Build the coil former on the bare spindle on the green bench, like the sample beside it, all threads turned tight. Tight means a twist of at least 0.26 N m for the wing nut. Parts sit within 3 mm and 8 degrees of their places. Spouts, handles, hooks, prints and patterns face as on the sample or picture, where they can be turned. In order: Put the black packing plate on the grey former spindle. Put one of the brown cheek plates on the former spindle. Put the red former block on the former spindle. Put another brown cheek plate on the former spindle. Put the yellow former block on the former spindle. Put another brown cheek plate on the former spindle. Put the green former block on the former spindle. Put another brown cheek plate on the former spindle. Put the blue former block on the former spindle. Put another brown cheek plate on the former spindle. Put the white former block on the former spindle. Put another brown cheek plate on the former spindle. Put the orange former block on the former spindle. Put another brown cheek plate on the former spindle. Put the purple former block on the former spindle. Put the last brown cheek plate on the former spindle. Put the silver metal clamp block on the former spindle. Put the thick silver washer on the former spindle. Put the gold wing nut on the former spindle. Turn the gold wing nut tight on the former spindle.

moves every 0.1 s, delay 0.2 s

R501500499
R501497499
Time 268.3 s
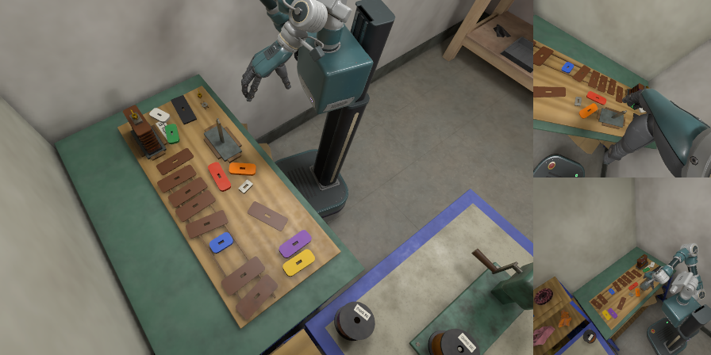C561 R500666410500600501407500464096t515488623i521606624m504606625r487607622l472604602e476617488

R502490500e500491500
R502482500e500482500
R502477499e500478500
R501477499e500479500
R501480499e499480500
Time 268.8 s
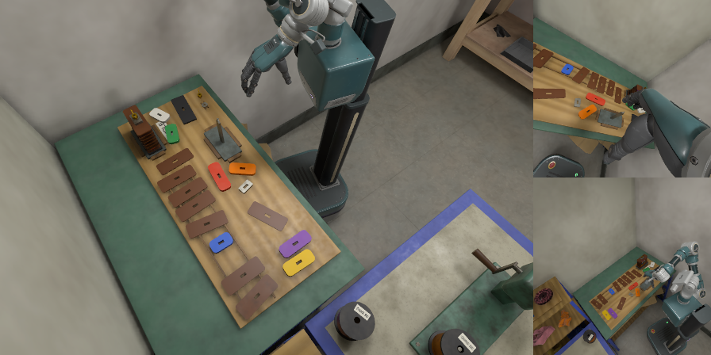C561 R500660411500600501407500464096t515488623i521606624m504606625r487607622l472604602e476613488

R501488500e499484499
hold
hold
hold
hold
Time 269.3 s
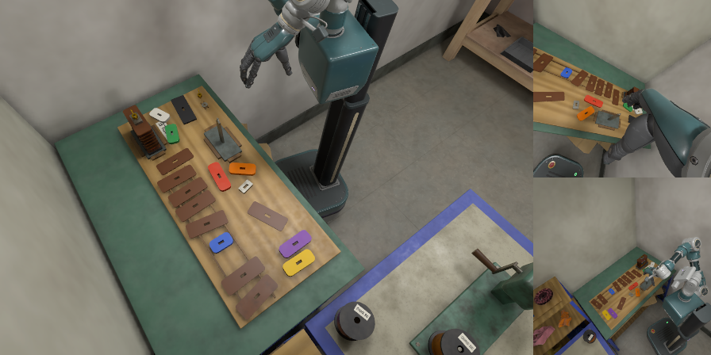C561 R500654411500600501407500464096t515488623i521606624m504606625r487607622l472604602e476604488

hold
B500501502
B500504509
B499509521
B498514533
R503500497 B497519543
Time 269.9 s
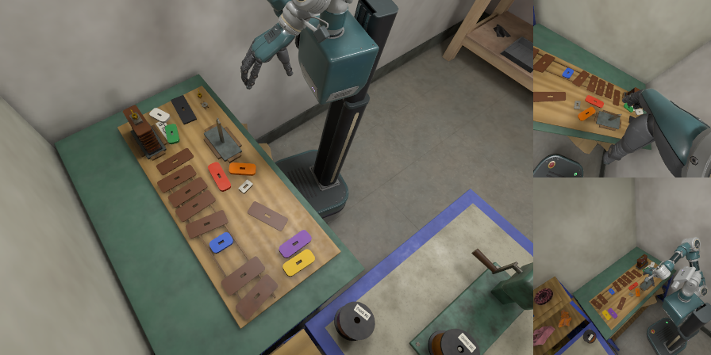C561 R501654409500600501407500463096t515488623i521606624m504606625r487607622l472604602e476604487

B497524552
B496527560
B496529567
B495531572
B494533576
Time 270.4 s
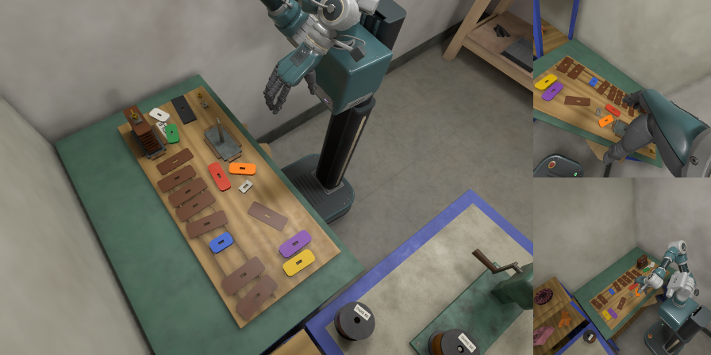C561 R522654386500600501418501443096t515488623i521606624m504606625r487607622l472604602e481604456

B494534578
B494534578
B495533576
B495532573
B495529568
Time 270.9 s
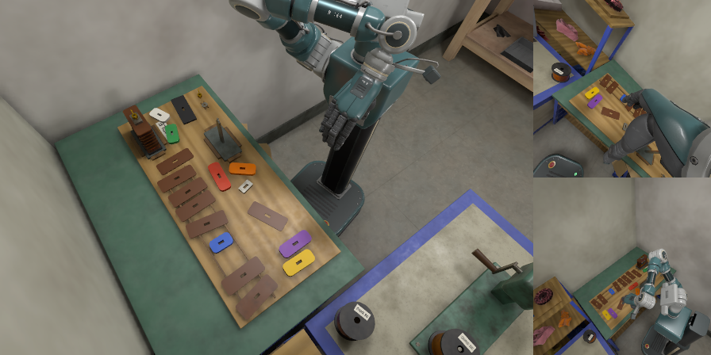C561 R554654366500600501435500424096t515488623i521606624m504606625r487607622l472604602e493604426

B496526561
B497523553
B498519544
B498515534
B499510523
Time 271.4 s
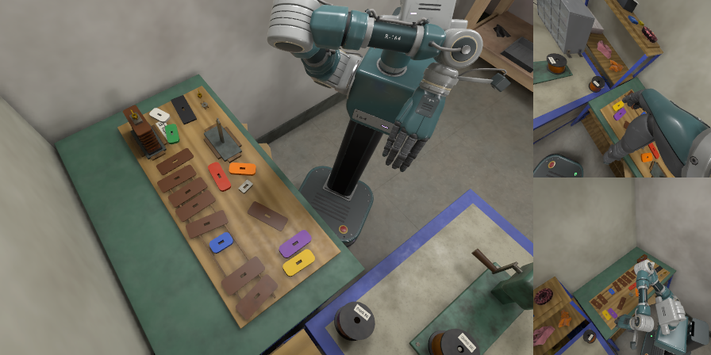C561 R587654354499600501456500410096t515488623i521606624m504606625r487607622l472604602e516604395

B499505511
hold
hold
hold
hold
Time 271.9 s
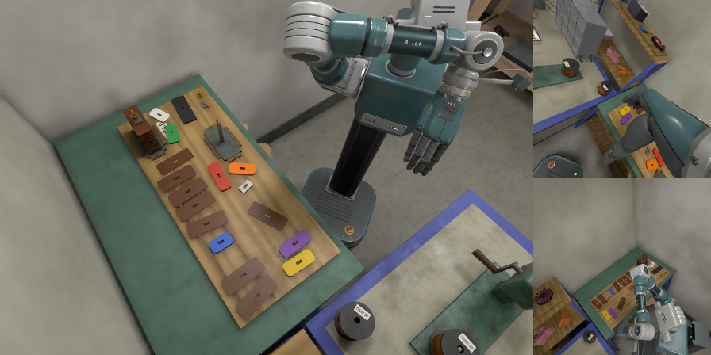C561 R593654353499600501460500408096t515488623i521606624m504606625r487607622l472604602e521604391

hold
hold
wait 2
Rm500498500
Ri498500500m500481499r500489501l500498501
Ri496500500m500456485r500458494l502476507
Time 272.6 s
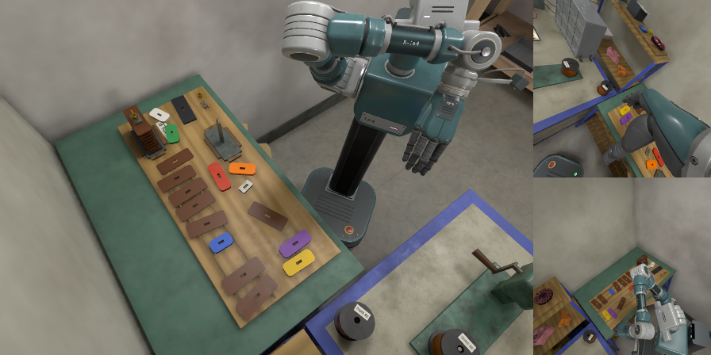C561 R593654354500600501460500408096t515488623i521606624m504606625r487607622l472604602e520604391

Ri495500500m502444462r502436467l506446496
Rm502458456r503448447l507438468
Ri498500500m502482468r502476456l504462454
Rm501496486l502488462
Rm500499494l500500484
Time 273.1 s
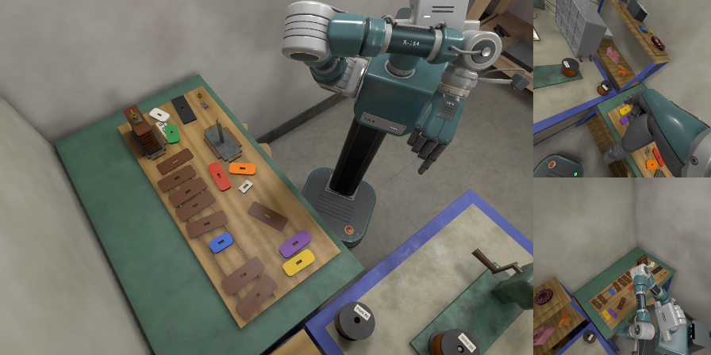C561 R593654354500600501460500408072t515488623i516604624m506544582r490539575l478538577e520604391

Rm500500496r500501495l501500494
Rm500500497r500500498
R500499500r500500498
R497498499500500498500r500500498
R494497498501500497500r500500498
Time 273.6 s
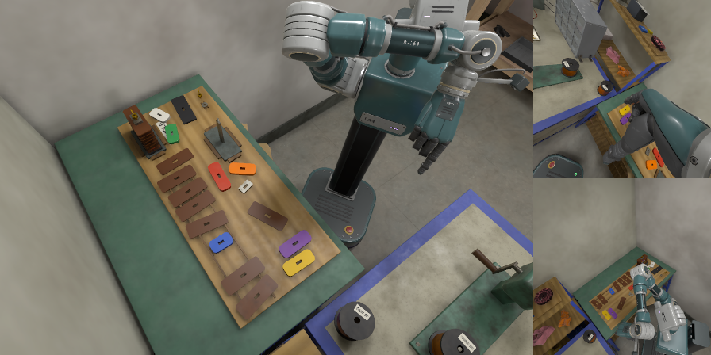C561 R593654353500600501460500408072t515488623i516605624m506544575r490540568l479539560e520604391

R491496498501499496500
R488494497501499495500
R485494496501499495500
R482494495501499494500e475511508
R479494494501499493500e472513511
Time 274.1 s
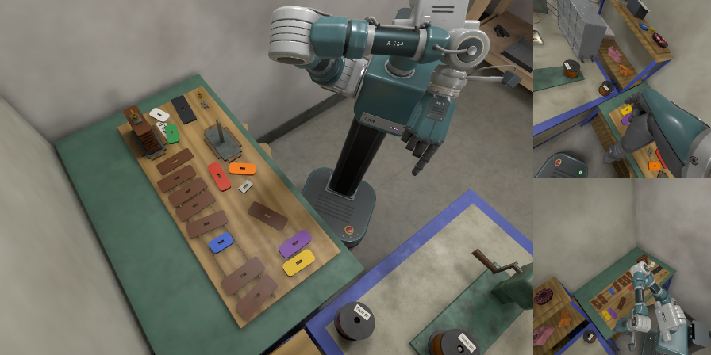C561 R587651352507600503461505408072t515488623i516605624m506544575r490540566l479539559e514607392

R475494494501499492500e469517512
R471494494501499491500e467521514
R468495494500499491500e465523516
R465497494500499490500e465526519
R462499495499500490500e465529523
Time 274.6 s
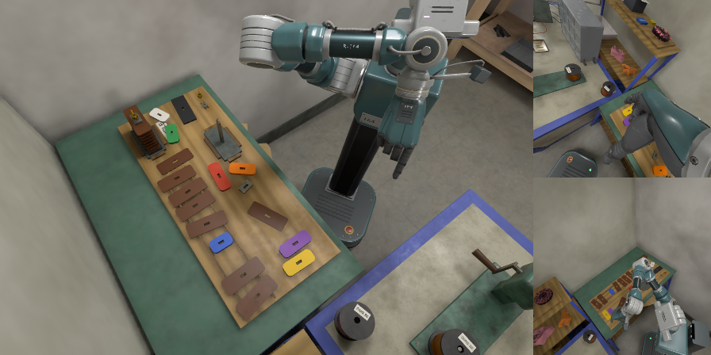C561 R574648348522597505465513407072t515488623i516605624m506544575r490540566l479539559e498616397

R458500497499501490500e466532527
R456502498498501490500e468534531
R453506500498502490500e471535535
R451508502497502491500
R449511505496503492500
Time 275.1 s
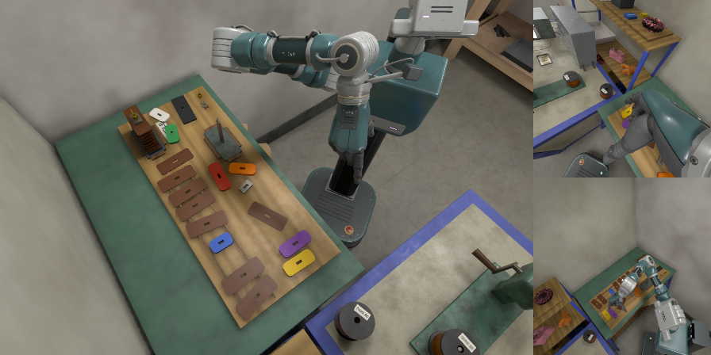C561 R548648345542591503467518407072t515488623i516605624m506544575r490540566l479539559e476635414

R448514508496504492500
R448516512496505493500
R448518516496506494500
R449520519496507495500
R450522523496507497500
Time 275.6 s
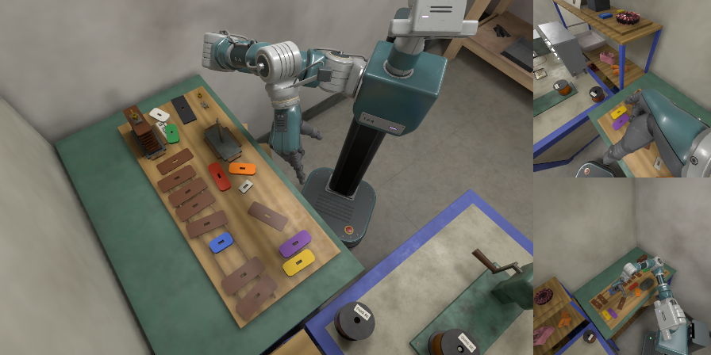C561 R519656349555583492462516409072t515488623i516605624m506544575r490540566l479539559e467655439

R452523526496508498500
R454523530497509499500
R457523533497509500500
R460523536497509501500
R464522538498509503500
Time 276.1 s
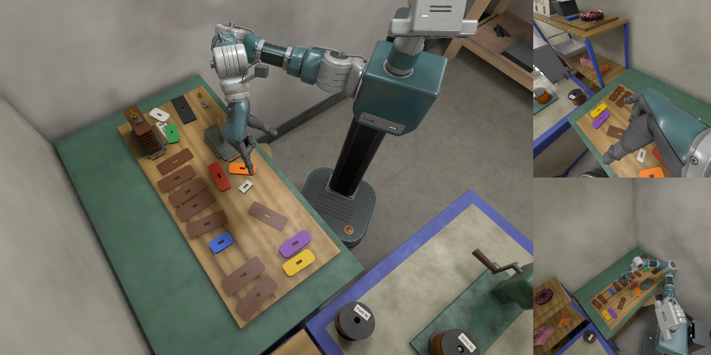C561 R494667362557579479451513414072t515488623i516605624m506544575r490540566l479539559e470667463

R467520540500509504500e529506546
R471518540500509504500e531501542
R475517541500509504500e533499538
R478515541501508505500e534499536
R481512540502508505500e532495530
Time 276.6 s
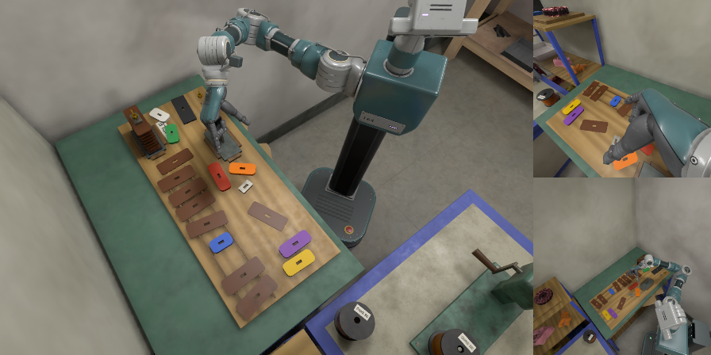C561 R474679382549581468436508423072t515488623i516605624m506544575r490540566l479539559e485672489

R484511538503508505500e532494526
R487509535503507505500e530494522
R490507532503506505500e529493520
R492505529503505505500e526492516
R494504526503505505500e524492513
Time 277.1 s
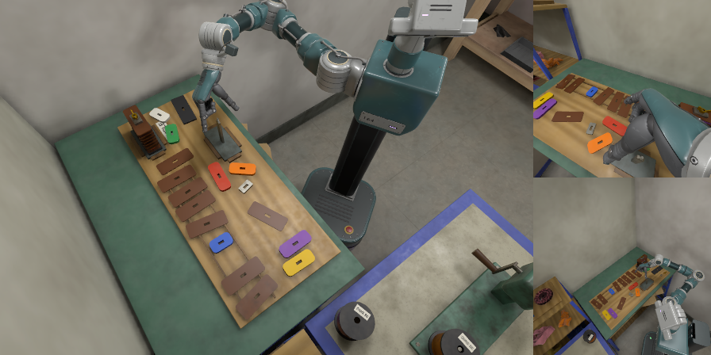C561 R464686403536586464426504433072t515488623i516605624m506544575r490540566l479539559e502670505

R495503522502504504500e520494510
R496502519502503503500e516497508
R497501514502502502500e512497506
R499501509502502502500e508496503
R500500505e505498502
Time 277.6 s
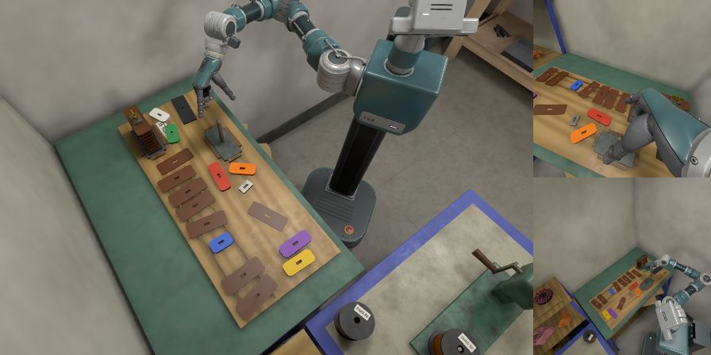C561 R460688417527590465421500439072t515488623i516605624m506544575r490540566l479539559e514666512

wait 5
R501500498
hold
R501500498
hold
hold
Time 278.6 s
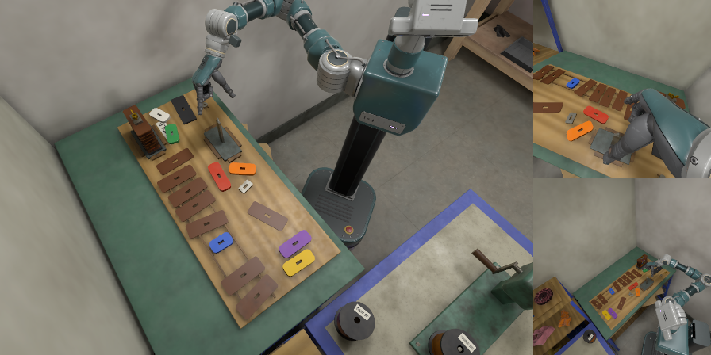C561 R459688419525591466420500440072t515488623i516605624m506544575r490540566l479539559e517665513

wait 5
R493507507500501500500t500501500i500499500
R483516516t500506502i500494502
R474523524500502500500t500511501i500489501
R470527528500503500500t500514500i499485498
R468529531500503500500t500512498i500488496
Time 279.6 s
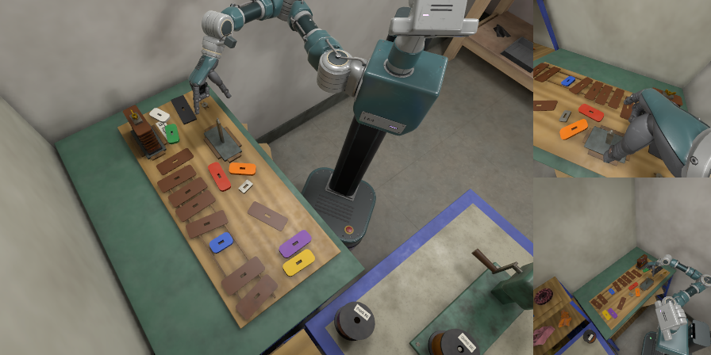C561 R454693423525591466419500441067t515491624i516602625m506544575r490540566l479539559e518666513

R467529531500503500500t500508495i500496498
R468530531500503500500t500504495i500497496
R469531530501503500500t500504501i500496500m500500499
R469532530501503500500t500510503i501487496m500500497r500501498l500501498
R470533529t500500499i500500499m500499500r500501500l500500501
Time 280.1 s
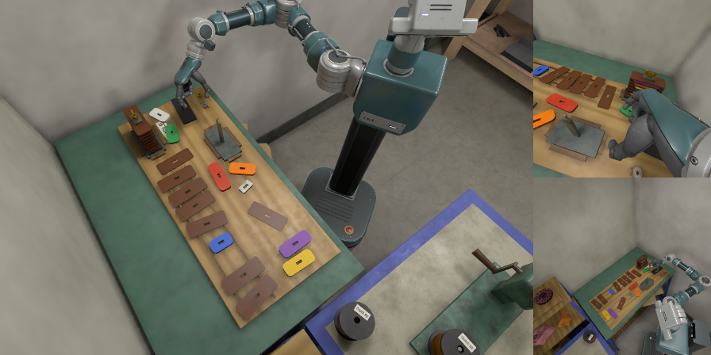C561 R436709440524590464416501446044t515507620i515587621m506544575r490540566l479539559e517672513

R472535527500502500500t498498496m500500501l500500501
R476534524i499507500r500500501
R482529517501502501500t500498498
R489522511
R495513505t501500500
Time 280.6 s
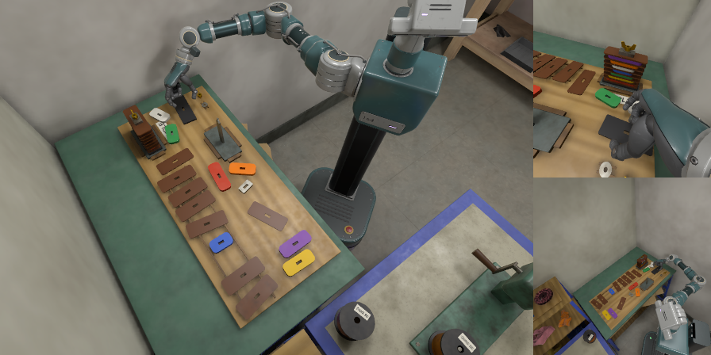C561 R421728455523590464414501449042t514508619i515586620m506544574r490541566l479539560e510680509

R499506501500500500500
R501502499
R501501499
hold
hold
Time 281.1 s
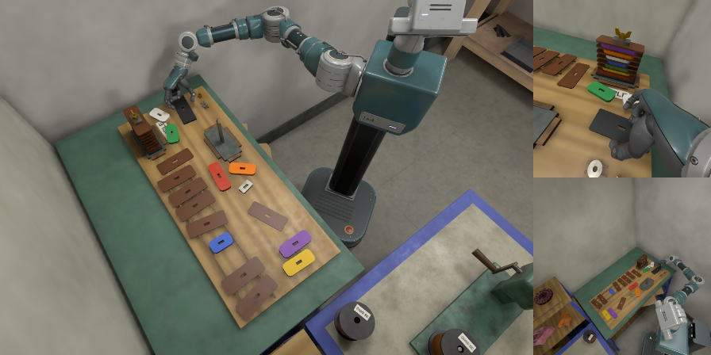C561 R418733458523590464414501449042t515508619i515586620m506544575r490540566l479539560e508683508

hold
R501503499
R501507500500501501500
R501509501
R501510500
R501510499
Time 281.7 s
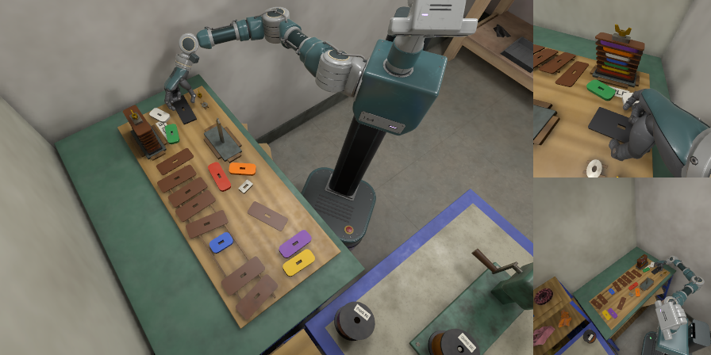C561 R418736458522591464413500450042t515508619i515586620m506544575r490540566l479539560e508684508

R501510499
R501509499
R501507499
R500504499
hold
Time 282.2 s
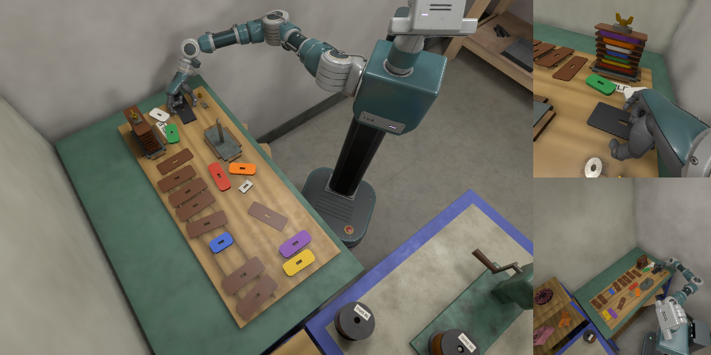C561 R418741458521591463413500450042t515508619i515586620m506544575r490540566l479539560e508687507

hold
R502504498t499502497i500498496
R502506497t499505492i500496492
R502507496i500495492
R501506496t499506493i500495493
R501504497t500506494i501495495
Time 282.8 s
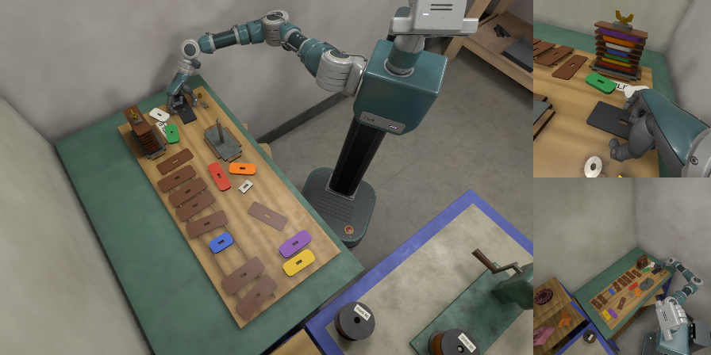C561 R419742458522591464413501450040t516508616i515584616m506544575r490540566l479539560e508687507

Ri501495497
Rt499502502i500498501m500500499
Rt499503503i501494501m500500497r500500497l500500498
Rt499507502i501491500l501500497
Rt500508500i501490498m500500497r500500497
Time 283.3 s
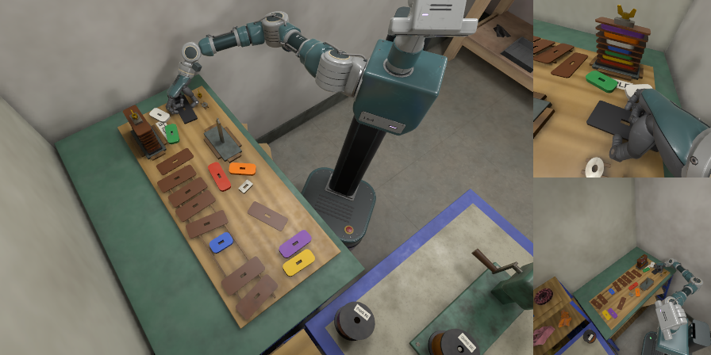C561 R419744458521591464413500450033t517514608i516580609m506544574r490540566l479539560e508688507

R501499499m500500497r500500497l501501497
R502496498t500508499m500500497r500500497
R503489497m500500497r500500497l501500498
R506480495t500505499i500496499m500500497r500500497l500500498
R513471489500499501500
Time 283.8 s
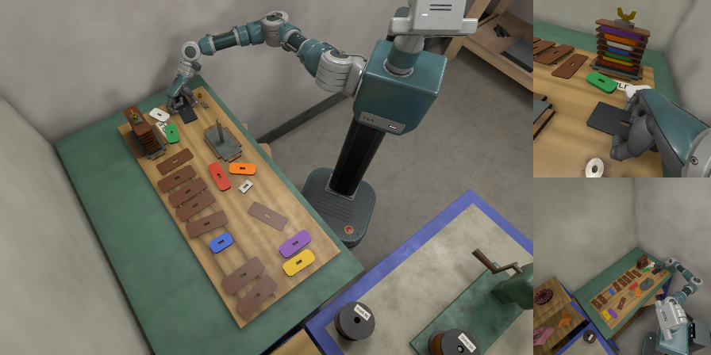C561 R419742457522591464413501450031t516515610i516578610m506544569r490540561l479540555e509687507

R519464483t500507499i501494498m500500497r500501498l500501498
R525461478500498500500i501493498r500501498
R528460474t500508499i501492498m500501497e511486507
R530462472500498500500r500501498l500501499
R531463471500498500500
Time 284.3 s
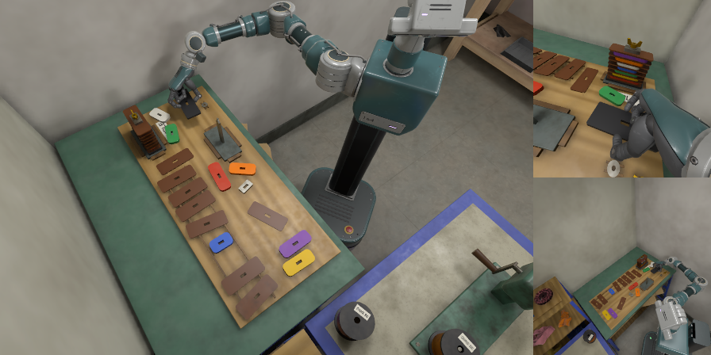C561 R426727451521591464414500449031t516515610i516578610m506544565r490541558l479540553e514680511

R532466469500498499500t501508499l500501499
R532469467500497499500m500500499r499501499
R533474465500497500500
R533479464500496500500
R531488465500496499500
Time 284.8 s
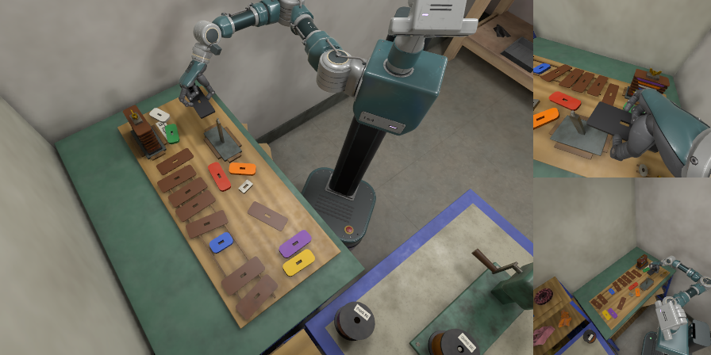C561 R443708435523591465416500445031t516515610i516578610m506545563r490542557l478542551e520671514

R525498470499497499500
R517505480499497500500
R509508489e498505500
R504506495
R501504498
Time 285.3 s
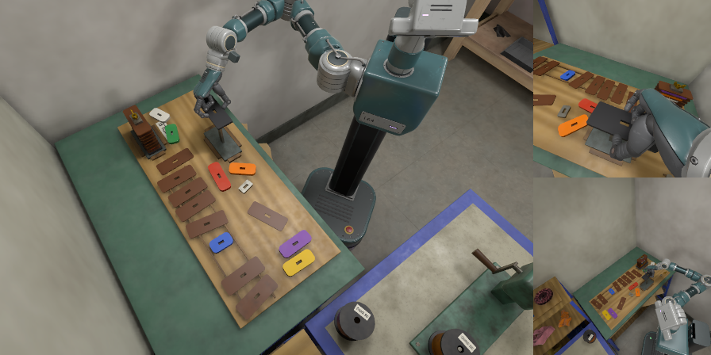C561 R458703420525591466420500440031t516515610i516578610m506545562r490542556l478542551e519666514

hold
hold
hold
R502501498499500501500
R503502497499500502500
R503503497499500503500
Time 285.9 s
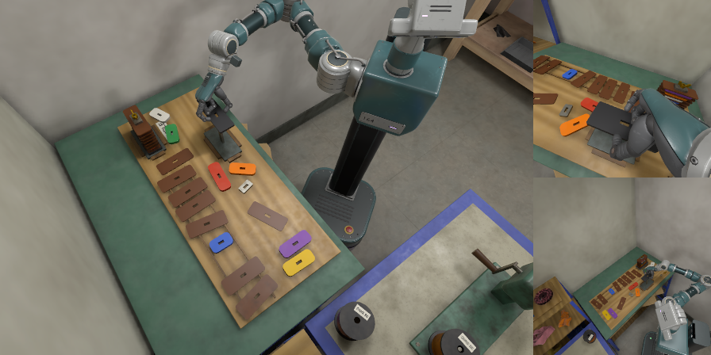C561 R459705419525591466420500440031t516515610i516578610m506545562r490542556l478542551e519667514

R502505497499500502500
R501506498499500501500
R501506499
R501504499
hold
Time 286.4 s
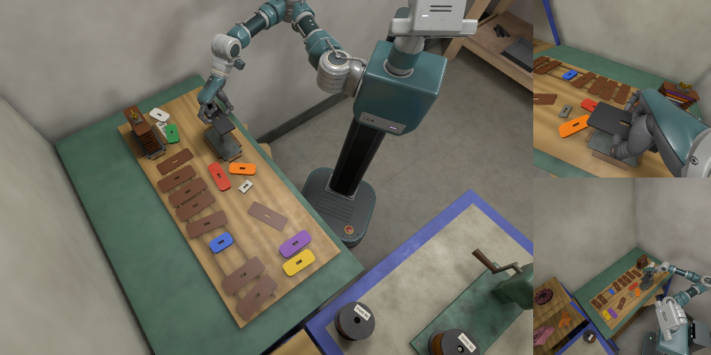C561 R460707418522591464420496440031t516515610i516578610m506545562r490542556l478542551e520668515

hold
R501503499
R501508499
R500515499
R500521499
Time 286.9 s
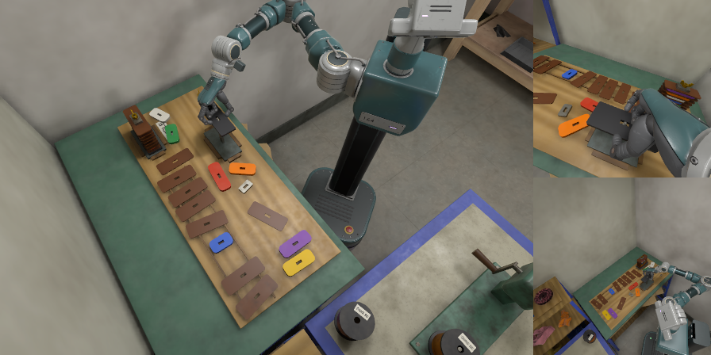C561 R460709418522590464420496440031t516515610i516578610m506545562r490542556l478542551e521668515

R501528499
R501534499
R501537499
R501538498
R501534498500500501500e495514497
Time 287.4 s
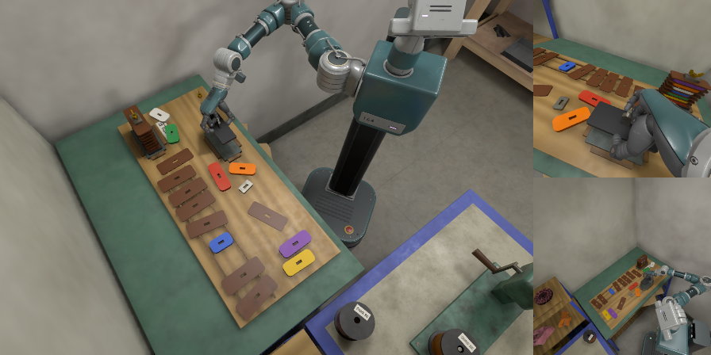C561 R459722418522590464420496440031t517515610i516578610m506545562r490542556l478542551e520670514

R501528498
R501520499
R501512499
R501505498
hold
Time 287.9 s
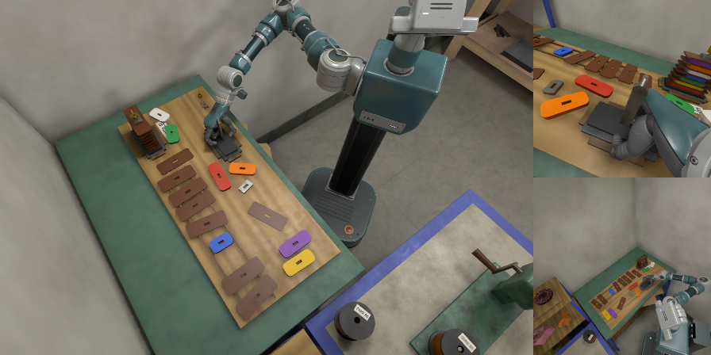C561 R460739418522590464420495440031t517515610i516578610m506545562r490542556l478542551e518674513

hold
R501499498t500506499i501494499
R501497498t500502500i500498500
R501488498t500499501i500500501
R501476499t500499502i500501502
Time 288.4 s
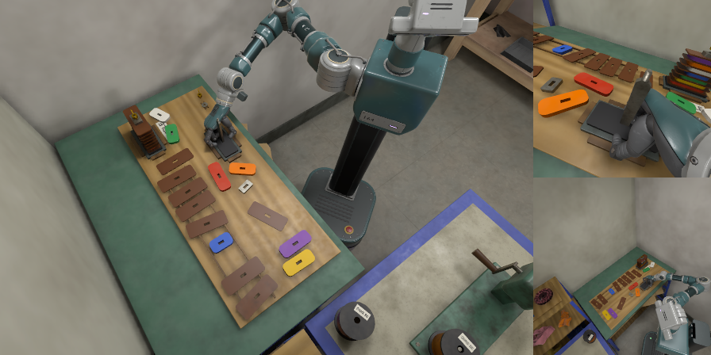C561 R460740418522591464420495440031t517515610i516578610m506545562r490542556l478542551e517674513

R501463499t499498503i499503504e506493503
R501454499t500498503i500503504e505493502
R502449499t500498503i500502503e504494502
R501449498500501500500
R500456496500504500500m500500499
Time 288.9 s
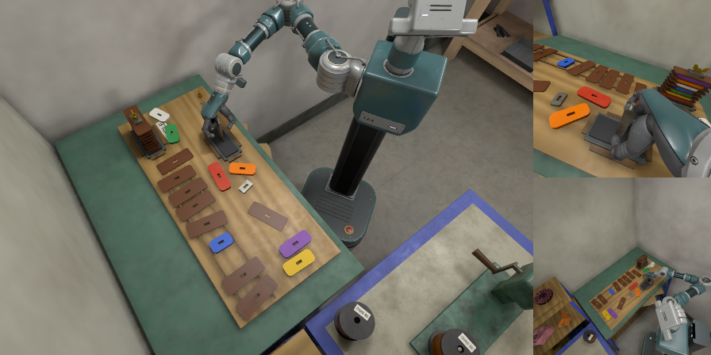C561 R459722418522591464420495440035t516513614i515581615m506545562r490542556l478542551e520671514

R498467496501508499500t500499500i500501501m500499505r500499502l501498502
R496480494500513499500t499498500i500502501m500499506r500498506l501497503
R494489492500517500500i500502500m500501507r500500505l500498505e495484496
R493494490500519500500m500500506r500499503e491485494
R492496489500519500500t499499500m500500505r500500502l500500503e487488493
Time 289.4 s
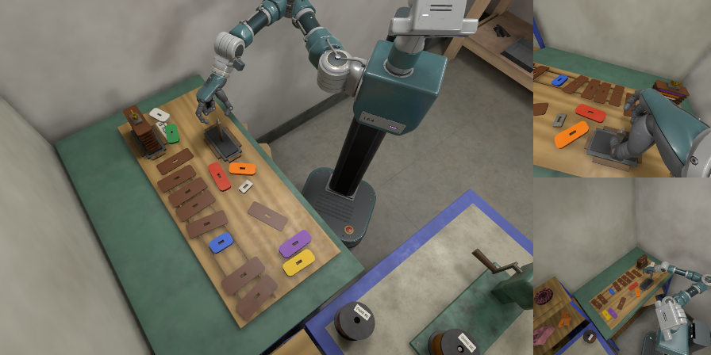C561 R457703416515591461410496456038t516511615i515583616m506544568r490541561l479539554e520662514

R491497488500519500500m500499504r500500502l501499502e483493492
R490498487500520500500r500500502l501500502e478497490
R489501487500520499500r500500502l501500502
R488502486500519499500m500500501r500500502
R488504485500519500500r500500502
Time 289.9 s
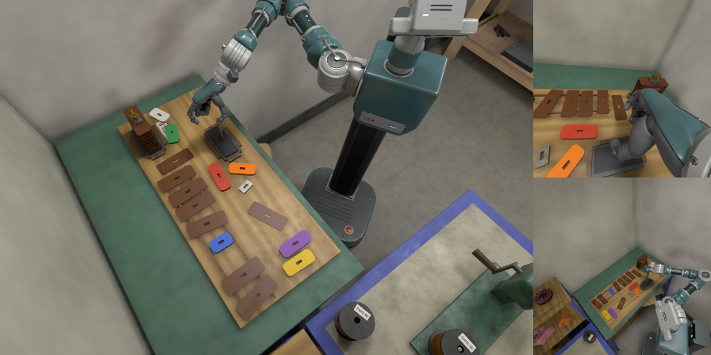C561 R452702410502591458401497487039t515510615i515584616m506544573r490541564l479539558e513658510

R487505484500520500500l500500501
R487508483499520499500r500499501
R486510482499519499500
R485513481500519500500
R484515481500520500500
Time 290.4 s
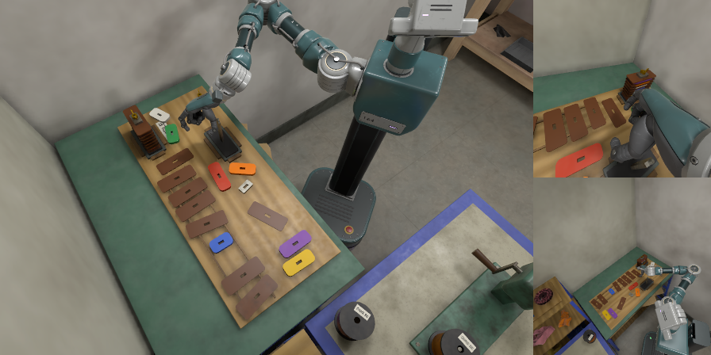C561 R444706402489591460403499523039t515510615i515584616m506544574r490540566l479539560e496659499

R484518480500519499500
R483521480500519499500
R482525479500519500500
R482527479500519500500
R482530479499519500500
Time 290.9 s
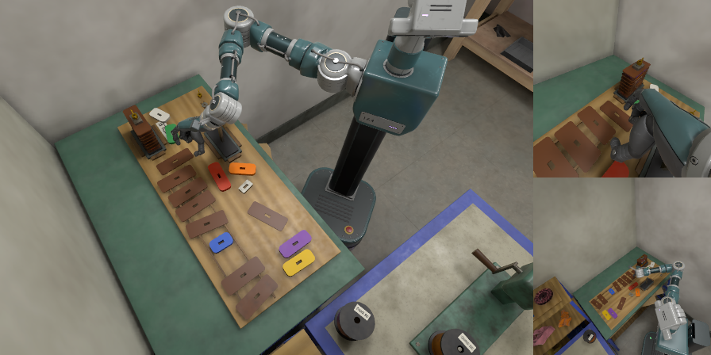C561 R434716391476591466417500556039t515510615i515584616m506544574r490540566l479539560e478665478

R482532479499518500500
R486530483500514499500
R491525489500510500500
R496516495500506500500
R499507499
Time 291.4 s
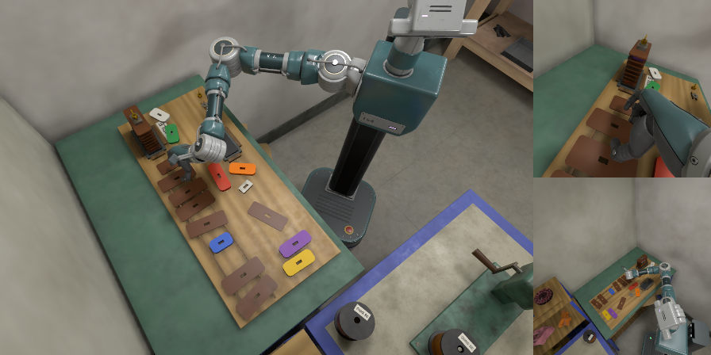C561 R425732381468591475439500579039t515510615i515584616m506544574r490540566l479539560e468675455

R501502501
hold
hold
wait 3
R501499502
hold
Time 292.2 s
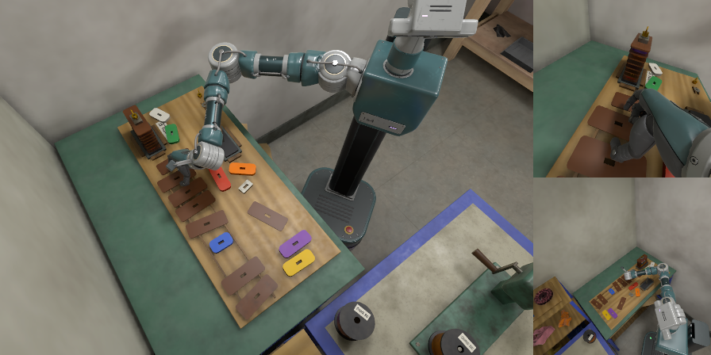C561 R424736380467591476441500581039t515510615i515584616m506544574r490540566l479539560e468677452

R502499501
hold
hold
R499505501
R498511501500500501500
R499512500
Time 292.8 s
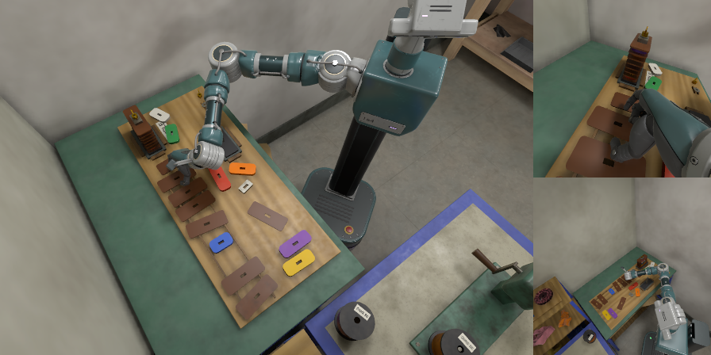C561 R424736380467591476441500581039t515510615i515584616m506544574r490540566l479539560e468677452

R500509500
R501505501
hold
R501500500
hold
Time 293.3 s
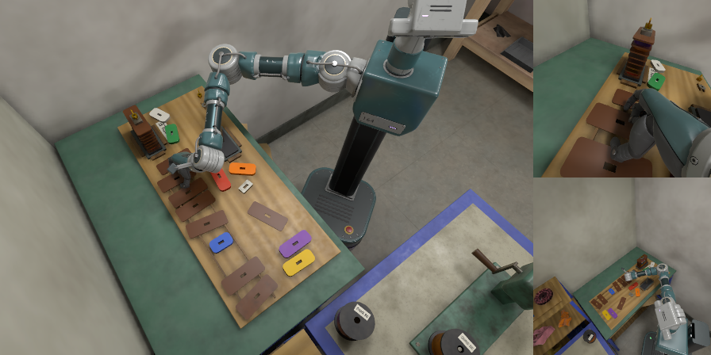C561 R423741381467591476441500581039t515510615i515584616m506544574r490540566l479539560e468679451

hold
R501500500
R501501500
hold
hold
hold
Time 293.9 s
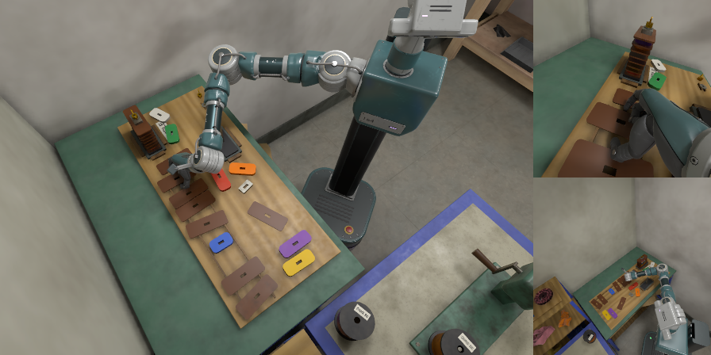C561 R423742381467591476441500581039t515510615i515584616m506544574r490540566l479539560e468679451

R502500500
R502501500
hold
R501500501
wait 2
R500502500t500502496i500497496
R500504500t500505493i500495493
R499506500t500505493i500495493
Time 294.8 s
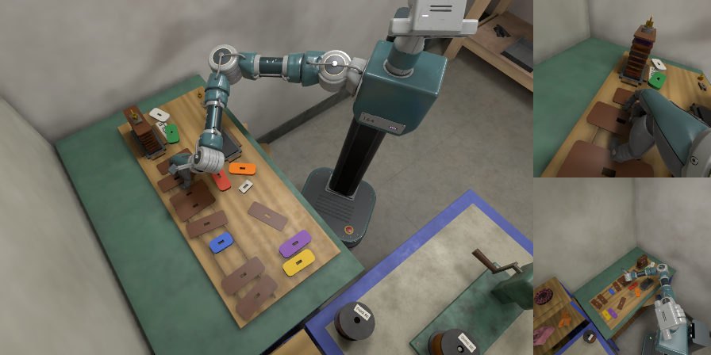C561 R423742380467591476441500581039t515510615i515584616m506544574r490540566l479539560e468679451

R500505499t500505495i501496496
R500505499t500505497i501496498
Rt499501500i500501500
Rt499503500i500497500m500500499r500500499l500500499
Rt499506500i500494499m500500497r500500497l501500497
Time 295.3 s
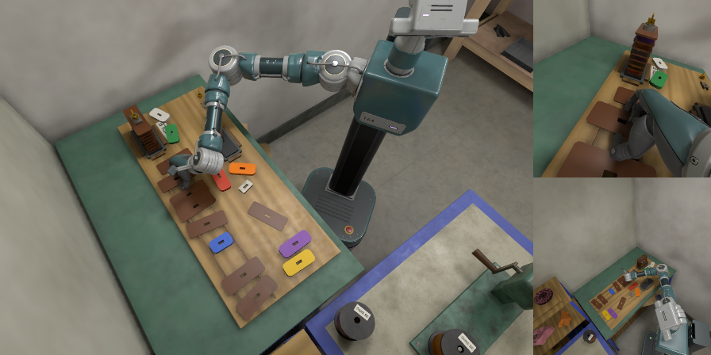C561 R422744380467591476441500581030t517516607i516578608m506544574r490540566l479539560e468680450

Rt499508499i501491498
Ri501493498m500500497r500500497l501501497
Rt500510497i501492497m500500497r500500497l501501497
Rm500500497
R501503500t500509498m500500497r500500497l500500498
R502499500m500500497r500501497l500500498
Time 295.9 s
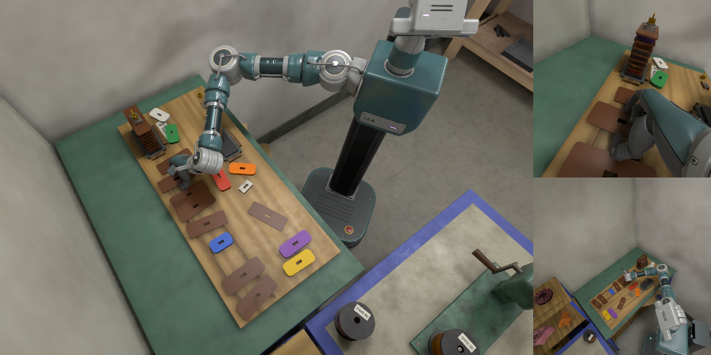C561 R422744380467591475441501581029t517516607i516576608m506544570r490540562l479539556e468680450

R503491502500499501500
R505481505500497501500t499508498m500500497r500501497l500501498
R511468511500492501500
R517460517500488501500m500500497r500501498
R520457521500484501500
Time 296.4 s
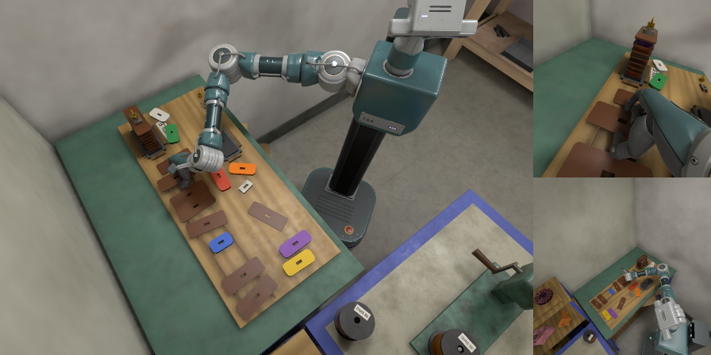C561 R423740381467591475439500580028t517518607i516577607m506544566r490541558l479540553e468678452

R522459522500482500500m500501498r500501499l500501499
R522463522500481500500e522482546
R521467522500481500500e527485546
R520472521500481500500r500501499
R520475520501481500500
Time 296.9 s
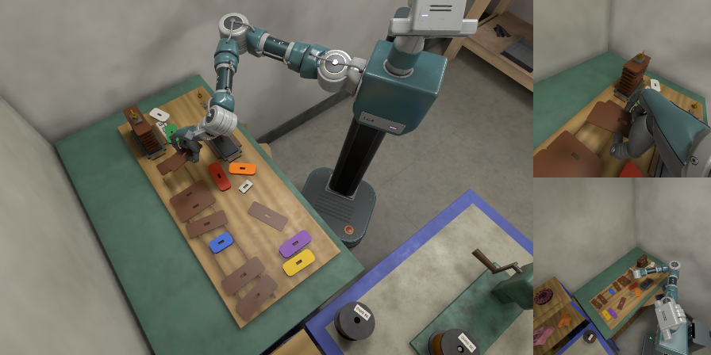C561 R433719391475591466419500558028t517518607i516577607m506545562r490542556l478541551e476666475

R519478519500481500500
R518481518500480500500
R517484517500480500500
R517488516500481500500
R516491515500481500500
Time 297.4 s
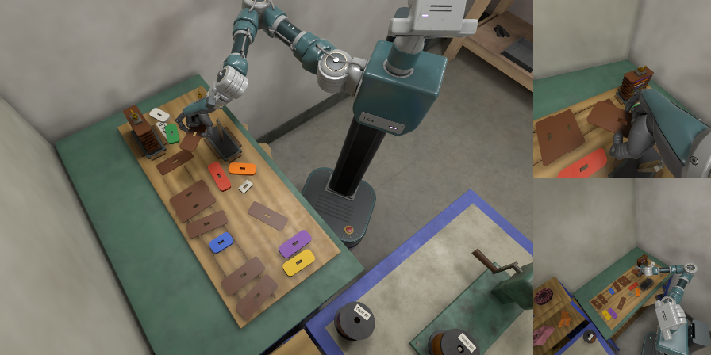C561 R443706402489591460403500526028t517518607i516577607m506545562r490543556l478542551e493659497

R514493514500481500500
R513495513500481500500e528501515
R513497512500481500500e525503513
R512499510500481500500e520505510
R511501510501481500500
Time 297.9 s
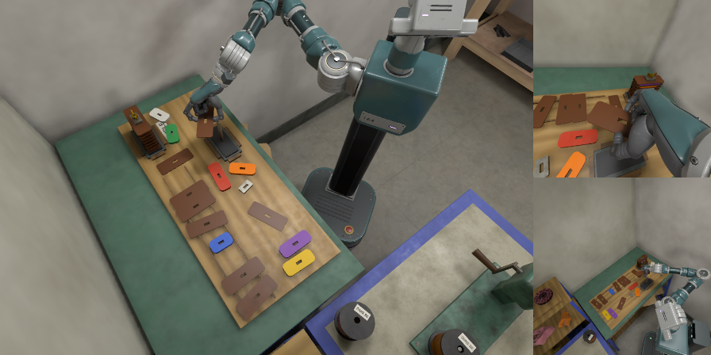C561 R452701411505591458401500486028t517518607i516577607m506545562r490543556l478542551e514657511

R510502508501480500500
R509503507500480500500
R507505506500482500500
R506507505501484500500
R505509503501489500500
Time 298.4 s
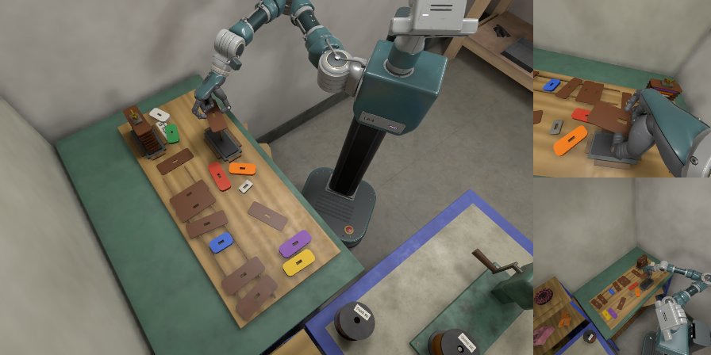C561 R457701416518591462410499455028t517518607i516577607m506545562r490543556l478542551e519661514

R503510501500493500500
R502508500
R501504499
R501502499
hold
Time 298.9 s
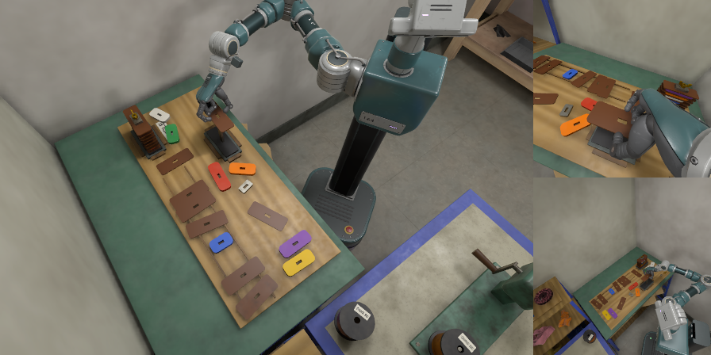C561 R459706418525591466420499440028t517518607i516577607m506545562r490543556l478542551e519666514

hold
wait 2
R501500498
R501500497
hold
R500500498
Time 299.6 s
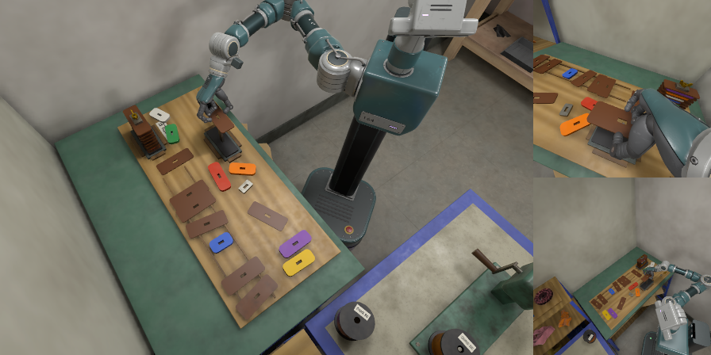C561 R459707418525591466420499440028t517518607i516577607m506545562r490543556l478542551e519666514

hold
hold
R500501501
R500502502499500501500
R500504502499500502500
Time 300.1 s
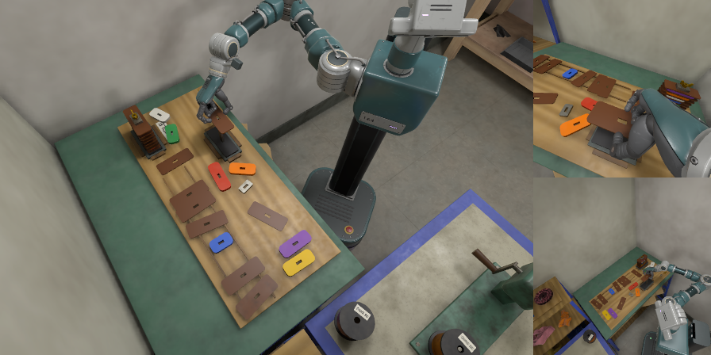C561 R459707418525591466420500440028t517518607i516577607m506545562r490543556l478542551e519666514

R500506502
R500507501500500501500
R500506499
hold
hold
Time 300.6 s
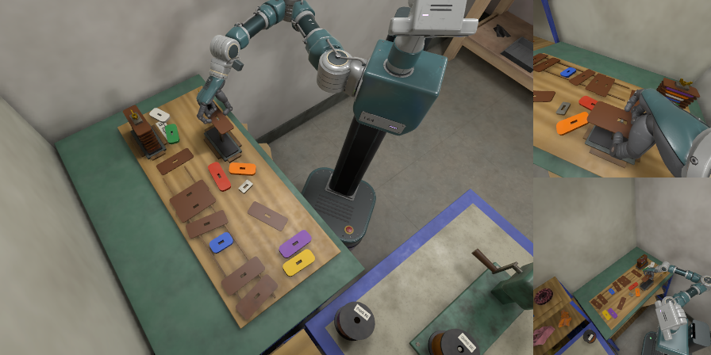C561 R459710419523591465420497440028t517518607i516577607m506545562r490543556l478542551e521667515

R501500499
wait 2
R501503499
R501507499
R501514499e499508500
R500520499
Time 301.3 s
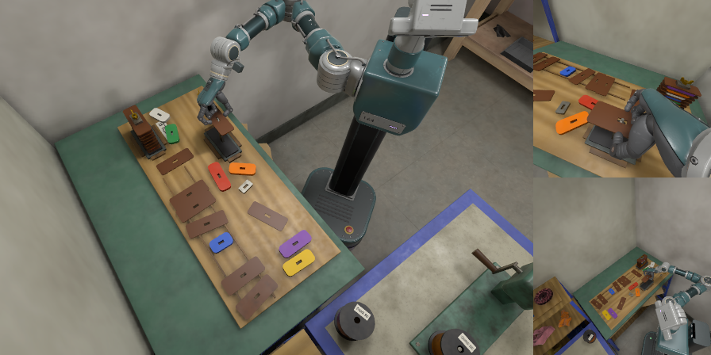C561 R459711419523591465420497440028t517518607i516577608m506545562r490543556l478542551e521667515

R500527499
R500532499
R500535499
R500535499
R501531499
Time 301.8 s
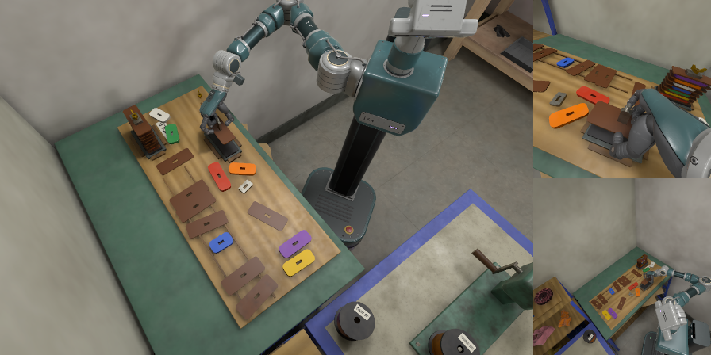C561 R459727419523591465420497440028t517518607i516577608m506545562r490543556l478542551e519671514

R501526499500500500500e496512498
R501518499e496509498
R501511499e498506499
R501505499e497503498
Re498501499
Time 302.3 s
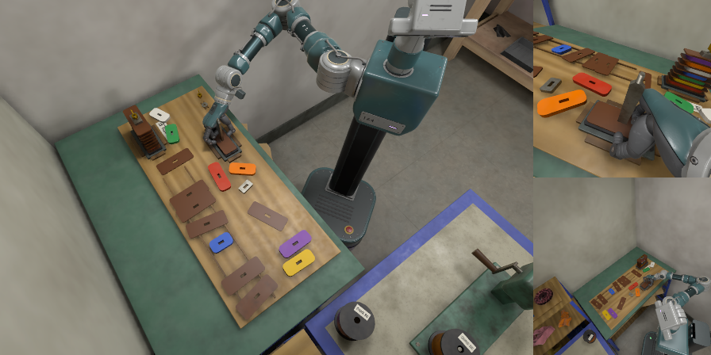C561 R459740419523591465420497440028t517518607i516577608m506545562r490543556l478542551e517674513

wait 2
R500500499t499505499i501493498
R500499499t499502500i500498500
R500493499t500499500i500501500
R501485499i500502500
R501474498t500498500i499503502
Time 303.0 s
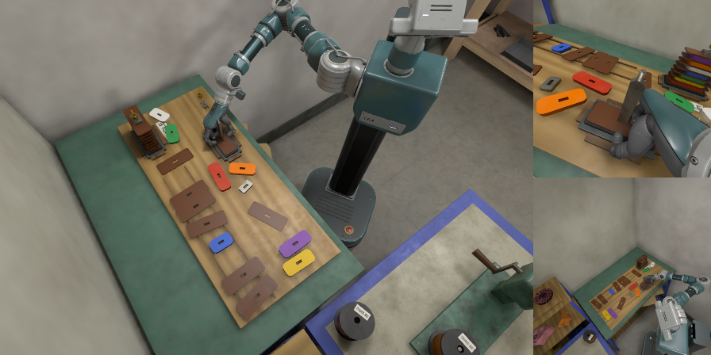C561 R459740419523591465420497440028t517518607i516577608m506545562r490543556l478542551e517674513

R501465498t499496503m500499503r500499502l500499502
R502458499m500499506r500499503l500499503
R502455499t499498502m500500507r500498507l501497504
R502455496t499499500m500500506r500499506l501499505e501495500
R503460491501501499500t499500500m500500506e495494498
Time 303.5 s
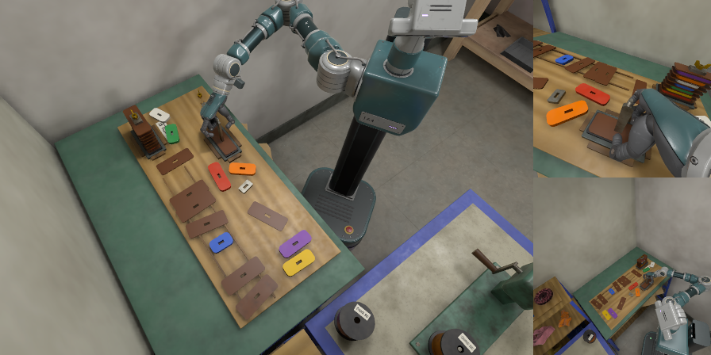C561 R459725419523591465420497440033t516514609i515580610m506544565r490542557l478541552e520670514

R505473481502502497500r500500502l500500503
R508489472503503495500r500500502
R509508464503504495500m500500501l500500502
R509522459503505495500r500500502
R509531460503504495500e461496476
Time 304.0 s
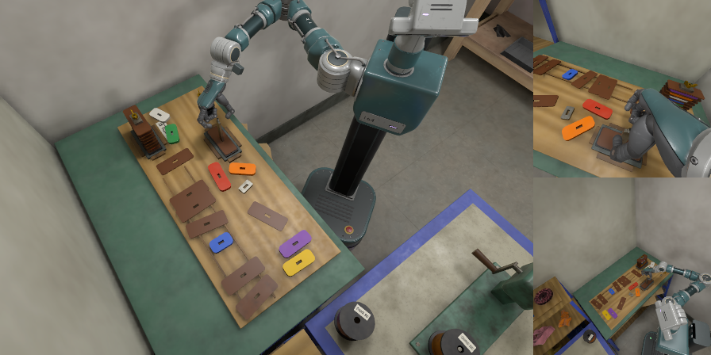C561 R461707412526591467418502442034t515514609i515580610m506544573r490540564l478539558e515664512

R508536463502504496500e463504476
R507539469501503497500
R506538474501502498500
R504531481501502498500
R503523488
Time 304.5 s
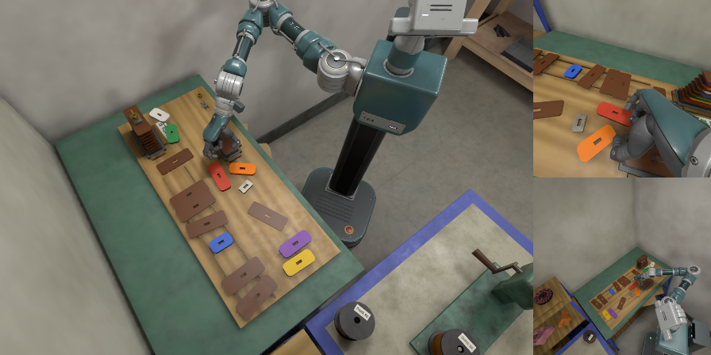C561 R466727391531590470415512449034t515514609i515580610m506544574r490540566l478539559e492662496

R502513495500501500500
R502506499
R501502500
hold
R501500500
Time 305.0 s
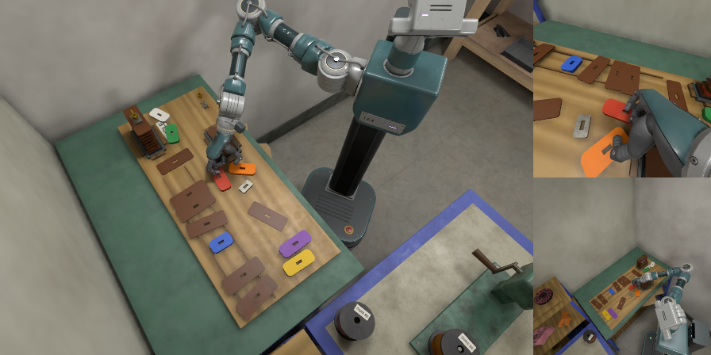C561 R467736387532590470414514450034t515514609i515580610m506544574r490540566l478539559e488664492

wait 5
R501499501
hold
R502500500
hold
hold
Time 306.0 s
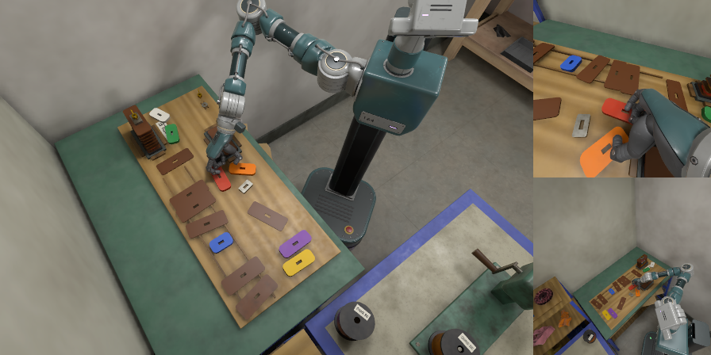C561 R467736387532590470414514450034t515514609i515580610m506544574r490540566l478539559e488664493

R501504499
R501509498
R500511499
R500509499
R501506499
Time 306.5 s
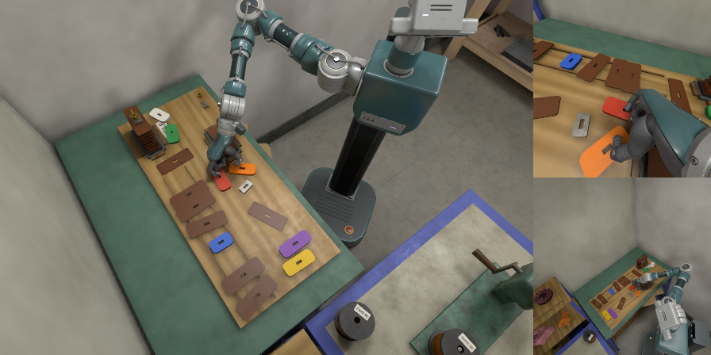C561 R467738387532590470414514450034t515514609i515580610m506544574r490540566l478539559e488664492

R502505500
hold
hold
Ri500500501
hold
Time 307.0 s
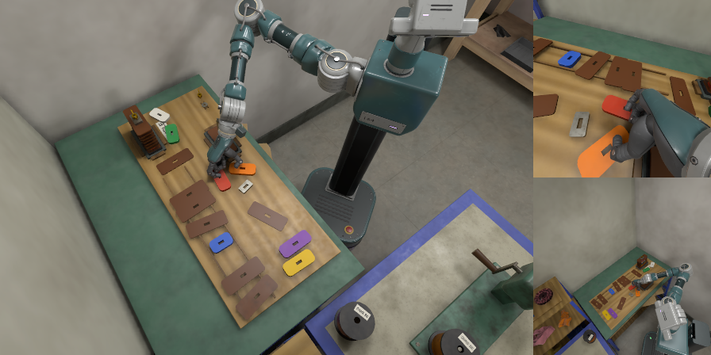C561 R467741387531590469414513450033t515514609i516580609m506544574r490540566l478539559e487664491

Ri499501502
hold
R502501499
R503501497
R504501495
R506501493
R506501491
R506501491
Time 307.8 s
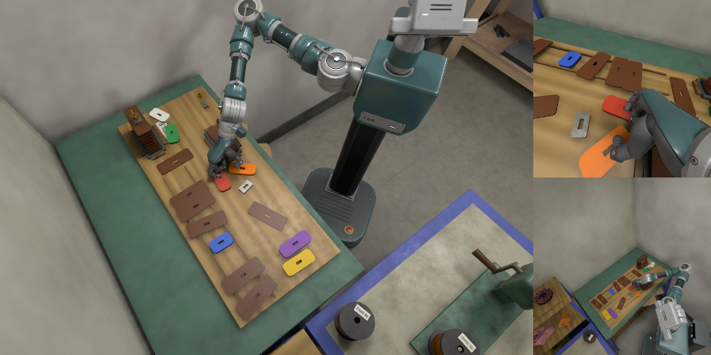C561 R467740386531590469414513450033t515514609i515580610m506544574r490540566l478539559e486665490

R506501491
R506501493
R504501496
R503499497
R503494498
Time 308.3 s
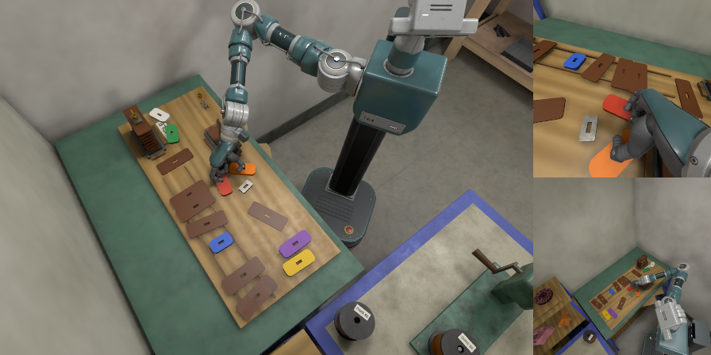C561 R469740382531590469414513450033t515514609i515580611m506544574r490540566l478539559e484666488

R499492497499499501500
R489494495497499506500i500500499
R483498493495500509500
R485501494495500508500
R490502496497500505500
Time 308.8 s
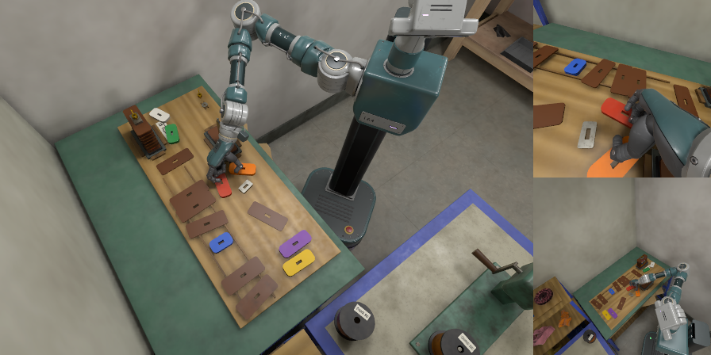C561 R466738380527590467414507449034t515514609i515581611m506544574r490540566l478539559e484666488

R497502498i500499500
hold
hold
R499502499500505500500
R497504497500509500500
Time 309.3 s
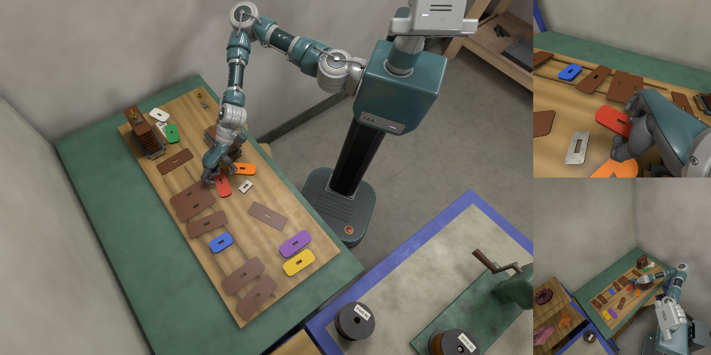C561 R462739378522591464414500449033t515514609i515580610m506544574r490540566l478539559e483667487

R498507496500508500500
R499508497499506501500
R500508499
R501507500500501500500
hold
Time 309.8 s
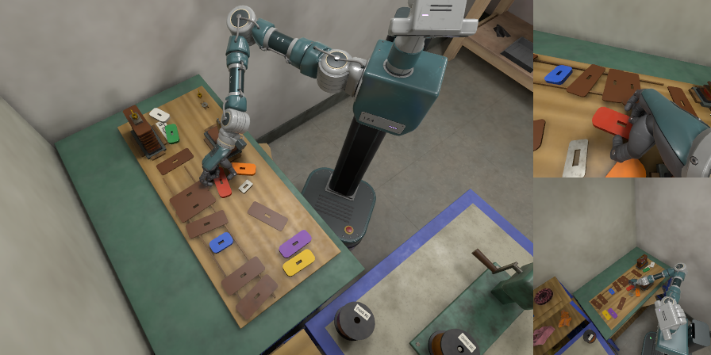C561 R460742377517590461409500460033t515514609i515580610m506544574r490540566l478539559e481668484

hold
R501501500
hold
Rt501502498i501498497
R501502500t501504497i501496497
Rt501505498i501496498
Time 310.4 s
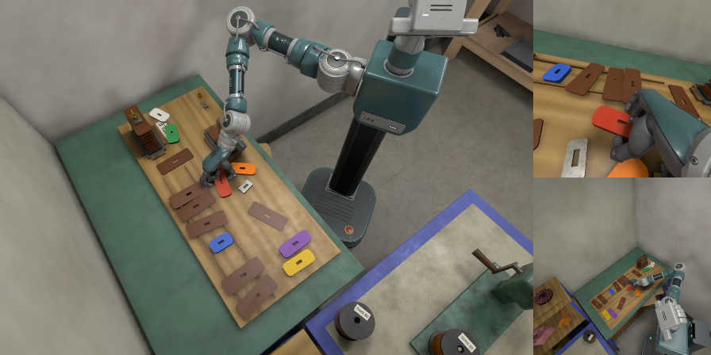C561 R460744377517591461408500460033t515514609i515580610m506544574r490540566l478539559e481669483

Rt500499500i501496500
Rt499499500i500495500
Rt499499500i500495500
Ri500495500
Ri501495500
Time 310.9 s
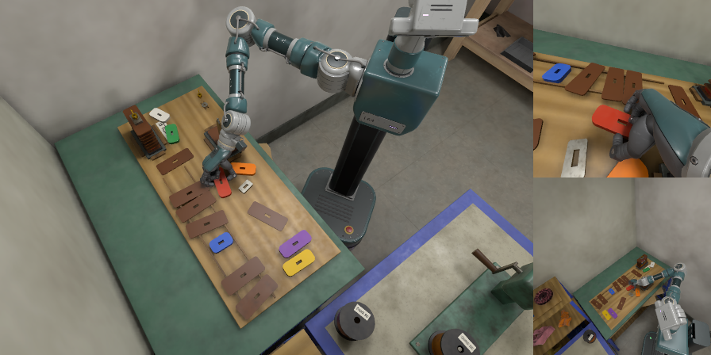C561 R460744377516591461408499460029t516515608i517574608m506544574r490540566l478539559e481669483

Rt500502500i500499500
Rt500505499i500497498m500500499r500500499l501500499
Rt501508499i501495498m500500497r500500497l501500497
Ri501494497
Rm500500497r500500497
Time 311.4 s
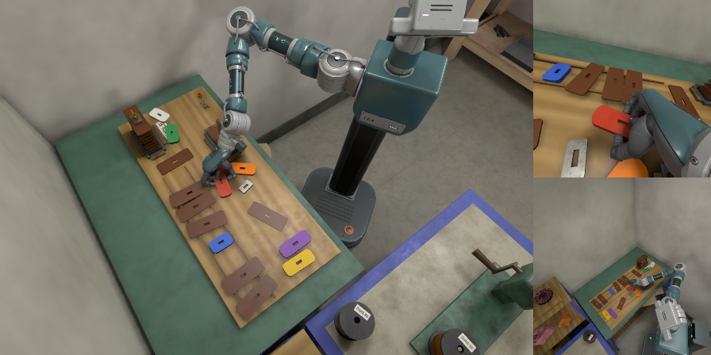C561 R460744377516591461408499460026t516516608i517570608m506544574r490540565l479539559e480669483

R502502500m500500497r500500497l500500498
Rt499506498m500500497l500500498
R502503500m500500497r500500497l501501498
Rm500500497l501501498
hold
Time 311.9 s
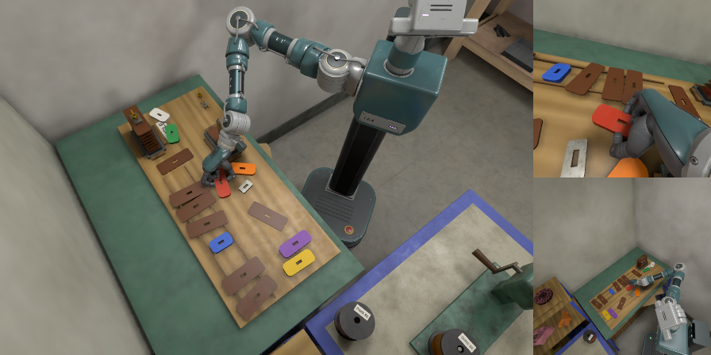C561 R460744377516591461409499460025t517518608i517570607m506544567r490541561l479540555e480669483

Rm500500497r500501497l500500498
R502503500
hold
Rm500501498r500501497l500501498
R502502500
R502499500e501504503
R502494501
R501484504
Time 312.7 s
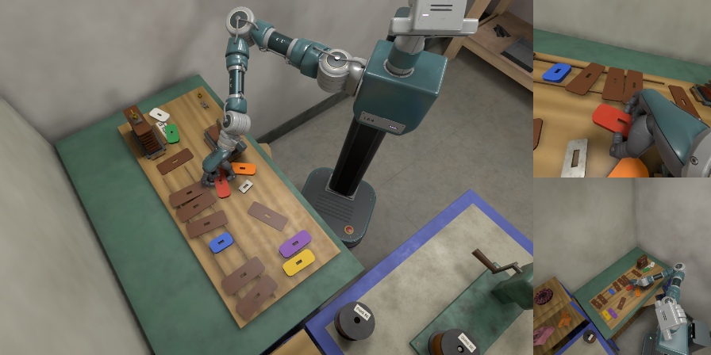C561 R460744377516591462409499460025t517518608i517571607m506545563r490543557l479541551e480669483

R500475509500499500500t499502499i501495499l500501500
R500467517500498500500t499500499i501496500m500500501r499500500l500500501
R499461524500497500500m500500502r499500501
R499458529500497500500r500499502l500499502
R498457532500496500500t499502499m500499502e533487529
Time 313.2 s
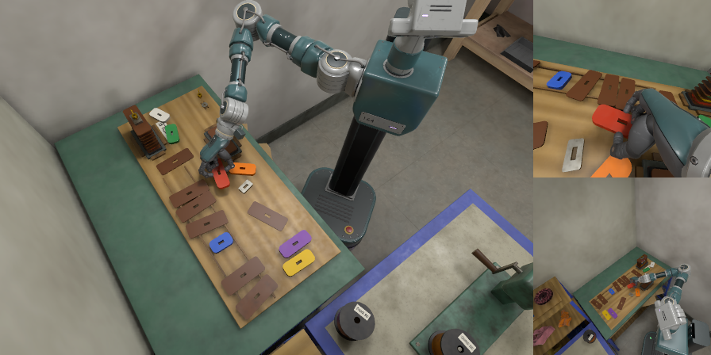C561 R460732382518591462409500458026t516518608i517571608m506545563r490543556l478542551e486667490

R499459534500495500500i500496498e536489529
R500461536500495500500t500503499i500495498m500500499r500501499l501500500e537490526
R502466539500494500500t500504499i500494498l501501499e537494522
R503471540500492499500i501493498m500501498r500501498e535503520
R503482537500491499500t500505498l500501499
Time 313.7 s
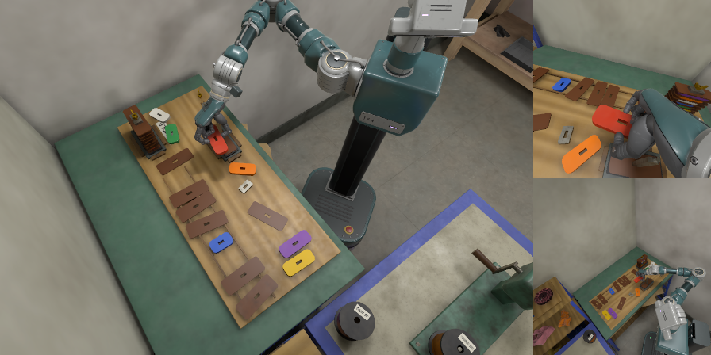C561 R458710401520591463413499452025t515518607i517571608m506544564r490542558l478541552e504661505

R504494531500492500500i501492497
R503503520501494500500t500504499i501493498
R502507510501496500500t500501499i501496498
R501506502t500500499m500500501r500500501l500499501
R501504499i501496499m500499502r500499501
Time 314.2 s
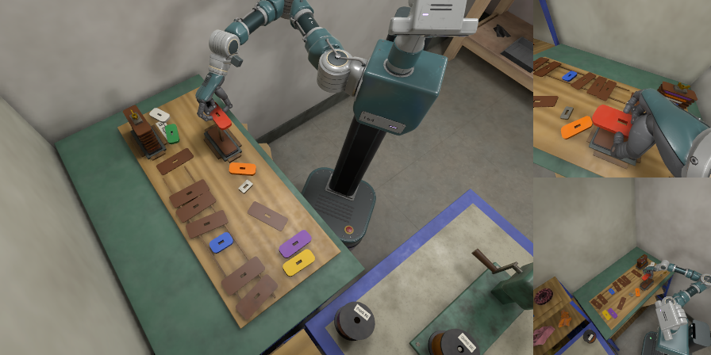C561 R459704418525591466420500441025t515518608i517571608m506545563r490543556l478542551e519664514

Rr500499502l501499502
Ri500497499
R501500499
hold
hold
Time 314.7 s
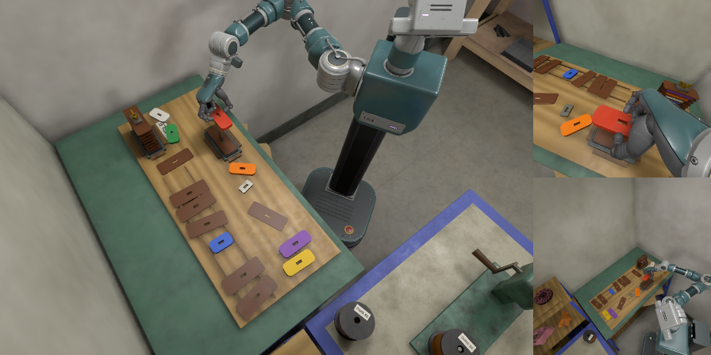C561 R459706418525591466420500440025t516517607i517571608m506544565r490542558l479541553e519665514

hold
R500500498
hold
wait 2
R500500500499500501500
R499502500498499502500
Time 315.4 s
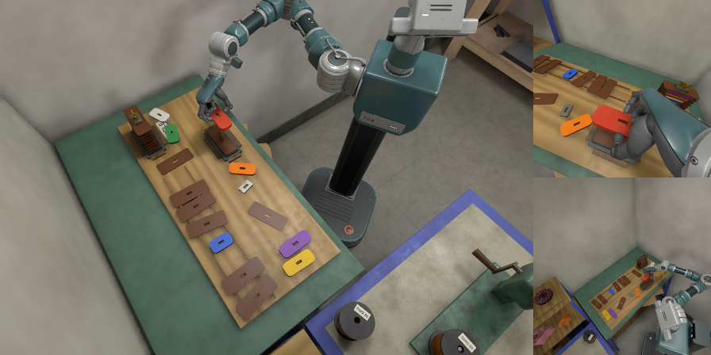C561 R459706418525591466420500440025t516517607i517571608m506544565r490542558l479541553e519665514

R498504500498499503500
R499505500
R500506500499500501500
R501506499
R501504499
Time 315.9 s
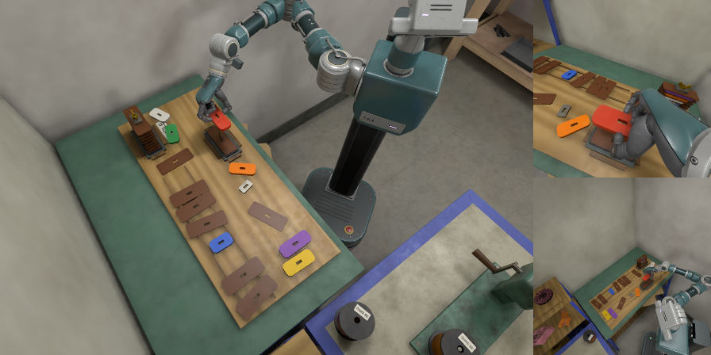C561 R458708419523590464421496439025t516517607i517571608m506544565r490542558l479541553e520667514

hold
hold
hold
R500503499
R500507499
R501513499
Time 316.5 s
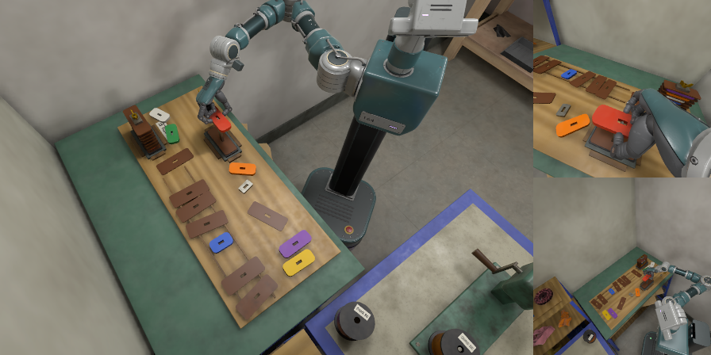C561 R458710419522590463421495439025t516517607i517571608m506544565r490542558l479541553e520667515

R501518499
R501525499
R500531499
R500534499
R500534499t500502500i501496499
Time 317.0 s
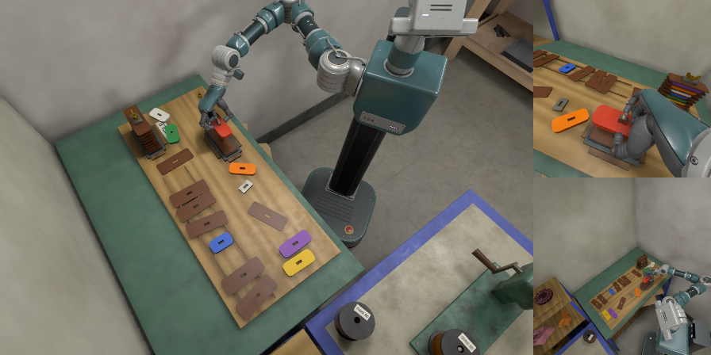C561 R458722419522590463421495439025t516517607i517571608m506544565r490542559l479541553e520669514

R501531499t500501500m500500501
R501526499e497512499
R501517499
R500510499
hold
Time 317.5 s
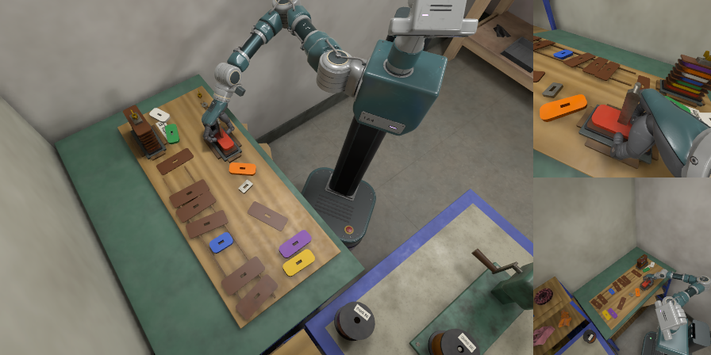C561 R458736419522590464421495439025t516517608i517571608m506544566r490542559l479541553e518672513

hold
R501500499t500502499
Rt500501499i500497499m500500499
hold
R501499499t499500500i500499500m500501500
R501496499t500499500i500501500m500500501
R501489499i500501500
R501479499t500498501i500502500
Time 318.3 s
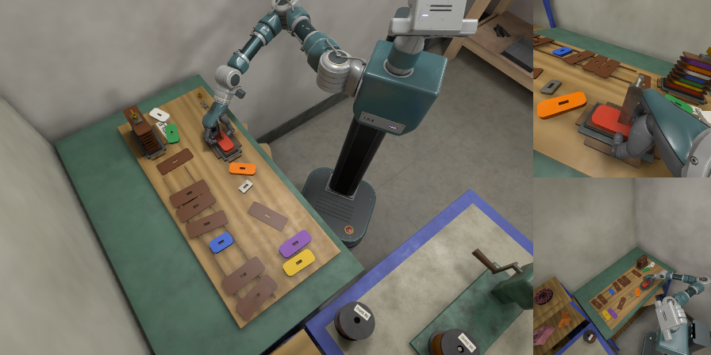C561 R458738419522591464421495439026t516517607i517571608m506544565r490542559l479541553e517673513

R501466499t500497502i500504500m500500501r500500501l500500501
R502456499t499492509i499510506m500499504r500500502
R501451498i498510507m500500505r500501503l500499502
R501451498500501500500t499496504i498507506m500500506r499501503e503495501
R500460498500505500500t499500500m500500504r500500502
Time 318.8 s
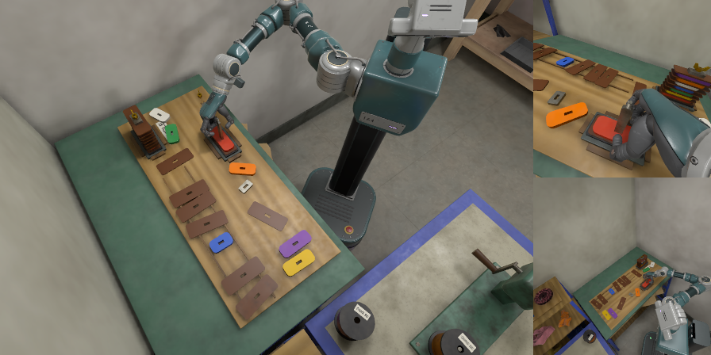C561 R458721419522591464421495440035t516511613i516579612m506544569r490542560l479541554e520668514

R498470498500509500500t500501499m500500503r500500502l500500502
R496482496500513499500
R494491495500516499500r500500502
R493495494500518500500r500499501l500500502
R492497494500519500500e493484494
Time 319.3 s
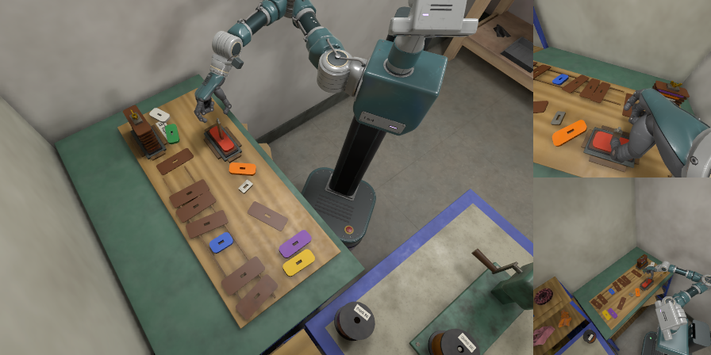C561 R456704418517590461412496453039t515510615i515584615m506544574r490543563l478540557e521660514

R491498494500519500500r500499501e489490493
R490499493500519500500l501500501e485496493
R489501492500519499500r500499501e481501493
R488502492500519499500r500499501
R487504492500519499500l500499501
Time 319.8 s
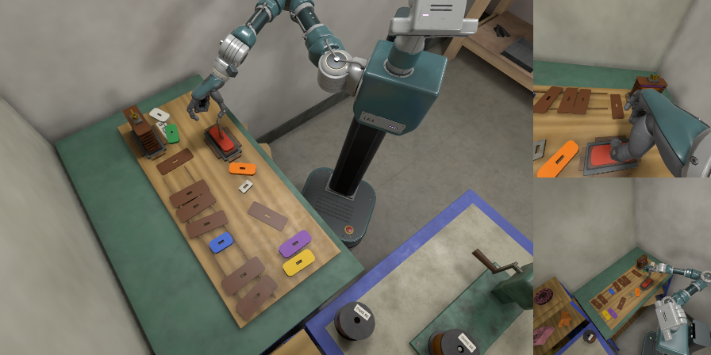C561 R451703415504591458402496482039t515510615i515584615m506544574r490541565l478540558e517655512

R486506492500519500500
R485508491500519500500
R484510490500519499500
R483513489500519499500
R482516489500519500500
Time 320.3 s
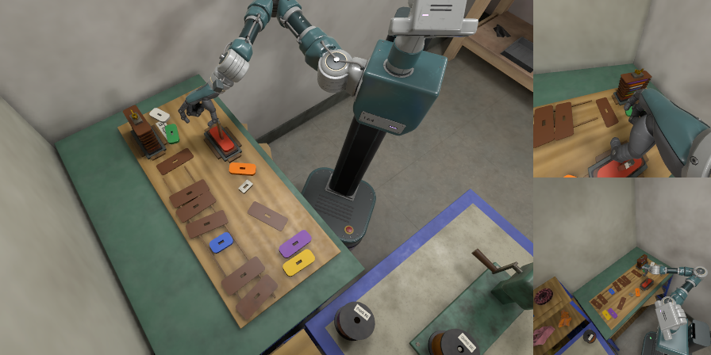C561 R443706411490591459402498518039t515510615i515584615m506544574r490540566l479539560e503656504

R481519489500519500500
R480522489500518499500
R479526488499518499500
R478530488499519500500
R478533487500518500500
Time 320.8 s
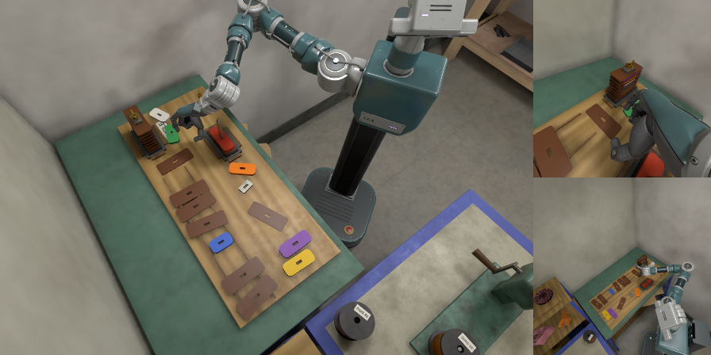C561 R432715405479591465414499551039t515510615i515584615m506544574r490540566l479539560e486660490

R478534487500517500500
R483531490500514500500
R489525494500510500500
R495515497
R499507500500501500500
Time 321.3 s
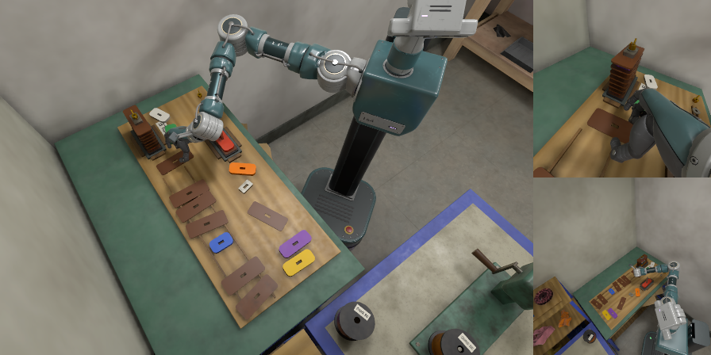C561 R420733399469591473434500575039t515510615i515584615m506544574r490540566l479539560e473669471

R501502501
hold
R501500500
hold
hold
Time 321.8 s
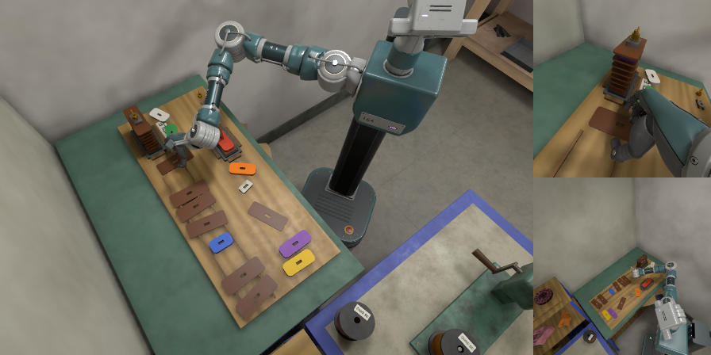C561 R418738398468591474437500578039t515510615i515584615m506544574r490540566l479539560e472670467

hold
hold
hold
R502498502
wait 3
R501505502
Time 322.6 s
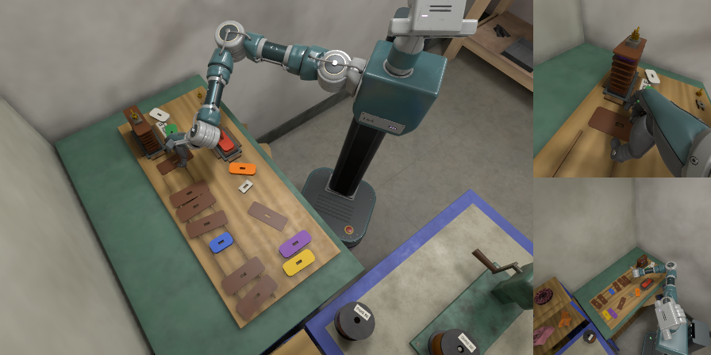C561 R418738399468591474437500578039t515510615i515584615m506544574r490540566l479539560e472670468

R501510503499500501500
R501511503
R501508501
R501504501
R502501500
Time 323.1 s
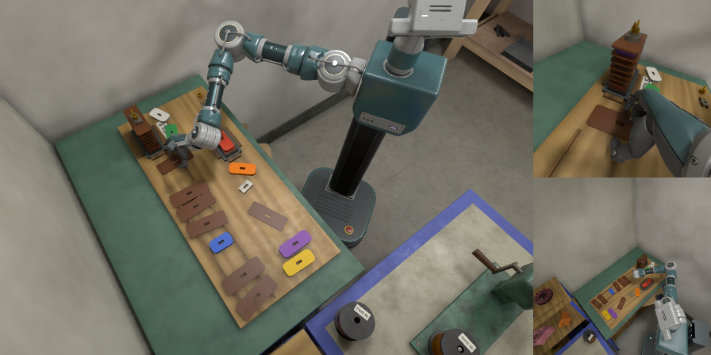C561 R418741399467591473437500578039t515510615i515584615m506544574r490540566l479539560e472670468

hold
hold
R500503500t500505493i501495493
R500505499
R500506499t500505494i501495494
R500503499t501504497i501496498
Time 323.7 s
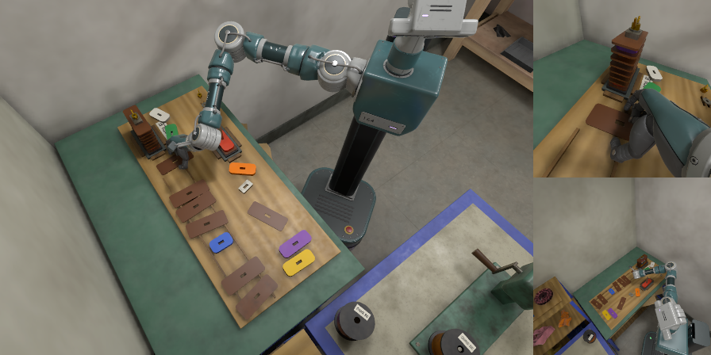C561 R418743399467591473437500578038t516511613i515583614m506544574r490540566l479539560e472671467

Rt501505499i501496499
R500501500
Rt500501500i500499500
Rt500504499i500496499m500500499r500500499l500501499
R501500500m500500497r500500497l501500498
R501498500t500505499i500495499l501500497
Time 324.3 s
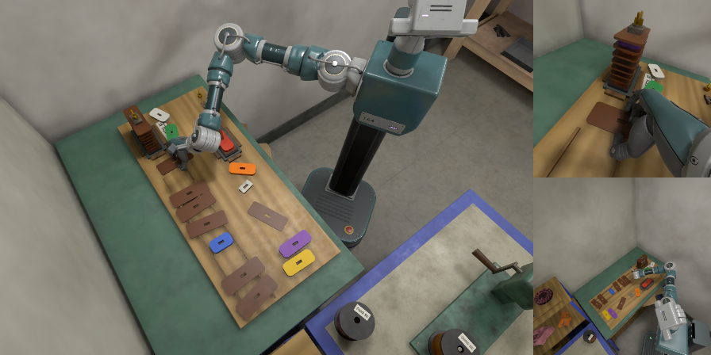C561 R418745399467591473437500578029t516517607i516577608m506544574r490540566l479539560e472671466

R501494501m500500497r500500497l501500497
R502487502500499500500i501494499m500500497r500501498
R507476504500496501500t500505498i501493498m500500497r500501498l500501498
R513466506500492501500t500506499m500500497r500501498
R519459510500487500500t500507498i501492497m500500497r500500497l500501498
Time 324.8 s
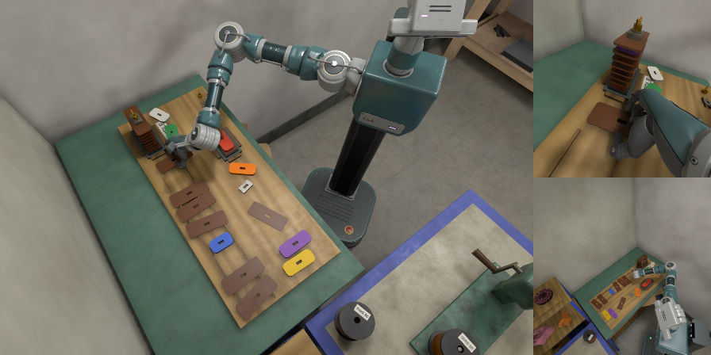C561 R418741399468591473436500577028t516517607i516577608m506544570r490541562l479539556e472671467

R523457512500483500500e523486538
R524459512500481500500t500508498i502491497m500500497r499501497l500501498e527487539
R524464512500481500500
R524469512500481500500
R523472511500481500500i501490497m500501498r500501498l500501498
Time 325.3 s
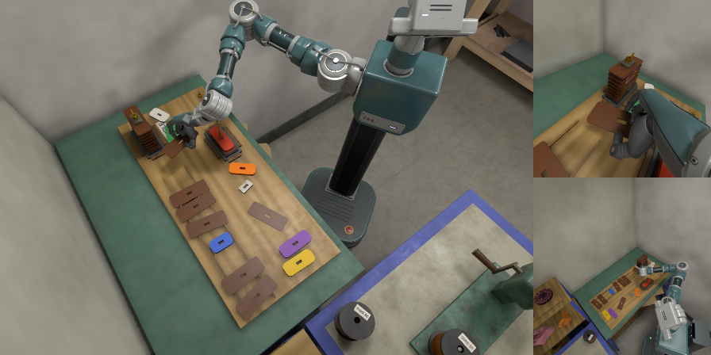C561 R429720405476591465417500556028t517518607i516577608m506544565r490542558l479541553e482663485

R522475510500480500500
R522479509500480500500
R521483509500481500500
R519485508500481500500
R518489507501481500500
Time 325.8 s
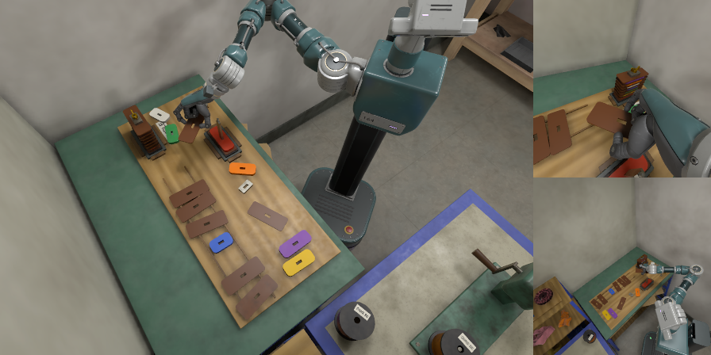C561 R441706410490591459403500523028t517518607i516577608m506545563r490543556l478542551e499656501

R518492506501481500500e525500514
R517494506500481500500
R515496506500480499500
R514498505500480500500
R513500504500481500500
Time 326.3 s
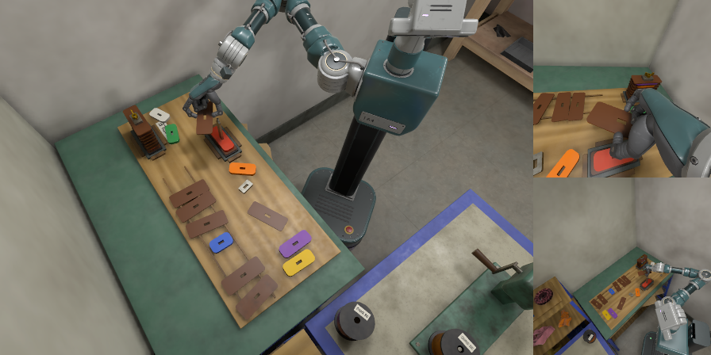C561 R451701415505591458401500487028t517518607i516577608m506545563r490543556l478542551e514655510

R511502504501481500500
R510503504501480500500e502519504
R509505503500481500500
R508507501500484500500
R505509500500489500500
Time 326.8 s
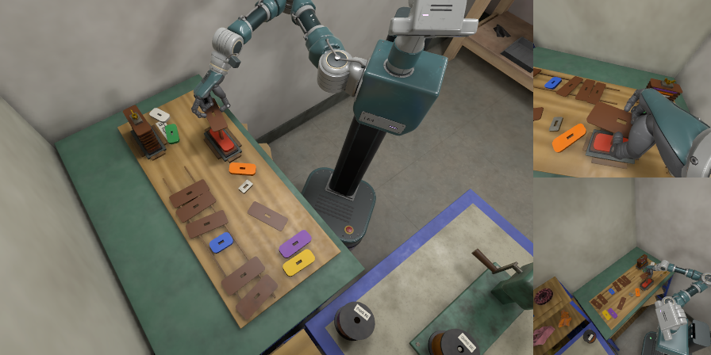C561 R457702418520591463412500453028t517518607i516577608m506545563r490543556l478542551e520659514

R503509500501493500500
R502507499
R501505499
R501502499500500500500
hold
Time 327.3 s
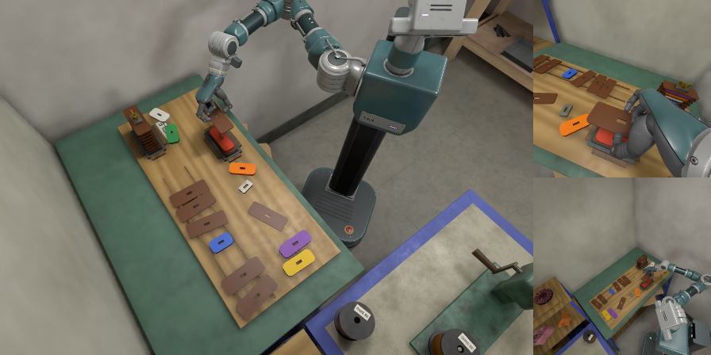C561 R459706418525591466420500440028t517518607i516577608m506545563r490543556l478542551e519665514

hold
hold
hold
R500500498
R500501498
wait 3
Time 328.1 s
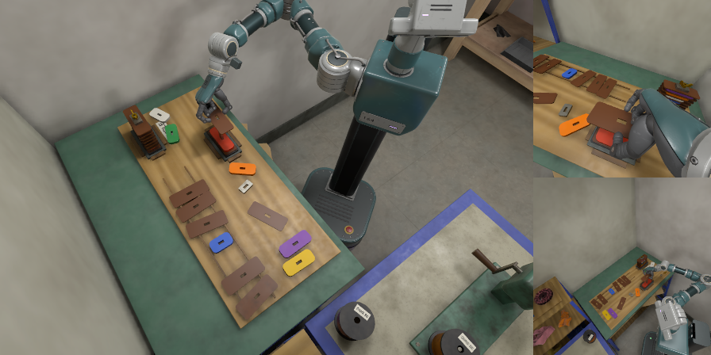C561 R459707418525591466420500440028t517518607i516577608m506545563r490543556l478542551e519665514

R501501500499500500500
R500502502497499499500
R500503502497499499500
R500504502498499500500
R500506500
R500506499
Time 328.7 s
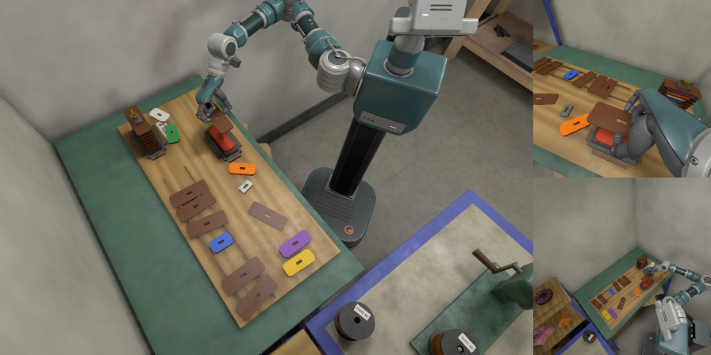C561 R459708419526589463421498439028t517518607i516577608m506545563r490543556l478542551e520667514

R501504499
hold
hold
hold
R500502499
R500506499
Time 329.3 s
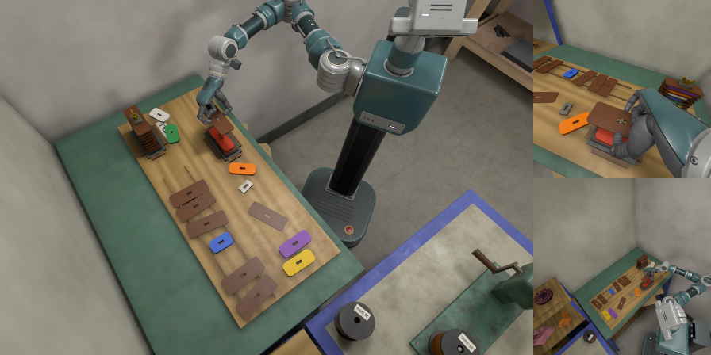C561 R459710419526589463421498439028t517518607i516577608m506545563r490543556l478542551e520668515

R501512498
R501517498
R501523499
R500528499500500500500
R500531499
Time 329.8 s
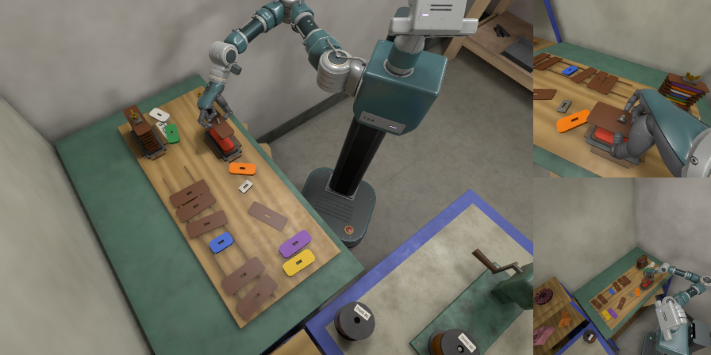C561 R458716419526589463421498439028t517518607i516577608m506545563r490543556l478542551e520669514

R501532499
R501529499e496511498
R500523499
R500515499
R501509499
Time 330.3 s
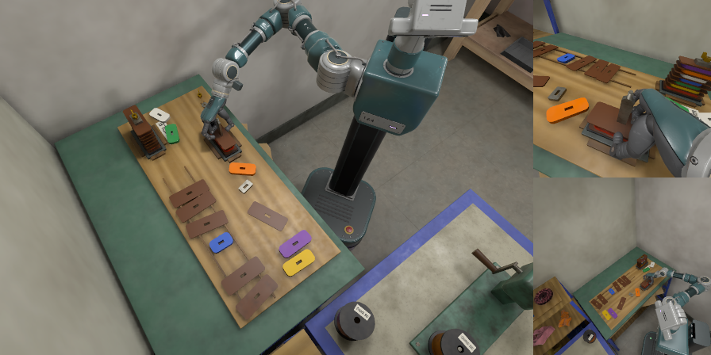C561 R458733419527589463421498439028t517518607i516577608m506545563r490543556l478542551e518672514

hold
hold
Rt499506498i501493498
R501498499t499502499i500497499
R501491499t500499500i500501500
R501482498t500498500
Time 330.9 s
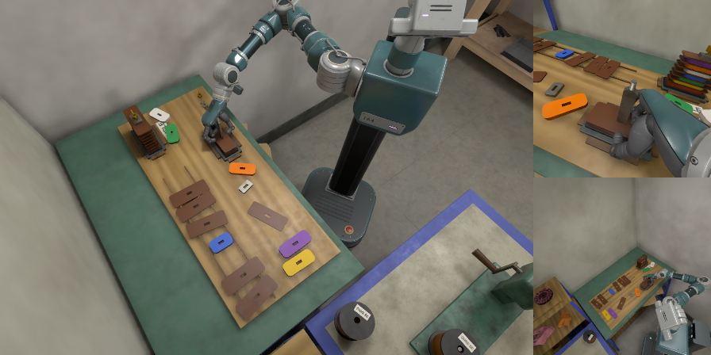C561 R459736420526589463421498439028t517518607i516577608m506545563r490543556l478542551e517674513

R501470499t500497501i500502501
R501460499t499496503i499503503m500499503r500499502l500499501
R501454499m500499507r500497503l501498505
R503453496500499500500t499499501i499501501m500498507r500498506l500499503e501495500
R508458488500496500500m500500507r500499504l501499506e494497497
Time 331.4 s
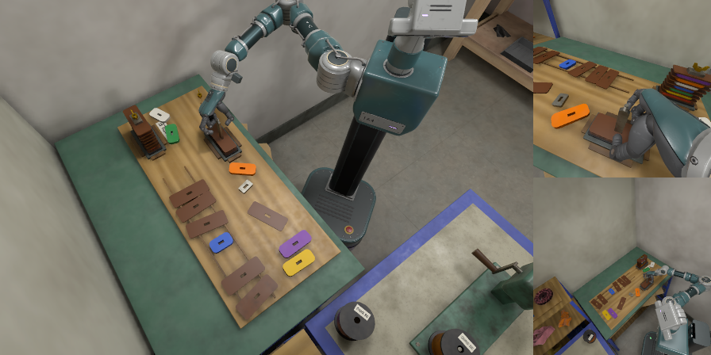C561 R458718419526589463421498439034t516513609i516580610m506544566r490541558l478541552e520669514

R512464479500492500500m500500505r500500503l501499504e487497495
R519474468500488501500r500500502e478498490
R525482458499485501500r500500502l500500502e471500486
R528488453499484501500m500500501r500500502l500500502e467501484
R529494452499483501500r500500502
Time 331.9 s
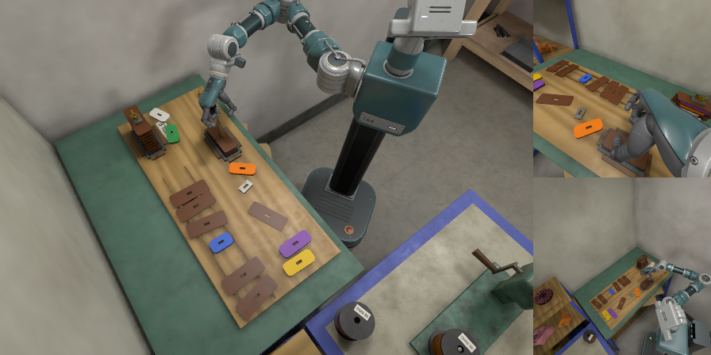C561 R467701407531589467432497426033t516514609i515580610m506543574r490540563l479539558e512667511

R529497451499483501500r500500502
R529501451499483501500
R530503452499483501500
R530505452498484500500
R529508452498484500500
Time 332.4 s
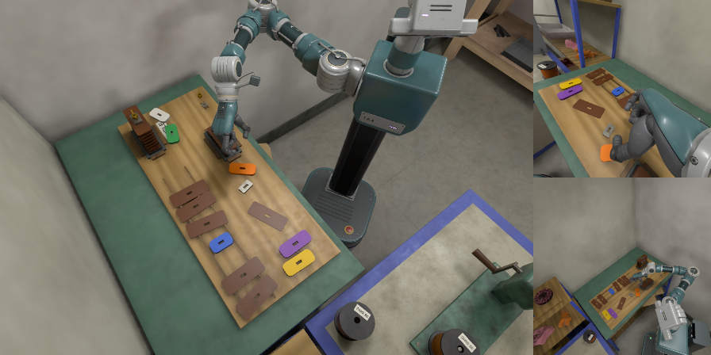C561 R481699384538590477456495410033t516514609i515580610m506543574r490540566l479539560e495667499

R528511453498484501500
R529512453498484501500
R529514453499484501500
R528515454498484501500
R528517455498484500500
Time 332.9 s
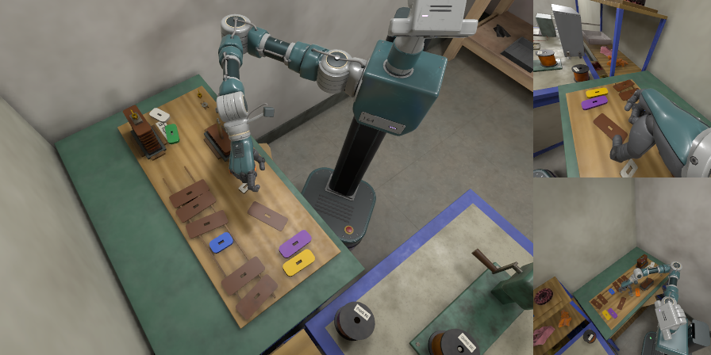C561 R499706356543590488489492401033t516514609i515580610m506543574r490540566l479539560e472670467

R528518455498484500500e486510442
R527519455498484500500e491511441
R526520456498485501500e496512442
R526522457498485500500e501514442
R526523457498484500500
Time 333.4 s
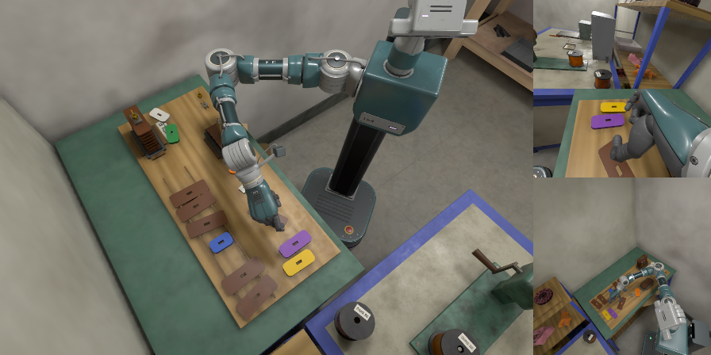C561 R514717331544590500520490403033t516514609i515580610m506543574r490540566l479539560e466676435

R526524457498484500500
R525524459498484500500
R522524463498485500500
R517522472498489500500
R511517481499493500500
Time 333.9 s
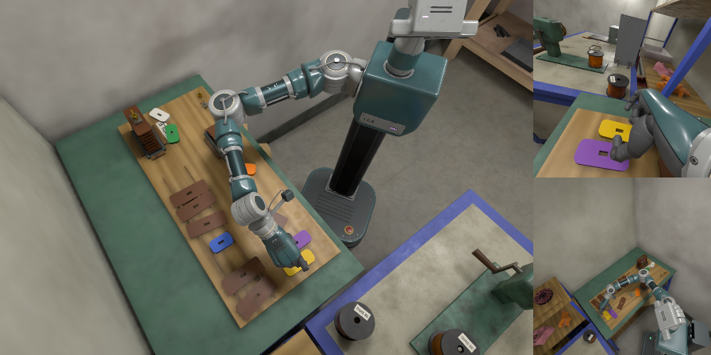C561 R527730309543590511548487413033t516514609i515580610m506543574r490540566l479539560e473686403

R506511492499497500500
R503505498
R501502500
R501501500500500501500
hold
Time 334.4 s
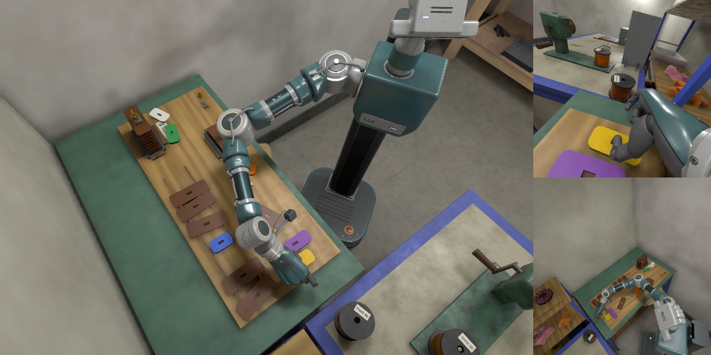C561 R530736304543590512554486417033t516514609i515580610m506543574r490540566l479539560e478691397

R501499501
hold
hold
hold
hold
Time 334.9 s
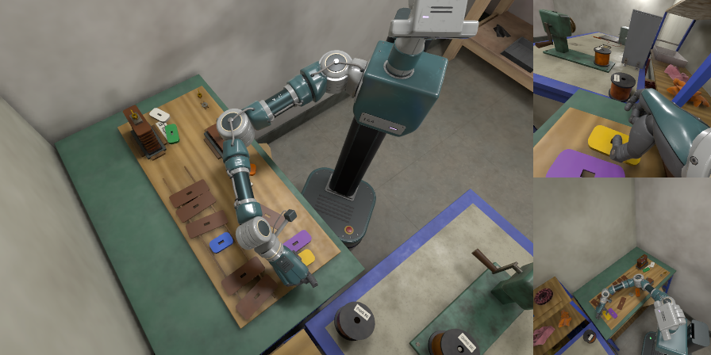C561 R530736304542590513554486417033t516514609i515580610m506543574r490540566l479539560e478690397

hold
R502499502
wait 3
R501505499
R501509498
R501510498
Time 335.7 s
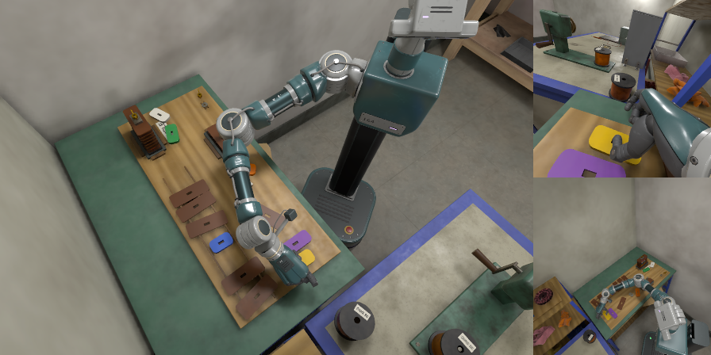C561 R530736304542590513554486417033t516514609i515580610m506543574r490540566l479539560e477690397

R501508499
R501507500
R501505501
R502505501
Rt498499501
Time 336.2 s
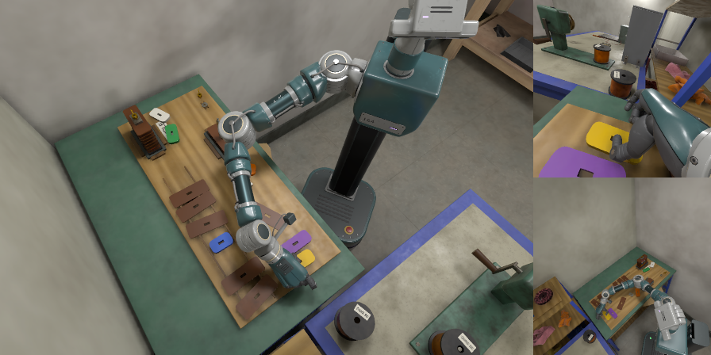C561 R530740303542590513554486417033t517514609i515580610m506543574r490540566l479539560e479693396

hold
Rt497499501
hold
R503503501t496499501
R503503500
R504502498t496499502
R505503496e502499496
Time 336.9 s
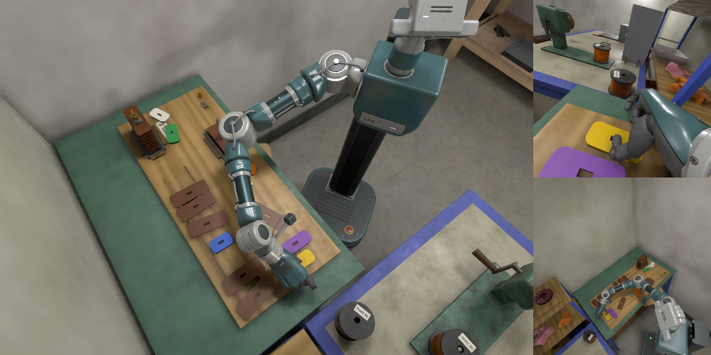C561 R530740303542590513554487417034t517513609i515580610m506543574r490540566l479539560e479693396

R506502495
R506503495t497501500
R506503495t497502500
R505502496
R504501498t497503499
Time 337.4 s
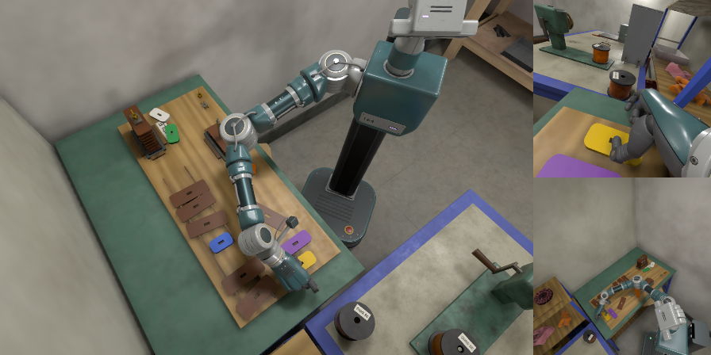C561 R531740300542590513554487417035t516512610i515580610m506543574r490540566l479539560e480692393

R503499500t497503499
R502495501
R499492504501500500500
R495494512505499503500
R492498519508499506500t501500500
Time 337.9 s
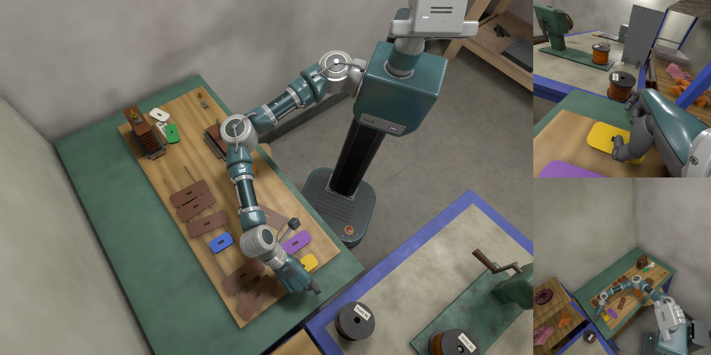C561 R532738300542590514554488417032t513514609i515580610m506543574r490540566l479539560e480691393

R493501516507499505500t502499500
R496503510505499503500
R499502504t502499500
hold
R501500501
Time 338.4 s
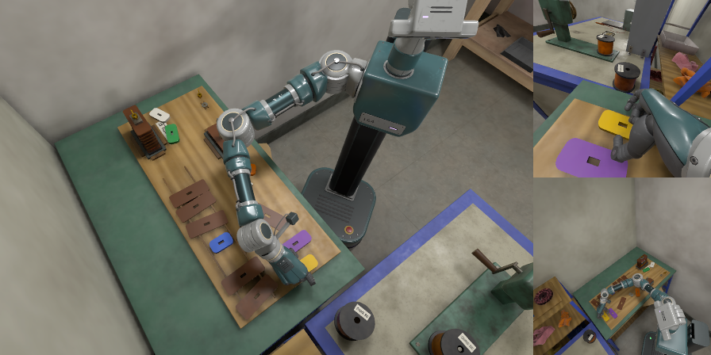C561 R528739307535591523556500417033t514514609i515580610m506543574r490540566l479539560e478688394

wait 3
R501504499
R501508498
R501509499
R501508500
R501505500
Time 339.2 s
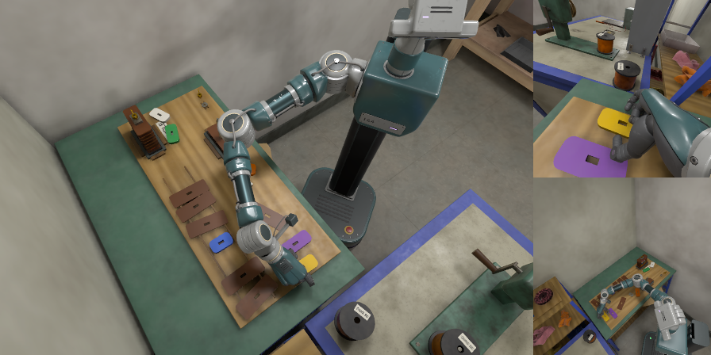C561 R528741306535591524556500417033t515513609i515580610m506543574r490540566l479539560e479689394

hold
R502503501500499500500t499500500
Rt498500500
hold
Rt499504498i501497498
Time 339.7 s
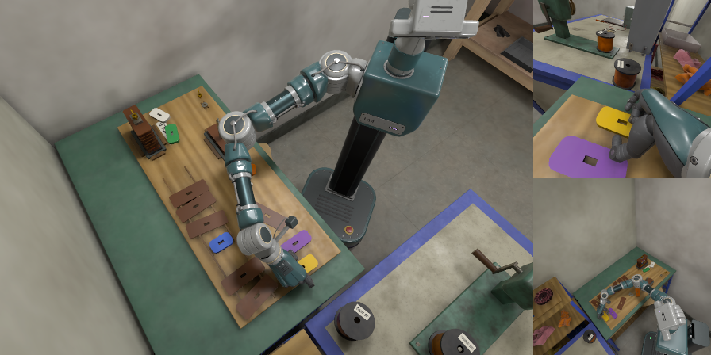C561 R528743306535591524556500417034t517513609i515580610m506543574r490540566l479539560e479690393

Rt500506497i501495497
hold
Rt499504499i500497499
Rt499505500i500495500
hold
Rt500504500i501495500
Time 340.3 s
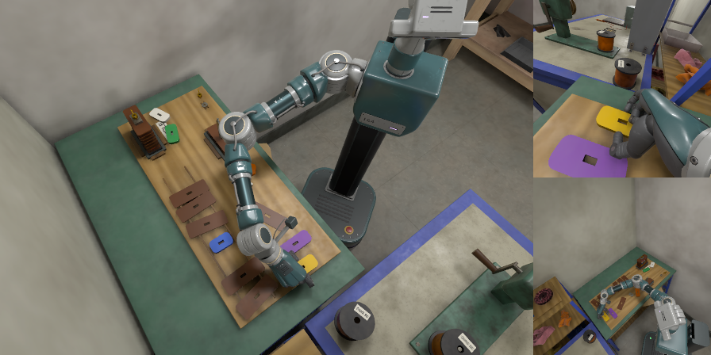C561 R528743306535591524557500418026t517518606i516575607m506543574r490540566l479539560e479690393

Rt499500499i500499499
Rt499503499i500497499m500500498r500500498l500500498
Rm500500497r500500497
Rt499504499i500497499m500500497l501500497
R502502502m500500497r500500497
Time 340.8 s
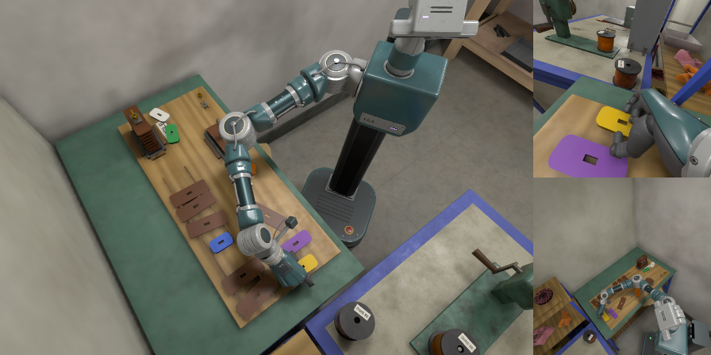C561 R528743306535591524557500418024t517519606i517572607m506543574r490540565l479539560e479690393

Rm500500497r500501498l500500498
Rt500504499i501495499m500500497r500501498l500500498
Rt500505499i501494499m500500497r500501498l500500498
hold
Rt500507498i501493498m500500497r500501498l500501498
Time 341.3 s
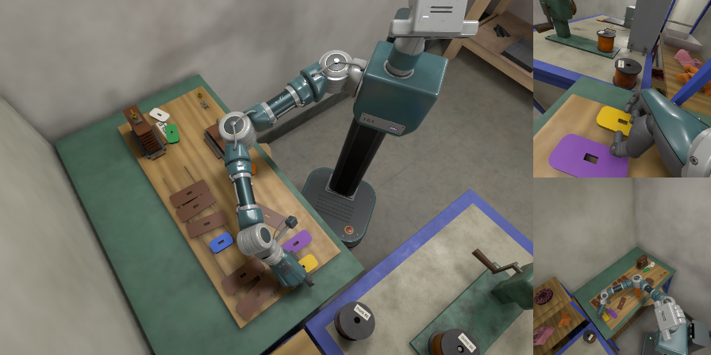C561 R528743306535591524557500418024t517520607i517573607m506544569r490541561l479540556e479690393

Rt500508498i501492498r500501498l501501498
hold
Rm500501498r499501498l500501498
R502500502
R502495503500501500500
R500489504500502500500
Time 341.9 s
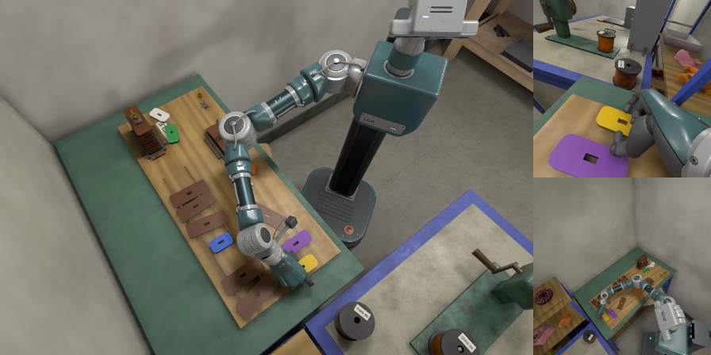C561 R528743306535591524557500418024t517520607i517573608m506544564r490542558l479541552e479690393

R495480511500505500500t500506498i501494498m500501499r500501499l500501499e489486516
R490473520500508500500t499504499i500496499
R483470531499512500500m500500501r500500501l501500500
R479470538500516500500m500499502l501499501
R477470542500517500500t500504499i501495498
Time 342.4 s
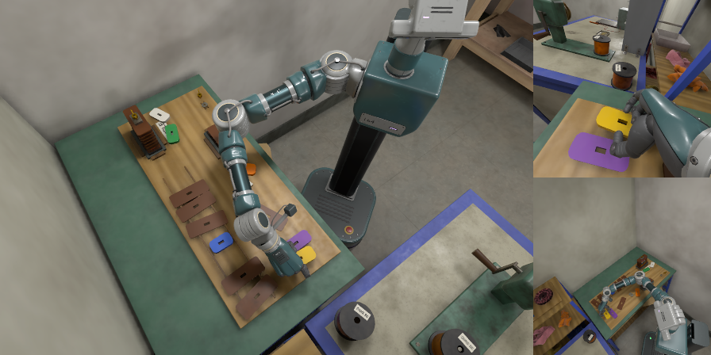C561 R524734312537591521549500413024t517520607i516573608m506545563r490543556l478542551e474684400

R477471542500517500500t501505499i501494498
R476472543501517500500t501506498m500500499r500500499
R476473543501517500500i501493497l500500499
R476475544500517500500t500507498i501492497
R476476545500517500500t500508498m500501499r500501499
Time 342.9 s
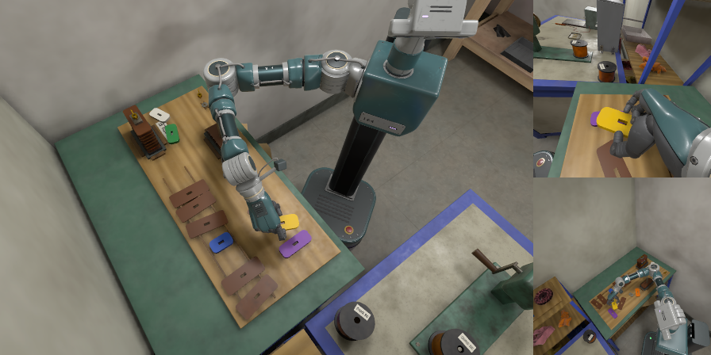C561 R510718334542591507518500402024t517520607i517573608m506544564r490543557l479541552e466675432

R476478546501517500500l500501499
R475480546501516500500
R475481546501516500500
R475483547501517500500e527498555
R475485547500517500500e531501552
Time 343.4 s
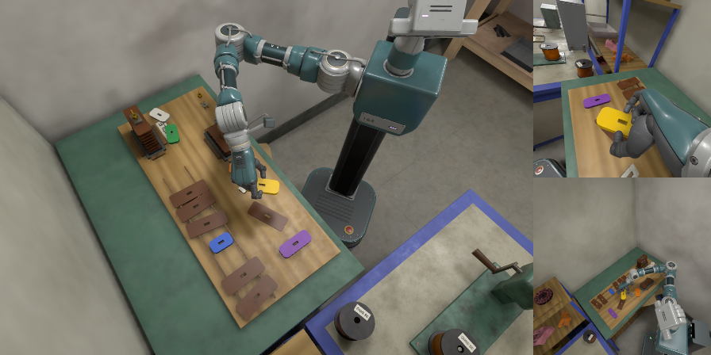C561 R496706359542590493485500401024t517520607i516572608m506545563r490543556l478542551e471670465

R474487548500517500500e535502548
R474489548501517500500t500507498i501493497e537502545
R474492548501517500500t500506498e539503541
R474495548500517501500t500507498e540502536
R473498548501517501500t500504498i501495498e539503530
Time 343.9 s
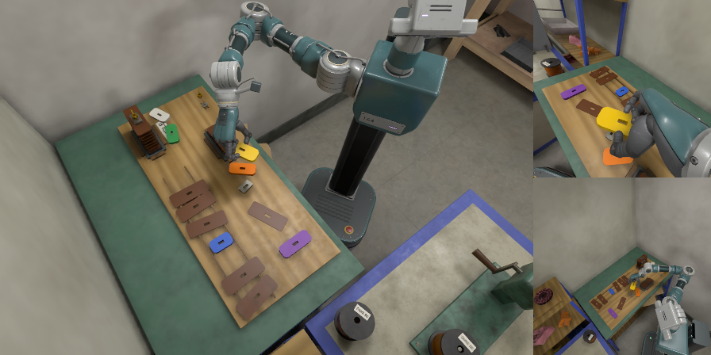C561 R480699384538590480454500411024t517520607i517572608m506545563r490543556l478542551e488670493

R473501548501517500500t500504499i501496499m500499501r500499501l501499501
R474505547500517500500i501495499l501499502
R476510542500516500500m500499502r500499502
R480512535501513500500
R487513523501509500500
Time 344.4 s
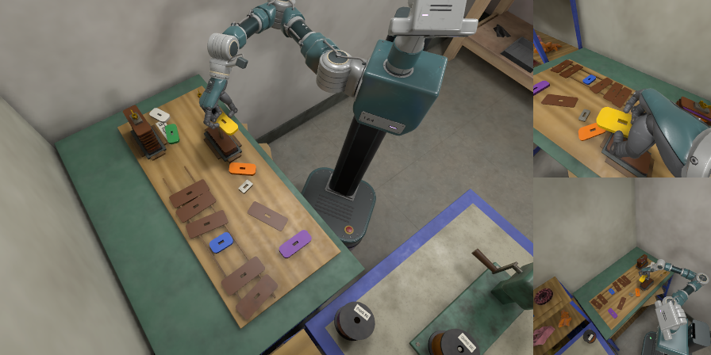C561 R464699410529590469428499431024t517520607i517573608m506544564r490542557l478541552e510671510

R493512511501505501500m500500501l500500501
R497508503
R500504500500501500500
hold
hold
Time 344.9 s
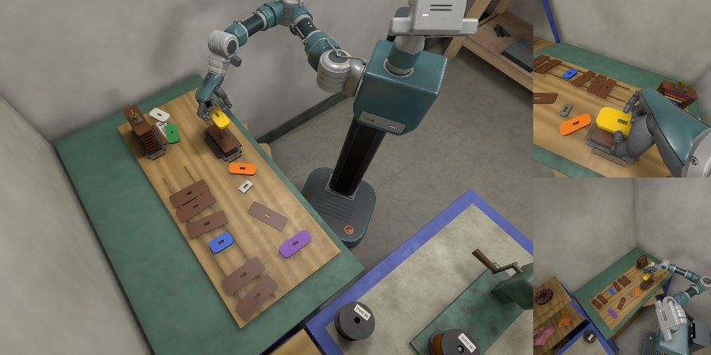C561 R459705419525591466420500440024t517520607i517573608m506544566r490542558l478541553e519671514

hold
hold
R501500498
R500500497
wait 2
R501500499
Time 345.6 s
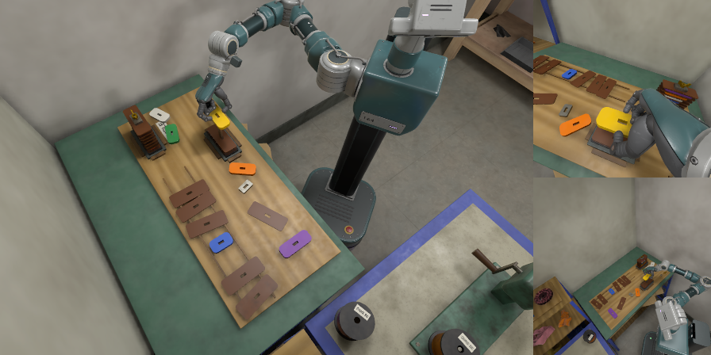C561 R459706419525591466420500440024t517520607i517573608m506544566r490542558l478541553e519671514

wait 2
R501500499498500500500
R501501500495500501500
R501502501495500501500
R501504500496500500500
R501505499e500508499
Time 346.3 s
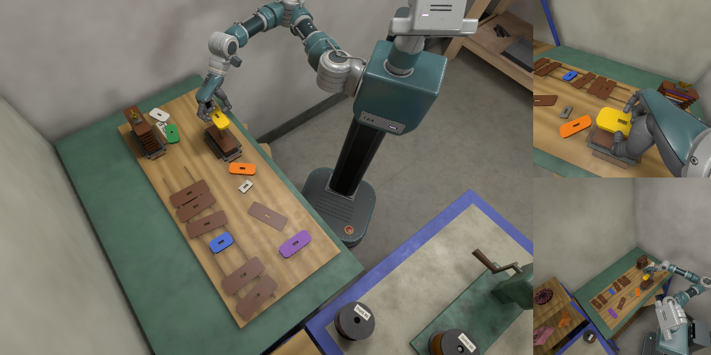C561 R459706419525589463420497440024t517520607i517573608m506544566r490542558l478541553e520673514

R500505499
R500503499
R501501499
hold
hold
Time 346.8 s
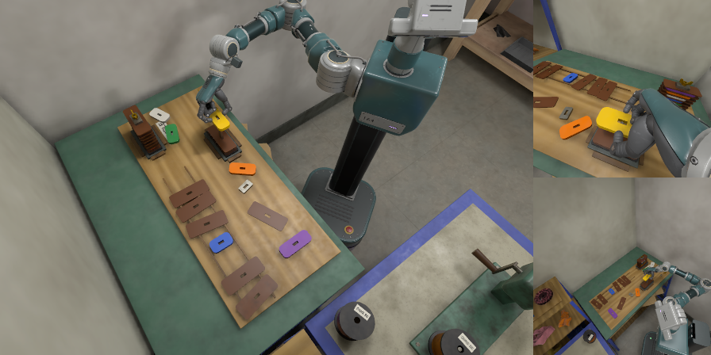C561 R459708419525588460420495440024t517520607i517573608m506544566r490542558l478541553e521676515

R501503499
R501506499
R501511499
R500516499
R500523499
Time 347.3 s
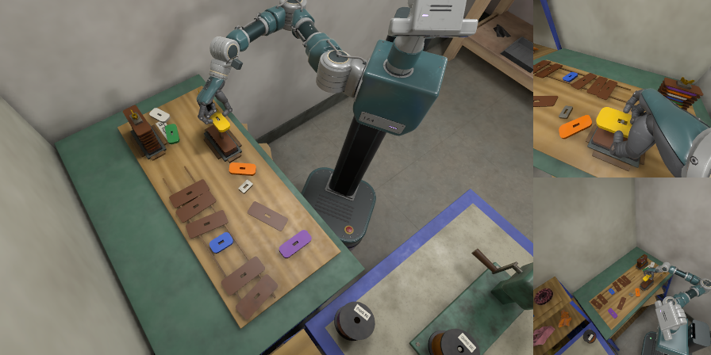C561 R459711419525588459420495441024t517520607i517573608m506544566r490542558l478541553e522676515

R501527499i500495498
R501530499e500509499
R500531499t501503499e498510498
R500527499t501504499e498509498
R501522499
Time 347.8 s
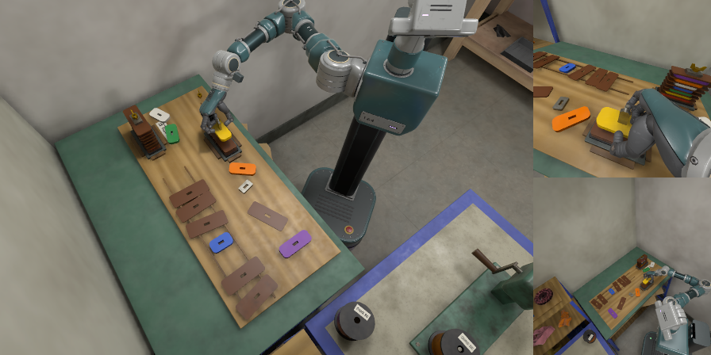C561 R459724419525588460420495440024t517520607i516573608m506544566r490542558l478541553e522679515

R501515499
R501509499
hold
R501501499t499504499
hold
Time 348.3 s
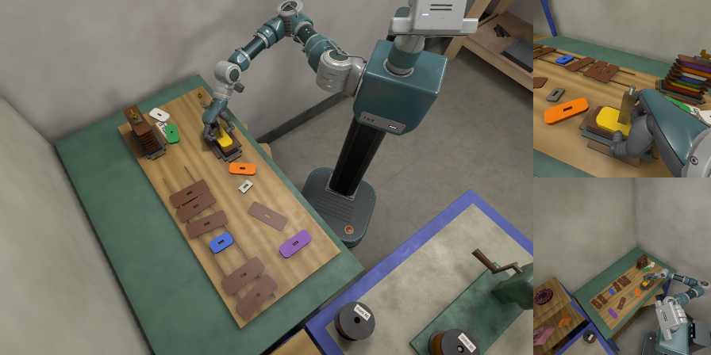C561 R459733419525588460420495440024t518520607i517572608m506544566r490542558l478541553e521682514

hold
R500500499t499502500i500497499
R500497499t501500500i500499500
R501488499t500499500i500501500
R502476499t500498500i500502500
R501463499t499497500i499504500e501495501
R501454498t498492505i499508504m500499504r500498503l501499502
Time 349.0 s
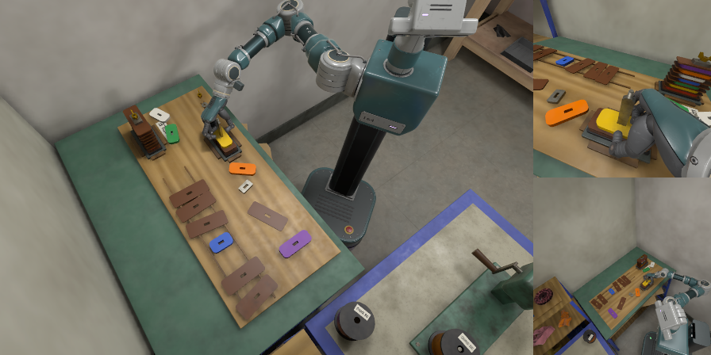C561 R459730419525588460420495440024t518519607i517573608m506544566r490542558l478541553e521681514

R501452496500498500500t498492508i499509508m500500506r500498504l500499504
R501455493500496500500i499507507m500500506r500499503l500500503
R500466487501491500500t499497503m500500504r500500502l500500503
R499477481501486500500t499499501m500500503r500500502
R498486474501482499500t499500500r500500502e463506482
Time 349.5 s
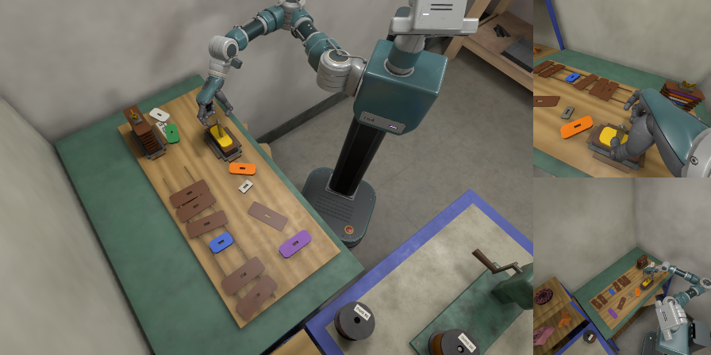C561 R459706417526588461422495437039t516510615i515583616m506544572r490540562l478540557e520676514

R498491470501481499500r500500502l500500501e460505478
R498496466500481500500r500500502
R499498464500481501500r500500502l500499501
R499501461501480501500
R498504459501481500500l501499501
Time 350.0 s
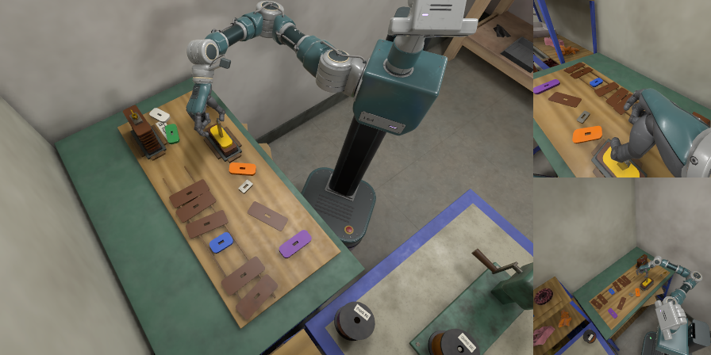C561 R458701402538589473448496415039t515510615i515584616m506544574r490540565l478540559e501676504

R497508458501481500500
R497510457500481501500
R498514456500481501500
R498517455501481500500
R498520455501481500500
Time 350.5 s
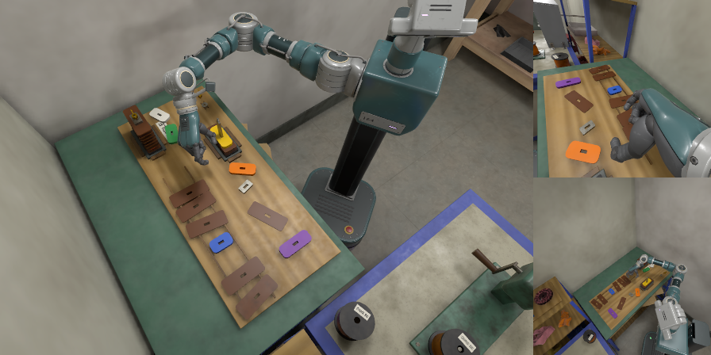C561 R457704380544589490482498402039t515510615i515584616m506544574r490540566l479539560e480672483

R497524455500481501500
R497528455500481501500
R497531456500481501500
R497534457500482501500
R497536460500483501500e501511429
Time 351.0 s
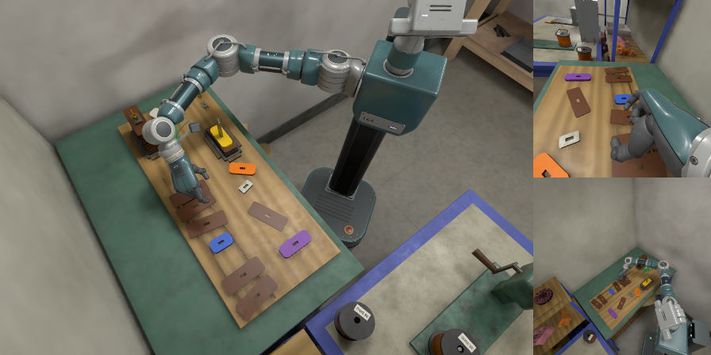C561 R455718356544589508519499402039t515510615i515584616m506544574r490540566l479539560e467670451

R498533469500486501500
R499526479499490502500
R500517491499495501500
R500508498
R501503501500500501500
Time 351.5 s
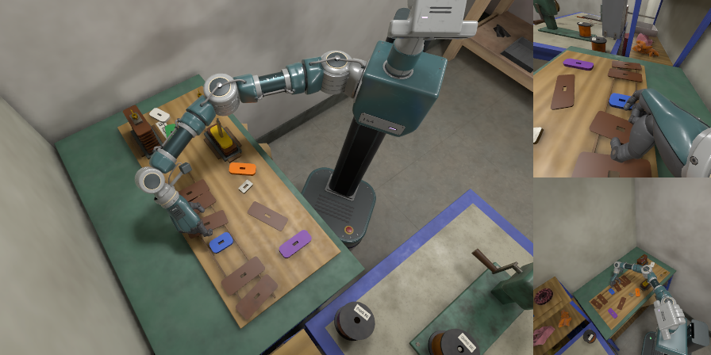C561 R453735339539590519544500410039t515510615i515584616m506544574r490540566l479539560e468676417

R502501500
hold
hold
hold
hold
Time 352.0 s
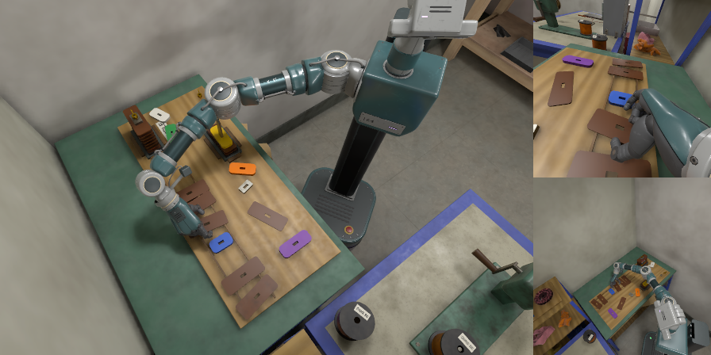C561 R453737339539590519544500410039t515510615i515584616m506544574r490540566l479539560e468677415

hold
R502499502
R502498503
hold
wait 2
R501505502
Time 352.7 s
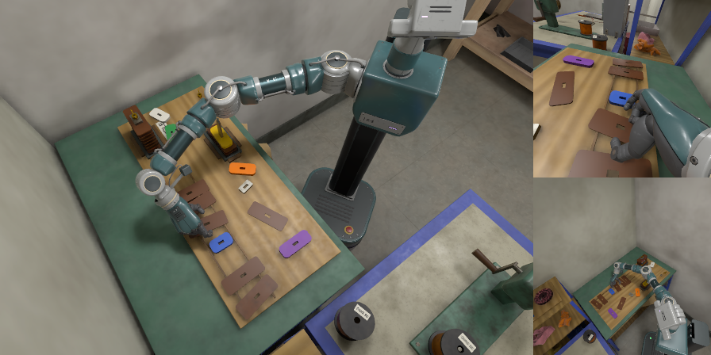C561 R453737339539590519544500410039t515510615i515584616m506544574r490540566l479539560e468677415

R500510503499501500500
R500511502
R501508501499500501500
R502505501
R502501501
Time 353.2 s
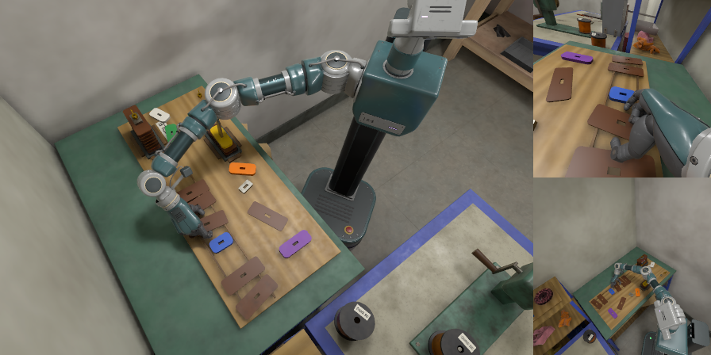C561 R452741340539590518543499410039t515510615i515584616m506544574r490540566l479539560e468679416

hold
hold
R503501501t501505493i501495493
R504503501
R503504502t501505494i501496493
R503503502t500504497i500496497
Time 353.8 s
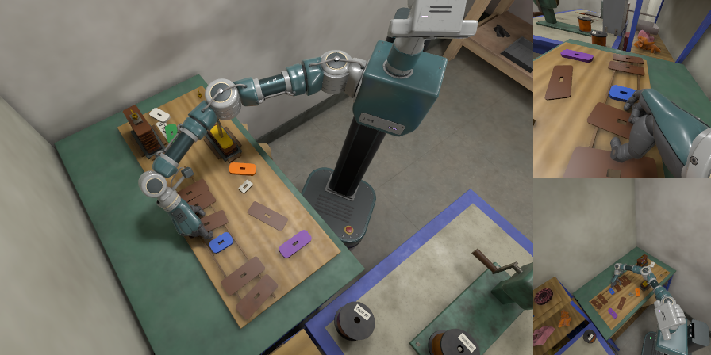C561 R453742340538591518544499410034t516513611i515580612m506544574r490540566l479539560e468680416

Rt500505498
Rt499501500i500501500
R502502501t499502500i500498500m500500499r500500499l500500499
Rt499503500i500496499m500500497r500500497l500500498
Rt499504499i501495499l500500497
R502500502t499505499i501495499m500500497r500500497
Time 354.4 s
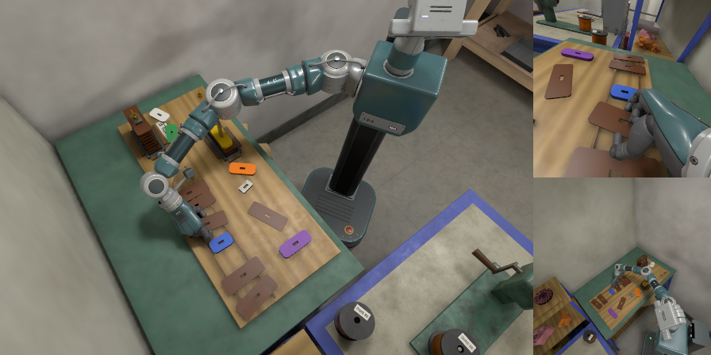C561 R453743340538591518544499410029t517516607i516578608m506544574r490540566l479539559e468680416

R502496502m500500497r500500497l500501498
R502489503500501499500r500501498
R503478509500504500500t500505499r500501498l500501498e496486519
R504468518499508500500t500506499i500494499m500500498
R505461529499513500500
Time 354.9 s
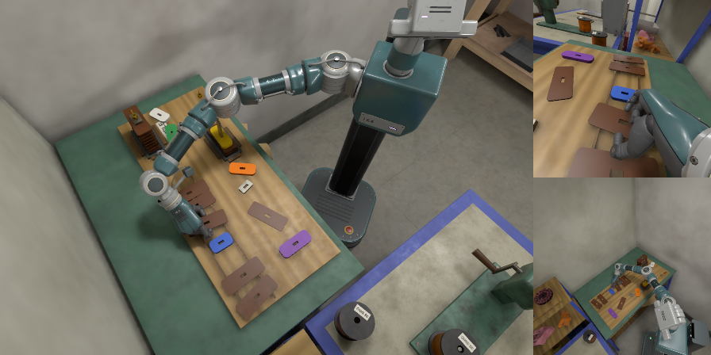C561 R453740341539590518543500410028t516517607i516577608m506544569r490541561l478540556e468679417

R505458537500517500500t501507498i501493498m500500498r500501498l500500498
R506459542500518500500t501508498i501492497m500500498l500501498
R507463543500519500500
R506466544501519500500t500509498i501490497m500501497r499501498l500501498
R506469544501519500500
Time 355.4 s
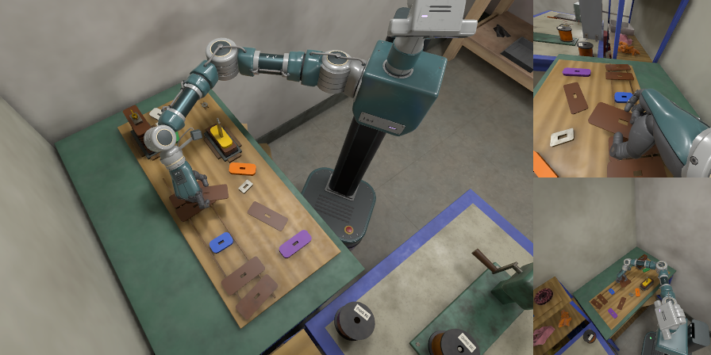C561 R455720359542591506516499401028t517518607i516577608m506544566r490542559l478541553e467671448

R505473544500519499500
R505477544500518499500m500500499r500501498e527508548
R505480544501518500500e529509545
R505483543501519500500e531509541
R505487542501519500500e533509538
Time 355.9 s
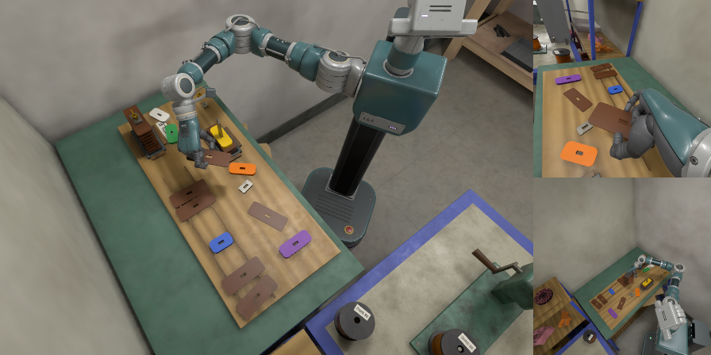C561 R457705382541591490480499402028t517517607i516577608m506545563r490543557l478542551e478672480

R504490540500519500500e533506533
R504493538500519500500e535504531
R504497536501518499500
R504501533501518499500
R503505529500518500500
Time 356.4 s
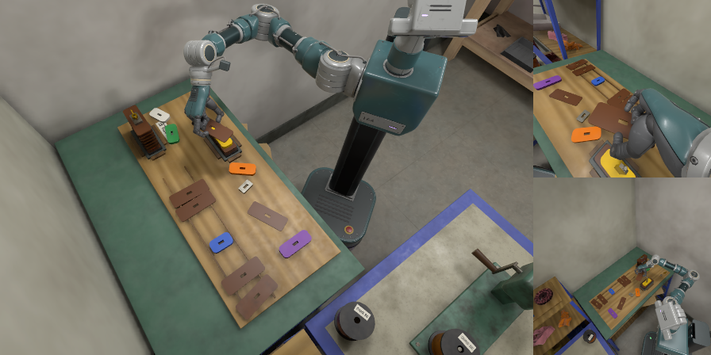C561 R458699404535591477446499416028t517517607i516577608m506545563r490543556l478542551e497676501

R503508525500517500500
R503511521500516500500
R502512513501511500500
R502512506501506500500e510503504
R501509502
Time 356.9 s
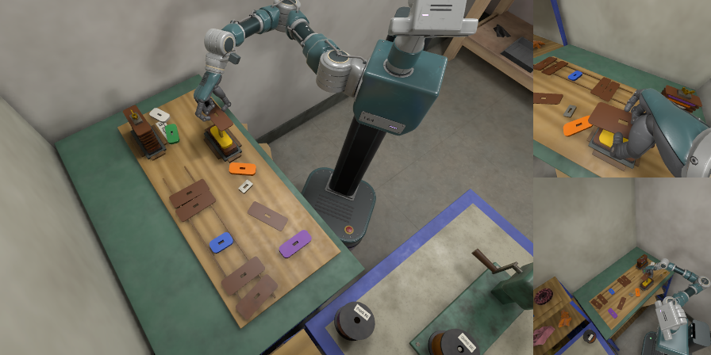C561 R459703418526591467422500437028t517517607i516577608m506545563r490543556l478542551e515676512

R500505500500501500500
hold
hold
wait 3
R500500497
hold
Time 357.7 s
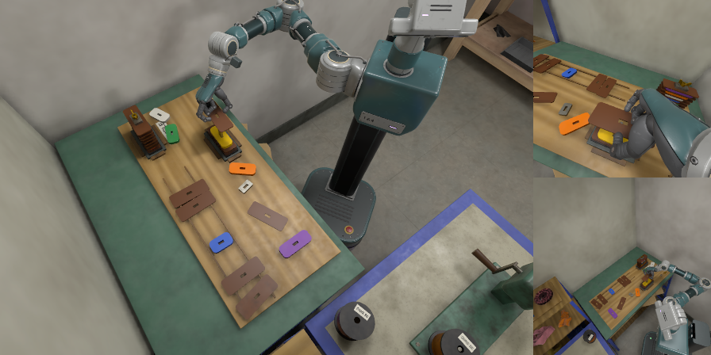C561 R459706419525591466420500440028t517517607i516577608m506545563r490543556l478542551e518677514

hold
R501500498
hold
R501500499
R501500499499500499500
R501501500499499498500
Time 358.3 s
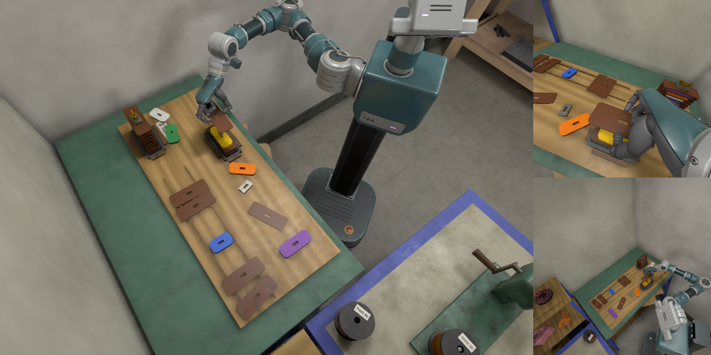C561 R459707418525591466420500440028t517517607i516577608m506545563r490543556l478542551e518677513

R501503500499499498500
R501505499499499498500
R501506499499499498500
R501506499
hold
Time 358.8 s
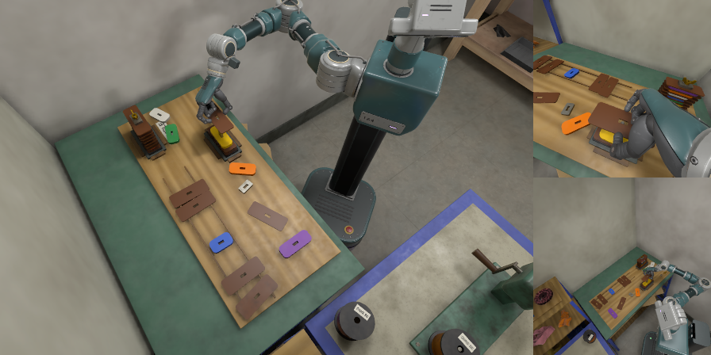C561 R459708419529589465421502439028t517517607i516577608m506545563r490543556l478542551e518678513

R501501499
hold
hold
R500504499
R500508499
R501514499
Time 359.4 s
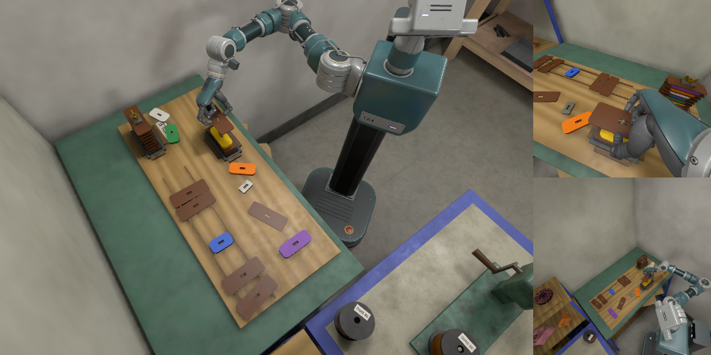C561 R459710419530589465421502439028t517517607i516577608m506545563r490543556l478542551e518678513

R501520499
R501528499e502508500
R500532499e501511499
R500531499
R500527499
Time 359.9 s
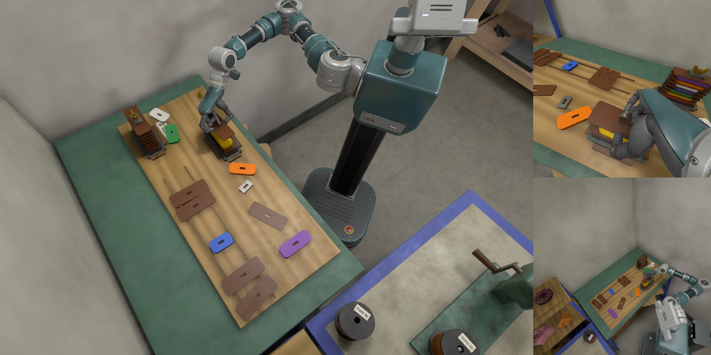C561 R459723419530589465421502438028t517517607i516577608m506545563r490543556l478542551e519681513

R501519499
R501511499
R501505499
hold
hold
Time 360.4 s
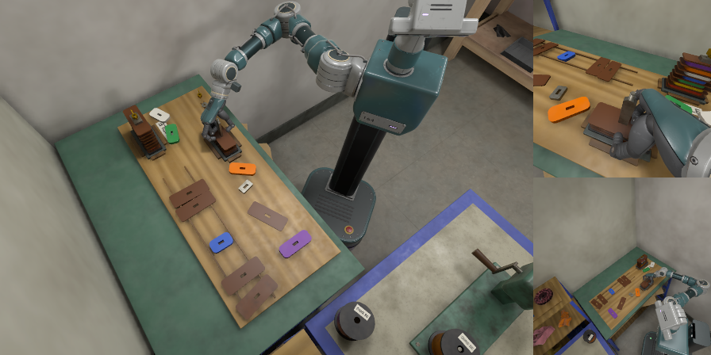C561 R459732419530589465421502439028t517517607i516577608m506545563r490543556l478542551e519682513

R500500499t500505499i501495499
R500498499t500501500i500499500
R501491499t500499500i500501500
R501483499t500498500i500502500
R501472499t499497501i499503501e500497501
R501462499t499497502i499503502m500499504r500500503l501499503e498495500
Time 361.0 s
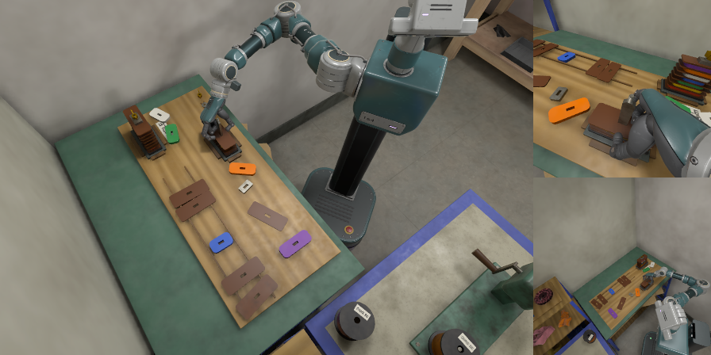C561 R459730419530589465421502439029t517517608i516577608m506545563r490543556l478542551e519682513

R499457500500501500500m500500506r500498506l500499503e497492500
R495457500500502500500m500500506r500496505l501497504e493491498
R485467502501505500500m500500506r500498505l501499505e489493496
R473480504501507501500m500499505r500500502
R463498506500509501500m500499504r500500502
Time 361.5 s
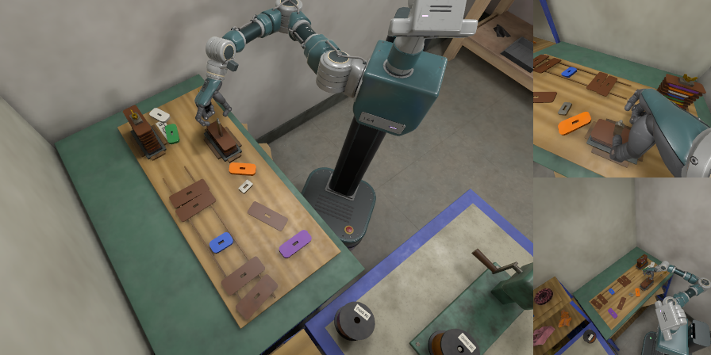C561 R457709419528589464420502441034t516514609i515580610m506544569r490540561l478539555e518678513

R457513507500510501500r500500502l500500502
R455524508501510501500
R457531508501508501500r500500502
R460535508501507501500e481509488
R462537507501507501500
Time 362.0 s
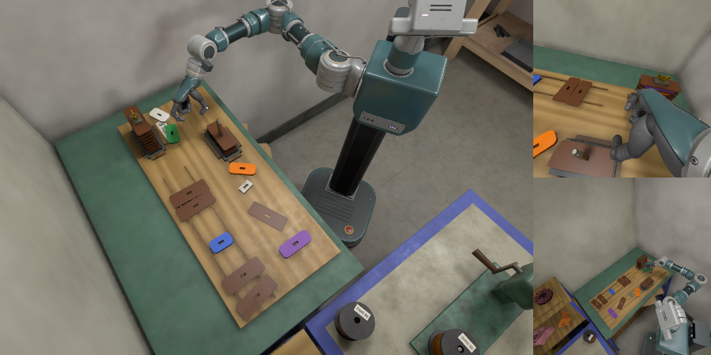C561 R435713423521590461411502455033t516514609i515580610m506543574r490541565l479539559e509676509

R465538506501506501500
R469537506501505501500
R477531504501504501500
R485523503
R494514501500501501500
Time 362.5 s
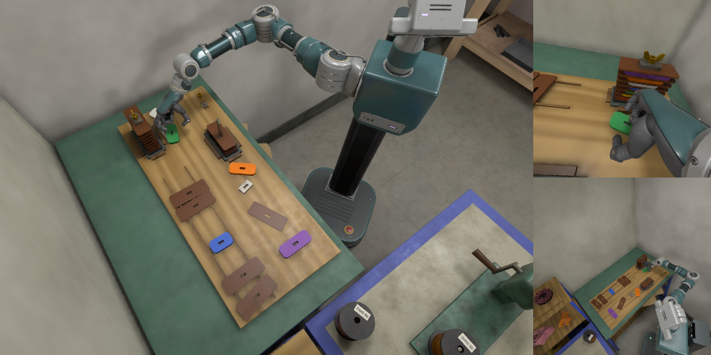C561 R414735427516590461406502465033t516514609i515580610m506543574r490540566l479539559e498679501

R499507500
hold
R501501499
hold
hold
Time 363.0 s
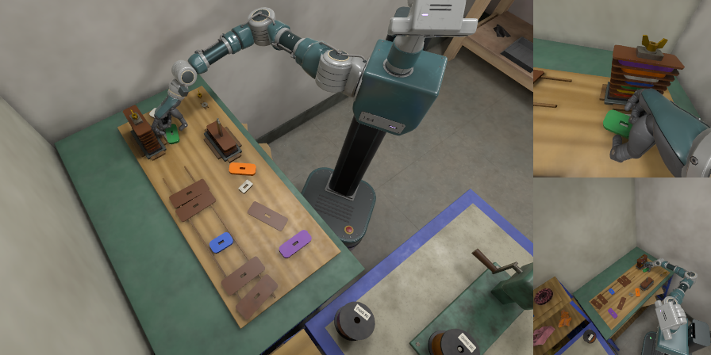C561 R412739427515591460406501466033t516514609i515580610m506543574r490540566l479539559e496680500

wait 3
R502499500
hold
R501499500
hold
hold
R499501501500502501500
R497504503500503501500
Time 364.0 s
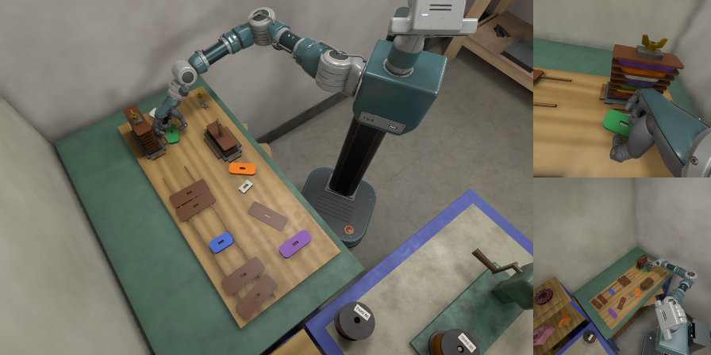C561 R412739427515591460406501466033t516514609i515580610m506543574r490540566l479539559e497680500

R499507503
R500508500
R501505499
hold
Rt500500499
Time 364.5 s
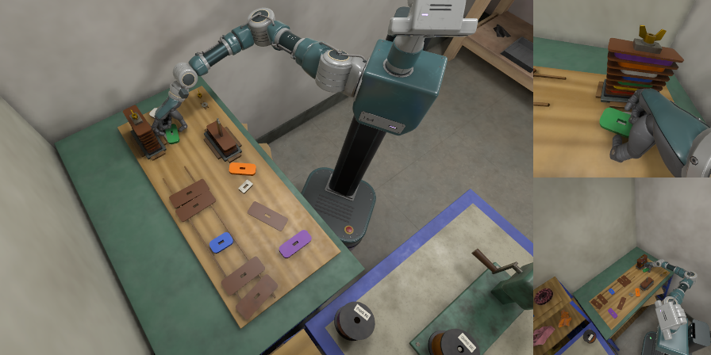C561 R411742428514591460405500468033t516514609i515580610m506543574r490540566l479539559e496681500

hold
R501500499t500502498i501497498
R501501499t501505498i501495498
R501501499
R501502499t500504499i500497499
R502502499t500505500i500495500
R502501499t500504500
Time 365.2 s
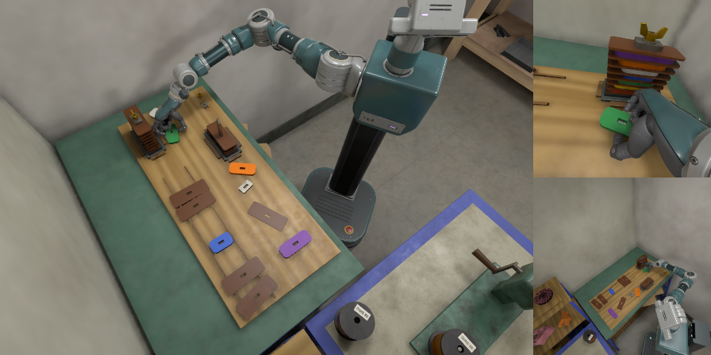C561 R411743428514591460405500468027t516518607i516576608m506543574r490540566l479539559e496681500

R501501499t500499500i500499500
R501501499t500501499i500497499m500500499r500500499l500500499
Rt500505498i501495498m500500497r500500497l500500497
Rt500507498i501494498l501500497
Rm500500497r500500497
Rt501507498i501493498m500500497r500500497l501501498
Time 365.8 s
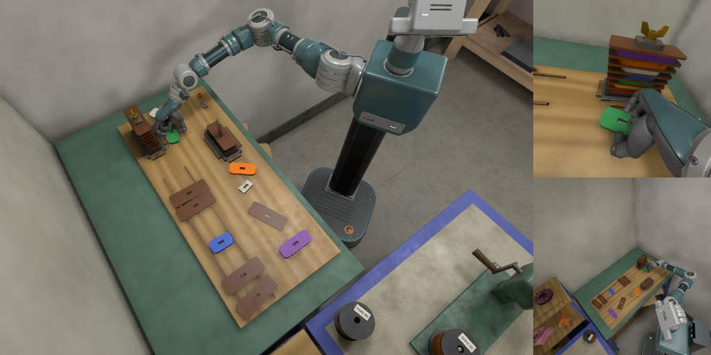C561 R411743428513591460405500468024t516520606i517573607m506543572r490540564l478539558e496681499

R502498499m500500497l501501498
R502494499m500500497r500500497l500500498
R503488499m500500497r500500497l500500498
R509478498
R516470496500498500500m500500497r500501497l500501498e510498508
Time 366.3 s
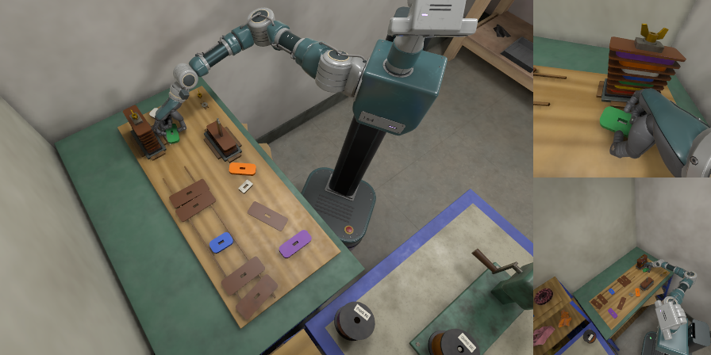C561 R411742428514591460405500468023t517520606i517573607m506543568r490540560l479540554e496680500

R524464495500496501500
R530460493500496500500
R536459492500495500500m500501498r500501499l500501499
R538460491500494500500
R539462491500493500500e515497509
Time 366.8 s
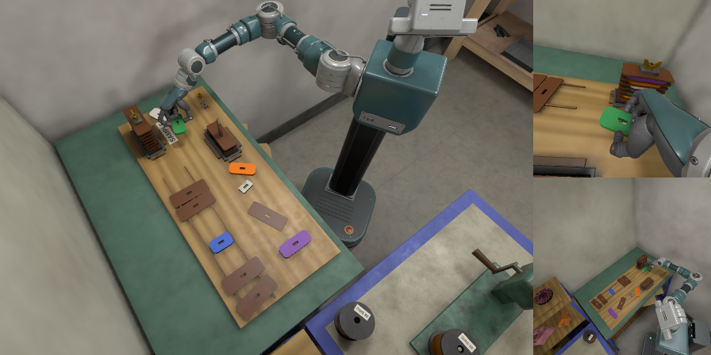C561 R423724426515591461407500464023t517520606i517573607m506543564r490541557l478541552e503677505

R541464490500493499500t499507499m500501500r499501499e516499509
R544468489500491499500e515500508
R545475489500489500500e514500507
R541487490500489499500e511505505
R535495491500490499500
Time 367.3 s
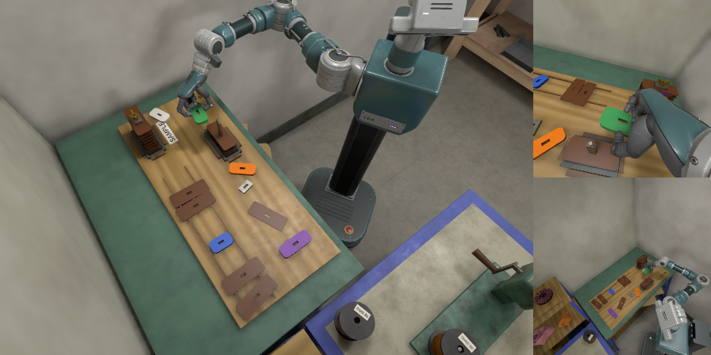C561 R445705421520591463413499451024t516520607i517573607m506545563r490542556l478542551e512674511

R524503493500493499500
R513508495500496499500
R505507497
R501504498500499500500
hold
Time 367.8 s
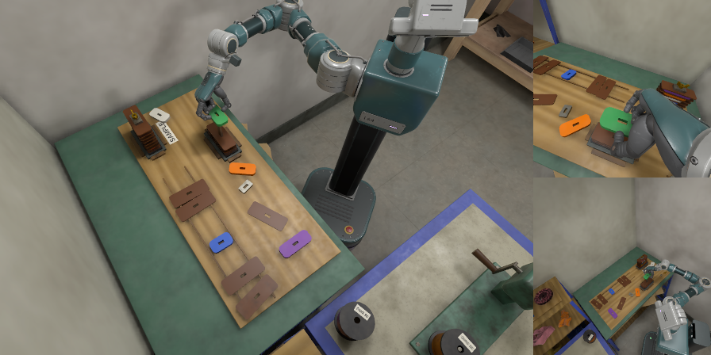C561 R459705419525591466420500440024t516520607i517573607m506545563r489542556l478542551e517676513

R501500499
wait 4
R500500499t502507498
R500501498
hold
hold
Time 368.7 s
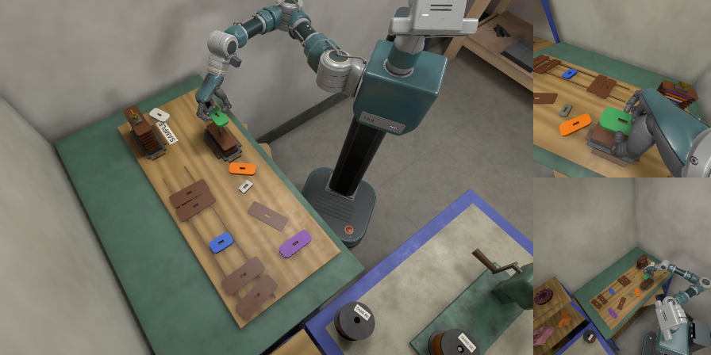C561 R459705419525591466420500440024t516520607i517573607m506545563r489542556l478542551e518676513

hold
R501500500499500500500
R501500500499500499500
R500501500499501498500
R500502500499501498500
R500504500
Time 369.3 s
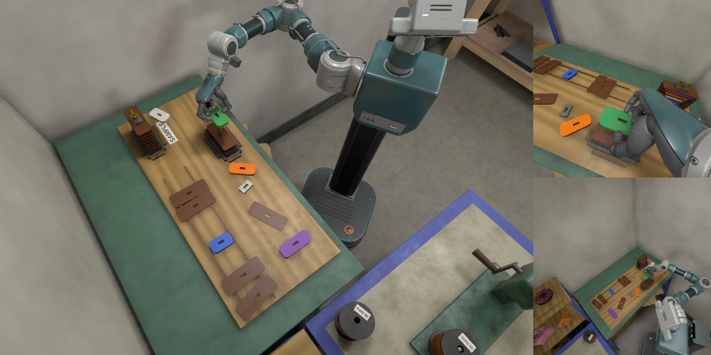C561 R459706419526590466420500440024t517520607i517573607m506545563r489542556l478542551e518676513

R501505499499500499500
R501505499
R501505499
hold
hold
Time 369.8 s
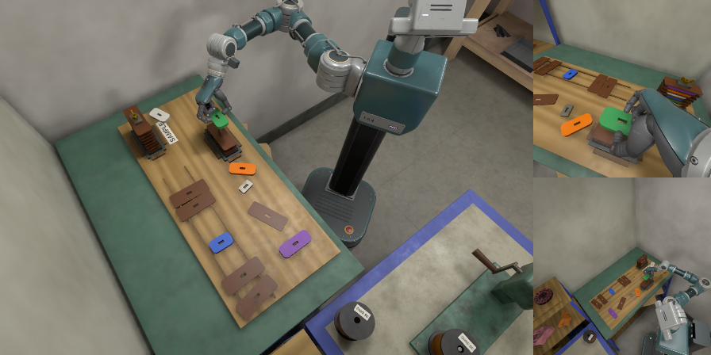C561 R459708419528589464420501441024t517520607i517573607m506545563r489542556l478542551e518677513

hold
R500503499
R500508499
R501514499
R501520499t499507498
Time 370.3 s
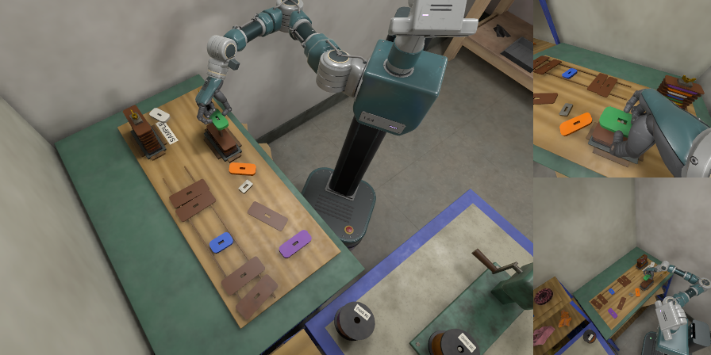C561 R458710419528589464420501441024t517520607i517573607m506545563r489542556l478542551e518677514

R501527499e502509500
R501531499
R500530499
R500526499
R501518499
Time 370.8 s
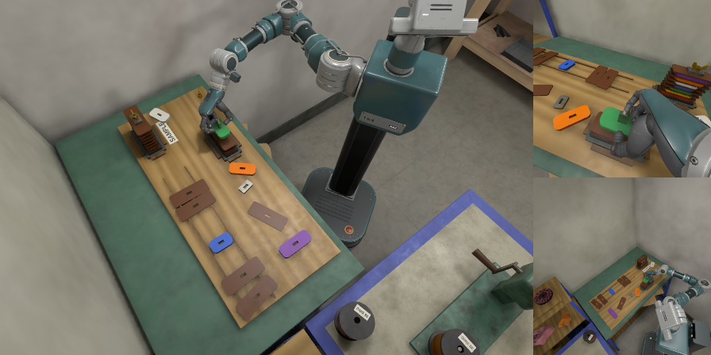C561 R459723419528589464420501440024t516520607i517573607m506545563r489542556l478542551e519680514

R501511499
R500505499
hold
hold
R500501499t500504499i500497499
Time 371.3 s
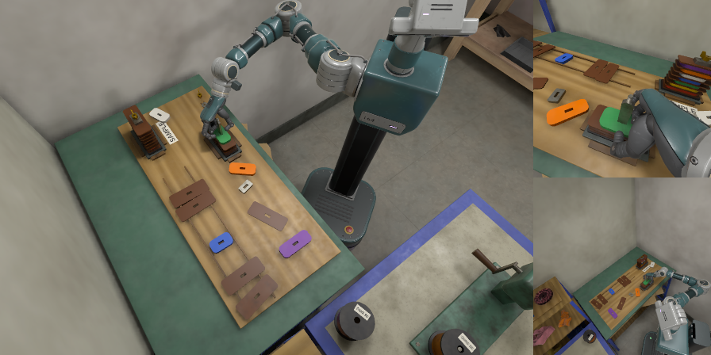C561 R459730419528589464420501441024t516520607i517573607m506545563r489542556l478542551e519681513

R500498499t499500500i500499500
R501491499t500499500i500501500
R501482498t500498500i500502500e500501500
R501469499t500497500i500503500
R502460498t499493505i499508505m500499505r500500503l501498502
R504457494500499500500t499492507i499509508m500500506r500499504l500499503
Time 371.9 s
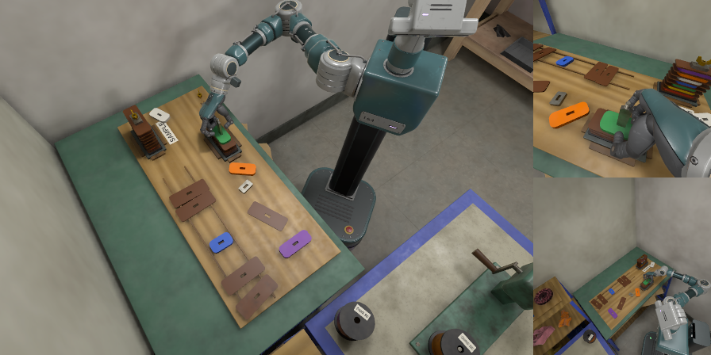C561 R458725419528589464420501441026t516519607i517574607m506545563r489542556l478542551e519681513

R507459488500497500500i499507507m500500506r501498507l501498506
R513470477500494500500t499497504m500500506r500500504e483496493
R520483465500491500500m500499505r500500504l500500503e476498489
R524496456501490501500t500500501m500499504r500500502l500500502e471496486
R526505452501491501500r500500502l500500502
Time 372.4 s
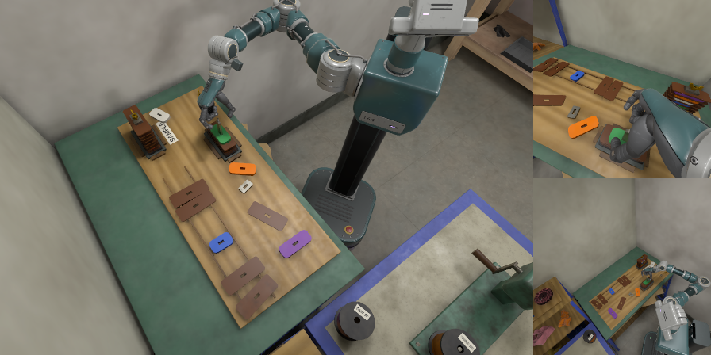C561 R464704410531589466425501434039t515510615i515584615m506544572r490541563l479539557e512676511

R527511451500492500500r500500502
R528515451500492500500
R527518452500493500500r500499501
R527520453500494500500
R526521454500494501500
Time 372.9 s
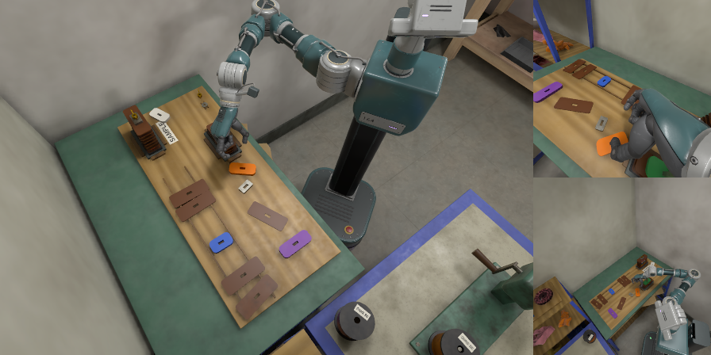C561 R477710387534590472435501424039t515510615i515584616m506544574r490541565l478539559e498672502

R526523455499494501500
R525526456499494500500
R525527458500494500500
R524529460500494501500
R522529464500494501500
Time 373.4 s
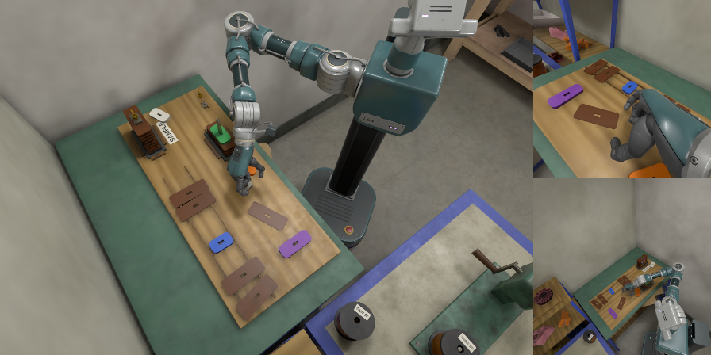C561 R491723362537590477445501417039t515510615i515584616m506544574r490540566l478539559e478670479

R517526473500496500500
R511520482499498500500
R506512492499499501500
R503506498
R501502501
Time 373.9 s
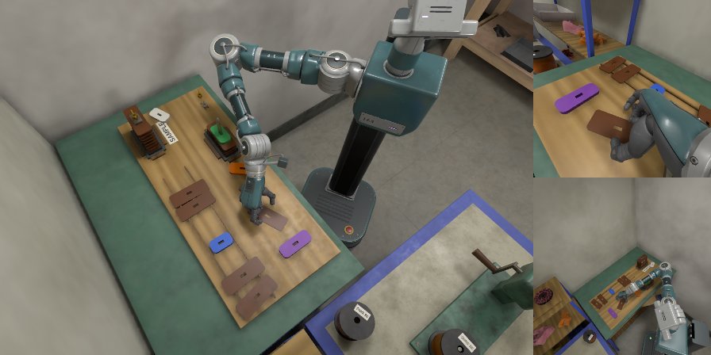C561 R501737347539590480452501412039t515510615i515584616m506544574r490540566l478539559e469673457

R501501501
hold
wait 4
R501499502
hold
R502499501
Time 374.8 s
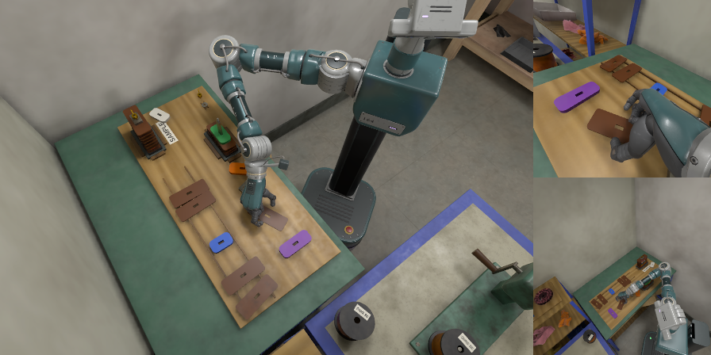C561 R501738347538590480452501412039t515510615i515584616m506544574r490540566l478539559e468674456

hold
hold
R502506501
R502511501500500501500e498498496
R502512501e499498497
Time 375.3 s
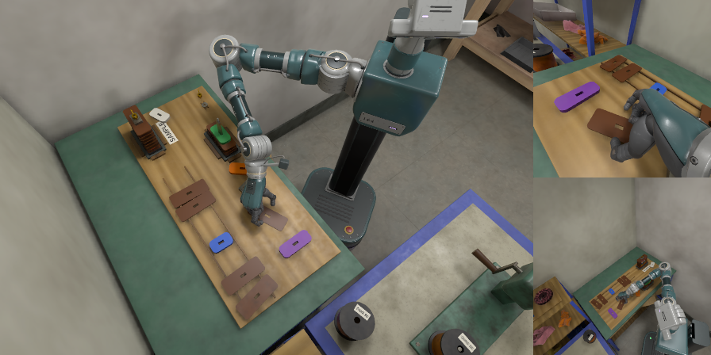C561 R501738348538590480452500412039t515510615i515584616m506544574r490540566l478539559e468674456

R502508500
R502506501
hold
hold
R503504500t500505493i500495492
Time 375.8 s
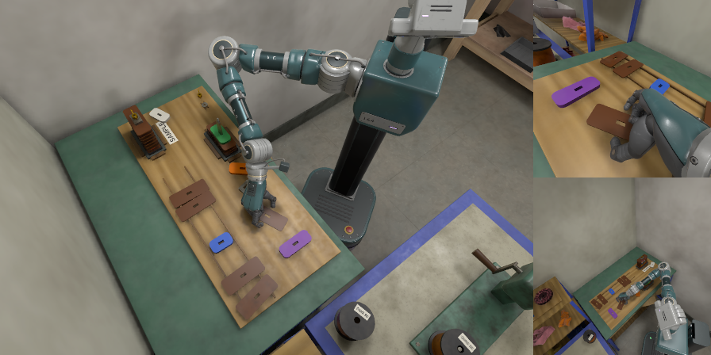C561 R501742348537591480452500412039t516510614i515584616m506544574r490540566l478539559e468674454

R503506500
R503506499t500505494i501495494
R503503499t500504497i501496498
R502502500t500505499i500495500
Rt500505499i500495500
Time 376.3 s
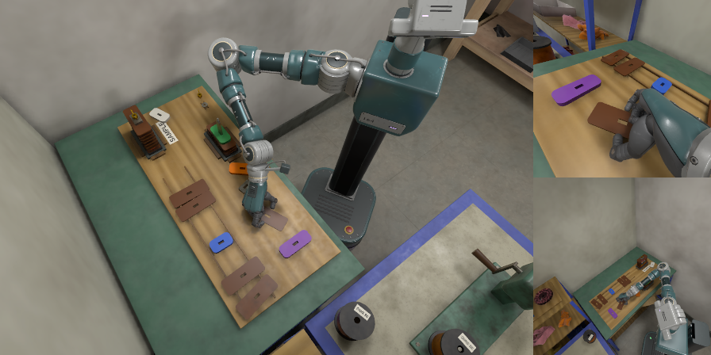C561 R502744348537591480452500412031t516515607i516578608m506544574r490540566l478539559e468674453

R501501500t499502500i500498500
Rt500504499i501496498m500500498r500500498l501500499
Rm500500497r500500497l501500498
Rm500500497l501500497
R502499500t499504499m500500497r500500497
R501496500t499505499i500494499m500500497r500500497l500500498
R500489502
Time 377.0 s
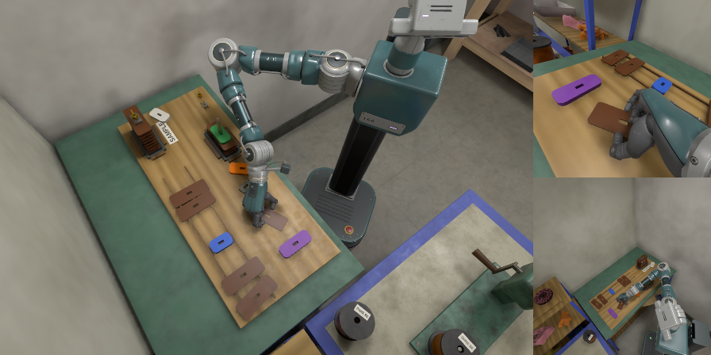C561 R502744348537591480452500412028t517517607i516577607m506544571r490540563l479539557e468674453

R498482507t500507498i501492498m500500497r500501497l500500498
R493475515500502500500
R488470523500503500500t500508498i501491498m500500497r500501497l501501498
R484468532500504500500
R481467537500505500500m500500497r500501498l500501498
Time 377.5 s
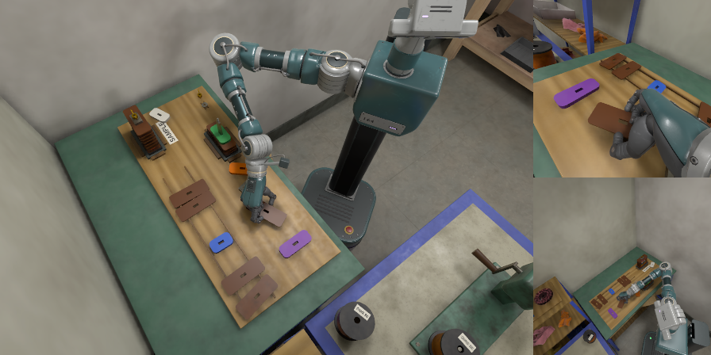C561 R500737350537591479451500413028t517518607i516577608m506544567r490541559l479540554e469673459

R479468539500505500500
R479470540500505500500
R478471541501506500500i502490497m500501499r499501499l500501499e533502543
R478473542501506500500e535505541
R478475543500506500500e536504535
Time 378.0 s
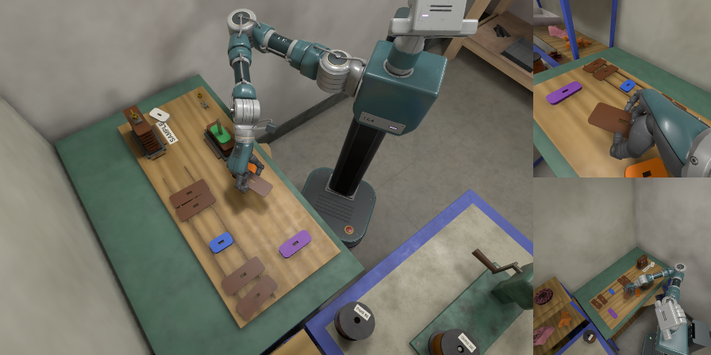C561 R488720370535590475443500418028t517518607i516577608m506544564r490542557l478541552e482670485

R477477543500506500500e536504532
R476479544501506500500e534506527
R475481544501507500500e533505524
R475485545500508500500e532507520
R475490545500509500500e530507517
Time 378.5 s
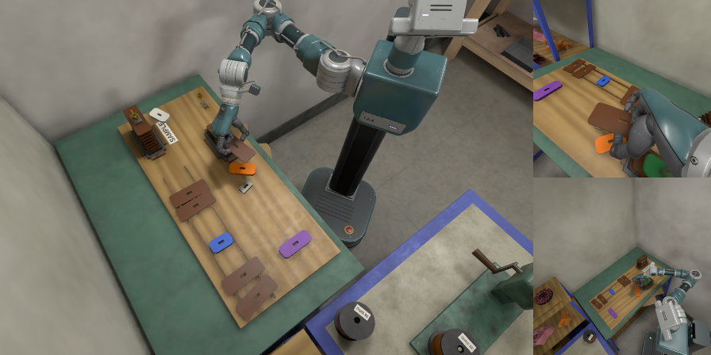C561 R474707393532591472433500425028t517518607i517577608m506545563r490543556l478542551e501673504

R477497540501509500500e524506512
R481504533501508500500
R487509521500506500500
R493510510500504501500
R498507502
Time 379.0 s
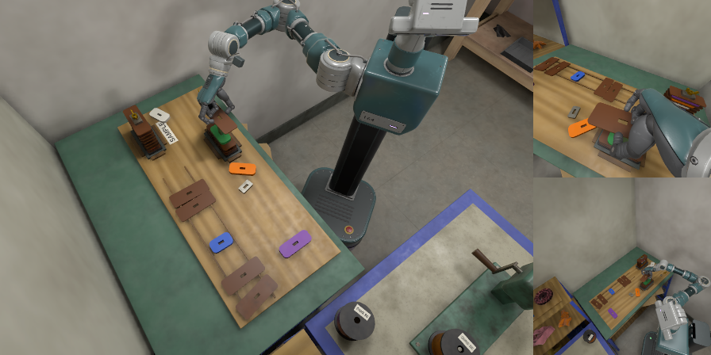C561 R461703416527590467422500437028t517518607i517577608m506545563r490543556l478542551e516676513

R500504499
hold
hold
R501500499
hold
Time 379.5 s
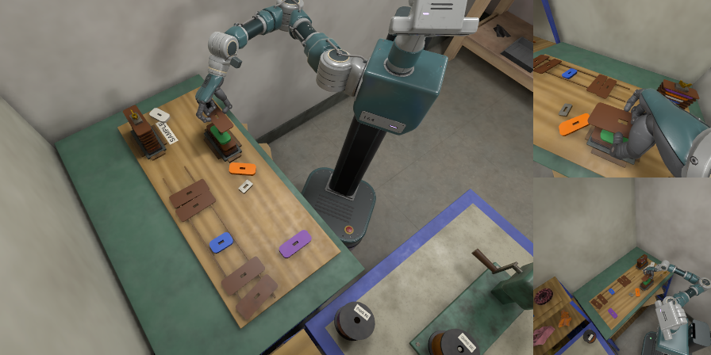C561 R459706419525591466420500440028t517518607i517577608m506545563r490543556l478542551e518676513

hold
hold
R501500498
hold
R500500498
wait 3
R502500499499501499500
R502501499
R501503500499501500500
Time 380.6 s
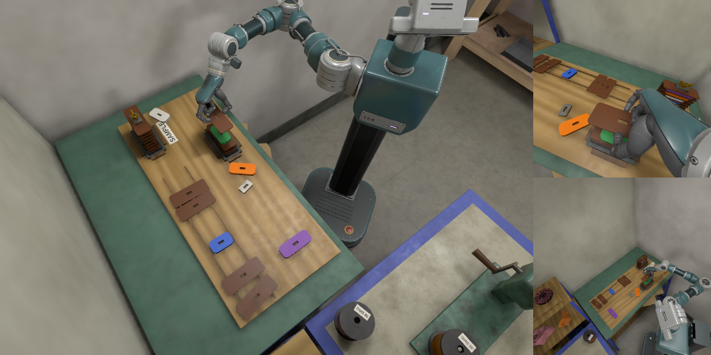C561 R459707418525591466420500440028t517518607i517577608m506545563r490543556l478542551e518676513

R501505500499501500500
R501506500499501500500
R501506499
hold
hold
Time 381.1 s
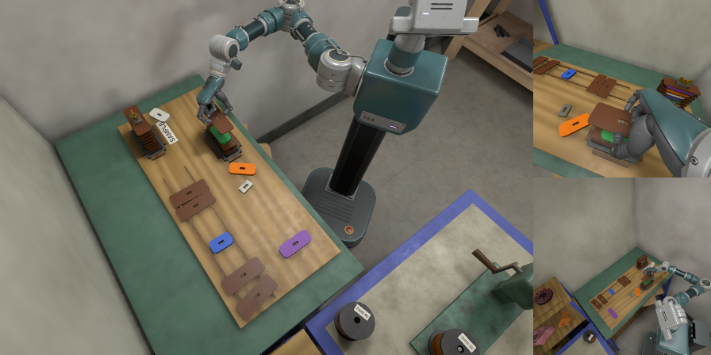C561 R459709419525590463419499441028t517518607i517577608m506545563r490543556l478542551e520677514

hold
R501503499
R501507499
R500512499
R500517499
R501523499
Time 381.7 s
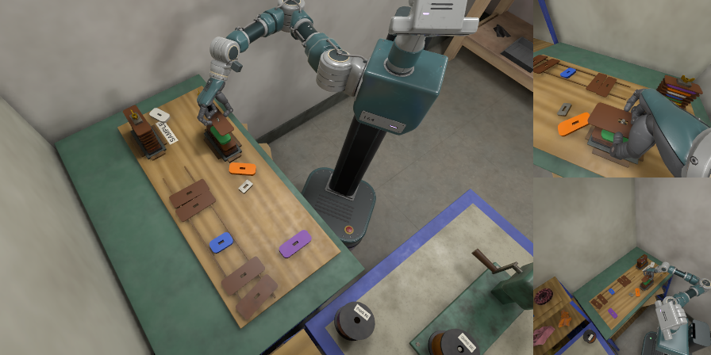C561 R459711419525590464419499441028t517518607i517577608m506545563r490543556l478542551e520677514

R501527499500500500500e501508500
R501526499e500510499
R500522499
R500516499
R501510499
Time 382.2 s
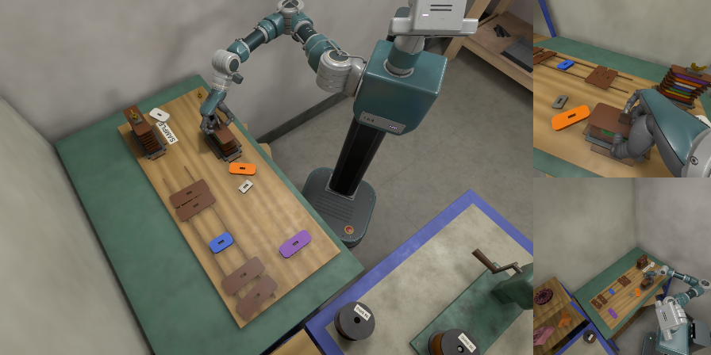C561 R459725419526590464419499441028t517518607i517577608m506545563r490543556l478542551e521681514

hold
hold
hold
Rt500504499i500495499
R500497499t499500500i500499500
R501488499t500499500i500501500
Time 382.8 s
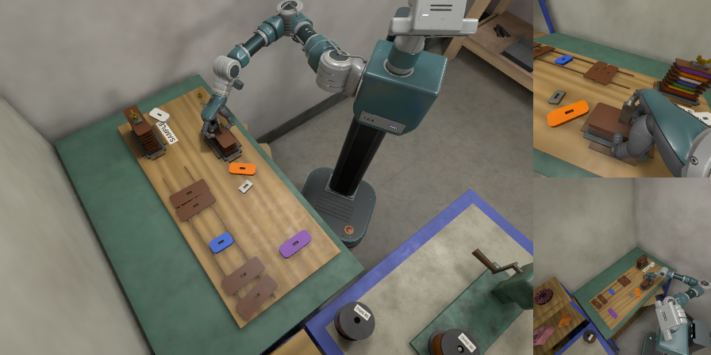C561 R459728419525590464419499441028t517518607i517577608m506545563r490543556l478542551e520681514

R501478499t500498500i500502500
R501465499t500497502i500503502e499497500
R501456498500499500500t499497502i499503502m500499505r500499504l500499503
R502457494500496500500m500500506
R502464489500492500500m500500506l501497504
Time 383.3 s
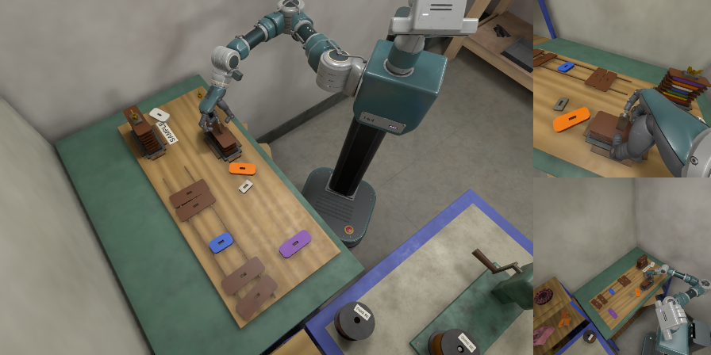C561 R459716419525590464419499441032t516515608i516579609m506545563r490542556l478542551e520679514

R501474483500487500500m500500506r501497504l501498503
R502483477500484500500m500499505r501498504l501500502
R502489471500482500500l500500502
R503493467500481500500m500500502r500500502e463502478
R503496464500481500500l500500502e462501474
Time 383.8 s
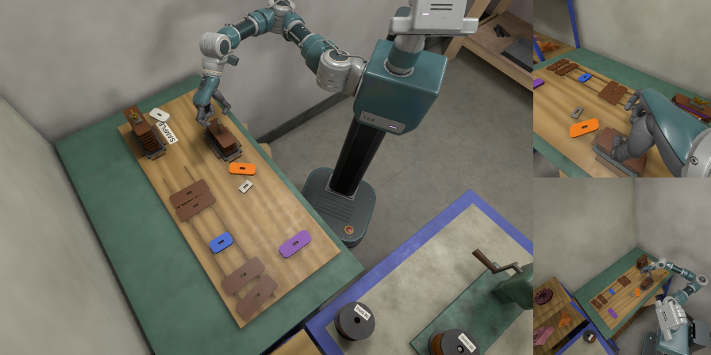C561 R460701411532590470433499426033t515514609i516580610m506543573r491539563l479539556e510676510

R503498462500481500500r499501501e463498472
R504500460500481500500r500501501l501500502e464495469
R504503459501481500500r500501501
R504506457500482500500
R504509455500482500500
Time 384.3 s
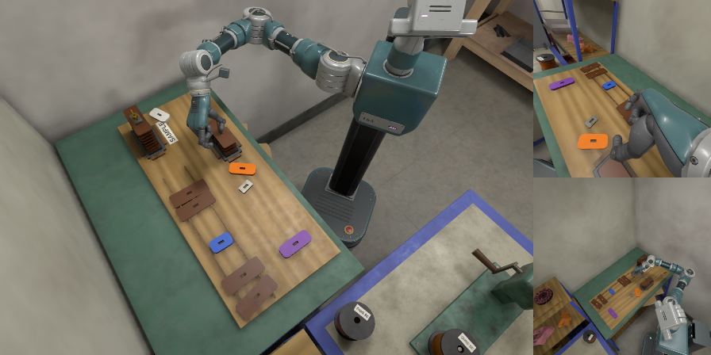C561 R462700391541590484464499407034t515514609i516580610m506544574r490540565l479539559e490675495

R504511454500481500500
R504514453500481500500
R504517452499482501500
R504520453499482501500
R504522453500482500500
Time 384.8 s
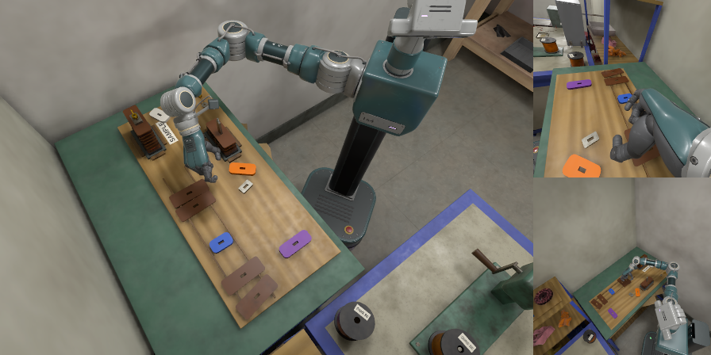C561 R464706367544590500499500400034t515514609i516580610m506544574r490540566l479539560e473671470

R504525454500482500500e489499435
R504529454499481500500e493503432
R503532455499481501500e500508429
R502535457500482501500
R502536460500483501500
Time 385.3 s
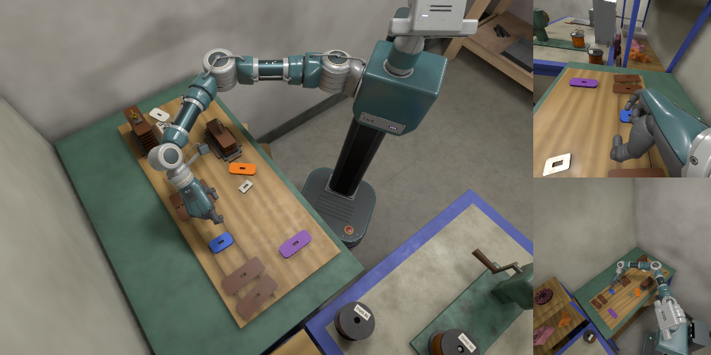C561 R465721341542590515535500406034t515514609i516580610m506544574r490540566l479539560e466670435

R503533469499487500500
R503527480499491500500
R501516491500495501500
R501507498
R501502501
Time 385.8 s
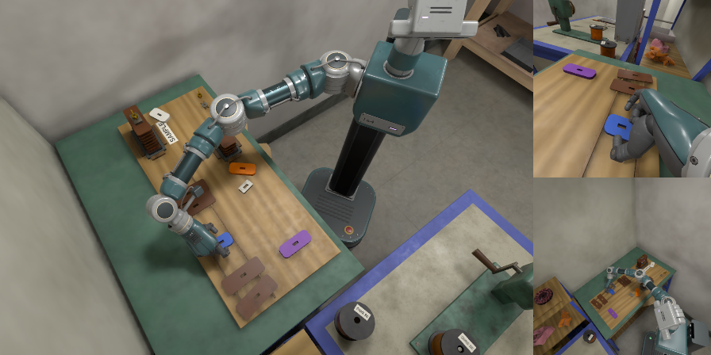C561 R466738324536590525557500418034t515514609i516580610m506544574r490540566l479539560e474680399

hold
hold
R502500500
hold
hold
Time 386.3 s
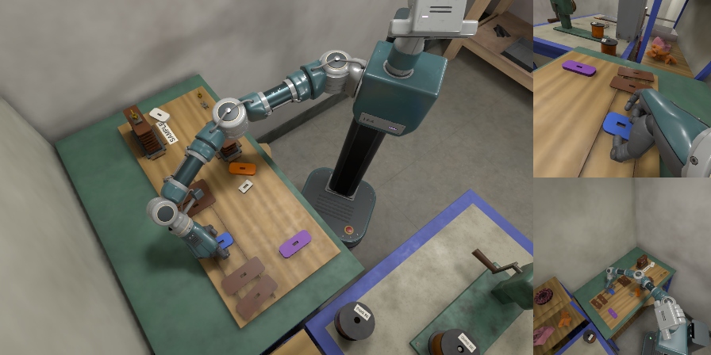C561 R466739324536590525557500418034t515514609i516580610m506544574r490540566l479539560e475681398

hold
hold
R502498502
R503498503
R502498503
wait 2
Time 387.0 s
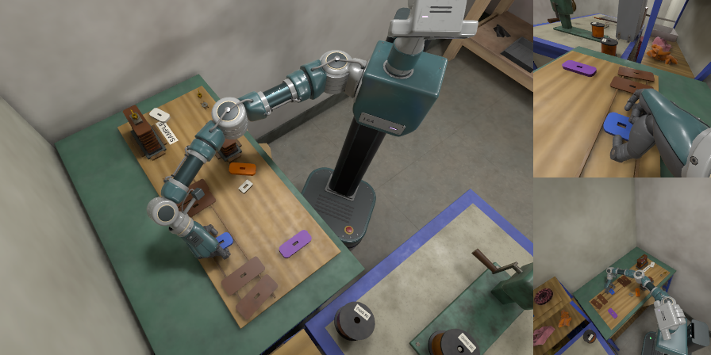C561 R466739325536590525557500418034t515514609i516580610m506544574r490540566l479539560e474681399

hold
R502503501499500501500
R502507501
R501509502
R501507501
R502503501
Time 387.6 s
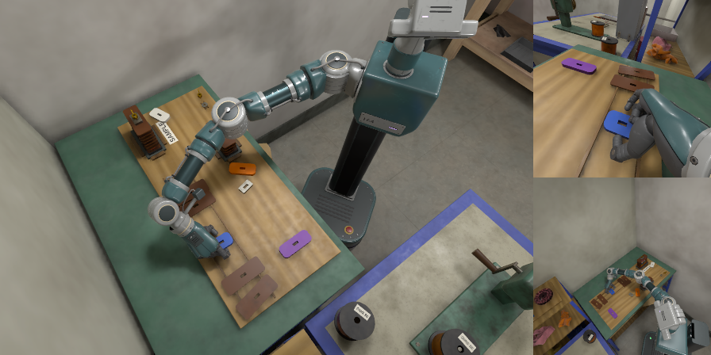C561 R466741325535590524557500418034t515514609i516580610m506544574r490540566l479539560e474681399

hold
hold
hold
R502500501t501505497i501495497
hold
R502500501i501495498
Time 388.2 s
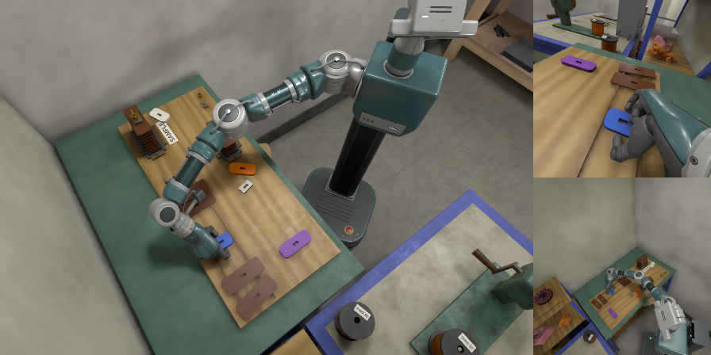C561 R466743325535590524557500418033t515514609i516580610m506544574r490540566l479539560e475683399

R502500501t500505499i500495500
Rt500504500i500495500
R503500501t500499500i500499500
Rt500502500i500498499m500500499r500500499l500500499
Rt501505499i501495498m500500497r500500497l500500497
Rt501507499i501494498
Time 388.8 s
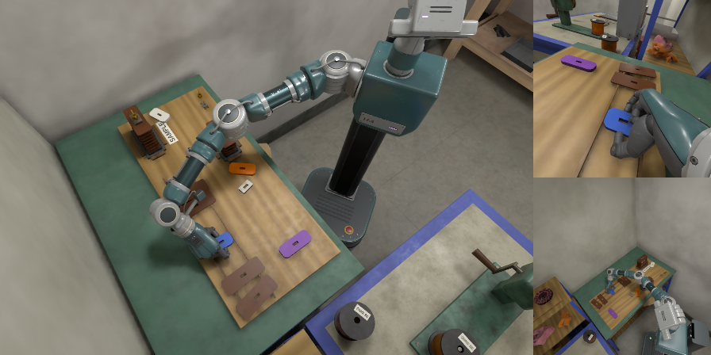C561 R466743325535590524557500418025t516518606i516574607m506544574r490540566l479539559e475683399

Rm500500497r500500497l501500497
R502498502t500507498i501493498m500500497r500500497l501501498
R502495502m500500497l501501498
R501487504500501501500m500500497r500500497l500500498
R501479508500503501500m500500497l500500498e492485516
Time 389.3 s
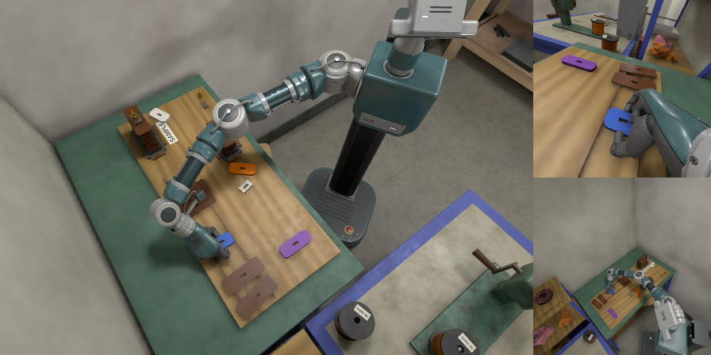C561 R466743325535590524557500418024t516520606i517573607m506544569r491540561l479540555e474682400

R501470517500508500500m500500497r500500497l500500498
R501464528500512500500
R500461538500515500500m500500497r499501498l500501498
R501462543500517500500
R501464545500519500500
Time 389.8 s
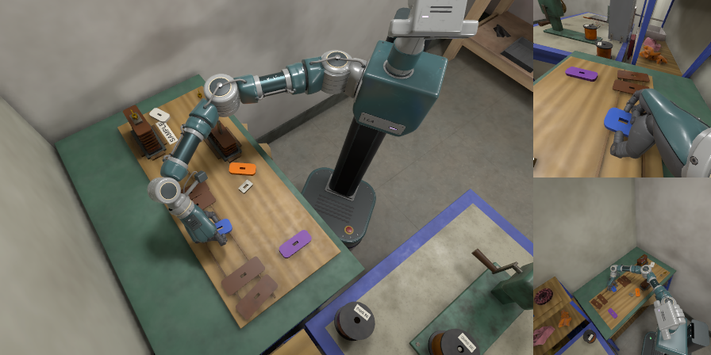C561 R466729334537591520546501411024t517520606i517573607m506544565r491540558l479540553e468675415

R501466545500519500500m500501499r500501499l500501499
R500469546500518500500
R500472547500518500500
R499475547500518499500r500501499
R499477547500518499500
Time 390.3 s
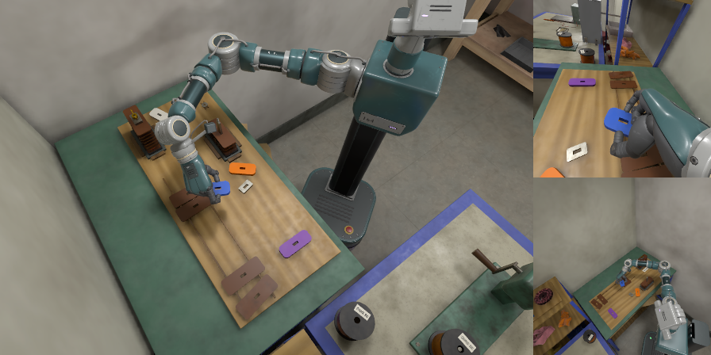C561 R464711358541591505512500401024t517520606i517573607m506545563r490542557l478542551e468669453

R498480546501518500500e525510548
R498483545501518500500e527513544
R498486544500518500500e529513541
R499489543500518500500
R499492542501518500500
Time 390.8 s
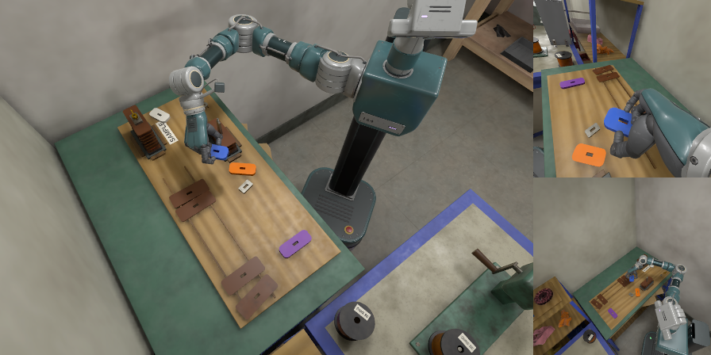C561 R462700383541591490477500403024t517520606i517573607m506545563r490542556l478542551e480673482

R499494540501518500500
R499497537500518500500
R498500535500519500500e533507524
R498504532501518500500
R499507529500518500500
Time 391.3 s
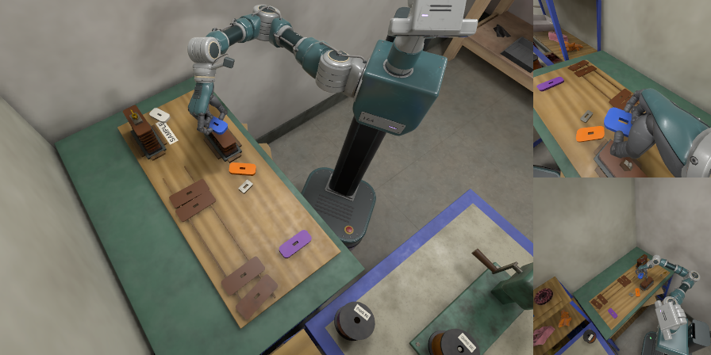C561 R461697404535591476445499417024t517520606i517573607m506545563r490542556l478542551e498677501

R500510524500517500500
R500511519500514500500
R500512512501510500500
R500512506501506500500
R500509502
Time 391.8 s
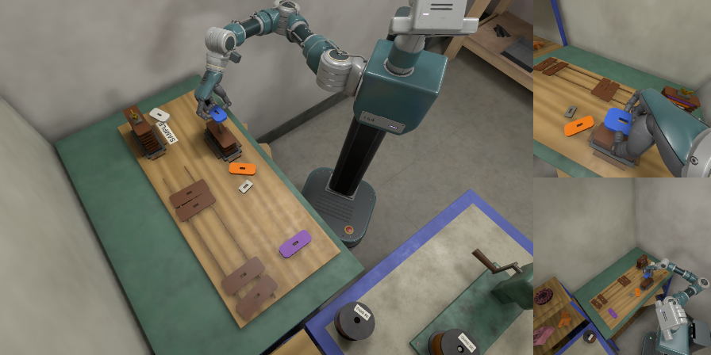C561 R459702418526590467422499437024t517520606i517573607m506545563r490542556l478542551e515679512

R500505499
R500502499500500500500
hold
hold
hold
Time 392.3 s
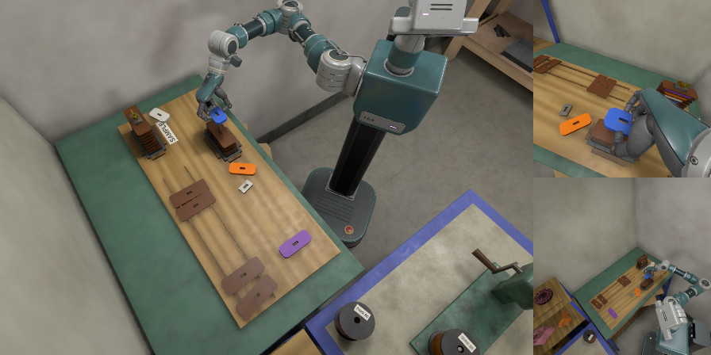C561 R459705419525591466420500440024t517520606i517573607m506545563r490542556l478542551e518679513

hold
R501500498
R500500497
R500500497
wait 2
R501500499
R501501499
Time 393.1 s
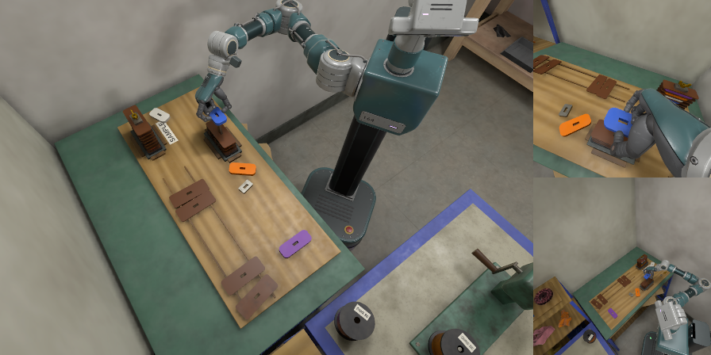C561 R459706419525591466420500440024t517520606i517573607m506545563r490542556l478542551e517679513

R501502499
R501502499500499501500
R501504499
R501505499
R501506499e501507500
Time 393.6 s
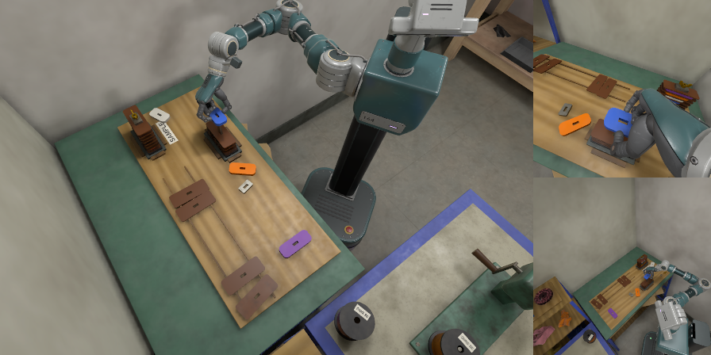C561 R459706419525591466421499439024t517520606i517573607m506545563r490542556l478542551e518679513

R501505499e500505500
R501503499e500502500
hold
hold
hold
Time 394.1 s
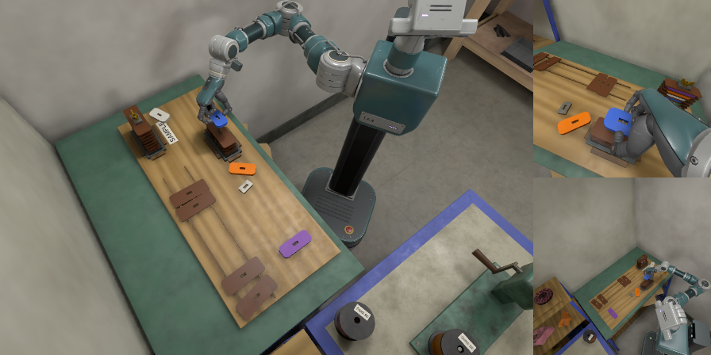C561 R459709419525591466421499439024t517520606i517573607m506545563r490542556l478542551e518681513

R500503499
R500507499
R501511499
R501516499
R501522499
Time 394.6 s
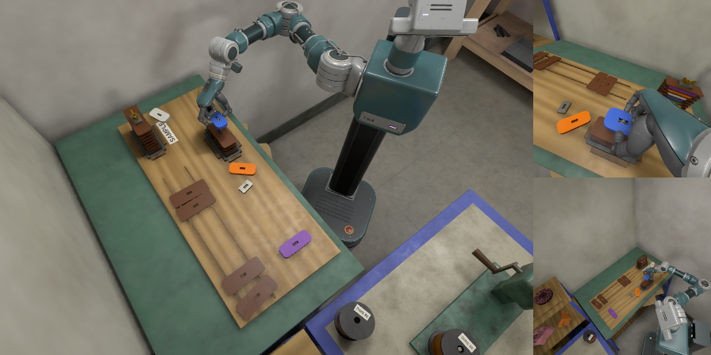C561 R459711419525591466421499439024t517520606i517573607m506545563r490542556l478542551e518681513

R500526499
R500525499e502508500
R501521498
R501515498
R500509499
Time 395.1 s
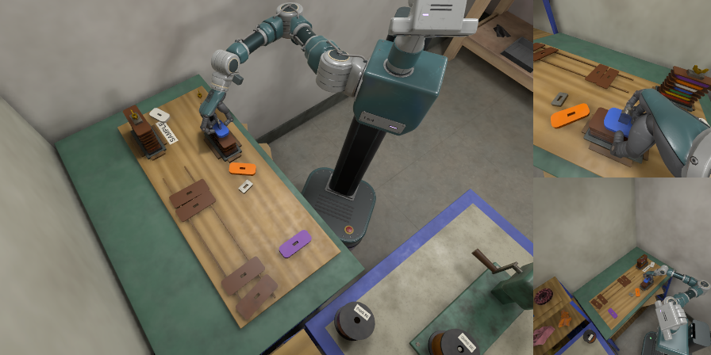C561 R459724419525591466421499439024t517520606i517573607m506545563r490542556l478542551e520683513

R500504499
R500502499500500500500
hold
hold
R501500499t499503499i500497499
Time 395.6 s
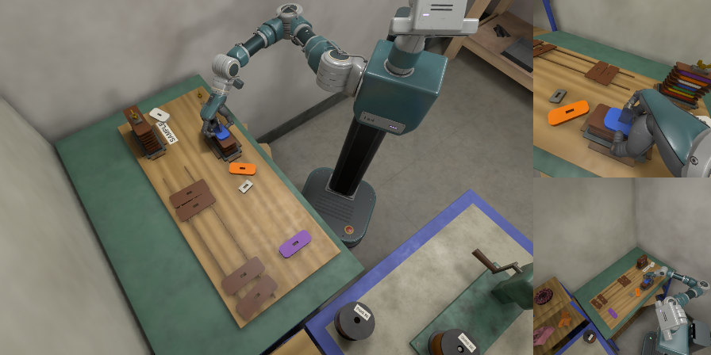C561 R459727419525591466421499439024t517520606i517573607m506545563r490542556l478542551e520684513

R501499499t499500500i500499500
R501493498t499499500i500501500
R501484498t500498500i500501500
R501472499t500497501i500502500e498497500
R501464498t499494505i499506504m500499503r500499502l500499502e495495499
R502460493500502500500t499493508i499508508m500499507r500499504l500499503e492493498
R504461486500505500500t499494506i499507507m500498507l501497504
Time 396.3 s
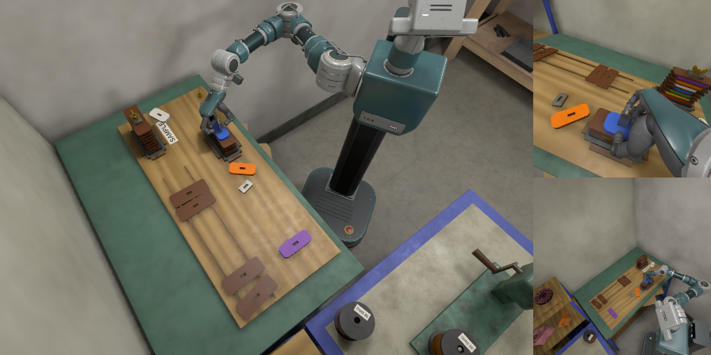C561 R459720419525591466420499439027t517518606i516575607m506545563r490542556l478542551e520683513

R507468474500509500500t499497503m500500506r500499506l501498505
R510476462500512500500t499498501m500500505l500500503
R512484453500514500500r500499504l500500503e464485482
R514491449500516500500t500499501e456490474
R514495447499516500500m500500501r500500502l500500502
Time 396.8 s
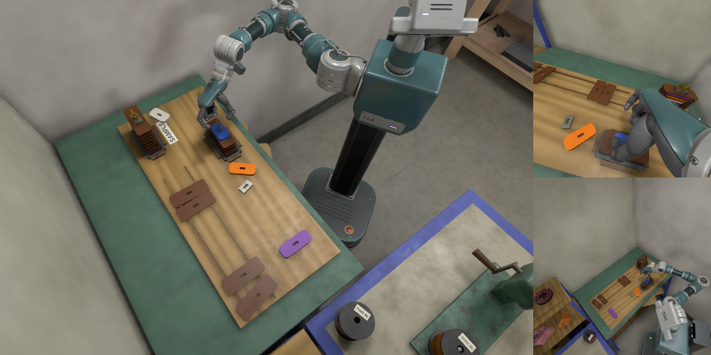C561 R461702408520591463414499450038t515511614i515583615m506543572r490540563l479539557e511675510

R514498447499516500500
R515501447500515499500
R515504447500515499500r500500501l501500501
R516506447499515500500
R516508448499514500500
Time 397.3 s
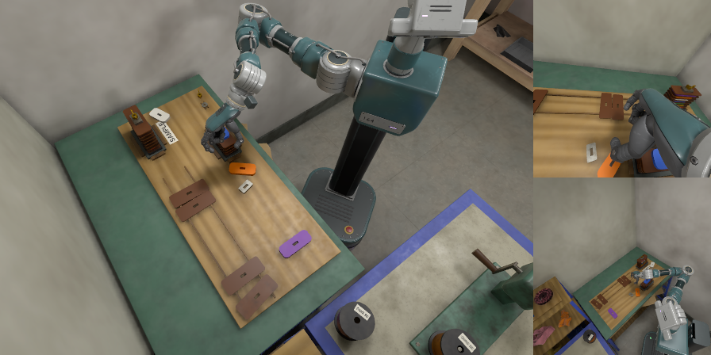C561 R469699380510591460403500476039t515510615i515583615m506543574r490540565l478539559e484670488

R516509449500514500500
R516511449500514500500
R516513449500514499500e490502423
R515514450500514499500e498501427
R515514451499514500500
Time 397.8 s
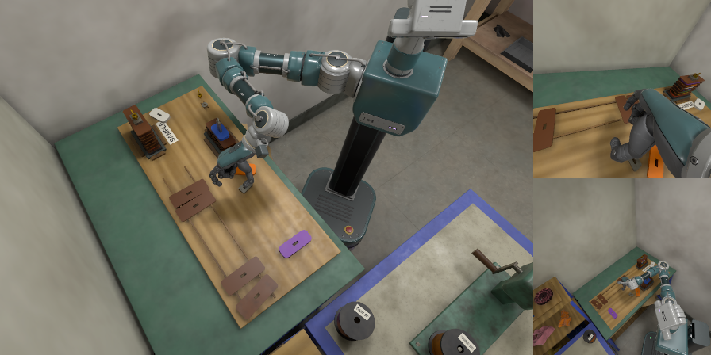C561 R476704352498591459400500503039t515510615i515583615m506543574r490540566l479539560e466671445

R516516452500514500500
R516517452500514500500
R515520452500514500500
R514520452500514500500e526509444
R514521453500514500500
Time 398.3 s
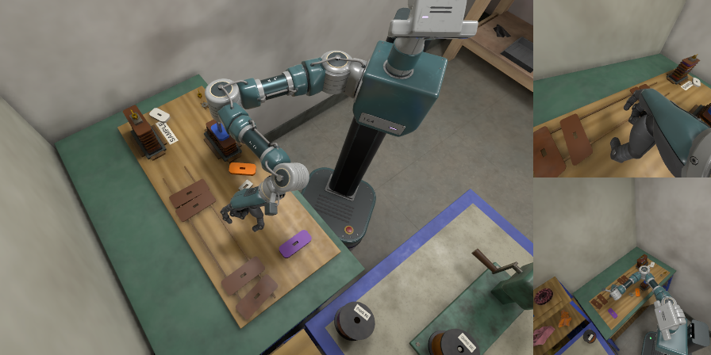C561 R484713325488591461404500530039t515510615i515583615m506543574r490540566l479539560e471675406

R513522454499515500500
R513524455499515500500
R512525456500515500500
R511524461500514500500
R508521472499510500500
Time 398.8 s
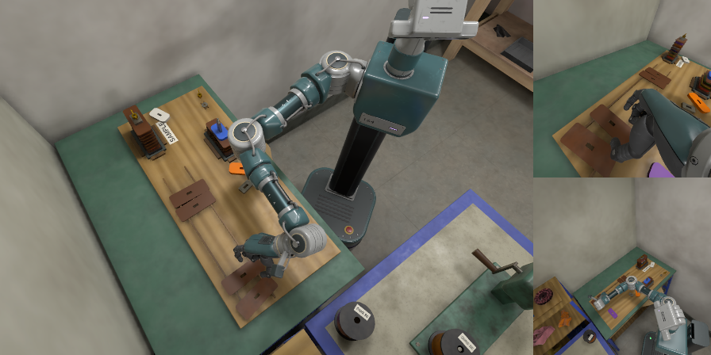C561 R492727297476591466418500557039t515510615i515583615m506543574r490540566l479539560e495682372

R505517482499506500500
R501510492499503500500
R501505498
R501502501500500500500
R501501501
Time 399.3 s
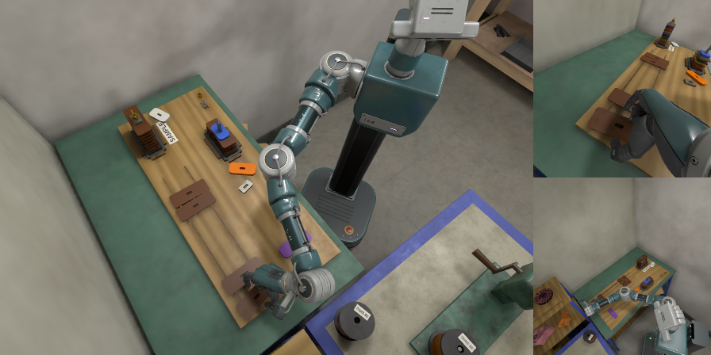C561 R494736285472591470427500568039t515510615i515583615m506543574r490540566l479539560e508686363

hold
hold
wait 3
R501499502
hold
R502499502
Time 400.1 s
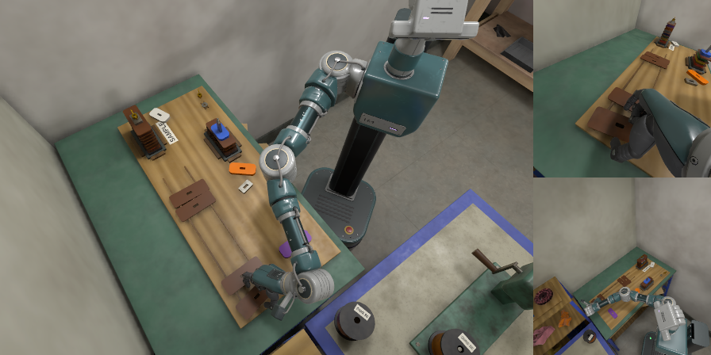C561 R494736285472591470427500568039t515510615i515583615m506543574r490540566l479539560e508686363

R502499501
hold
R501500501
R502505501499500501500e502500499
R502510501499499502500
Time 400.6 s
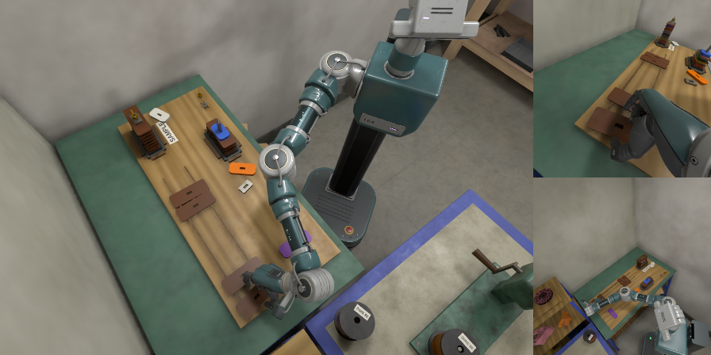C561 R494736286472591470427500568039t515510615i515583615m506543574r490540566l479539560e508686363

R502511501
R502509501
R501504501
hold
hold
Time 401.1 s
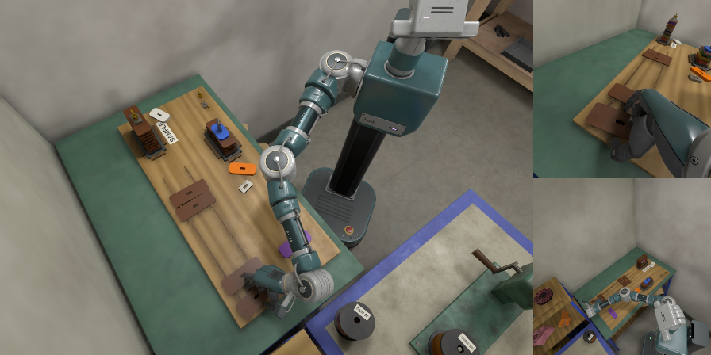C561 R494741286471590469426500568039t515510615i515583615m506543574r490540566l479539560e509688363

R501501500t501505493i501495493
R500504499
R500504499t501505494i501496494
R500503500t500504497i500496498
R501502500t500505498i500496499
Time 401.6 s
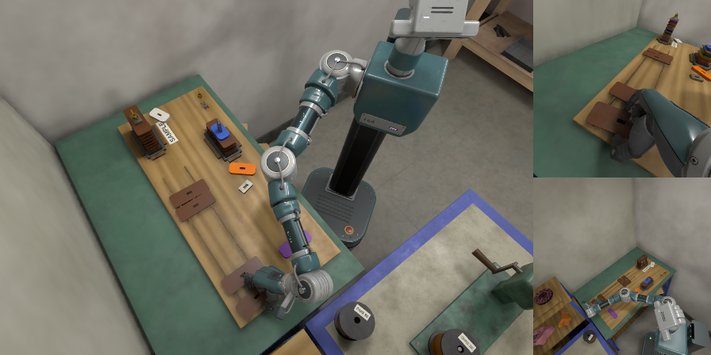C561 R494742285471590469426500568032t516514609i516579609m506543574r490540566l479539560e509688363

Rt500501500i500499500
Rt500503500i500496499m500500498r500500498l500500499
Rt500506499i501493498m500500497r500500497l500500497
Rt500508499i501492498m500500497
Rt500509498i501491498m500500497r500500497l501500497
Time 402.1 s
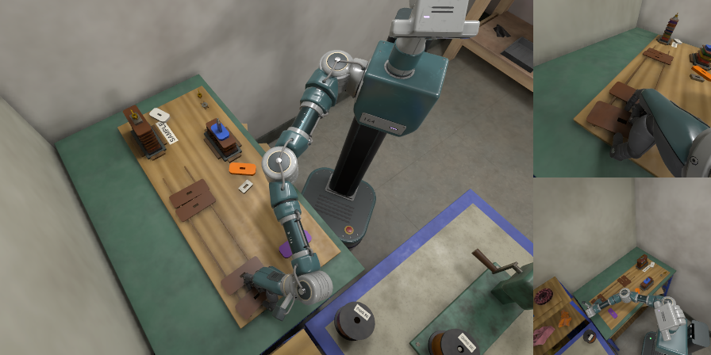C561 R494742285470590469426499568029t516516607i516578608m506543573r490540565l479539559e510689363

R501499501t500507498i500493499m500500497r500500497
R501496501t500504499i500495500m500500497l500500498
R500489505500498500500m500500497r500501498
R499480511500496500500m500501498l500501499
R495474522499493500500t500505499i501494498r499501498l500501499
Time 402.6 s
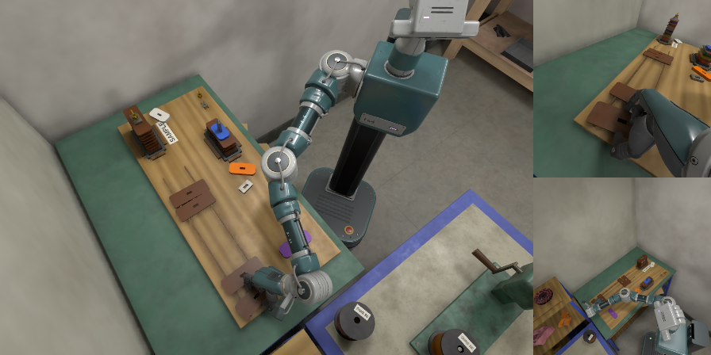C561 R494742285471590469426499567028t516518607i516577608m506543568r490540561l479539555e510688363

R492471532499489500500t500506499i501493498m500501499l500501499e456487532
R489470542500486500500t500507498i501492497m500500499r500501498l500501498e452485541
R489470547500484500500e453485549
R489471549500484501500t500509498i501491497m500500498r500501498e457485554
R488473550500484501500e464486555
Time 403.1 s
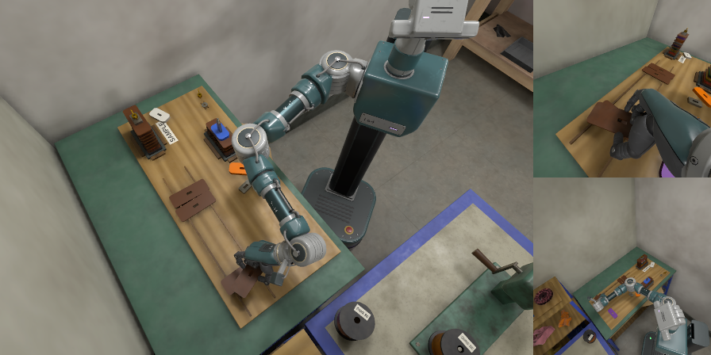C561 R489728301478590463415500552028t516518607i516577608m506544566r490542559l478541553e490683377

R488474550501485500500e469486558
R488475551501485500500i502490497m500501498r500501498l500501499e474487562
R489477551500485500500e480489565
R489479551500486500500e485490569
R488480551501486500500e491489572
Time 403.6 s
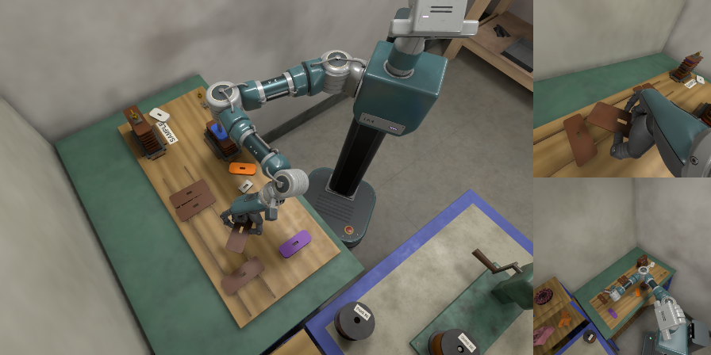C561 R482714328489590458403500525028t516518607i516577608m506545563r490543557l478542552e470675408

R488480552501486500500
R488482553500486500500
R488484553500486500500
R488485553501486501500
R488487553501486501500
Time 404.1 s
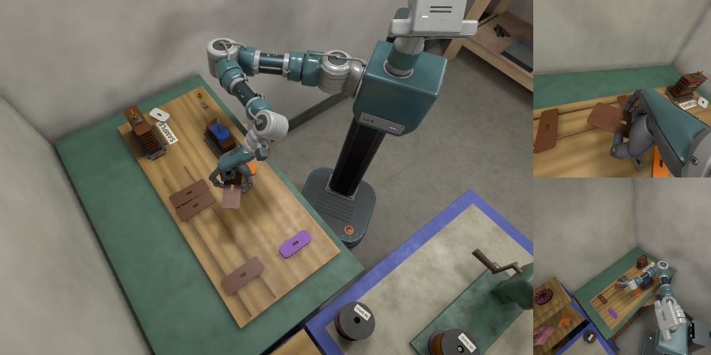C561 R474703359502590457400500496028t516518607i517577608m506545563r490543556l478542551e469670458

R488490554501486500500
R487492555500485500500e554505573
R487494555500485500500e558509563
R487497555501485500500e557510551
R487502554501484500500e554512540
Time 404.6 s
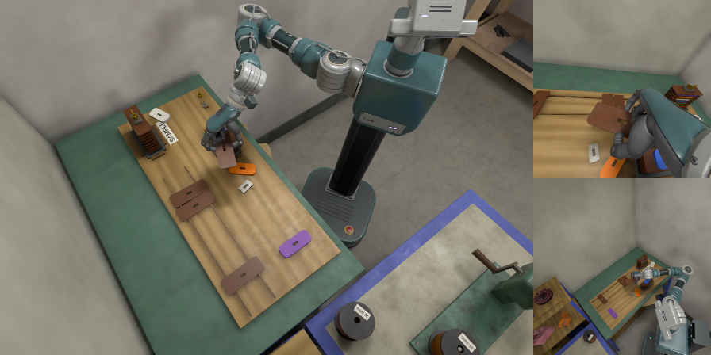C561 R467698385512590459404500471028t516518607i517577608m506545563r490543556l478542551e487670491

R487507553501484500500e548514530
R488511547501485500500e537515520
R490514538500486500500
R494515525501490500500
R497513513501495501500
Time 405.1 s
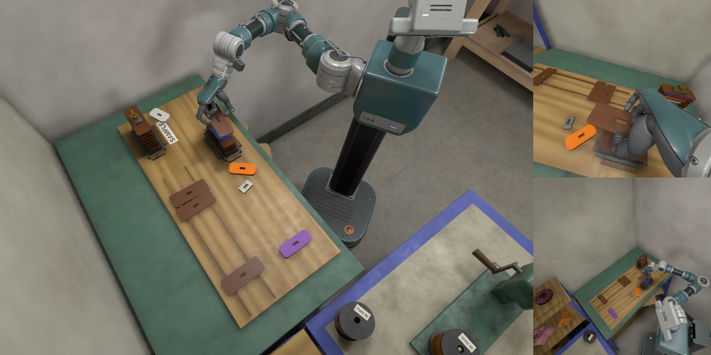C561 R460701413523590464416500446028t516518607i517577608m506545563r490543556l478542551e513677511

R499508504
R500504500
hold
hold
R501500499
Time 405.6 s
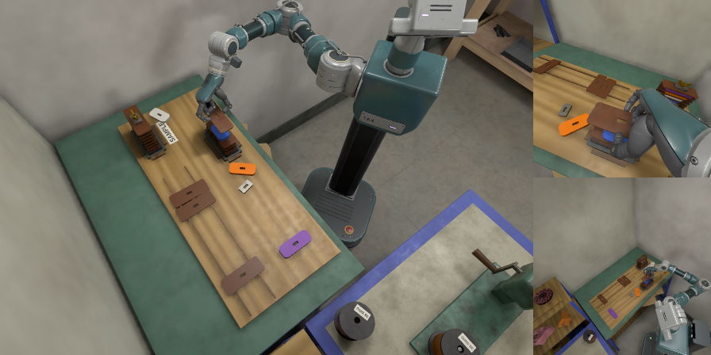C561 R459706419525591466420500440028t516518607i517577608m506545563r490543556l478542551e518680513

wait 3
R501500498
R501500497
Rt502508498
hold
hold
R501501500499499498500
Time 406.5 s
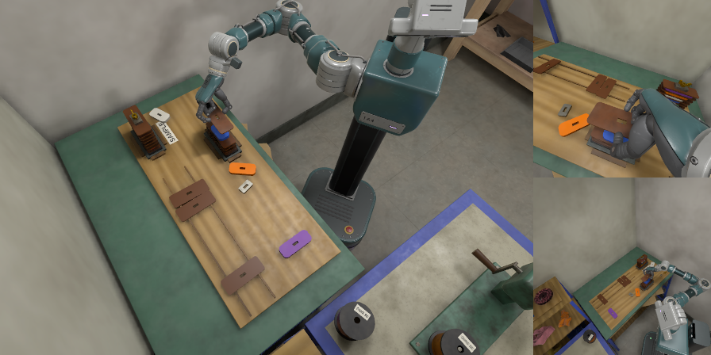C561 R459706418525591466420500440029t517518607i517577608m506545563r490543556l478542551e518680513

R500502500497499497500
R499503501497500496500
R500504501498501497500
R501506500499500498500
R501507499t499509498i501490496
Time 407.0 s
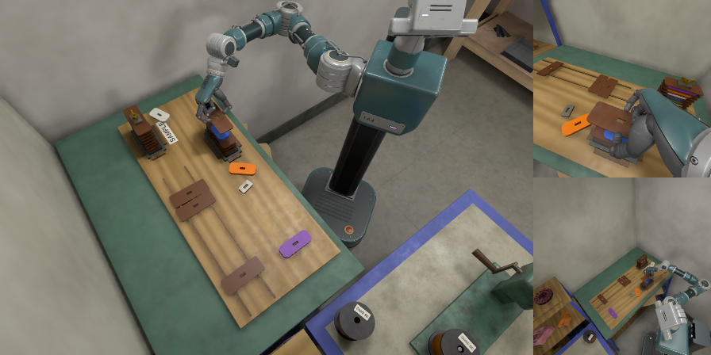C561 R458708419529588463420502440029t518518607i517577608m506545563r490543556l478542551e518681513

hold
hold
hold
R501502499500499501500
R501505500500498501500
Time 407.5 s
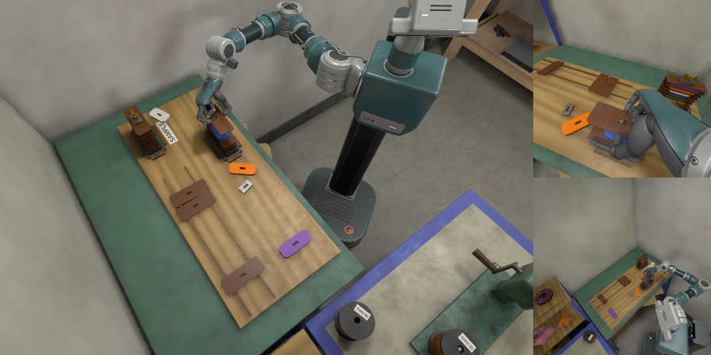C561 R459710419531588462420502440029t517517608i516576607m506545563r490543556l478542551e518682513

R501506500500498500500
R501507499500498500500
R501507499
R501506499
hold
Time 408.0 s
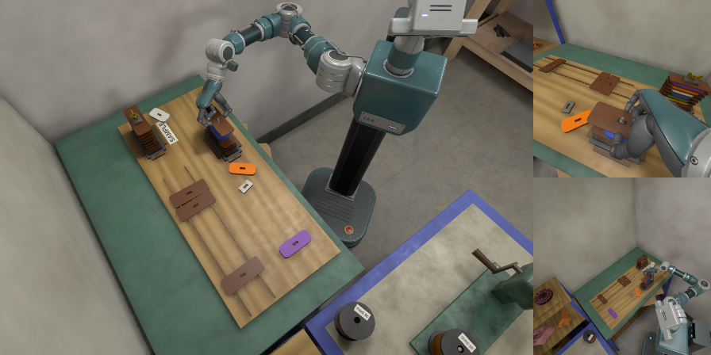C561 R459713419531588463422501437029t517517608i516576607m506545563r490543556l478542551e518683513

hold
hold
R501509499
R501518499e501507499
R501521500e502509499
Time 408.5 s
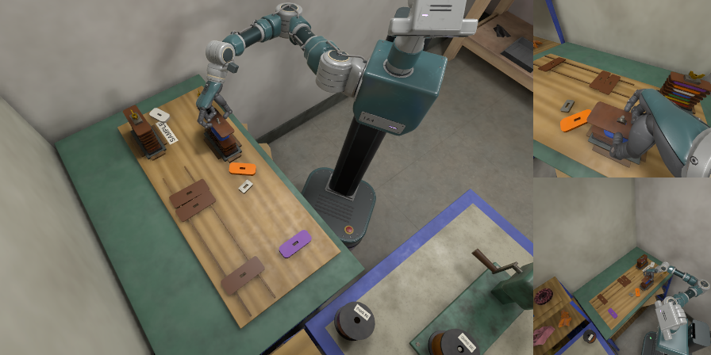C561 R459714419531588463422501437029t517517608i516576607m506545563r490543556l478542551e518683513

R501520500
R501516499
R501510499
hold
hold
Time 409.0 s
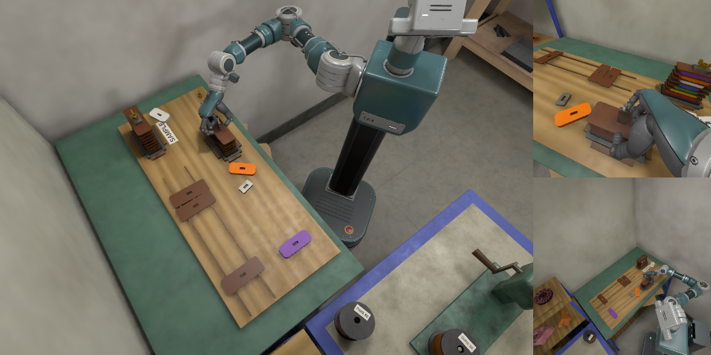C561 R459725419531588463422501437029t517517608i516576607m506545563r490543556l478542551e519686513

hold
hold
R501501499
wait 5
Rt498509498
Rt499505499i501495499
R501500499t500501500i500499500
R501495499t500499500i500501500
R501486499t500498500i500502500
R501474499t500497501i500503502
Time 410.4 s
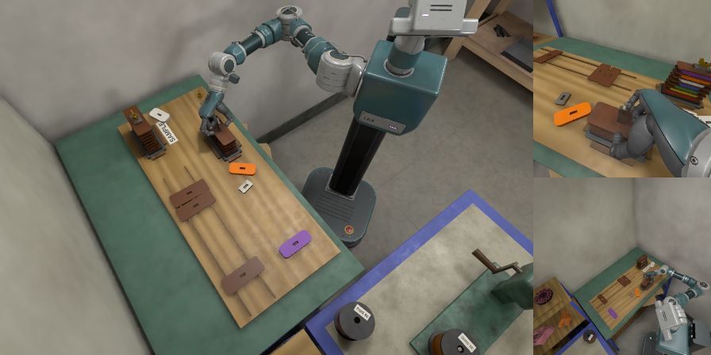C561 R459725419531588463422501437029t517517607i516577607m506545563r490543556l478542551e519686513

R501463499500501500500t499497503i499503503m500499504r500499504l501498502e495493499
R499460500501503501500t498498502m500498507l500499503e495493499
R495465501503506501500m500498507r500498507l501498505e493488499
R491474503504510501500m500499507l500499503e493485499
R487484505506514502500m500500505r500501503e497485501
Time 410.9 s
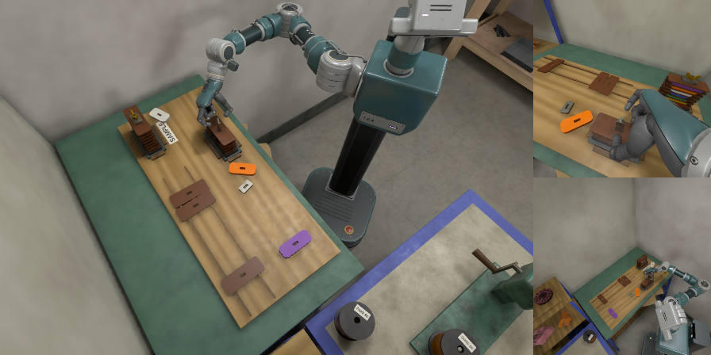C561 R458710419530588463421501439034t516514609i516580610m506544566r490542559l478541553e518683513

R484491507507516502500r500500502l500500502
R481495509507517501500r500500502
R479499510507517501500
R477501511508517501500r500499501l500500502
R475503512508517500500r500499501
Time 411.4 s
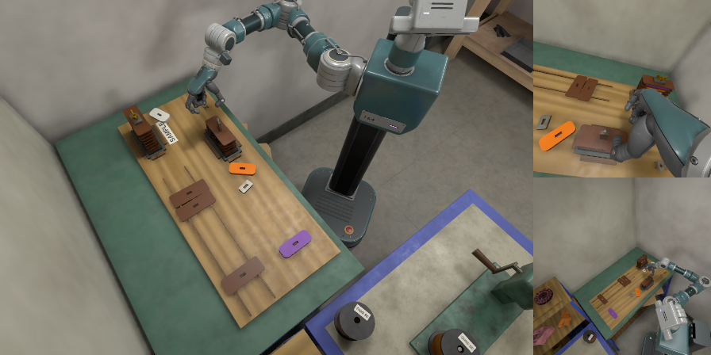C561 R450702423518593467408504462033t515514609i515580610m506543574r490541564l478540557e515673512

R473506513507517500500e485490492
R472509513507517499500l501499501e482494490
R471512514508517499500
R470516514508517498500
R469521515507517498500
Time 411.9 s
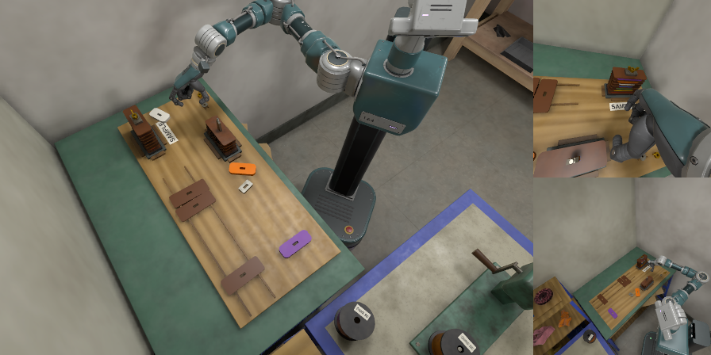C561 R435705431510596476401508494033t515514609i515580610m506543574r490540566l478540559e508667509

R468525515507517498500
R468529515507517497500
R467532515507516496500
R468536514506516496500
R473536512505514497500
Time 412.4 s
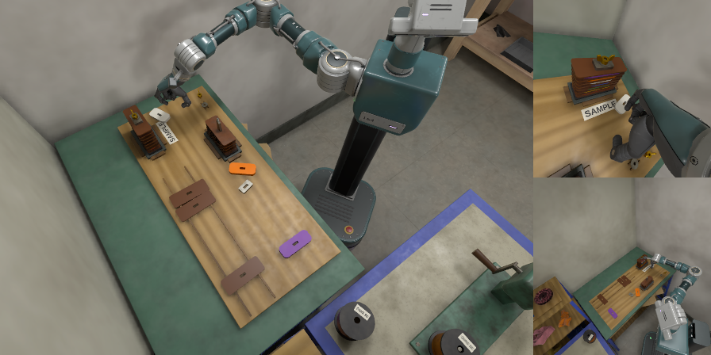C561 R417717440508599486404512527033t515514609i515580610m506543574r490540566l479539560e496663500

R480532509504511497500
R488523506503507498500e485509484
R496512502e493505492
R500505500e497503497
Re498502498
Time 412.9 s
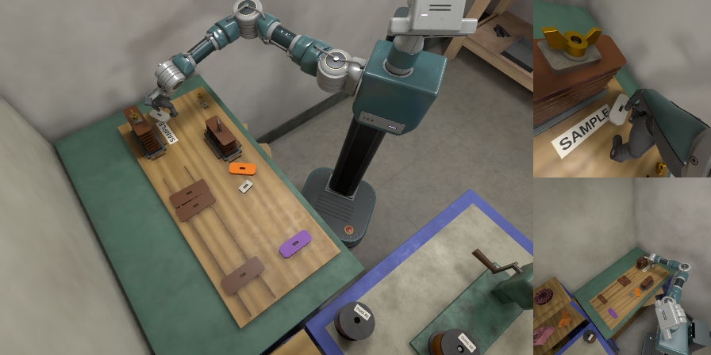C561 R404735446513599493414515549033t515514609i515580610m506543574r490540566l479539560e485665489

R501500500
hold
hold
hold
hold
hold
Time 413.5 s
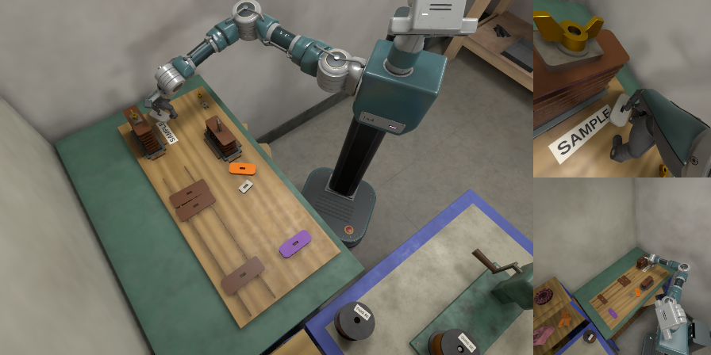C561 R403736446512599493414514549033t515514609i515580610m506543574r490540566l479539560e485666489

R502499501
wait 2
R501499499
hold
R500501500
R500505502
R500508502
R500508501
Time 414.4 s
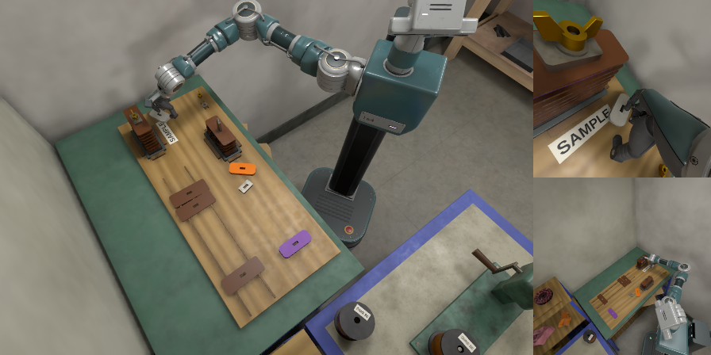C561 R403737446512599493414514549033t515514609i515580610m506543574r490540566l479539560e485666489

R500507500
R501505500
R501503500
hold
hold
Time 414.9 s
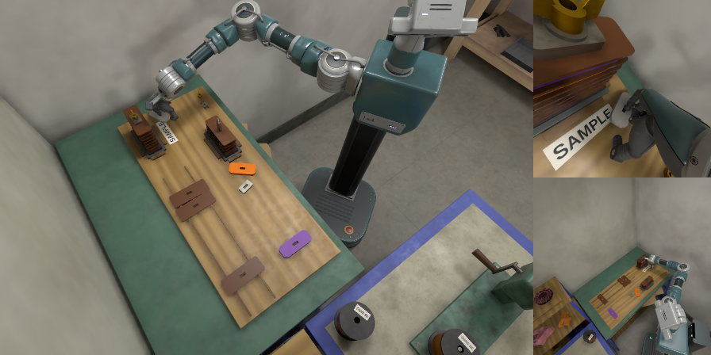C561 R403740447512599493414514549033t515514609i515580610m506543574r490540566l479539560e484666488

R502501501
R504500503
R506500507
R508500510
R509500512i499502501
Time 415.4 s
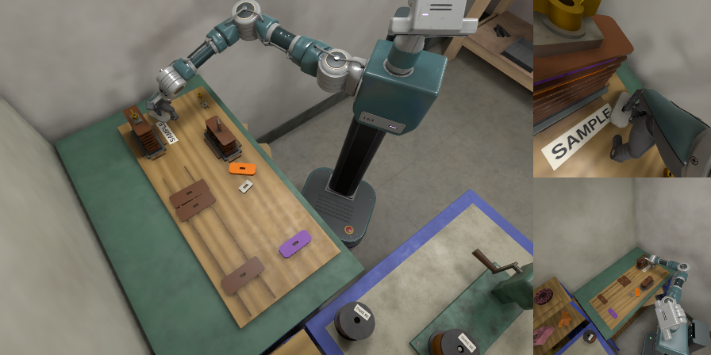C561 R403740448512599493414514549033t515514609i516579610m506543574r490540566l479539560e485666489

R509501513
R509501513i499502501
R509501512
R508500511
R507499508i500499500
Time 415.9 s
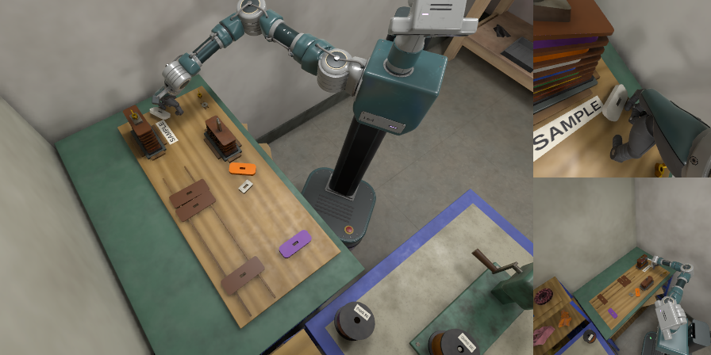C561 R407741454512599493414514549034t515514609i515581611m506543574r490540566l479539560e488664493

R504497505
R502496501
R501493500500501500500
R501490500500503501500
R500492500499509502500
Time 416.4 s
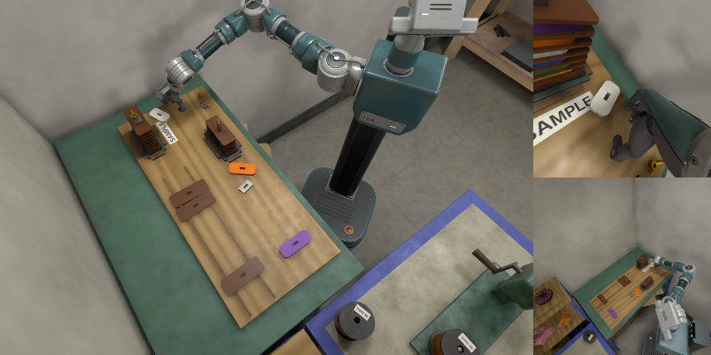C561 R409740457512599493414514549033t515514609i515580611m506543574r490540566l479539560e491663496

R499496500497515503500
R498499500497517504500
R499500501498518505500
R499500501498519505500
R499500501498519505500
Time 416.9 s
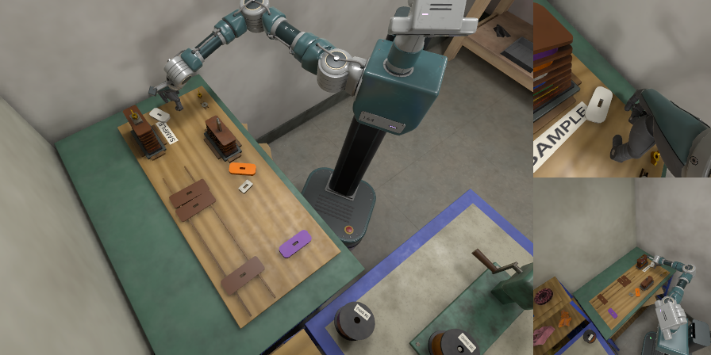C561 R408737458503599487429511569033t515514609i515580611m506543574r490540566l479539560e490663495

R499500501498519505500
R499500501499518505500
R499500500499518505500e492506492
R499500500499519505500
R498500501500519505500
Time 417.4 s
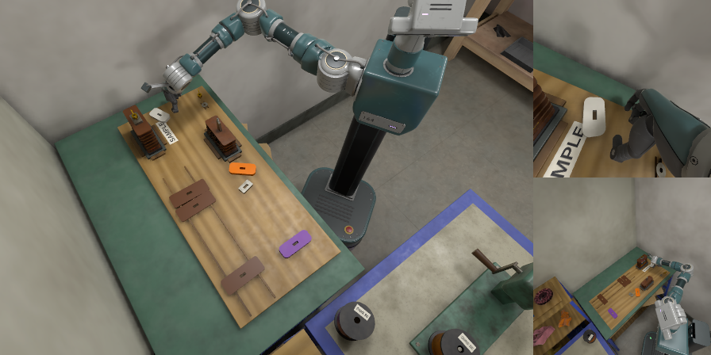C561 R406737458490598485453509588033t515514609i515580611m506543574r490540566l479539560e488664493

R498500501500518505500
R499500501501518505500
R499500501501518505500
R499500501501518505500
R499500501502518505500
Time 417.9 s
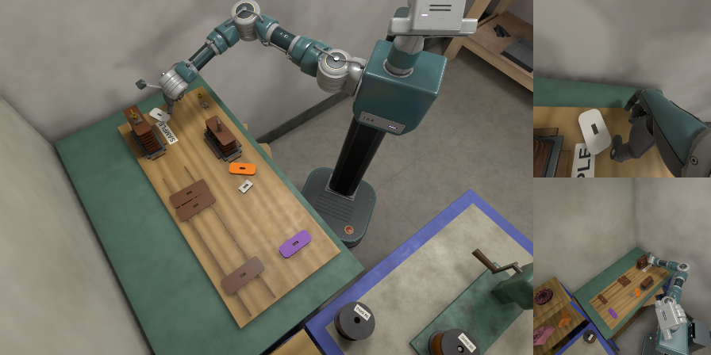C561 R404738459476597491486506599033t515514609i515580611m506543574r490540566l479539560e484666488

R499500500502518505500
R499501500502519505500
R499501501503519505500
R498500501503518504500
R498500501503518504500
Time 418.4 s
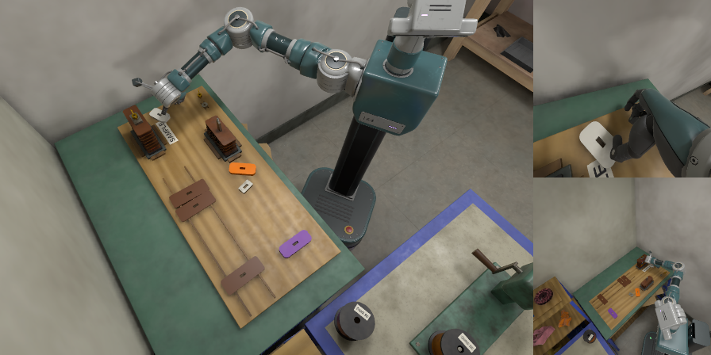C561 R402738460466594504520503598033t515514609i515580611m506543574r490540566l479539560e479668481

R499500500503517504500
R500501500503512503500
R501501501502507501500
R501501501500504500500
hold
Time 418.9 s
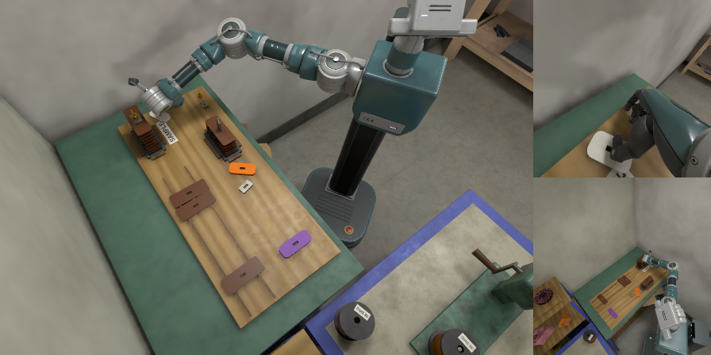C561 R401739461463591520548500588033t515514609i515580611m506543574r490540566l479539560e473670471

hold
hold
R502496500500498500500
R502492500500497500500
R501491501500493500500
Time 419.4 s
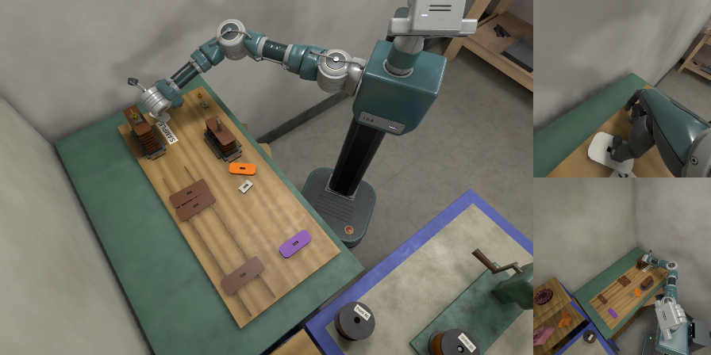C561 R401739461464591520549500587033t515514609i515580611m506543574r490540566l479539560e473671470

R501493500499488499500
R501495500498484499500
R501496500498482498500
R501497500499481498500e510498517
R501498499499481498500
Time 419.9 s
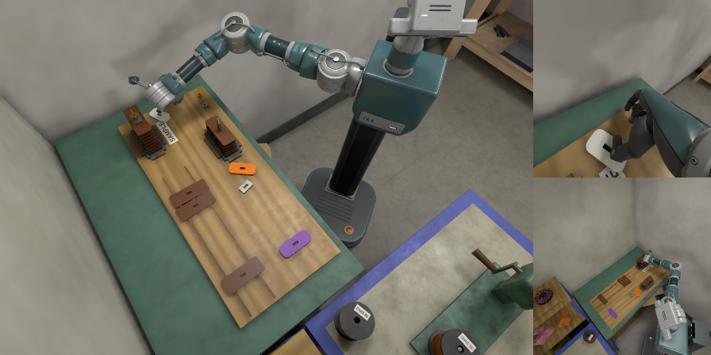C561 R401735461462592509526501596033t515514609i515580611m506543574r490540566l479539560e477668478

R501498499499481498500
R501498500499481498500
R501498500499482498500
R500498499499482497500
R500498499499481497500
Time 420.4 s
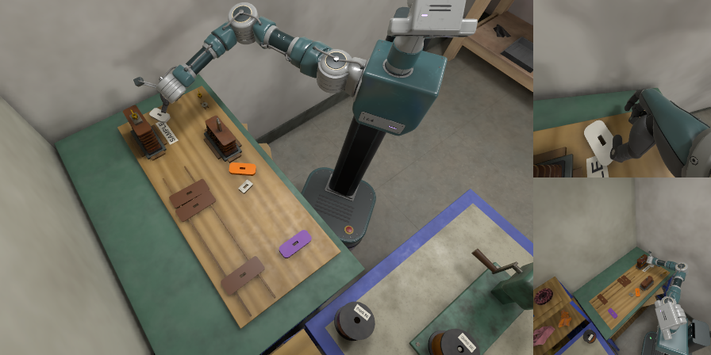C561 R401735460465594496494502600033t515514609i515580611m506543574r490540566l479539560e482667485

R501499499500481498500e510501512
R501499500500481498500
R500498499500481498500
R500498499500481497500
R500499498501481497500
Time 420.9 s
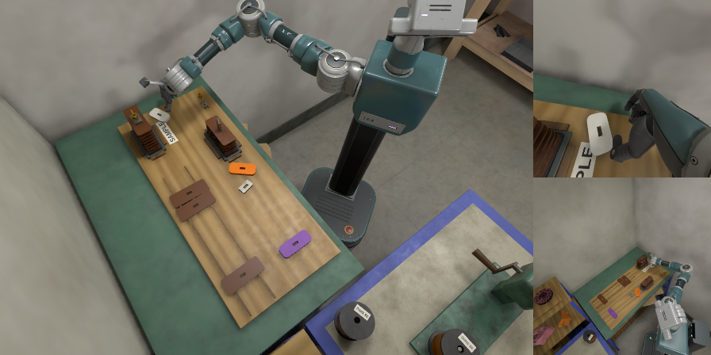C561 R401735459474595484460504591033t515514609i515580611m506543574r490540566l479539560e488665492

R500499499501482498500
R501499499501482498500
R501499499501481498500
R500499499501481498500
R500499499501481498500
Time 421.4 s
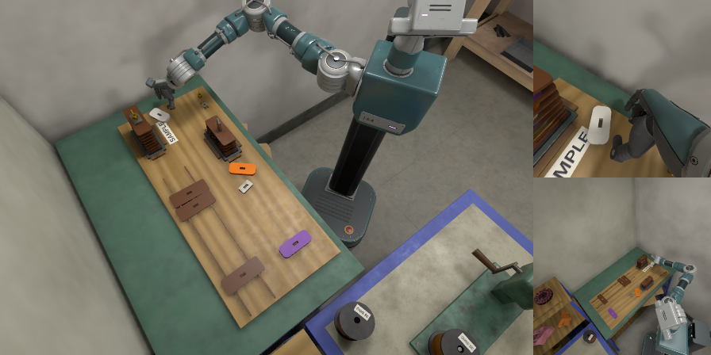C561 R401735458487597478428506569033t515514609i515580611m506543574r490540566l479539560e493663497

R500499499502481498500
R500499499502481498500
R500499498502481498500
R501499498502481498500
R501499498502482499500e500507501
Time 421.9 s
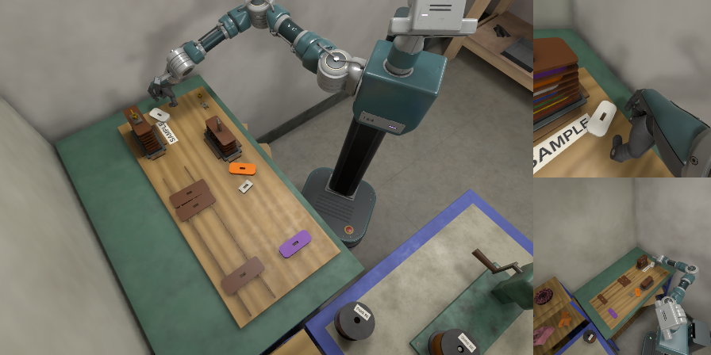C561 R401735458498598478410507543033t515514609i515580611m506543574r490540566l479539560e495662499

R501500499502482499500
R500500499502481499500
R500500499503481499500
R501499498503481499500
R501499498503481499500
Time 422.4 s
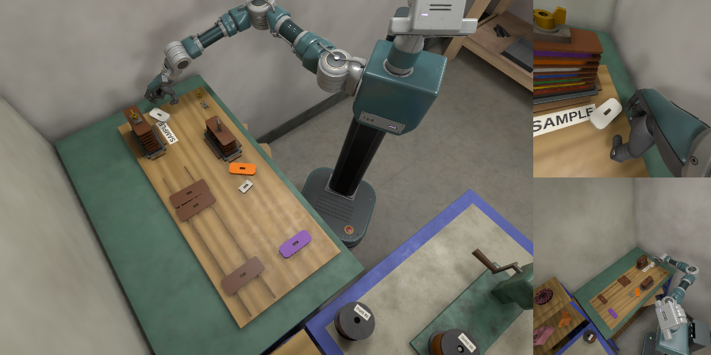C561 R401735458507598483401509509033t515514609i515580611m506543574r490540566l479539560e496664500

R501500498503481499500
R501500498503481500500
R501500498503481500500
R501500499503481500500
R501500499503481500500
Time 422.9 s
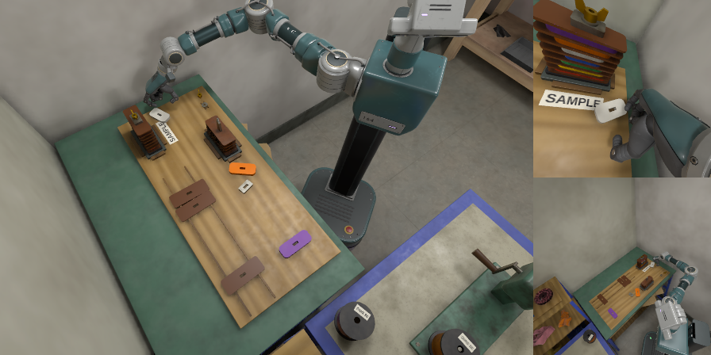C561 R401735457513599492404510475033t515514609i515580611m506543574r490540566l479539560e494667499

R501500498503481501500
R501500498503481501500
R501500499503481501500
R501500499502481501500
R501500498502481501500
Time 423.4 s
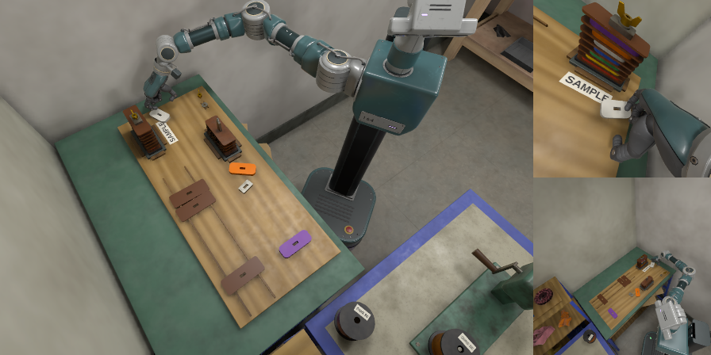C561 R400735458513599503421512440033t515514609i515580611m506543574r490540566l479539560e491672496

R501500498503481501500
R501500498503482501500
R501501499502484502500
R501501499501489501500
R502501499501494500500
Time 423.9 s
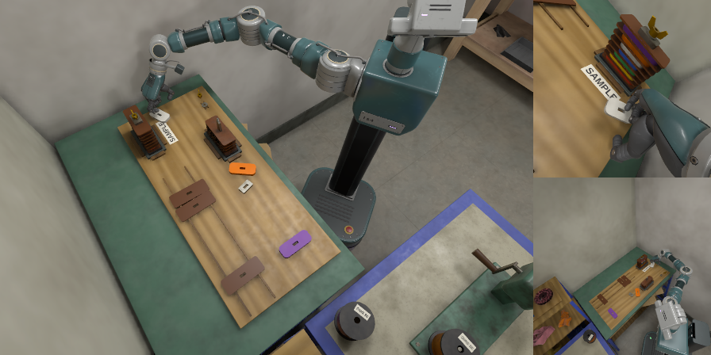C561 R400735457509599510443514419033t515514609i515580611m506543574r490540566l479539560e488674492

R501501499
hold
R502500500
hold
hold
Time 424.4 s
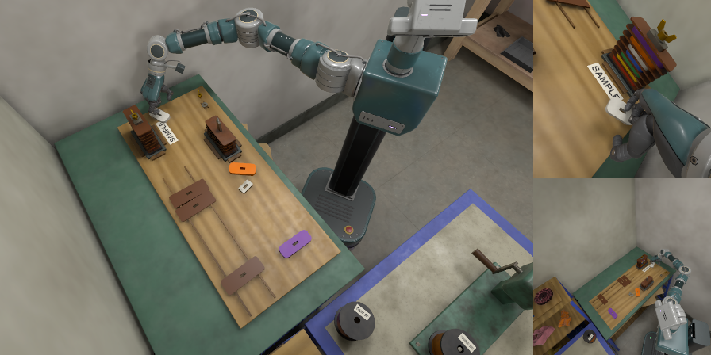C561 R400736457507599512449514415033t515514609i515580611m506543574r490540566l479539560e486674490

hold
R502505499
R502510500
R501510500
R501508499
R502504499
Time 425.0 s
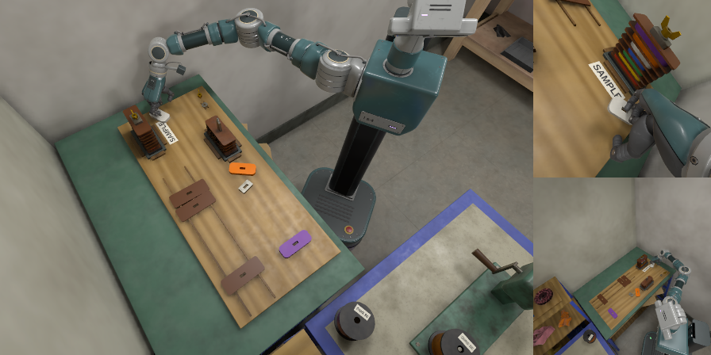C561 R400739457507599512449514415033t515514609i515580611m506543574r490540566l479539560e486675490

Ri500501500
hold
hold
R504501498501499500500i500501501
R506500497
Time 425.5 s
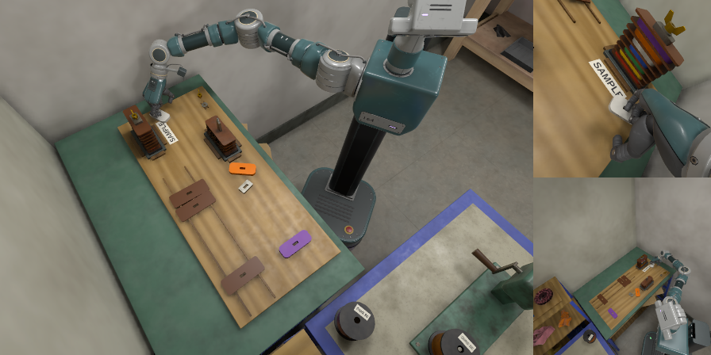C561 R400740457507599511449513415033t515514609i515580609m506543574r490540566l479539560e486675490

R510500495
R512500493i500502501
R514500492
R514500492
R514500492
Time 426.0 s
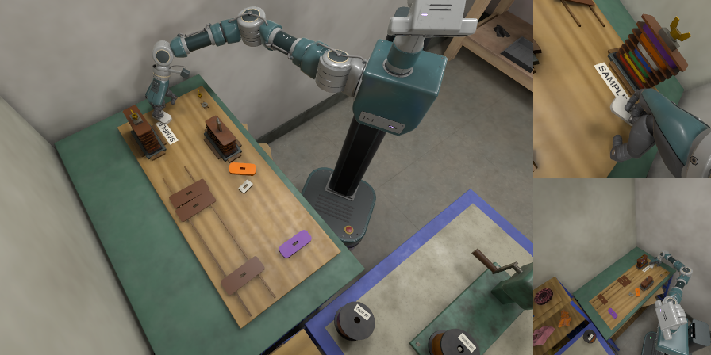C561 R403740455507599512450513415033t515514609i515580610m506543574r490540566l479539560e488675492

R514500492
R513500492i500500501
R513500492e505503504
R513500492
R514500492
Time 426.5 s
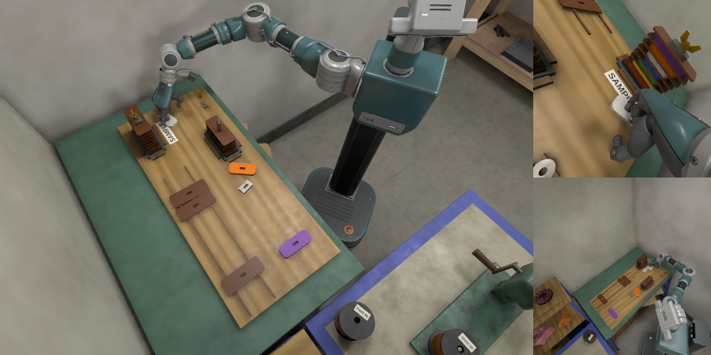C561 R410740451507599512450514415034t515514609i515581611m506543574r490540566l479539560e492674496

R513500493i500499500
R511500494
R507500496
R503498498
R501494499
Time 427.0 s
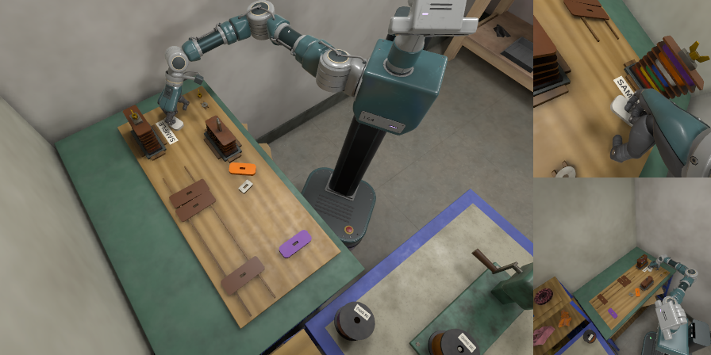C561 R416740448507599512450514415033t515514609i515580611m506543574r490540566l479539560e495674500

R500490498499500499500
R498492496494501495500
R495497494490501491500
R493500493488501489500
R493501492486501488500
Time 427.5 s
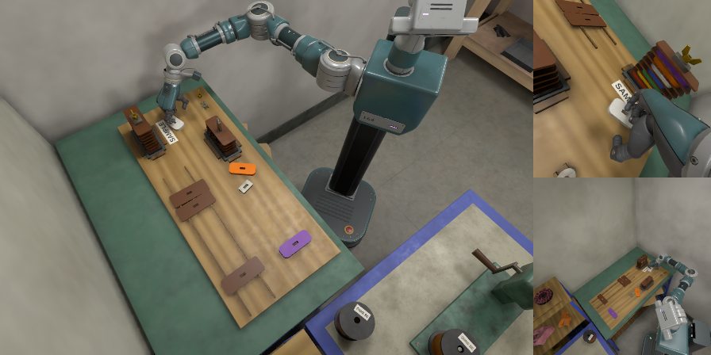C561 R415737447512599506450512414033t515514609i515580611m506543574r490540566l479539560e495674499

R493501491485500488500
R493502491486500488500
R496502493490500491500
R498501496494500495500
hold
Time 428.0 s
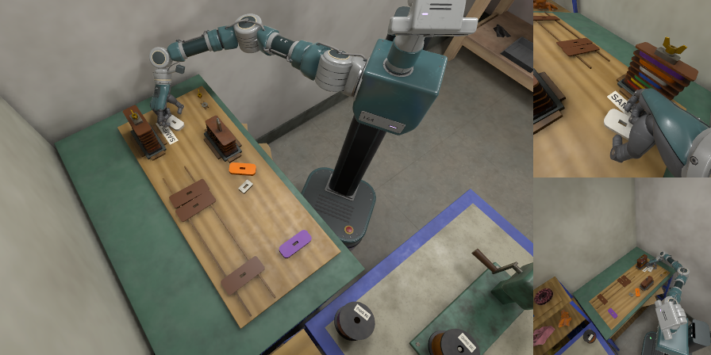C561 R412738442534592482450501413033t515514609i515580611m506543574r490540566l479539560e485679489

R502500500
hold
hold
hold
R502503500500505500500
R502507501500510500500
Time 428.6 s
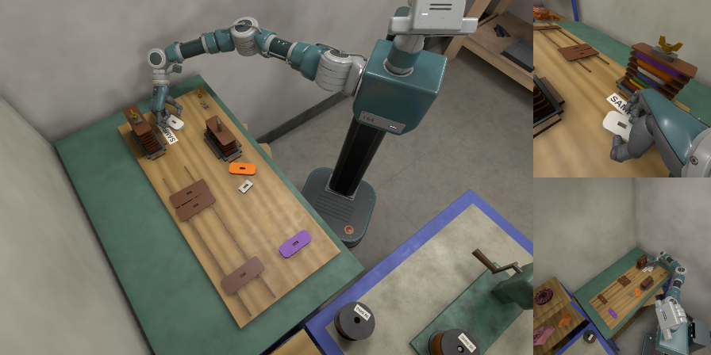C561 R411739441537591479450500413033t515514609i515580611m506543574r490540566l479539560e483679486

R502509502500509500500
R502509501500505500500
R501505499
R501501499
hold
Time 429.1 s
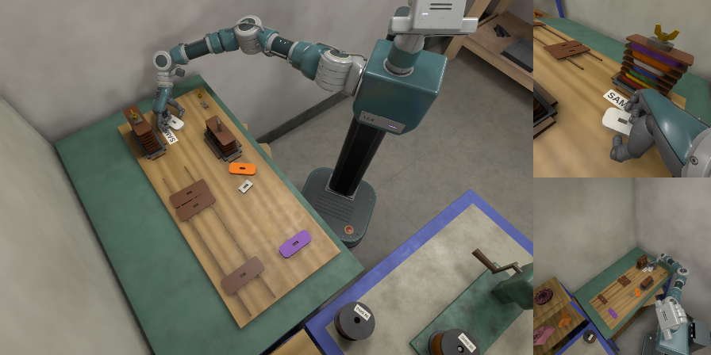C561 R411743442534591475441500419033t515514609i515580611m506543574r490540566l479539560e486681489

hold
R502500499t501504497i501496497
hold
R502500499t501505498i501496498
R503501499t500505499i500497499
Rt500505500i500495500
Rt500501500i501495500
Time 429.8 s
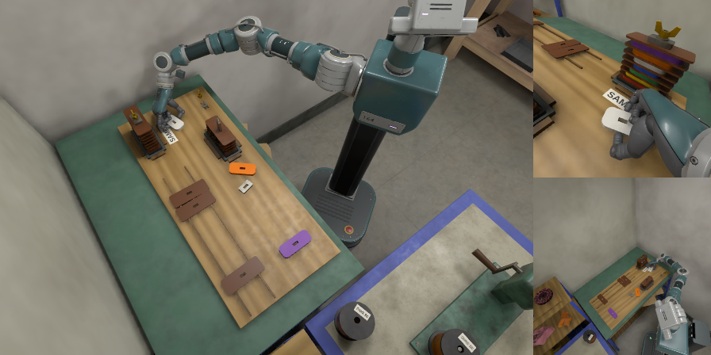C561 R411743442534591475441500419027t516518607i516576608m506543574r490540566l479539560e486681489

Ri500498499l500500499
Rt500504499i501496498m500500498r500501498l500500498
Rt500507498i501494497m500500497r500500497l500500497
Rm500500497l501500497
Rt501507498i501493498m500500497r500500497
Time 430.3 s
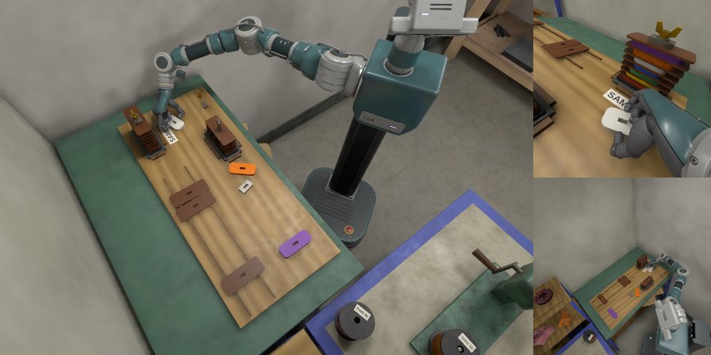C561 R411743441534591475441500419025t516519607i516574608m506543573r490540565l479539559e486681489

R503498500m500500497r500500497l501501497
R503493500m500500497
R504486498t500506499i501494499m500500497r500500497l500500498
R510477495500501500500t499503499i500497499m500500497l500500498
R518469492500502500500m500500497r499501498l500501498
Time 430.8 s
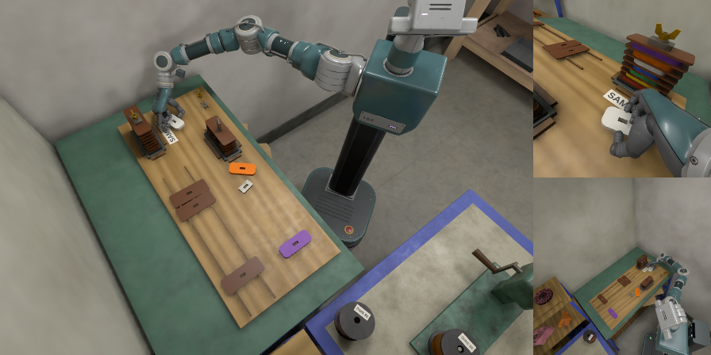C561 R411742441534591475441500419024t517520606i517573607m506544568r491540561l479540554e486681489

R526463489500503500500t500503499i500497499m500501498l500501499
R532459485500503500500l500501500
R536459483500504500500t501504499i501495499r500501499l500501499
R538461481500505500500t500505499i501494499m500501499
R539463480500505500500r500501498
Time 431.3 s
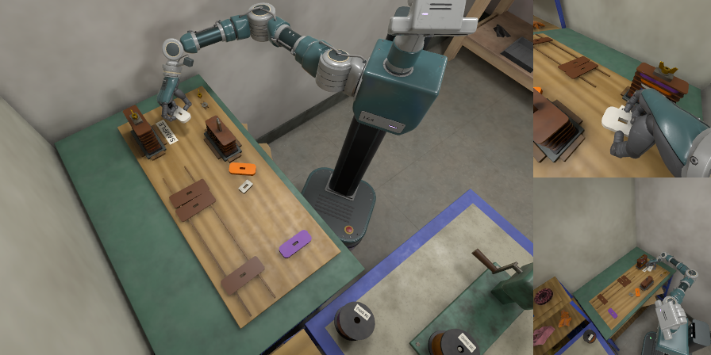C561 R426721435532591473436500423024t517520606i516574607m506544564r490541558l479541553e499674502

R540465479500506500500t500506498i501493498
R543469479500507499500t501507498m500500499r500501499e523489513
R544475478500508499500t501508498i501492498r500501499l500500499e525488513
R541485479500509500500
R536495481500509499500
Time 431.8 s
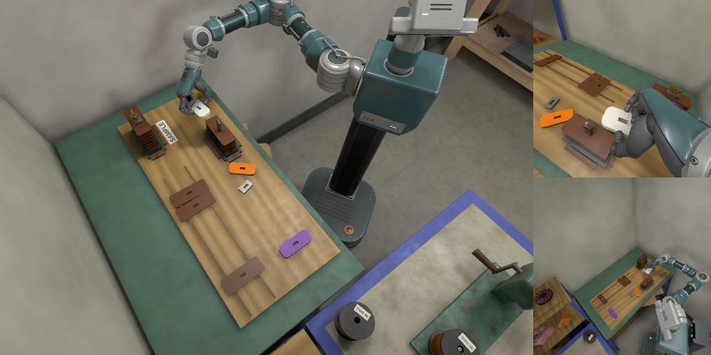C561 R445705425529591470428500431024t517520606i517573608m506545563r490542557l478541552e510668510

R524503487499507499500
R513509492
R505508496500501500500t500507498i501493498
R502504498t500504499i501496499
R501501499m500500501r500500501l500500501
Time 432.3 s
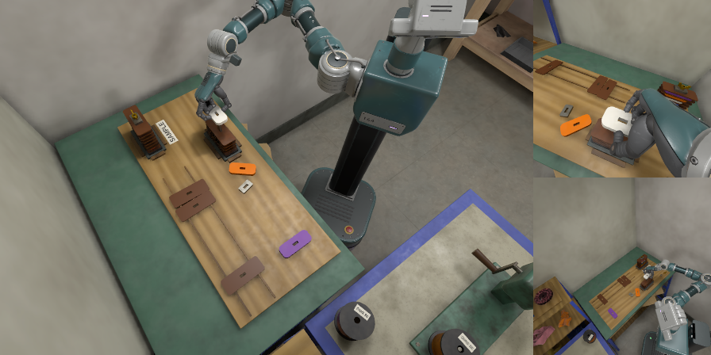C561 R459705419525591466420500439024t517520606i517573608m506545563r490543556l478541551e519661514

Ri500496499m500499502l501500502
Rr500499502
Rm500499502
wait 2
R500500498
hold
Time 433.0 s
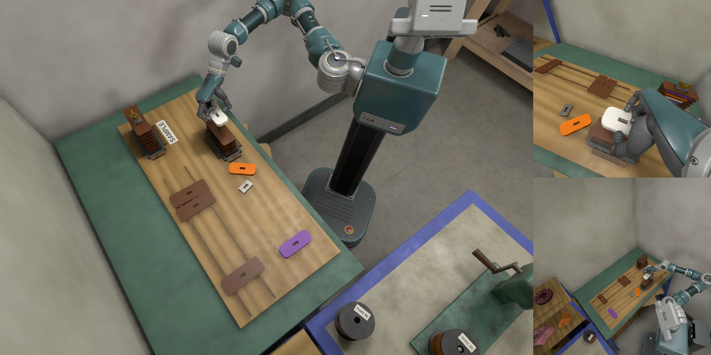C561 R459705419525591466420500440024t517520606i516574608m506544566r490542558l479541553e519661514

hold
R501500499
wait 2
R501501499
R501502500500500501500
R501502500
R501502500499500501500
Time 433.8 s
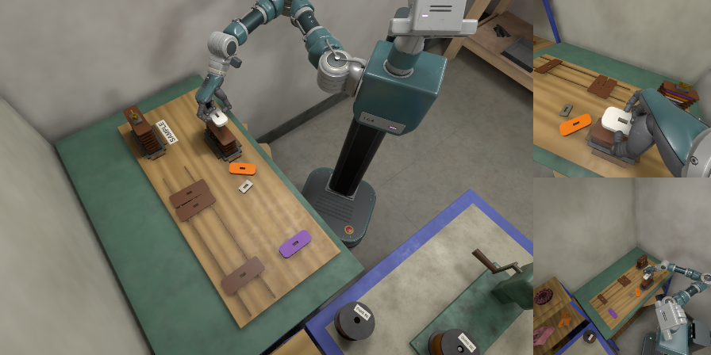C561 R459706418525591466420500440024t517520606i516574608m506544566r490542558l479541553e519661513

R501503500
R500505500500500501500
R500506499
R501506499
hold
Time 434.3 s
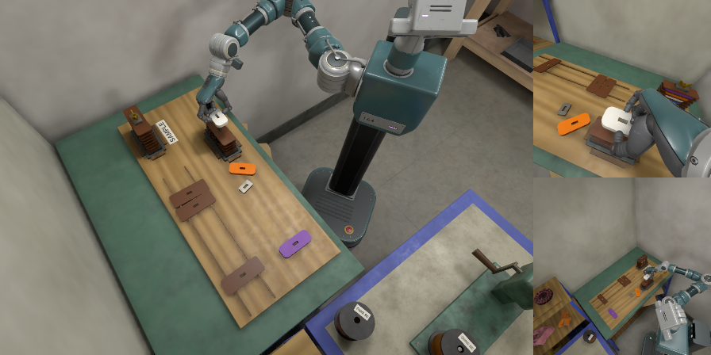C561 R459708419523591466420498440024t517520606i516574608m506544566r490542558l479541553e520662514

R501501499
hold
hold
R501503499
R501508499
R501514498
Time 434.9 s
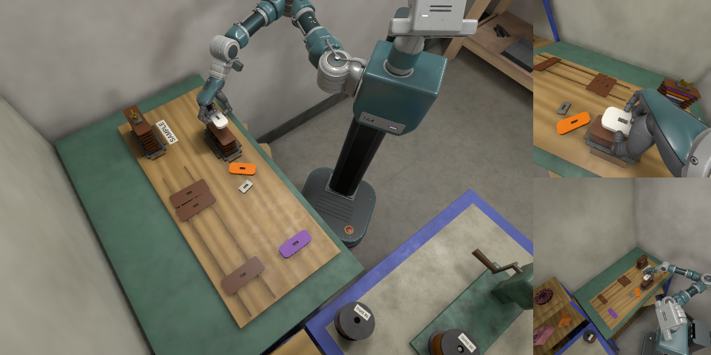C561 R459710419524591466420498440024t517520606i516574608m506544566r490542558l479541553e520662514

R500519499
R500523499l500499501
R501524499
R501518499
R501511499
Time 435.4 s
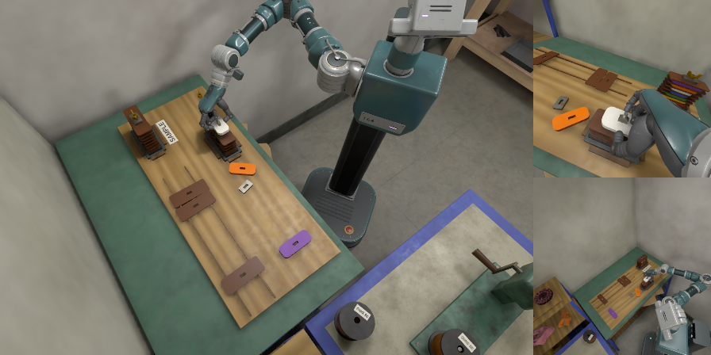C561 R459719419524591466420498440024t517520606i516574608m506544566r490542558l479541553e519663514

R501505499
hold
R501501499i501495499
Rt500505499i501494498m500501499r500501499l500501499
Rt500504499i501495499
R501500499t500501500i500498500m500500499r500500499l500500499
R501498499t500499500i500501500m500499501r500499500l500499501
R501491499t500498500i500502500r500499501
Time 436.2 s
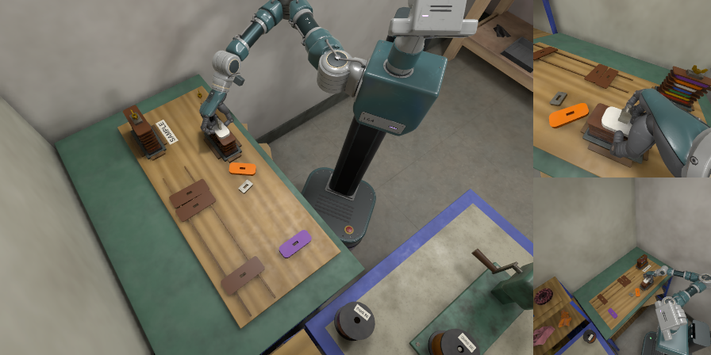C561 R459723419523591466420498440024t517520606i517573608m506545565r490542558l478541553e518664513

R501483498t498498500i500502500
R501472498t499498500i500502500e502501501
R502463496500501501500t499495503i499505503m500500502r500500501l501500501
R503462489500505501500t500492508i499508508m500500505r500500502l500500502
R505466481501508500500t499494507m500500506l500500503
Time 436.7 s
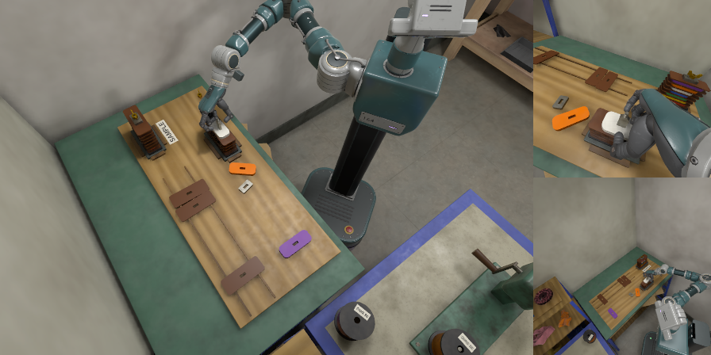C561 R459716419523591466420498440027t516518607i516576608m506544566r490541559l478540554e519663514

R507473470501512500500m500500505r500500502l500500503
R508480462501515500500t500499502m500500503r500500502e478473484
R510485457501517500500t500499501m500500502l500500502e468482479
R511489454500518500500r500500502
R511493452500518500500m500500501r500500502
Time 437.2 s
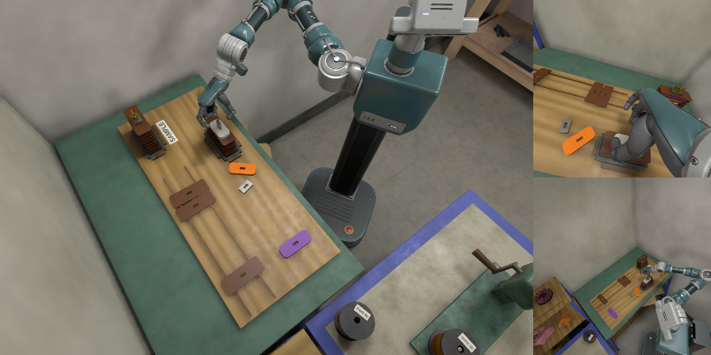C561 R461700407516592464411498454039t515510614i515584616m506543573r490541561l478540557e514651510

R511496451500518500500l501500501
R511499450500518500500r500500502
R511502450500518500500
R510505453500517500500r500499501l500499501
R510507456500516499500r500499501
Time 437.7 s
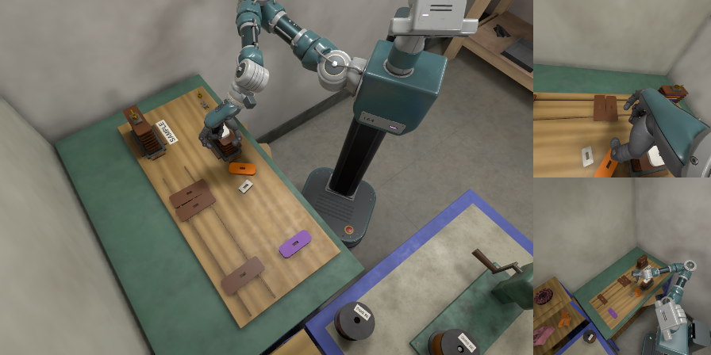C561 R467696382504592462401498486039t515510615i515584616m506543574r490541564l478540559e485653487

R510509460500514499500e476549425
R510509464501512500500e488530435
R510508467501511500500e495515443
R510511467501511499500e497498452
R509512466501511499500e499481456
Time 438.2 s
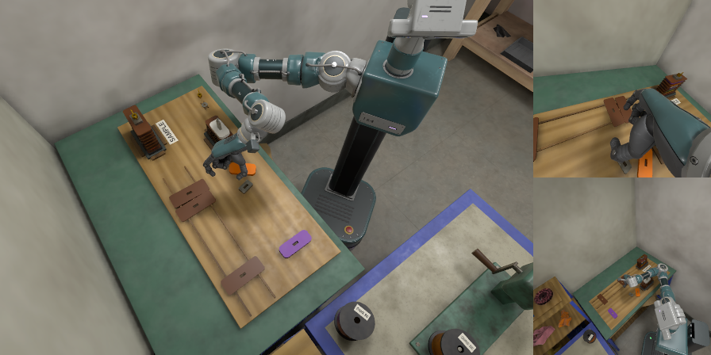C561 R471700358494593463401499513039t515510615i515584616m506543574r490540566l478539560e467680445

R509512465500512500500e501476457
R510516462500513500500e505480453
R511520457501515499500e511485444
R511524453501517499500e517492440
R511525453501517499500e523500440
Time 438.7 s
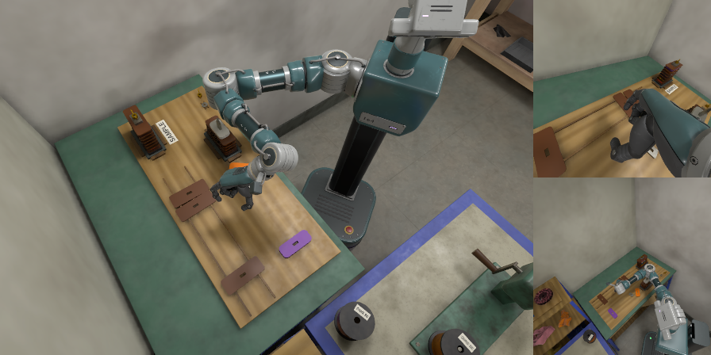C561 R476707339486593466407499535039t515510615i515584616m506543574r490540566l478539560e468673418

R511527455501517499500e526506446
R510530457500517499500
R509531460500517499500
R508531463500516499500
R506528471500513499500
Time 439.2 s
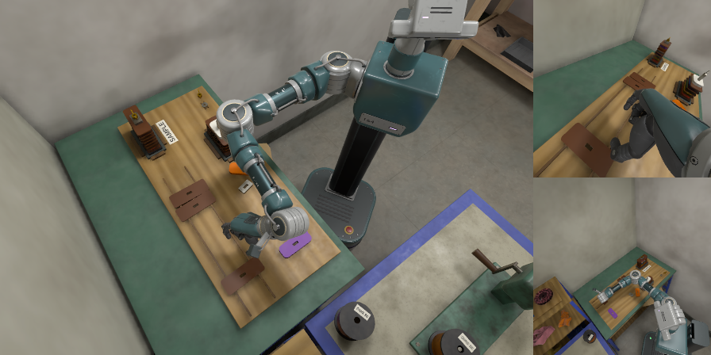C561 R481721314478594474423500564039t515510615i515584616m506543574r490540566l478539560e481674386

R504524481500509499500
R502516490499505500500
R501508496
R501503500
R501501501
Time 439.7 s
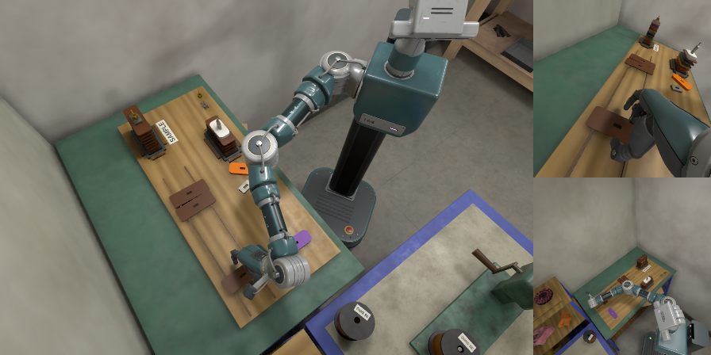C561 R484735300474594480438500579039t515510615i515584616m506543574r490540566l478539560e497682370

hold
hold
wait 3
R502499503
hold
R501499502
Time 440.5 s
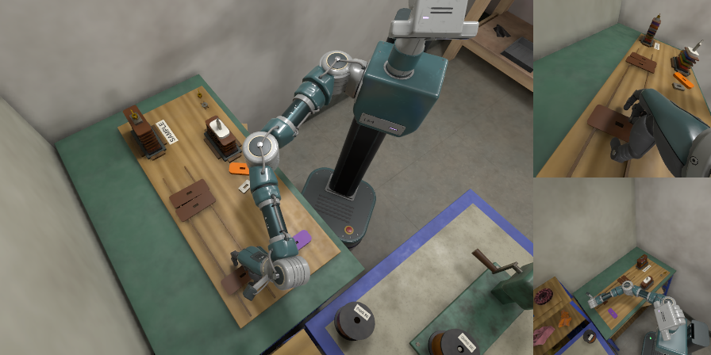C561 R484736300474594479438500579039t515510615i515584616m506543574r490540566l478539560e497682370

hold
hold
R501505501500500501500
R501510501
R501512501500500501500
R501509501
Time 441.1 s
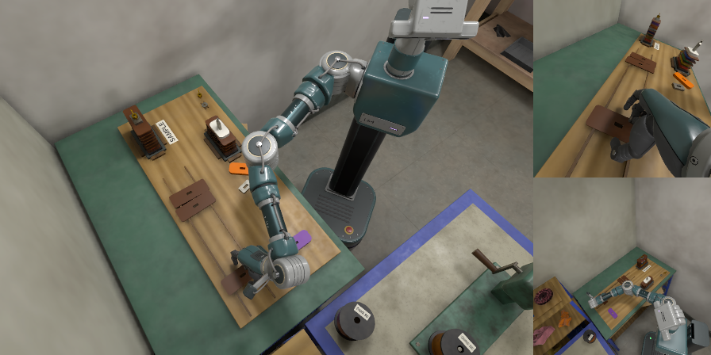C561 R483737300474594479438500579039t515510615i515584616m506543574r490540566l478539560e497683370

R501505501
hold
hold
hold
R501501500t500505493i500495493
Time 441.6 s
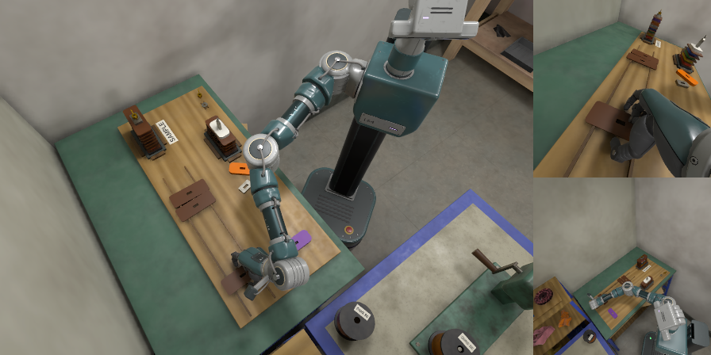C561 R483741300473594479438500579039t515510615i515584616m506543574r490540566l478539560e497685370

R500503500e503499497
R500504500t501505493i501496493
R500503500t501504497i501496497
R501502500t501505498i501495498
Rt500501500i500499500
Rt500504500i500496500m500500498r500500499l501500498
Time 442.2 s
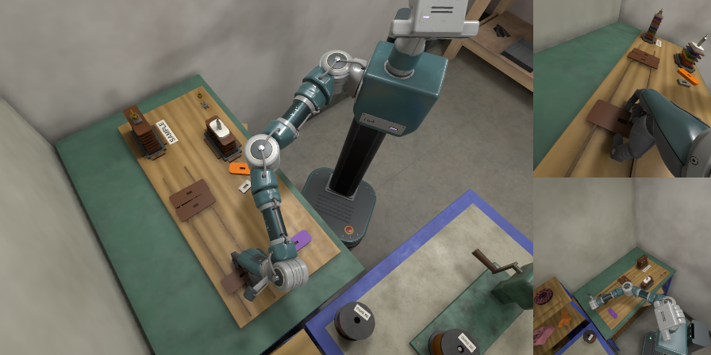C561 R483743300473594479438500579031t516516607i516578608m506543574r490540566l478539560e498685370

Rt500507499i501493498m500500497r500500497
Ri501491498m500500497l501501497
Rt500509498i501491497m500500497r500500497
R501498501i501491498m500500497r500500497l501500497
R501495501m500500497l500500498
R501489503m500500497r500500497l500500498
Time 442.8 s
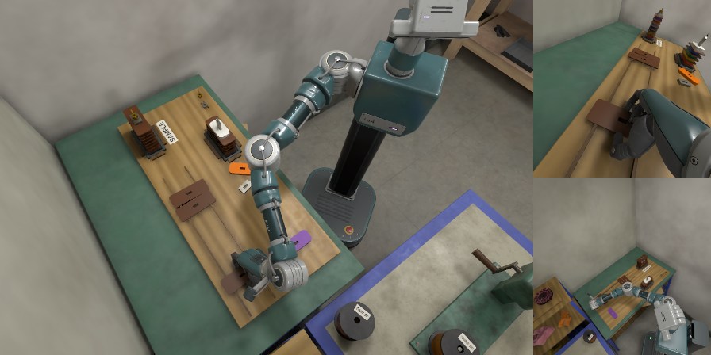C561 R483743300473594479438500579028t516517607i516577608m506543571r490540563l479540557e498685370

R500482506500498501500m500500497r500500497l500500498
R498474515500493501500
R497468525500489500500m500500497r499501498l500501498
R494465534500486500500e464481538
R493465538500484500500e464479545
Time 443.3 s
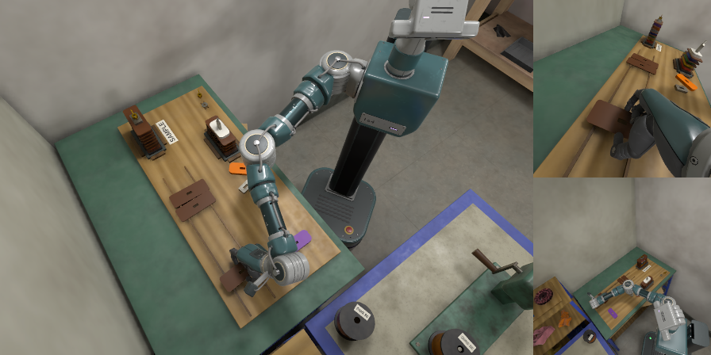C561 R482736303473594478434499575028t516517607i516576608m506544566r491540558l479540553e493682374

R494466542500483500500m500501498r500501499l500501499e467481549
R494467544500482500500e470482553
R493469545501482500500e475483556
R492471547501483500500t501509497m500501500r500501499
R492473548500483500500
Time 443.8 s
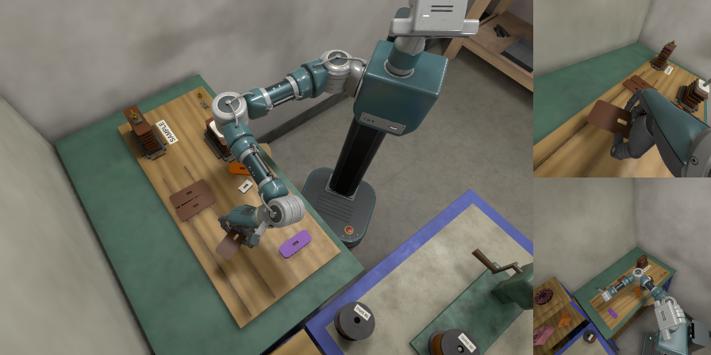C561 R478716326483594470413500549028t516517607i516576608m506545563r490542557l478541552e471670405

R493475549500483500500
R492477550500483501500
R492479550501483501500
R492481551501483500500
R492484552501483500500
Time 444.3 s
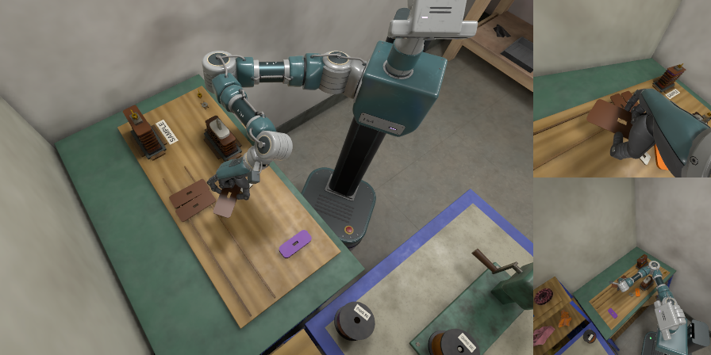C561 R473704349492594466403500522028t516518607i516577608m506545563r490542556l478541551e466667434

R491487552500483500500
R491490552500482500500
R491493552501482500500
R491496551501483500500e548520563
R491500549500483500500e551524554
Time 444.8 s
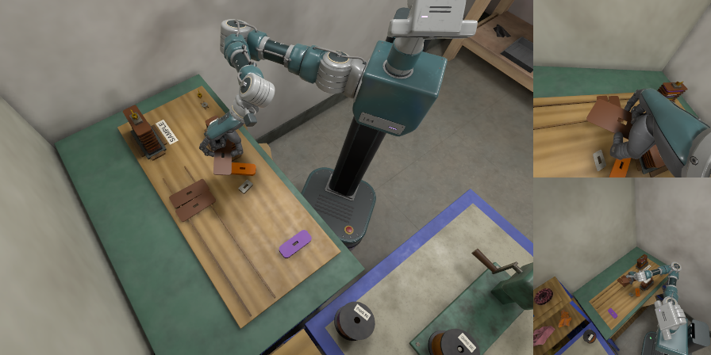C561 R468696377504594466401500489028t516518607i516577608m506545563r490542556l478541551e476671477

R491504548500482500500e552524546
R491509547501482500500e548521535
R491512545501483500500e543518526
R492515538501485500500e535516519
R493517530501487501500
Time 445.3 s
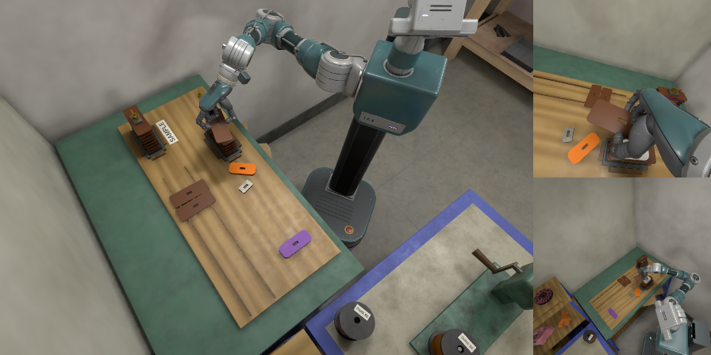C561 R462697404515594469409500458028t516518607i516577608m506545563r490542556l478541551e502683504

R496516519501491501500
R498513510501495500500
R500509503
R501505500
hold
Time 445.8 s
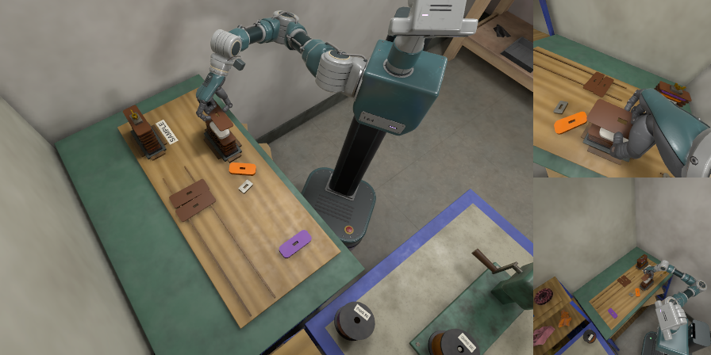C561 R459705419520594473420500440028t516518607i516577608m506545563r490542556l478541551e515688510

hold
hold
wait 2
R500500497
hold
hold
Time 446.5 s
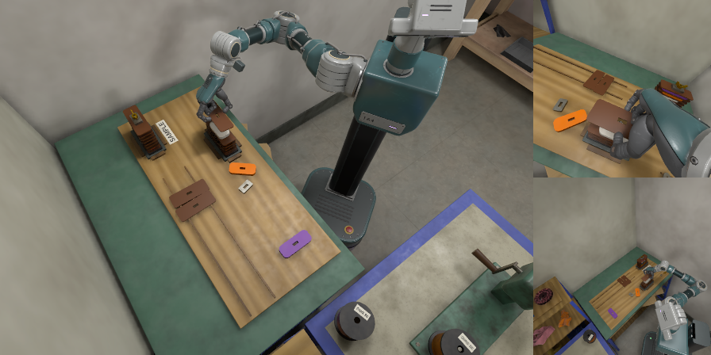C561 R459707419521594473420500440028t516518607i516577608m506545563r490542556l478542551e515688510

hold
R501500499500499499500
R500501499501499497500
R500502498502499495500
R500502498502500495500
R500503498501500496500
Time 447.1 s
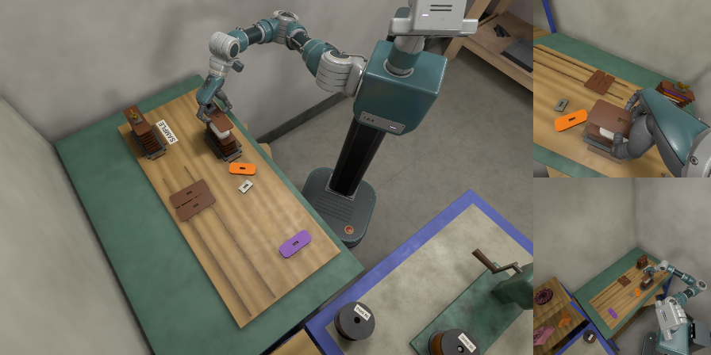C561 R459707419523594474420502439028t516518607i516577608m506545563r490542556l478541551e514688510

R500505499501499497500
R501506499
R501506499
Rt498508497r500501500l500500499
R501505499
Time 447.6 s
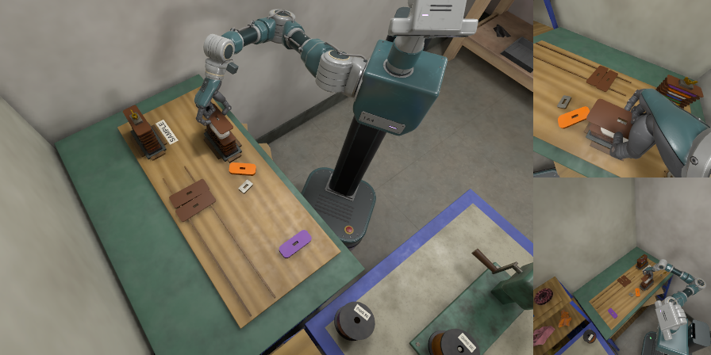C561 R458709419529593476421509439028t517518607i516577607m506545563r490542556l478541551e512686509

hold
hold
R501500499e499502499
R501496499e498503498
R501495499
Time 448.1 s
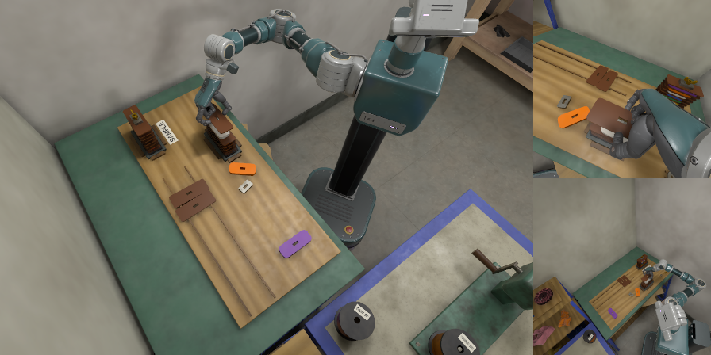C561 R459709419529593476421509439028t517518607i516577607m506545563r490543556l478541551e512686509

hold
hold
R501499499
hold
hold
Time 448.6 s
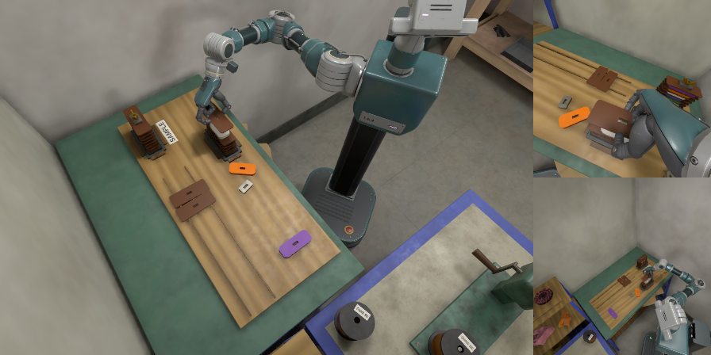C561 R459708419529593476422509439028t515518607i516577607m506545563r490543556l478541551e511687509

R501501499500502498500
R502503499500503497500
R501505499500502497500
R501507500
Rt501508497
R501501499
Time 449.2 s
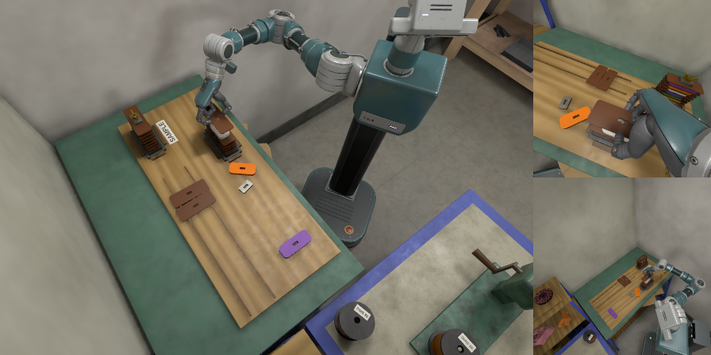C561 R459709419532592475420512441028t515518607i516577607m506545563r490543556l478541551e511686509

hold
hold
R501503499
R501507499
R501512499
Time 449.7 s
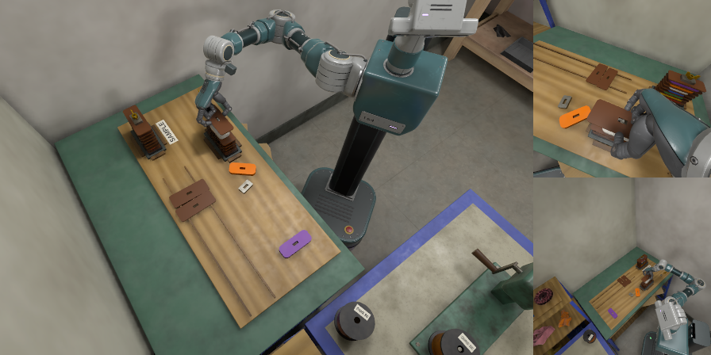C561 R459710419532591475420512441028t515518607i516577607m506545563r490543556l478541551e512687509

R500516499
R500518499
R500518499e503506500
R501514499
R501509499
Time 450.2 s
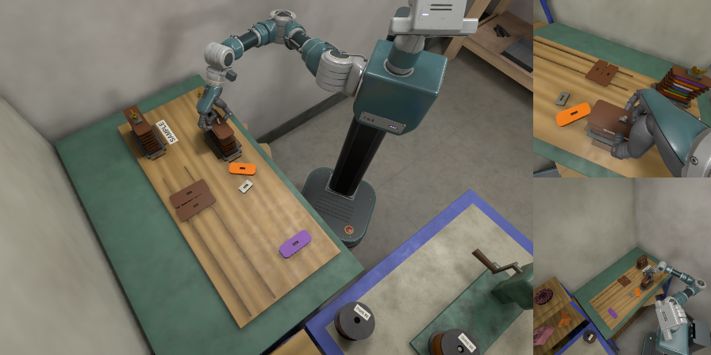C561 R459717419532591475420512441028t515518607i516577607m506545563r490543556l478541551e513687510

R501505499
hold
hold
R500500499t500504499i500496500
R500498499t499500500i500499500
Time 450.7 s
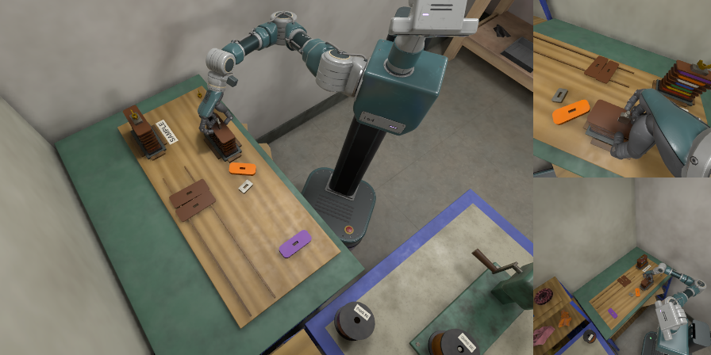C561 R459722419532591475420512441028t516518607i516577607m506545563r490543556l478541551e514689510

R501490499t500499500i500501500
R502480499t500499500i500502501
R502470498501499501500t500498501i499502503e492497497
R503464497502497501500t499497503i499502503m500500501r500499501l500500501
R505468495503493501500t500497502i500501501m500499505r500498503l500499503
R508478492504490502500m500498507r500499503l501497504
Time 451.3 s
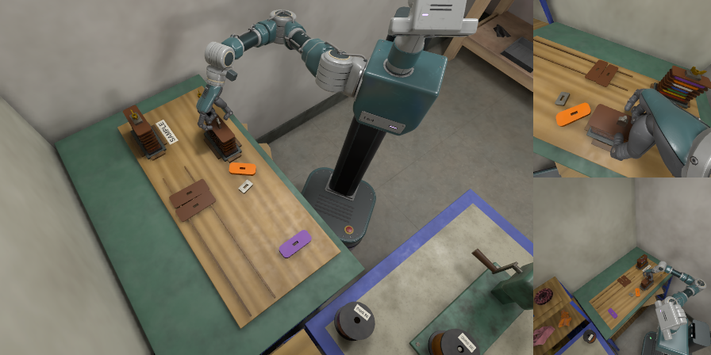C561 R459714419532592476420512441031t515517607i516579609m506545563r490543556l478541551e512687509

R510488490504486504500m500498508r500498506l501499504
R512496489505484505500m500500506r500499505
R514501487505483505500m500500504r500500504l500500502e487499492
R514505486505483505500r500500502l500500502
R514510486504483505500r500500502
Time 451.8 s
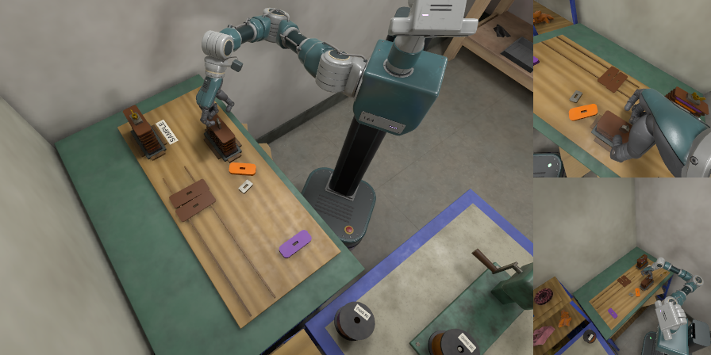C561 R463703416530595489434513426033t515514610i516580610m506543572r490540562l478540555e505683506

R515514486504483506500m500500501l500500502
R515518486504484506500r500500502
R515521485503484506500l500500502
R515526485503483506500l501500501e493500495
R515531484502483507500l501500501e493500494
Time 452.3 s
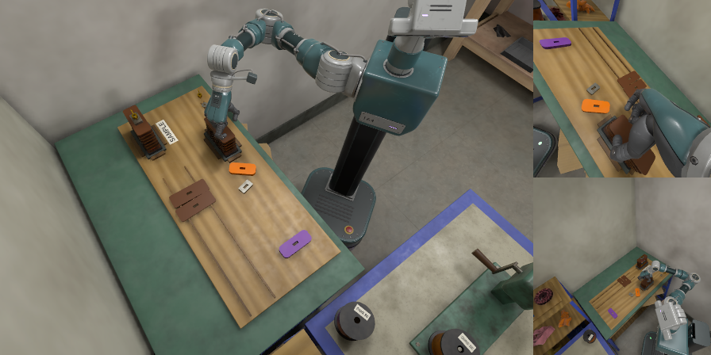C561 R471711408519598506461514409033t515514610i516580610m506543574r490541566l478539558e499681502

R514536484502484507500e492497494
R513538485501485506500e492497494
R510533488500488505500
R507526492500492504500
R504517496
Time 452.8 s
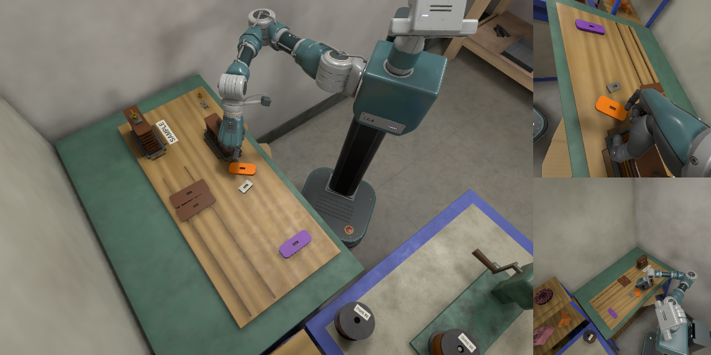C561 R477728401505599514486514402033t515514609i516580610m506543574r490541566l479539559e495680499

R502508498
R501503499500500500500
hold
R501500500
R501500500
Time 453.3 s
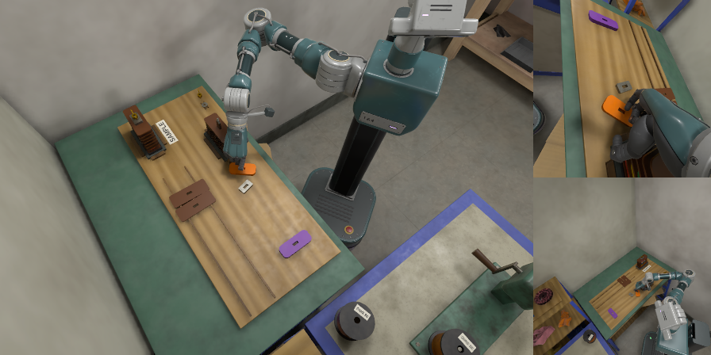C561 R479736399501599514493514401033t515514609i516580610m506543574r490541566l479539559e493679497

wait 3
R502503500
R503507501
R503508501
R502508500
R501506499
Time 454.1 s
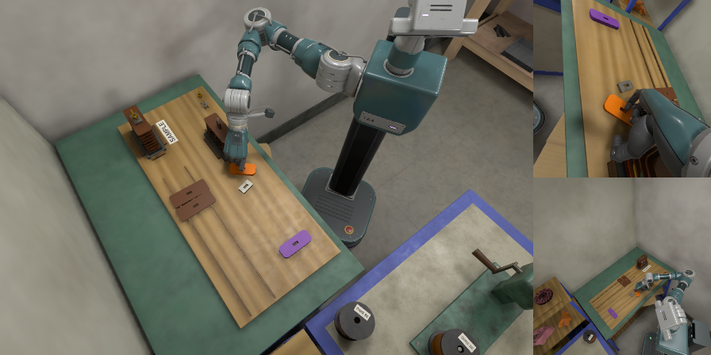C561 R479738399501599514493514401033t515514609i516580610m506543574r490541566l479539559e493678497

R501504499
R501503500
Ri499501501
hold
hold
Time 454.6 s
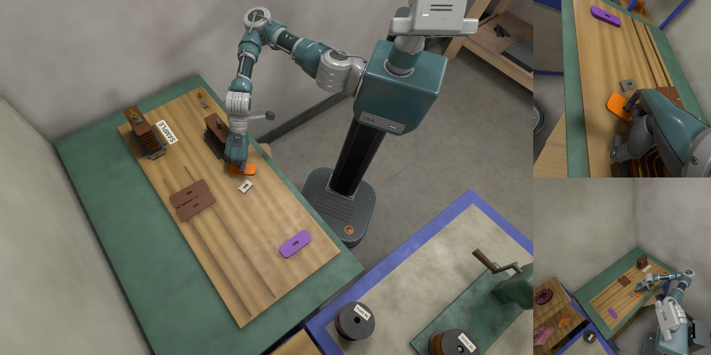C561 R479740399501599514493514401033t515514610i516579609m506543574r490541566l479539559e493678497

R502501500i499501502
R504500500
R508500500e501503500
R512501499e501502501
R515501498i500502501e501501502
R516501499
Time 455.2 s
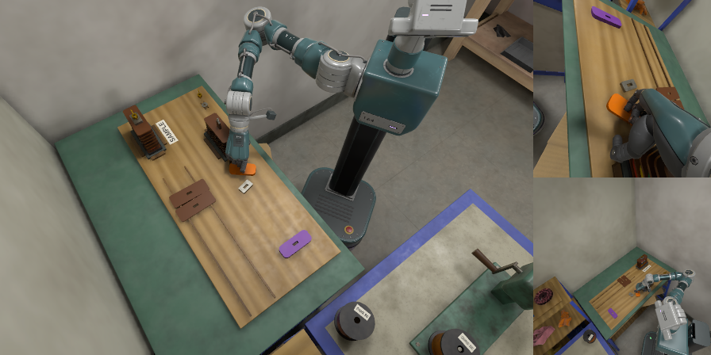C561 R481740399501599513493513401033t515514610i515579610m506543574r490541566l479539559e493678497

R515501499
R515501499i500501500
R515501499
R515501499
R516501499
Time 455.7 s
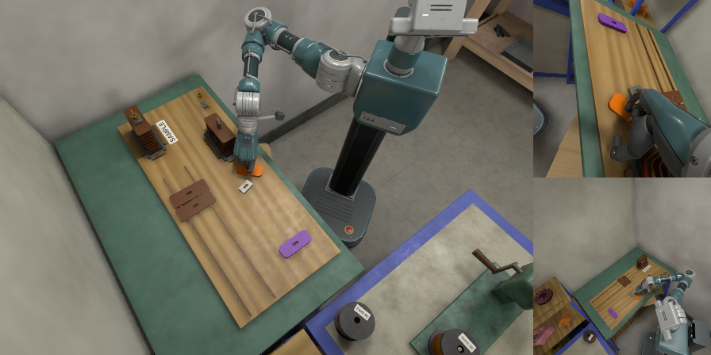C561 R488740399501599513493513401034t515514610i515581611m506543574r490541566l479539559e494678498

R515501499
R515501499i500499500
R514501499e500503500
R511501499
R507501499
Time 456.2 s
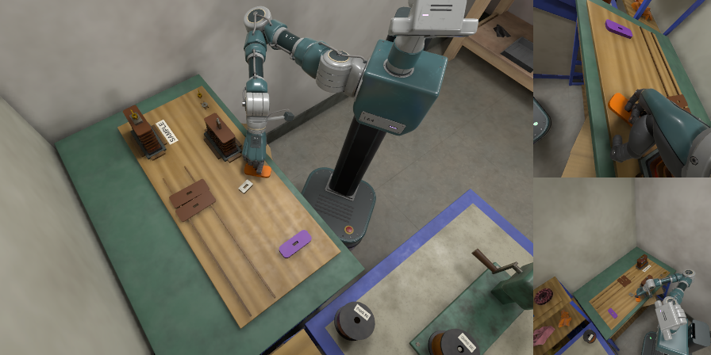C561 R495740398501599514493514401034t515514609i515581610m506543574r490541566l479539559e493678497

R504498499
R502495499500499499500
R501492497499500497500
R500493495497501494500
R499496492495501490500
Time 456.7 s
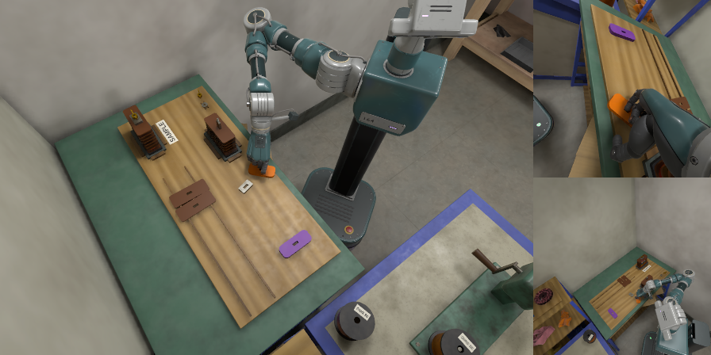C561 R498739398501599514494514401033t515514609i515580610m506543574r490541566l479539559e493679497

R497500489493501486500
R497502487492501484500e499506498
R496502487492501484500
R497502490494500488500
R499502494496500493500
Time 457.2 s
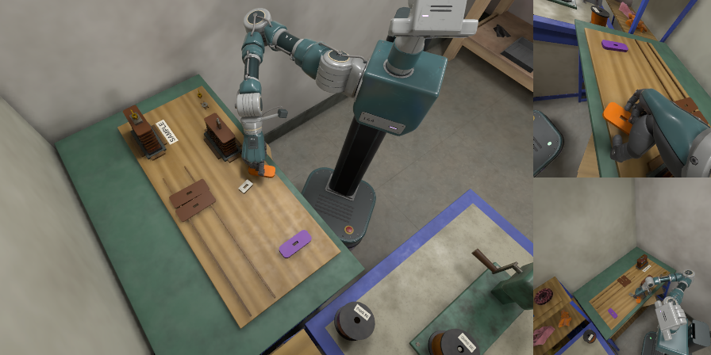C561 R497738393522597504494506400033t515514609i515580611m506543574r490541566l479539559e493680497

R501502497
hold
hold
hold
hold
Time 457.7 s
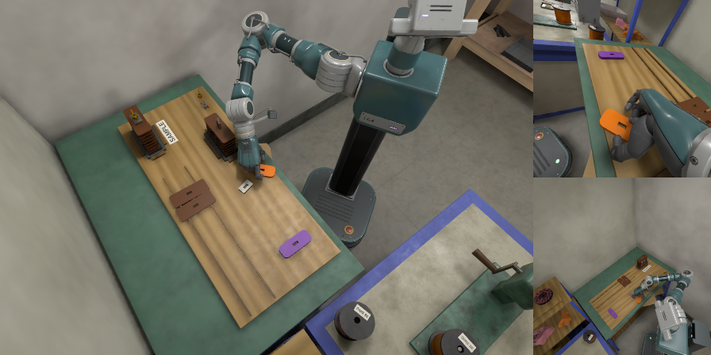C561 R497739390534594498494500400033t515514609i515580611m506543574r490541566l479539559e492681495

R501500501
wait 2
R502500500
hold
R501500500
hold
R500501499500504500500
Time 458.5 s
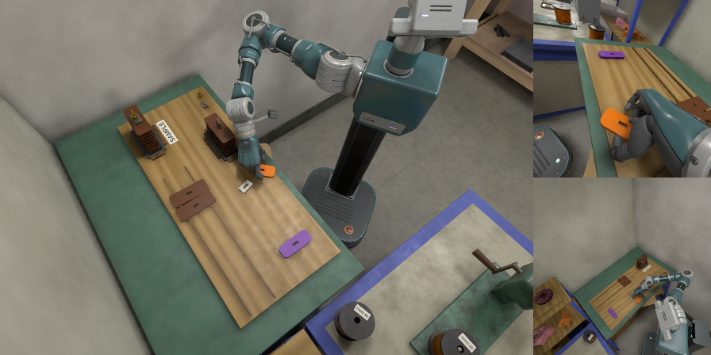C561 R497739390534594498494500400033t515514609i515580611m506543574r490541566l479539559e492681496

R499503499500508500500
R499506499500508500500
R500508499500505500500
R500508499
R500507500500501500500
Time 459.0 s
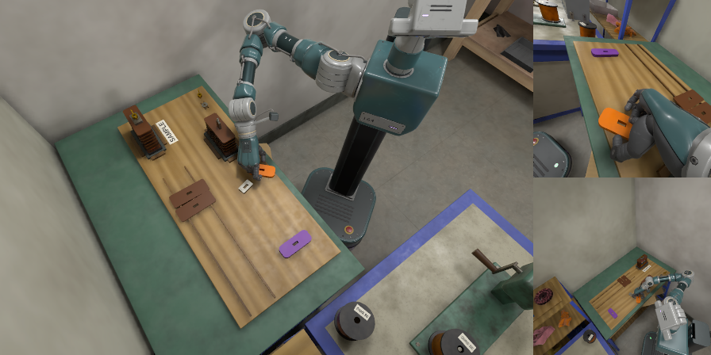C561 R496741390534594495484500401033t515514609i515580611m506543574r490541566l479539559e493680497

R501504500
hold
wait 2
R501500499t501502497i501497497
Rt501504497i501495497
R502501499t501505498
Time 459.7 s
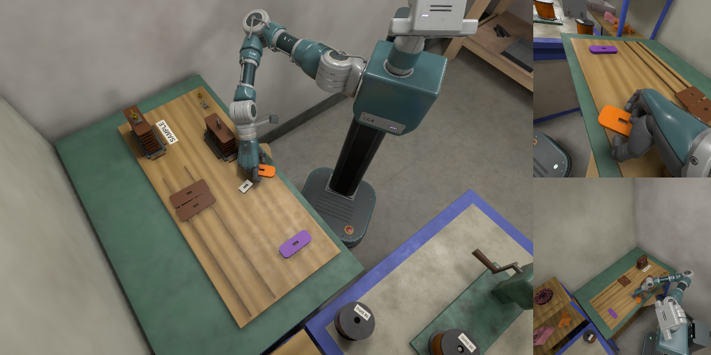C561 R496743390534594494483500401033t516514609i515580610m506543574r490541566l479539559e492680496

R502501500t500504499i500496499
R501501500t500505500i500495500
hold
Rt500501500i500499500
Rt500503499i500497499m500500498r500500498l500500499
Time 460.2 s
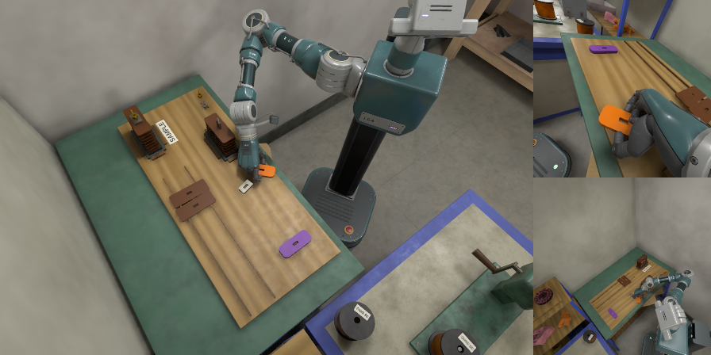C561 R496744390534594494483500401025t516519607i516574608m506543574r490541566l479539559e492680496

Rt500506498i501494497m500500497r500500497l500500497
Rm500500497
R502499499t501507498i501493498m500500497r500500497
R502497500m500500497r500500497l501501498
R501492500m500500497l501501498e504503504
R499485501500502501500m500500497r500500497l501501498e507505505
R495474505500505501500m500500497l500500498e513504511
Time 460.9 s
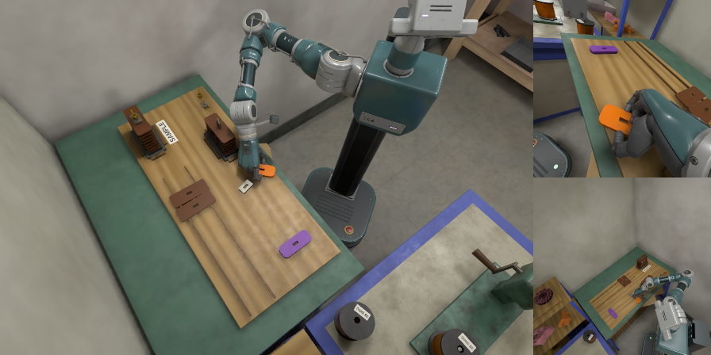C561 R496742390534594494483500401023t517520606i517573607m506543569r490541561l479540555e493680497

R490465510500509500500m500500497r499500497l500500498e519505515
R484459515500513500500e523503518
R479456519500516500500m500501497r500501498l500501498e523503515
R476456522501517500500e522505515
R473458523501518500500e517503510
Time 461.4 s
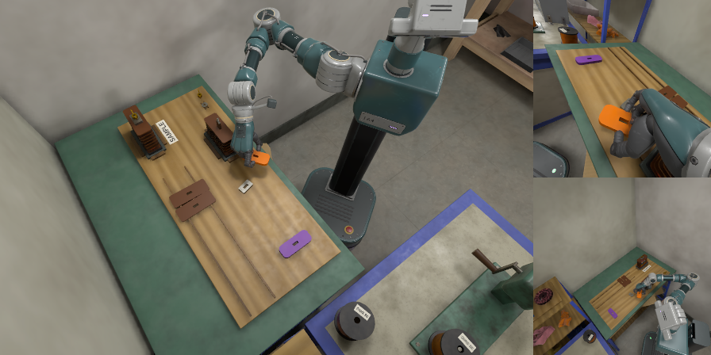C561 R490726395532594488467499406023t517520606i517573607m506544565r490540558l479541553e500682503

R470462525500518500500m500501499r499501499l500501499e515501508
R468467526500518500500e512500506
R467474527500518500500e511498506
R467481526500517500500r500501499e508497504
R470492524500516500500e509498505
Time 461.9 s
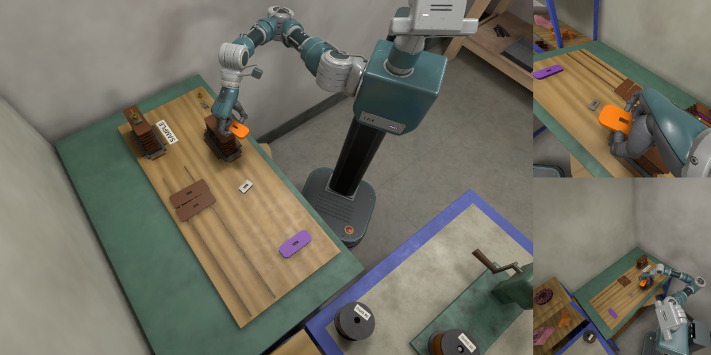C561 R473705408526594478437500422024t517520606i517573607m506545563r490542557l478542551e510683509

R475501520500513500500e508499504
R484507513501509500500e506501503
R492509506501505500500
R498508501
R500505500500501501500
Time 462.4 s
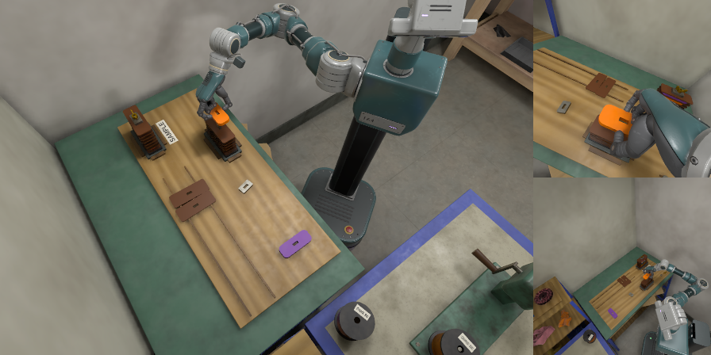C561 R459704419521594473420500439024t517520606i517573607m506545563r490543556l478542551e515683511

hold
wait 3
R501500498
hold
R501500498
hold
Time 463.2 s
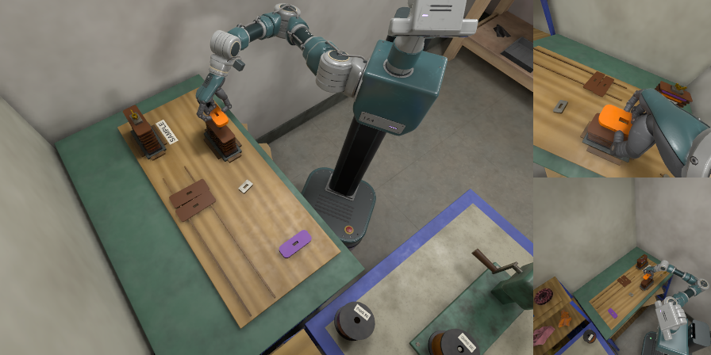C561 R459705419520594472420500440024t517520606i517573607m506545563r490543556l478542551e516683512

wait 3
R501501499500499500500
R501502499499499499500
R501503499499499499500
R501503499499499500500
R501504499
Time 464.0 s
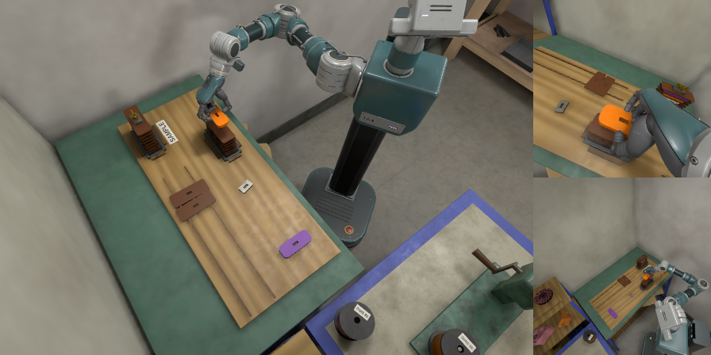C561 R459706419521594472421500439024t517520606i517573607m506545563r490543556l478542551e516683512

R501506499
R501507499
R501504499
hold
hold
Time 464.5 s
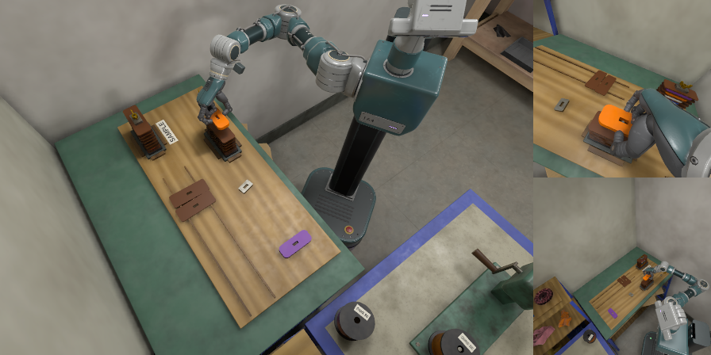C561 R459709419521593471421499439024t517520606i517573607m506545563r490543556l478542551e517684512

R501503499
R500507499
R500511499
R501514499
R501517499e503506500
R501516499e502507499
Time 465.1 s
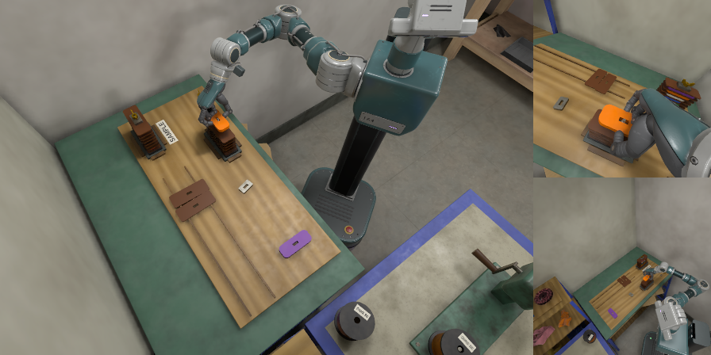C561 R459712419522593471421499439024t517520606i517573607m506545563r490543556l478542551e517684512

R501513499
R501508499
R501504499
hold
hold
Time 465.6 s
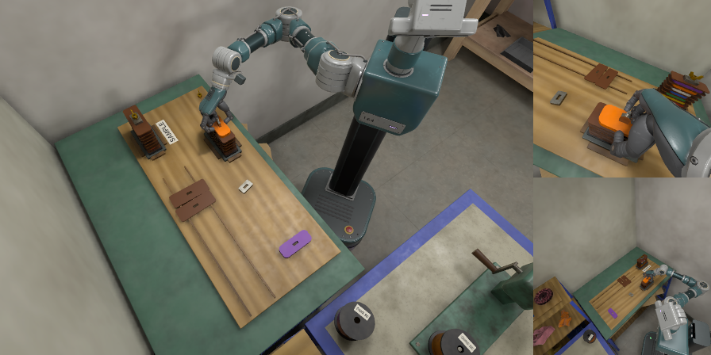C561 R459720419522593471421499439024t517520606i516573607m506545563r490543556l478542551e519686512

R500499499t500503499i501496499
R500496499t500500501i500499500
R501487499t500499500i500501500
R501477499t499498500i500502500
R501469497500497500500t499498500i500502500e490495497
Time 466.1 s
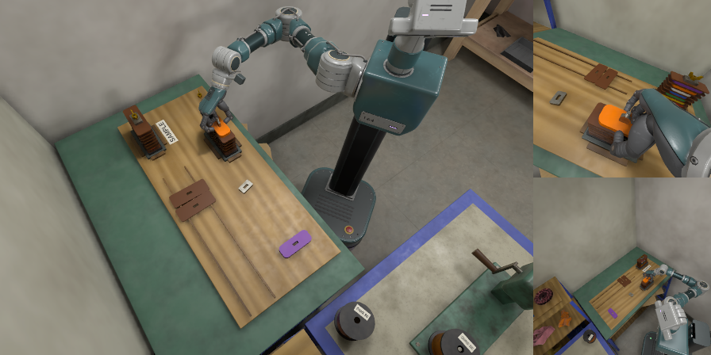C561 R459719419522593472421500439025t517520607i517574608m506545563r490543556l478542551e519686512

R500466494500494500500t499497500i500503500e485498494
R499472488499489501500t499492507i498508508m500499504r500500503l501498502
R498481484499484501500m500498507r500499504l500499503
R497488480499482501500i499505506m500498508r500498507l501498506
R497492477499481501500t500498503m500499507l500499504
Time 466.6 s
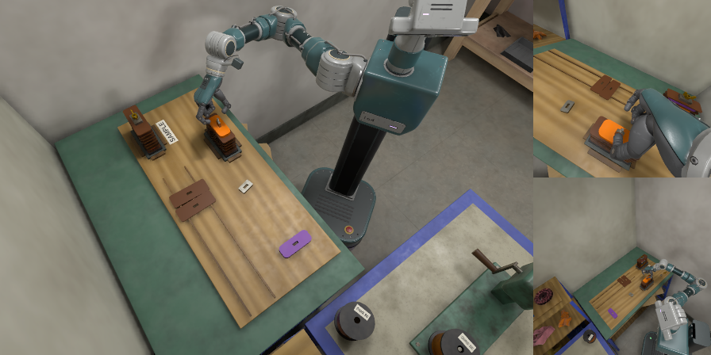C561 R459704415524593473429498429034t516514610i515581612m506545565r490542557l479541552e513684510

R497495475499481501500m500500505r500500504
R496497473499481501500r500500502l500500502
R496500472499481501500r500500502
R496501470498480501500l500500502e471497475
R496503469498481501500r500500502e471496472
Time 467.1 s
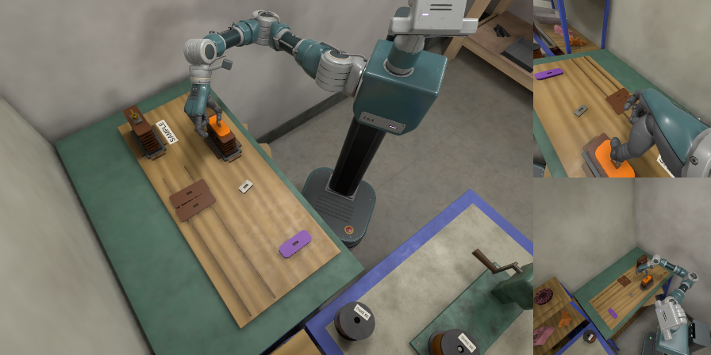C561 R456700401531594483462496408039t515510615i515584616m506543574r490541564l478540558e494681498

R496506468498481501500
R496509467498481500500
R496511466498481500500l501499501
R495514465498481500500
R495516464498481501500
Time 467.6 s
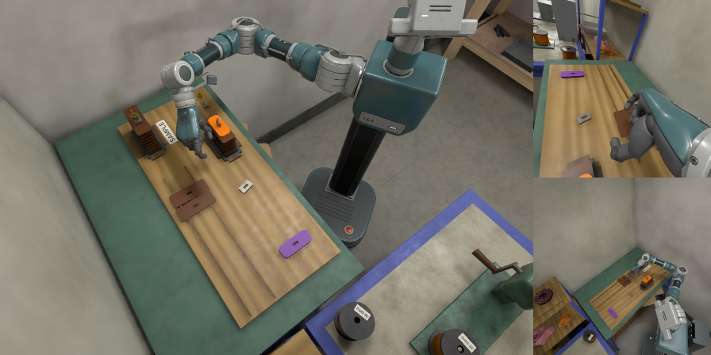C561 R454704386535593491494492400039t515510615i515584616m506543574r490541566l478540559e482677484

R495519464498481501500
R495522464498481500500
R494526464498481500500
R494529464498481500500
R494531465498481500500
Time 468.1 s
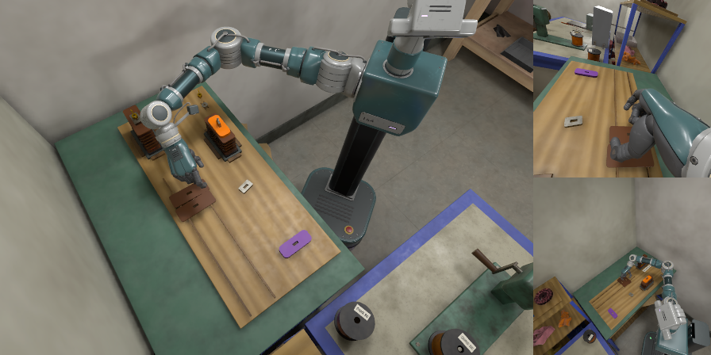C561 R450716364537593502534489407039t515510615i515584616m506543574r490541566l479539560e467668452

R494532467498482500500
R495530474498485500500
R497526482499490500500e507527450
R499517492500495501500
R501509500500498501500
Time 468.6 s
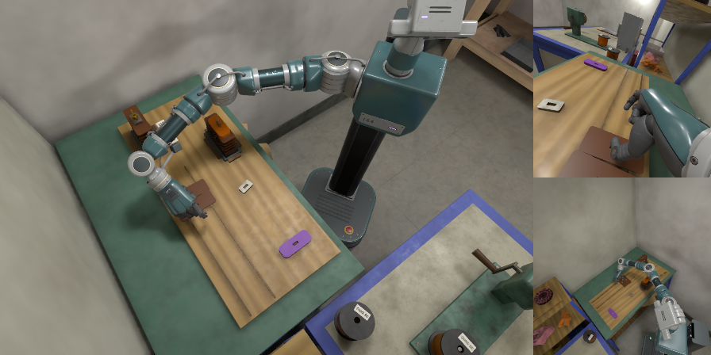C561 R447732348536593510560486421039t515510615i515584616m506543574r490541566l479539560e467676419

R501502501
hold
Re502506497
hold
hold
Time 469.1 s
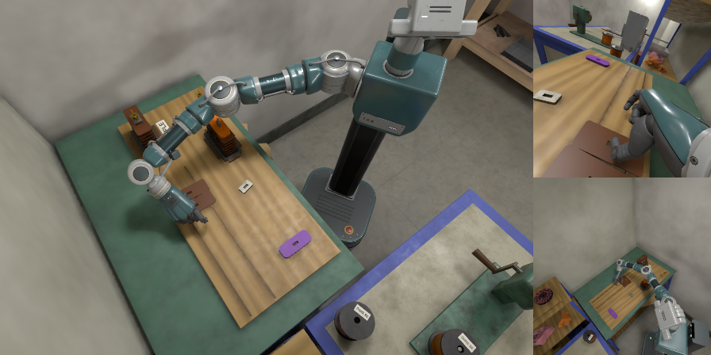C561 R447735348535593511561486422039t515510615i515584616m506543574r490541566l479539560e468678416

hold
hold
R502499501
R502499502
R503498503
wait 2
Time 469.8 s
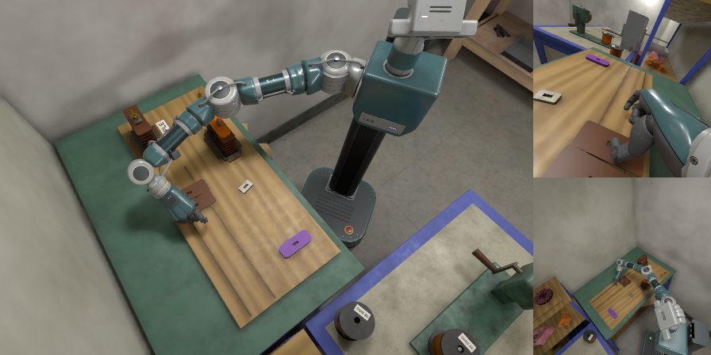C561 R447735348535593511561486422039t515510615i515584616m506543574r490541566l479539560e468679417

hold
R502504501
R502509501
R502510501
R502508501
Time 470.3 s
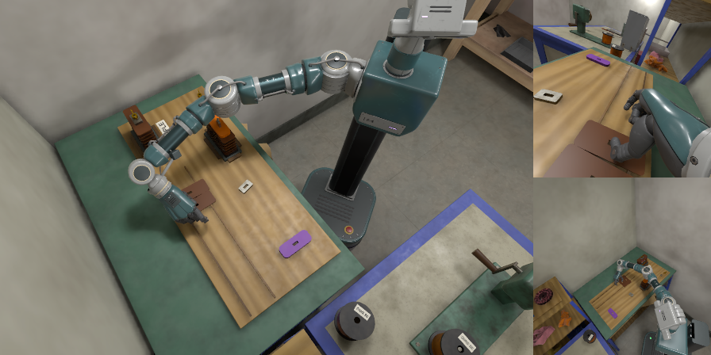C561 R447737348535593511561486422039t515510615i515584616m506543574r490541566l479539560e468679418

R502504501
Rt499499500
Rt498498500
hold
hold
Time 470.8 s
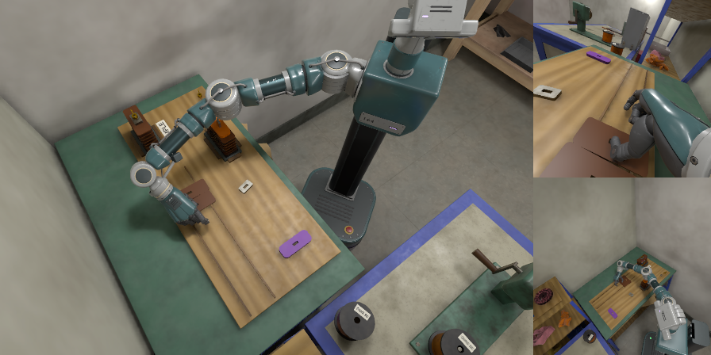C561 R447739348535593511561486422037t516511614i515584616m506543574r490541566l479539560e468681416

R503500500t498497501
R503500499
R504500497
R506500496t497498501
R506501496
R505500498
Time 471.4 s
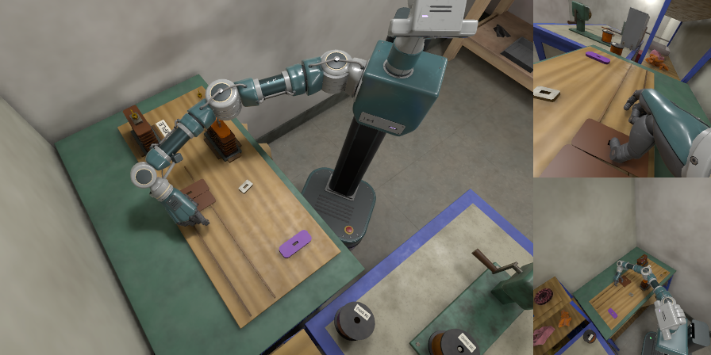C561 R448739347535593511561487422040t516509615i515584616m506543574r490541566l479539560e468681416

R504499499t497500500
R502496500t497501500
R501493502500500500500
R499490506502501501500t500501500
R494490514505501504500t502501500
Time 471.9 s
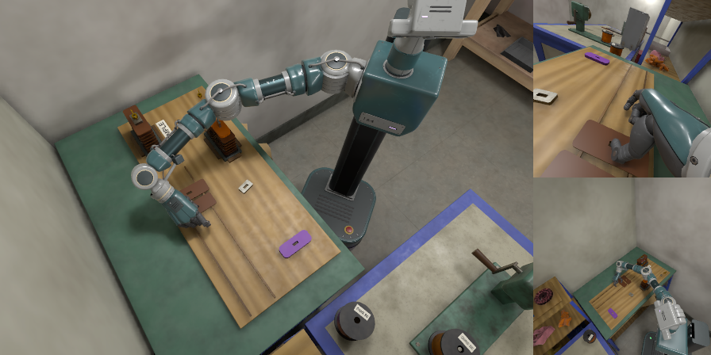C561 R449738346535593511561487422040t513509615i515584616m506543574r490541566l479539560e468680416

R490493519507501506500
R492497516506501505500
R496500510504500503500
R499500504
R501500501501500501500
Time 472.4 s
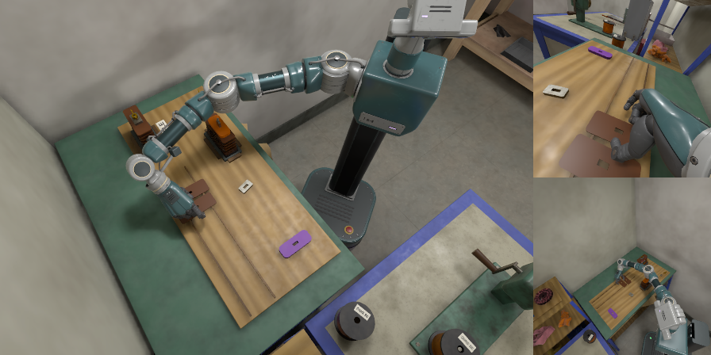C561 R444735353528594519560498420039t515510615i515584616m506543574r490541566l479539560e467677420

hold
hold
R501505499
R500512497
R500513497500500499500
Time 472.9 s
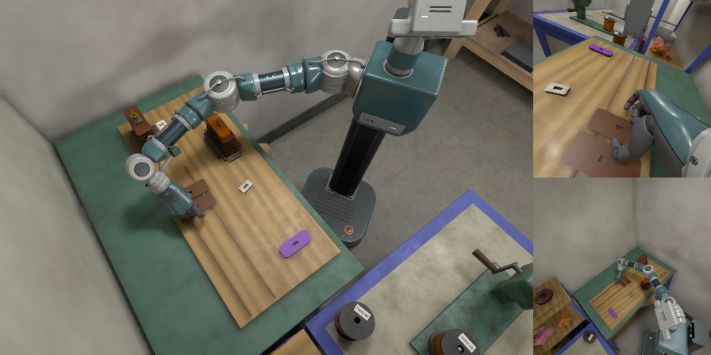C561 R443736353527594521560500420039t515510615i515584616m506543574r490541566l479539560e467677420

R501510499
R502505500
hold
hold
hold
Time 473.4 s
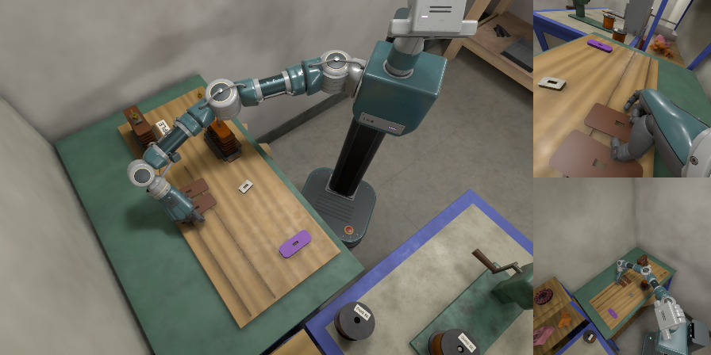C561 R443741352528594521561499420039t515510615i515584616m506543574r490541566l479539560e468680416

R502500501
R502501501
R502501501
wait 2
R503502501t501505493i501495493
R503504502
R503506502t501505493i501495493
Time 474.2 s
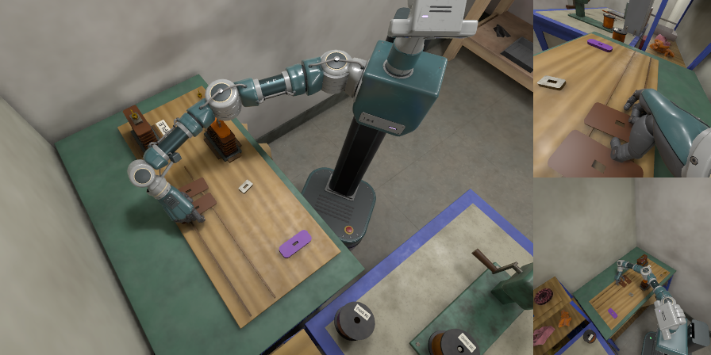C561 R443742352528594521560499420039t515510615i515584616m506543574r490541566l479539560e469680416

R503505502t500504497i500496498
R503506502t500505498i500495499
R503506502t499502500i500499500
Rt499504500i501496499m500500498r500500498l500500498
Rt498507499i501493498m500500497r500500497
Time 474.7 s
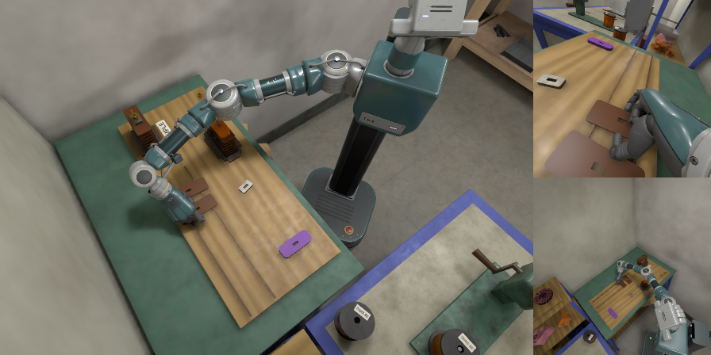C561 R443743352528594521561500420030t517516607i516577608m506543574r490541566l479539560e469681416

Rt499508499i501492498m500500497l501500497
R502503502500500500500t499509498i501491498m500500497r500500497
Rm500500497r500500497l501501497
Rm500500497
Rm500500497r500500497l500500498
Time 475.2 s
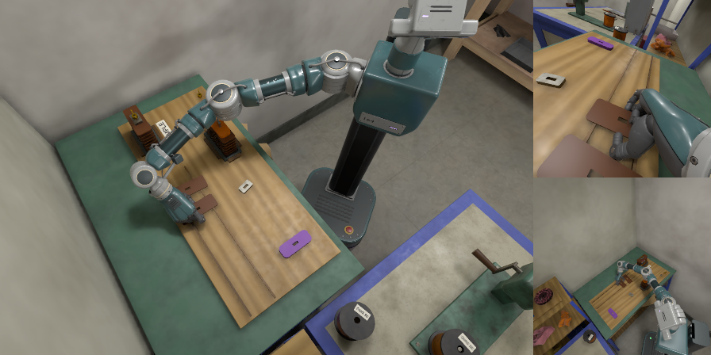C561 R444744352528594520561499420028t517517607i516577607m506543570r490541564l479539557e469682416

Rm500500497l500500498
R502501502
R502500502m500500497r500501497l500501498
R502497501
R502492501
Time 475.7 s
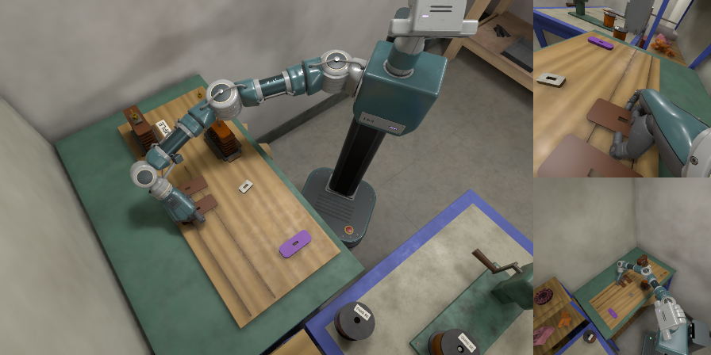C561 R443744352528594520561499420028t517518607i516577607m506543566r490541560l479540553e469682416

R502488502m500501499r500501498l500501499
R502486502
R503490501
hold
hold
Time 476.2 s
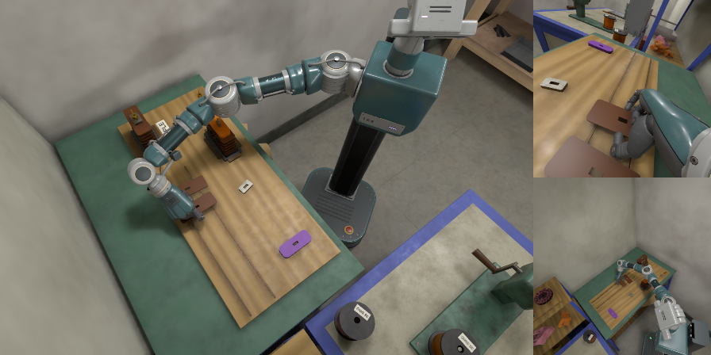C561 R444739353528594520561499420028t516518607i516577608m506544563r490542557l478541551e468679418

hold
R504488512500505500500
R507475525500511500500e493484550
R509466537500516501500e495480566
R512464541500518500500
R512464540500519500500
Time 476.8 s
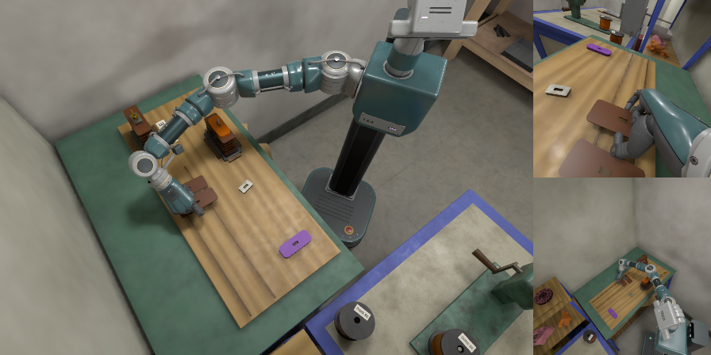C561 R444735357529594518554500416028t516518607i516577608m506544563r490542556l478541551e466676429

R511466538500519500500
R511469537500519500500
R511473537500519500500
R510475535500519500500
R509478534500519499500
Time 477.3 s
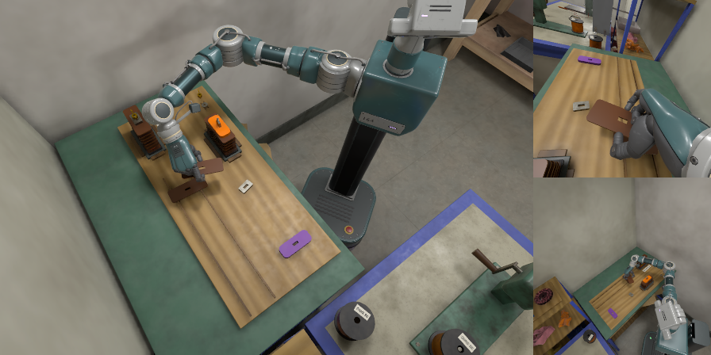C561 R450717378533594507521500402028t516518607i516577608m506544563r490542556l478541551e471670466

R509481532500519499500e526503539
R509483530500519500500e528505534
R508485528501519500500e527504531
R508487527501520500500
R508491525500519500500
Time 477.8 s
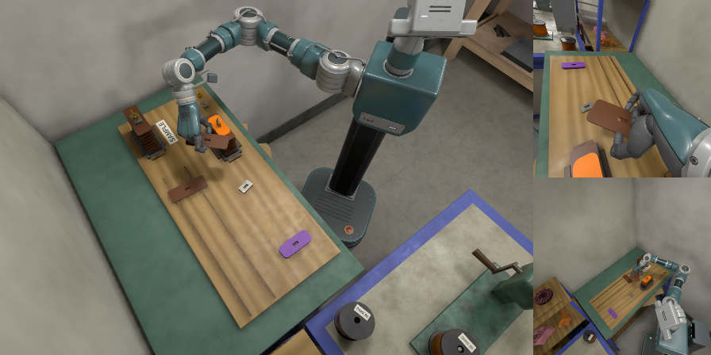C561 R454705396534594494485499401028t516518607i516577608m506544563r490542556l478541551e486671490

R507493524500519500500
R506496522500519499500
R506498520500519500500
R506500518501519500500
R506502516501519500500
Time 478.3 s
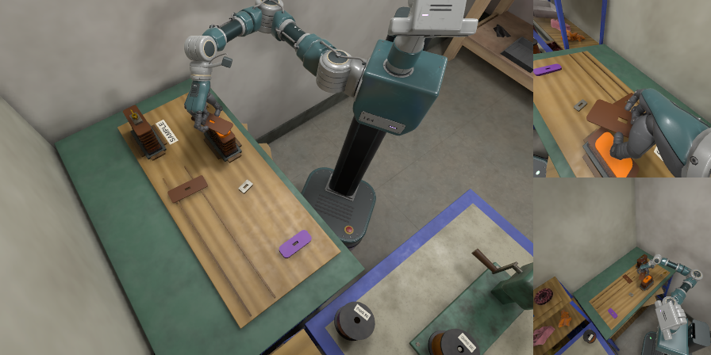C561 R457701409530594482450500413028t516518607i516577608m506544563r490542556l478541551e502670505

R504505514500518500500
R504507511500516500500e521497510
R503510507500511500500
R502510503500506500500
R501508501500503500500
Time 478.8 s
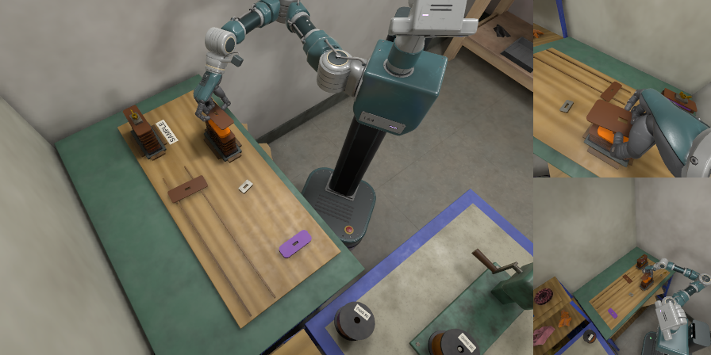C561 R459702418522594474424500435028t516518607i516577608m506544563r490542556l478541551e516667513

R500505499
hold
hold
R501500499
hold
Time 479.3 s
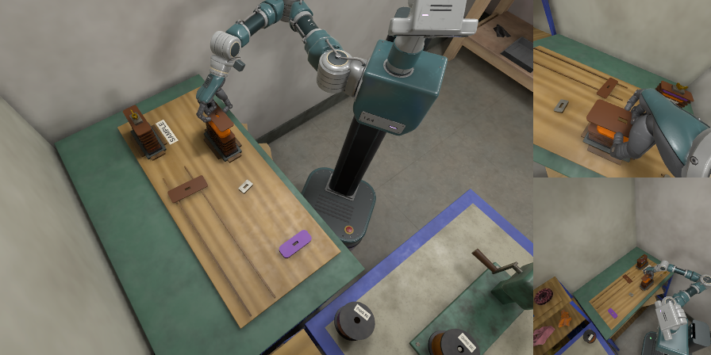C561 R459706419521594472420500440028t516518607i516577608m506544563r490542556l478541551e518667514

hold
hold
R500500498
R500500497
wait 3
R501501499
R501502500500501500500t501508498i501490497m500501499r499501499
R500502500499501500500
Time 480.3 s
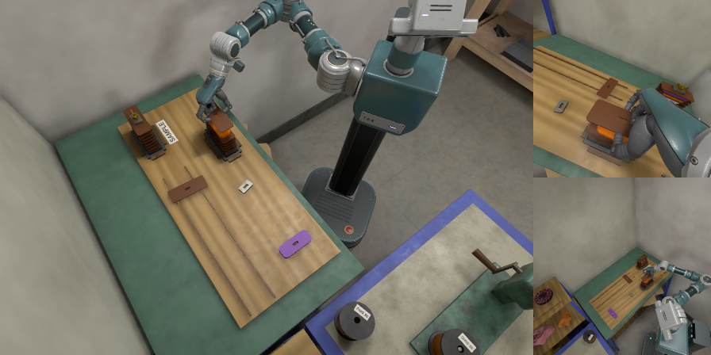C561 R459706419521594472420500440028t516518607i516577608m506544563r490542556l478541551e518667514

R501502500
R501502500499500499500
R501503500
R500504500499501500500
R501505499
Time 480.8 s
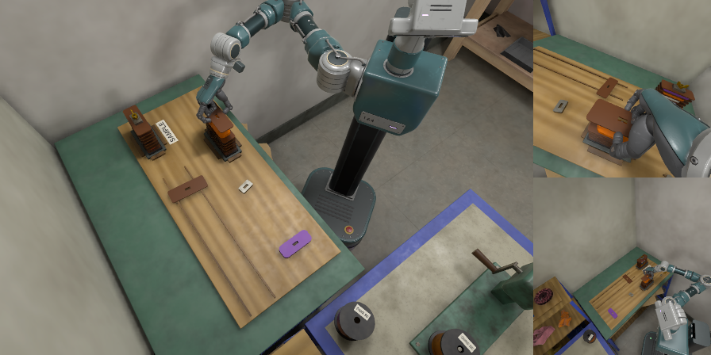C561 R459708419521593471420499440029t517518607i516577608m506545562r490543556l478541551e519667514

R501506499
R501506499
hold
R501501499
hold
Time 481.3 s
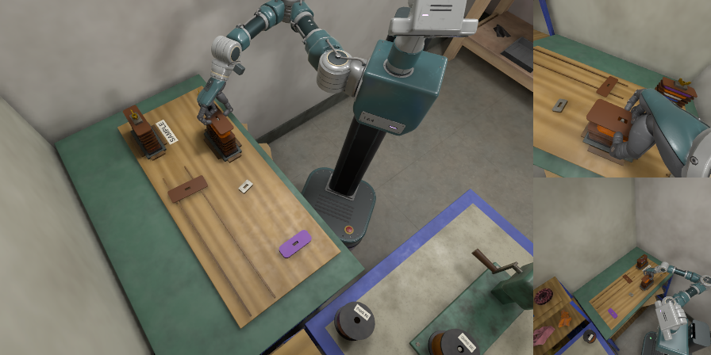C561 R459711419521593470419499441029t517518607i516577608m506545562r490543556l478541551e519668514

hold
R500502499
R500505499500499500500
R501509499
R501511499500499501500
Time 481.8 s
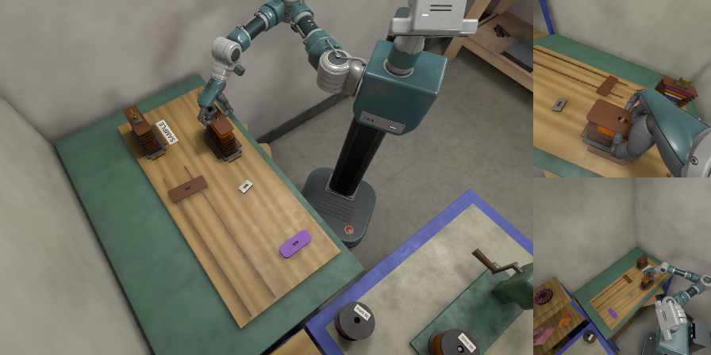C561 R459712419521593470419499441029t517518607i516577608m506545562r490543556l478541551e519668514

R501512499
R501512499
R501509499
R500506499
hold
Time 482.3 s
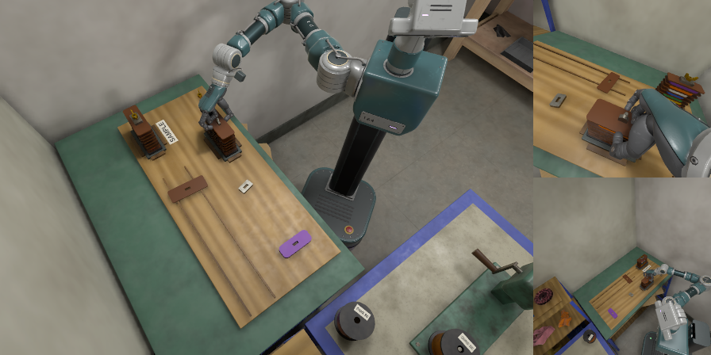C561 R459718419521593470420498440029t517518607i516577608m506545562r490543556l478541551e519669514

R501501499
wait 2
R501499499t500506499i501493498
R501497499t500502500i500497500
R501490498t500499500i500501500e499505500
R501482498500499500500t500499500i500501501e498503500
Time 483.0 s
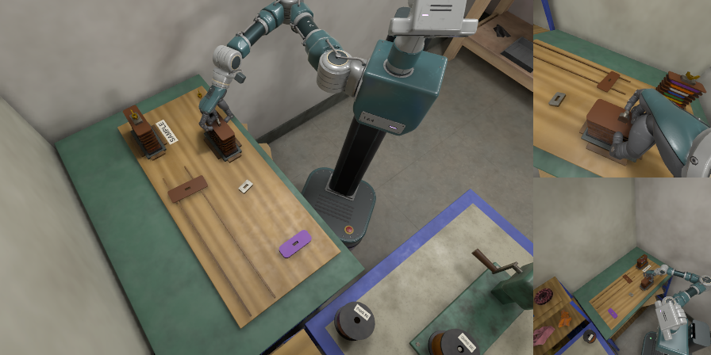C561 R459719419521593470420498440029t517518607i516578608m506545562r490543556l478541551e519669514

R502472496500498500500t500498501i500502502
R505467493500495500500t499498502i499502503
R510470485500491500500i499501503
R514476478500487499500t499498501i500500501m500499503r500499502l500499502
R518484472500484499500i500499499m500498507r501497503l500499504
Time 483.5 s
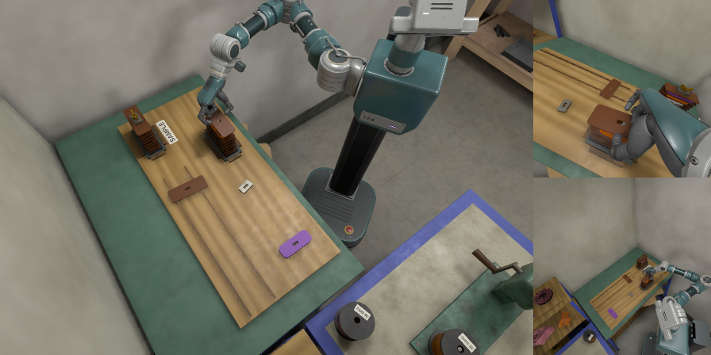C561 R460706417522593471423498436034t517515608i515581611m506545562r490543556l478541551e518668514

R520489468499482499500t499499500m500498508r500499505l500499503e473507486
R523493464499482499500m500499507r500499503l501499505e469507482
R524495462499482499500m500500505r500500502l501499504
R526499460500482499500r500500502l501499504
R527503459500482499500m500501502r500500502
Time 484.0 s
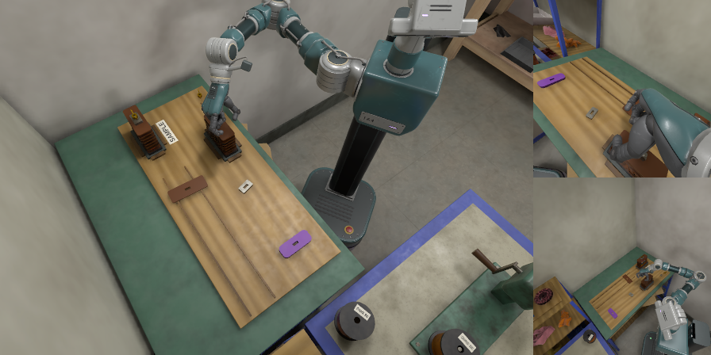C561 R472698399532592480450498413033t515513609i515580610m506543572r490541561l478539557e502670505

R529506457500482499500r500500502
R530508456499482499500m500500501r500500502
R530510456499482499500r500500502
R530512455500482499500r500500502
R530515455500483499500
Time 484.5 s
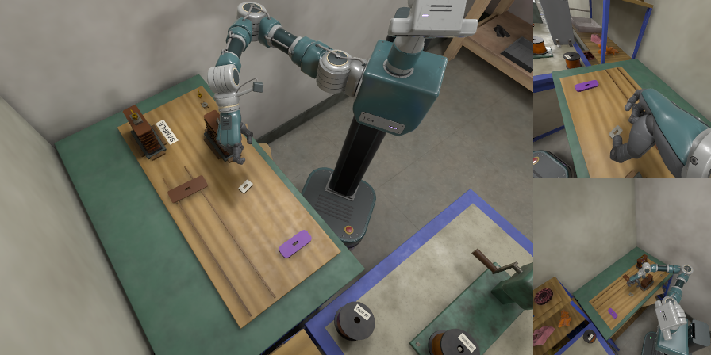C561 R487701379538592491479499402034t515513609i515580610m506544574r490541564l479539559e486669491

R530518455500483499500r500500501
R530520456500482499500
R530522456499482499500
R529524457499483499500e485507441
R528525459500483499500
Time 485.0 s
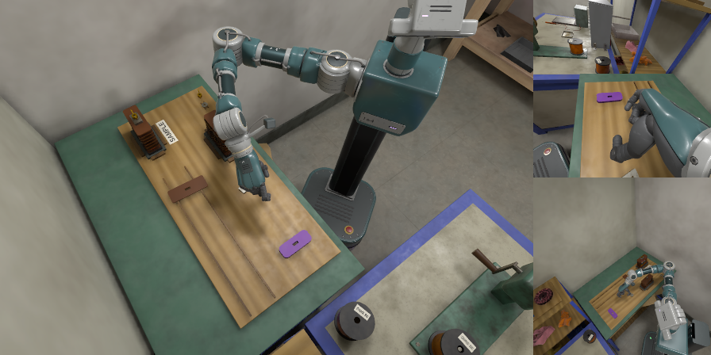C561 R503711355541591506513500401034t515513609i515580610m506543574r490541566l479539559e470670461

R527527460500482499500
R526530462500482499500
R523531465500483500500
R520530469499485500500
R516527477499488500500
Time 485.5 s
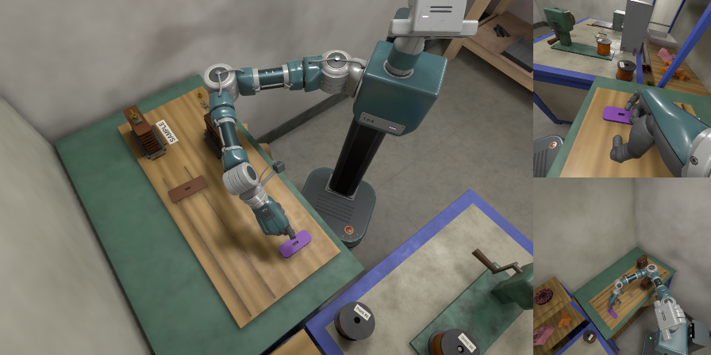C561 R517727334538590520546500411034t515513609i515580610m506543574r490541566l479539559e466677428

R511521485500492500500
R506513494500496500500
R502506499
R500502500
R501501500
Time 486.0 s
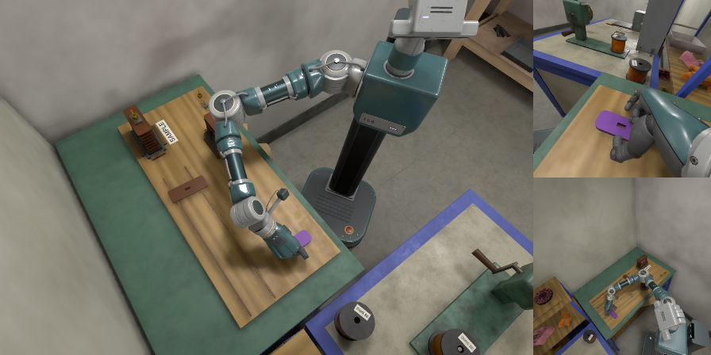C561 R523738325535590526560500420034t515513609i515580610m506543574r490541566l479539559e471685409

hold
hold
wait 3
R501499502
Re499496501
hold
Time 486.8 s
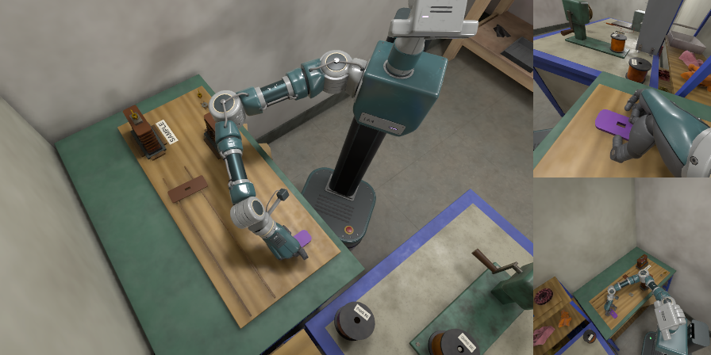C561 R523739325535590526560500420034t515513609i515580610m506543574r490541566l479539559e471685409

hold
hold
R502505500500499501500
R502509500
R502510500
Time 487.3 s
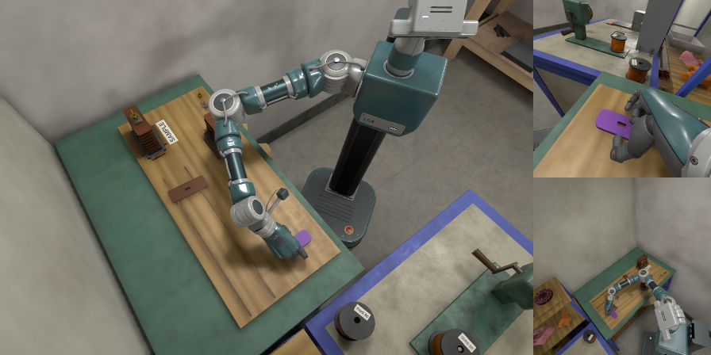C561 R523739325535590526560500420034t515513609i515580610m506543574r490541566l479539559e471684410

R502508500
hold
R501501501
hold
hold
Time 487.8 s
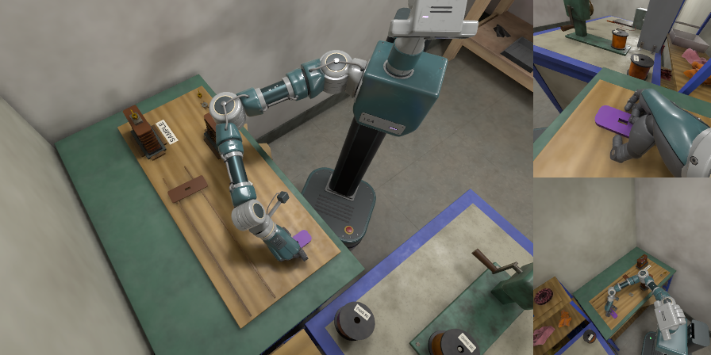C561 R523743325534590526560500420034t515513609i515580610m506543574r490541566l479539559e471686409

Rt501503498i501497498
R502501500t501506497i501495497
R502501501i501495498
R502501501
Rt500504500i500495500
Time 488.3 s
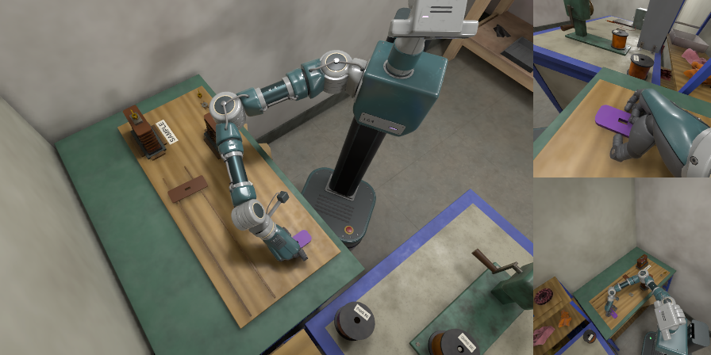C561 R523743325534590526560500420028t516517607i516577608m506543574r490541565l479539559e471686409

R502502501t500499500i501495500
Rt500499500i500499500
Rt500502499i500498499m500500499
Rt500506499i500496498m500500497r500500497l500500498
Rt500508499i501494498l501500497
R502500501m500500497
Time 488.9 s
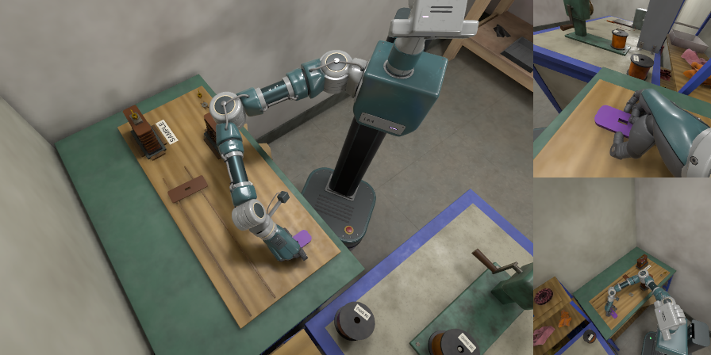C561 R524743325534591525560500420024t516519606i517573607m506544573r490541565l479539559e471686409

R502498502t500508498i501493498m500500497r500500497l501501497
R501493502m500500497r500500497
R499486504500501500500t501505499i501496499m500500497l500500498
R495476510500505500500t500504499m500500497r500500497l500500498
R491469518500509500500t500503499i500497499m500500497
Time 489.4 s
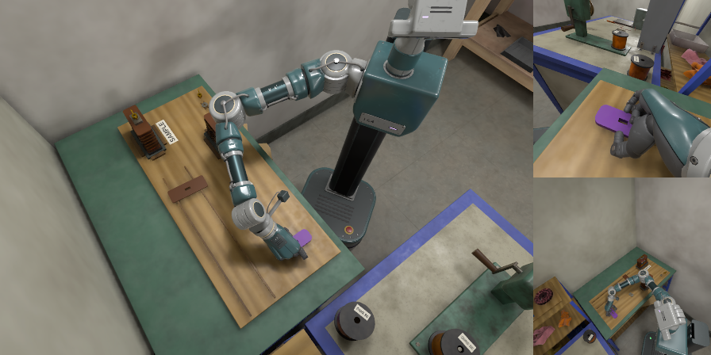C561 R523741325534590526560500420024t516520607i517573607m506544568r490541561l479540555e471685410

R485465527500513500500m500501498r500501498l500501499
R481464533500517501500e491479551
R478465537500518500500e495480557
R477466539500518500500t500504499i500496499r500501499e500484558
R476469540501517500500i501495499m500500499l500501499e504486560
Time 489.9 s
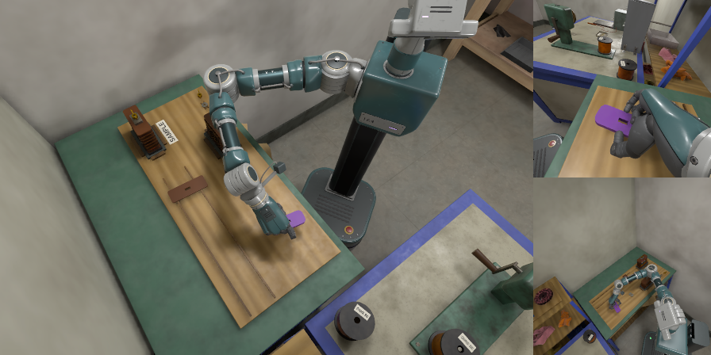C561 R515724338538591517540500408024t516520607i516573607m506544565r490541558l479540553e466677428

R475471541501517500500t501505499i501494499m500500498r499501498
R474473542500518500500t501506498i501493498l500501498
R473475543500518500500t501507498
R473478544501517500500t500507498r500501499
R473480544501517500500m500501499
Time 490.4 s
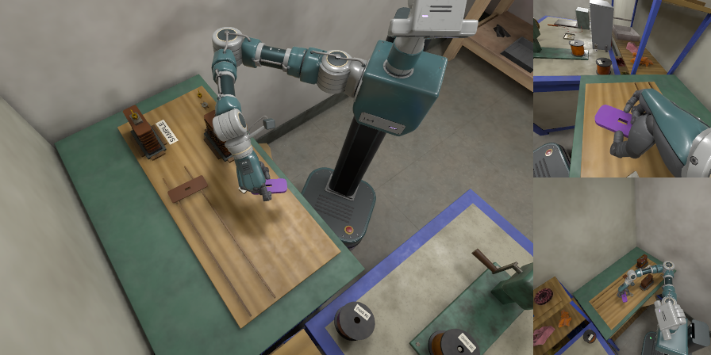C561 R500708359542591503507499400024t517520607i517573608m506545564r490542556l478542552e470670461

R473482544500517500500
R472485544500517500500t500506498i501494498e532503544
R473488543501518500500i501493498
R473490542501518500500t500507498
R474492541501517501500t500506498i501494498
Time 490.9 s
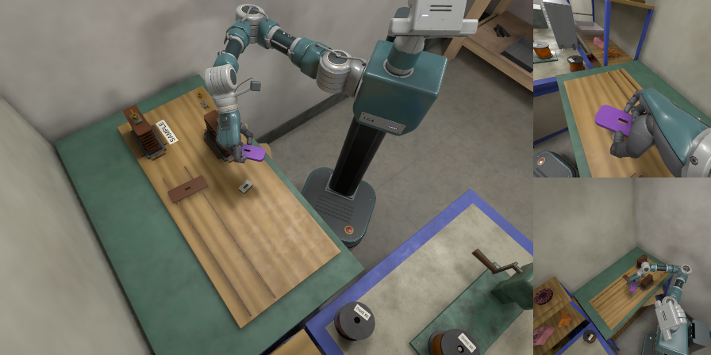C561 R484699383541590489474500403024t517520607i517573608m506545563r490543556l478542551e485670489

R475495540500517501500t500503499i500496499
R476499538500518500500i500497499m500499501r500500501l500500501
R477502536501518500500m500499502r500499502e529502520
R479505532501518500500l501499502e527503517
R481508529500517500500m500500502
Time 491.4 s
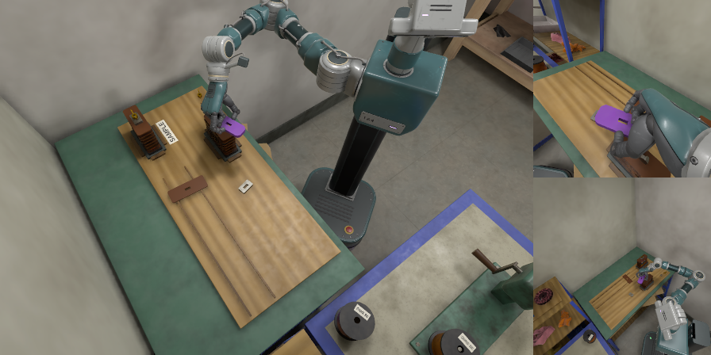C561 R469696404535590476443500418024t516520607i516573608m506545563r490543556l478542551e504670506

R484512525500516500500
R488514520500514501500
R493514512501509501500
R497512505501505500500
R499508500
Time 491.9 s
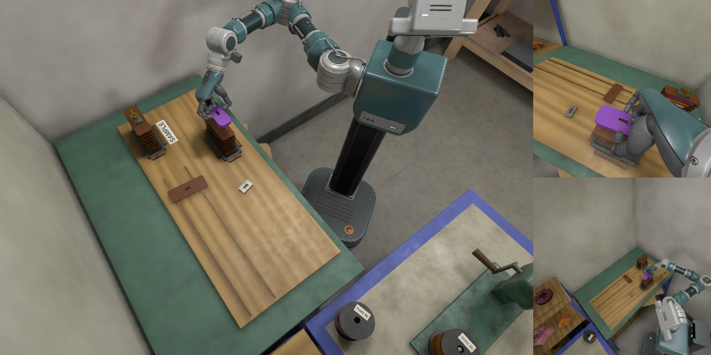C561 R460702418526590466422500438024t516520606i516573608m506545565r490542558l479541553e517670513

R500504499
hold
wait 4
R500500498
R500500497
hold
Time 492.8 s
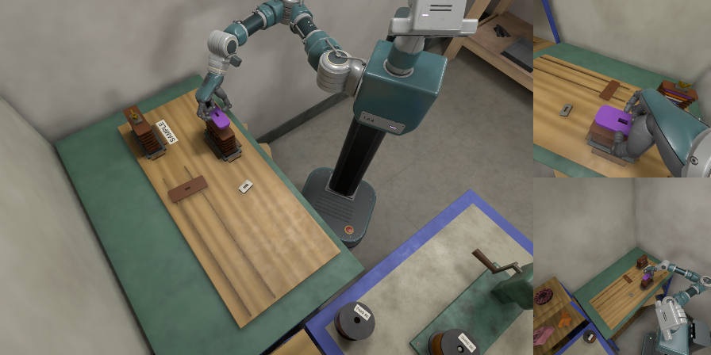C561 R459705419526591466420500440024t516520606i516573608m506545565r490542558l479541553e518670514

R501500499
hold
hold
R501500499499500501500
R501501499498499501500
R501503500498499500500
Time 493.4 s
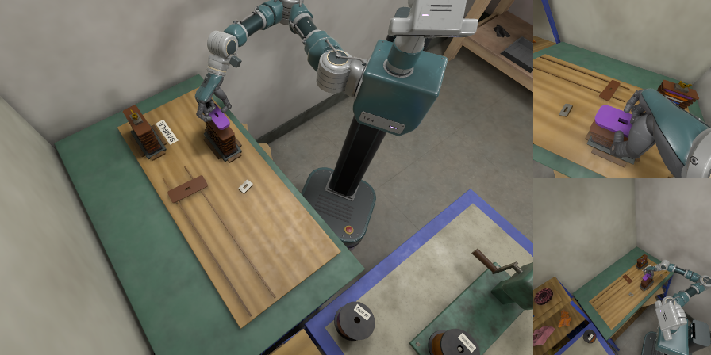C561 R459705419526591466420500440024t516520606i516573608m506545565r490542558l479541553e518670514

R501505500498499500500
R501506499
R501506499
hold
hold
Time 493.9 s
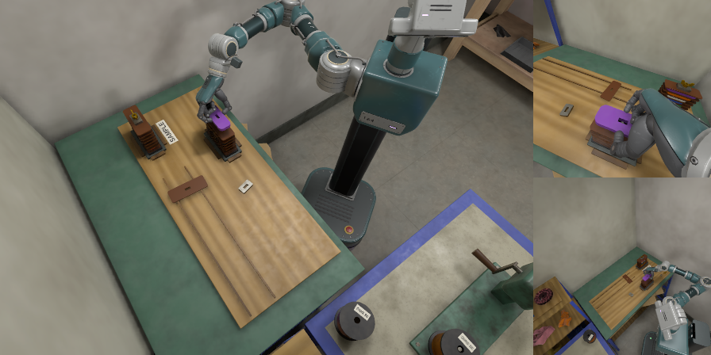C561 R459708419526590464421498439024t516520606i516573608m506545565r490542558l479541553e520672514

hold
R501504499
R501508499
R500511499
R500513499
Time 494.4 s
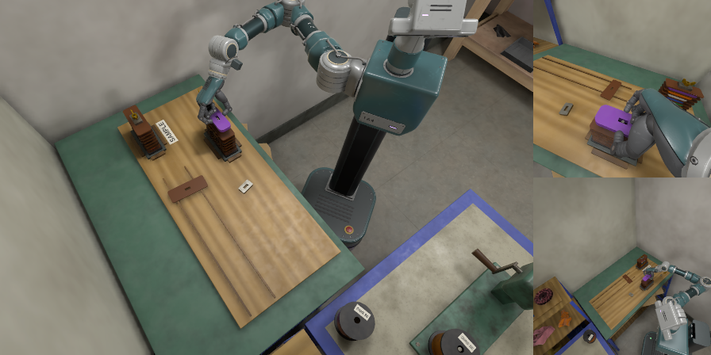C561 R459710419526590464421498439024t516520606i516574608m506545565r490542558l479541553e520672514

R501512499
R501509499
R501504499
hold
Ri501496499
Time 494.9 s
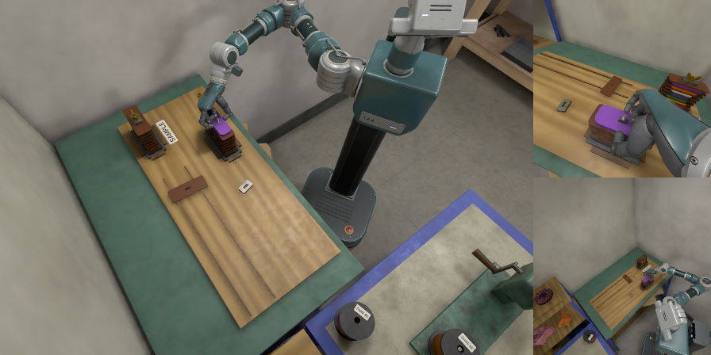C561 R459715419526590464421498439024t517520606i516574608m506545565r490542558l479541553e520673514

Rt500504499i501495499m500500499l500500499
Rt500503499i501496499r500500499
Rt500501500i500499500l500501500
R501497499t500499500i500501500m500500501r500500501l500500501
R501488498t500498500m500500501r500500501e498504499
R501480498500499500500t499498500i499502500e496501498
R499475496501495501500t499494502i499506502m500499503r500500502l500500502e490499496
R498475494501491501500t499491508i499509507m500499505l500500503
R496481490501486501500i499507507m500500506
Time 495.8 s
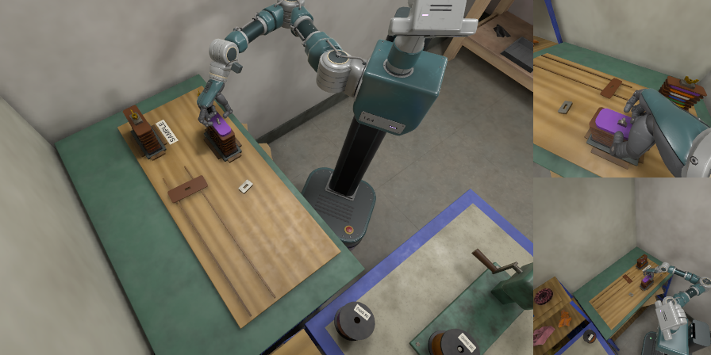C561 R459711419526590464421498438026t517519606i517575608m506545565r490542558l478541553e520673514

R495489487502483502500m500500505r500500502
R493494484503481502500m500500504l500500502
R493496483502481502500r500500502
R492498481502481502500r500500502
R492500481502481503500r500500502l501500501
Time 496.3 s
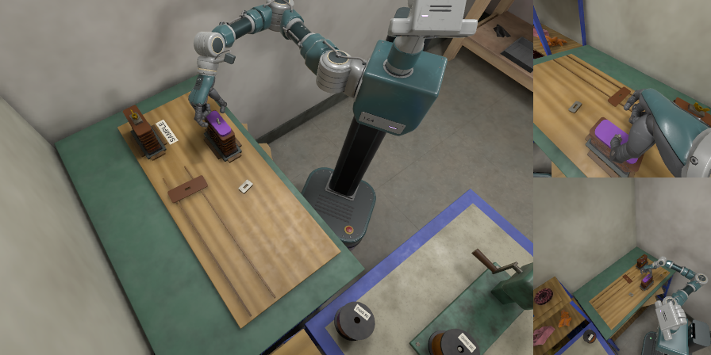C561 R456702414531592475441498420039t516510614i515584615m506544573r490542561l478541556e507673508

R491502479501481503500r500500502
R491504478501481503500
R490507477501481503500r500499501l500499501
R489509476501481503500r500499501
R489512475501481503500
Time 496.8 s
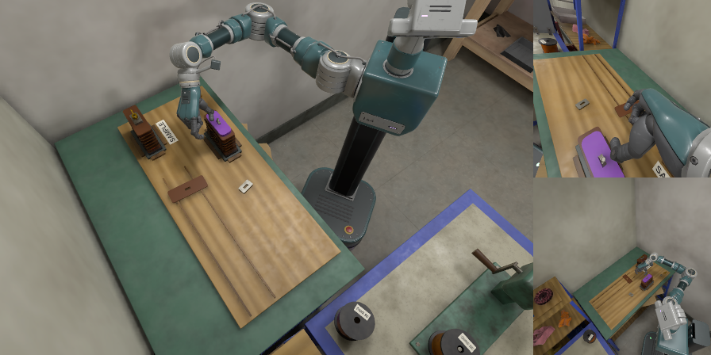C561 R451703404533594489473498404039t516510614i515584615m506544574r490542564l478541558e491673495

R489515474501481503500r500499501l501499501
R488519473500481504500
R487522472499481504500
R486525472499481503500
R486528471500481503500
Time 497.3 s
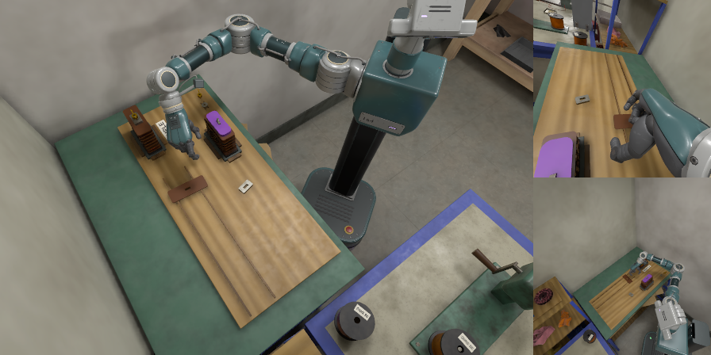C561 R445711390529596502510499400039t516510614i515584615m506544574r490540566l479539560e476671477

R486532471499482504500
R486535472499483504500e486502447
R489532478499486503500
R493526484499489502500
R497517493
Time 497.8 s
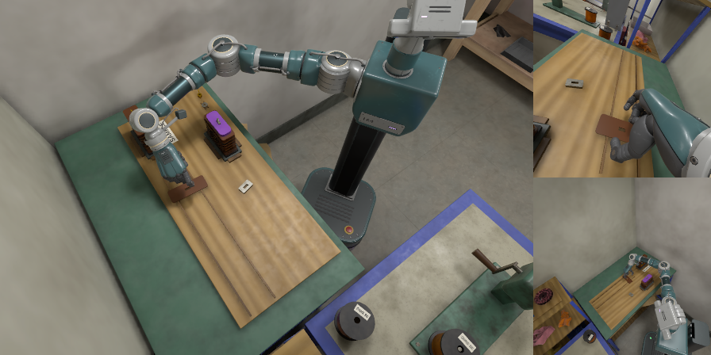C561 R436728374522597510543500410039t516510614i515584615m506544574r490540566l479539560e467671450

R500508498
R501502501
hold
hold
R502500500500499500500
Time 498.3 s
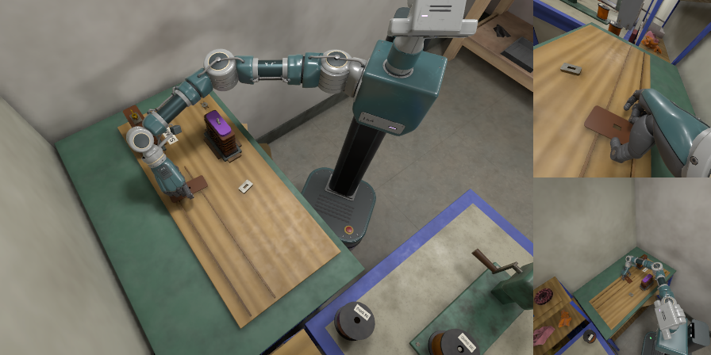C561 R433736370519597511552500415039t516510614i515584615m506544574r490540566l479539560e466674440

hold
hold
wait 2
R502498502
R502498503
R502498502
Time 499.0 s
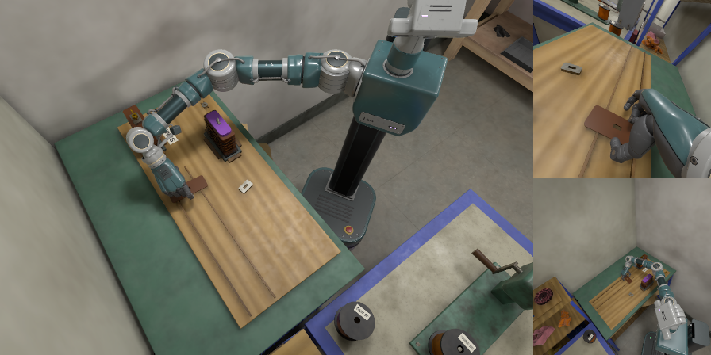C561 R434736370519597512553500415039t516510614i515584615m506544574r490540566l479539560e466674439

hold
hold
R500505501499500501500
R499511502
R500513502
R501510501
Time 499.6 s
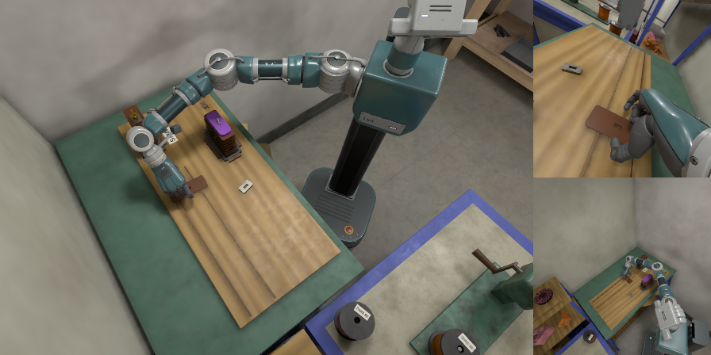C561 R433737370519598511553499415039t516510614i515584615m506544574r490540566l479539560e466674440

R501505500499500500500
hold
hold
hold
R503501501t500506493i501495493
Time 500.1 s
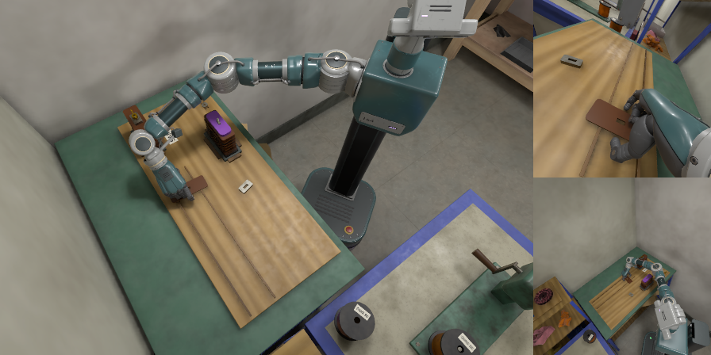C561 R433742371519598510553499415039t516510614i515584615m506544574r490540566l479539560e466676439

R503504501
R502504501i501496494
R502503501t500503497i500496498
Rt501503499i499500500
Rt500503500i500497500l500500499
R502500501t500505500i501494499m500500497r500500497l500500497
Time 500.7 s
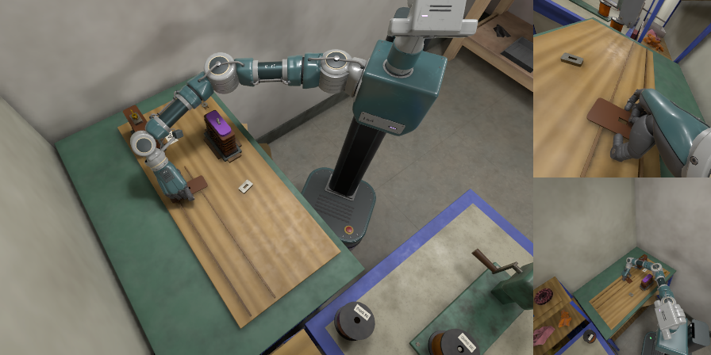C561 R433743371519598510553499415031t516516607i516578608m506544574r490540566l479539560e466676439

Rt500508499i501491498l501500497
Rm500500497r500500497
R502498501t501509498i501492497m500500497r500500497l501501497
R502495501m500500497
R502489501m500500497r500500497
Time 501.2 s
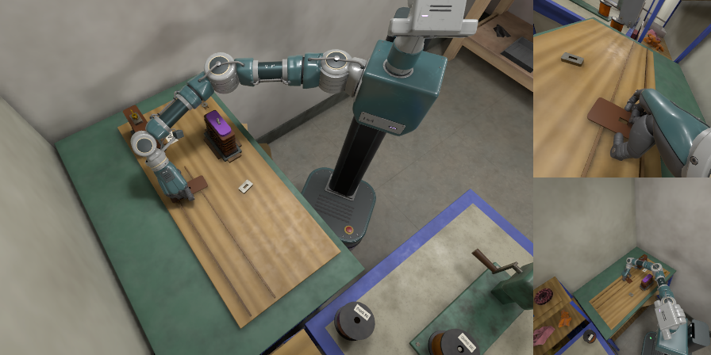C561 R433744371519598510553499415029t516517607i516577608m506544571r490540563l479539557e466676439

R505480506500503501500m500500497r500500497l500500498
R508470512500507501500
R511462521500512500500m500500497r500501497l500500498
R514459526500516500500
R516460529500518500500
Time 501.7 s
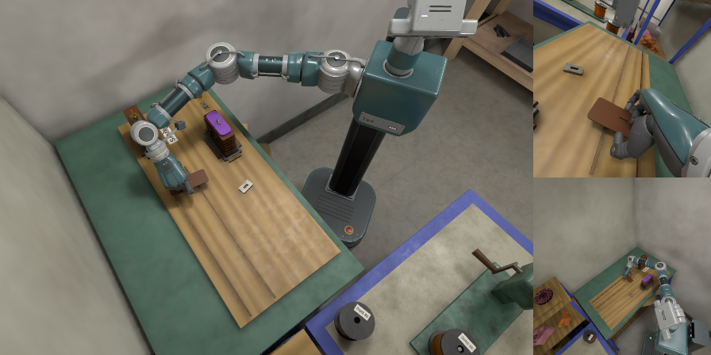C561 R435734374519598509546499411028t516518607i516577608m506544566r490540559l479540553e467673447

R517463529500519500500m500501498r499501499l500501499
R516468528500519500500
R515471527500519500500
R515475527501519499500r500502499l500501499
R515478526501518499500
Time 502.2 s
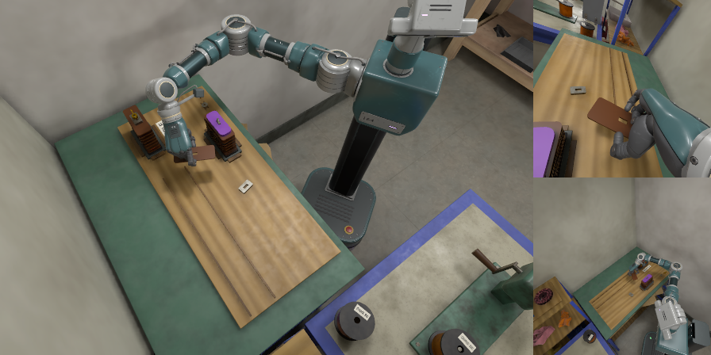C561 R443714390520598502513499401028t516518607i516577608m506545563r490541557l478541552e476670475

R514481525500518500500
R514484523500519500500
R513487522500519500500
R513490521500518499500
R512492520500518499500
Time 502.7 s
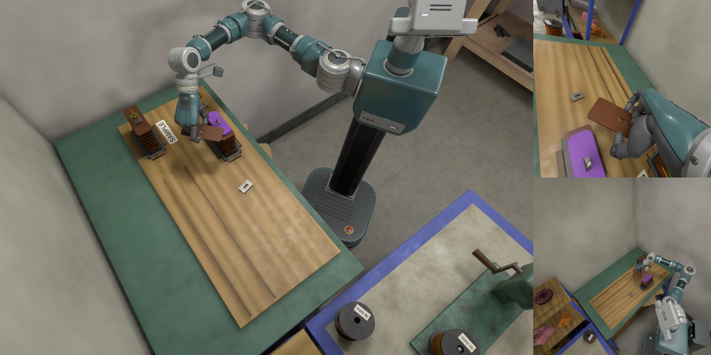C561 R450704403520598495478499402028t516518607i516577608m506545563r490543556l478542551e489668494

R511495518501519500500
R511497516501519500500
R510499515500518500500
R509501513500518500500
R508503512500518500500e515527510
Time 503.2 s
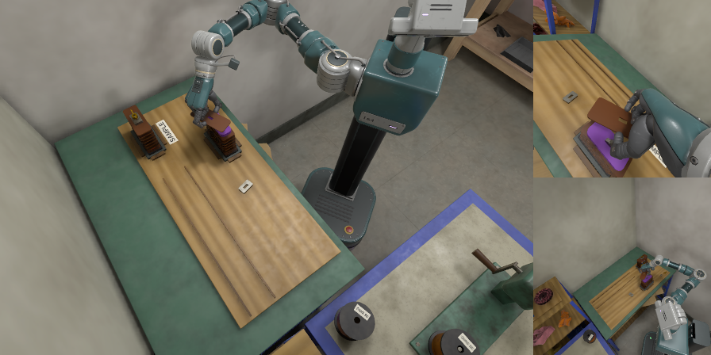C561 R455701414517598488443500418028t516518607i516577608m506545563r490543556l478542551e507664508

R507505510500517500500e512530508
R505507507500515500500e511509505
R505509504501511500500
R503509501500506500500
R501508500
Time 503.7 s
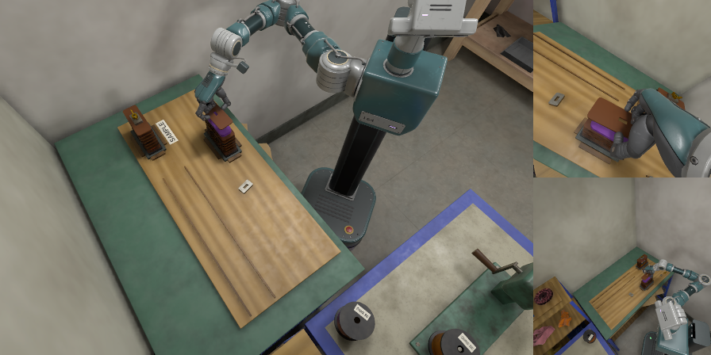C561 R458703419513598484423500437028t516518607i516577608m506545563r490543556l478542551e514670512

R500505500501501500500
hold
R501500499500500500500t499507499
hold
hold
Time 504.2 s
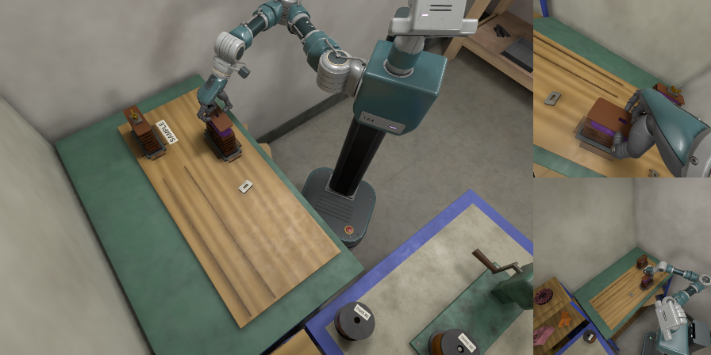C561 R459706420512598484420500440028t516518607i516577608m506545563r490543556l478542551e516669513

hold
hold
R501500498
R500500497
hold
hold
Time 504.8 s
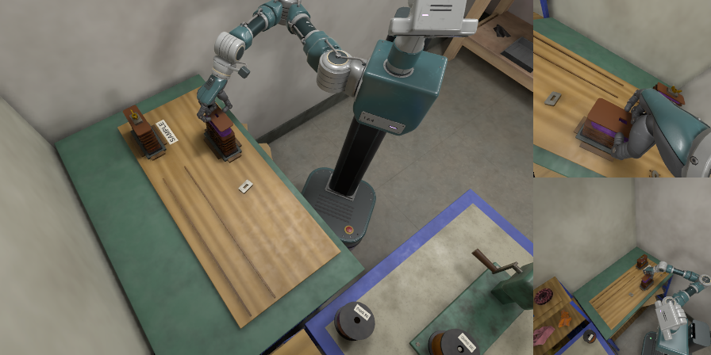C561 R458707419513598483420500440028t515518607i516577608m506545563r490543556l478542551e516669513

R501500499
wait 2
R502501499499500501500
R502502499498501502500
R502502499498501503500
R502502499498501503500
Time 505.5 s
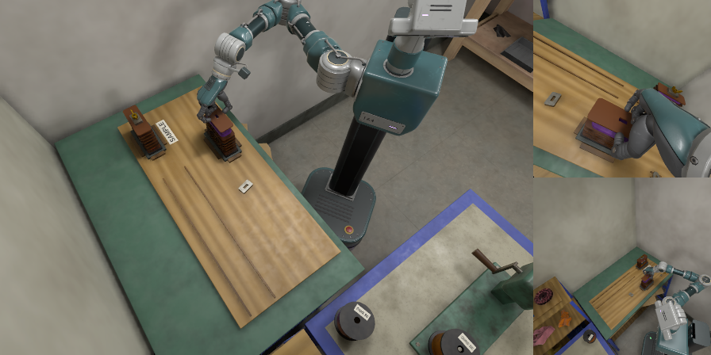C561 R459707419512598482420499440028t515518607i516577608m506545563r490543556l478542551e516669513

R502504499
R502505499499500501500
R501507499t501507498
R501506499
hold
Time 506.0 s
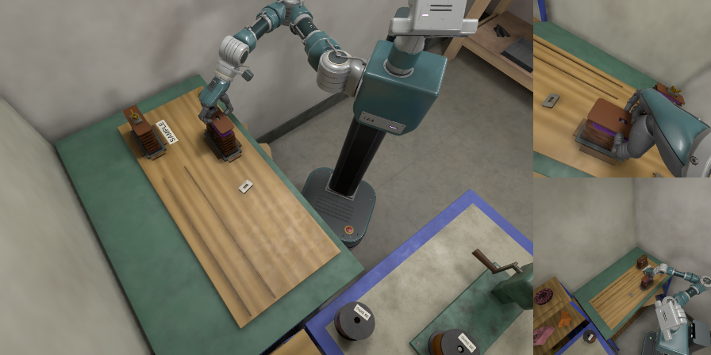C561 R459709419508597479419494441028t515518607i516577607m506545563r490543556l478542551e519671514

hold
hold
R500502499
R500505499
R501507499
R501508499
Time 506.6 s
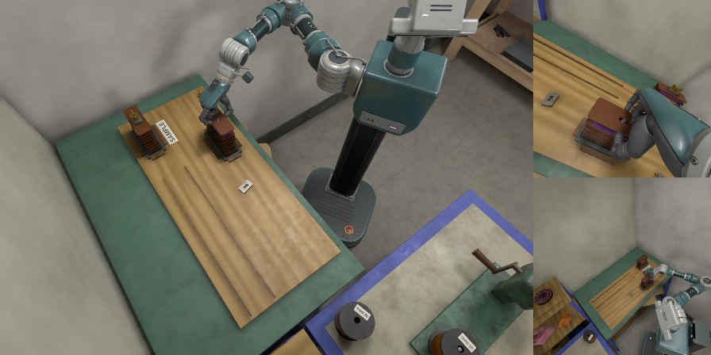C561 R459711419508598479419494441028t515518607i516577607m506545563r490543556l478542551e519671514

R501507499
R501505499
hold
hold
R501500499t501505499i501493498
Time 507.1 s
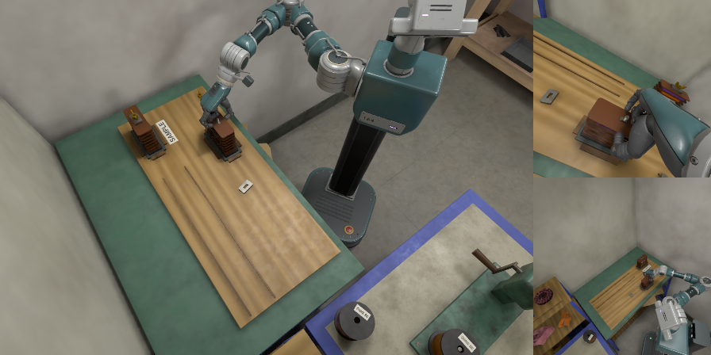C561 R459715419508597479419494441028t515519606i516578607m506545563r490543556l478542551e519671514

R501497499t500502500i500498500
R501490499t500499500i500501500e499501500
R501482498500499500500i500501501e498502500
R502477496500495500500t499498501i499502503e494500498
R504477493499491499500t499498501e493500498
R505483490499487499500t500497502i500500501m500499504r500499502l500499501e488504494
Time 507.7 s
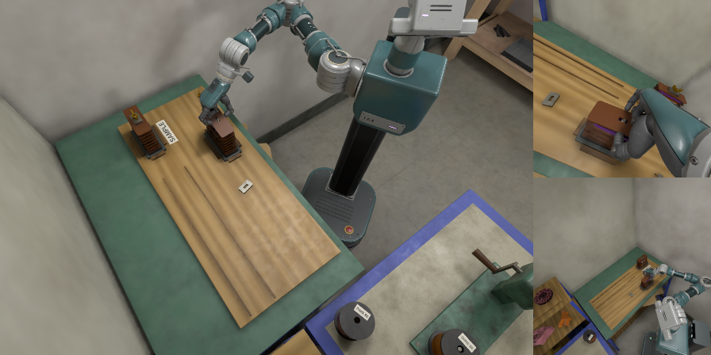C561 R459708419509597479421494439030t515517607i516579609m506545563r490543556l478542551e518671514

R506489488499483498500m500500506r500498506l501498505
R507495487499482498500m500500506r500499504l500499504
R507497487499482498500m500500506r500497504l501498504
R507497486499481498500t500499500m500499505r500498504l500499504
R508498484499481497500m500499504l501499504
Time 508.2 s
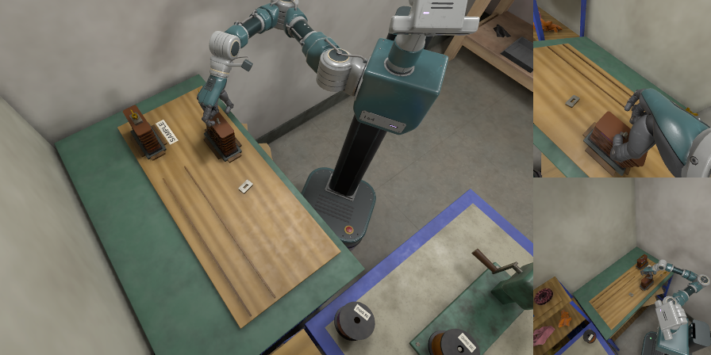C561 R462702414517597481440495420033t515515609i516579610m506544569r490542560l478540555e513673511

R509500484500482497500l500501503
R509502484500482498500r500500502l501500502e479506487
R509504483500481498500
R509505483500481497500r500501501
R509506482500482497500r500501501
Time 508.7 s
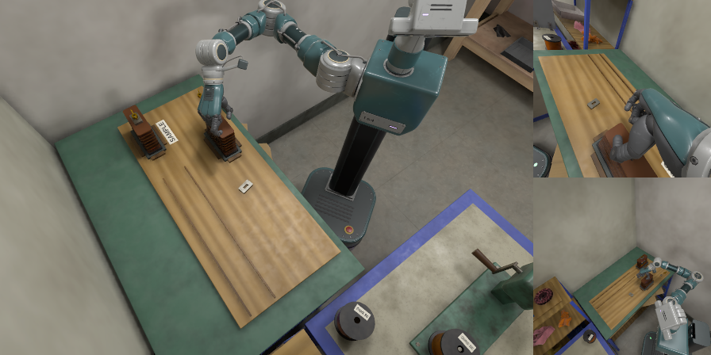C561 R467703406526596488471496404033t515514609i516579610m506543574r490539565l479539559e502675505

R509508482500482498500
R509510482501482498500
R510512482501482497500
R510514481501481497500
R510515481501481498500
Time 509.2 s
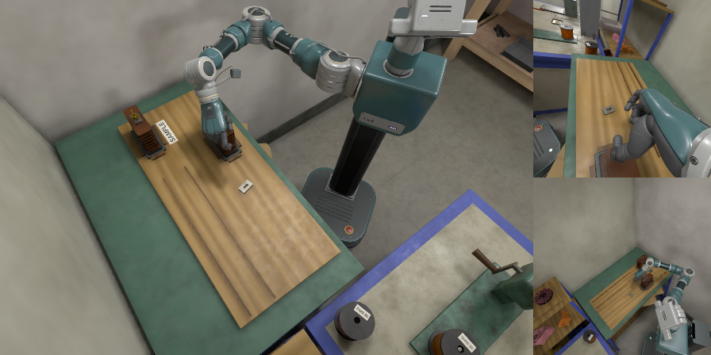C561 R472707397533594499506497400033t515514609i516579610m506543574r490540566l479539560e490675494

R509517481501482498500
R509518481501482498500
R510520481501482498500
R510522481501482498500
R509524481501482499500
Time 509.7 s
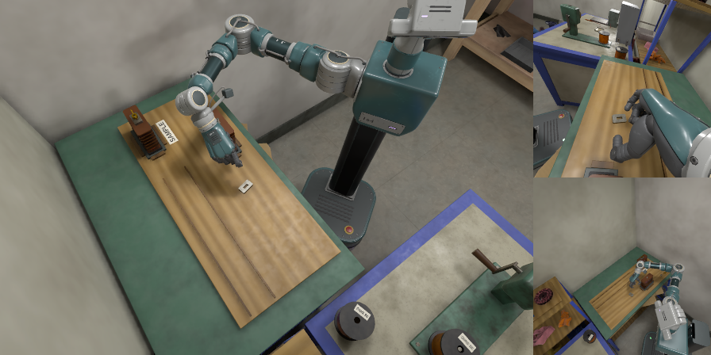C561 R477716387535593514540498408033t515514609i516579610m506543574r490540566l479539560e478672479

R509526481501482499500
R509528481502482499500
R508528483502483499500e487501457
R506525486501486499500e491500465
R505521491501491499500
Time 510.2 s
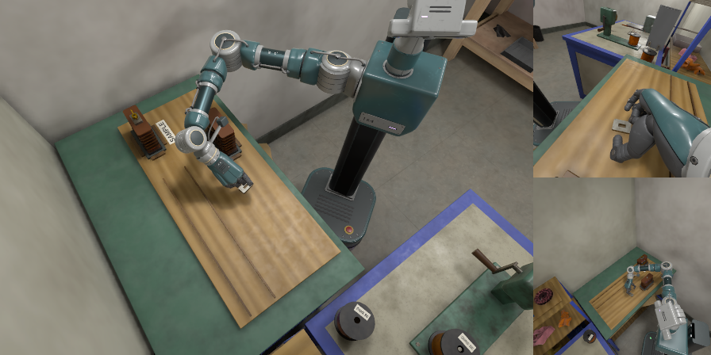C561 R481731377531591528569499427033t515514609i516579610m506543574r490540566l479539560e469672458

R503513496500496500500
R502507500
hold
R502501500
hold
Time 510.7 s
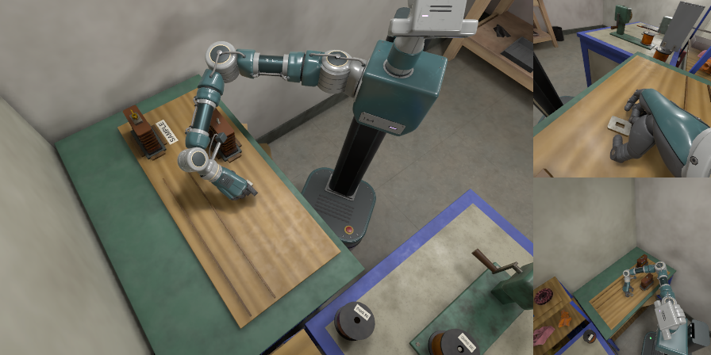C561 R482739374528590533577499436033t515514609i516579610m506543574r490540566l479539560e466672447

R501499500500499500500
hold
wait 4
R502499502
hold
hold
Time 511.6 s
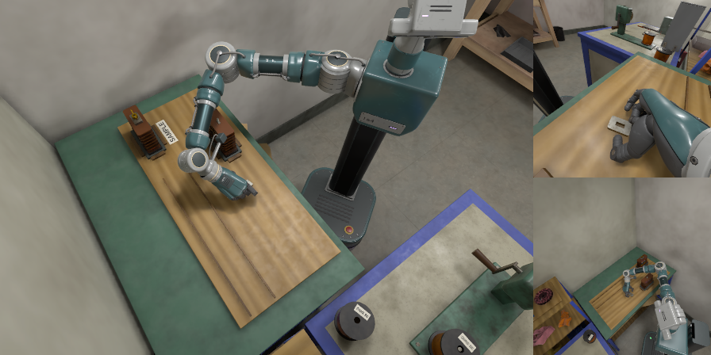C561 R482739374528590533577499436033t515514609i516579610m506543574r490540566l479539560e466672446

hold
R501500501t501506498i501496498
R501501501
R502502501500501501500i501496498
R502502501t500503499i500497499
R501502501t500503499i500496499r500500499l500501499
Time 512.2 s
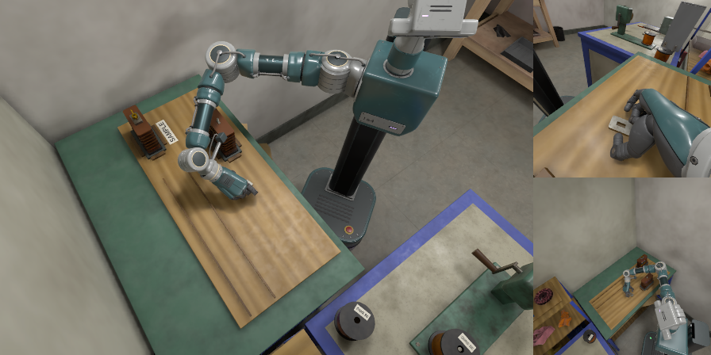C561 R482740374528590533577499436027t516518607i516576608m506543574r490540566l479539560e466673447

R501503501t500501500i500498500r499500500
R502504501500500501500t500502499i500497499r500500499
R502506501t501506499i501493498m500500497r500500498l500500498
R501507501t500499500i500499500m500500501r500500501l500500501
R501507501t500498501i499503501r500500501
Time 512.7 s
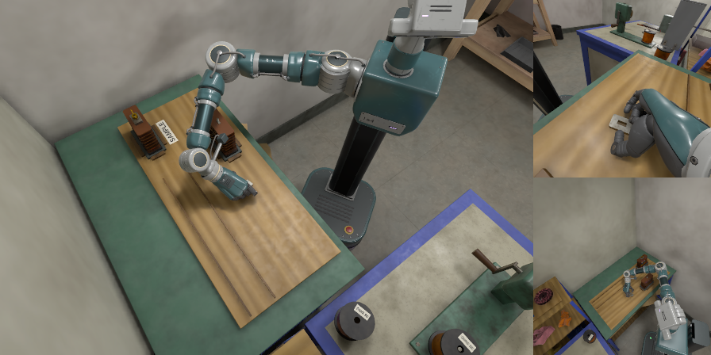C561 R482741374527591533577500436022t516521606i517572607m506543574r490540566l479540559e467673447

hold
R501501500
hold
hold
Rt500503500i500497500
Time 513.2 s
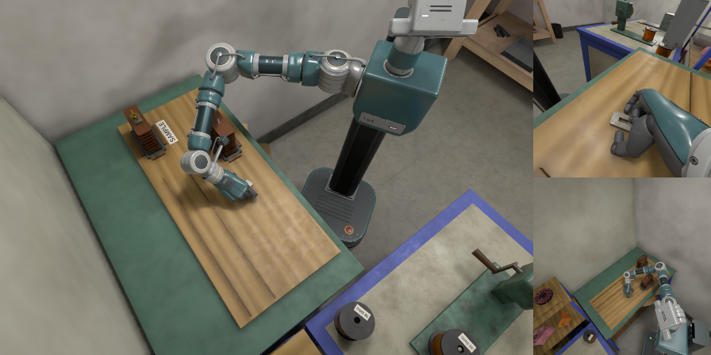C561 R482744375527591533577500436022t516521607i516573607m506543575r490540566l479539560e466673447

Rt501505500i501495500
hold
Ri501495500
R502499501t500502500i500495500
Ri500495500
Rt500498500i500499500
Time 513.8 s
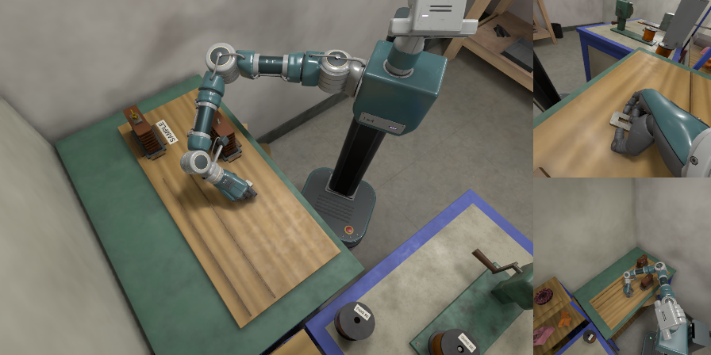C561 R482744375527591533577500436015t517526607i518567608m506543575r490540566l479539560e466673447

Rt500501499i500498499m500500498r500500499l500500499
Rt500504498i501496498m500500497r500500497l501500497
Rt500506498m500500497
Rt500507498i501493498m500500497r500500497
Rm500500497r500500497l501500498
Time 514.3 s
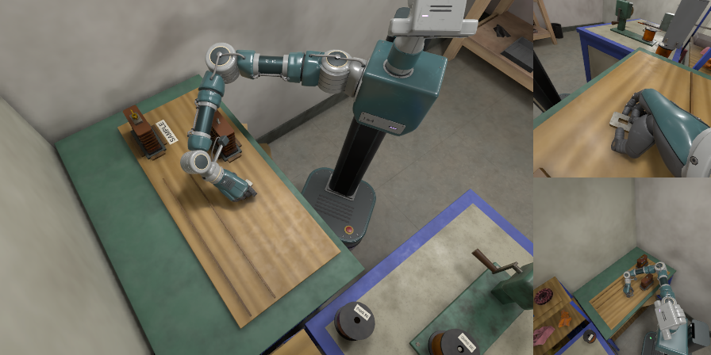C561 R482744375527591533577500436013t517526606i518565608m506543572r490540564l479540558e467673447

Rt501506498m500500497l500500498
Ri501493497m500500497r500500497l500500498
Rm500500497r500500497l500500498
R501499500
R501498500m500500497r500501497l500501498
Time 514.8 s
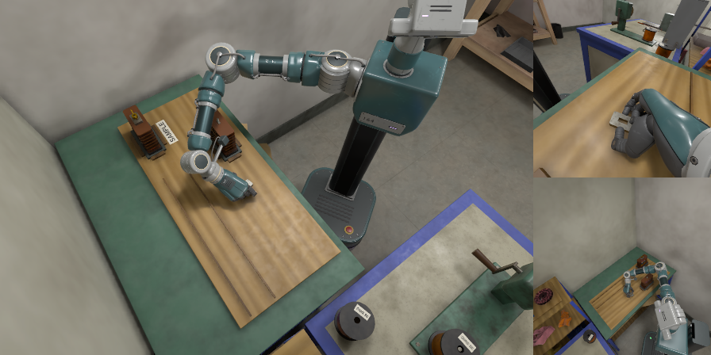C561 R482744375527591533577500436013t518527607i517565608m507543568r490540560l479540555e467673447

R501493501
R501487502500501500500
R499478506500505500500m500501498r499501499l500501498
R496470511500509500500
R494466516500513500500
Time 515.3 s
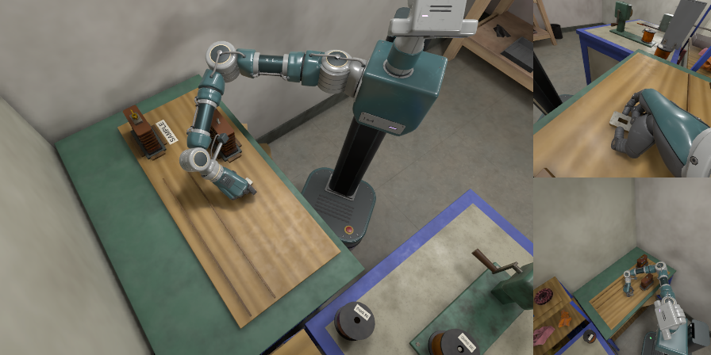C561 R482741375528591532576500435013t518527607i517565608m507543564r490541557l478541552e467673448

R492465520500516500500m500501499r500502499
R491467521500518500500
R491469521500519500500
R491471521500519500500e518504536
R491473521500519500500e519506533
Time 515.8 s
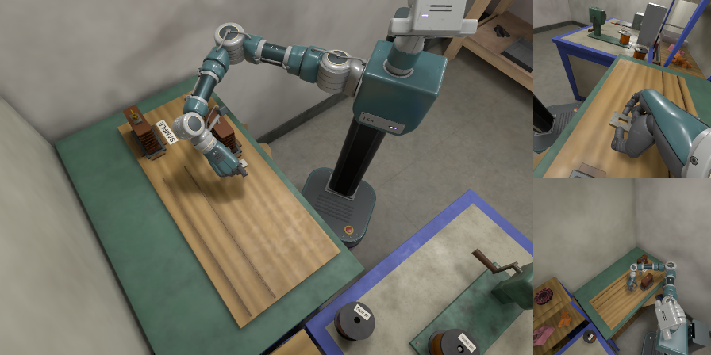C561 R478723384535591523554500416014t518527607i517565608m506545562r490543556l478541551e471671466

R491476521500519500500e518507529
R492479521500518500500
R492481520501518500500
R492482519501519500500
R492485519500519500500
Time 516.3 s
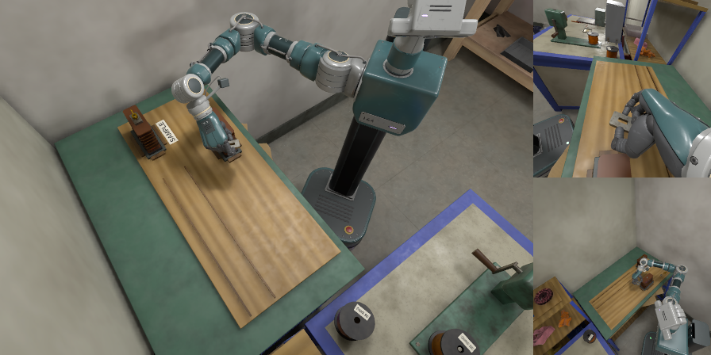C561 R472710395541591509521500402014t518527607i517565608m506545562r490543556l478541551e481674484

R493487519500518500500
R493489518500518500500
R494490517500519500500e522505520
R494492516500519501500e520505516
R494493516500518501500
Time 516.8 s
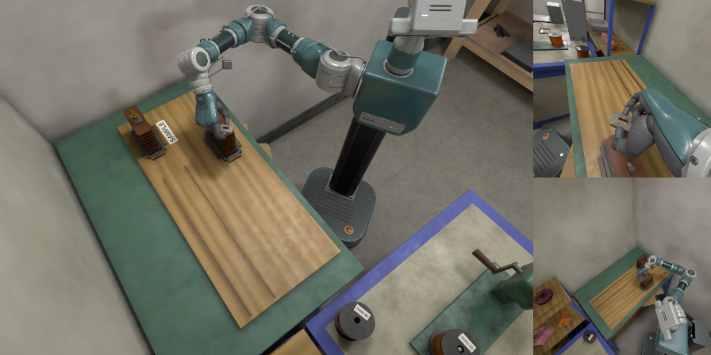C561 R467702404542591494486500401014t518527607i517565608m506545562r490543556l478541551e492675497

R494496515500518500500
R494498514500519500500
R494499513500519500500t499505498
R495500513500519500500
R495502512500519500500
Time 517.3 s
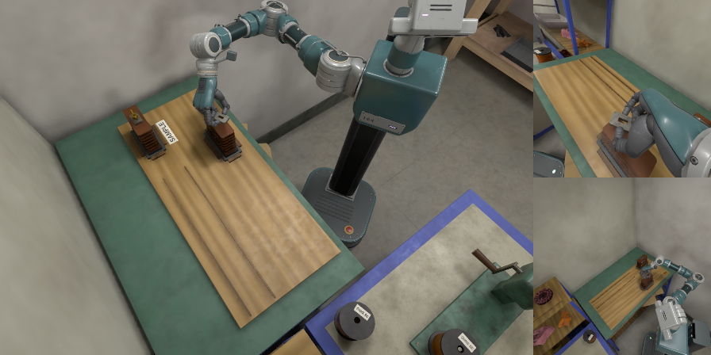C561 R462700413536591478449500414014t518527607i517565608m506545562r490543556l478541551e507676508

R496503511500518500500
R496505509500517500500e518498509
R497507507500515501500e515499506
R498509504501510501500
R499510502501506500500
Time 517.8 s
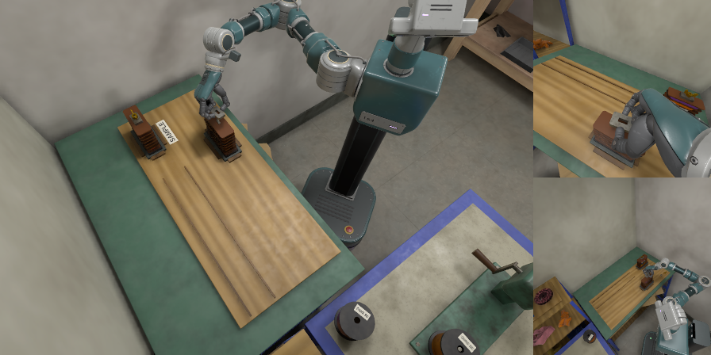C561 R460702418528590468425500434014t517527607i517565608m506545562r490543556l478541551e516674512

R500508500
R500504499500501500500
hold
R501500499
hold
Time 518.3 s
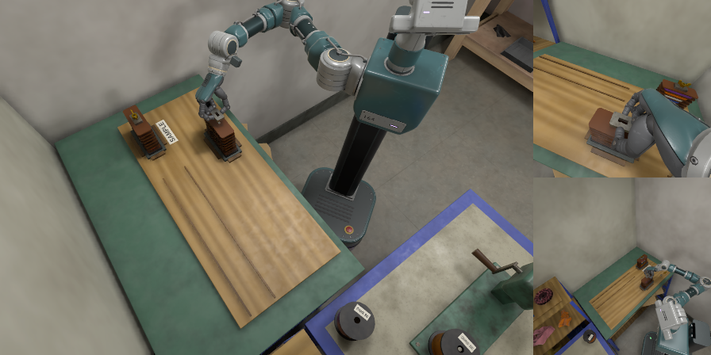C561 R459706419525591466420500440014t517527607i517565608m506545562r490543556l478541551e519673514

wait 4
R500500498
hold
R501500498
hold
hold
hold
R500501499
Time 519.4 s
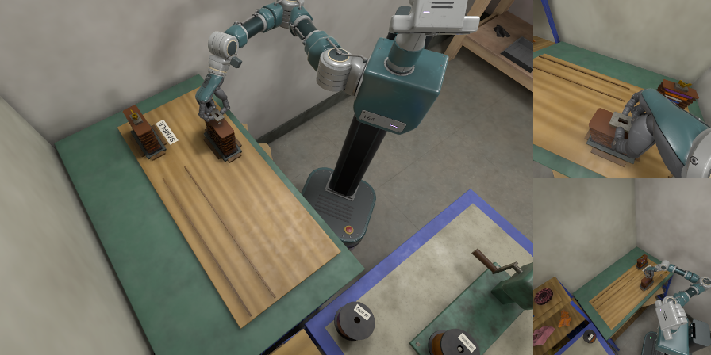C561 R459706419525591466420500440014t517527607i517565608m506545562r490543556l478541551e519673514

R500502498500501499500
R500502498499501499500
R501503498
R501505499
R501505499
R501505499
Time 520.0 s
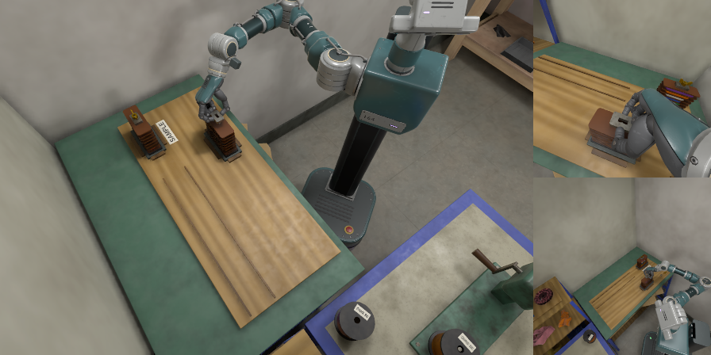C561 R459708419526590465420500441014t517527607i517565608m506545562r490543556l478541551e519674514

R501503499
hold
hold
R500503499
R500507499
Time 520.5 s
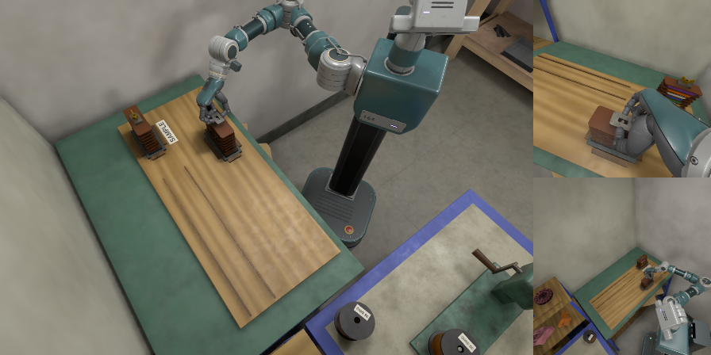C561 R459710419526590465420500441014t517527607i517565608m506545562r490543556l478541551e519674514

R501508499
R501507499
hold
hold
Rt500504498i501494497
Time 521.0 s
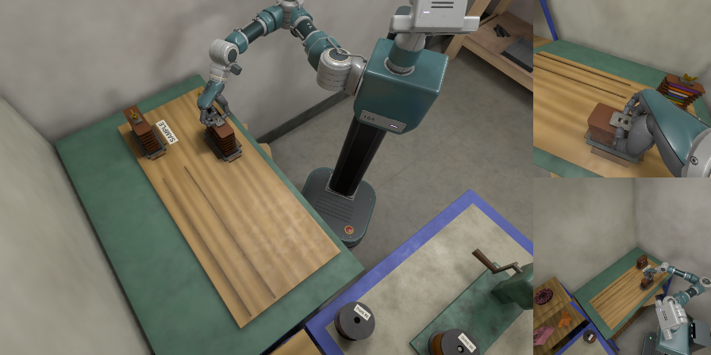C561 R459713419526590465420500441014t517527607i517565608m506545562r490543556l478541551e519674514

R501499499t500501499i500498499
R501494499t500499500i500501500
R500488500500499500500t500498500i500501500
R497483506501497500500t500497500i500502500
R494482515502495501500t500497500i500502500
R489489525503492502500i499504500m500499504r500499502l500499501e499507499
R485498533504489503500m500499506r500498506l501498505
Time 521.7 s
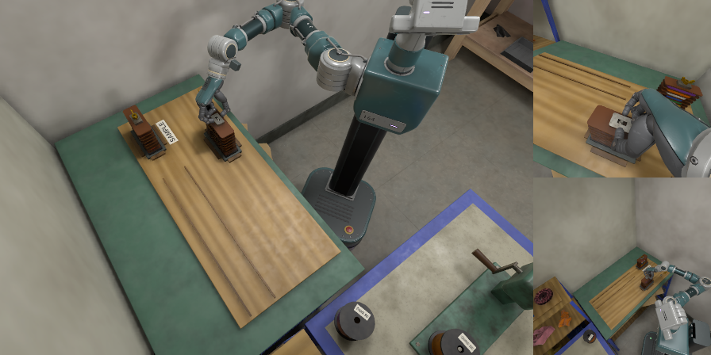C561 R457707421526591467421500438017t517524607i517567608m506545562r490543556l478541551e519673514

R483510538504487504500r500499504l500499504
R483519539504487504500m500500506r500497504l500499503
R483525538504487504500m500500506r500498504l500500502
R484528537504487504500m500499505
R485531535504488505500l501500502
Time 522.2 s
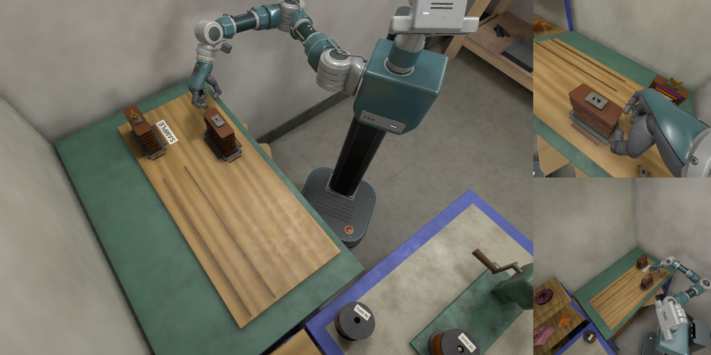C561 R448712441526594478436500423020t517523607i517571608m507544570r490540561l478540555e519679513

R486532533504488505500r500500502
R487532530503488505500r500501502l500500502
R489531526503490504500l500500502
R492526518502493503500
R496519511502495502500
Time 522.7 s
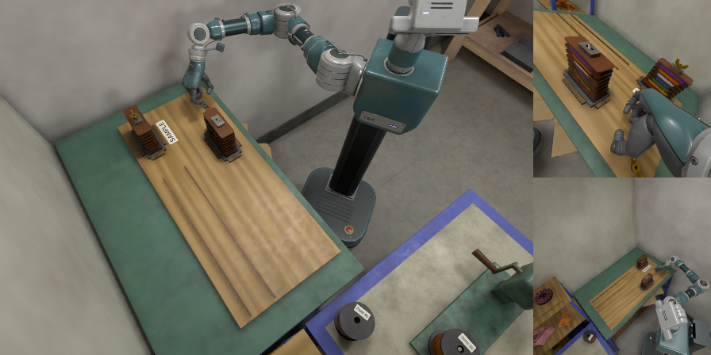C561 R441727458523597488453500412020t517523607i517571608m506543574r490539565l479539558e517684512

R498511504
R500505500
R501502499500500501500
R501501499
hold
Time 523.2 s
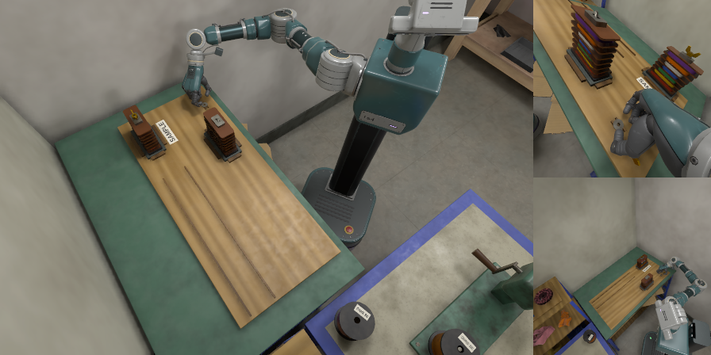C561 R438737464520598492461501408020t517523607i517571608m506543574r490540566l478539559e515687510

hold
R499502498
R497506497
R498508497500500501500
R499509497
R500510498
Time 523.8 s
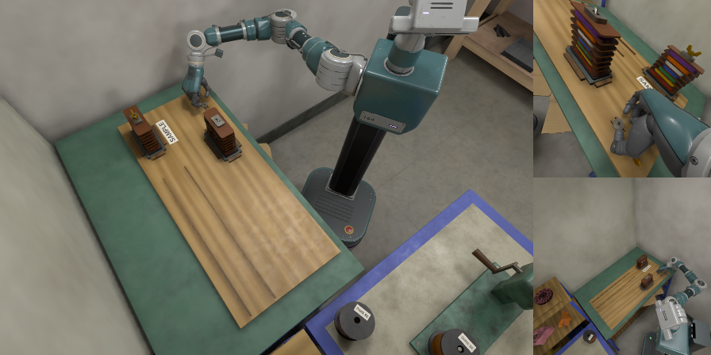C561 R437738464520598492461501408020t517523607i517571608m506543574r490540566l478539559e514687510

R501510499
R501508499
R501506499
R500503499
hold
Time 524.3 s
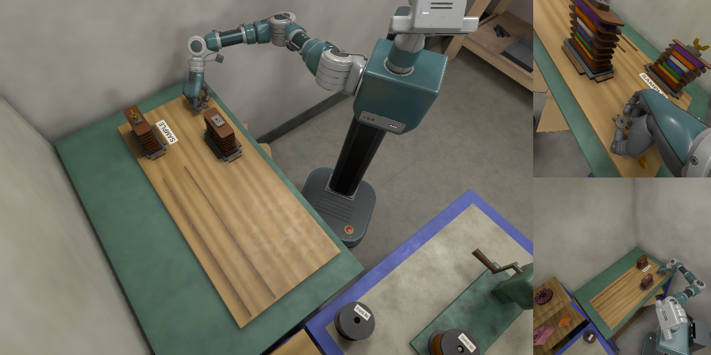C561 R437744464519598492461500408020t517523607i517571608m506543574r490540566l478539559e514689509

hold
R501501498
R501502498
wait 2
Rt500505500i501495500
R501501499
Ri500495500
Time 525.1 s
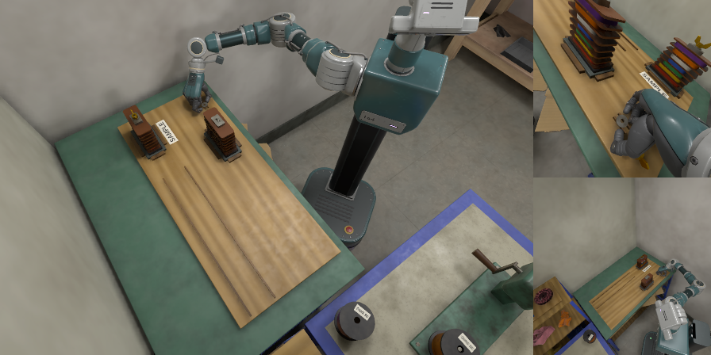C561 R437745464519598492461500408020t517522607i517571608m506543574r490540566l478539559e514690509

Ri500495500
Ri500495500
Rt500503500i501495500
Rt500504500i501495500
Rt500502500i500499500
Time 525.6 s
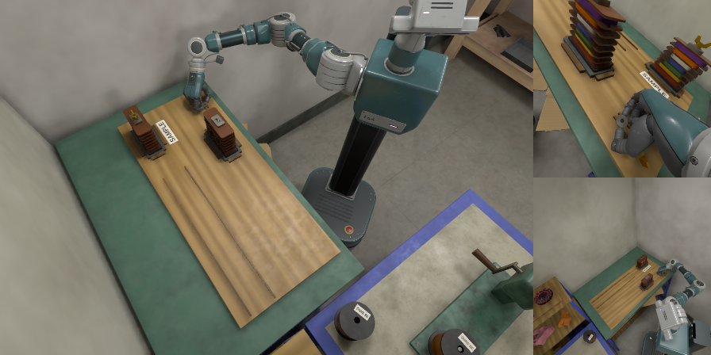C561 R437745464519598492461500408013t517525607i518563608m507543574r490540566l478539559e514690509

Rt500502499i500497498m500500499r500500499
Rt500502499m500500497r500500497l501500498
Rt500503499i501496498
Rm500500497r500500497l501500497
Rm500500497r500500497
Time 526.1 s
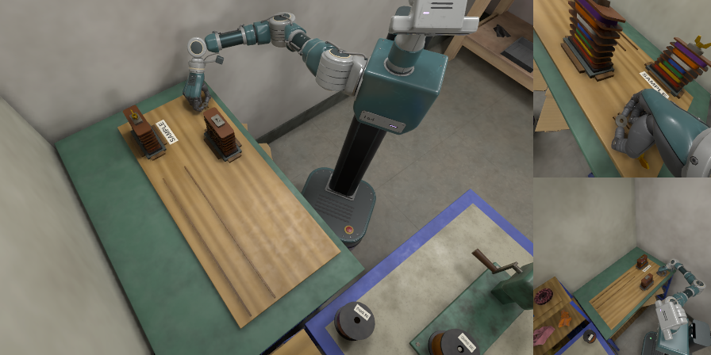C561 R437745464519598492461500408010t518527606i518562608m507543573r490540565l479539559e514690509

hold
Rm500501498r500501498l500501498
hold
hold
hold
R501500498
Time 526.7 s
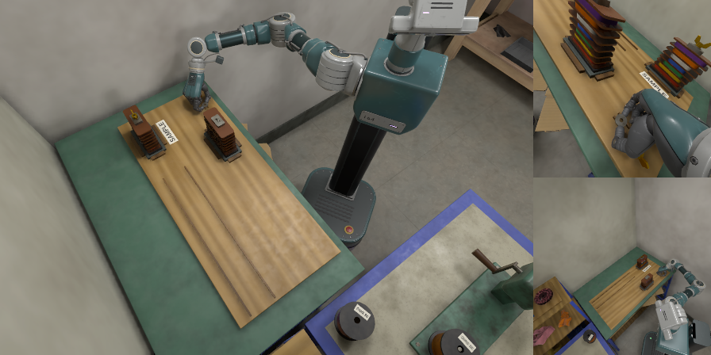C561 R437745464519598492460500408010t518528607i518562608m507544568r490541560l479541554e514690509

R501499498
R501494497
R502488497
R504479493
R506471487t499501499e500494501
R510464480
R513460474
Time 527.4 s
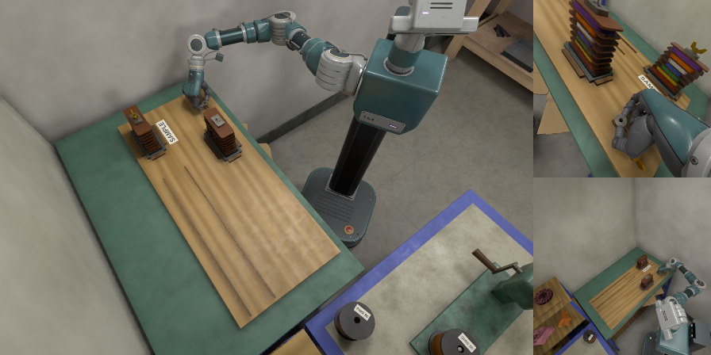C561 R437740463519598492461500408010t518529607i518562608m507544568r490541560l479541554e515688510

R515460470
R516460466
R517462464
R518465462
R518469460
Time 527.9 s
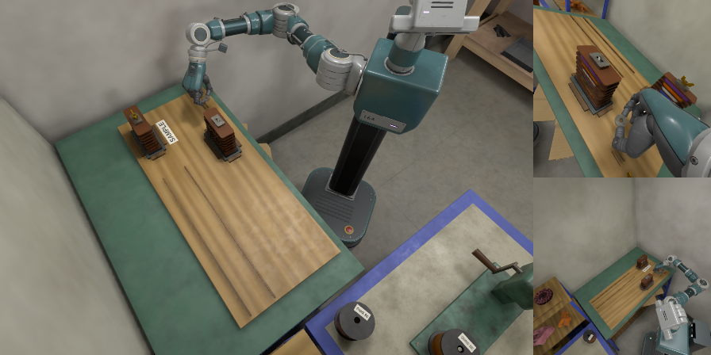C561 R444719449519598492461500408010t517528607i518562608m507544568r490541560l479541554e515681512

R519475457e485494493
R519485458
R517495462
R514503472
R509508484
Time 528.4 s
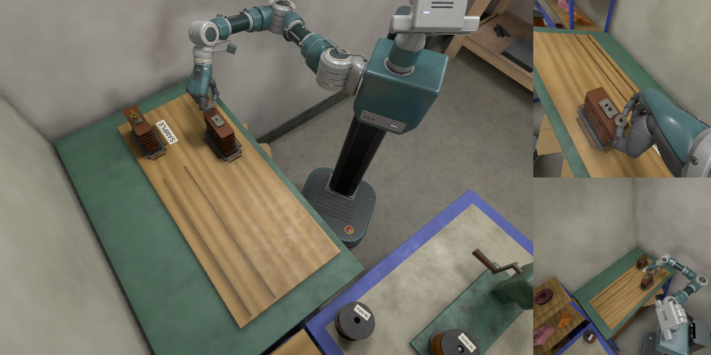C561 R455704425519598492461500408010t517528607i518562608m507544568r490541560l479541554e509676509

R504508492
R501506497
R501503499
hold
hold
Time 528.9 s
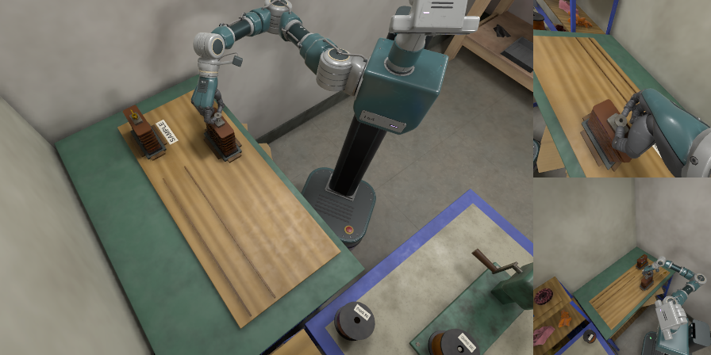C561 R458707419519598492461500408010t517528607i518562608m507544568r490541560l479541554e508675508

hold
R500501500
R500502500500500499500
R500502500
R500502500501500499500
R500503500501500499500
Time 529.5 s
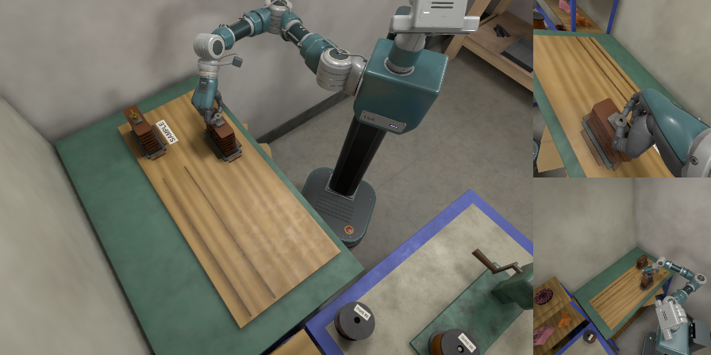C561 R458708419520598492461500408010t517528607i518562608m507544568r490541560l479541554e508676508

R500505500
R501506499
R501506499
hold
Rt500502499i500496499l500500501
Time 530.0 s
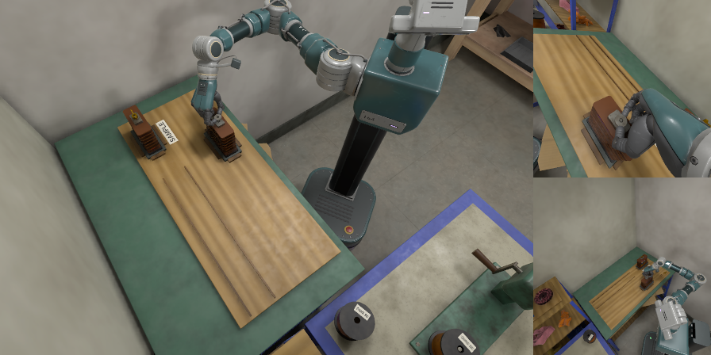C561 R458710420521597492461501408010t517528607i518562608m507544568r490541560l479541554e508675508

R501500500i500498500
Rt501502500i500499501m500499507r500499506l500498505
R501500499t500505501i500496501
Ri500501501
Rt500505500
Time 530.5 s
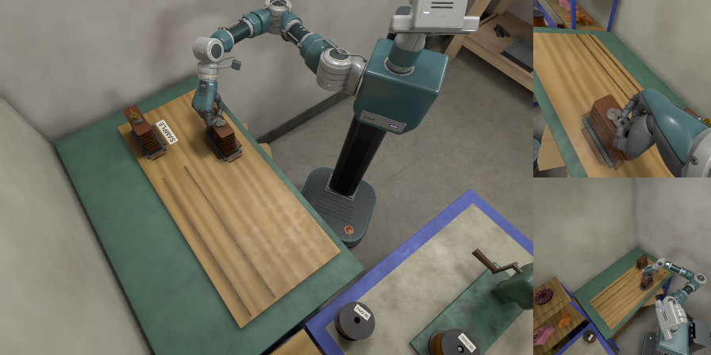C561 R458711420521597492461501408005t518531606i518558607m507543571r490540563l479539557e508675508

hold
R501501499t500503500
R501502499
R501503499t500502500
R501504499t500502500
hold
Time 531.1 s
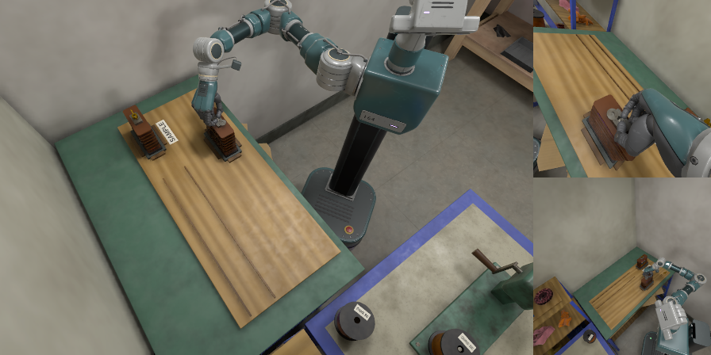C561 R458711420521598492461501408000t518538606i519558608m507543575r490540566l479539559e508675508

Rt500498500i500499500m500500499
Rt500499499i500498499m500500497r500500498l501501498
Rr500500497
Rt500501500i500498500m500500497l501500497
Rt500500501i500500501l500500499
R501502500t499495502i499505501m499500500r500500501l500500501
R501500500t499489502i498512502m500500502r500500502l500500502
R501499499t499488501i498514502m500500502
R501497499t499487501i498512501m500500502r500500502l500500502
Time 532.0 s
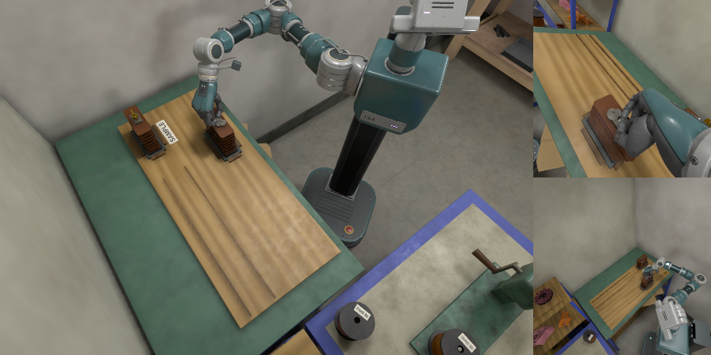C561 R458711420521598492461501408003t517534605i518561607m506543572r490540564l479539558e508675508

R502495499t500490501i499508500m500500502
R503494498500499500500t500496501i500503500
R504494496500498500500i500499500
R506496494500497501500t500502500
R508498492500497501500e498503499
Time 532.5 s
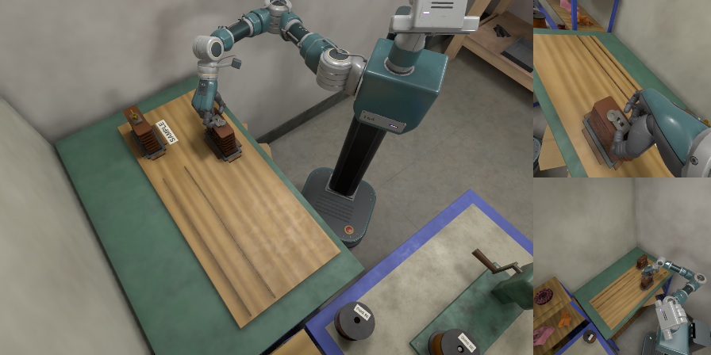C561 R458709419521597493462501408022t517521607i517573608m506543574r490540566l479539560e508675508

R509499492500497501500e498504499
R508499493500497501500
R505499495500498501500
R503499497
hold
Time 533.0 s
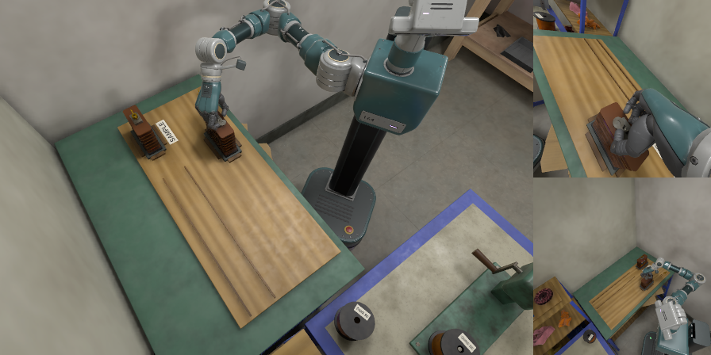C561 R462708416520598494467500406020t517523607i517571608m506543574r490540566l479539560e507676508

R501500499
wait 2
R501504500
R501507500
R501508500
R501507500499499500500
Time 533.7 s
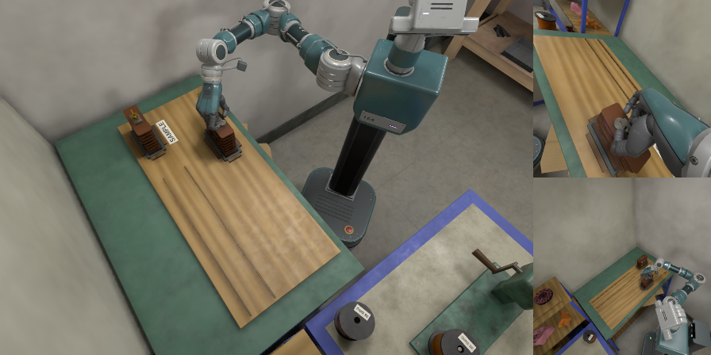C561 R462709416519598494467500406020t517523607i517571608m506543574r490540566l479539560e507676508

R501504500
R500501499500500500500
R501500499
R501500499
Rt500501500i500497500
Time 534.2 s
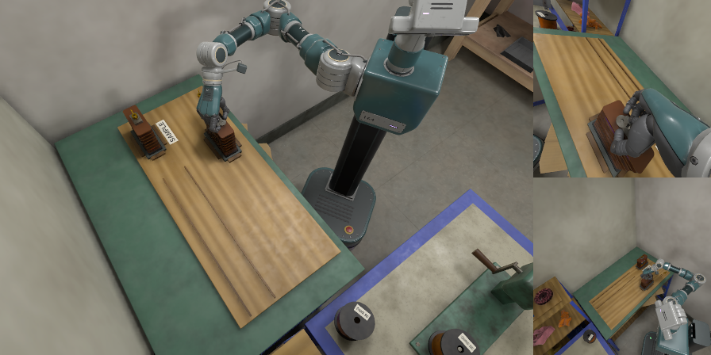C561 R462712416520598493468500405020t517523607i517571608m506543574r490540566l479539560e507676508

Rt500503500i500495500
Rt500503500
Rt501504500i501495500
Ri501495500
Ri501495500
Rt500503500i500499500
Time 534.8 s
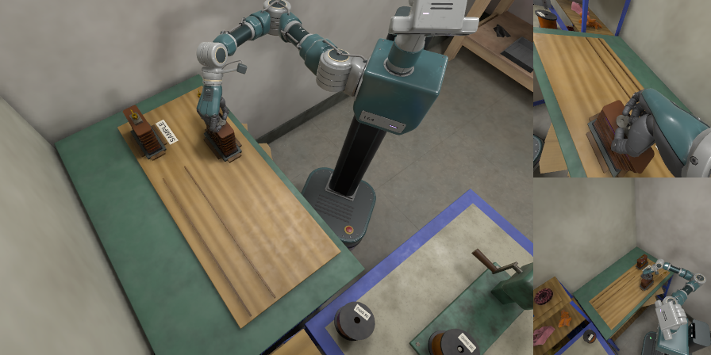C561 R462712416520598493468500405014t517526607i517566608m506543574r490540566l479539560e507676508

Rt499500499i500499499r500500499
Ri500498499m500500497r500500498l500500498
Rt500501499i500496499r500500497
Rm500500497r500500497l500500497
Rm500500497r500500497
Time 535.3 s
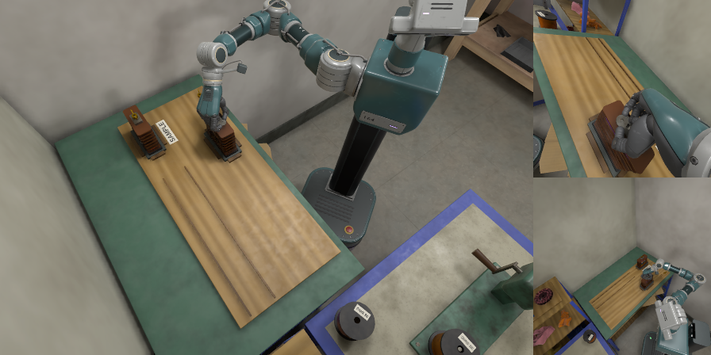C561 R462712416520598493468500405011t517527607i518564608m506543574r490540566l479539559e507676508

Rr500501498l500501498
Rm500500498l500501498
Rm500501498r499501499
Rr499501498
hold
Rt500502499i501497498
Rl501500499
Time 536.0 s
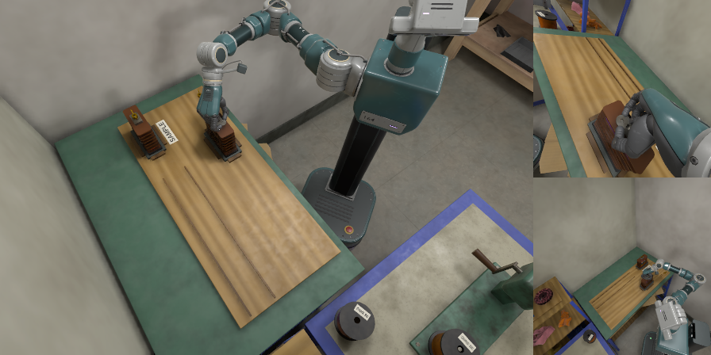C561 R462712416520598493468500405011t518528607i518563608m507544568r490541560l478540555e507676508

hold
R501498499
R501497499
R501495499
R500493500
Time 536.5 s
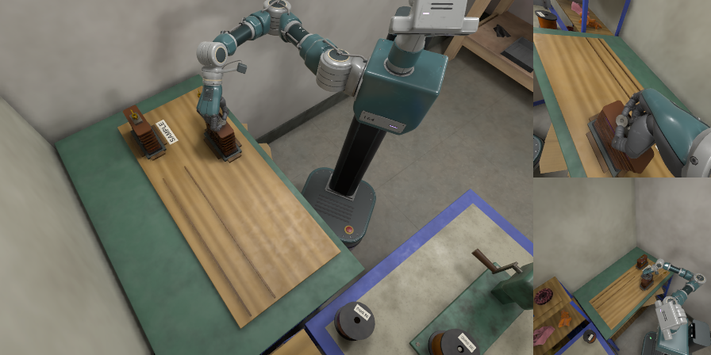C561 R462711416519598493467500405010t518529606i518563607m507544568r490541560l479540554e507676508

R499493501
R497495502
R495497504
R494499506
R494500506
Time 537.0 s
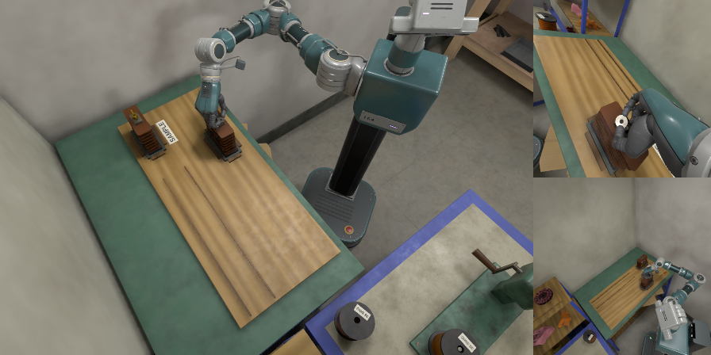C561 R461709417520598493468500405009t518529607i518562607m507544568r490541560l479540554e507676508

R495500504
hold
R500500500
hold
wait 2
R501500499
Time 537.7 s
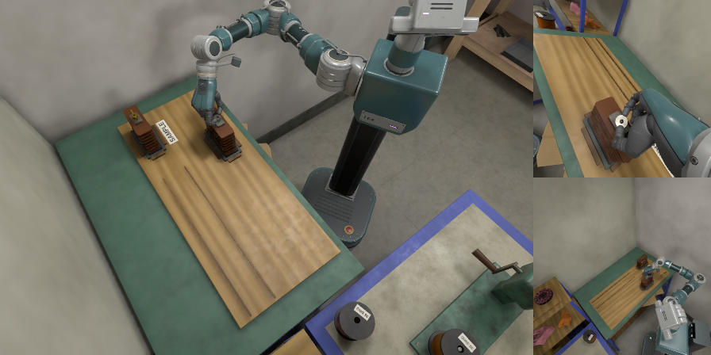C561 R458709420520598493468500405009t518529607i518562607m507544568r490541560l479540554e507676508

R501501499
hold
R502501499
hold
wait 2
R500500499t500500499i500498500r500500501l500500501
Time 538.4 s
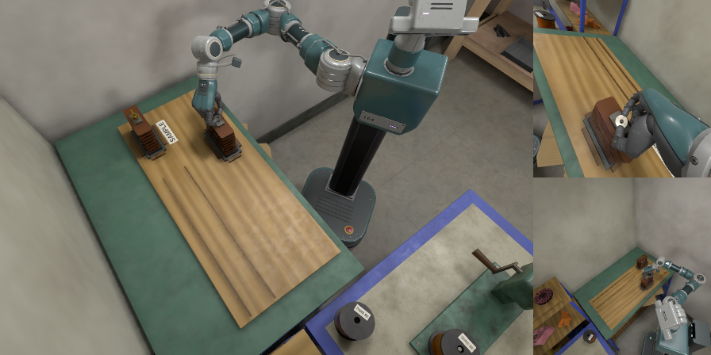C561 R458709419520598493467500405009t518529607i518562607m507544568r490541560l479540554e507676508

R500501499
R500501499
R500501499
R500502498
R500503499
R500503499
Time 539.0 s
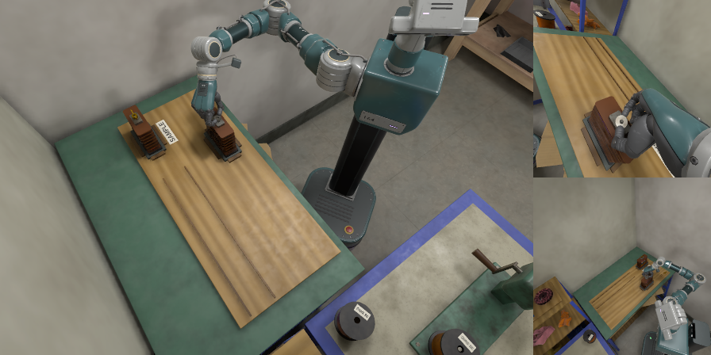C561 R458710419520598493468500405010t518528606i518562607m507544568r490541561l478540555e507676508

R501502499t499502500i500498500
R501502499
R501502499t499500501i500496501m500499507r500499505l501499505
Rt500499501
Ri501496501
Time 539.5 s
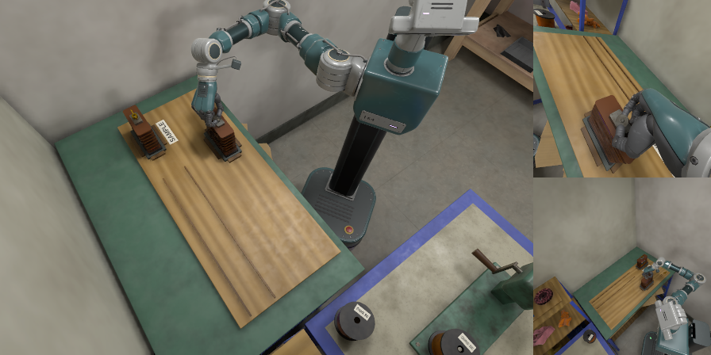C561 R458711419519598493467500405006t518530606i518559607m507544569r490541562l478540556e507676508

Ri501495500
Ri501495500
Rt500502500i499508500
Rt499499500i497514499
R501501500t499498500i497516499
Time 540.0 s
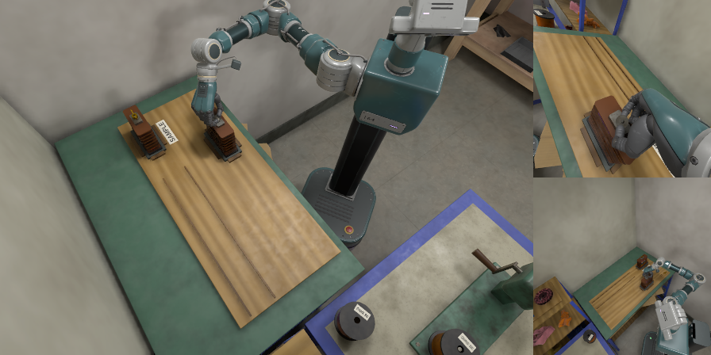C561 R457711419519598493467500405005t518529606i519554608m507543575r490540566l479539560e507676508

Rt499497501i498512499
R501500499t499497501i499504500
Ri500497501e500506499
Rt499498501
Ri501496500
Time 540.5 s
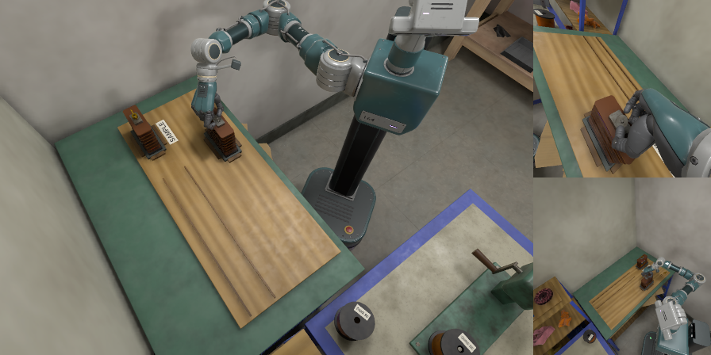C561 R458711419520598493468500405014t517528606i517571607m507543575r490540566l479539560e507676508

Rt500498502i500498500
Rt500500501i500498499m500500499l500500499
Rt500502500i500497499m500500497r500500498l500500497
Rl500500498
R501500499t500500499i500500499
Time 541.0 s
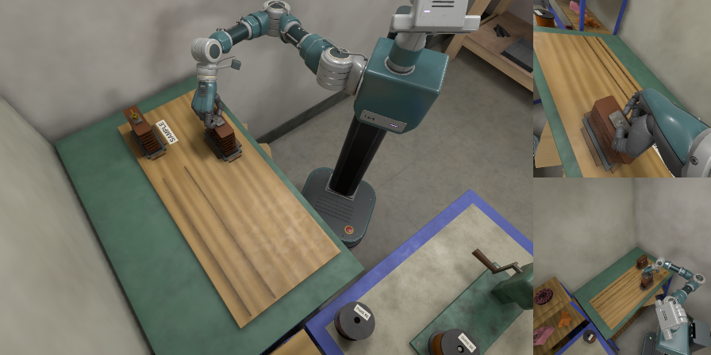C561 R458711419519598493467500405012t517528606i517567608m507543574r490540566l479539559e507677507

R501498499t500497500i500503500m500500501r500500501l500500501
R501493499t500495501i500505501m500500502r500500502l500500502
R501488499
R501486499
R501486499i499501500
R501491499
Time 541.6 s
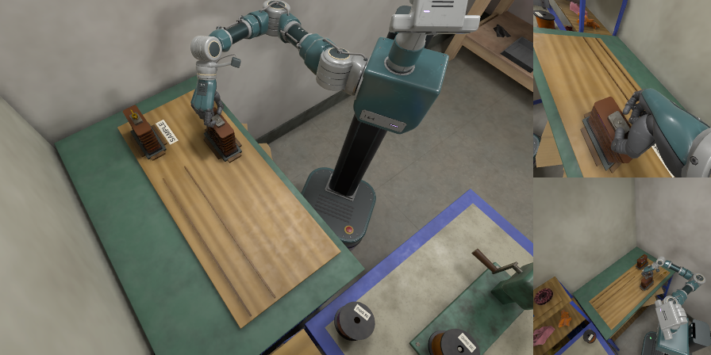C561 R458708419519598493467500405017t517525606i518569608m507543573r490540566l478539559e507677507

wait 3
Rt500499501i500501502
Rt500494508i498508510
Rt501482516i498521516
Rt501472516i499528514
Rt499471508i501522506
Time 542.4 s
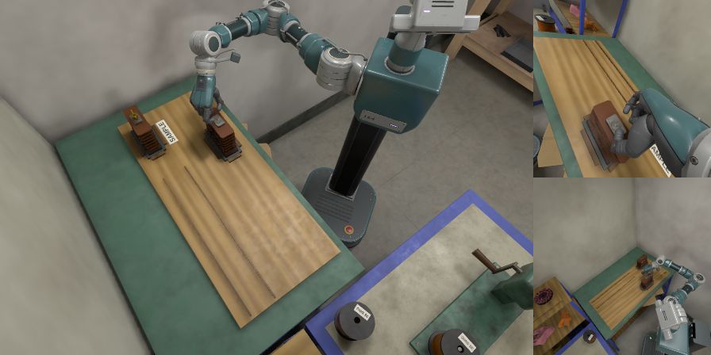C561 R458705419520598493468500405021t517523609i516573611m507543574r490540566l478539560e506676507

Ri501511500
Rt497491499i500505499
hold
hold
hold
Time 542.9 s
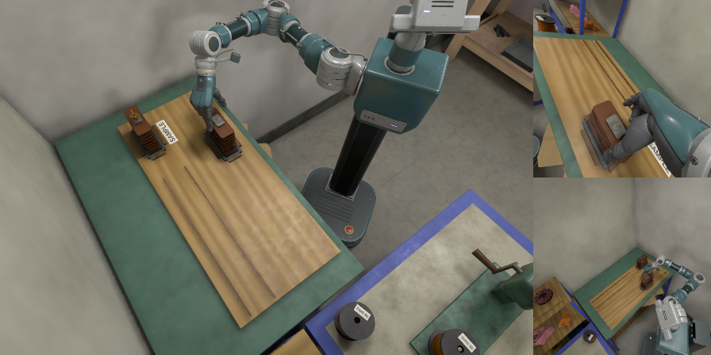C561 R458705419520598493468500405068t516489623i515600625m507543574r490540566l478539560e506676507

Ri500501500
hold
Rt500502501i500498501
R498499506500503500500t500510501i500488502
R494499516501507501500t500516501
R489499527501511502500t500513501i500489501
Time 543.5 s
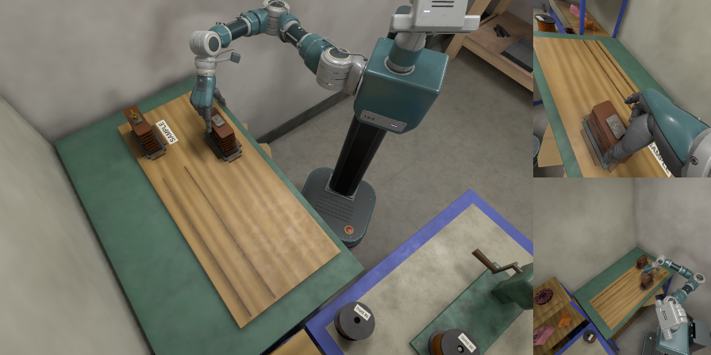C561 R458705419520598493468500405071t515488623i515605624m507543574r490540566l478539560e506676507

R486499533501515503500i500489500
R485500536502517504500i500489500
R485502536502517503500t500501498i500490500
R486504535502517503500t500507499i500490500e520502508
R486506534503518503500t500509500i500489500
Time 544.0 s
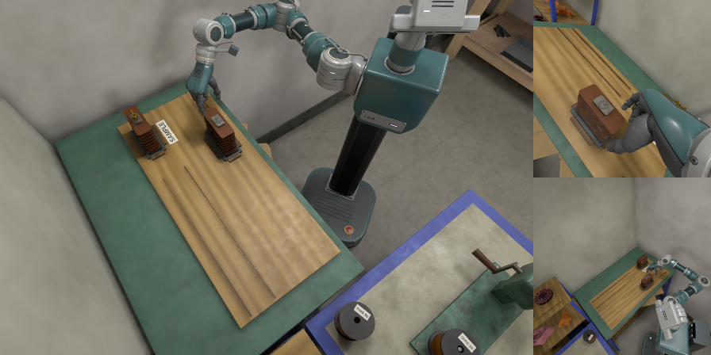C561 R451705434514599491447500415045t515504625i515586626m507543574r490540566l478539560e516675512

R486509532503518503500t500510500i500488500
R486511531503517503500t500510500i500493500
R487514530503517502500t500509500i500495500
R488517529503517502500t500510500
R488520528504517502500t501503499i501493498
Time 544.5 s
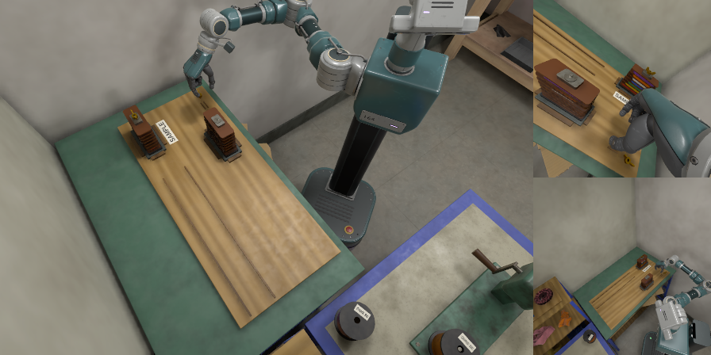C561 R442709453506599492422500437027t515515625i515570626m507543574r490540566l478539560e526675516

R488522527504518502500t501515497i502482495m500500498r500500498l501500498e505502501
R489525525503517502500t500503500i500501500m500500501r500500501l501500500
R489527523503516501500t500508499i500497499m499500500r500500499l501500499
R491526519503514501500t500496501i499510502m500500502r500500501l500500501
R494523513503510501500
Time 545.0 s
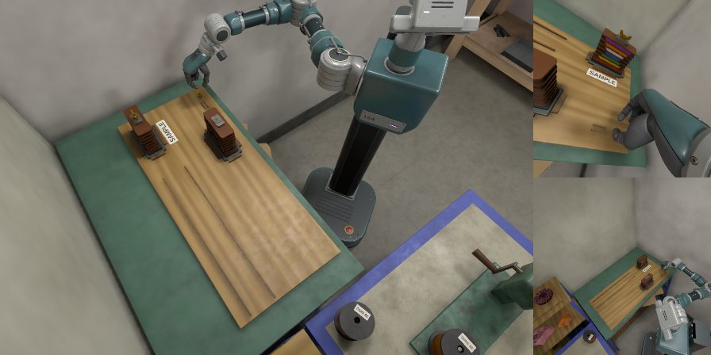C561 R435721469501600496406500465006t516530623i516558623m507543573r490540565l479539559e531675518

R497516507502505500500
R499508502501502500500
R500504499
hold
hold
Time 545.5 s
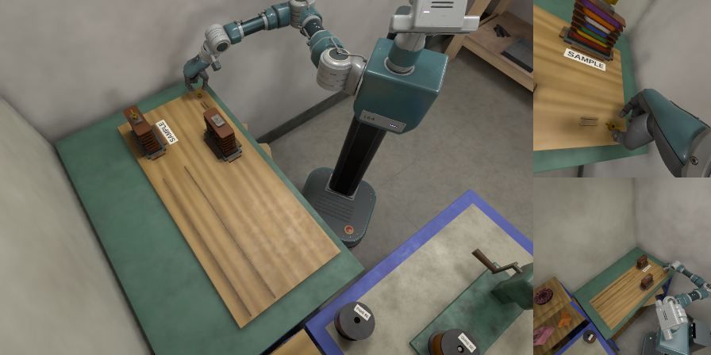C561 R431731476500600500402500480014t515526624i516567625m507543575r490540566l479539560e530676517

R501500499
R500505500500498500500
R500509502500497500500
R500511502500497500500e500510499
R500512501500498500500e500510499
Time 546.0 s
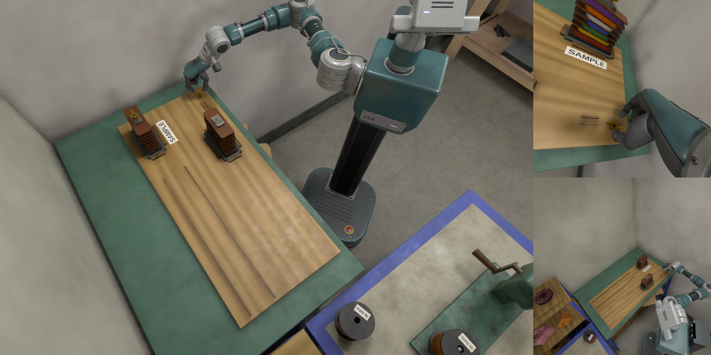C561 R431734476500600500402500478015t515526624i516567625m507543575r490540566l479539560e530677517

R500511500
R500510499500499500500
R500508498e496500499
R501506499e497495500
R501504499
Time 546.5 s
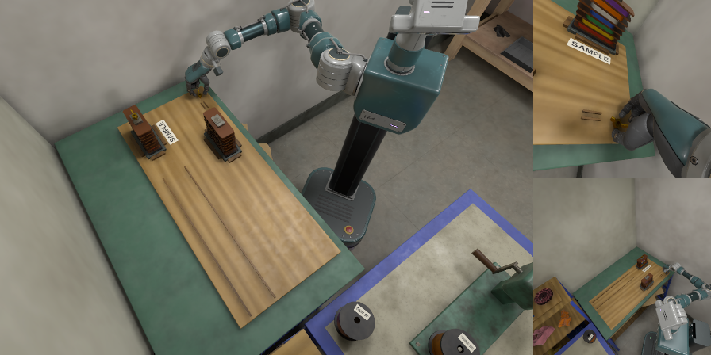C561 R431739477500600500403500476015t515526624i516567625m507543575r490540566l479539560e530680517

R501502499
Ri499501500
Rt499500500
Rt499502500i499499500
Rt500504500i500497500e498496500
R501501499e496490500
R501500499t500505500i500496500e496489500
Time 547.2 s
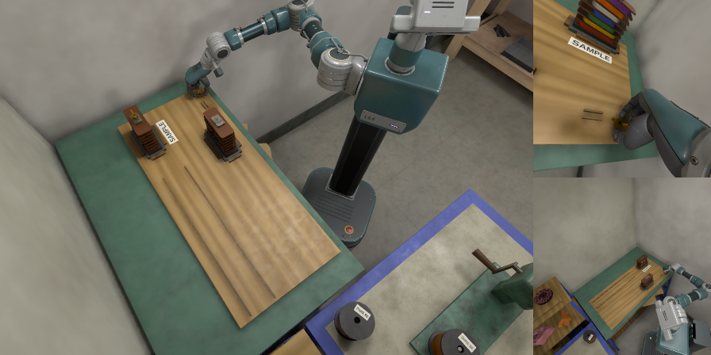C561 R431740477500600500403500475014t515526624i515567625m507543575r490540566l479539560e530678517

Rt500505500i500496500e497492500
R500499499t500505500i500496500
Rt500505500i501495500
Rt500505500i501495500
Rt500503500i501495500
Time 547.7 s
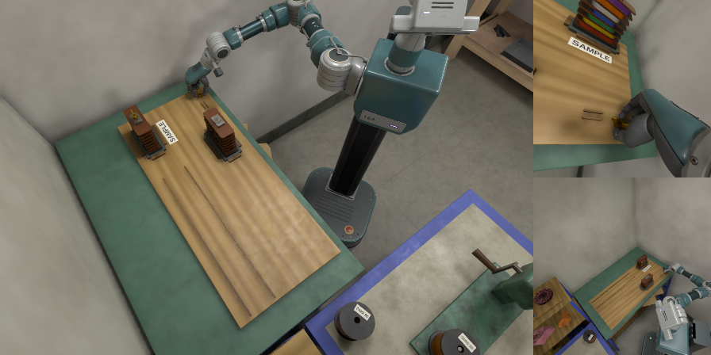C561 R431740477501600500403500475009t515530625i515564625m507543575r490540566l479539560e529674517

Rt500504499i500496499m499500499
Rt501508497i501492497m500500497r500500497l500500498
Rt501509497i501492497l501500497
Rt501511497i501491497m500500497r500500497
R501497499m500500497r500500497l501501497
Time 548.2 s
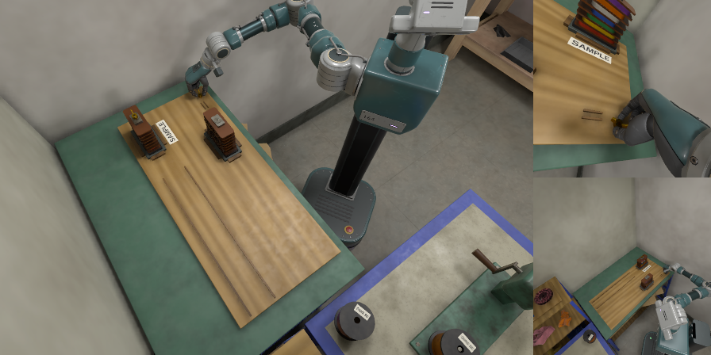C561 R431740477500600500403500476005t515532625i515561626m506543574r490540565l479539559e529674517

R501494498m500500497r500500497
R502487497500498500500m500500497l500500498
R503481494500496500500m500500497r500500497l500500498
R505477489501491501500
R507475485501486500500m500500497r500501497l500501498
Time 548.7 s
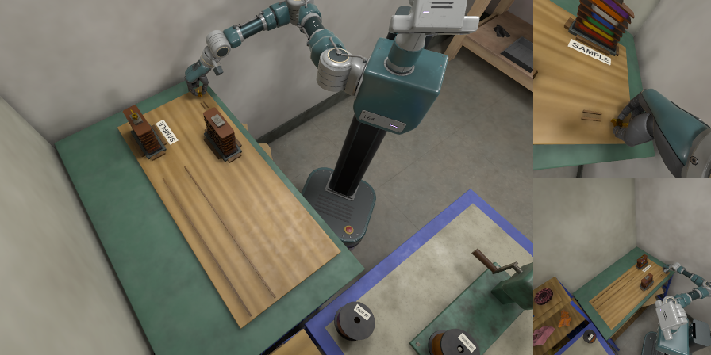C561 R432736477500600500404500474004t514533624i516560625m507544569r490540560l479540555e530671518

R508474482500483500500
R509475480500482500500m500500497l500501498
R509477480500482500500
R509478480500481500500t502510498m500501498r500501499l500501499e492505498
R509480480500481499500e492513498
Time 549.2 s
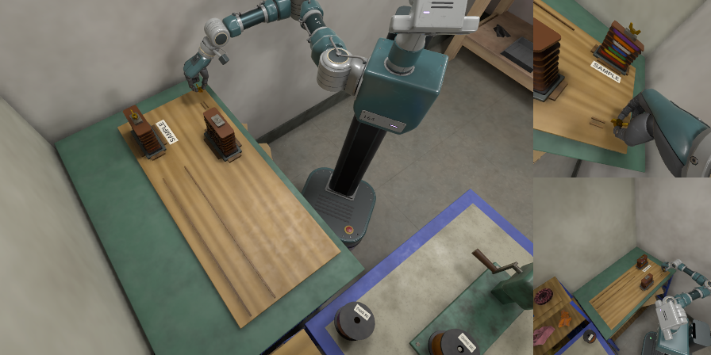C561 R435724469500600500413500451004t514533624i516560625m507544565r490541557l478541552e530668518

R509481481500481499500e489513497
R508481481500481500500r499502499e489508497
R509482481500481500500
R509483481500481500500
R508485482500482499500
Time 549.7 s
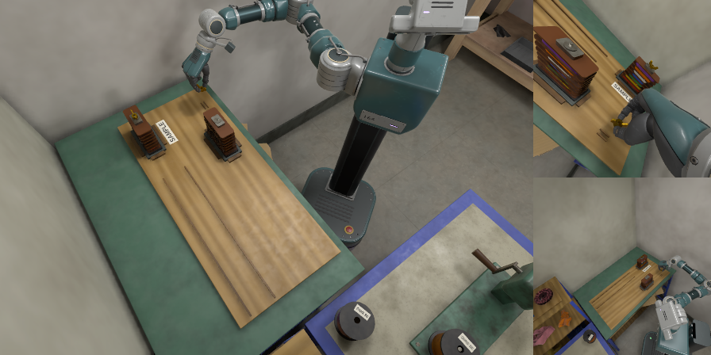C561 R439713459500600500436500424005t515533625i516560625m507545563r490542556l478542551e527672517

R508486482500482499500
R508487482500481500500
R508488482500481500500
R508489482500481500500
R507489483500481500500
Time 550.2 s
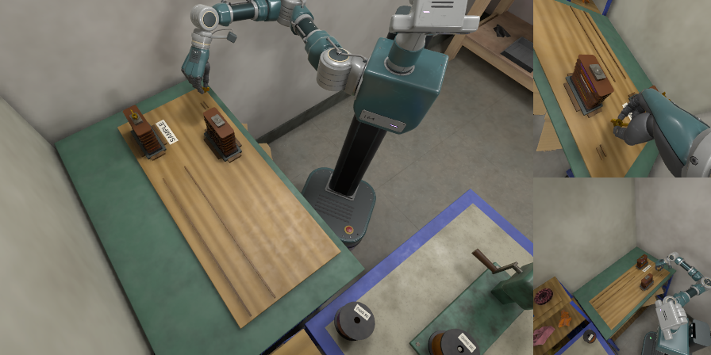C561 R444705450500600500466500406005t515533625i516560625m507545563r490543556l478542551e519672514

R507490484500482500500
R507492484500482499500t503510497m500500499
R508493484500481499500
R507493484500481500500
R507493485500481500500
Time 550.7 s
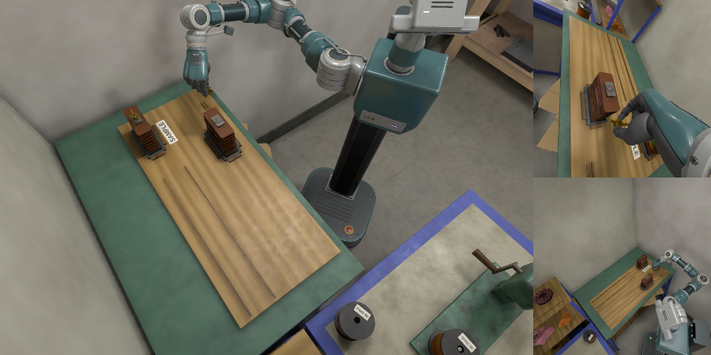C561 R448699442500600500501500400005t515533625i516560625m507545563r490543556l478542551e510672510

R507495486500481500500
R506496486500482500500
R506496486501482500500
R506497487501481500500
R506498487500481500500
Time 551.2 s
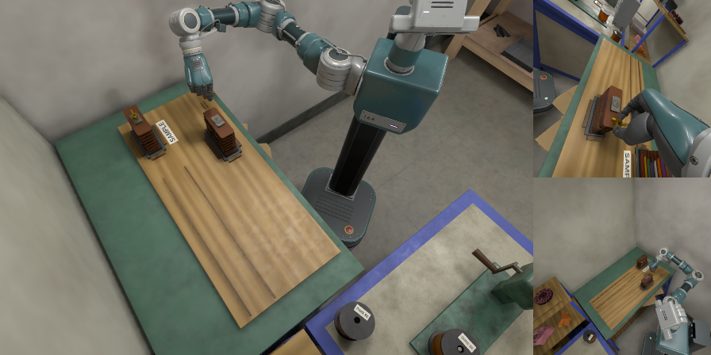C561 R451696434500600500536500407005t516533625i515560625m507545562r490543556l478542551e500671504

R506499488500482500500
R506499489500482500500
R506500489500481500500
R505501489500481500500
R505501490500481500500
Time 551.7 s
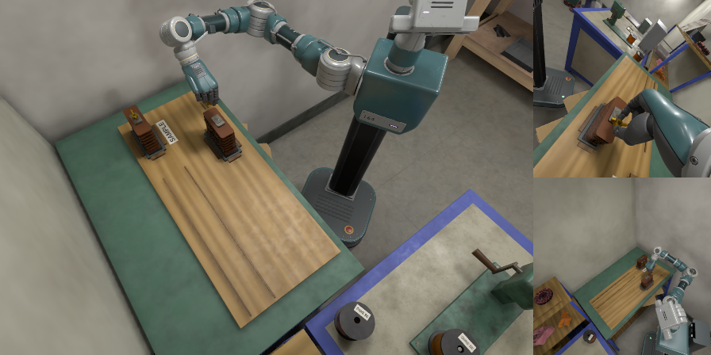C561 R454695427500600500566500425005t516533625i515560625m507545562r490543556l478542551e492670496

R505502491501482500500
R505502492501482500500
R505503492500481500500
R504504493500481500500
R504505494500483500500
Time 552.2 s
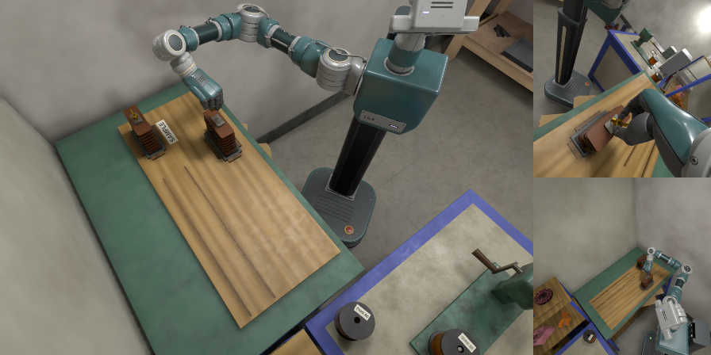C561 R456696422500600500588500453005t516533625i515560625m507545562r490543556l478542551e485669489

R504506495500485500500
R503508496500489500500
R502509498500494500500
R502506499
R502503500t500510497
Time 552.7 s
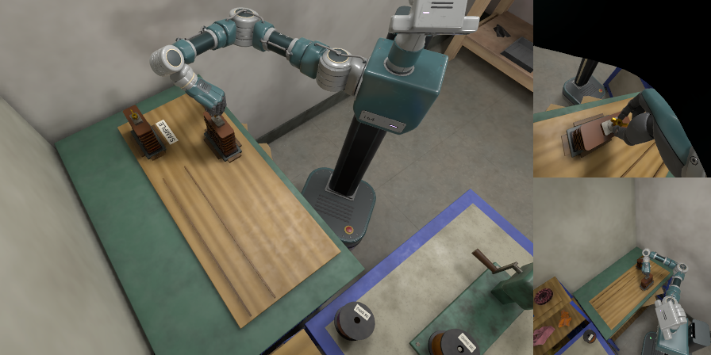C561 R458700419500600500598500481005t516533625i515560625m507545562r490543556l478542551e480668483

R501502500500500500500
hold
R501499500
hold
hold
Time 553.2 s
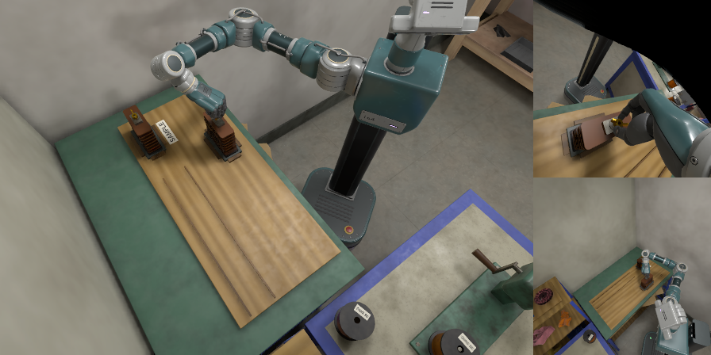C561 R458702419500600500599500483004t514533625i515560625m507545562r490543556l478542551e480668483

hold
R502499501
hold
R502499501t503510497
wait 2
R503502499
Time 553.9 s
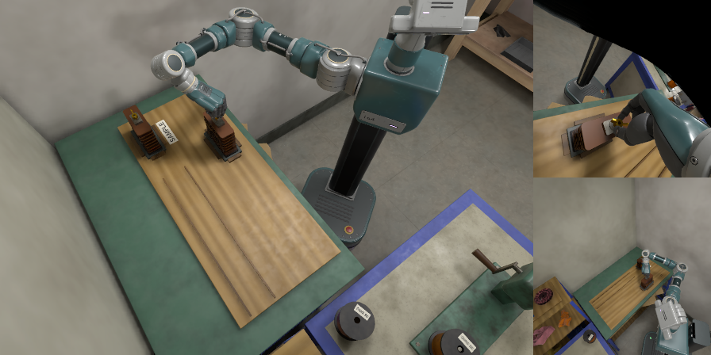C561 R458702419500600500599500483004t514533625i515560625m507545562r490543556l478542551e480668483

R504505497
R503505498
R502505498
R502504499
R502504500500502500500
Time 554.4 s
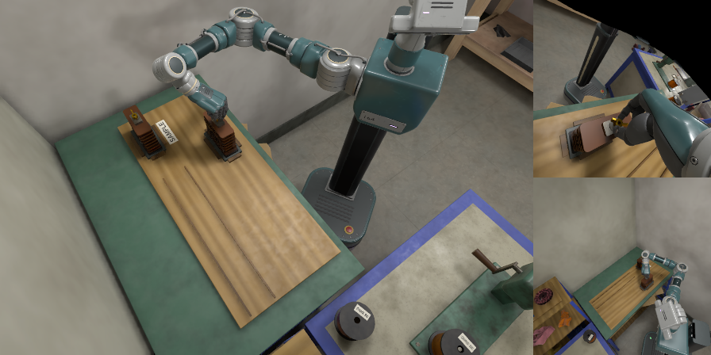C561 R459704419500600500599500483004t515533625i515561625m507545562r490543556l478542551e481668483

R501504500500510500500
R501503500500521500500
R501502500500530500500e514503519
R501502500500536500500
R500503501500542500500
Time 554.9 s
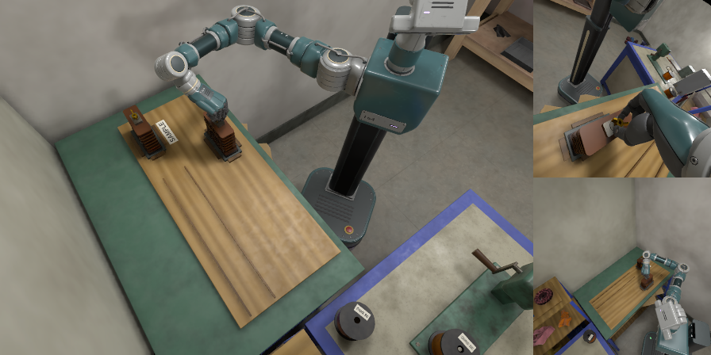C561 R459705418500600500595500468004t515534624i516560625m507545562r490543556l478542551e483668486

R500502501500545500500e529501530
R500502501500543500500
R500502501499540500500
R500502501499534500500
R501502500500527500500
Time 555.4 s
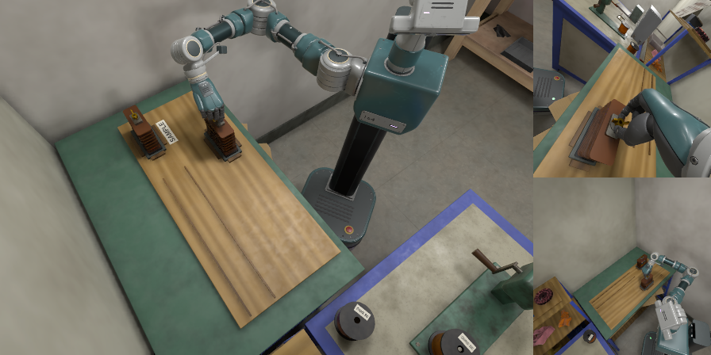C561 R458705418500600500548500412004t514534624i515561625m507545562r490543556l478542551e495669500

R501500500500516500500
R501497499
R501496498
hold
hold
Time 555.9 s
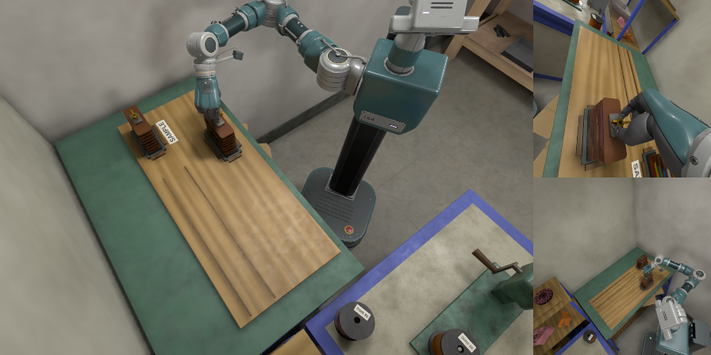C561 R458705419500600500510500400004t515534624i515560625m507545562r490543556l478542551e504666506

R502497499
hold
hold
hold
hold
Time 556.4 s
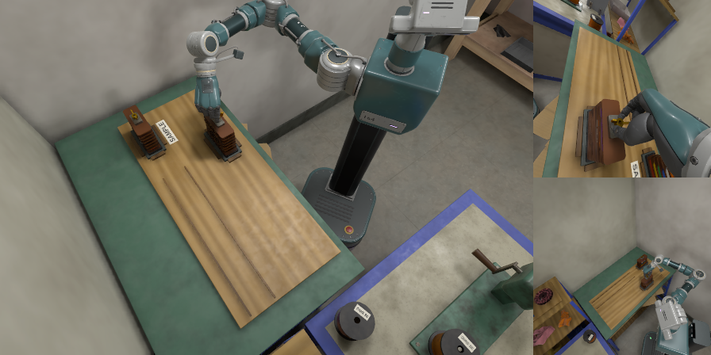C561 R458704419500600500510500400004t516534624i516560625m507545562r490543556l478542551e504666506

R500500499
hold
hold
R501500499
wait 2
R501500500
R500500501
R500502501
R501503500500502500500e500504500
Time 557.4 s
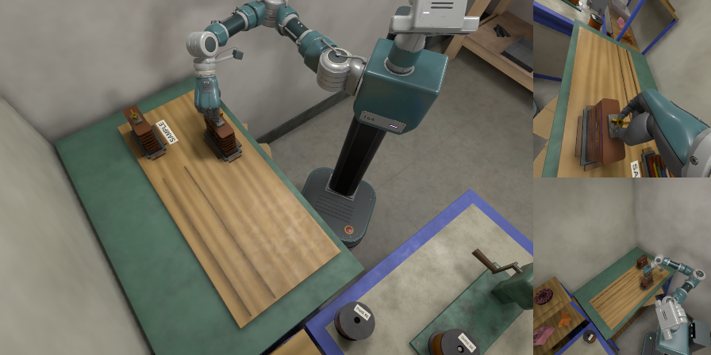C561 R458705419500600500510500400004t516534624i516560625m507545562r490543556l478542551e504666506

R501502499500511500500
R502501499500522500500
R502500500501530500500
R502500500500535500500
R501500499500539501500e517480507
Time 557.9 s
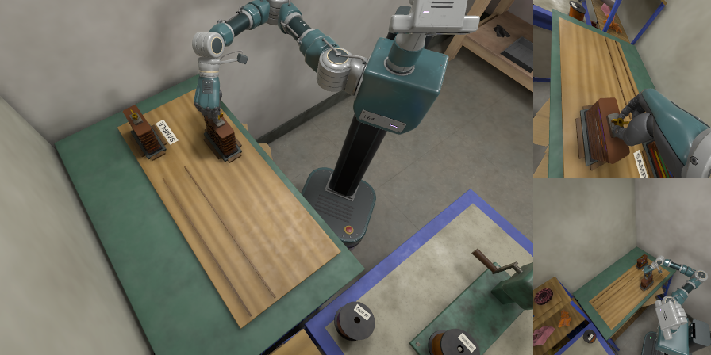C561 R458705419500600500487500401004t516534624i516560625m507545562r490543556l478542551e507666508

R501500499500540501500
R501500499500540500500
R501500499499539500500e498483496
R501500499499535501500
R501500499499530501500
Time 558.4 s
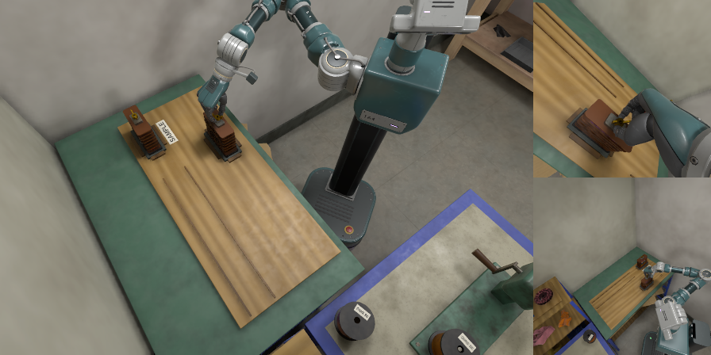C561 R458705420500600501425501434004t515534624i515561625m507545562r490543556l478542551e514653510

R500499499500519500500
R501497499500508499500
R501496500
hold
R501497499
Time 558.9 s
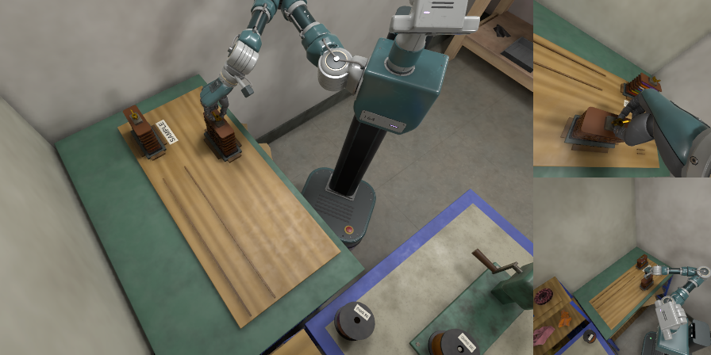C561 R458705419500600500406500465004t514534624i515561625m507545562r490543556l478542551e510650507

R501497499
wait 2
Rt502506498i501494498
R501498499t500501500i500499500
Rt500499500i500501500
Rt500499500i500502500
R501498500t501498500i500502500
R501498500t500498500i499503500
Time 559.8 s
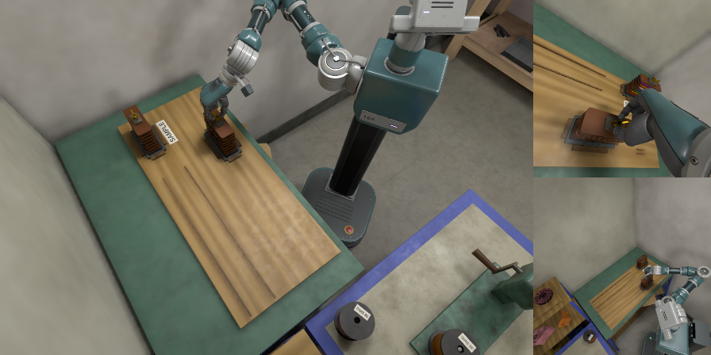C561 R458704419500600500406500465006t514532625i515562626m507545562r490543556l478542551e510650507

R501498501t500493500i499506500m500500502r500499502l500499501
R501499502500499500500t500489500i500510500m500499507r501497503l501498505
R502498504500498500500i500508500m500499505r500499505l500499503
R503498506500497500500m499500506r500499503l501499506
R505497508500497500500m499500506r500501505l501499504
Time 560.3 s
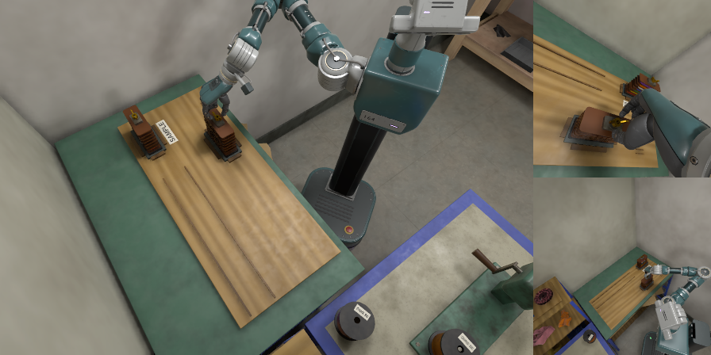C561 R458703421500600500407500464021t515522625i515572626m507544568r490541559l478540554e512650508

R507497510501496500500r500499505
R510498511501494500500m500500502l500500502
R512500512500494500500m500500502r500500502l500500501
R514500510500494500500r500500501e521507509
R515500506500494500500i500495499r500500501
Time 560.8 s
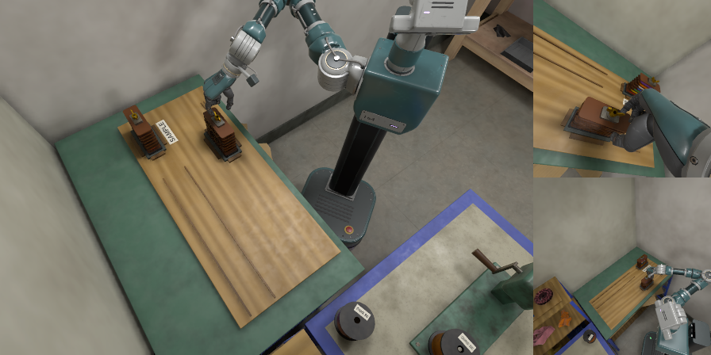C561 R461703426500600500410500457025t515520625i515576626m506544573r490540565l479539559e519650512

R514500501500494500500
R513501497500494500500i500494499
R511501492501494500500i501494499
R509500489501493499500i501493499
R505500485500493499500
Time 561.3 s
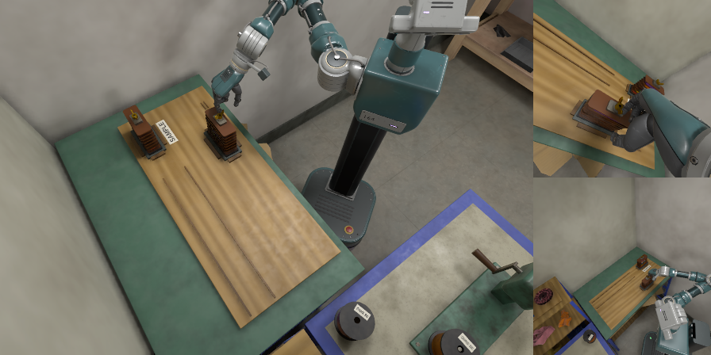C561 R468703428499600500415499447025t515520625i514576625m506543574r490540566l479539559e527652515

R500500484500493500500i501495500
R494500485500494500500
R491500487500494500500i501501501
R489500490500494500500i500503501
R489500493500495500500i500505501
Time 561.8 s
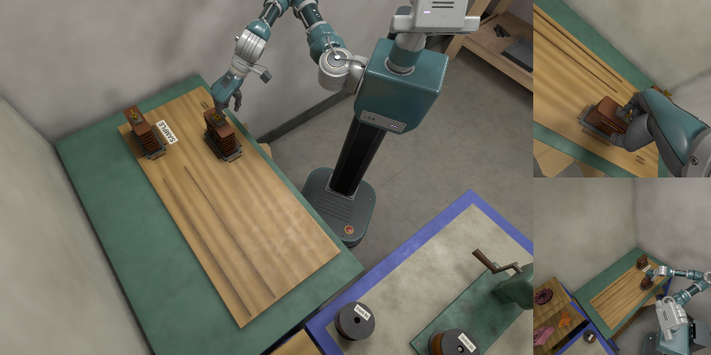C561 R468703421500600500422500437021t515520625i515567624m506543574r490540566l479539559e521652513

R492501496500496500500i499507501
R494500498i499508501
R497500499500499500500i499508501
Ri499507501
Ri499506500
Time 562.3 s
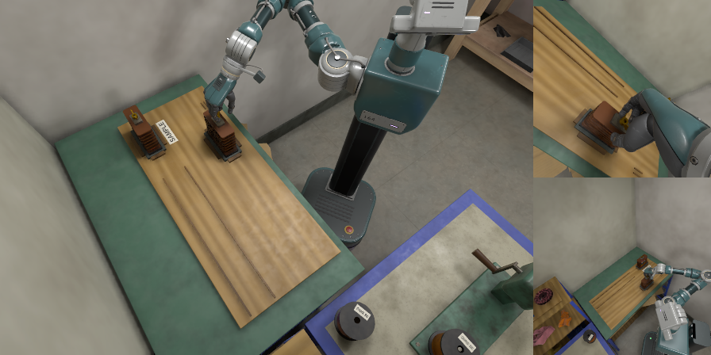C561 R463703419500600500427500432022t515520625i516570625m506543574r490540566l479539559e517652511

Ri499505500
hold
Ri499504500
R498500500500499500500
R496500500500498500500i499503500
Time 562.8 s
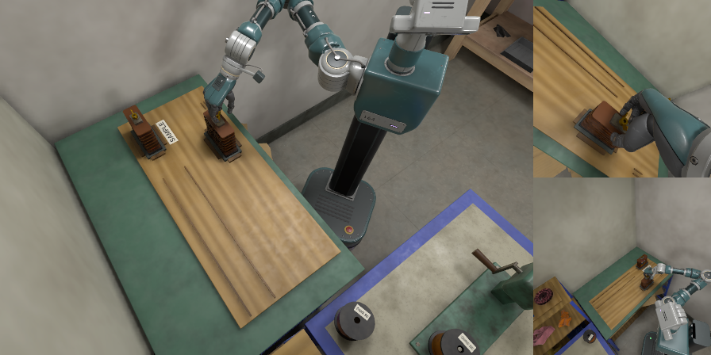C561 R463703419500600500427500432024t515520625i515574626m506543574r490540566l479539559e517652511

R493500502500497500500
R491500505500496500500i499502500
R491499508500495500500
R492499511500494501500i499502500
R496500514500494501500i499501500
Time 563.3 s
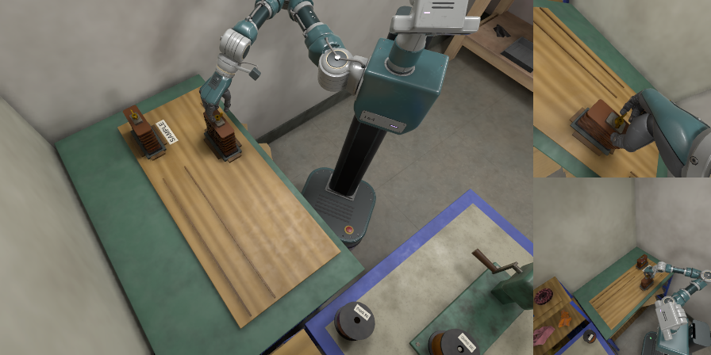C561 R460703421500600500431500427024t515520625i515575625m506543574r490540566l479539559e517653512

R500500515501494500500
R504500515501494500500i499498500
R508500513500494500500i499496500e513511506
R511500511500494500500i499494500
R513500507501493500500i500493499
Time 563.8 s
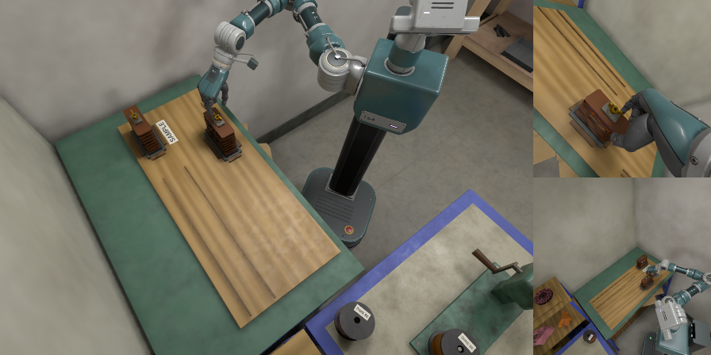C561 R459703429500600500441500419027t515520625i514579626m506543574r490540566l479539559e523658515

R514500502501493500500i501492499
R513500496500494500500i501491499
R511500491500494499500i501492499
R509500487500493499500i502493499
R505500484500493500500
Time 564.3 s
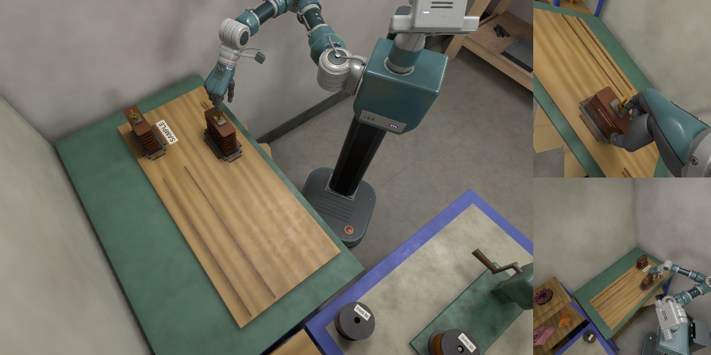C561 R465703430499600500450499414024t515520625i514575625m506543574r490540566l479539559e527660516

R501500481500493500500
R496500484501493500500i500501501
R493501487500494500500i500505502
R493501491500496500500i499506502
R494500495500497500500i499507501
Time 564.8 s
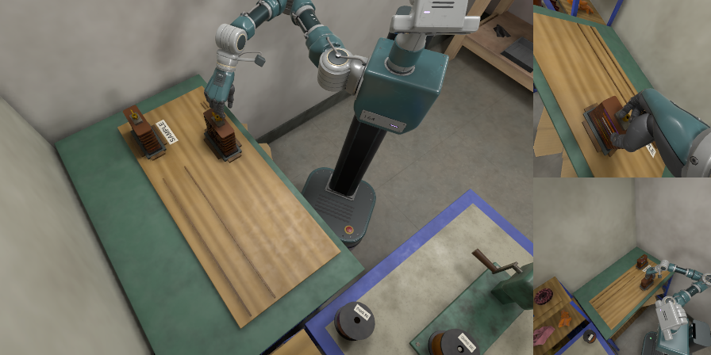C561 R465703423500600500461500408021t515520625i516567624m506543574r490540566l479539559e520660514

R496500497i499507501
Ri499507500
Ri499506500
Ri499506500
hold
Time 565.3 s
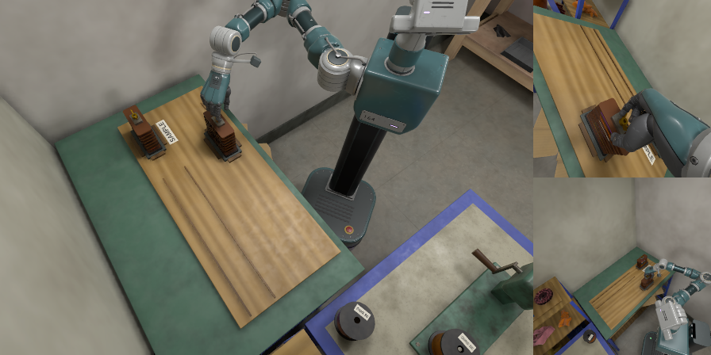C561 R463703421500600500464500407023t515520625i515572626m506543574r490540566l479539559e516661512

Ri499504500
R499500498
R497500498500498500500
R493500498500497500500i499502500
R490500499500496500500
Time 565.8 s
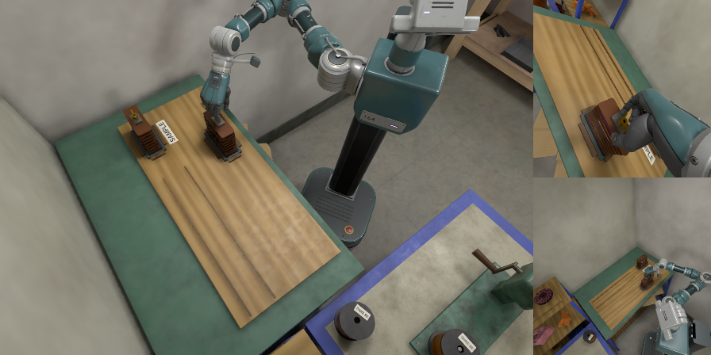C561 R462703421500600500465500406024t515520625i515574625m506543574r490540566l479539559e516661512

R488500501500495500500
R488500505500494500500i499502500
R489500509500494500500
R492499512501494500500i499500500
R496499514501494500500
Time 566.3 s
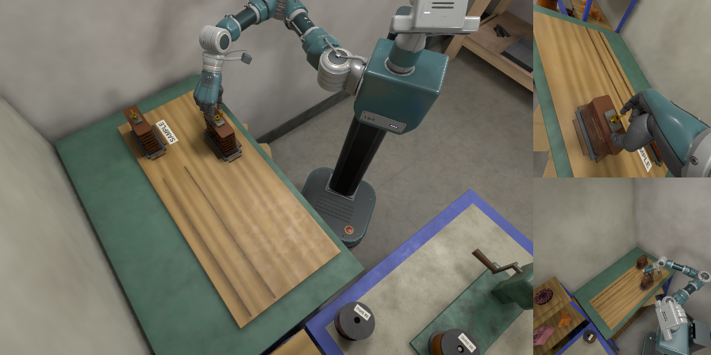C561 R457703423500600499474499404025t515520625i515576625m506543574r490540566l479539559e512663511

R500500515500494500500i499497500
R504500515500494500500i499495500
R508500512500493500500i500494500
R511500508500493500500i501492499
R513500504501494500500i501492499
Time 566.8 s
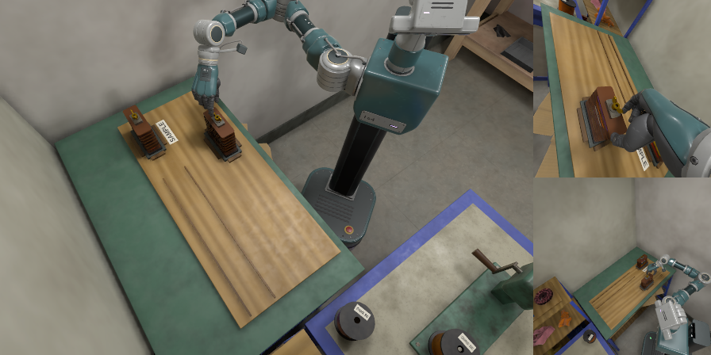C561 R456703430500600500485500401027t515520625i513579626m506543574r490540566l479539559e514665512

R514500498501494500500i502491499
R513500493500493500500
R511500489500493500500i502494499
R508500485500493500500i501497500
R505500483500493499500i501501500
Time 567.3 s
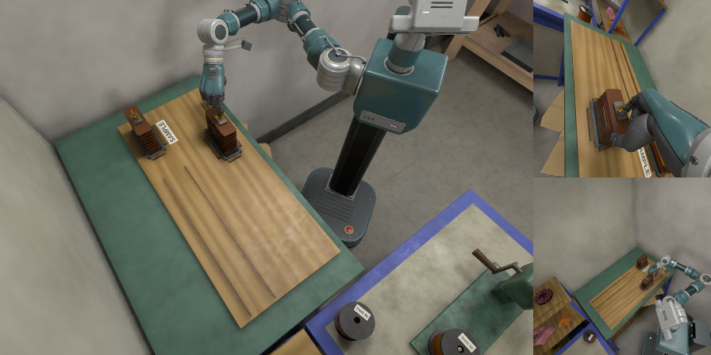C561 R461703430500600500497500400022t515520625i515570625m506543574r490540566l479539559e516667513

R502500483500494499500
R500501486500495500500i500508502
R499501489501496500500i500512503
R500502492501497500500i500514503
R502502494i500516503
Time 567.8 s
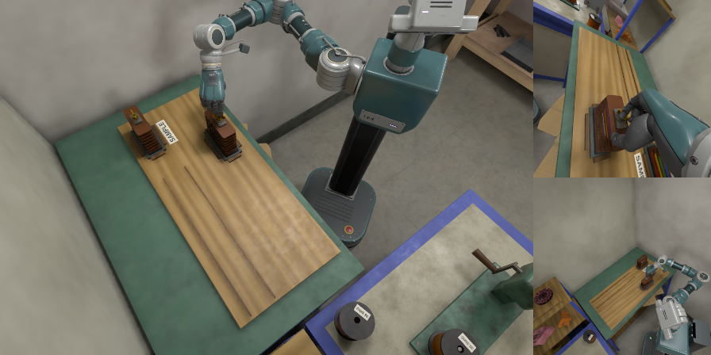C561 R461703424500600499506499400018t515520625i516562623m506543574r490540566l479539559e510667510

Ri499519503
Ri499521503
Ri499523503
Ri499525502
R500502495i499526502
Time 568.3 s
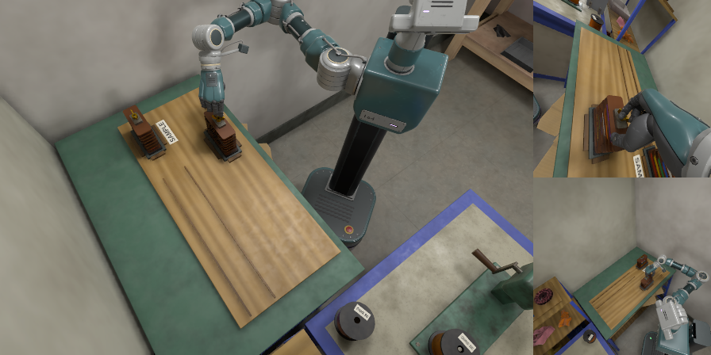C561 R461702424499600500508500400019t515520625i516563624m506543574r490540566l479539559e508666509

R499498497i499513499
R500495500i499494500e498504499
R501494500i499486500
R500494498i500486500
R499494497i500490499
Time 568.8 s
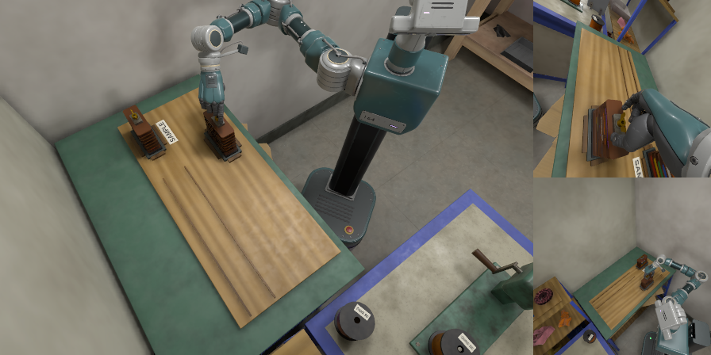C561 R461701422500600500509500400028t515520625i514582626m506543574r490540566l479539559e507667508

R497494496i501492499
R495494493i500496499
R494495492i500499500
R494495492i500501500
R497497495
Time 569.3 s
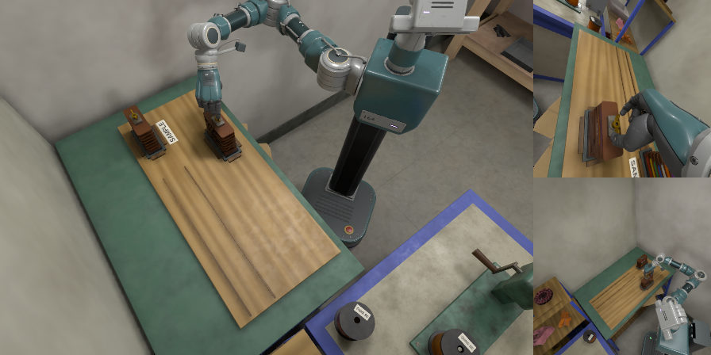C561 R459699420500600500509500400023t515520625i515572625m506543574r490540566l479539559e505667507

hold
hold
R505501504
R509502509
R511502512
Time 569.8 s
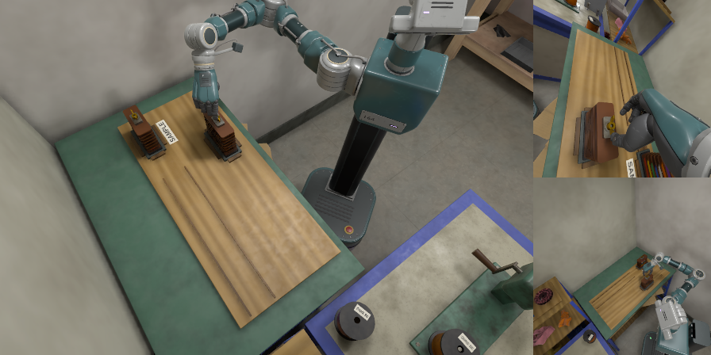C561 R458698419500600500509500400024t515520625i515573625m506543574r490540566l479539559e503666505

R511503512
R508505508
R505508504
R502509501500500499500
R501508499
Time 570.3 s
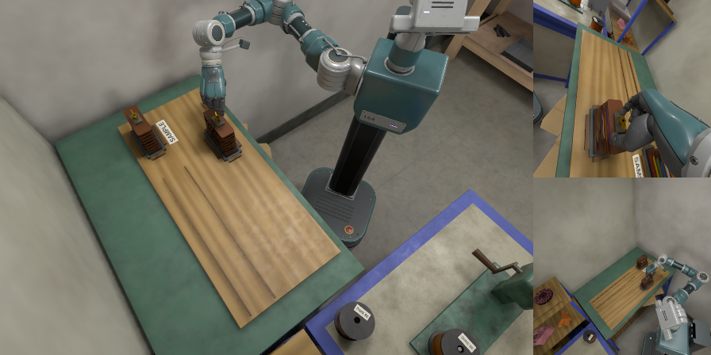C561 R462700425500600500509500400024t515520625i515573625m506543574r490540566l479539559e509667509

R500505496
R499502493
R496500491
R493499490
R490499492
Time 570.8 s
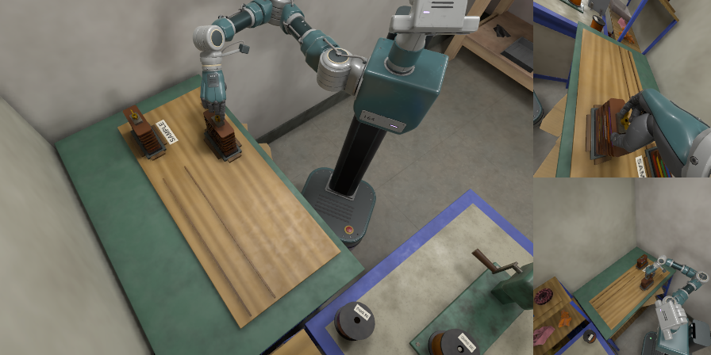C561 R462703423501600500509500400024t515520625i515573625m506543574r490540566l479539559e509667509

R487500494
R485500499
R486500504
R489500509i498501501
R491500513
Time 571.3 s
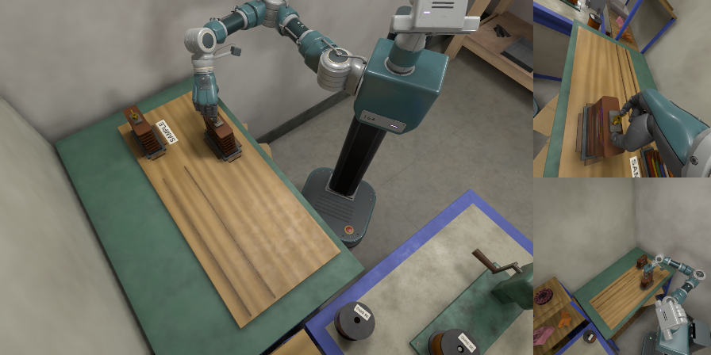C561 R456703421501600500509500400024t515520625i516573625m506543574r490540566l479539559e504667506

R496500516i498498500
R501500516
R506500515i500495499
R510500513
R514500508i501493499
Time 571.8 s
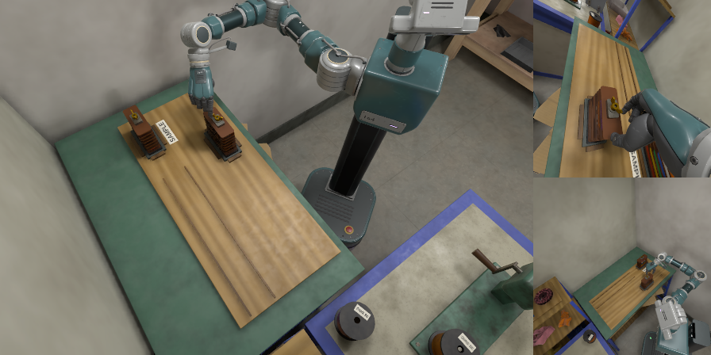C561 R453703428500600500509500400026t515520625i514578626m506543574r490540566l479539559e506667507

R516500503i501493499
R517499496
R516499491500499500500i501495499
R513500486
R508501483i501500500e492503496
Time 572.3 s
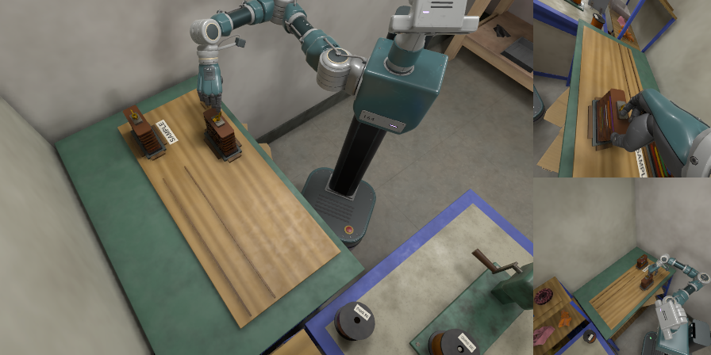C561 R460703431500600500508500400022t515520625i514571625m506543574r490540566l479539559e512668511

R503501483i501503501
R500500485i500505502
R498500489i500506502
R497500493i499507501
R498500496i499507501
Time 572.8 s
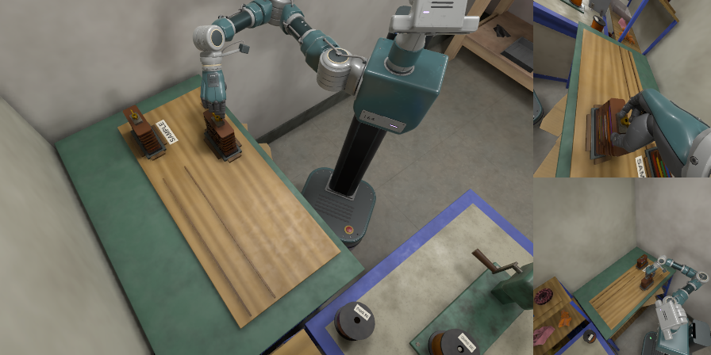C561 R462703424500600500509500400021t515520625i516568625m506543574r490540566l479539559e509668509

Ri499507500
R500500498i499506500
hold
Ri499504500
hold
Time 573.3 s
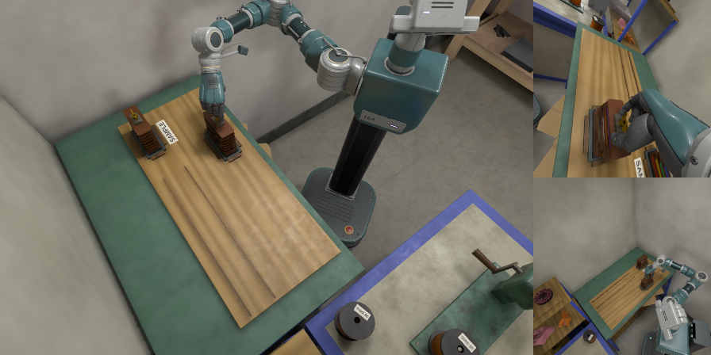C561 R462703422500600500509500400024t515520625i516574625m506543574r490540566l479539559e508667508

R499500498
R497500496i499502500
R493500495
R490500495
R488500497
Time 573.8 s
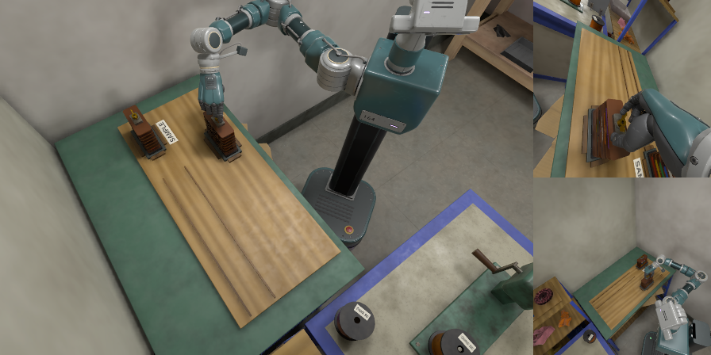C561 R460703422500600500509500400024t515520625i515574625m506543574r490540566l479539559e507667508

R487500500i498501500
R488500505
R490500510
R495499514i500497500
R499499516i501495500
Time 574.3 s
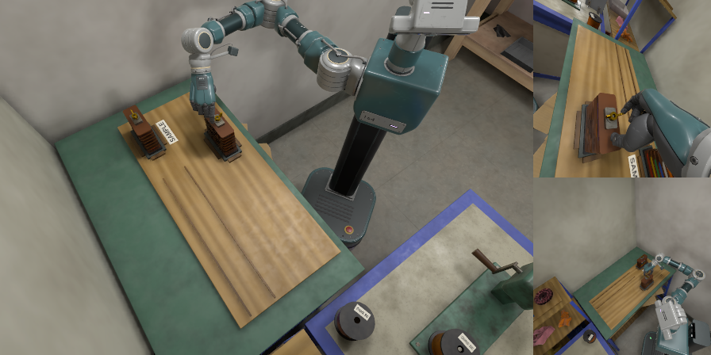C561 R454704422500600500509500400026t515520625i514578626m506543574r490540566l479539559e503667506

R502499515i501493500
R505500512i501492500
R506500509i501491499
R506500507i502489499
R504501505i502488499
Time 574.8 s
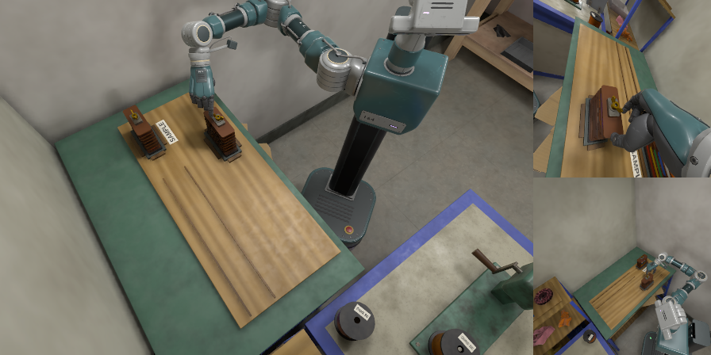C561 R453703429500600499509499400027t515520625i513580626m506543574r490540566l479539559e507668508

Ri502491499
Ri501493499
Ri501497499
Ri500502500
Ri499505501
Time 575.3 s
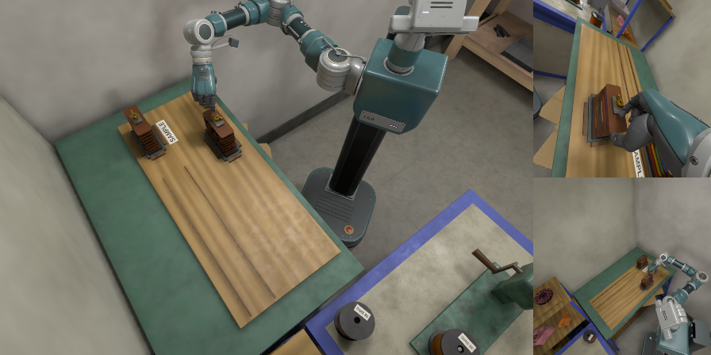C561 R454704431500600500509500400021t515520625i516567625m506543574r490540566l479539559e509668509

Ri499505501
R500500498i499504501
Ri500502500
hold
hold
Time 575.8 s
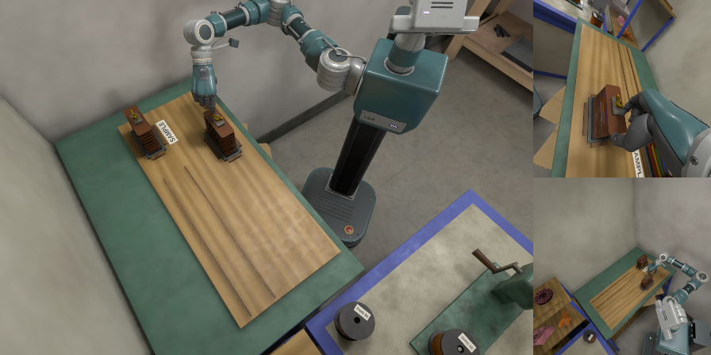C561 R454704431500600500509500400023t515520625i515573626m506543574r490540566l479539559e509668509

R501499499
R502499499500499500500
R503499501500497500500
R503499502500493500500
R503499501500489500500
R503500499500486500500
R503500498500484500500
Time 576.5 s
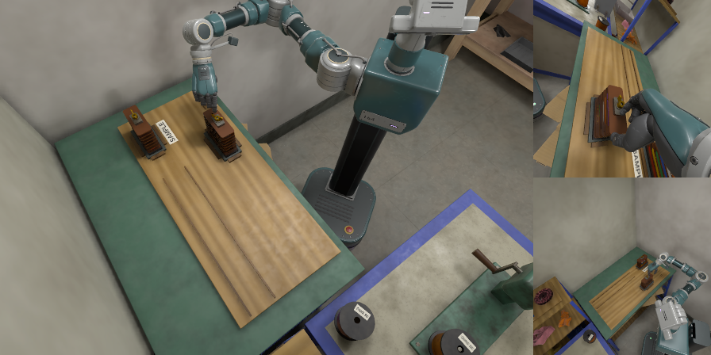C561 R455703432500600500519500402024t515520625i515573625m506543574r490540566l479539559e507668508

R504500496500482500500
R504500495501482500500
R504500493501482500500
R504499492500482500500
R504499492500482500500
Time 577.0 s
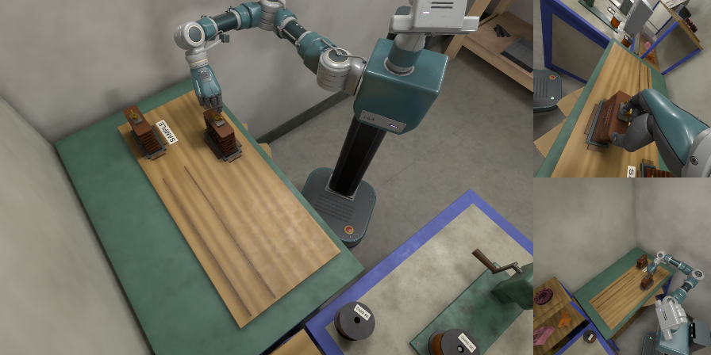C561 R456703430500600500546500411024t515520625i515573625m506543574r490540566l479539559e502669505

R503500492500482500500
R502500491500482500500
R501500490500482500500
R501500489500482500500
R500500489501482500500
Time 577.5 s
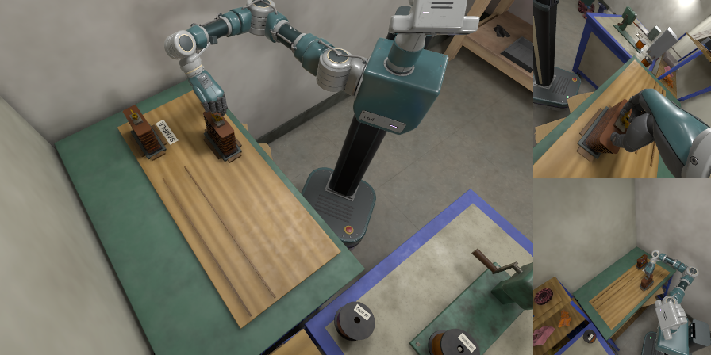C561 R458703426500600499574500432024t515520625i515573625m506543574r490540566l479539559e493669498

R499499490501482500500
R499499491500484500500
R499500492500487500500
R499500493500490500500i499501500
R500499494500494500500
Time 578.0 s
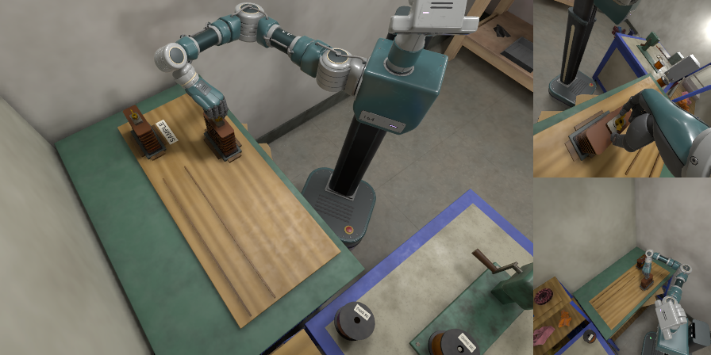C561 R457703421500600500592500462023t515520625i516572625m506543574r490540566l479539559e484668487

Ri498503501
R501500497500500501500
R501500497i497504501
Ri497505500
R501500497499499500500t500502500i498500500
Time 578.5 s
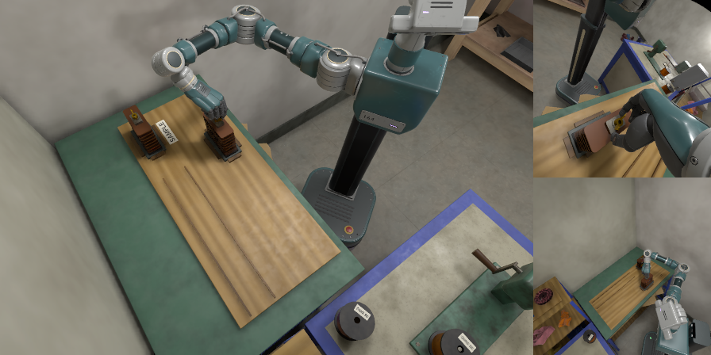C561 R457703420500600500595500468022t515520625i516571626m506543574r490540566l479539559e482668486

R502501496499495500500t500503500i499500500
R503501496500491500500
R504502496500487500500
R504503496500486501500
R504503496500487501500i499503500
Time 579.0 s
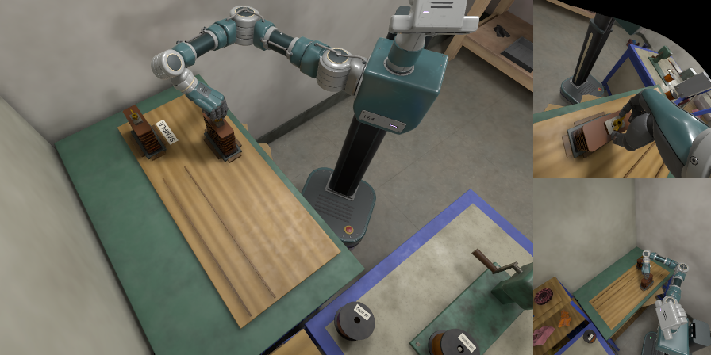C561 R457704419501600500598499478019t515522625i516568625m506543574r490540566l479539559e481668484

R504504497500490500500i498504500
R503505498500495500500
R501504499
R501502500i500499500
R501501501500500500500i501499500
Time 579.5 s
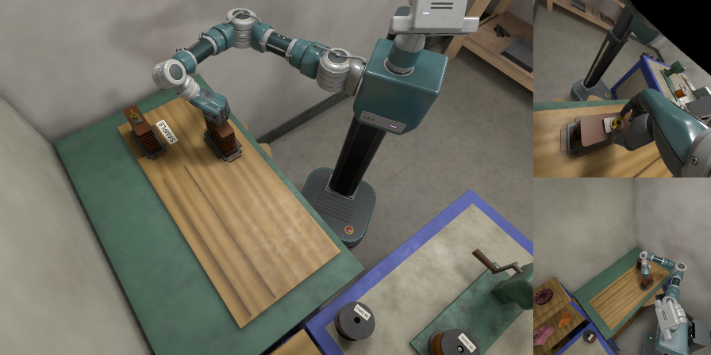C561 R459706418500600500600500496020t515523625i514572625m506544574r490540566l479539559e479668481

R502500501
hold
Ri500499500
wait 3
R502499501
hold
hold
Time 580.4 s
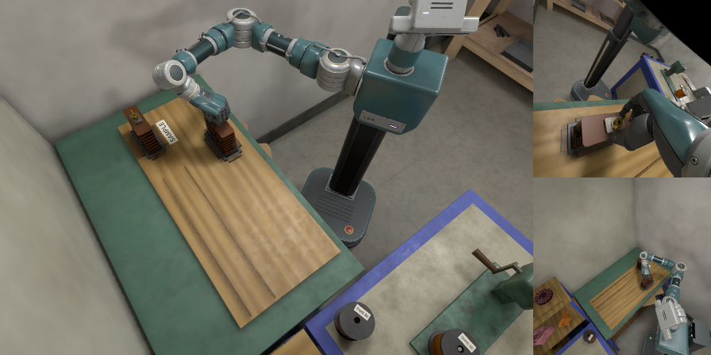C561 R459706418500600500600500496019t515523625i515571625m506543574r490540566l479539559e479668481

R501499501
hold
Rt500501500
Rt500506500i500495500
R502499500500502500500
Rt500506500i500495500
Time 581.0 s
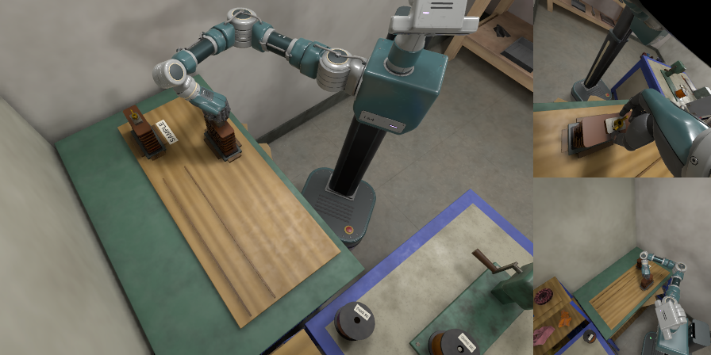C561 R459706419500600500600500496019t515523625i515571625m506543574r490540566l479539559e479668481

R501500500500502500500t500506500i499499500
R501500500500503501500
R501499500500503501500t501507500
R501499500500509500500t501507499e503504505
R501500500500521500500t502508499
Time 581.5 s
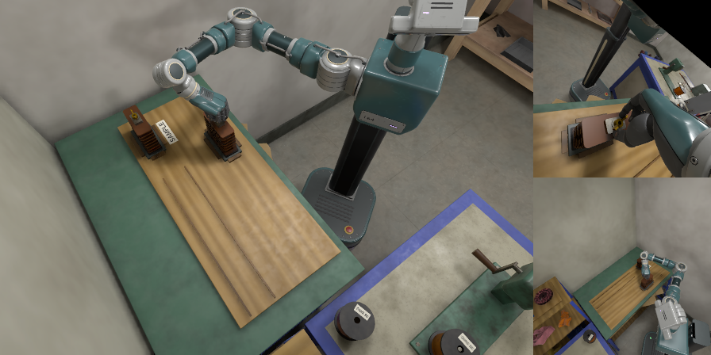C561 R459706419500600500600500492012t514529625i515568626m506543574r490540566l479539559e480668482

R502500500500521500500t502509499
Rt503505499i500496499
Rt505510497i501491498m500500499r500500499l500500499
Rt506514496i501487497m500500497r500500497l501500497
Rt506516495i501486496
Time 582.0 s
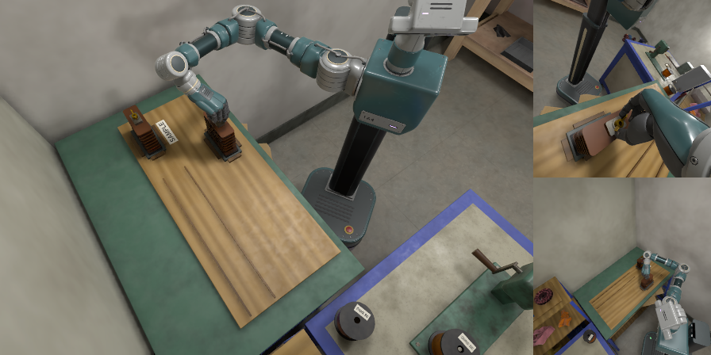C561 R459706419500600500595500469010t510531625i515569626m506544574r490540566l479539559e483668486

R501499499499504500500t506515496m500500497r500500497
R501499500499509500500m500500497r500500497l501500498
R501499500500513500500m500500497l500500498
R501499500500514500500m500500497r500500497l500500498
R501499500500510501500m500500497r500500497l500500498
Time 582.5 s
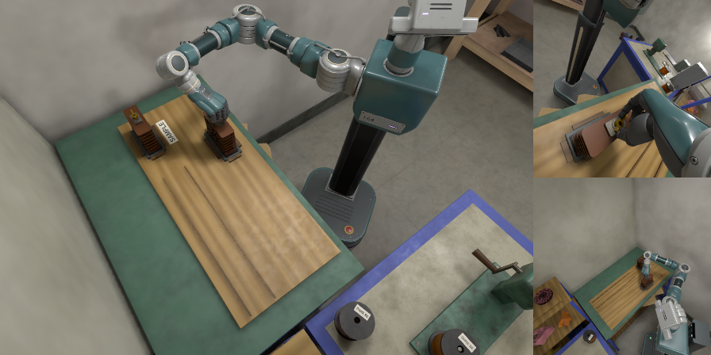C561 R459706419500600500593499464007t510533624i516566625m506544571r490540562l479539556e484668487

R501499500500505501500
Rm500500497r500501497l500501498
hold
Rm500500497
R501499500500507500500
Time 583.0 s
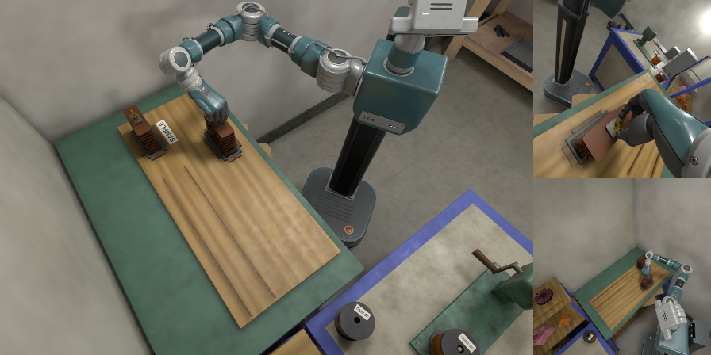C561 R459706419500600500588500452007t508533624i516565625m506544566r490540558l479540553e486668490

R502499500500518500500m500501498r499501499l500501499e510503512
R502499500499518500500
R501499500499509501500
R501499500500503501500r500502499
hold
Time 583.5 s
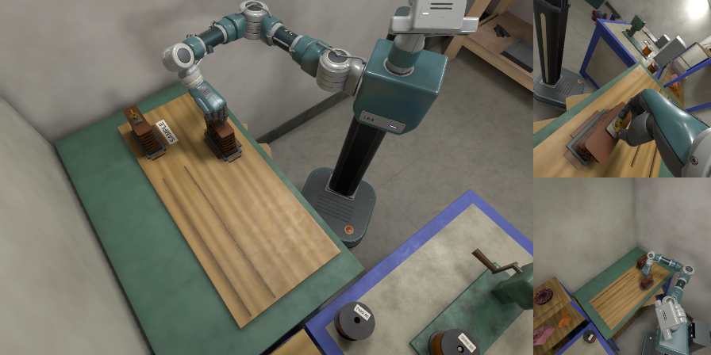C561 R459706419501600500578499438007t507533624i516565625m506545563r490542556l478541551e489669493

hold
R501499500500508500500
R501499500500518500500
R501499500500518501500
R500499499499510501500
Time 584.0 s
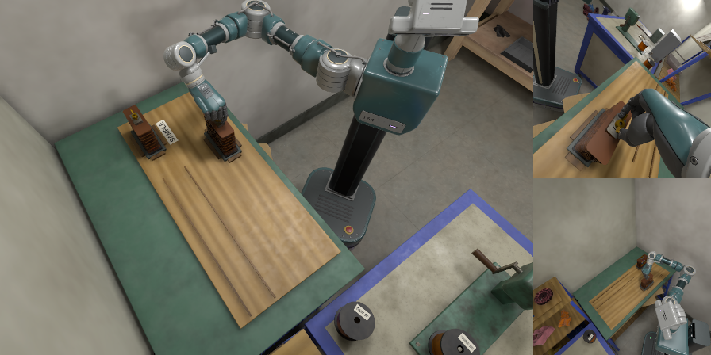C561 R459706419501600500569500428006t505534623i517565625m506545563r490543556l478541551e491669496

R500499499
hold
hold
R500499499500506501500
R500499499500512501500
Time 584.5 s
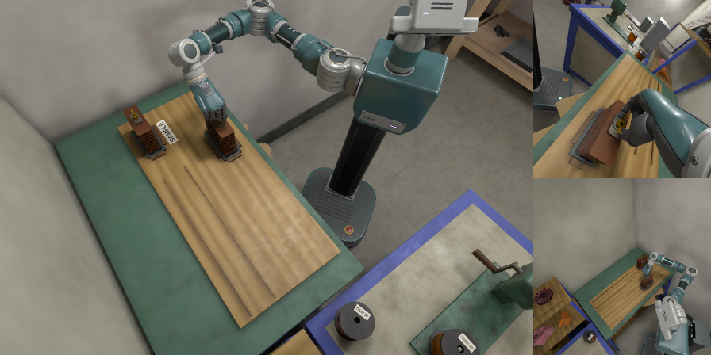C561 R459706420501600500564499423005t502535623i517565625m506545563r490543556l478541551e493668497

R500499499500513501500
hold
hold
R499499499499502501500t515511499
R498499498499498501500t514509499i499492498m500500501r500499501l500500501
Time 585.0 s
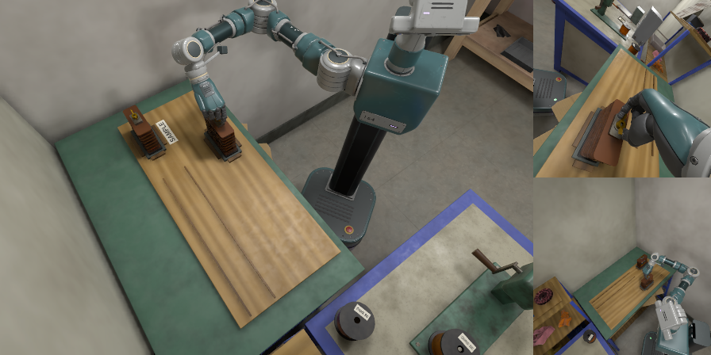C561 R459706420501600501555500416004t499536622i518564625m506545563r490543556l478541551e495668499

R498499498500494501500t515500501i498498499m500499505r500497503l501499503
R498499497500492501500t514491502i498504500m500500506r500498508l501498507
R498499497499491501500t513488502i497506500m500498508r500498508l500499504
R498499498499487501500t515488503i497507501m500499507
R499499499500483501500t514488502i496508501m500500505r500499503l500500502
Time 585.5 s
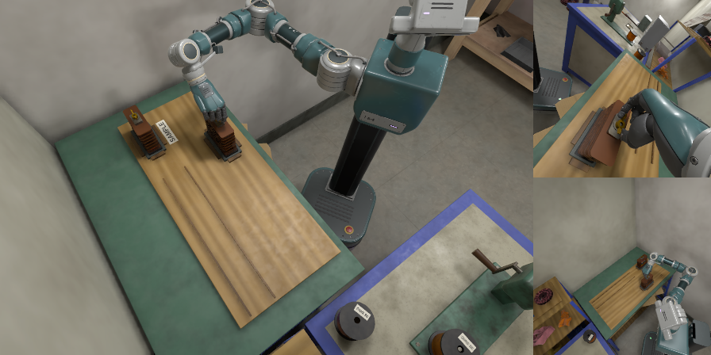C561 R459706419501600500566499425008t504532622i518565625m506544569r490540563l478540556e492668496

R500499499500483501500t516488502i497507501m500501503r500500502
R501499501500484501500t512492501i498501500
R503498501500488500500t507497501i500498500l501500501
R503496500500492500500t497503500l501500501
R501492500500495500500t493505500
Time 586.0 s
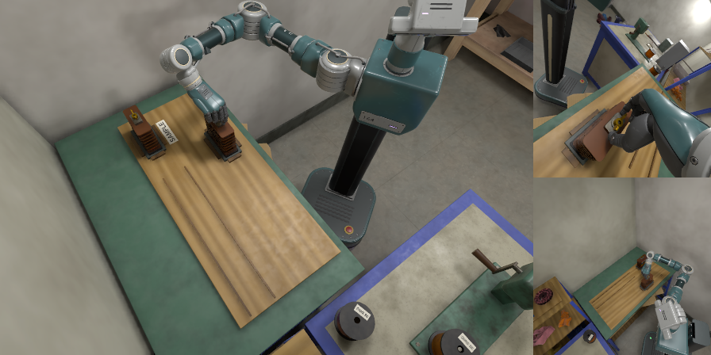C561 R458706419500600500584500445025t522518625i514573626m506544574r490540566l478540558e487668492

R501488500
R502481499
R502474499t498503499
R501470500t499502499e493502493
R501470500t500501500e493503492
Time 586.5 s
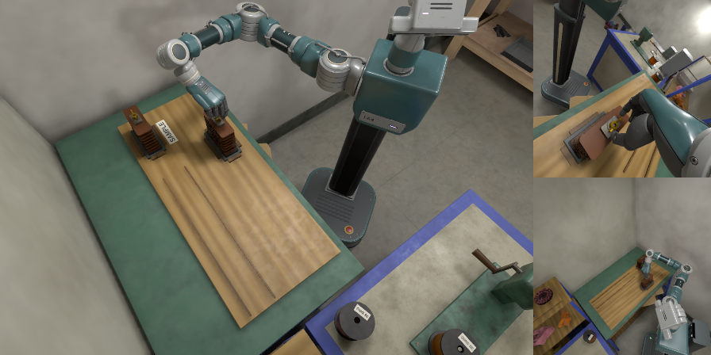C561 R458699419500600500587500450020t515522625i515571626m506544574r490540566l479540559e485668489

R501473500
R501478500
R501485500
R502491500
hold
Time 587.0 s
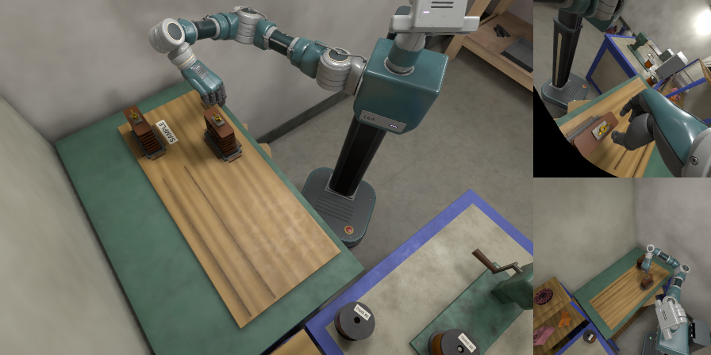C561 R458685419500600500587499450019t515524625i515571626m506544574r490540566l479540559e482668486

hold
hold
hold
R501499500
hold
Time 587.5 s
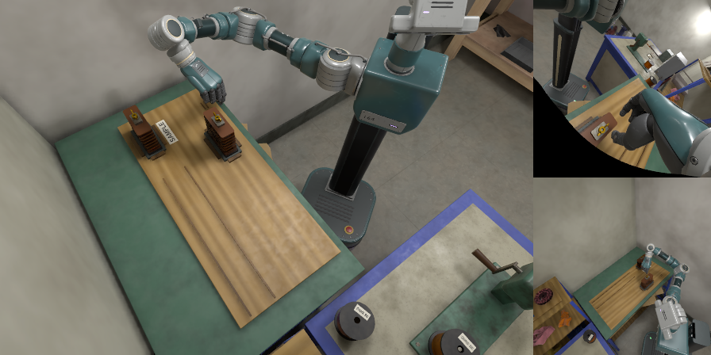C561 R458684419500600500587499450019t515524625i515571626m506544574r490540566l479540559e482668485

hold
hold
hold
hold
hold
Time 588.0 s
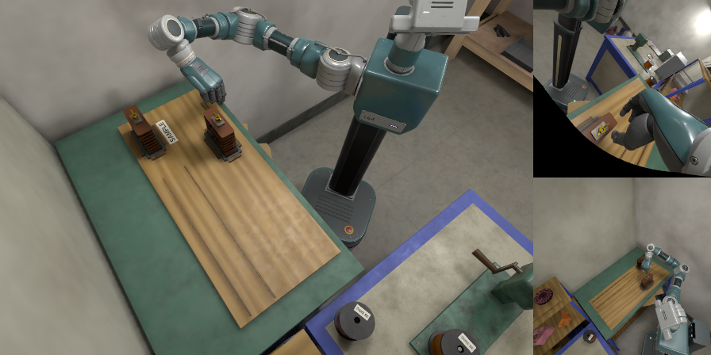C561 R458683419501600500587499450019t515524625i515571626m506544574r490540566l479540559e482668485

done
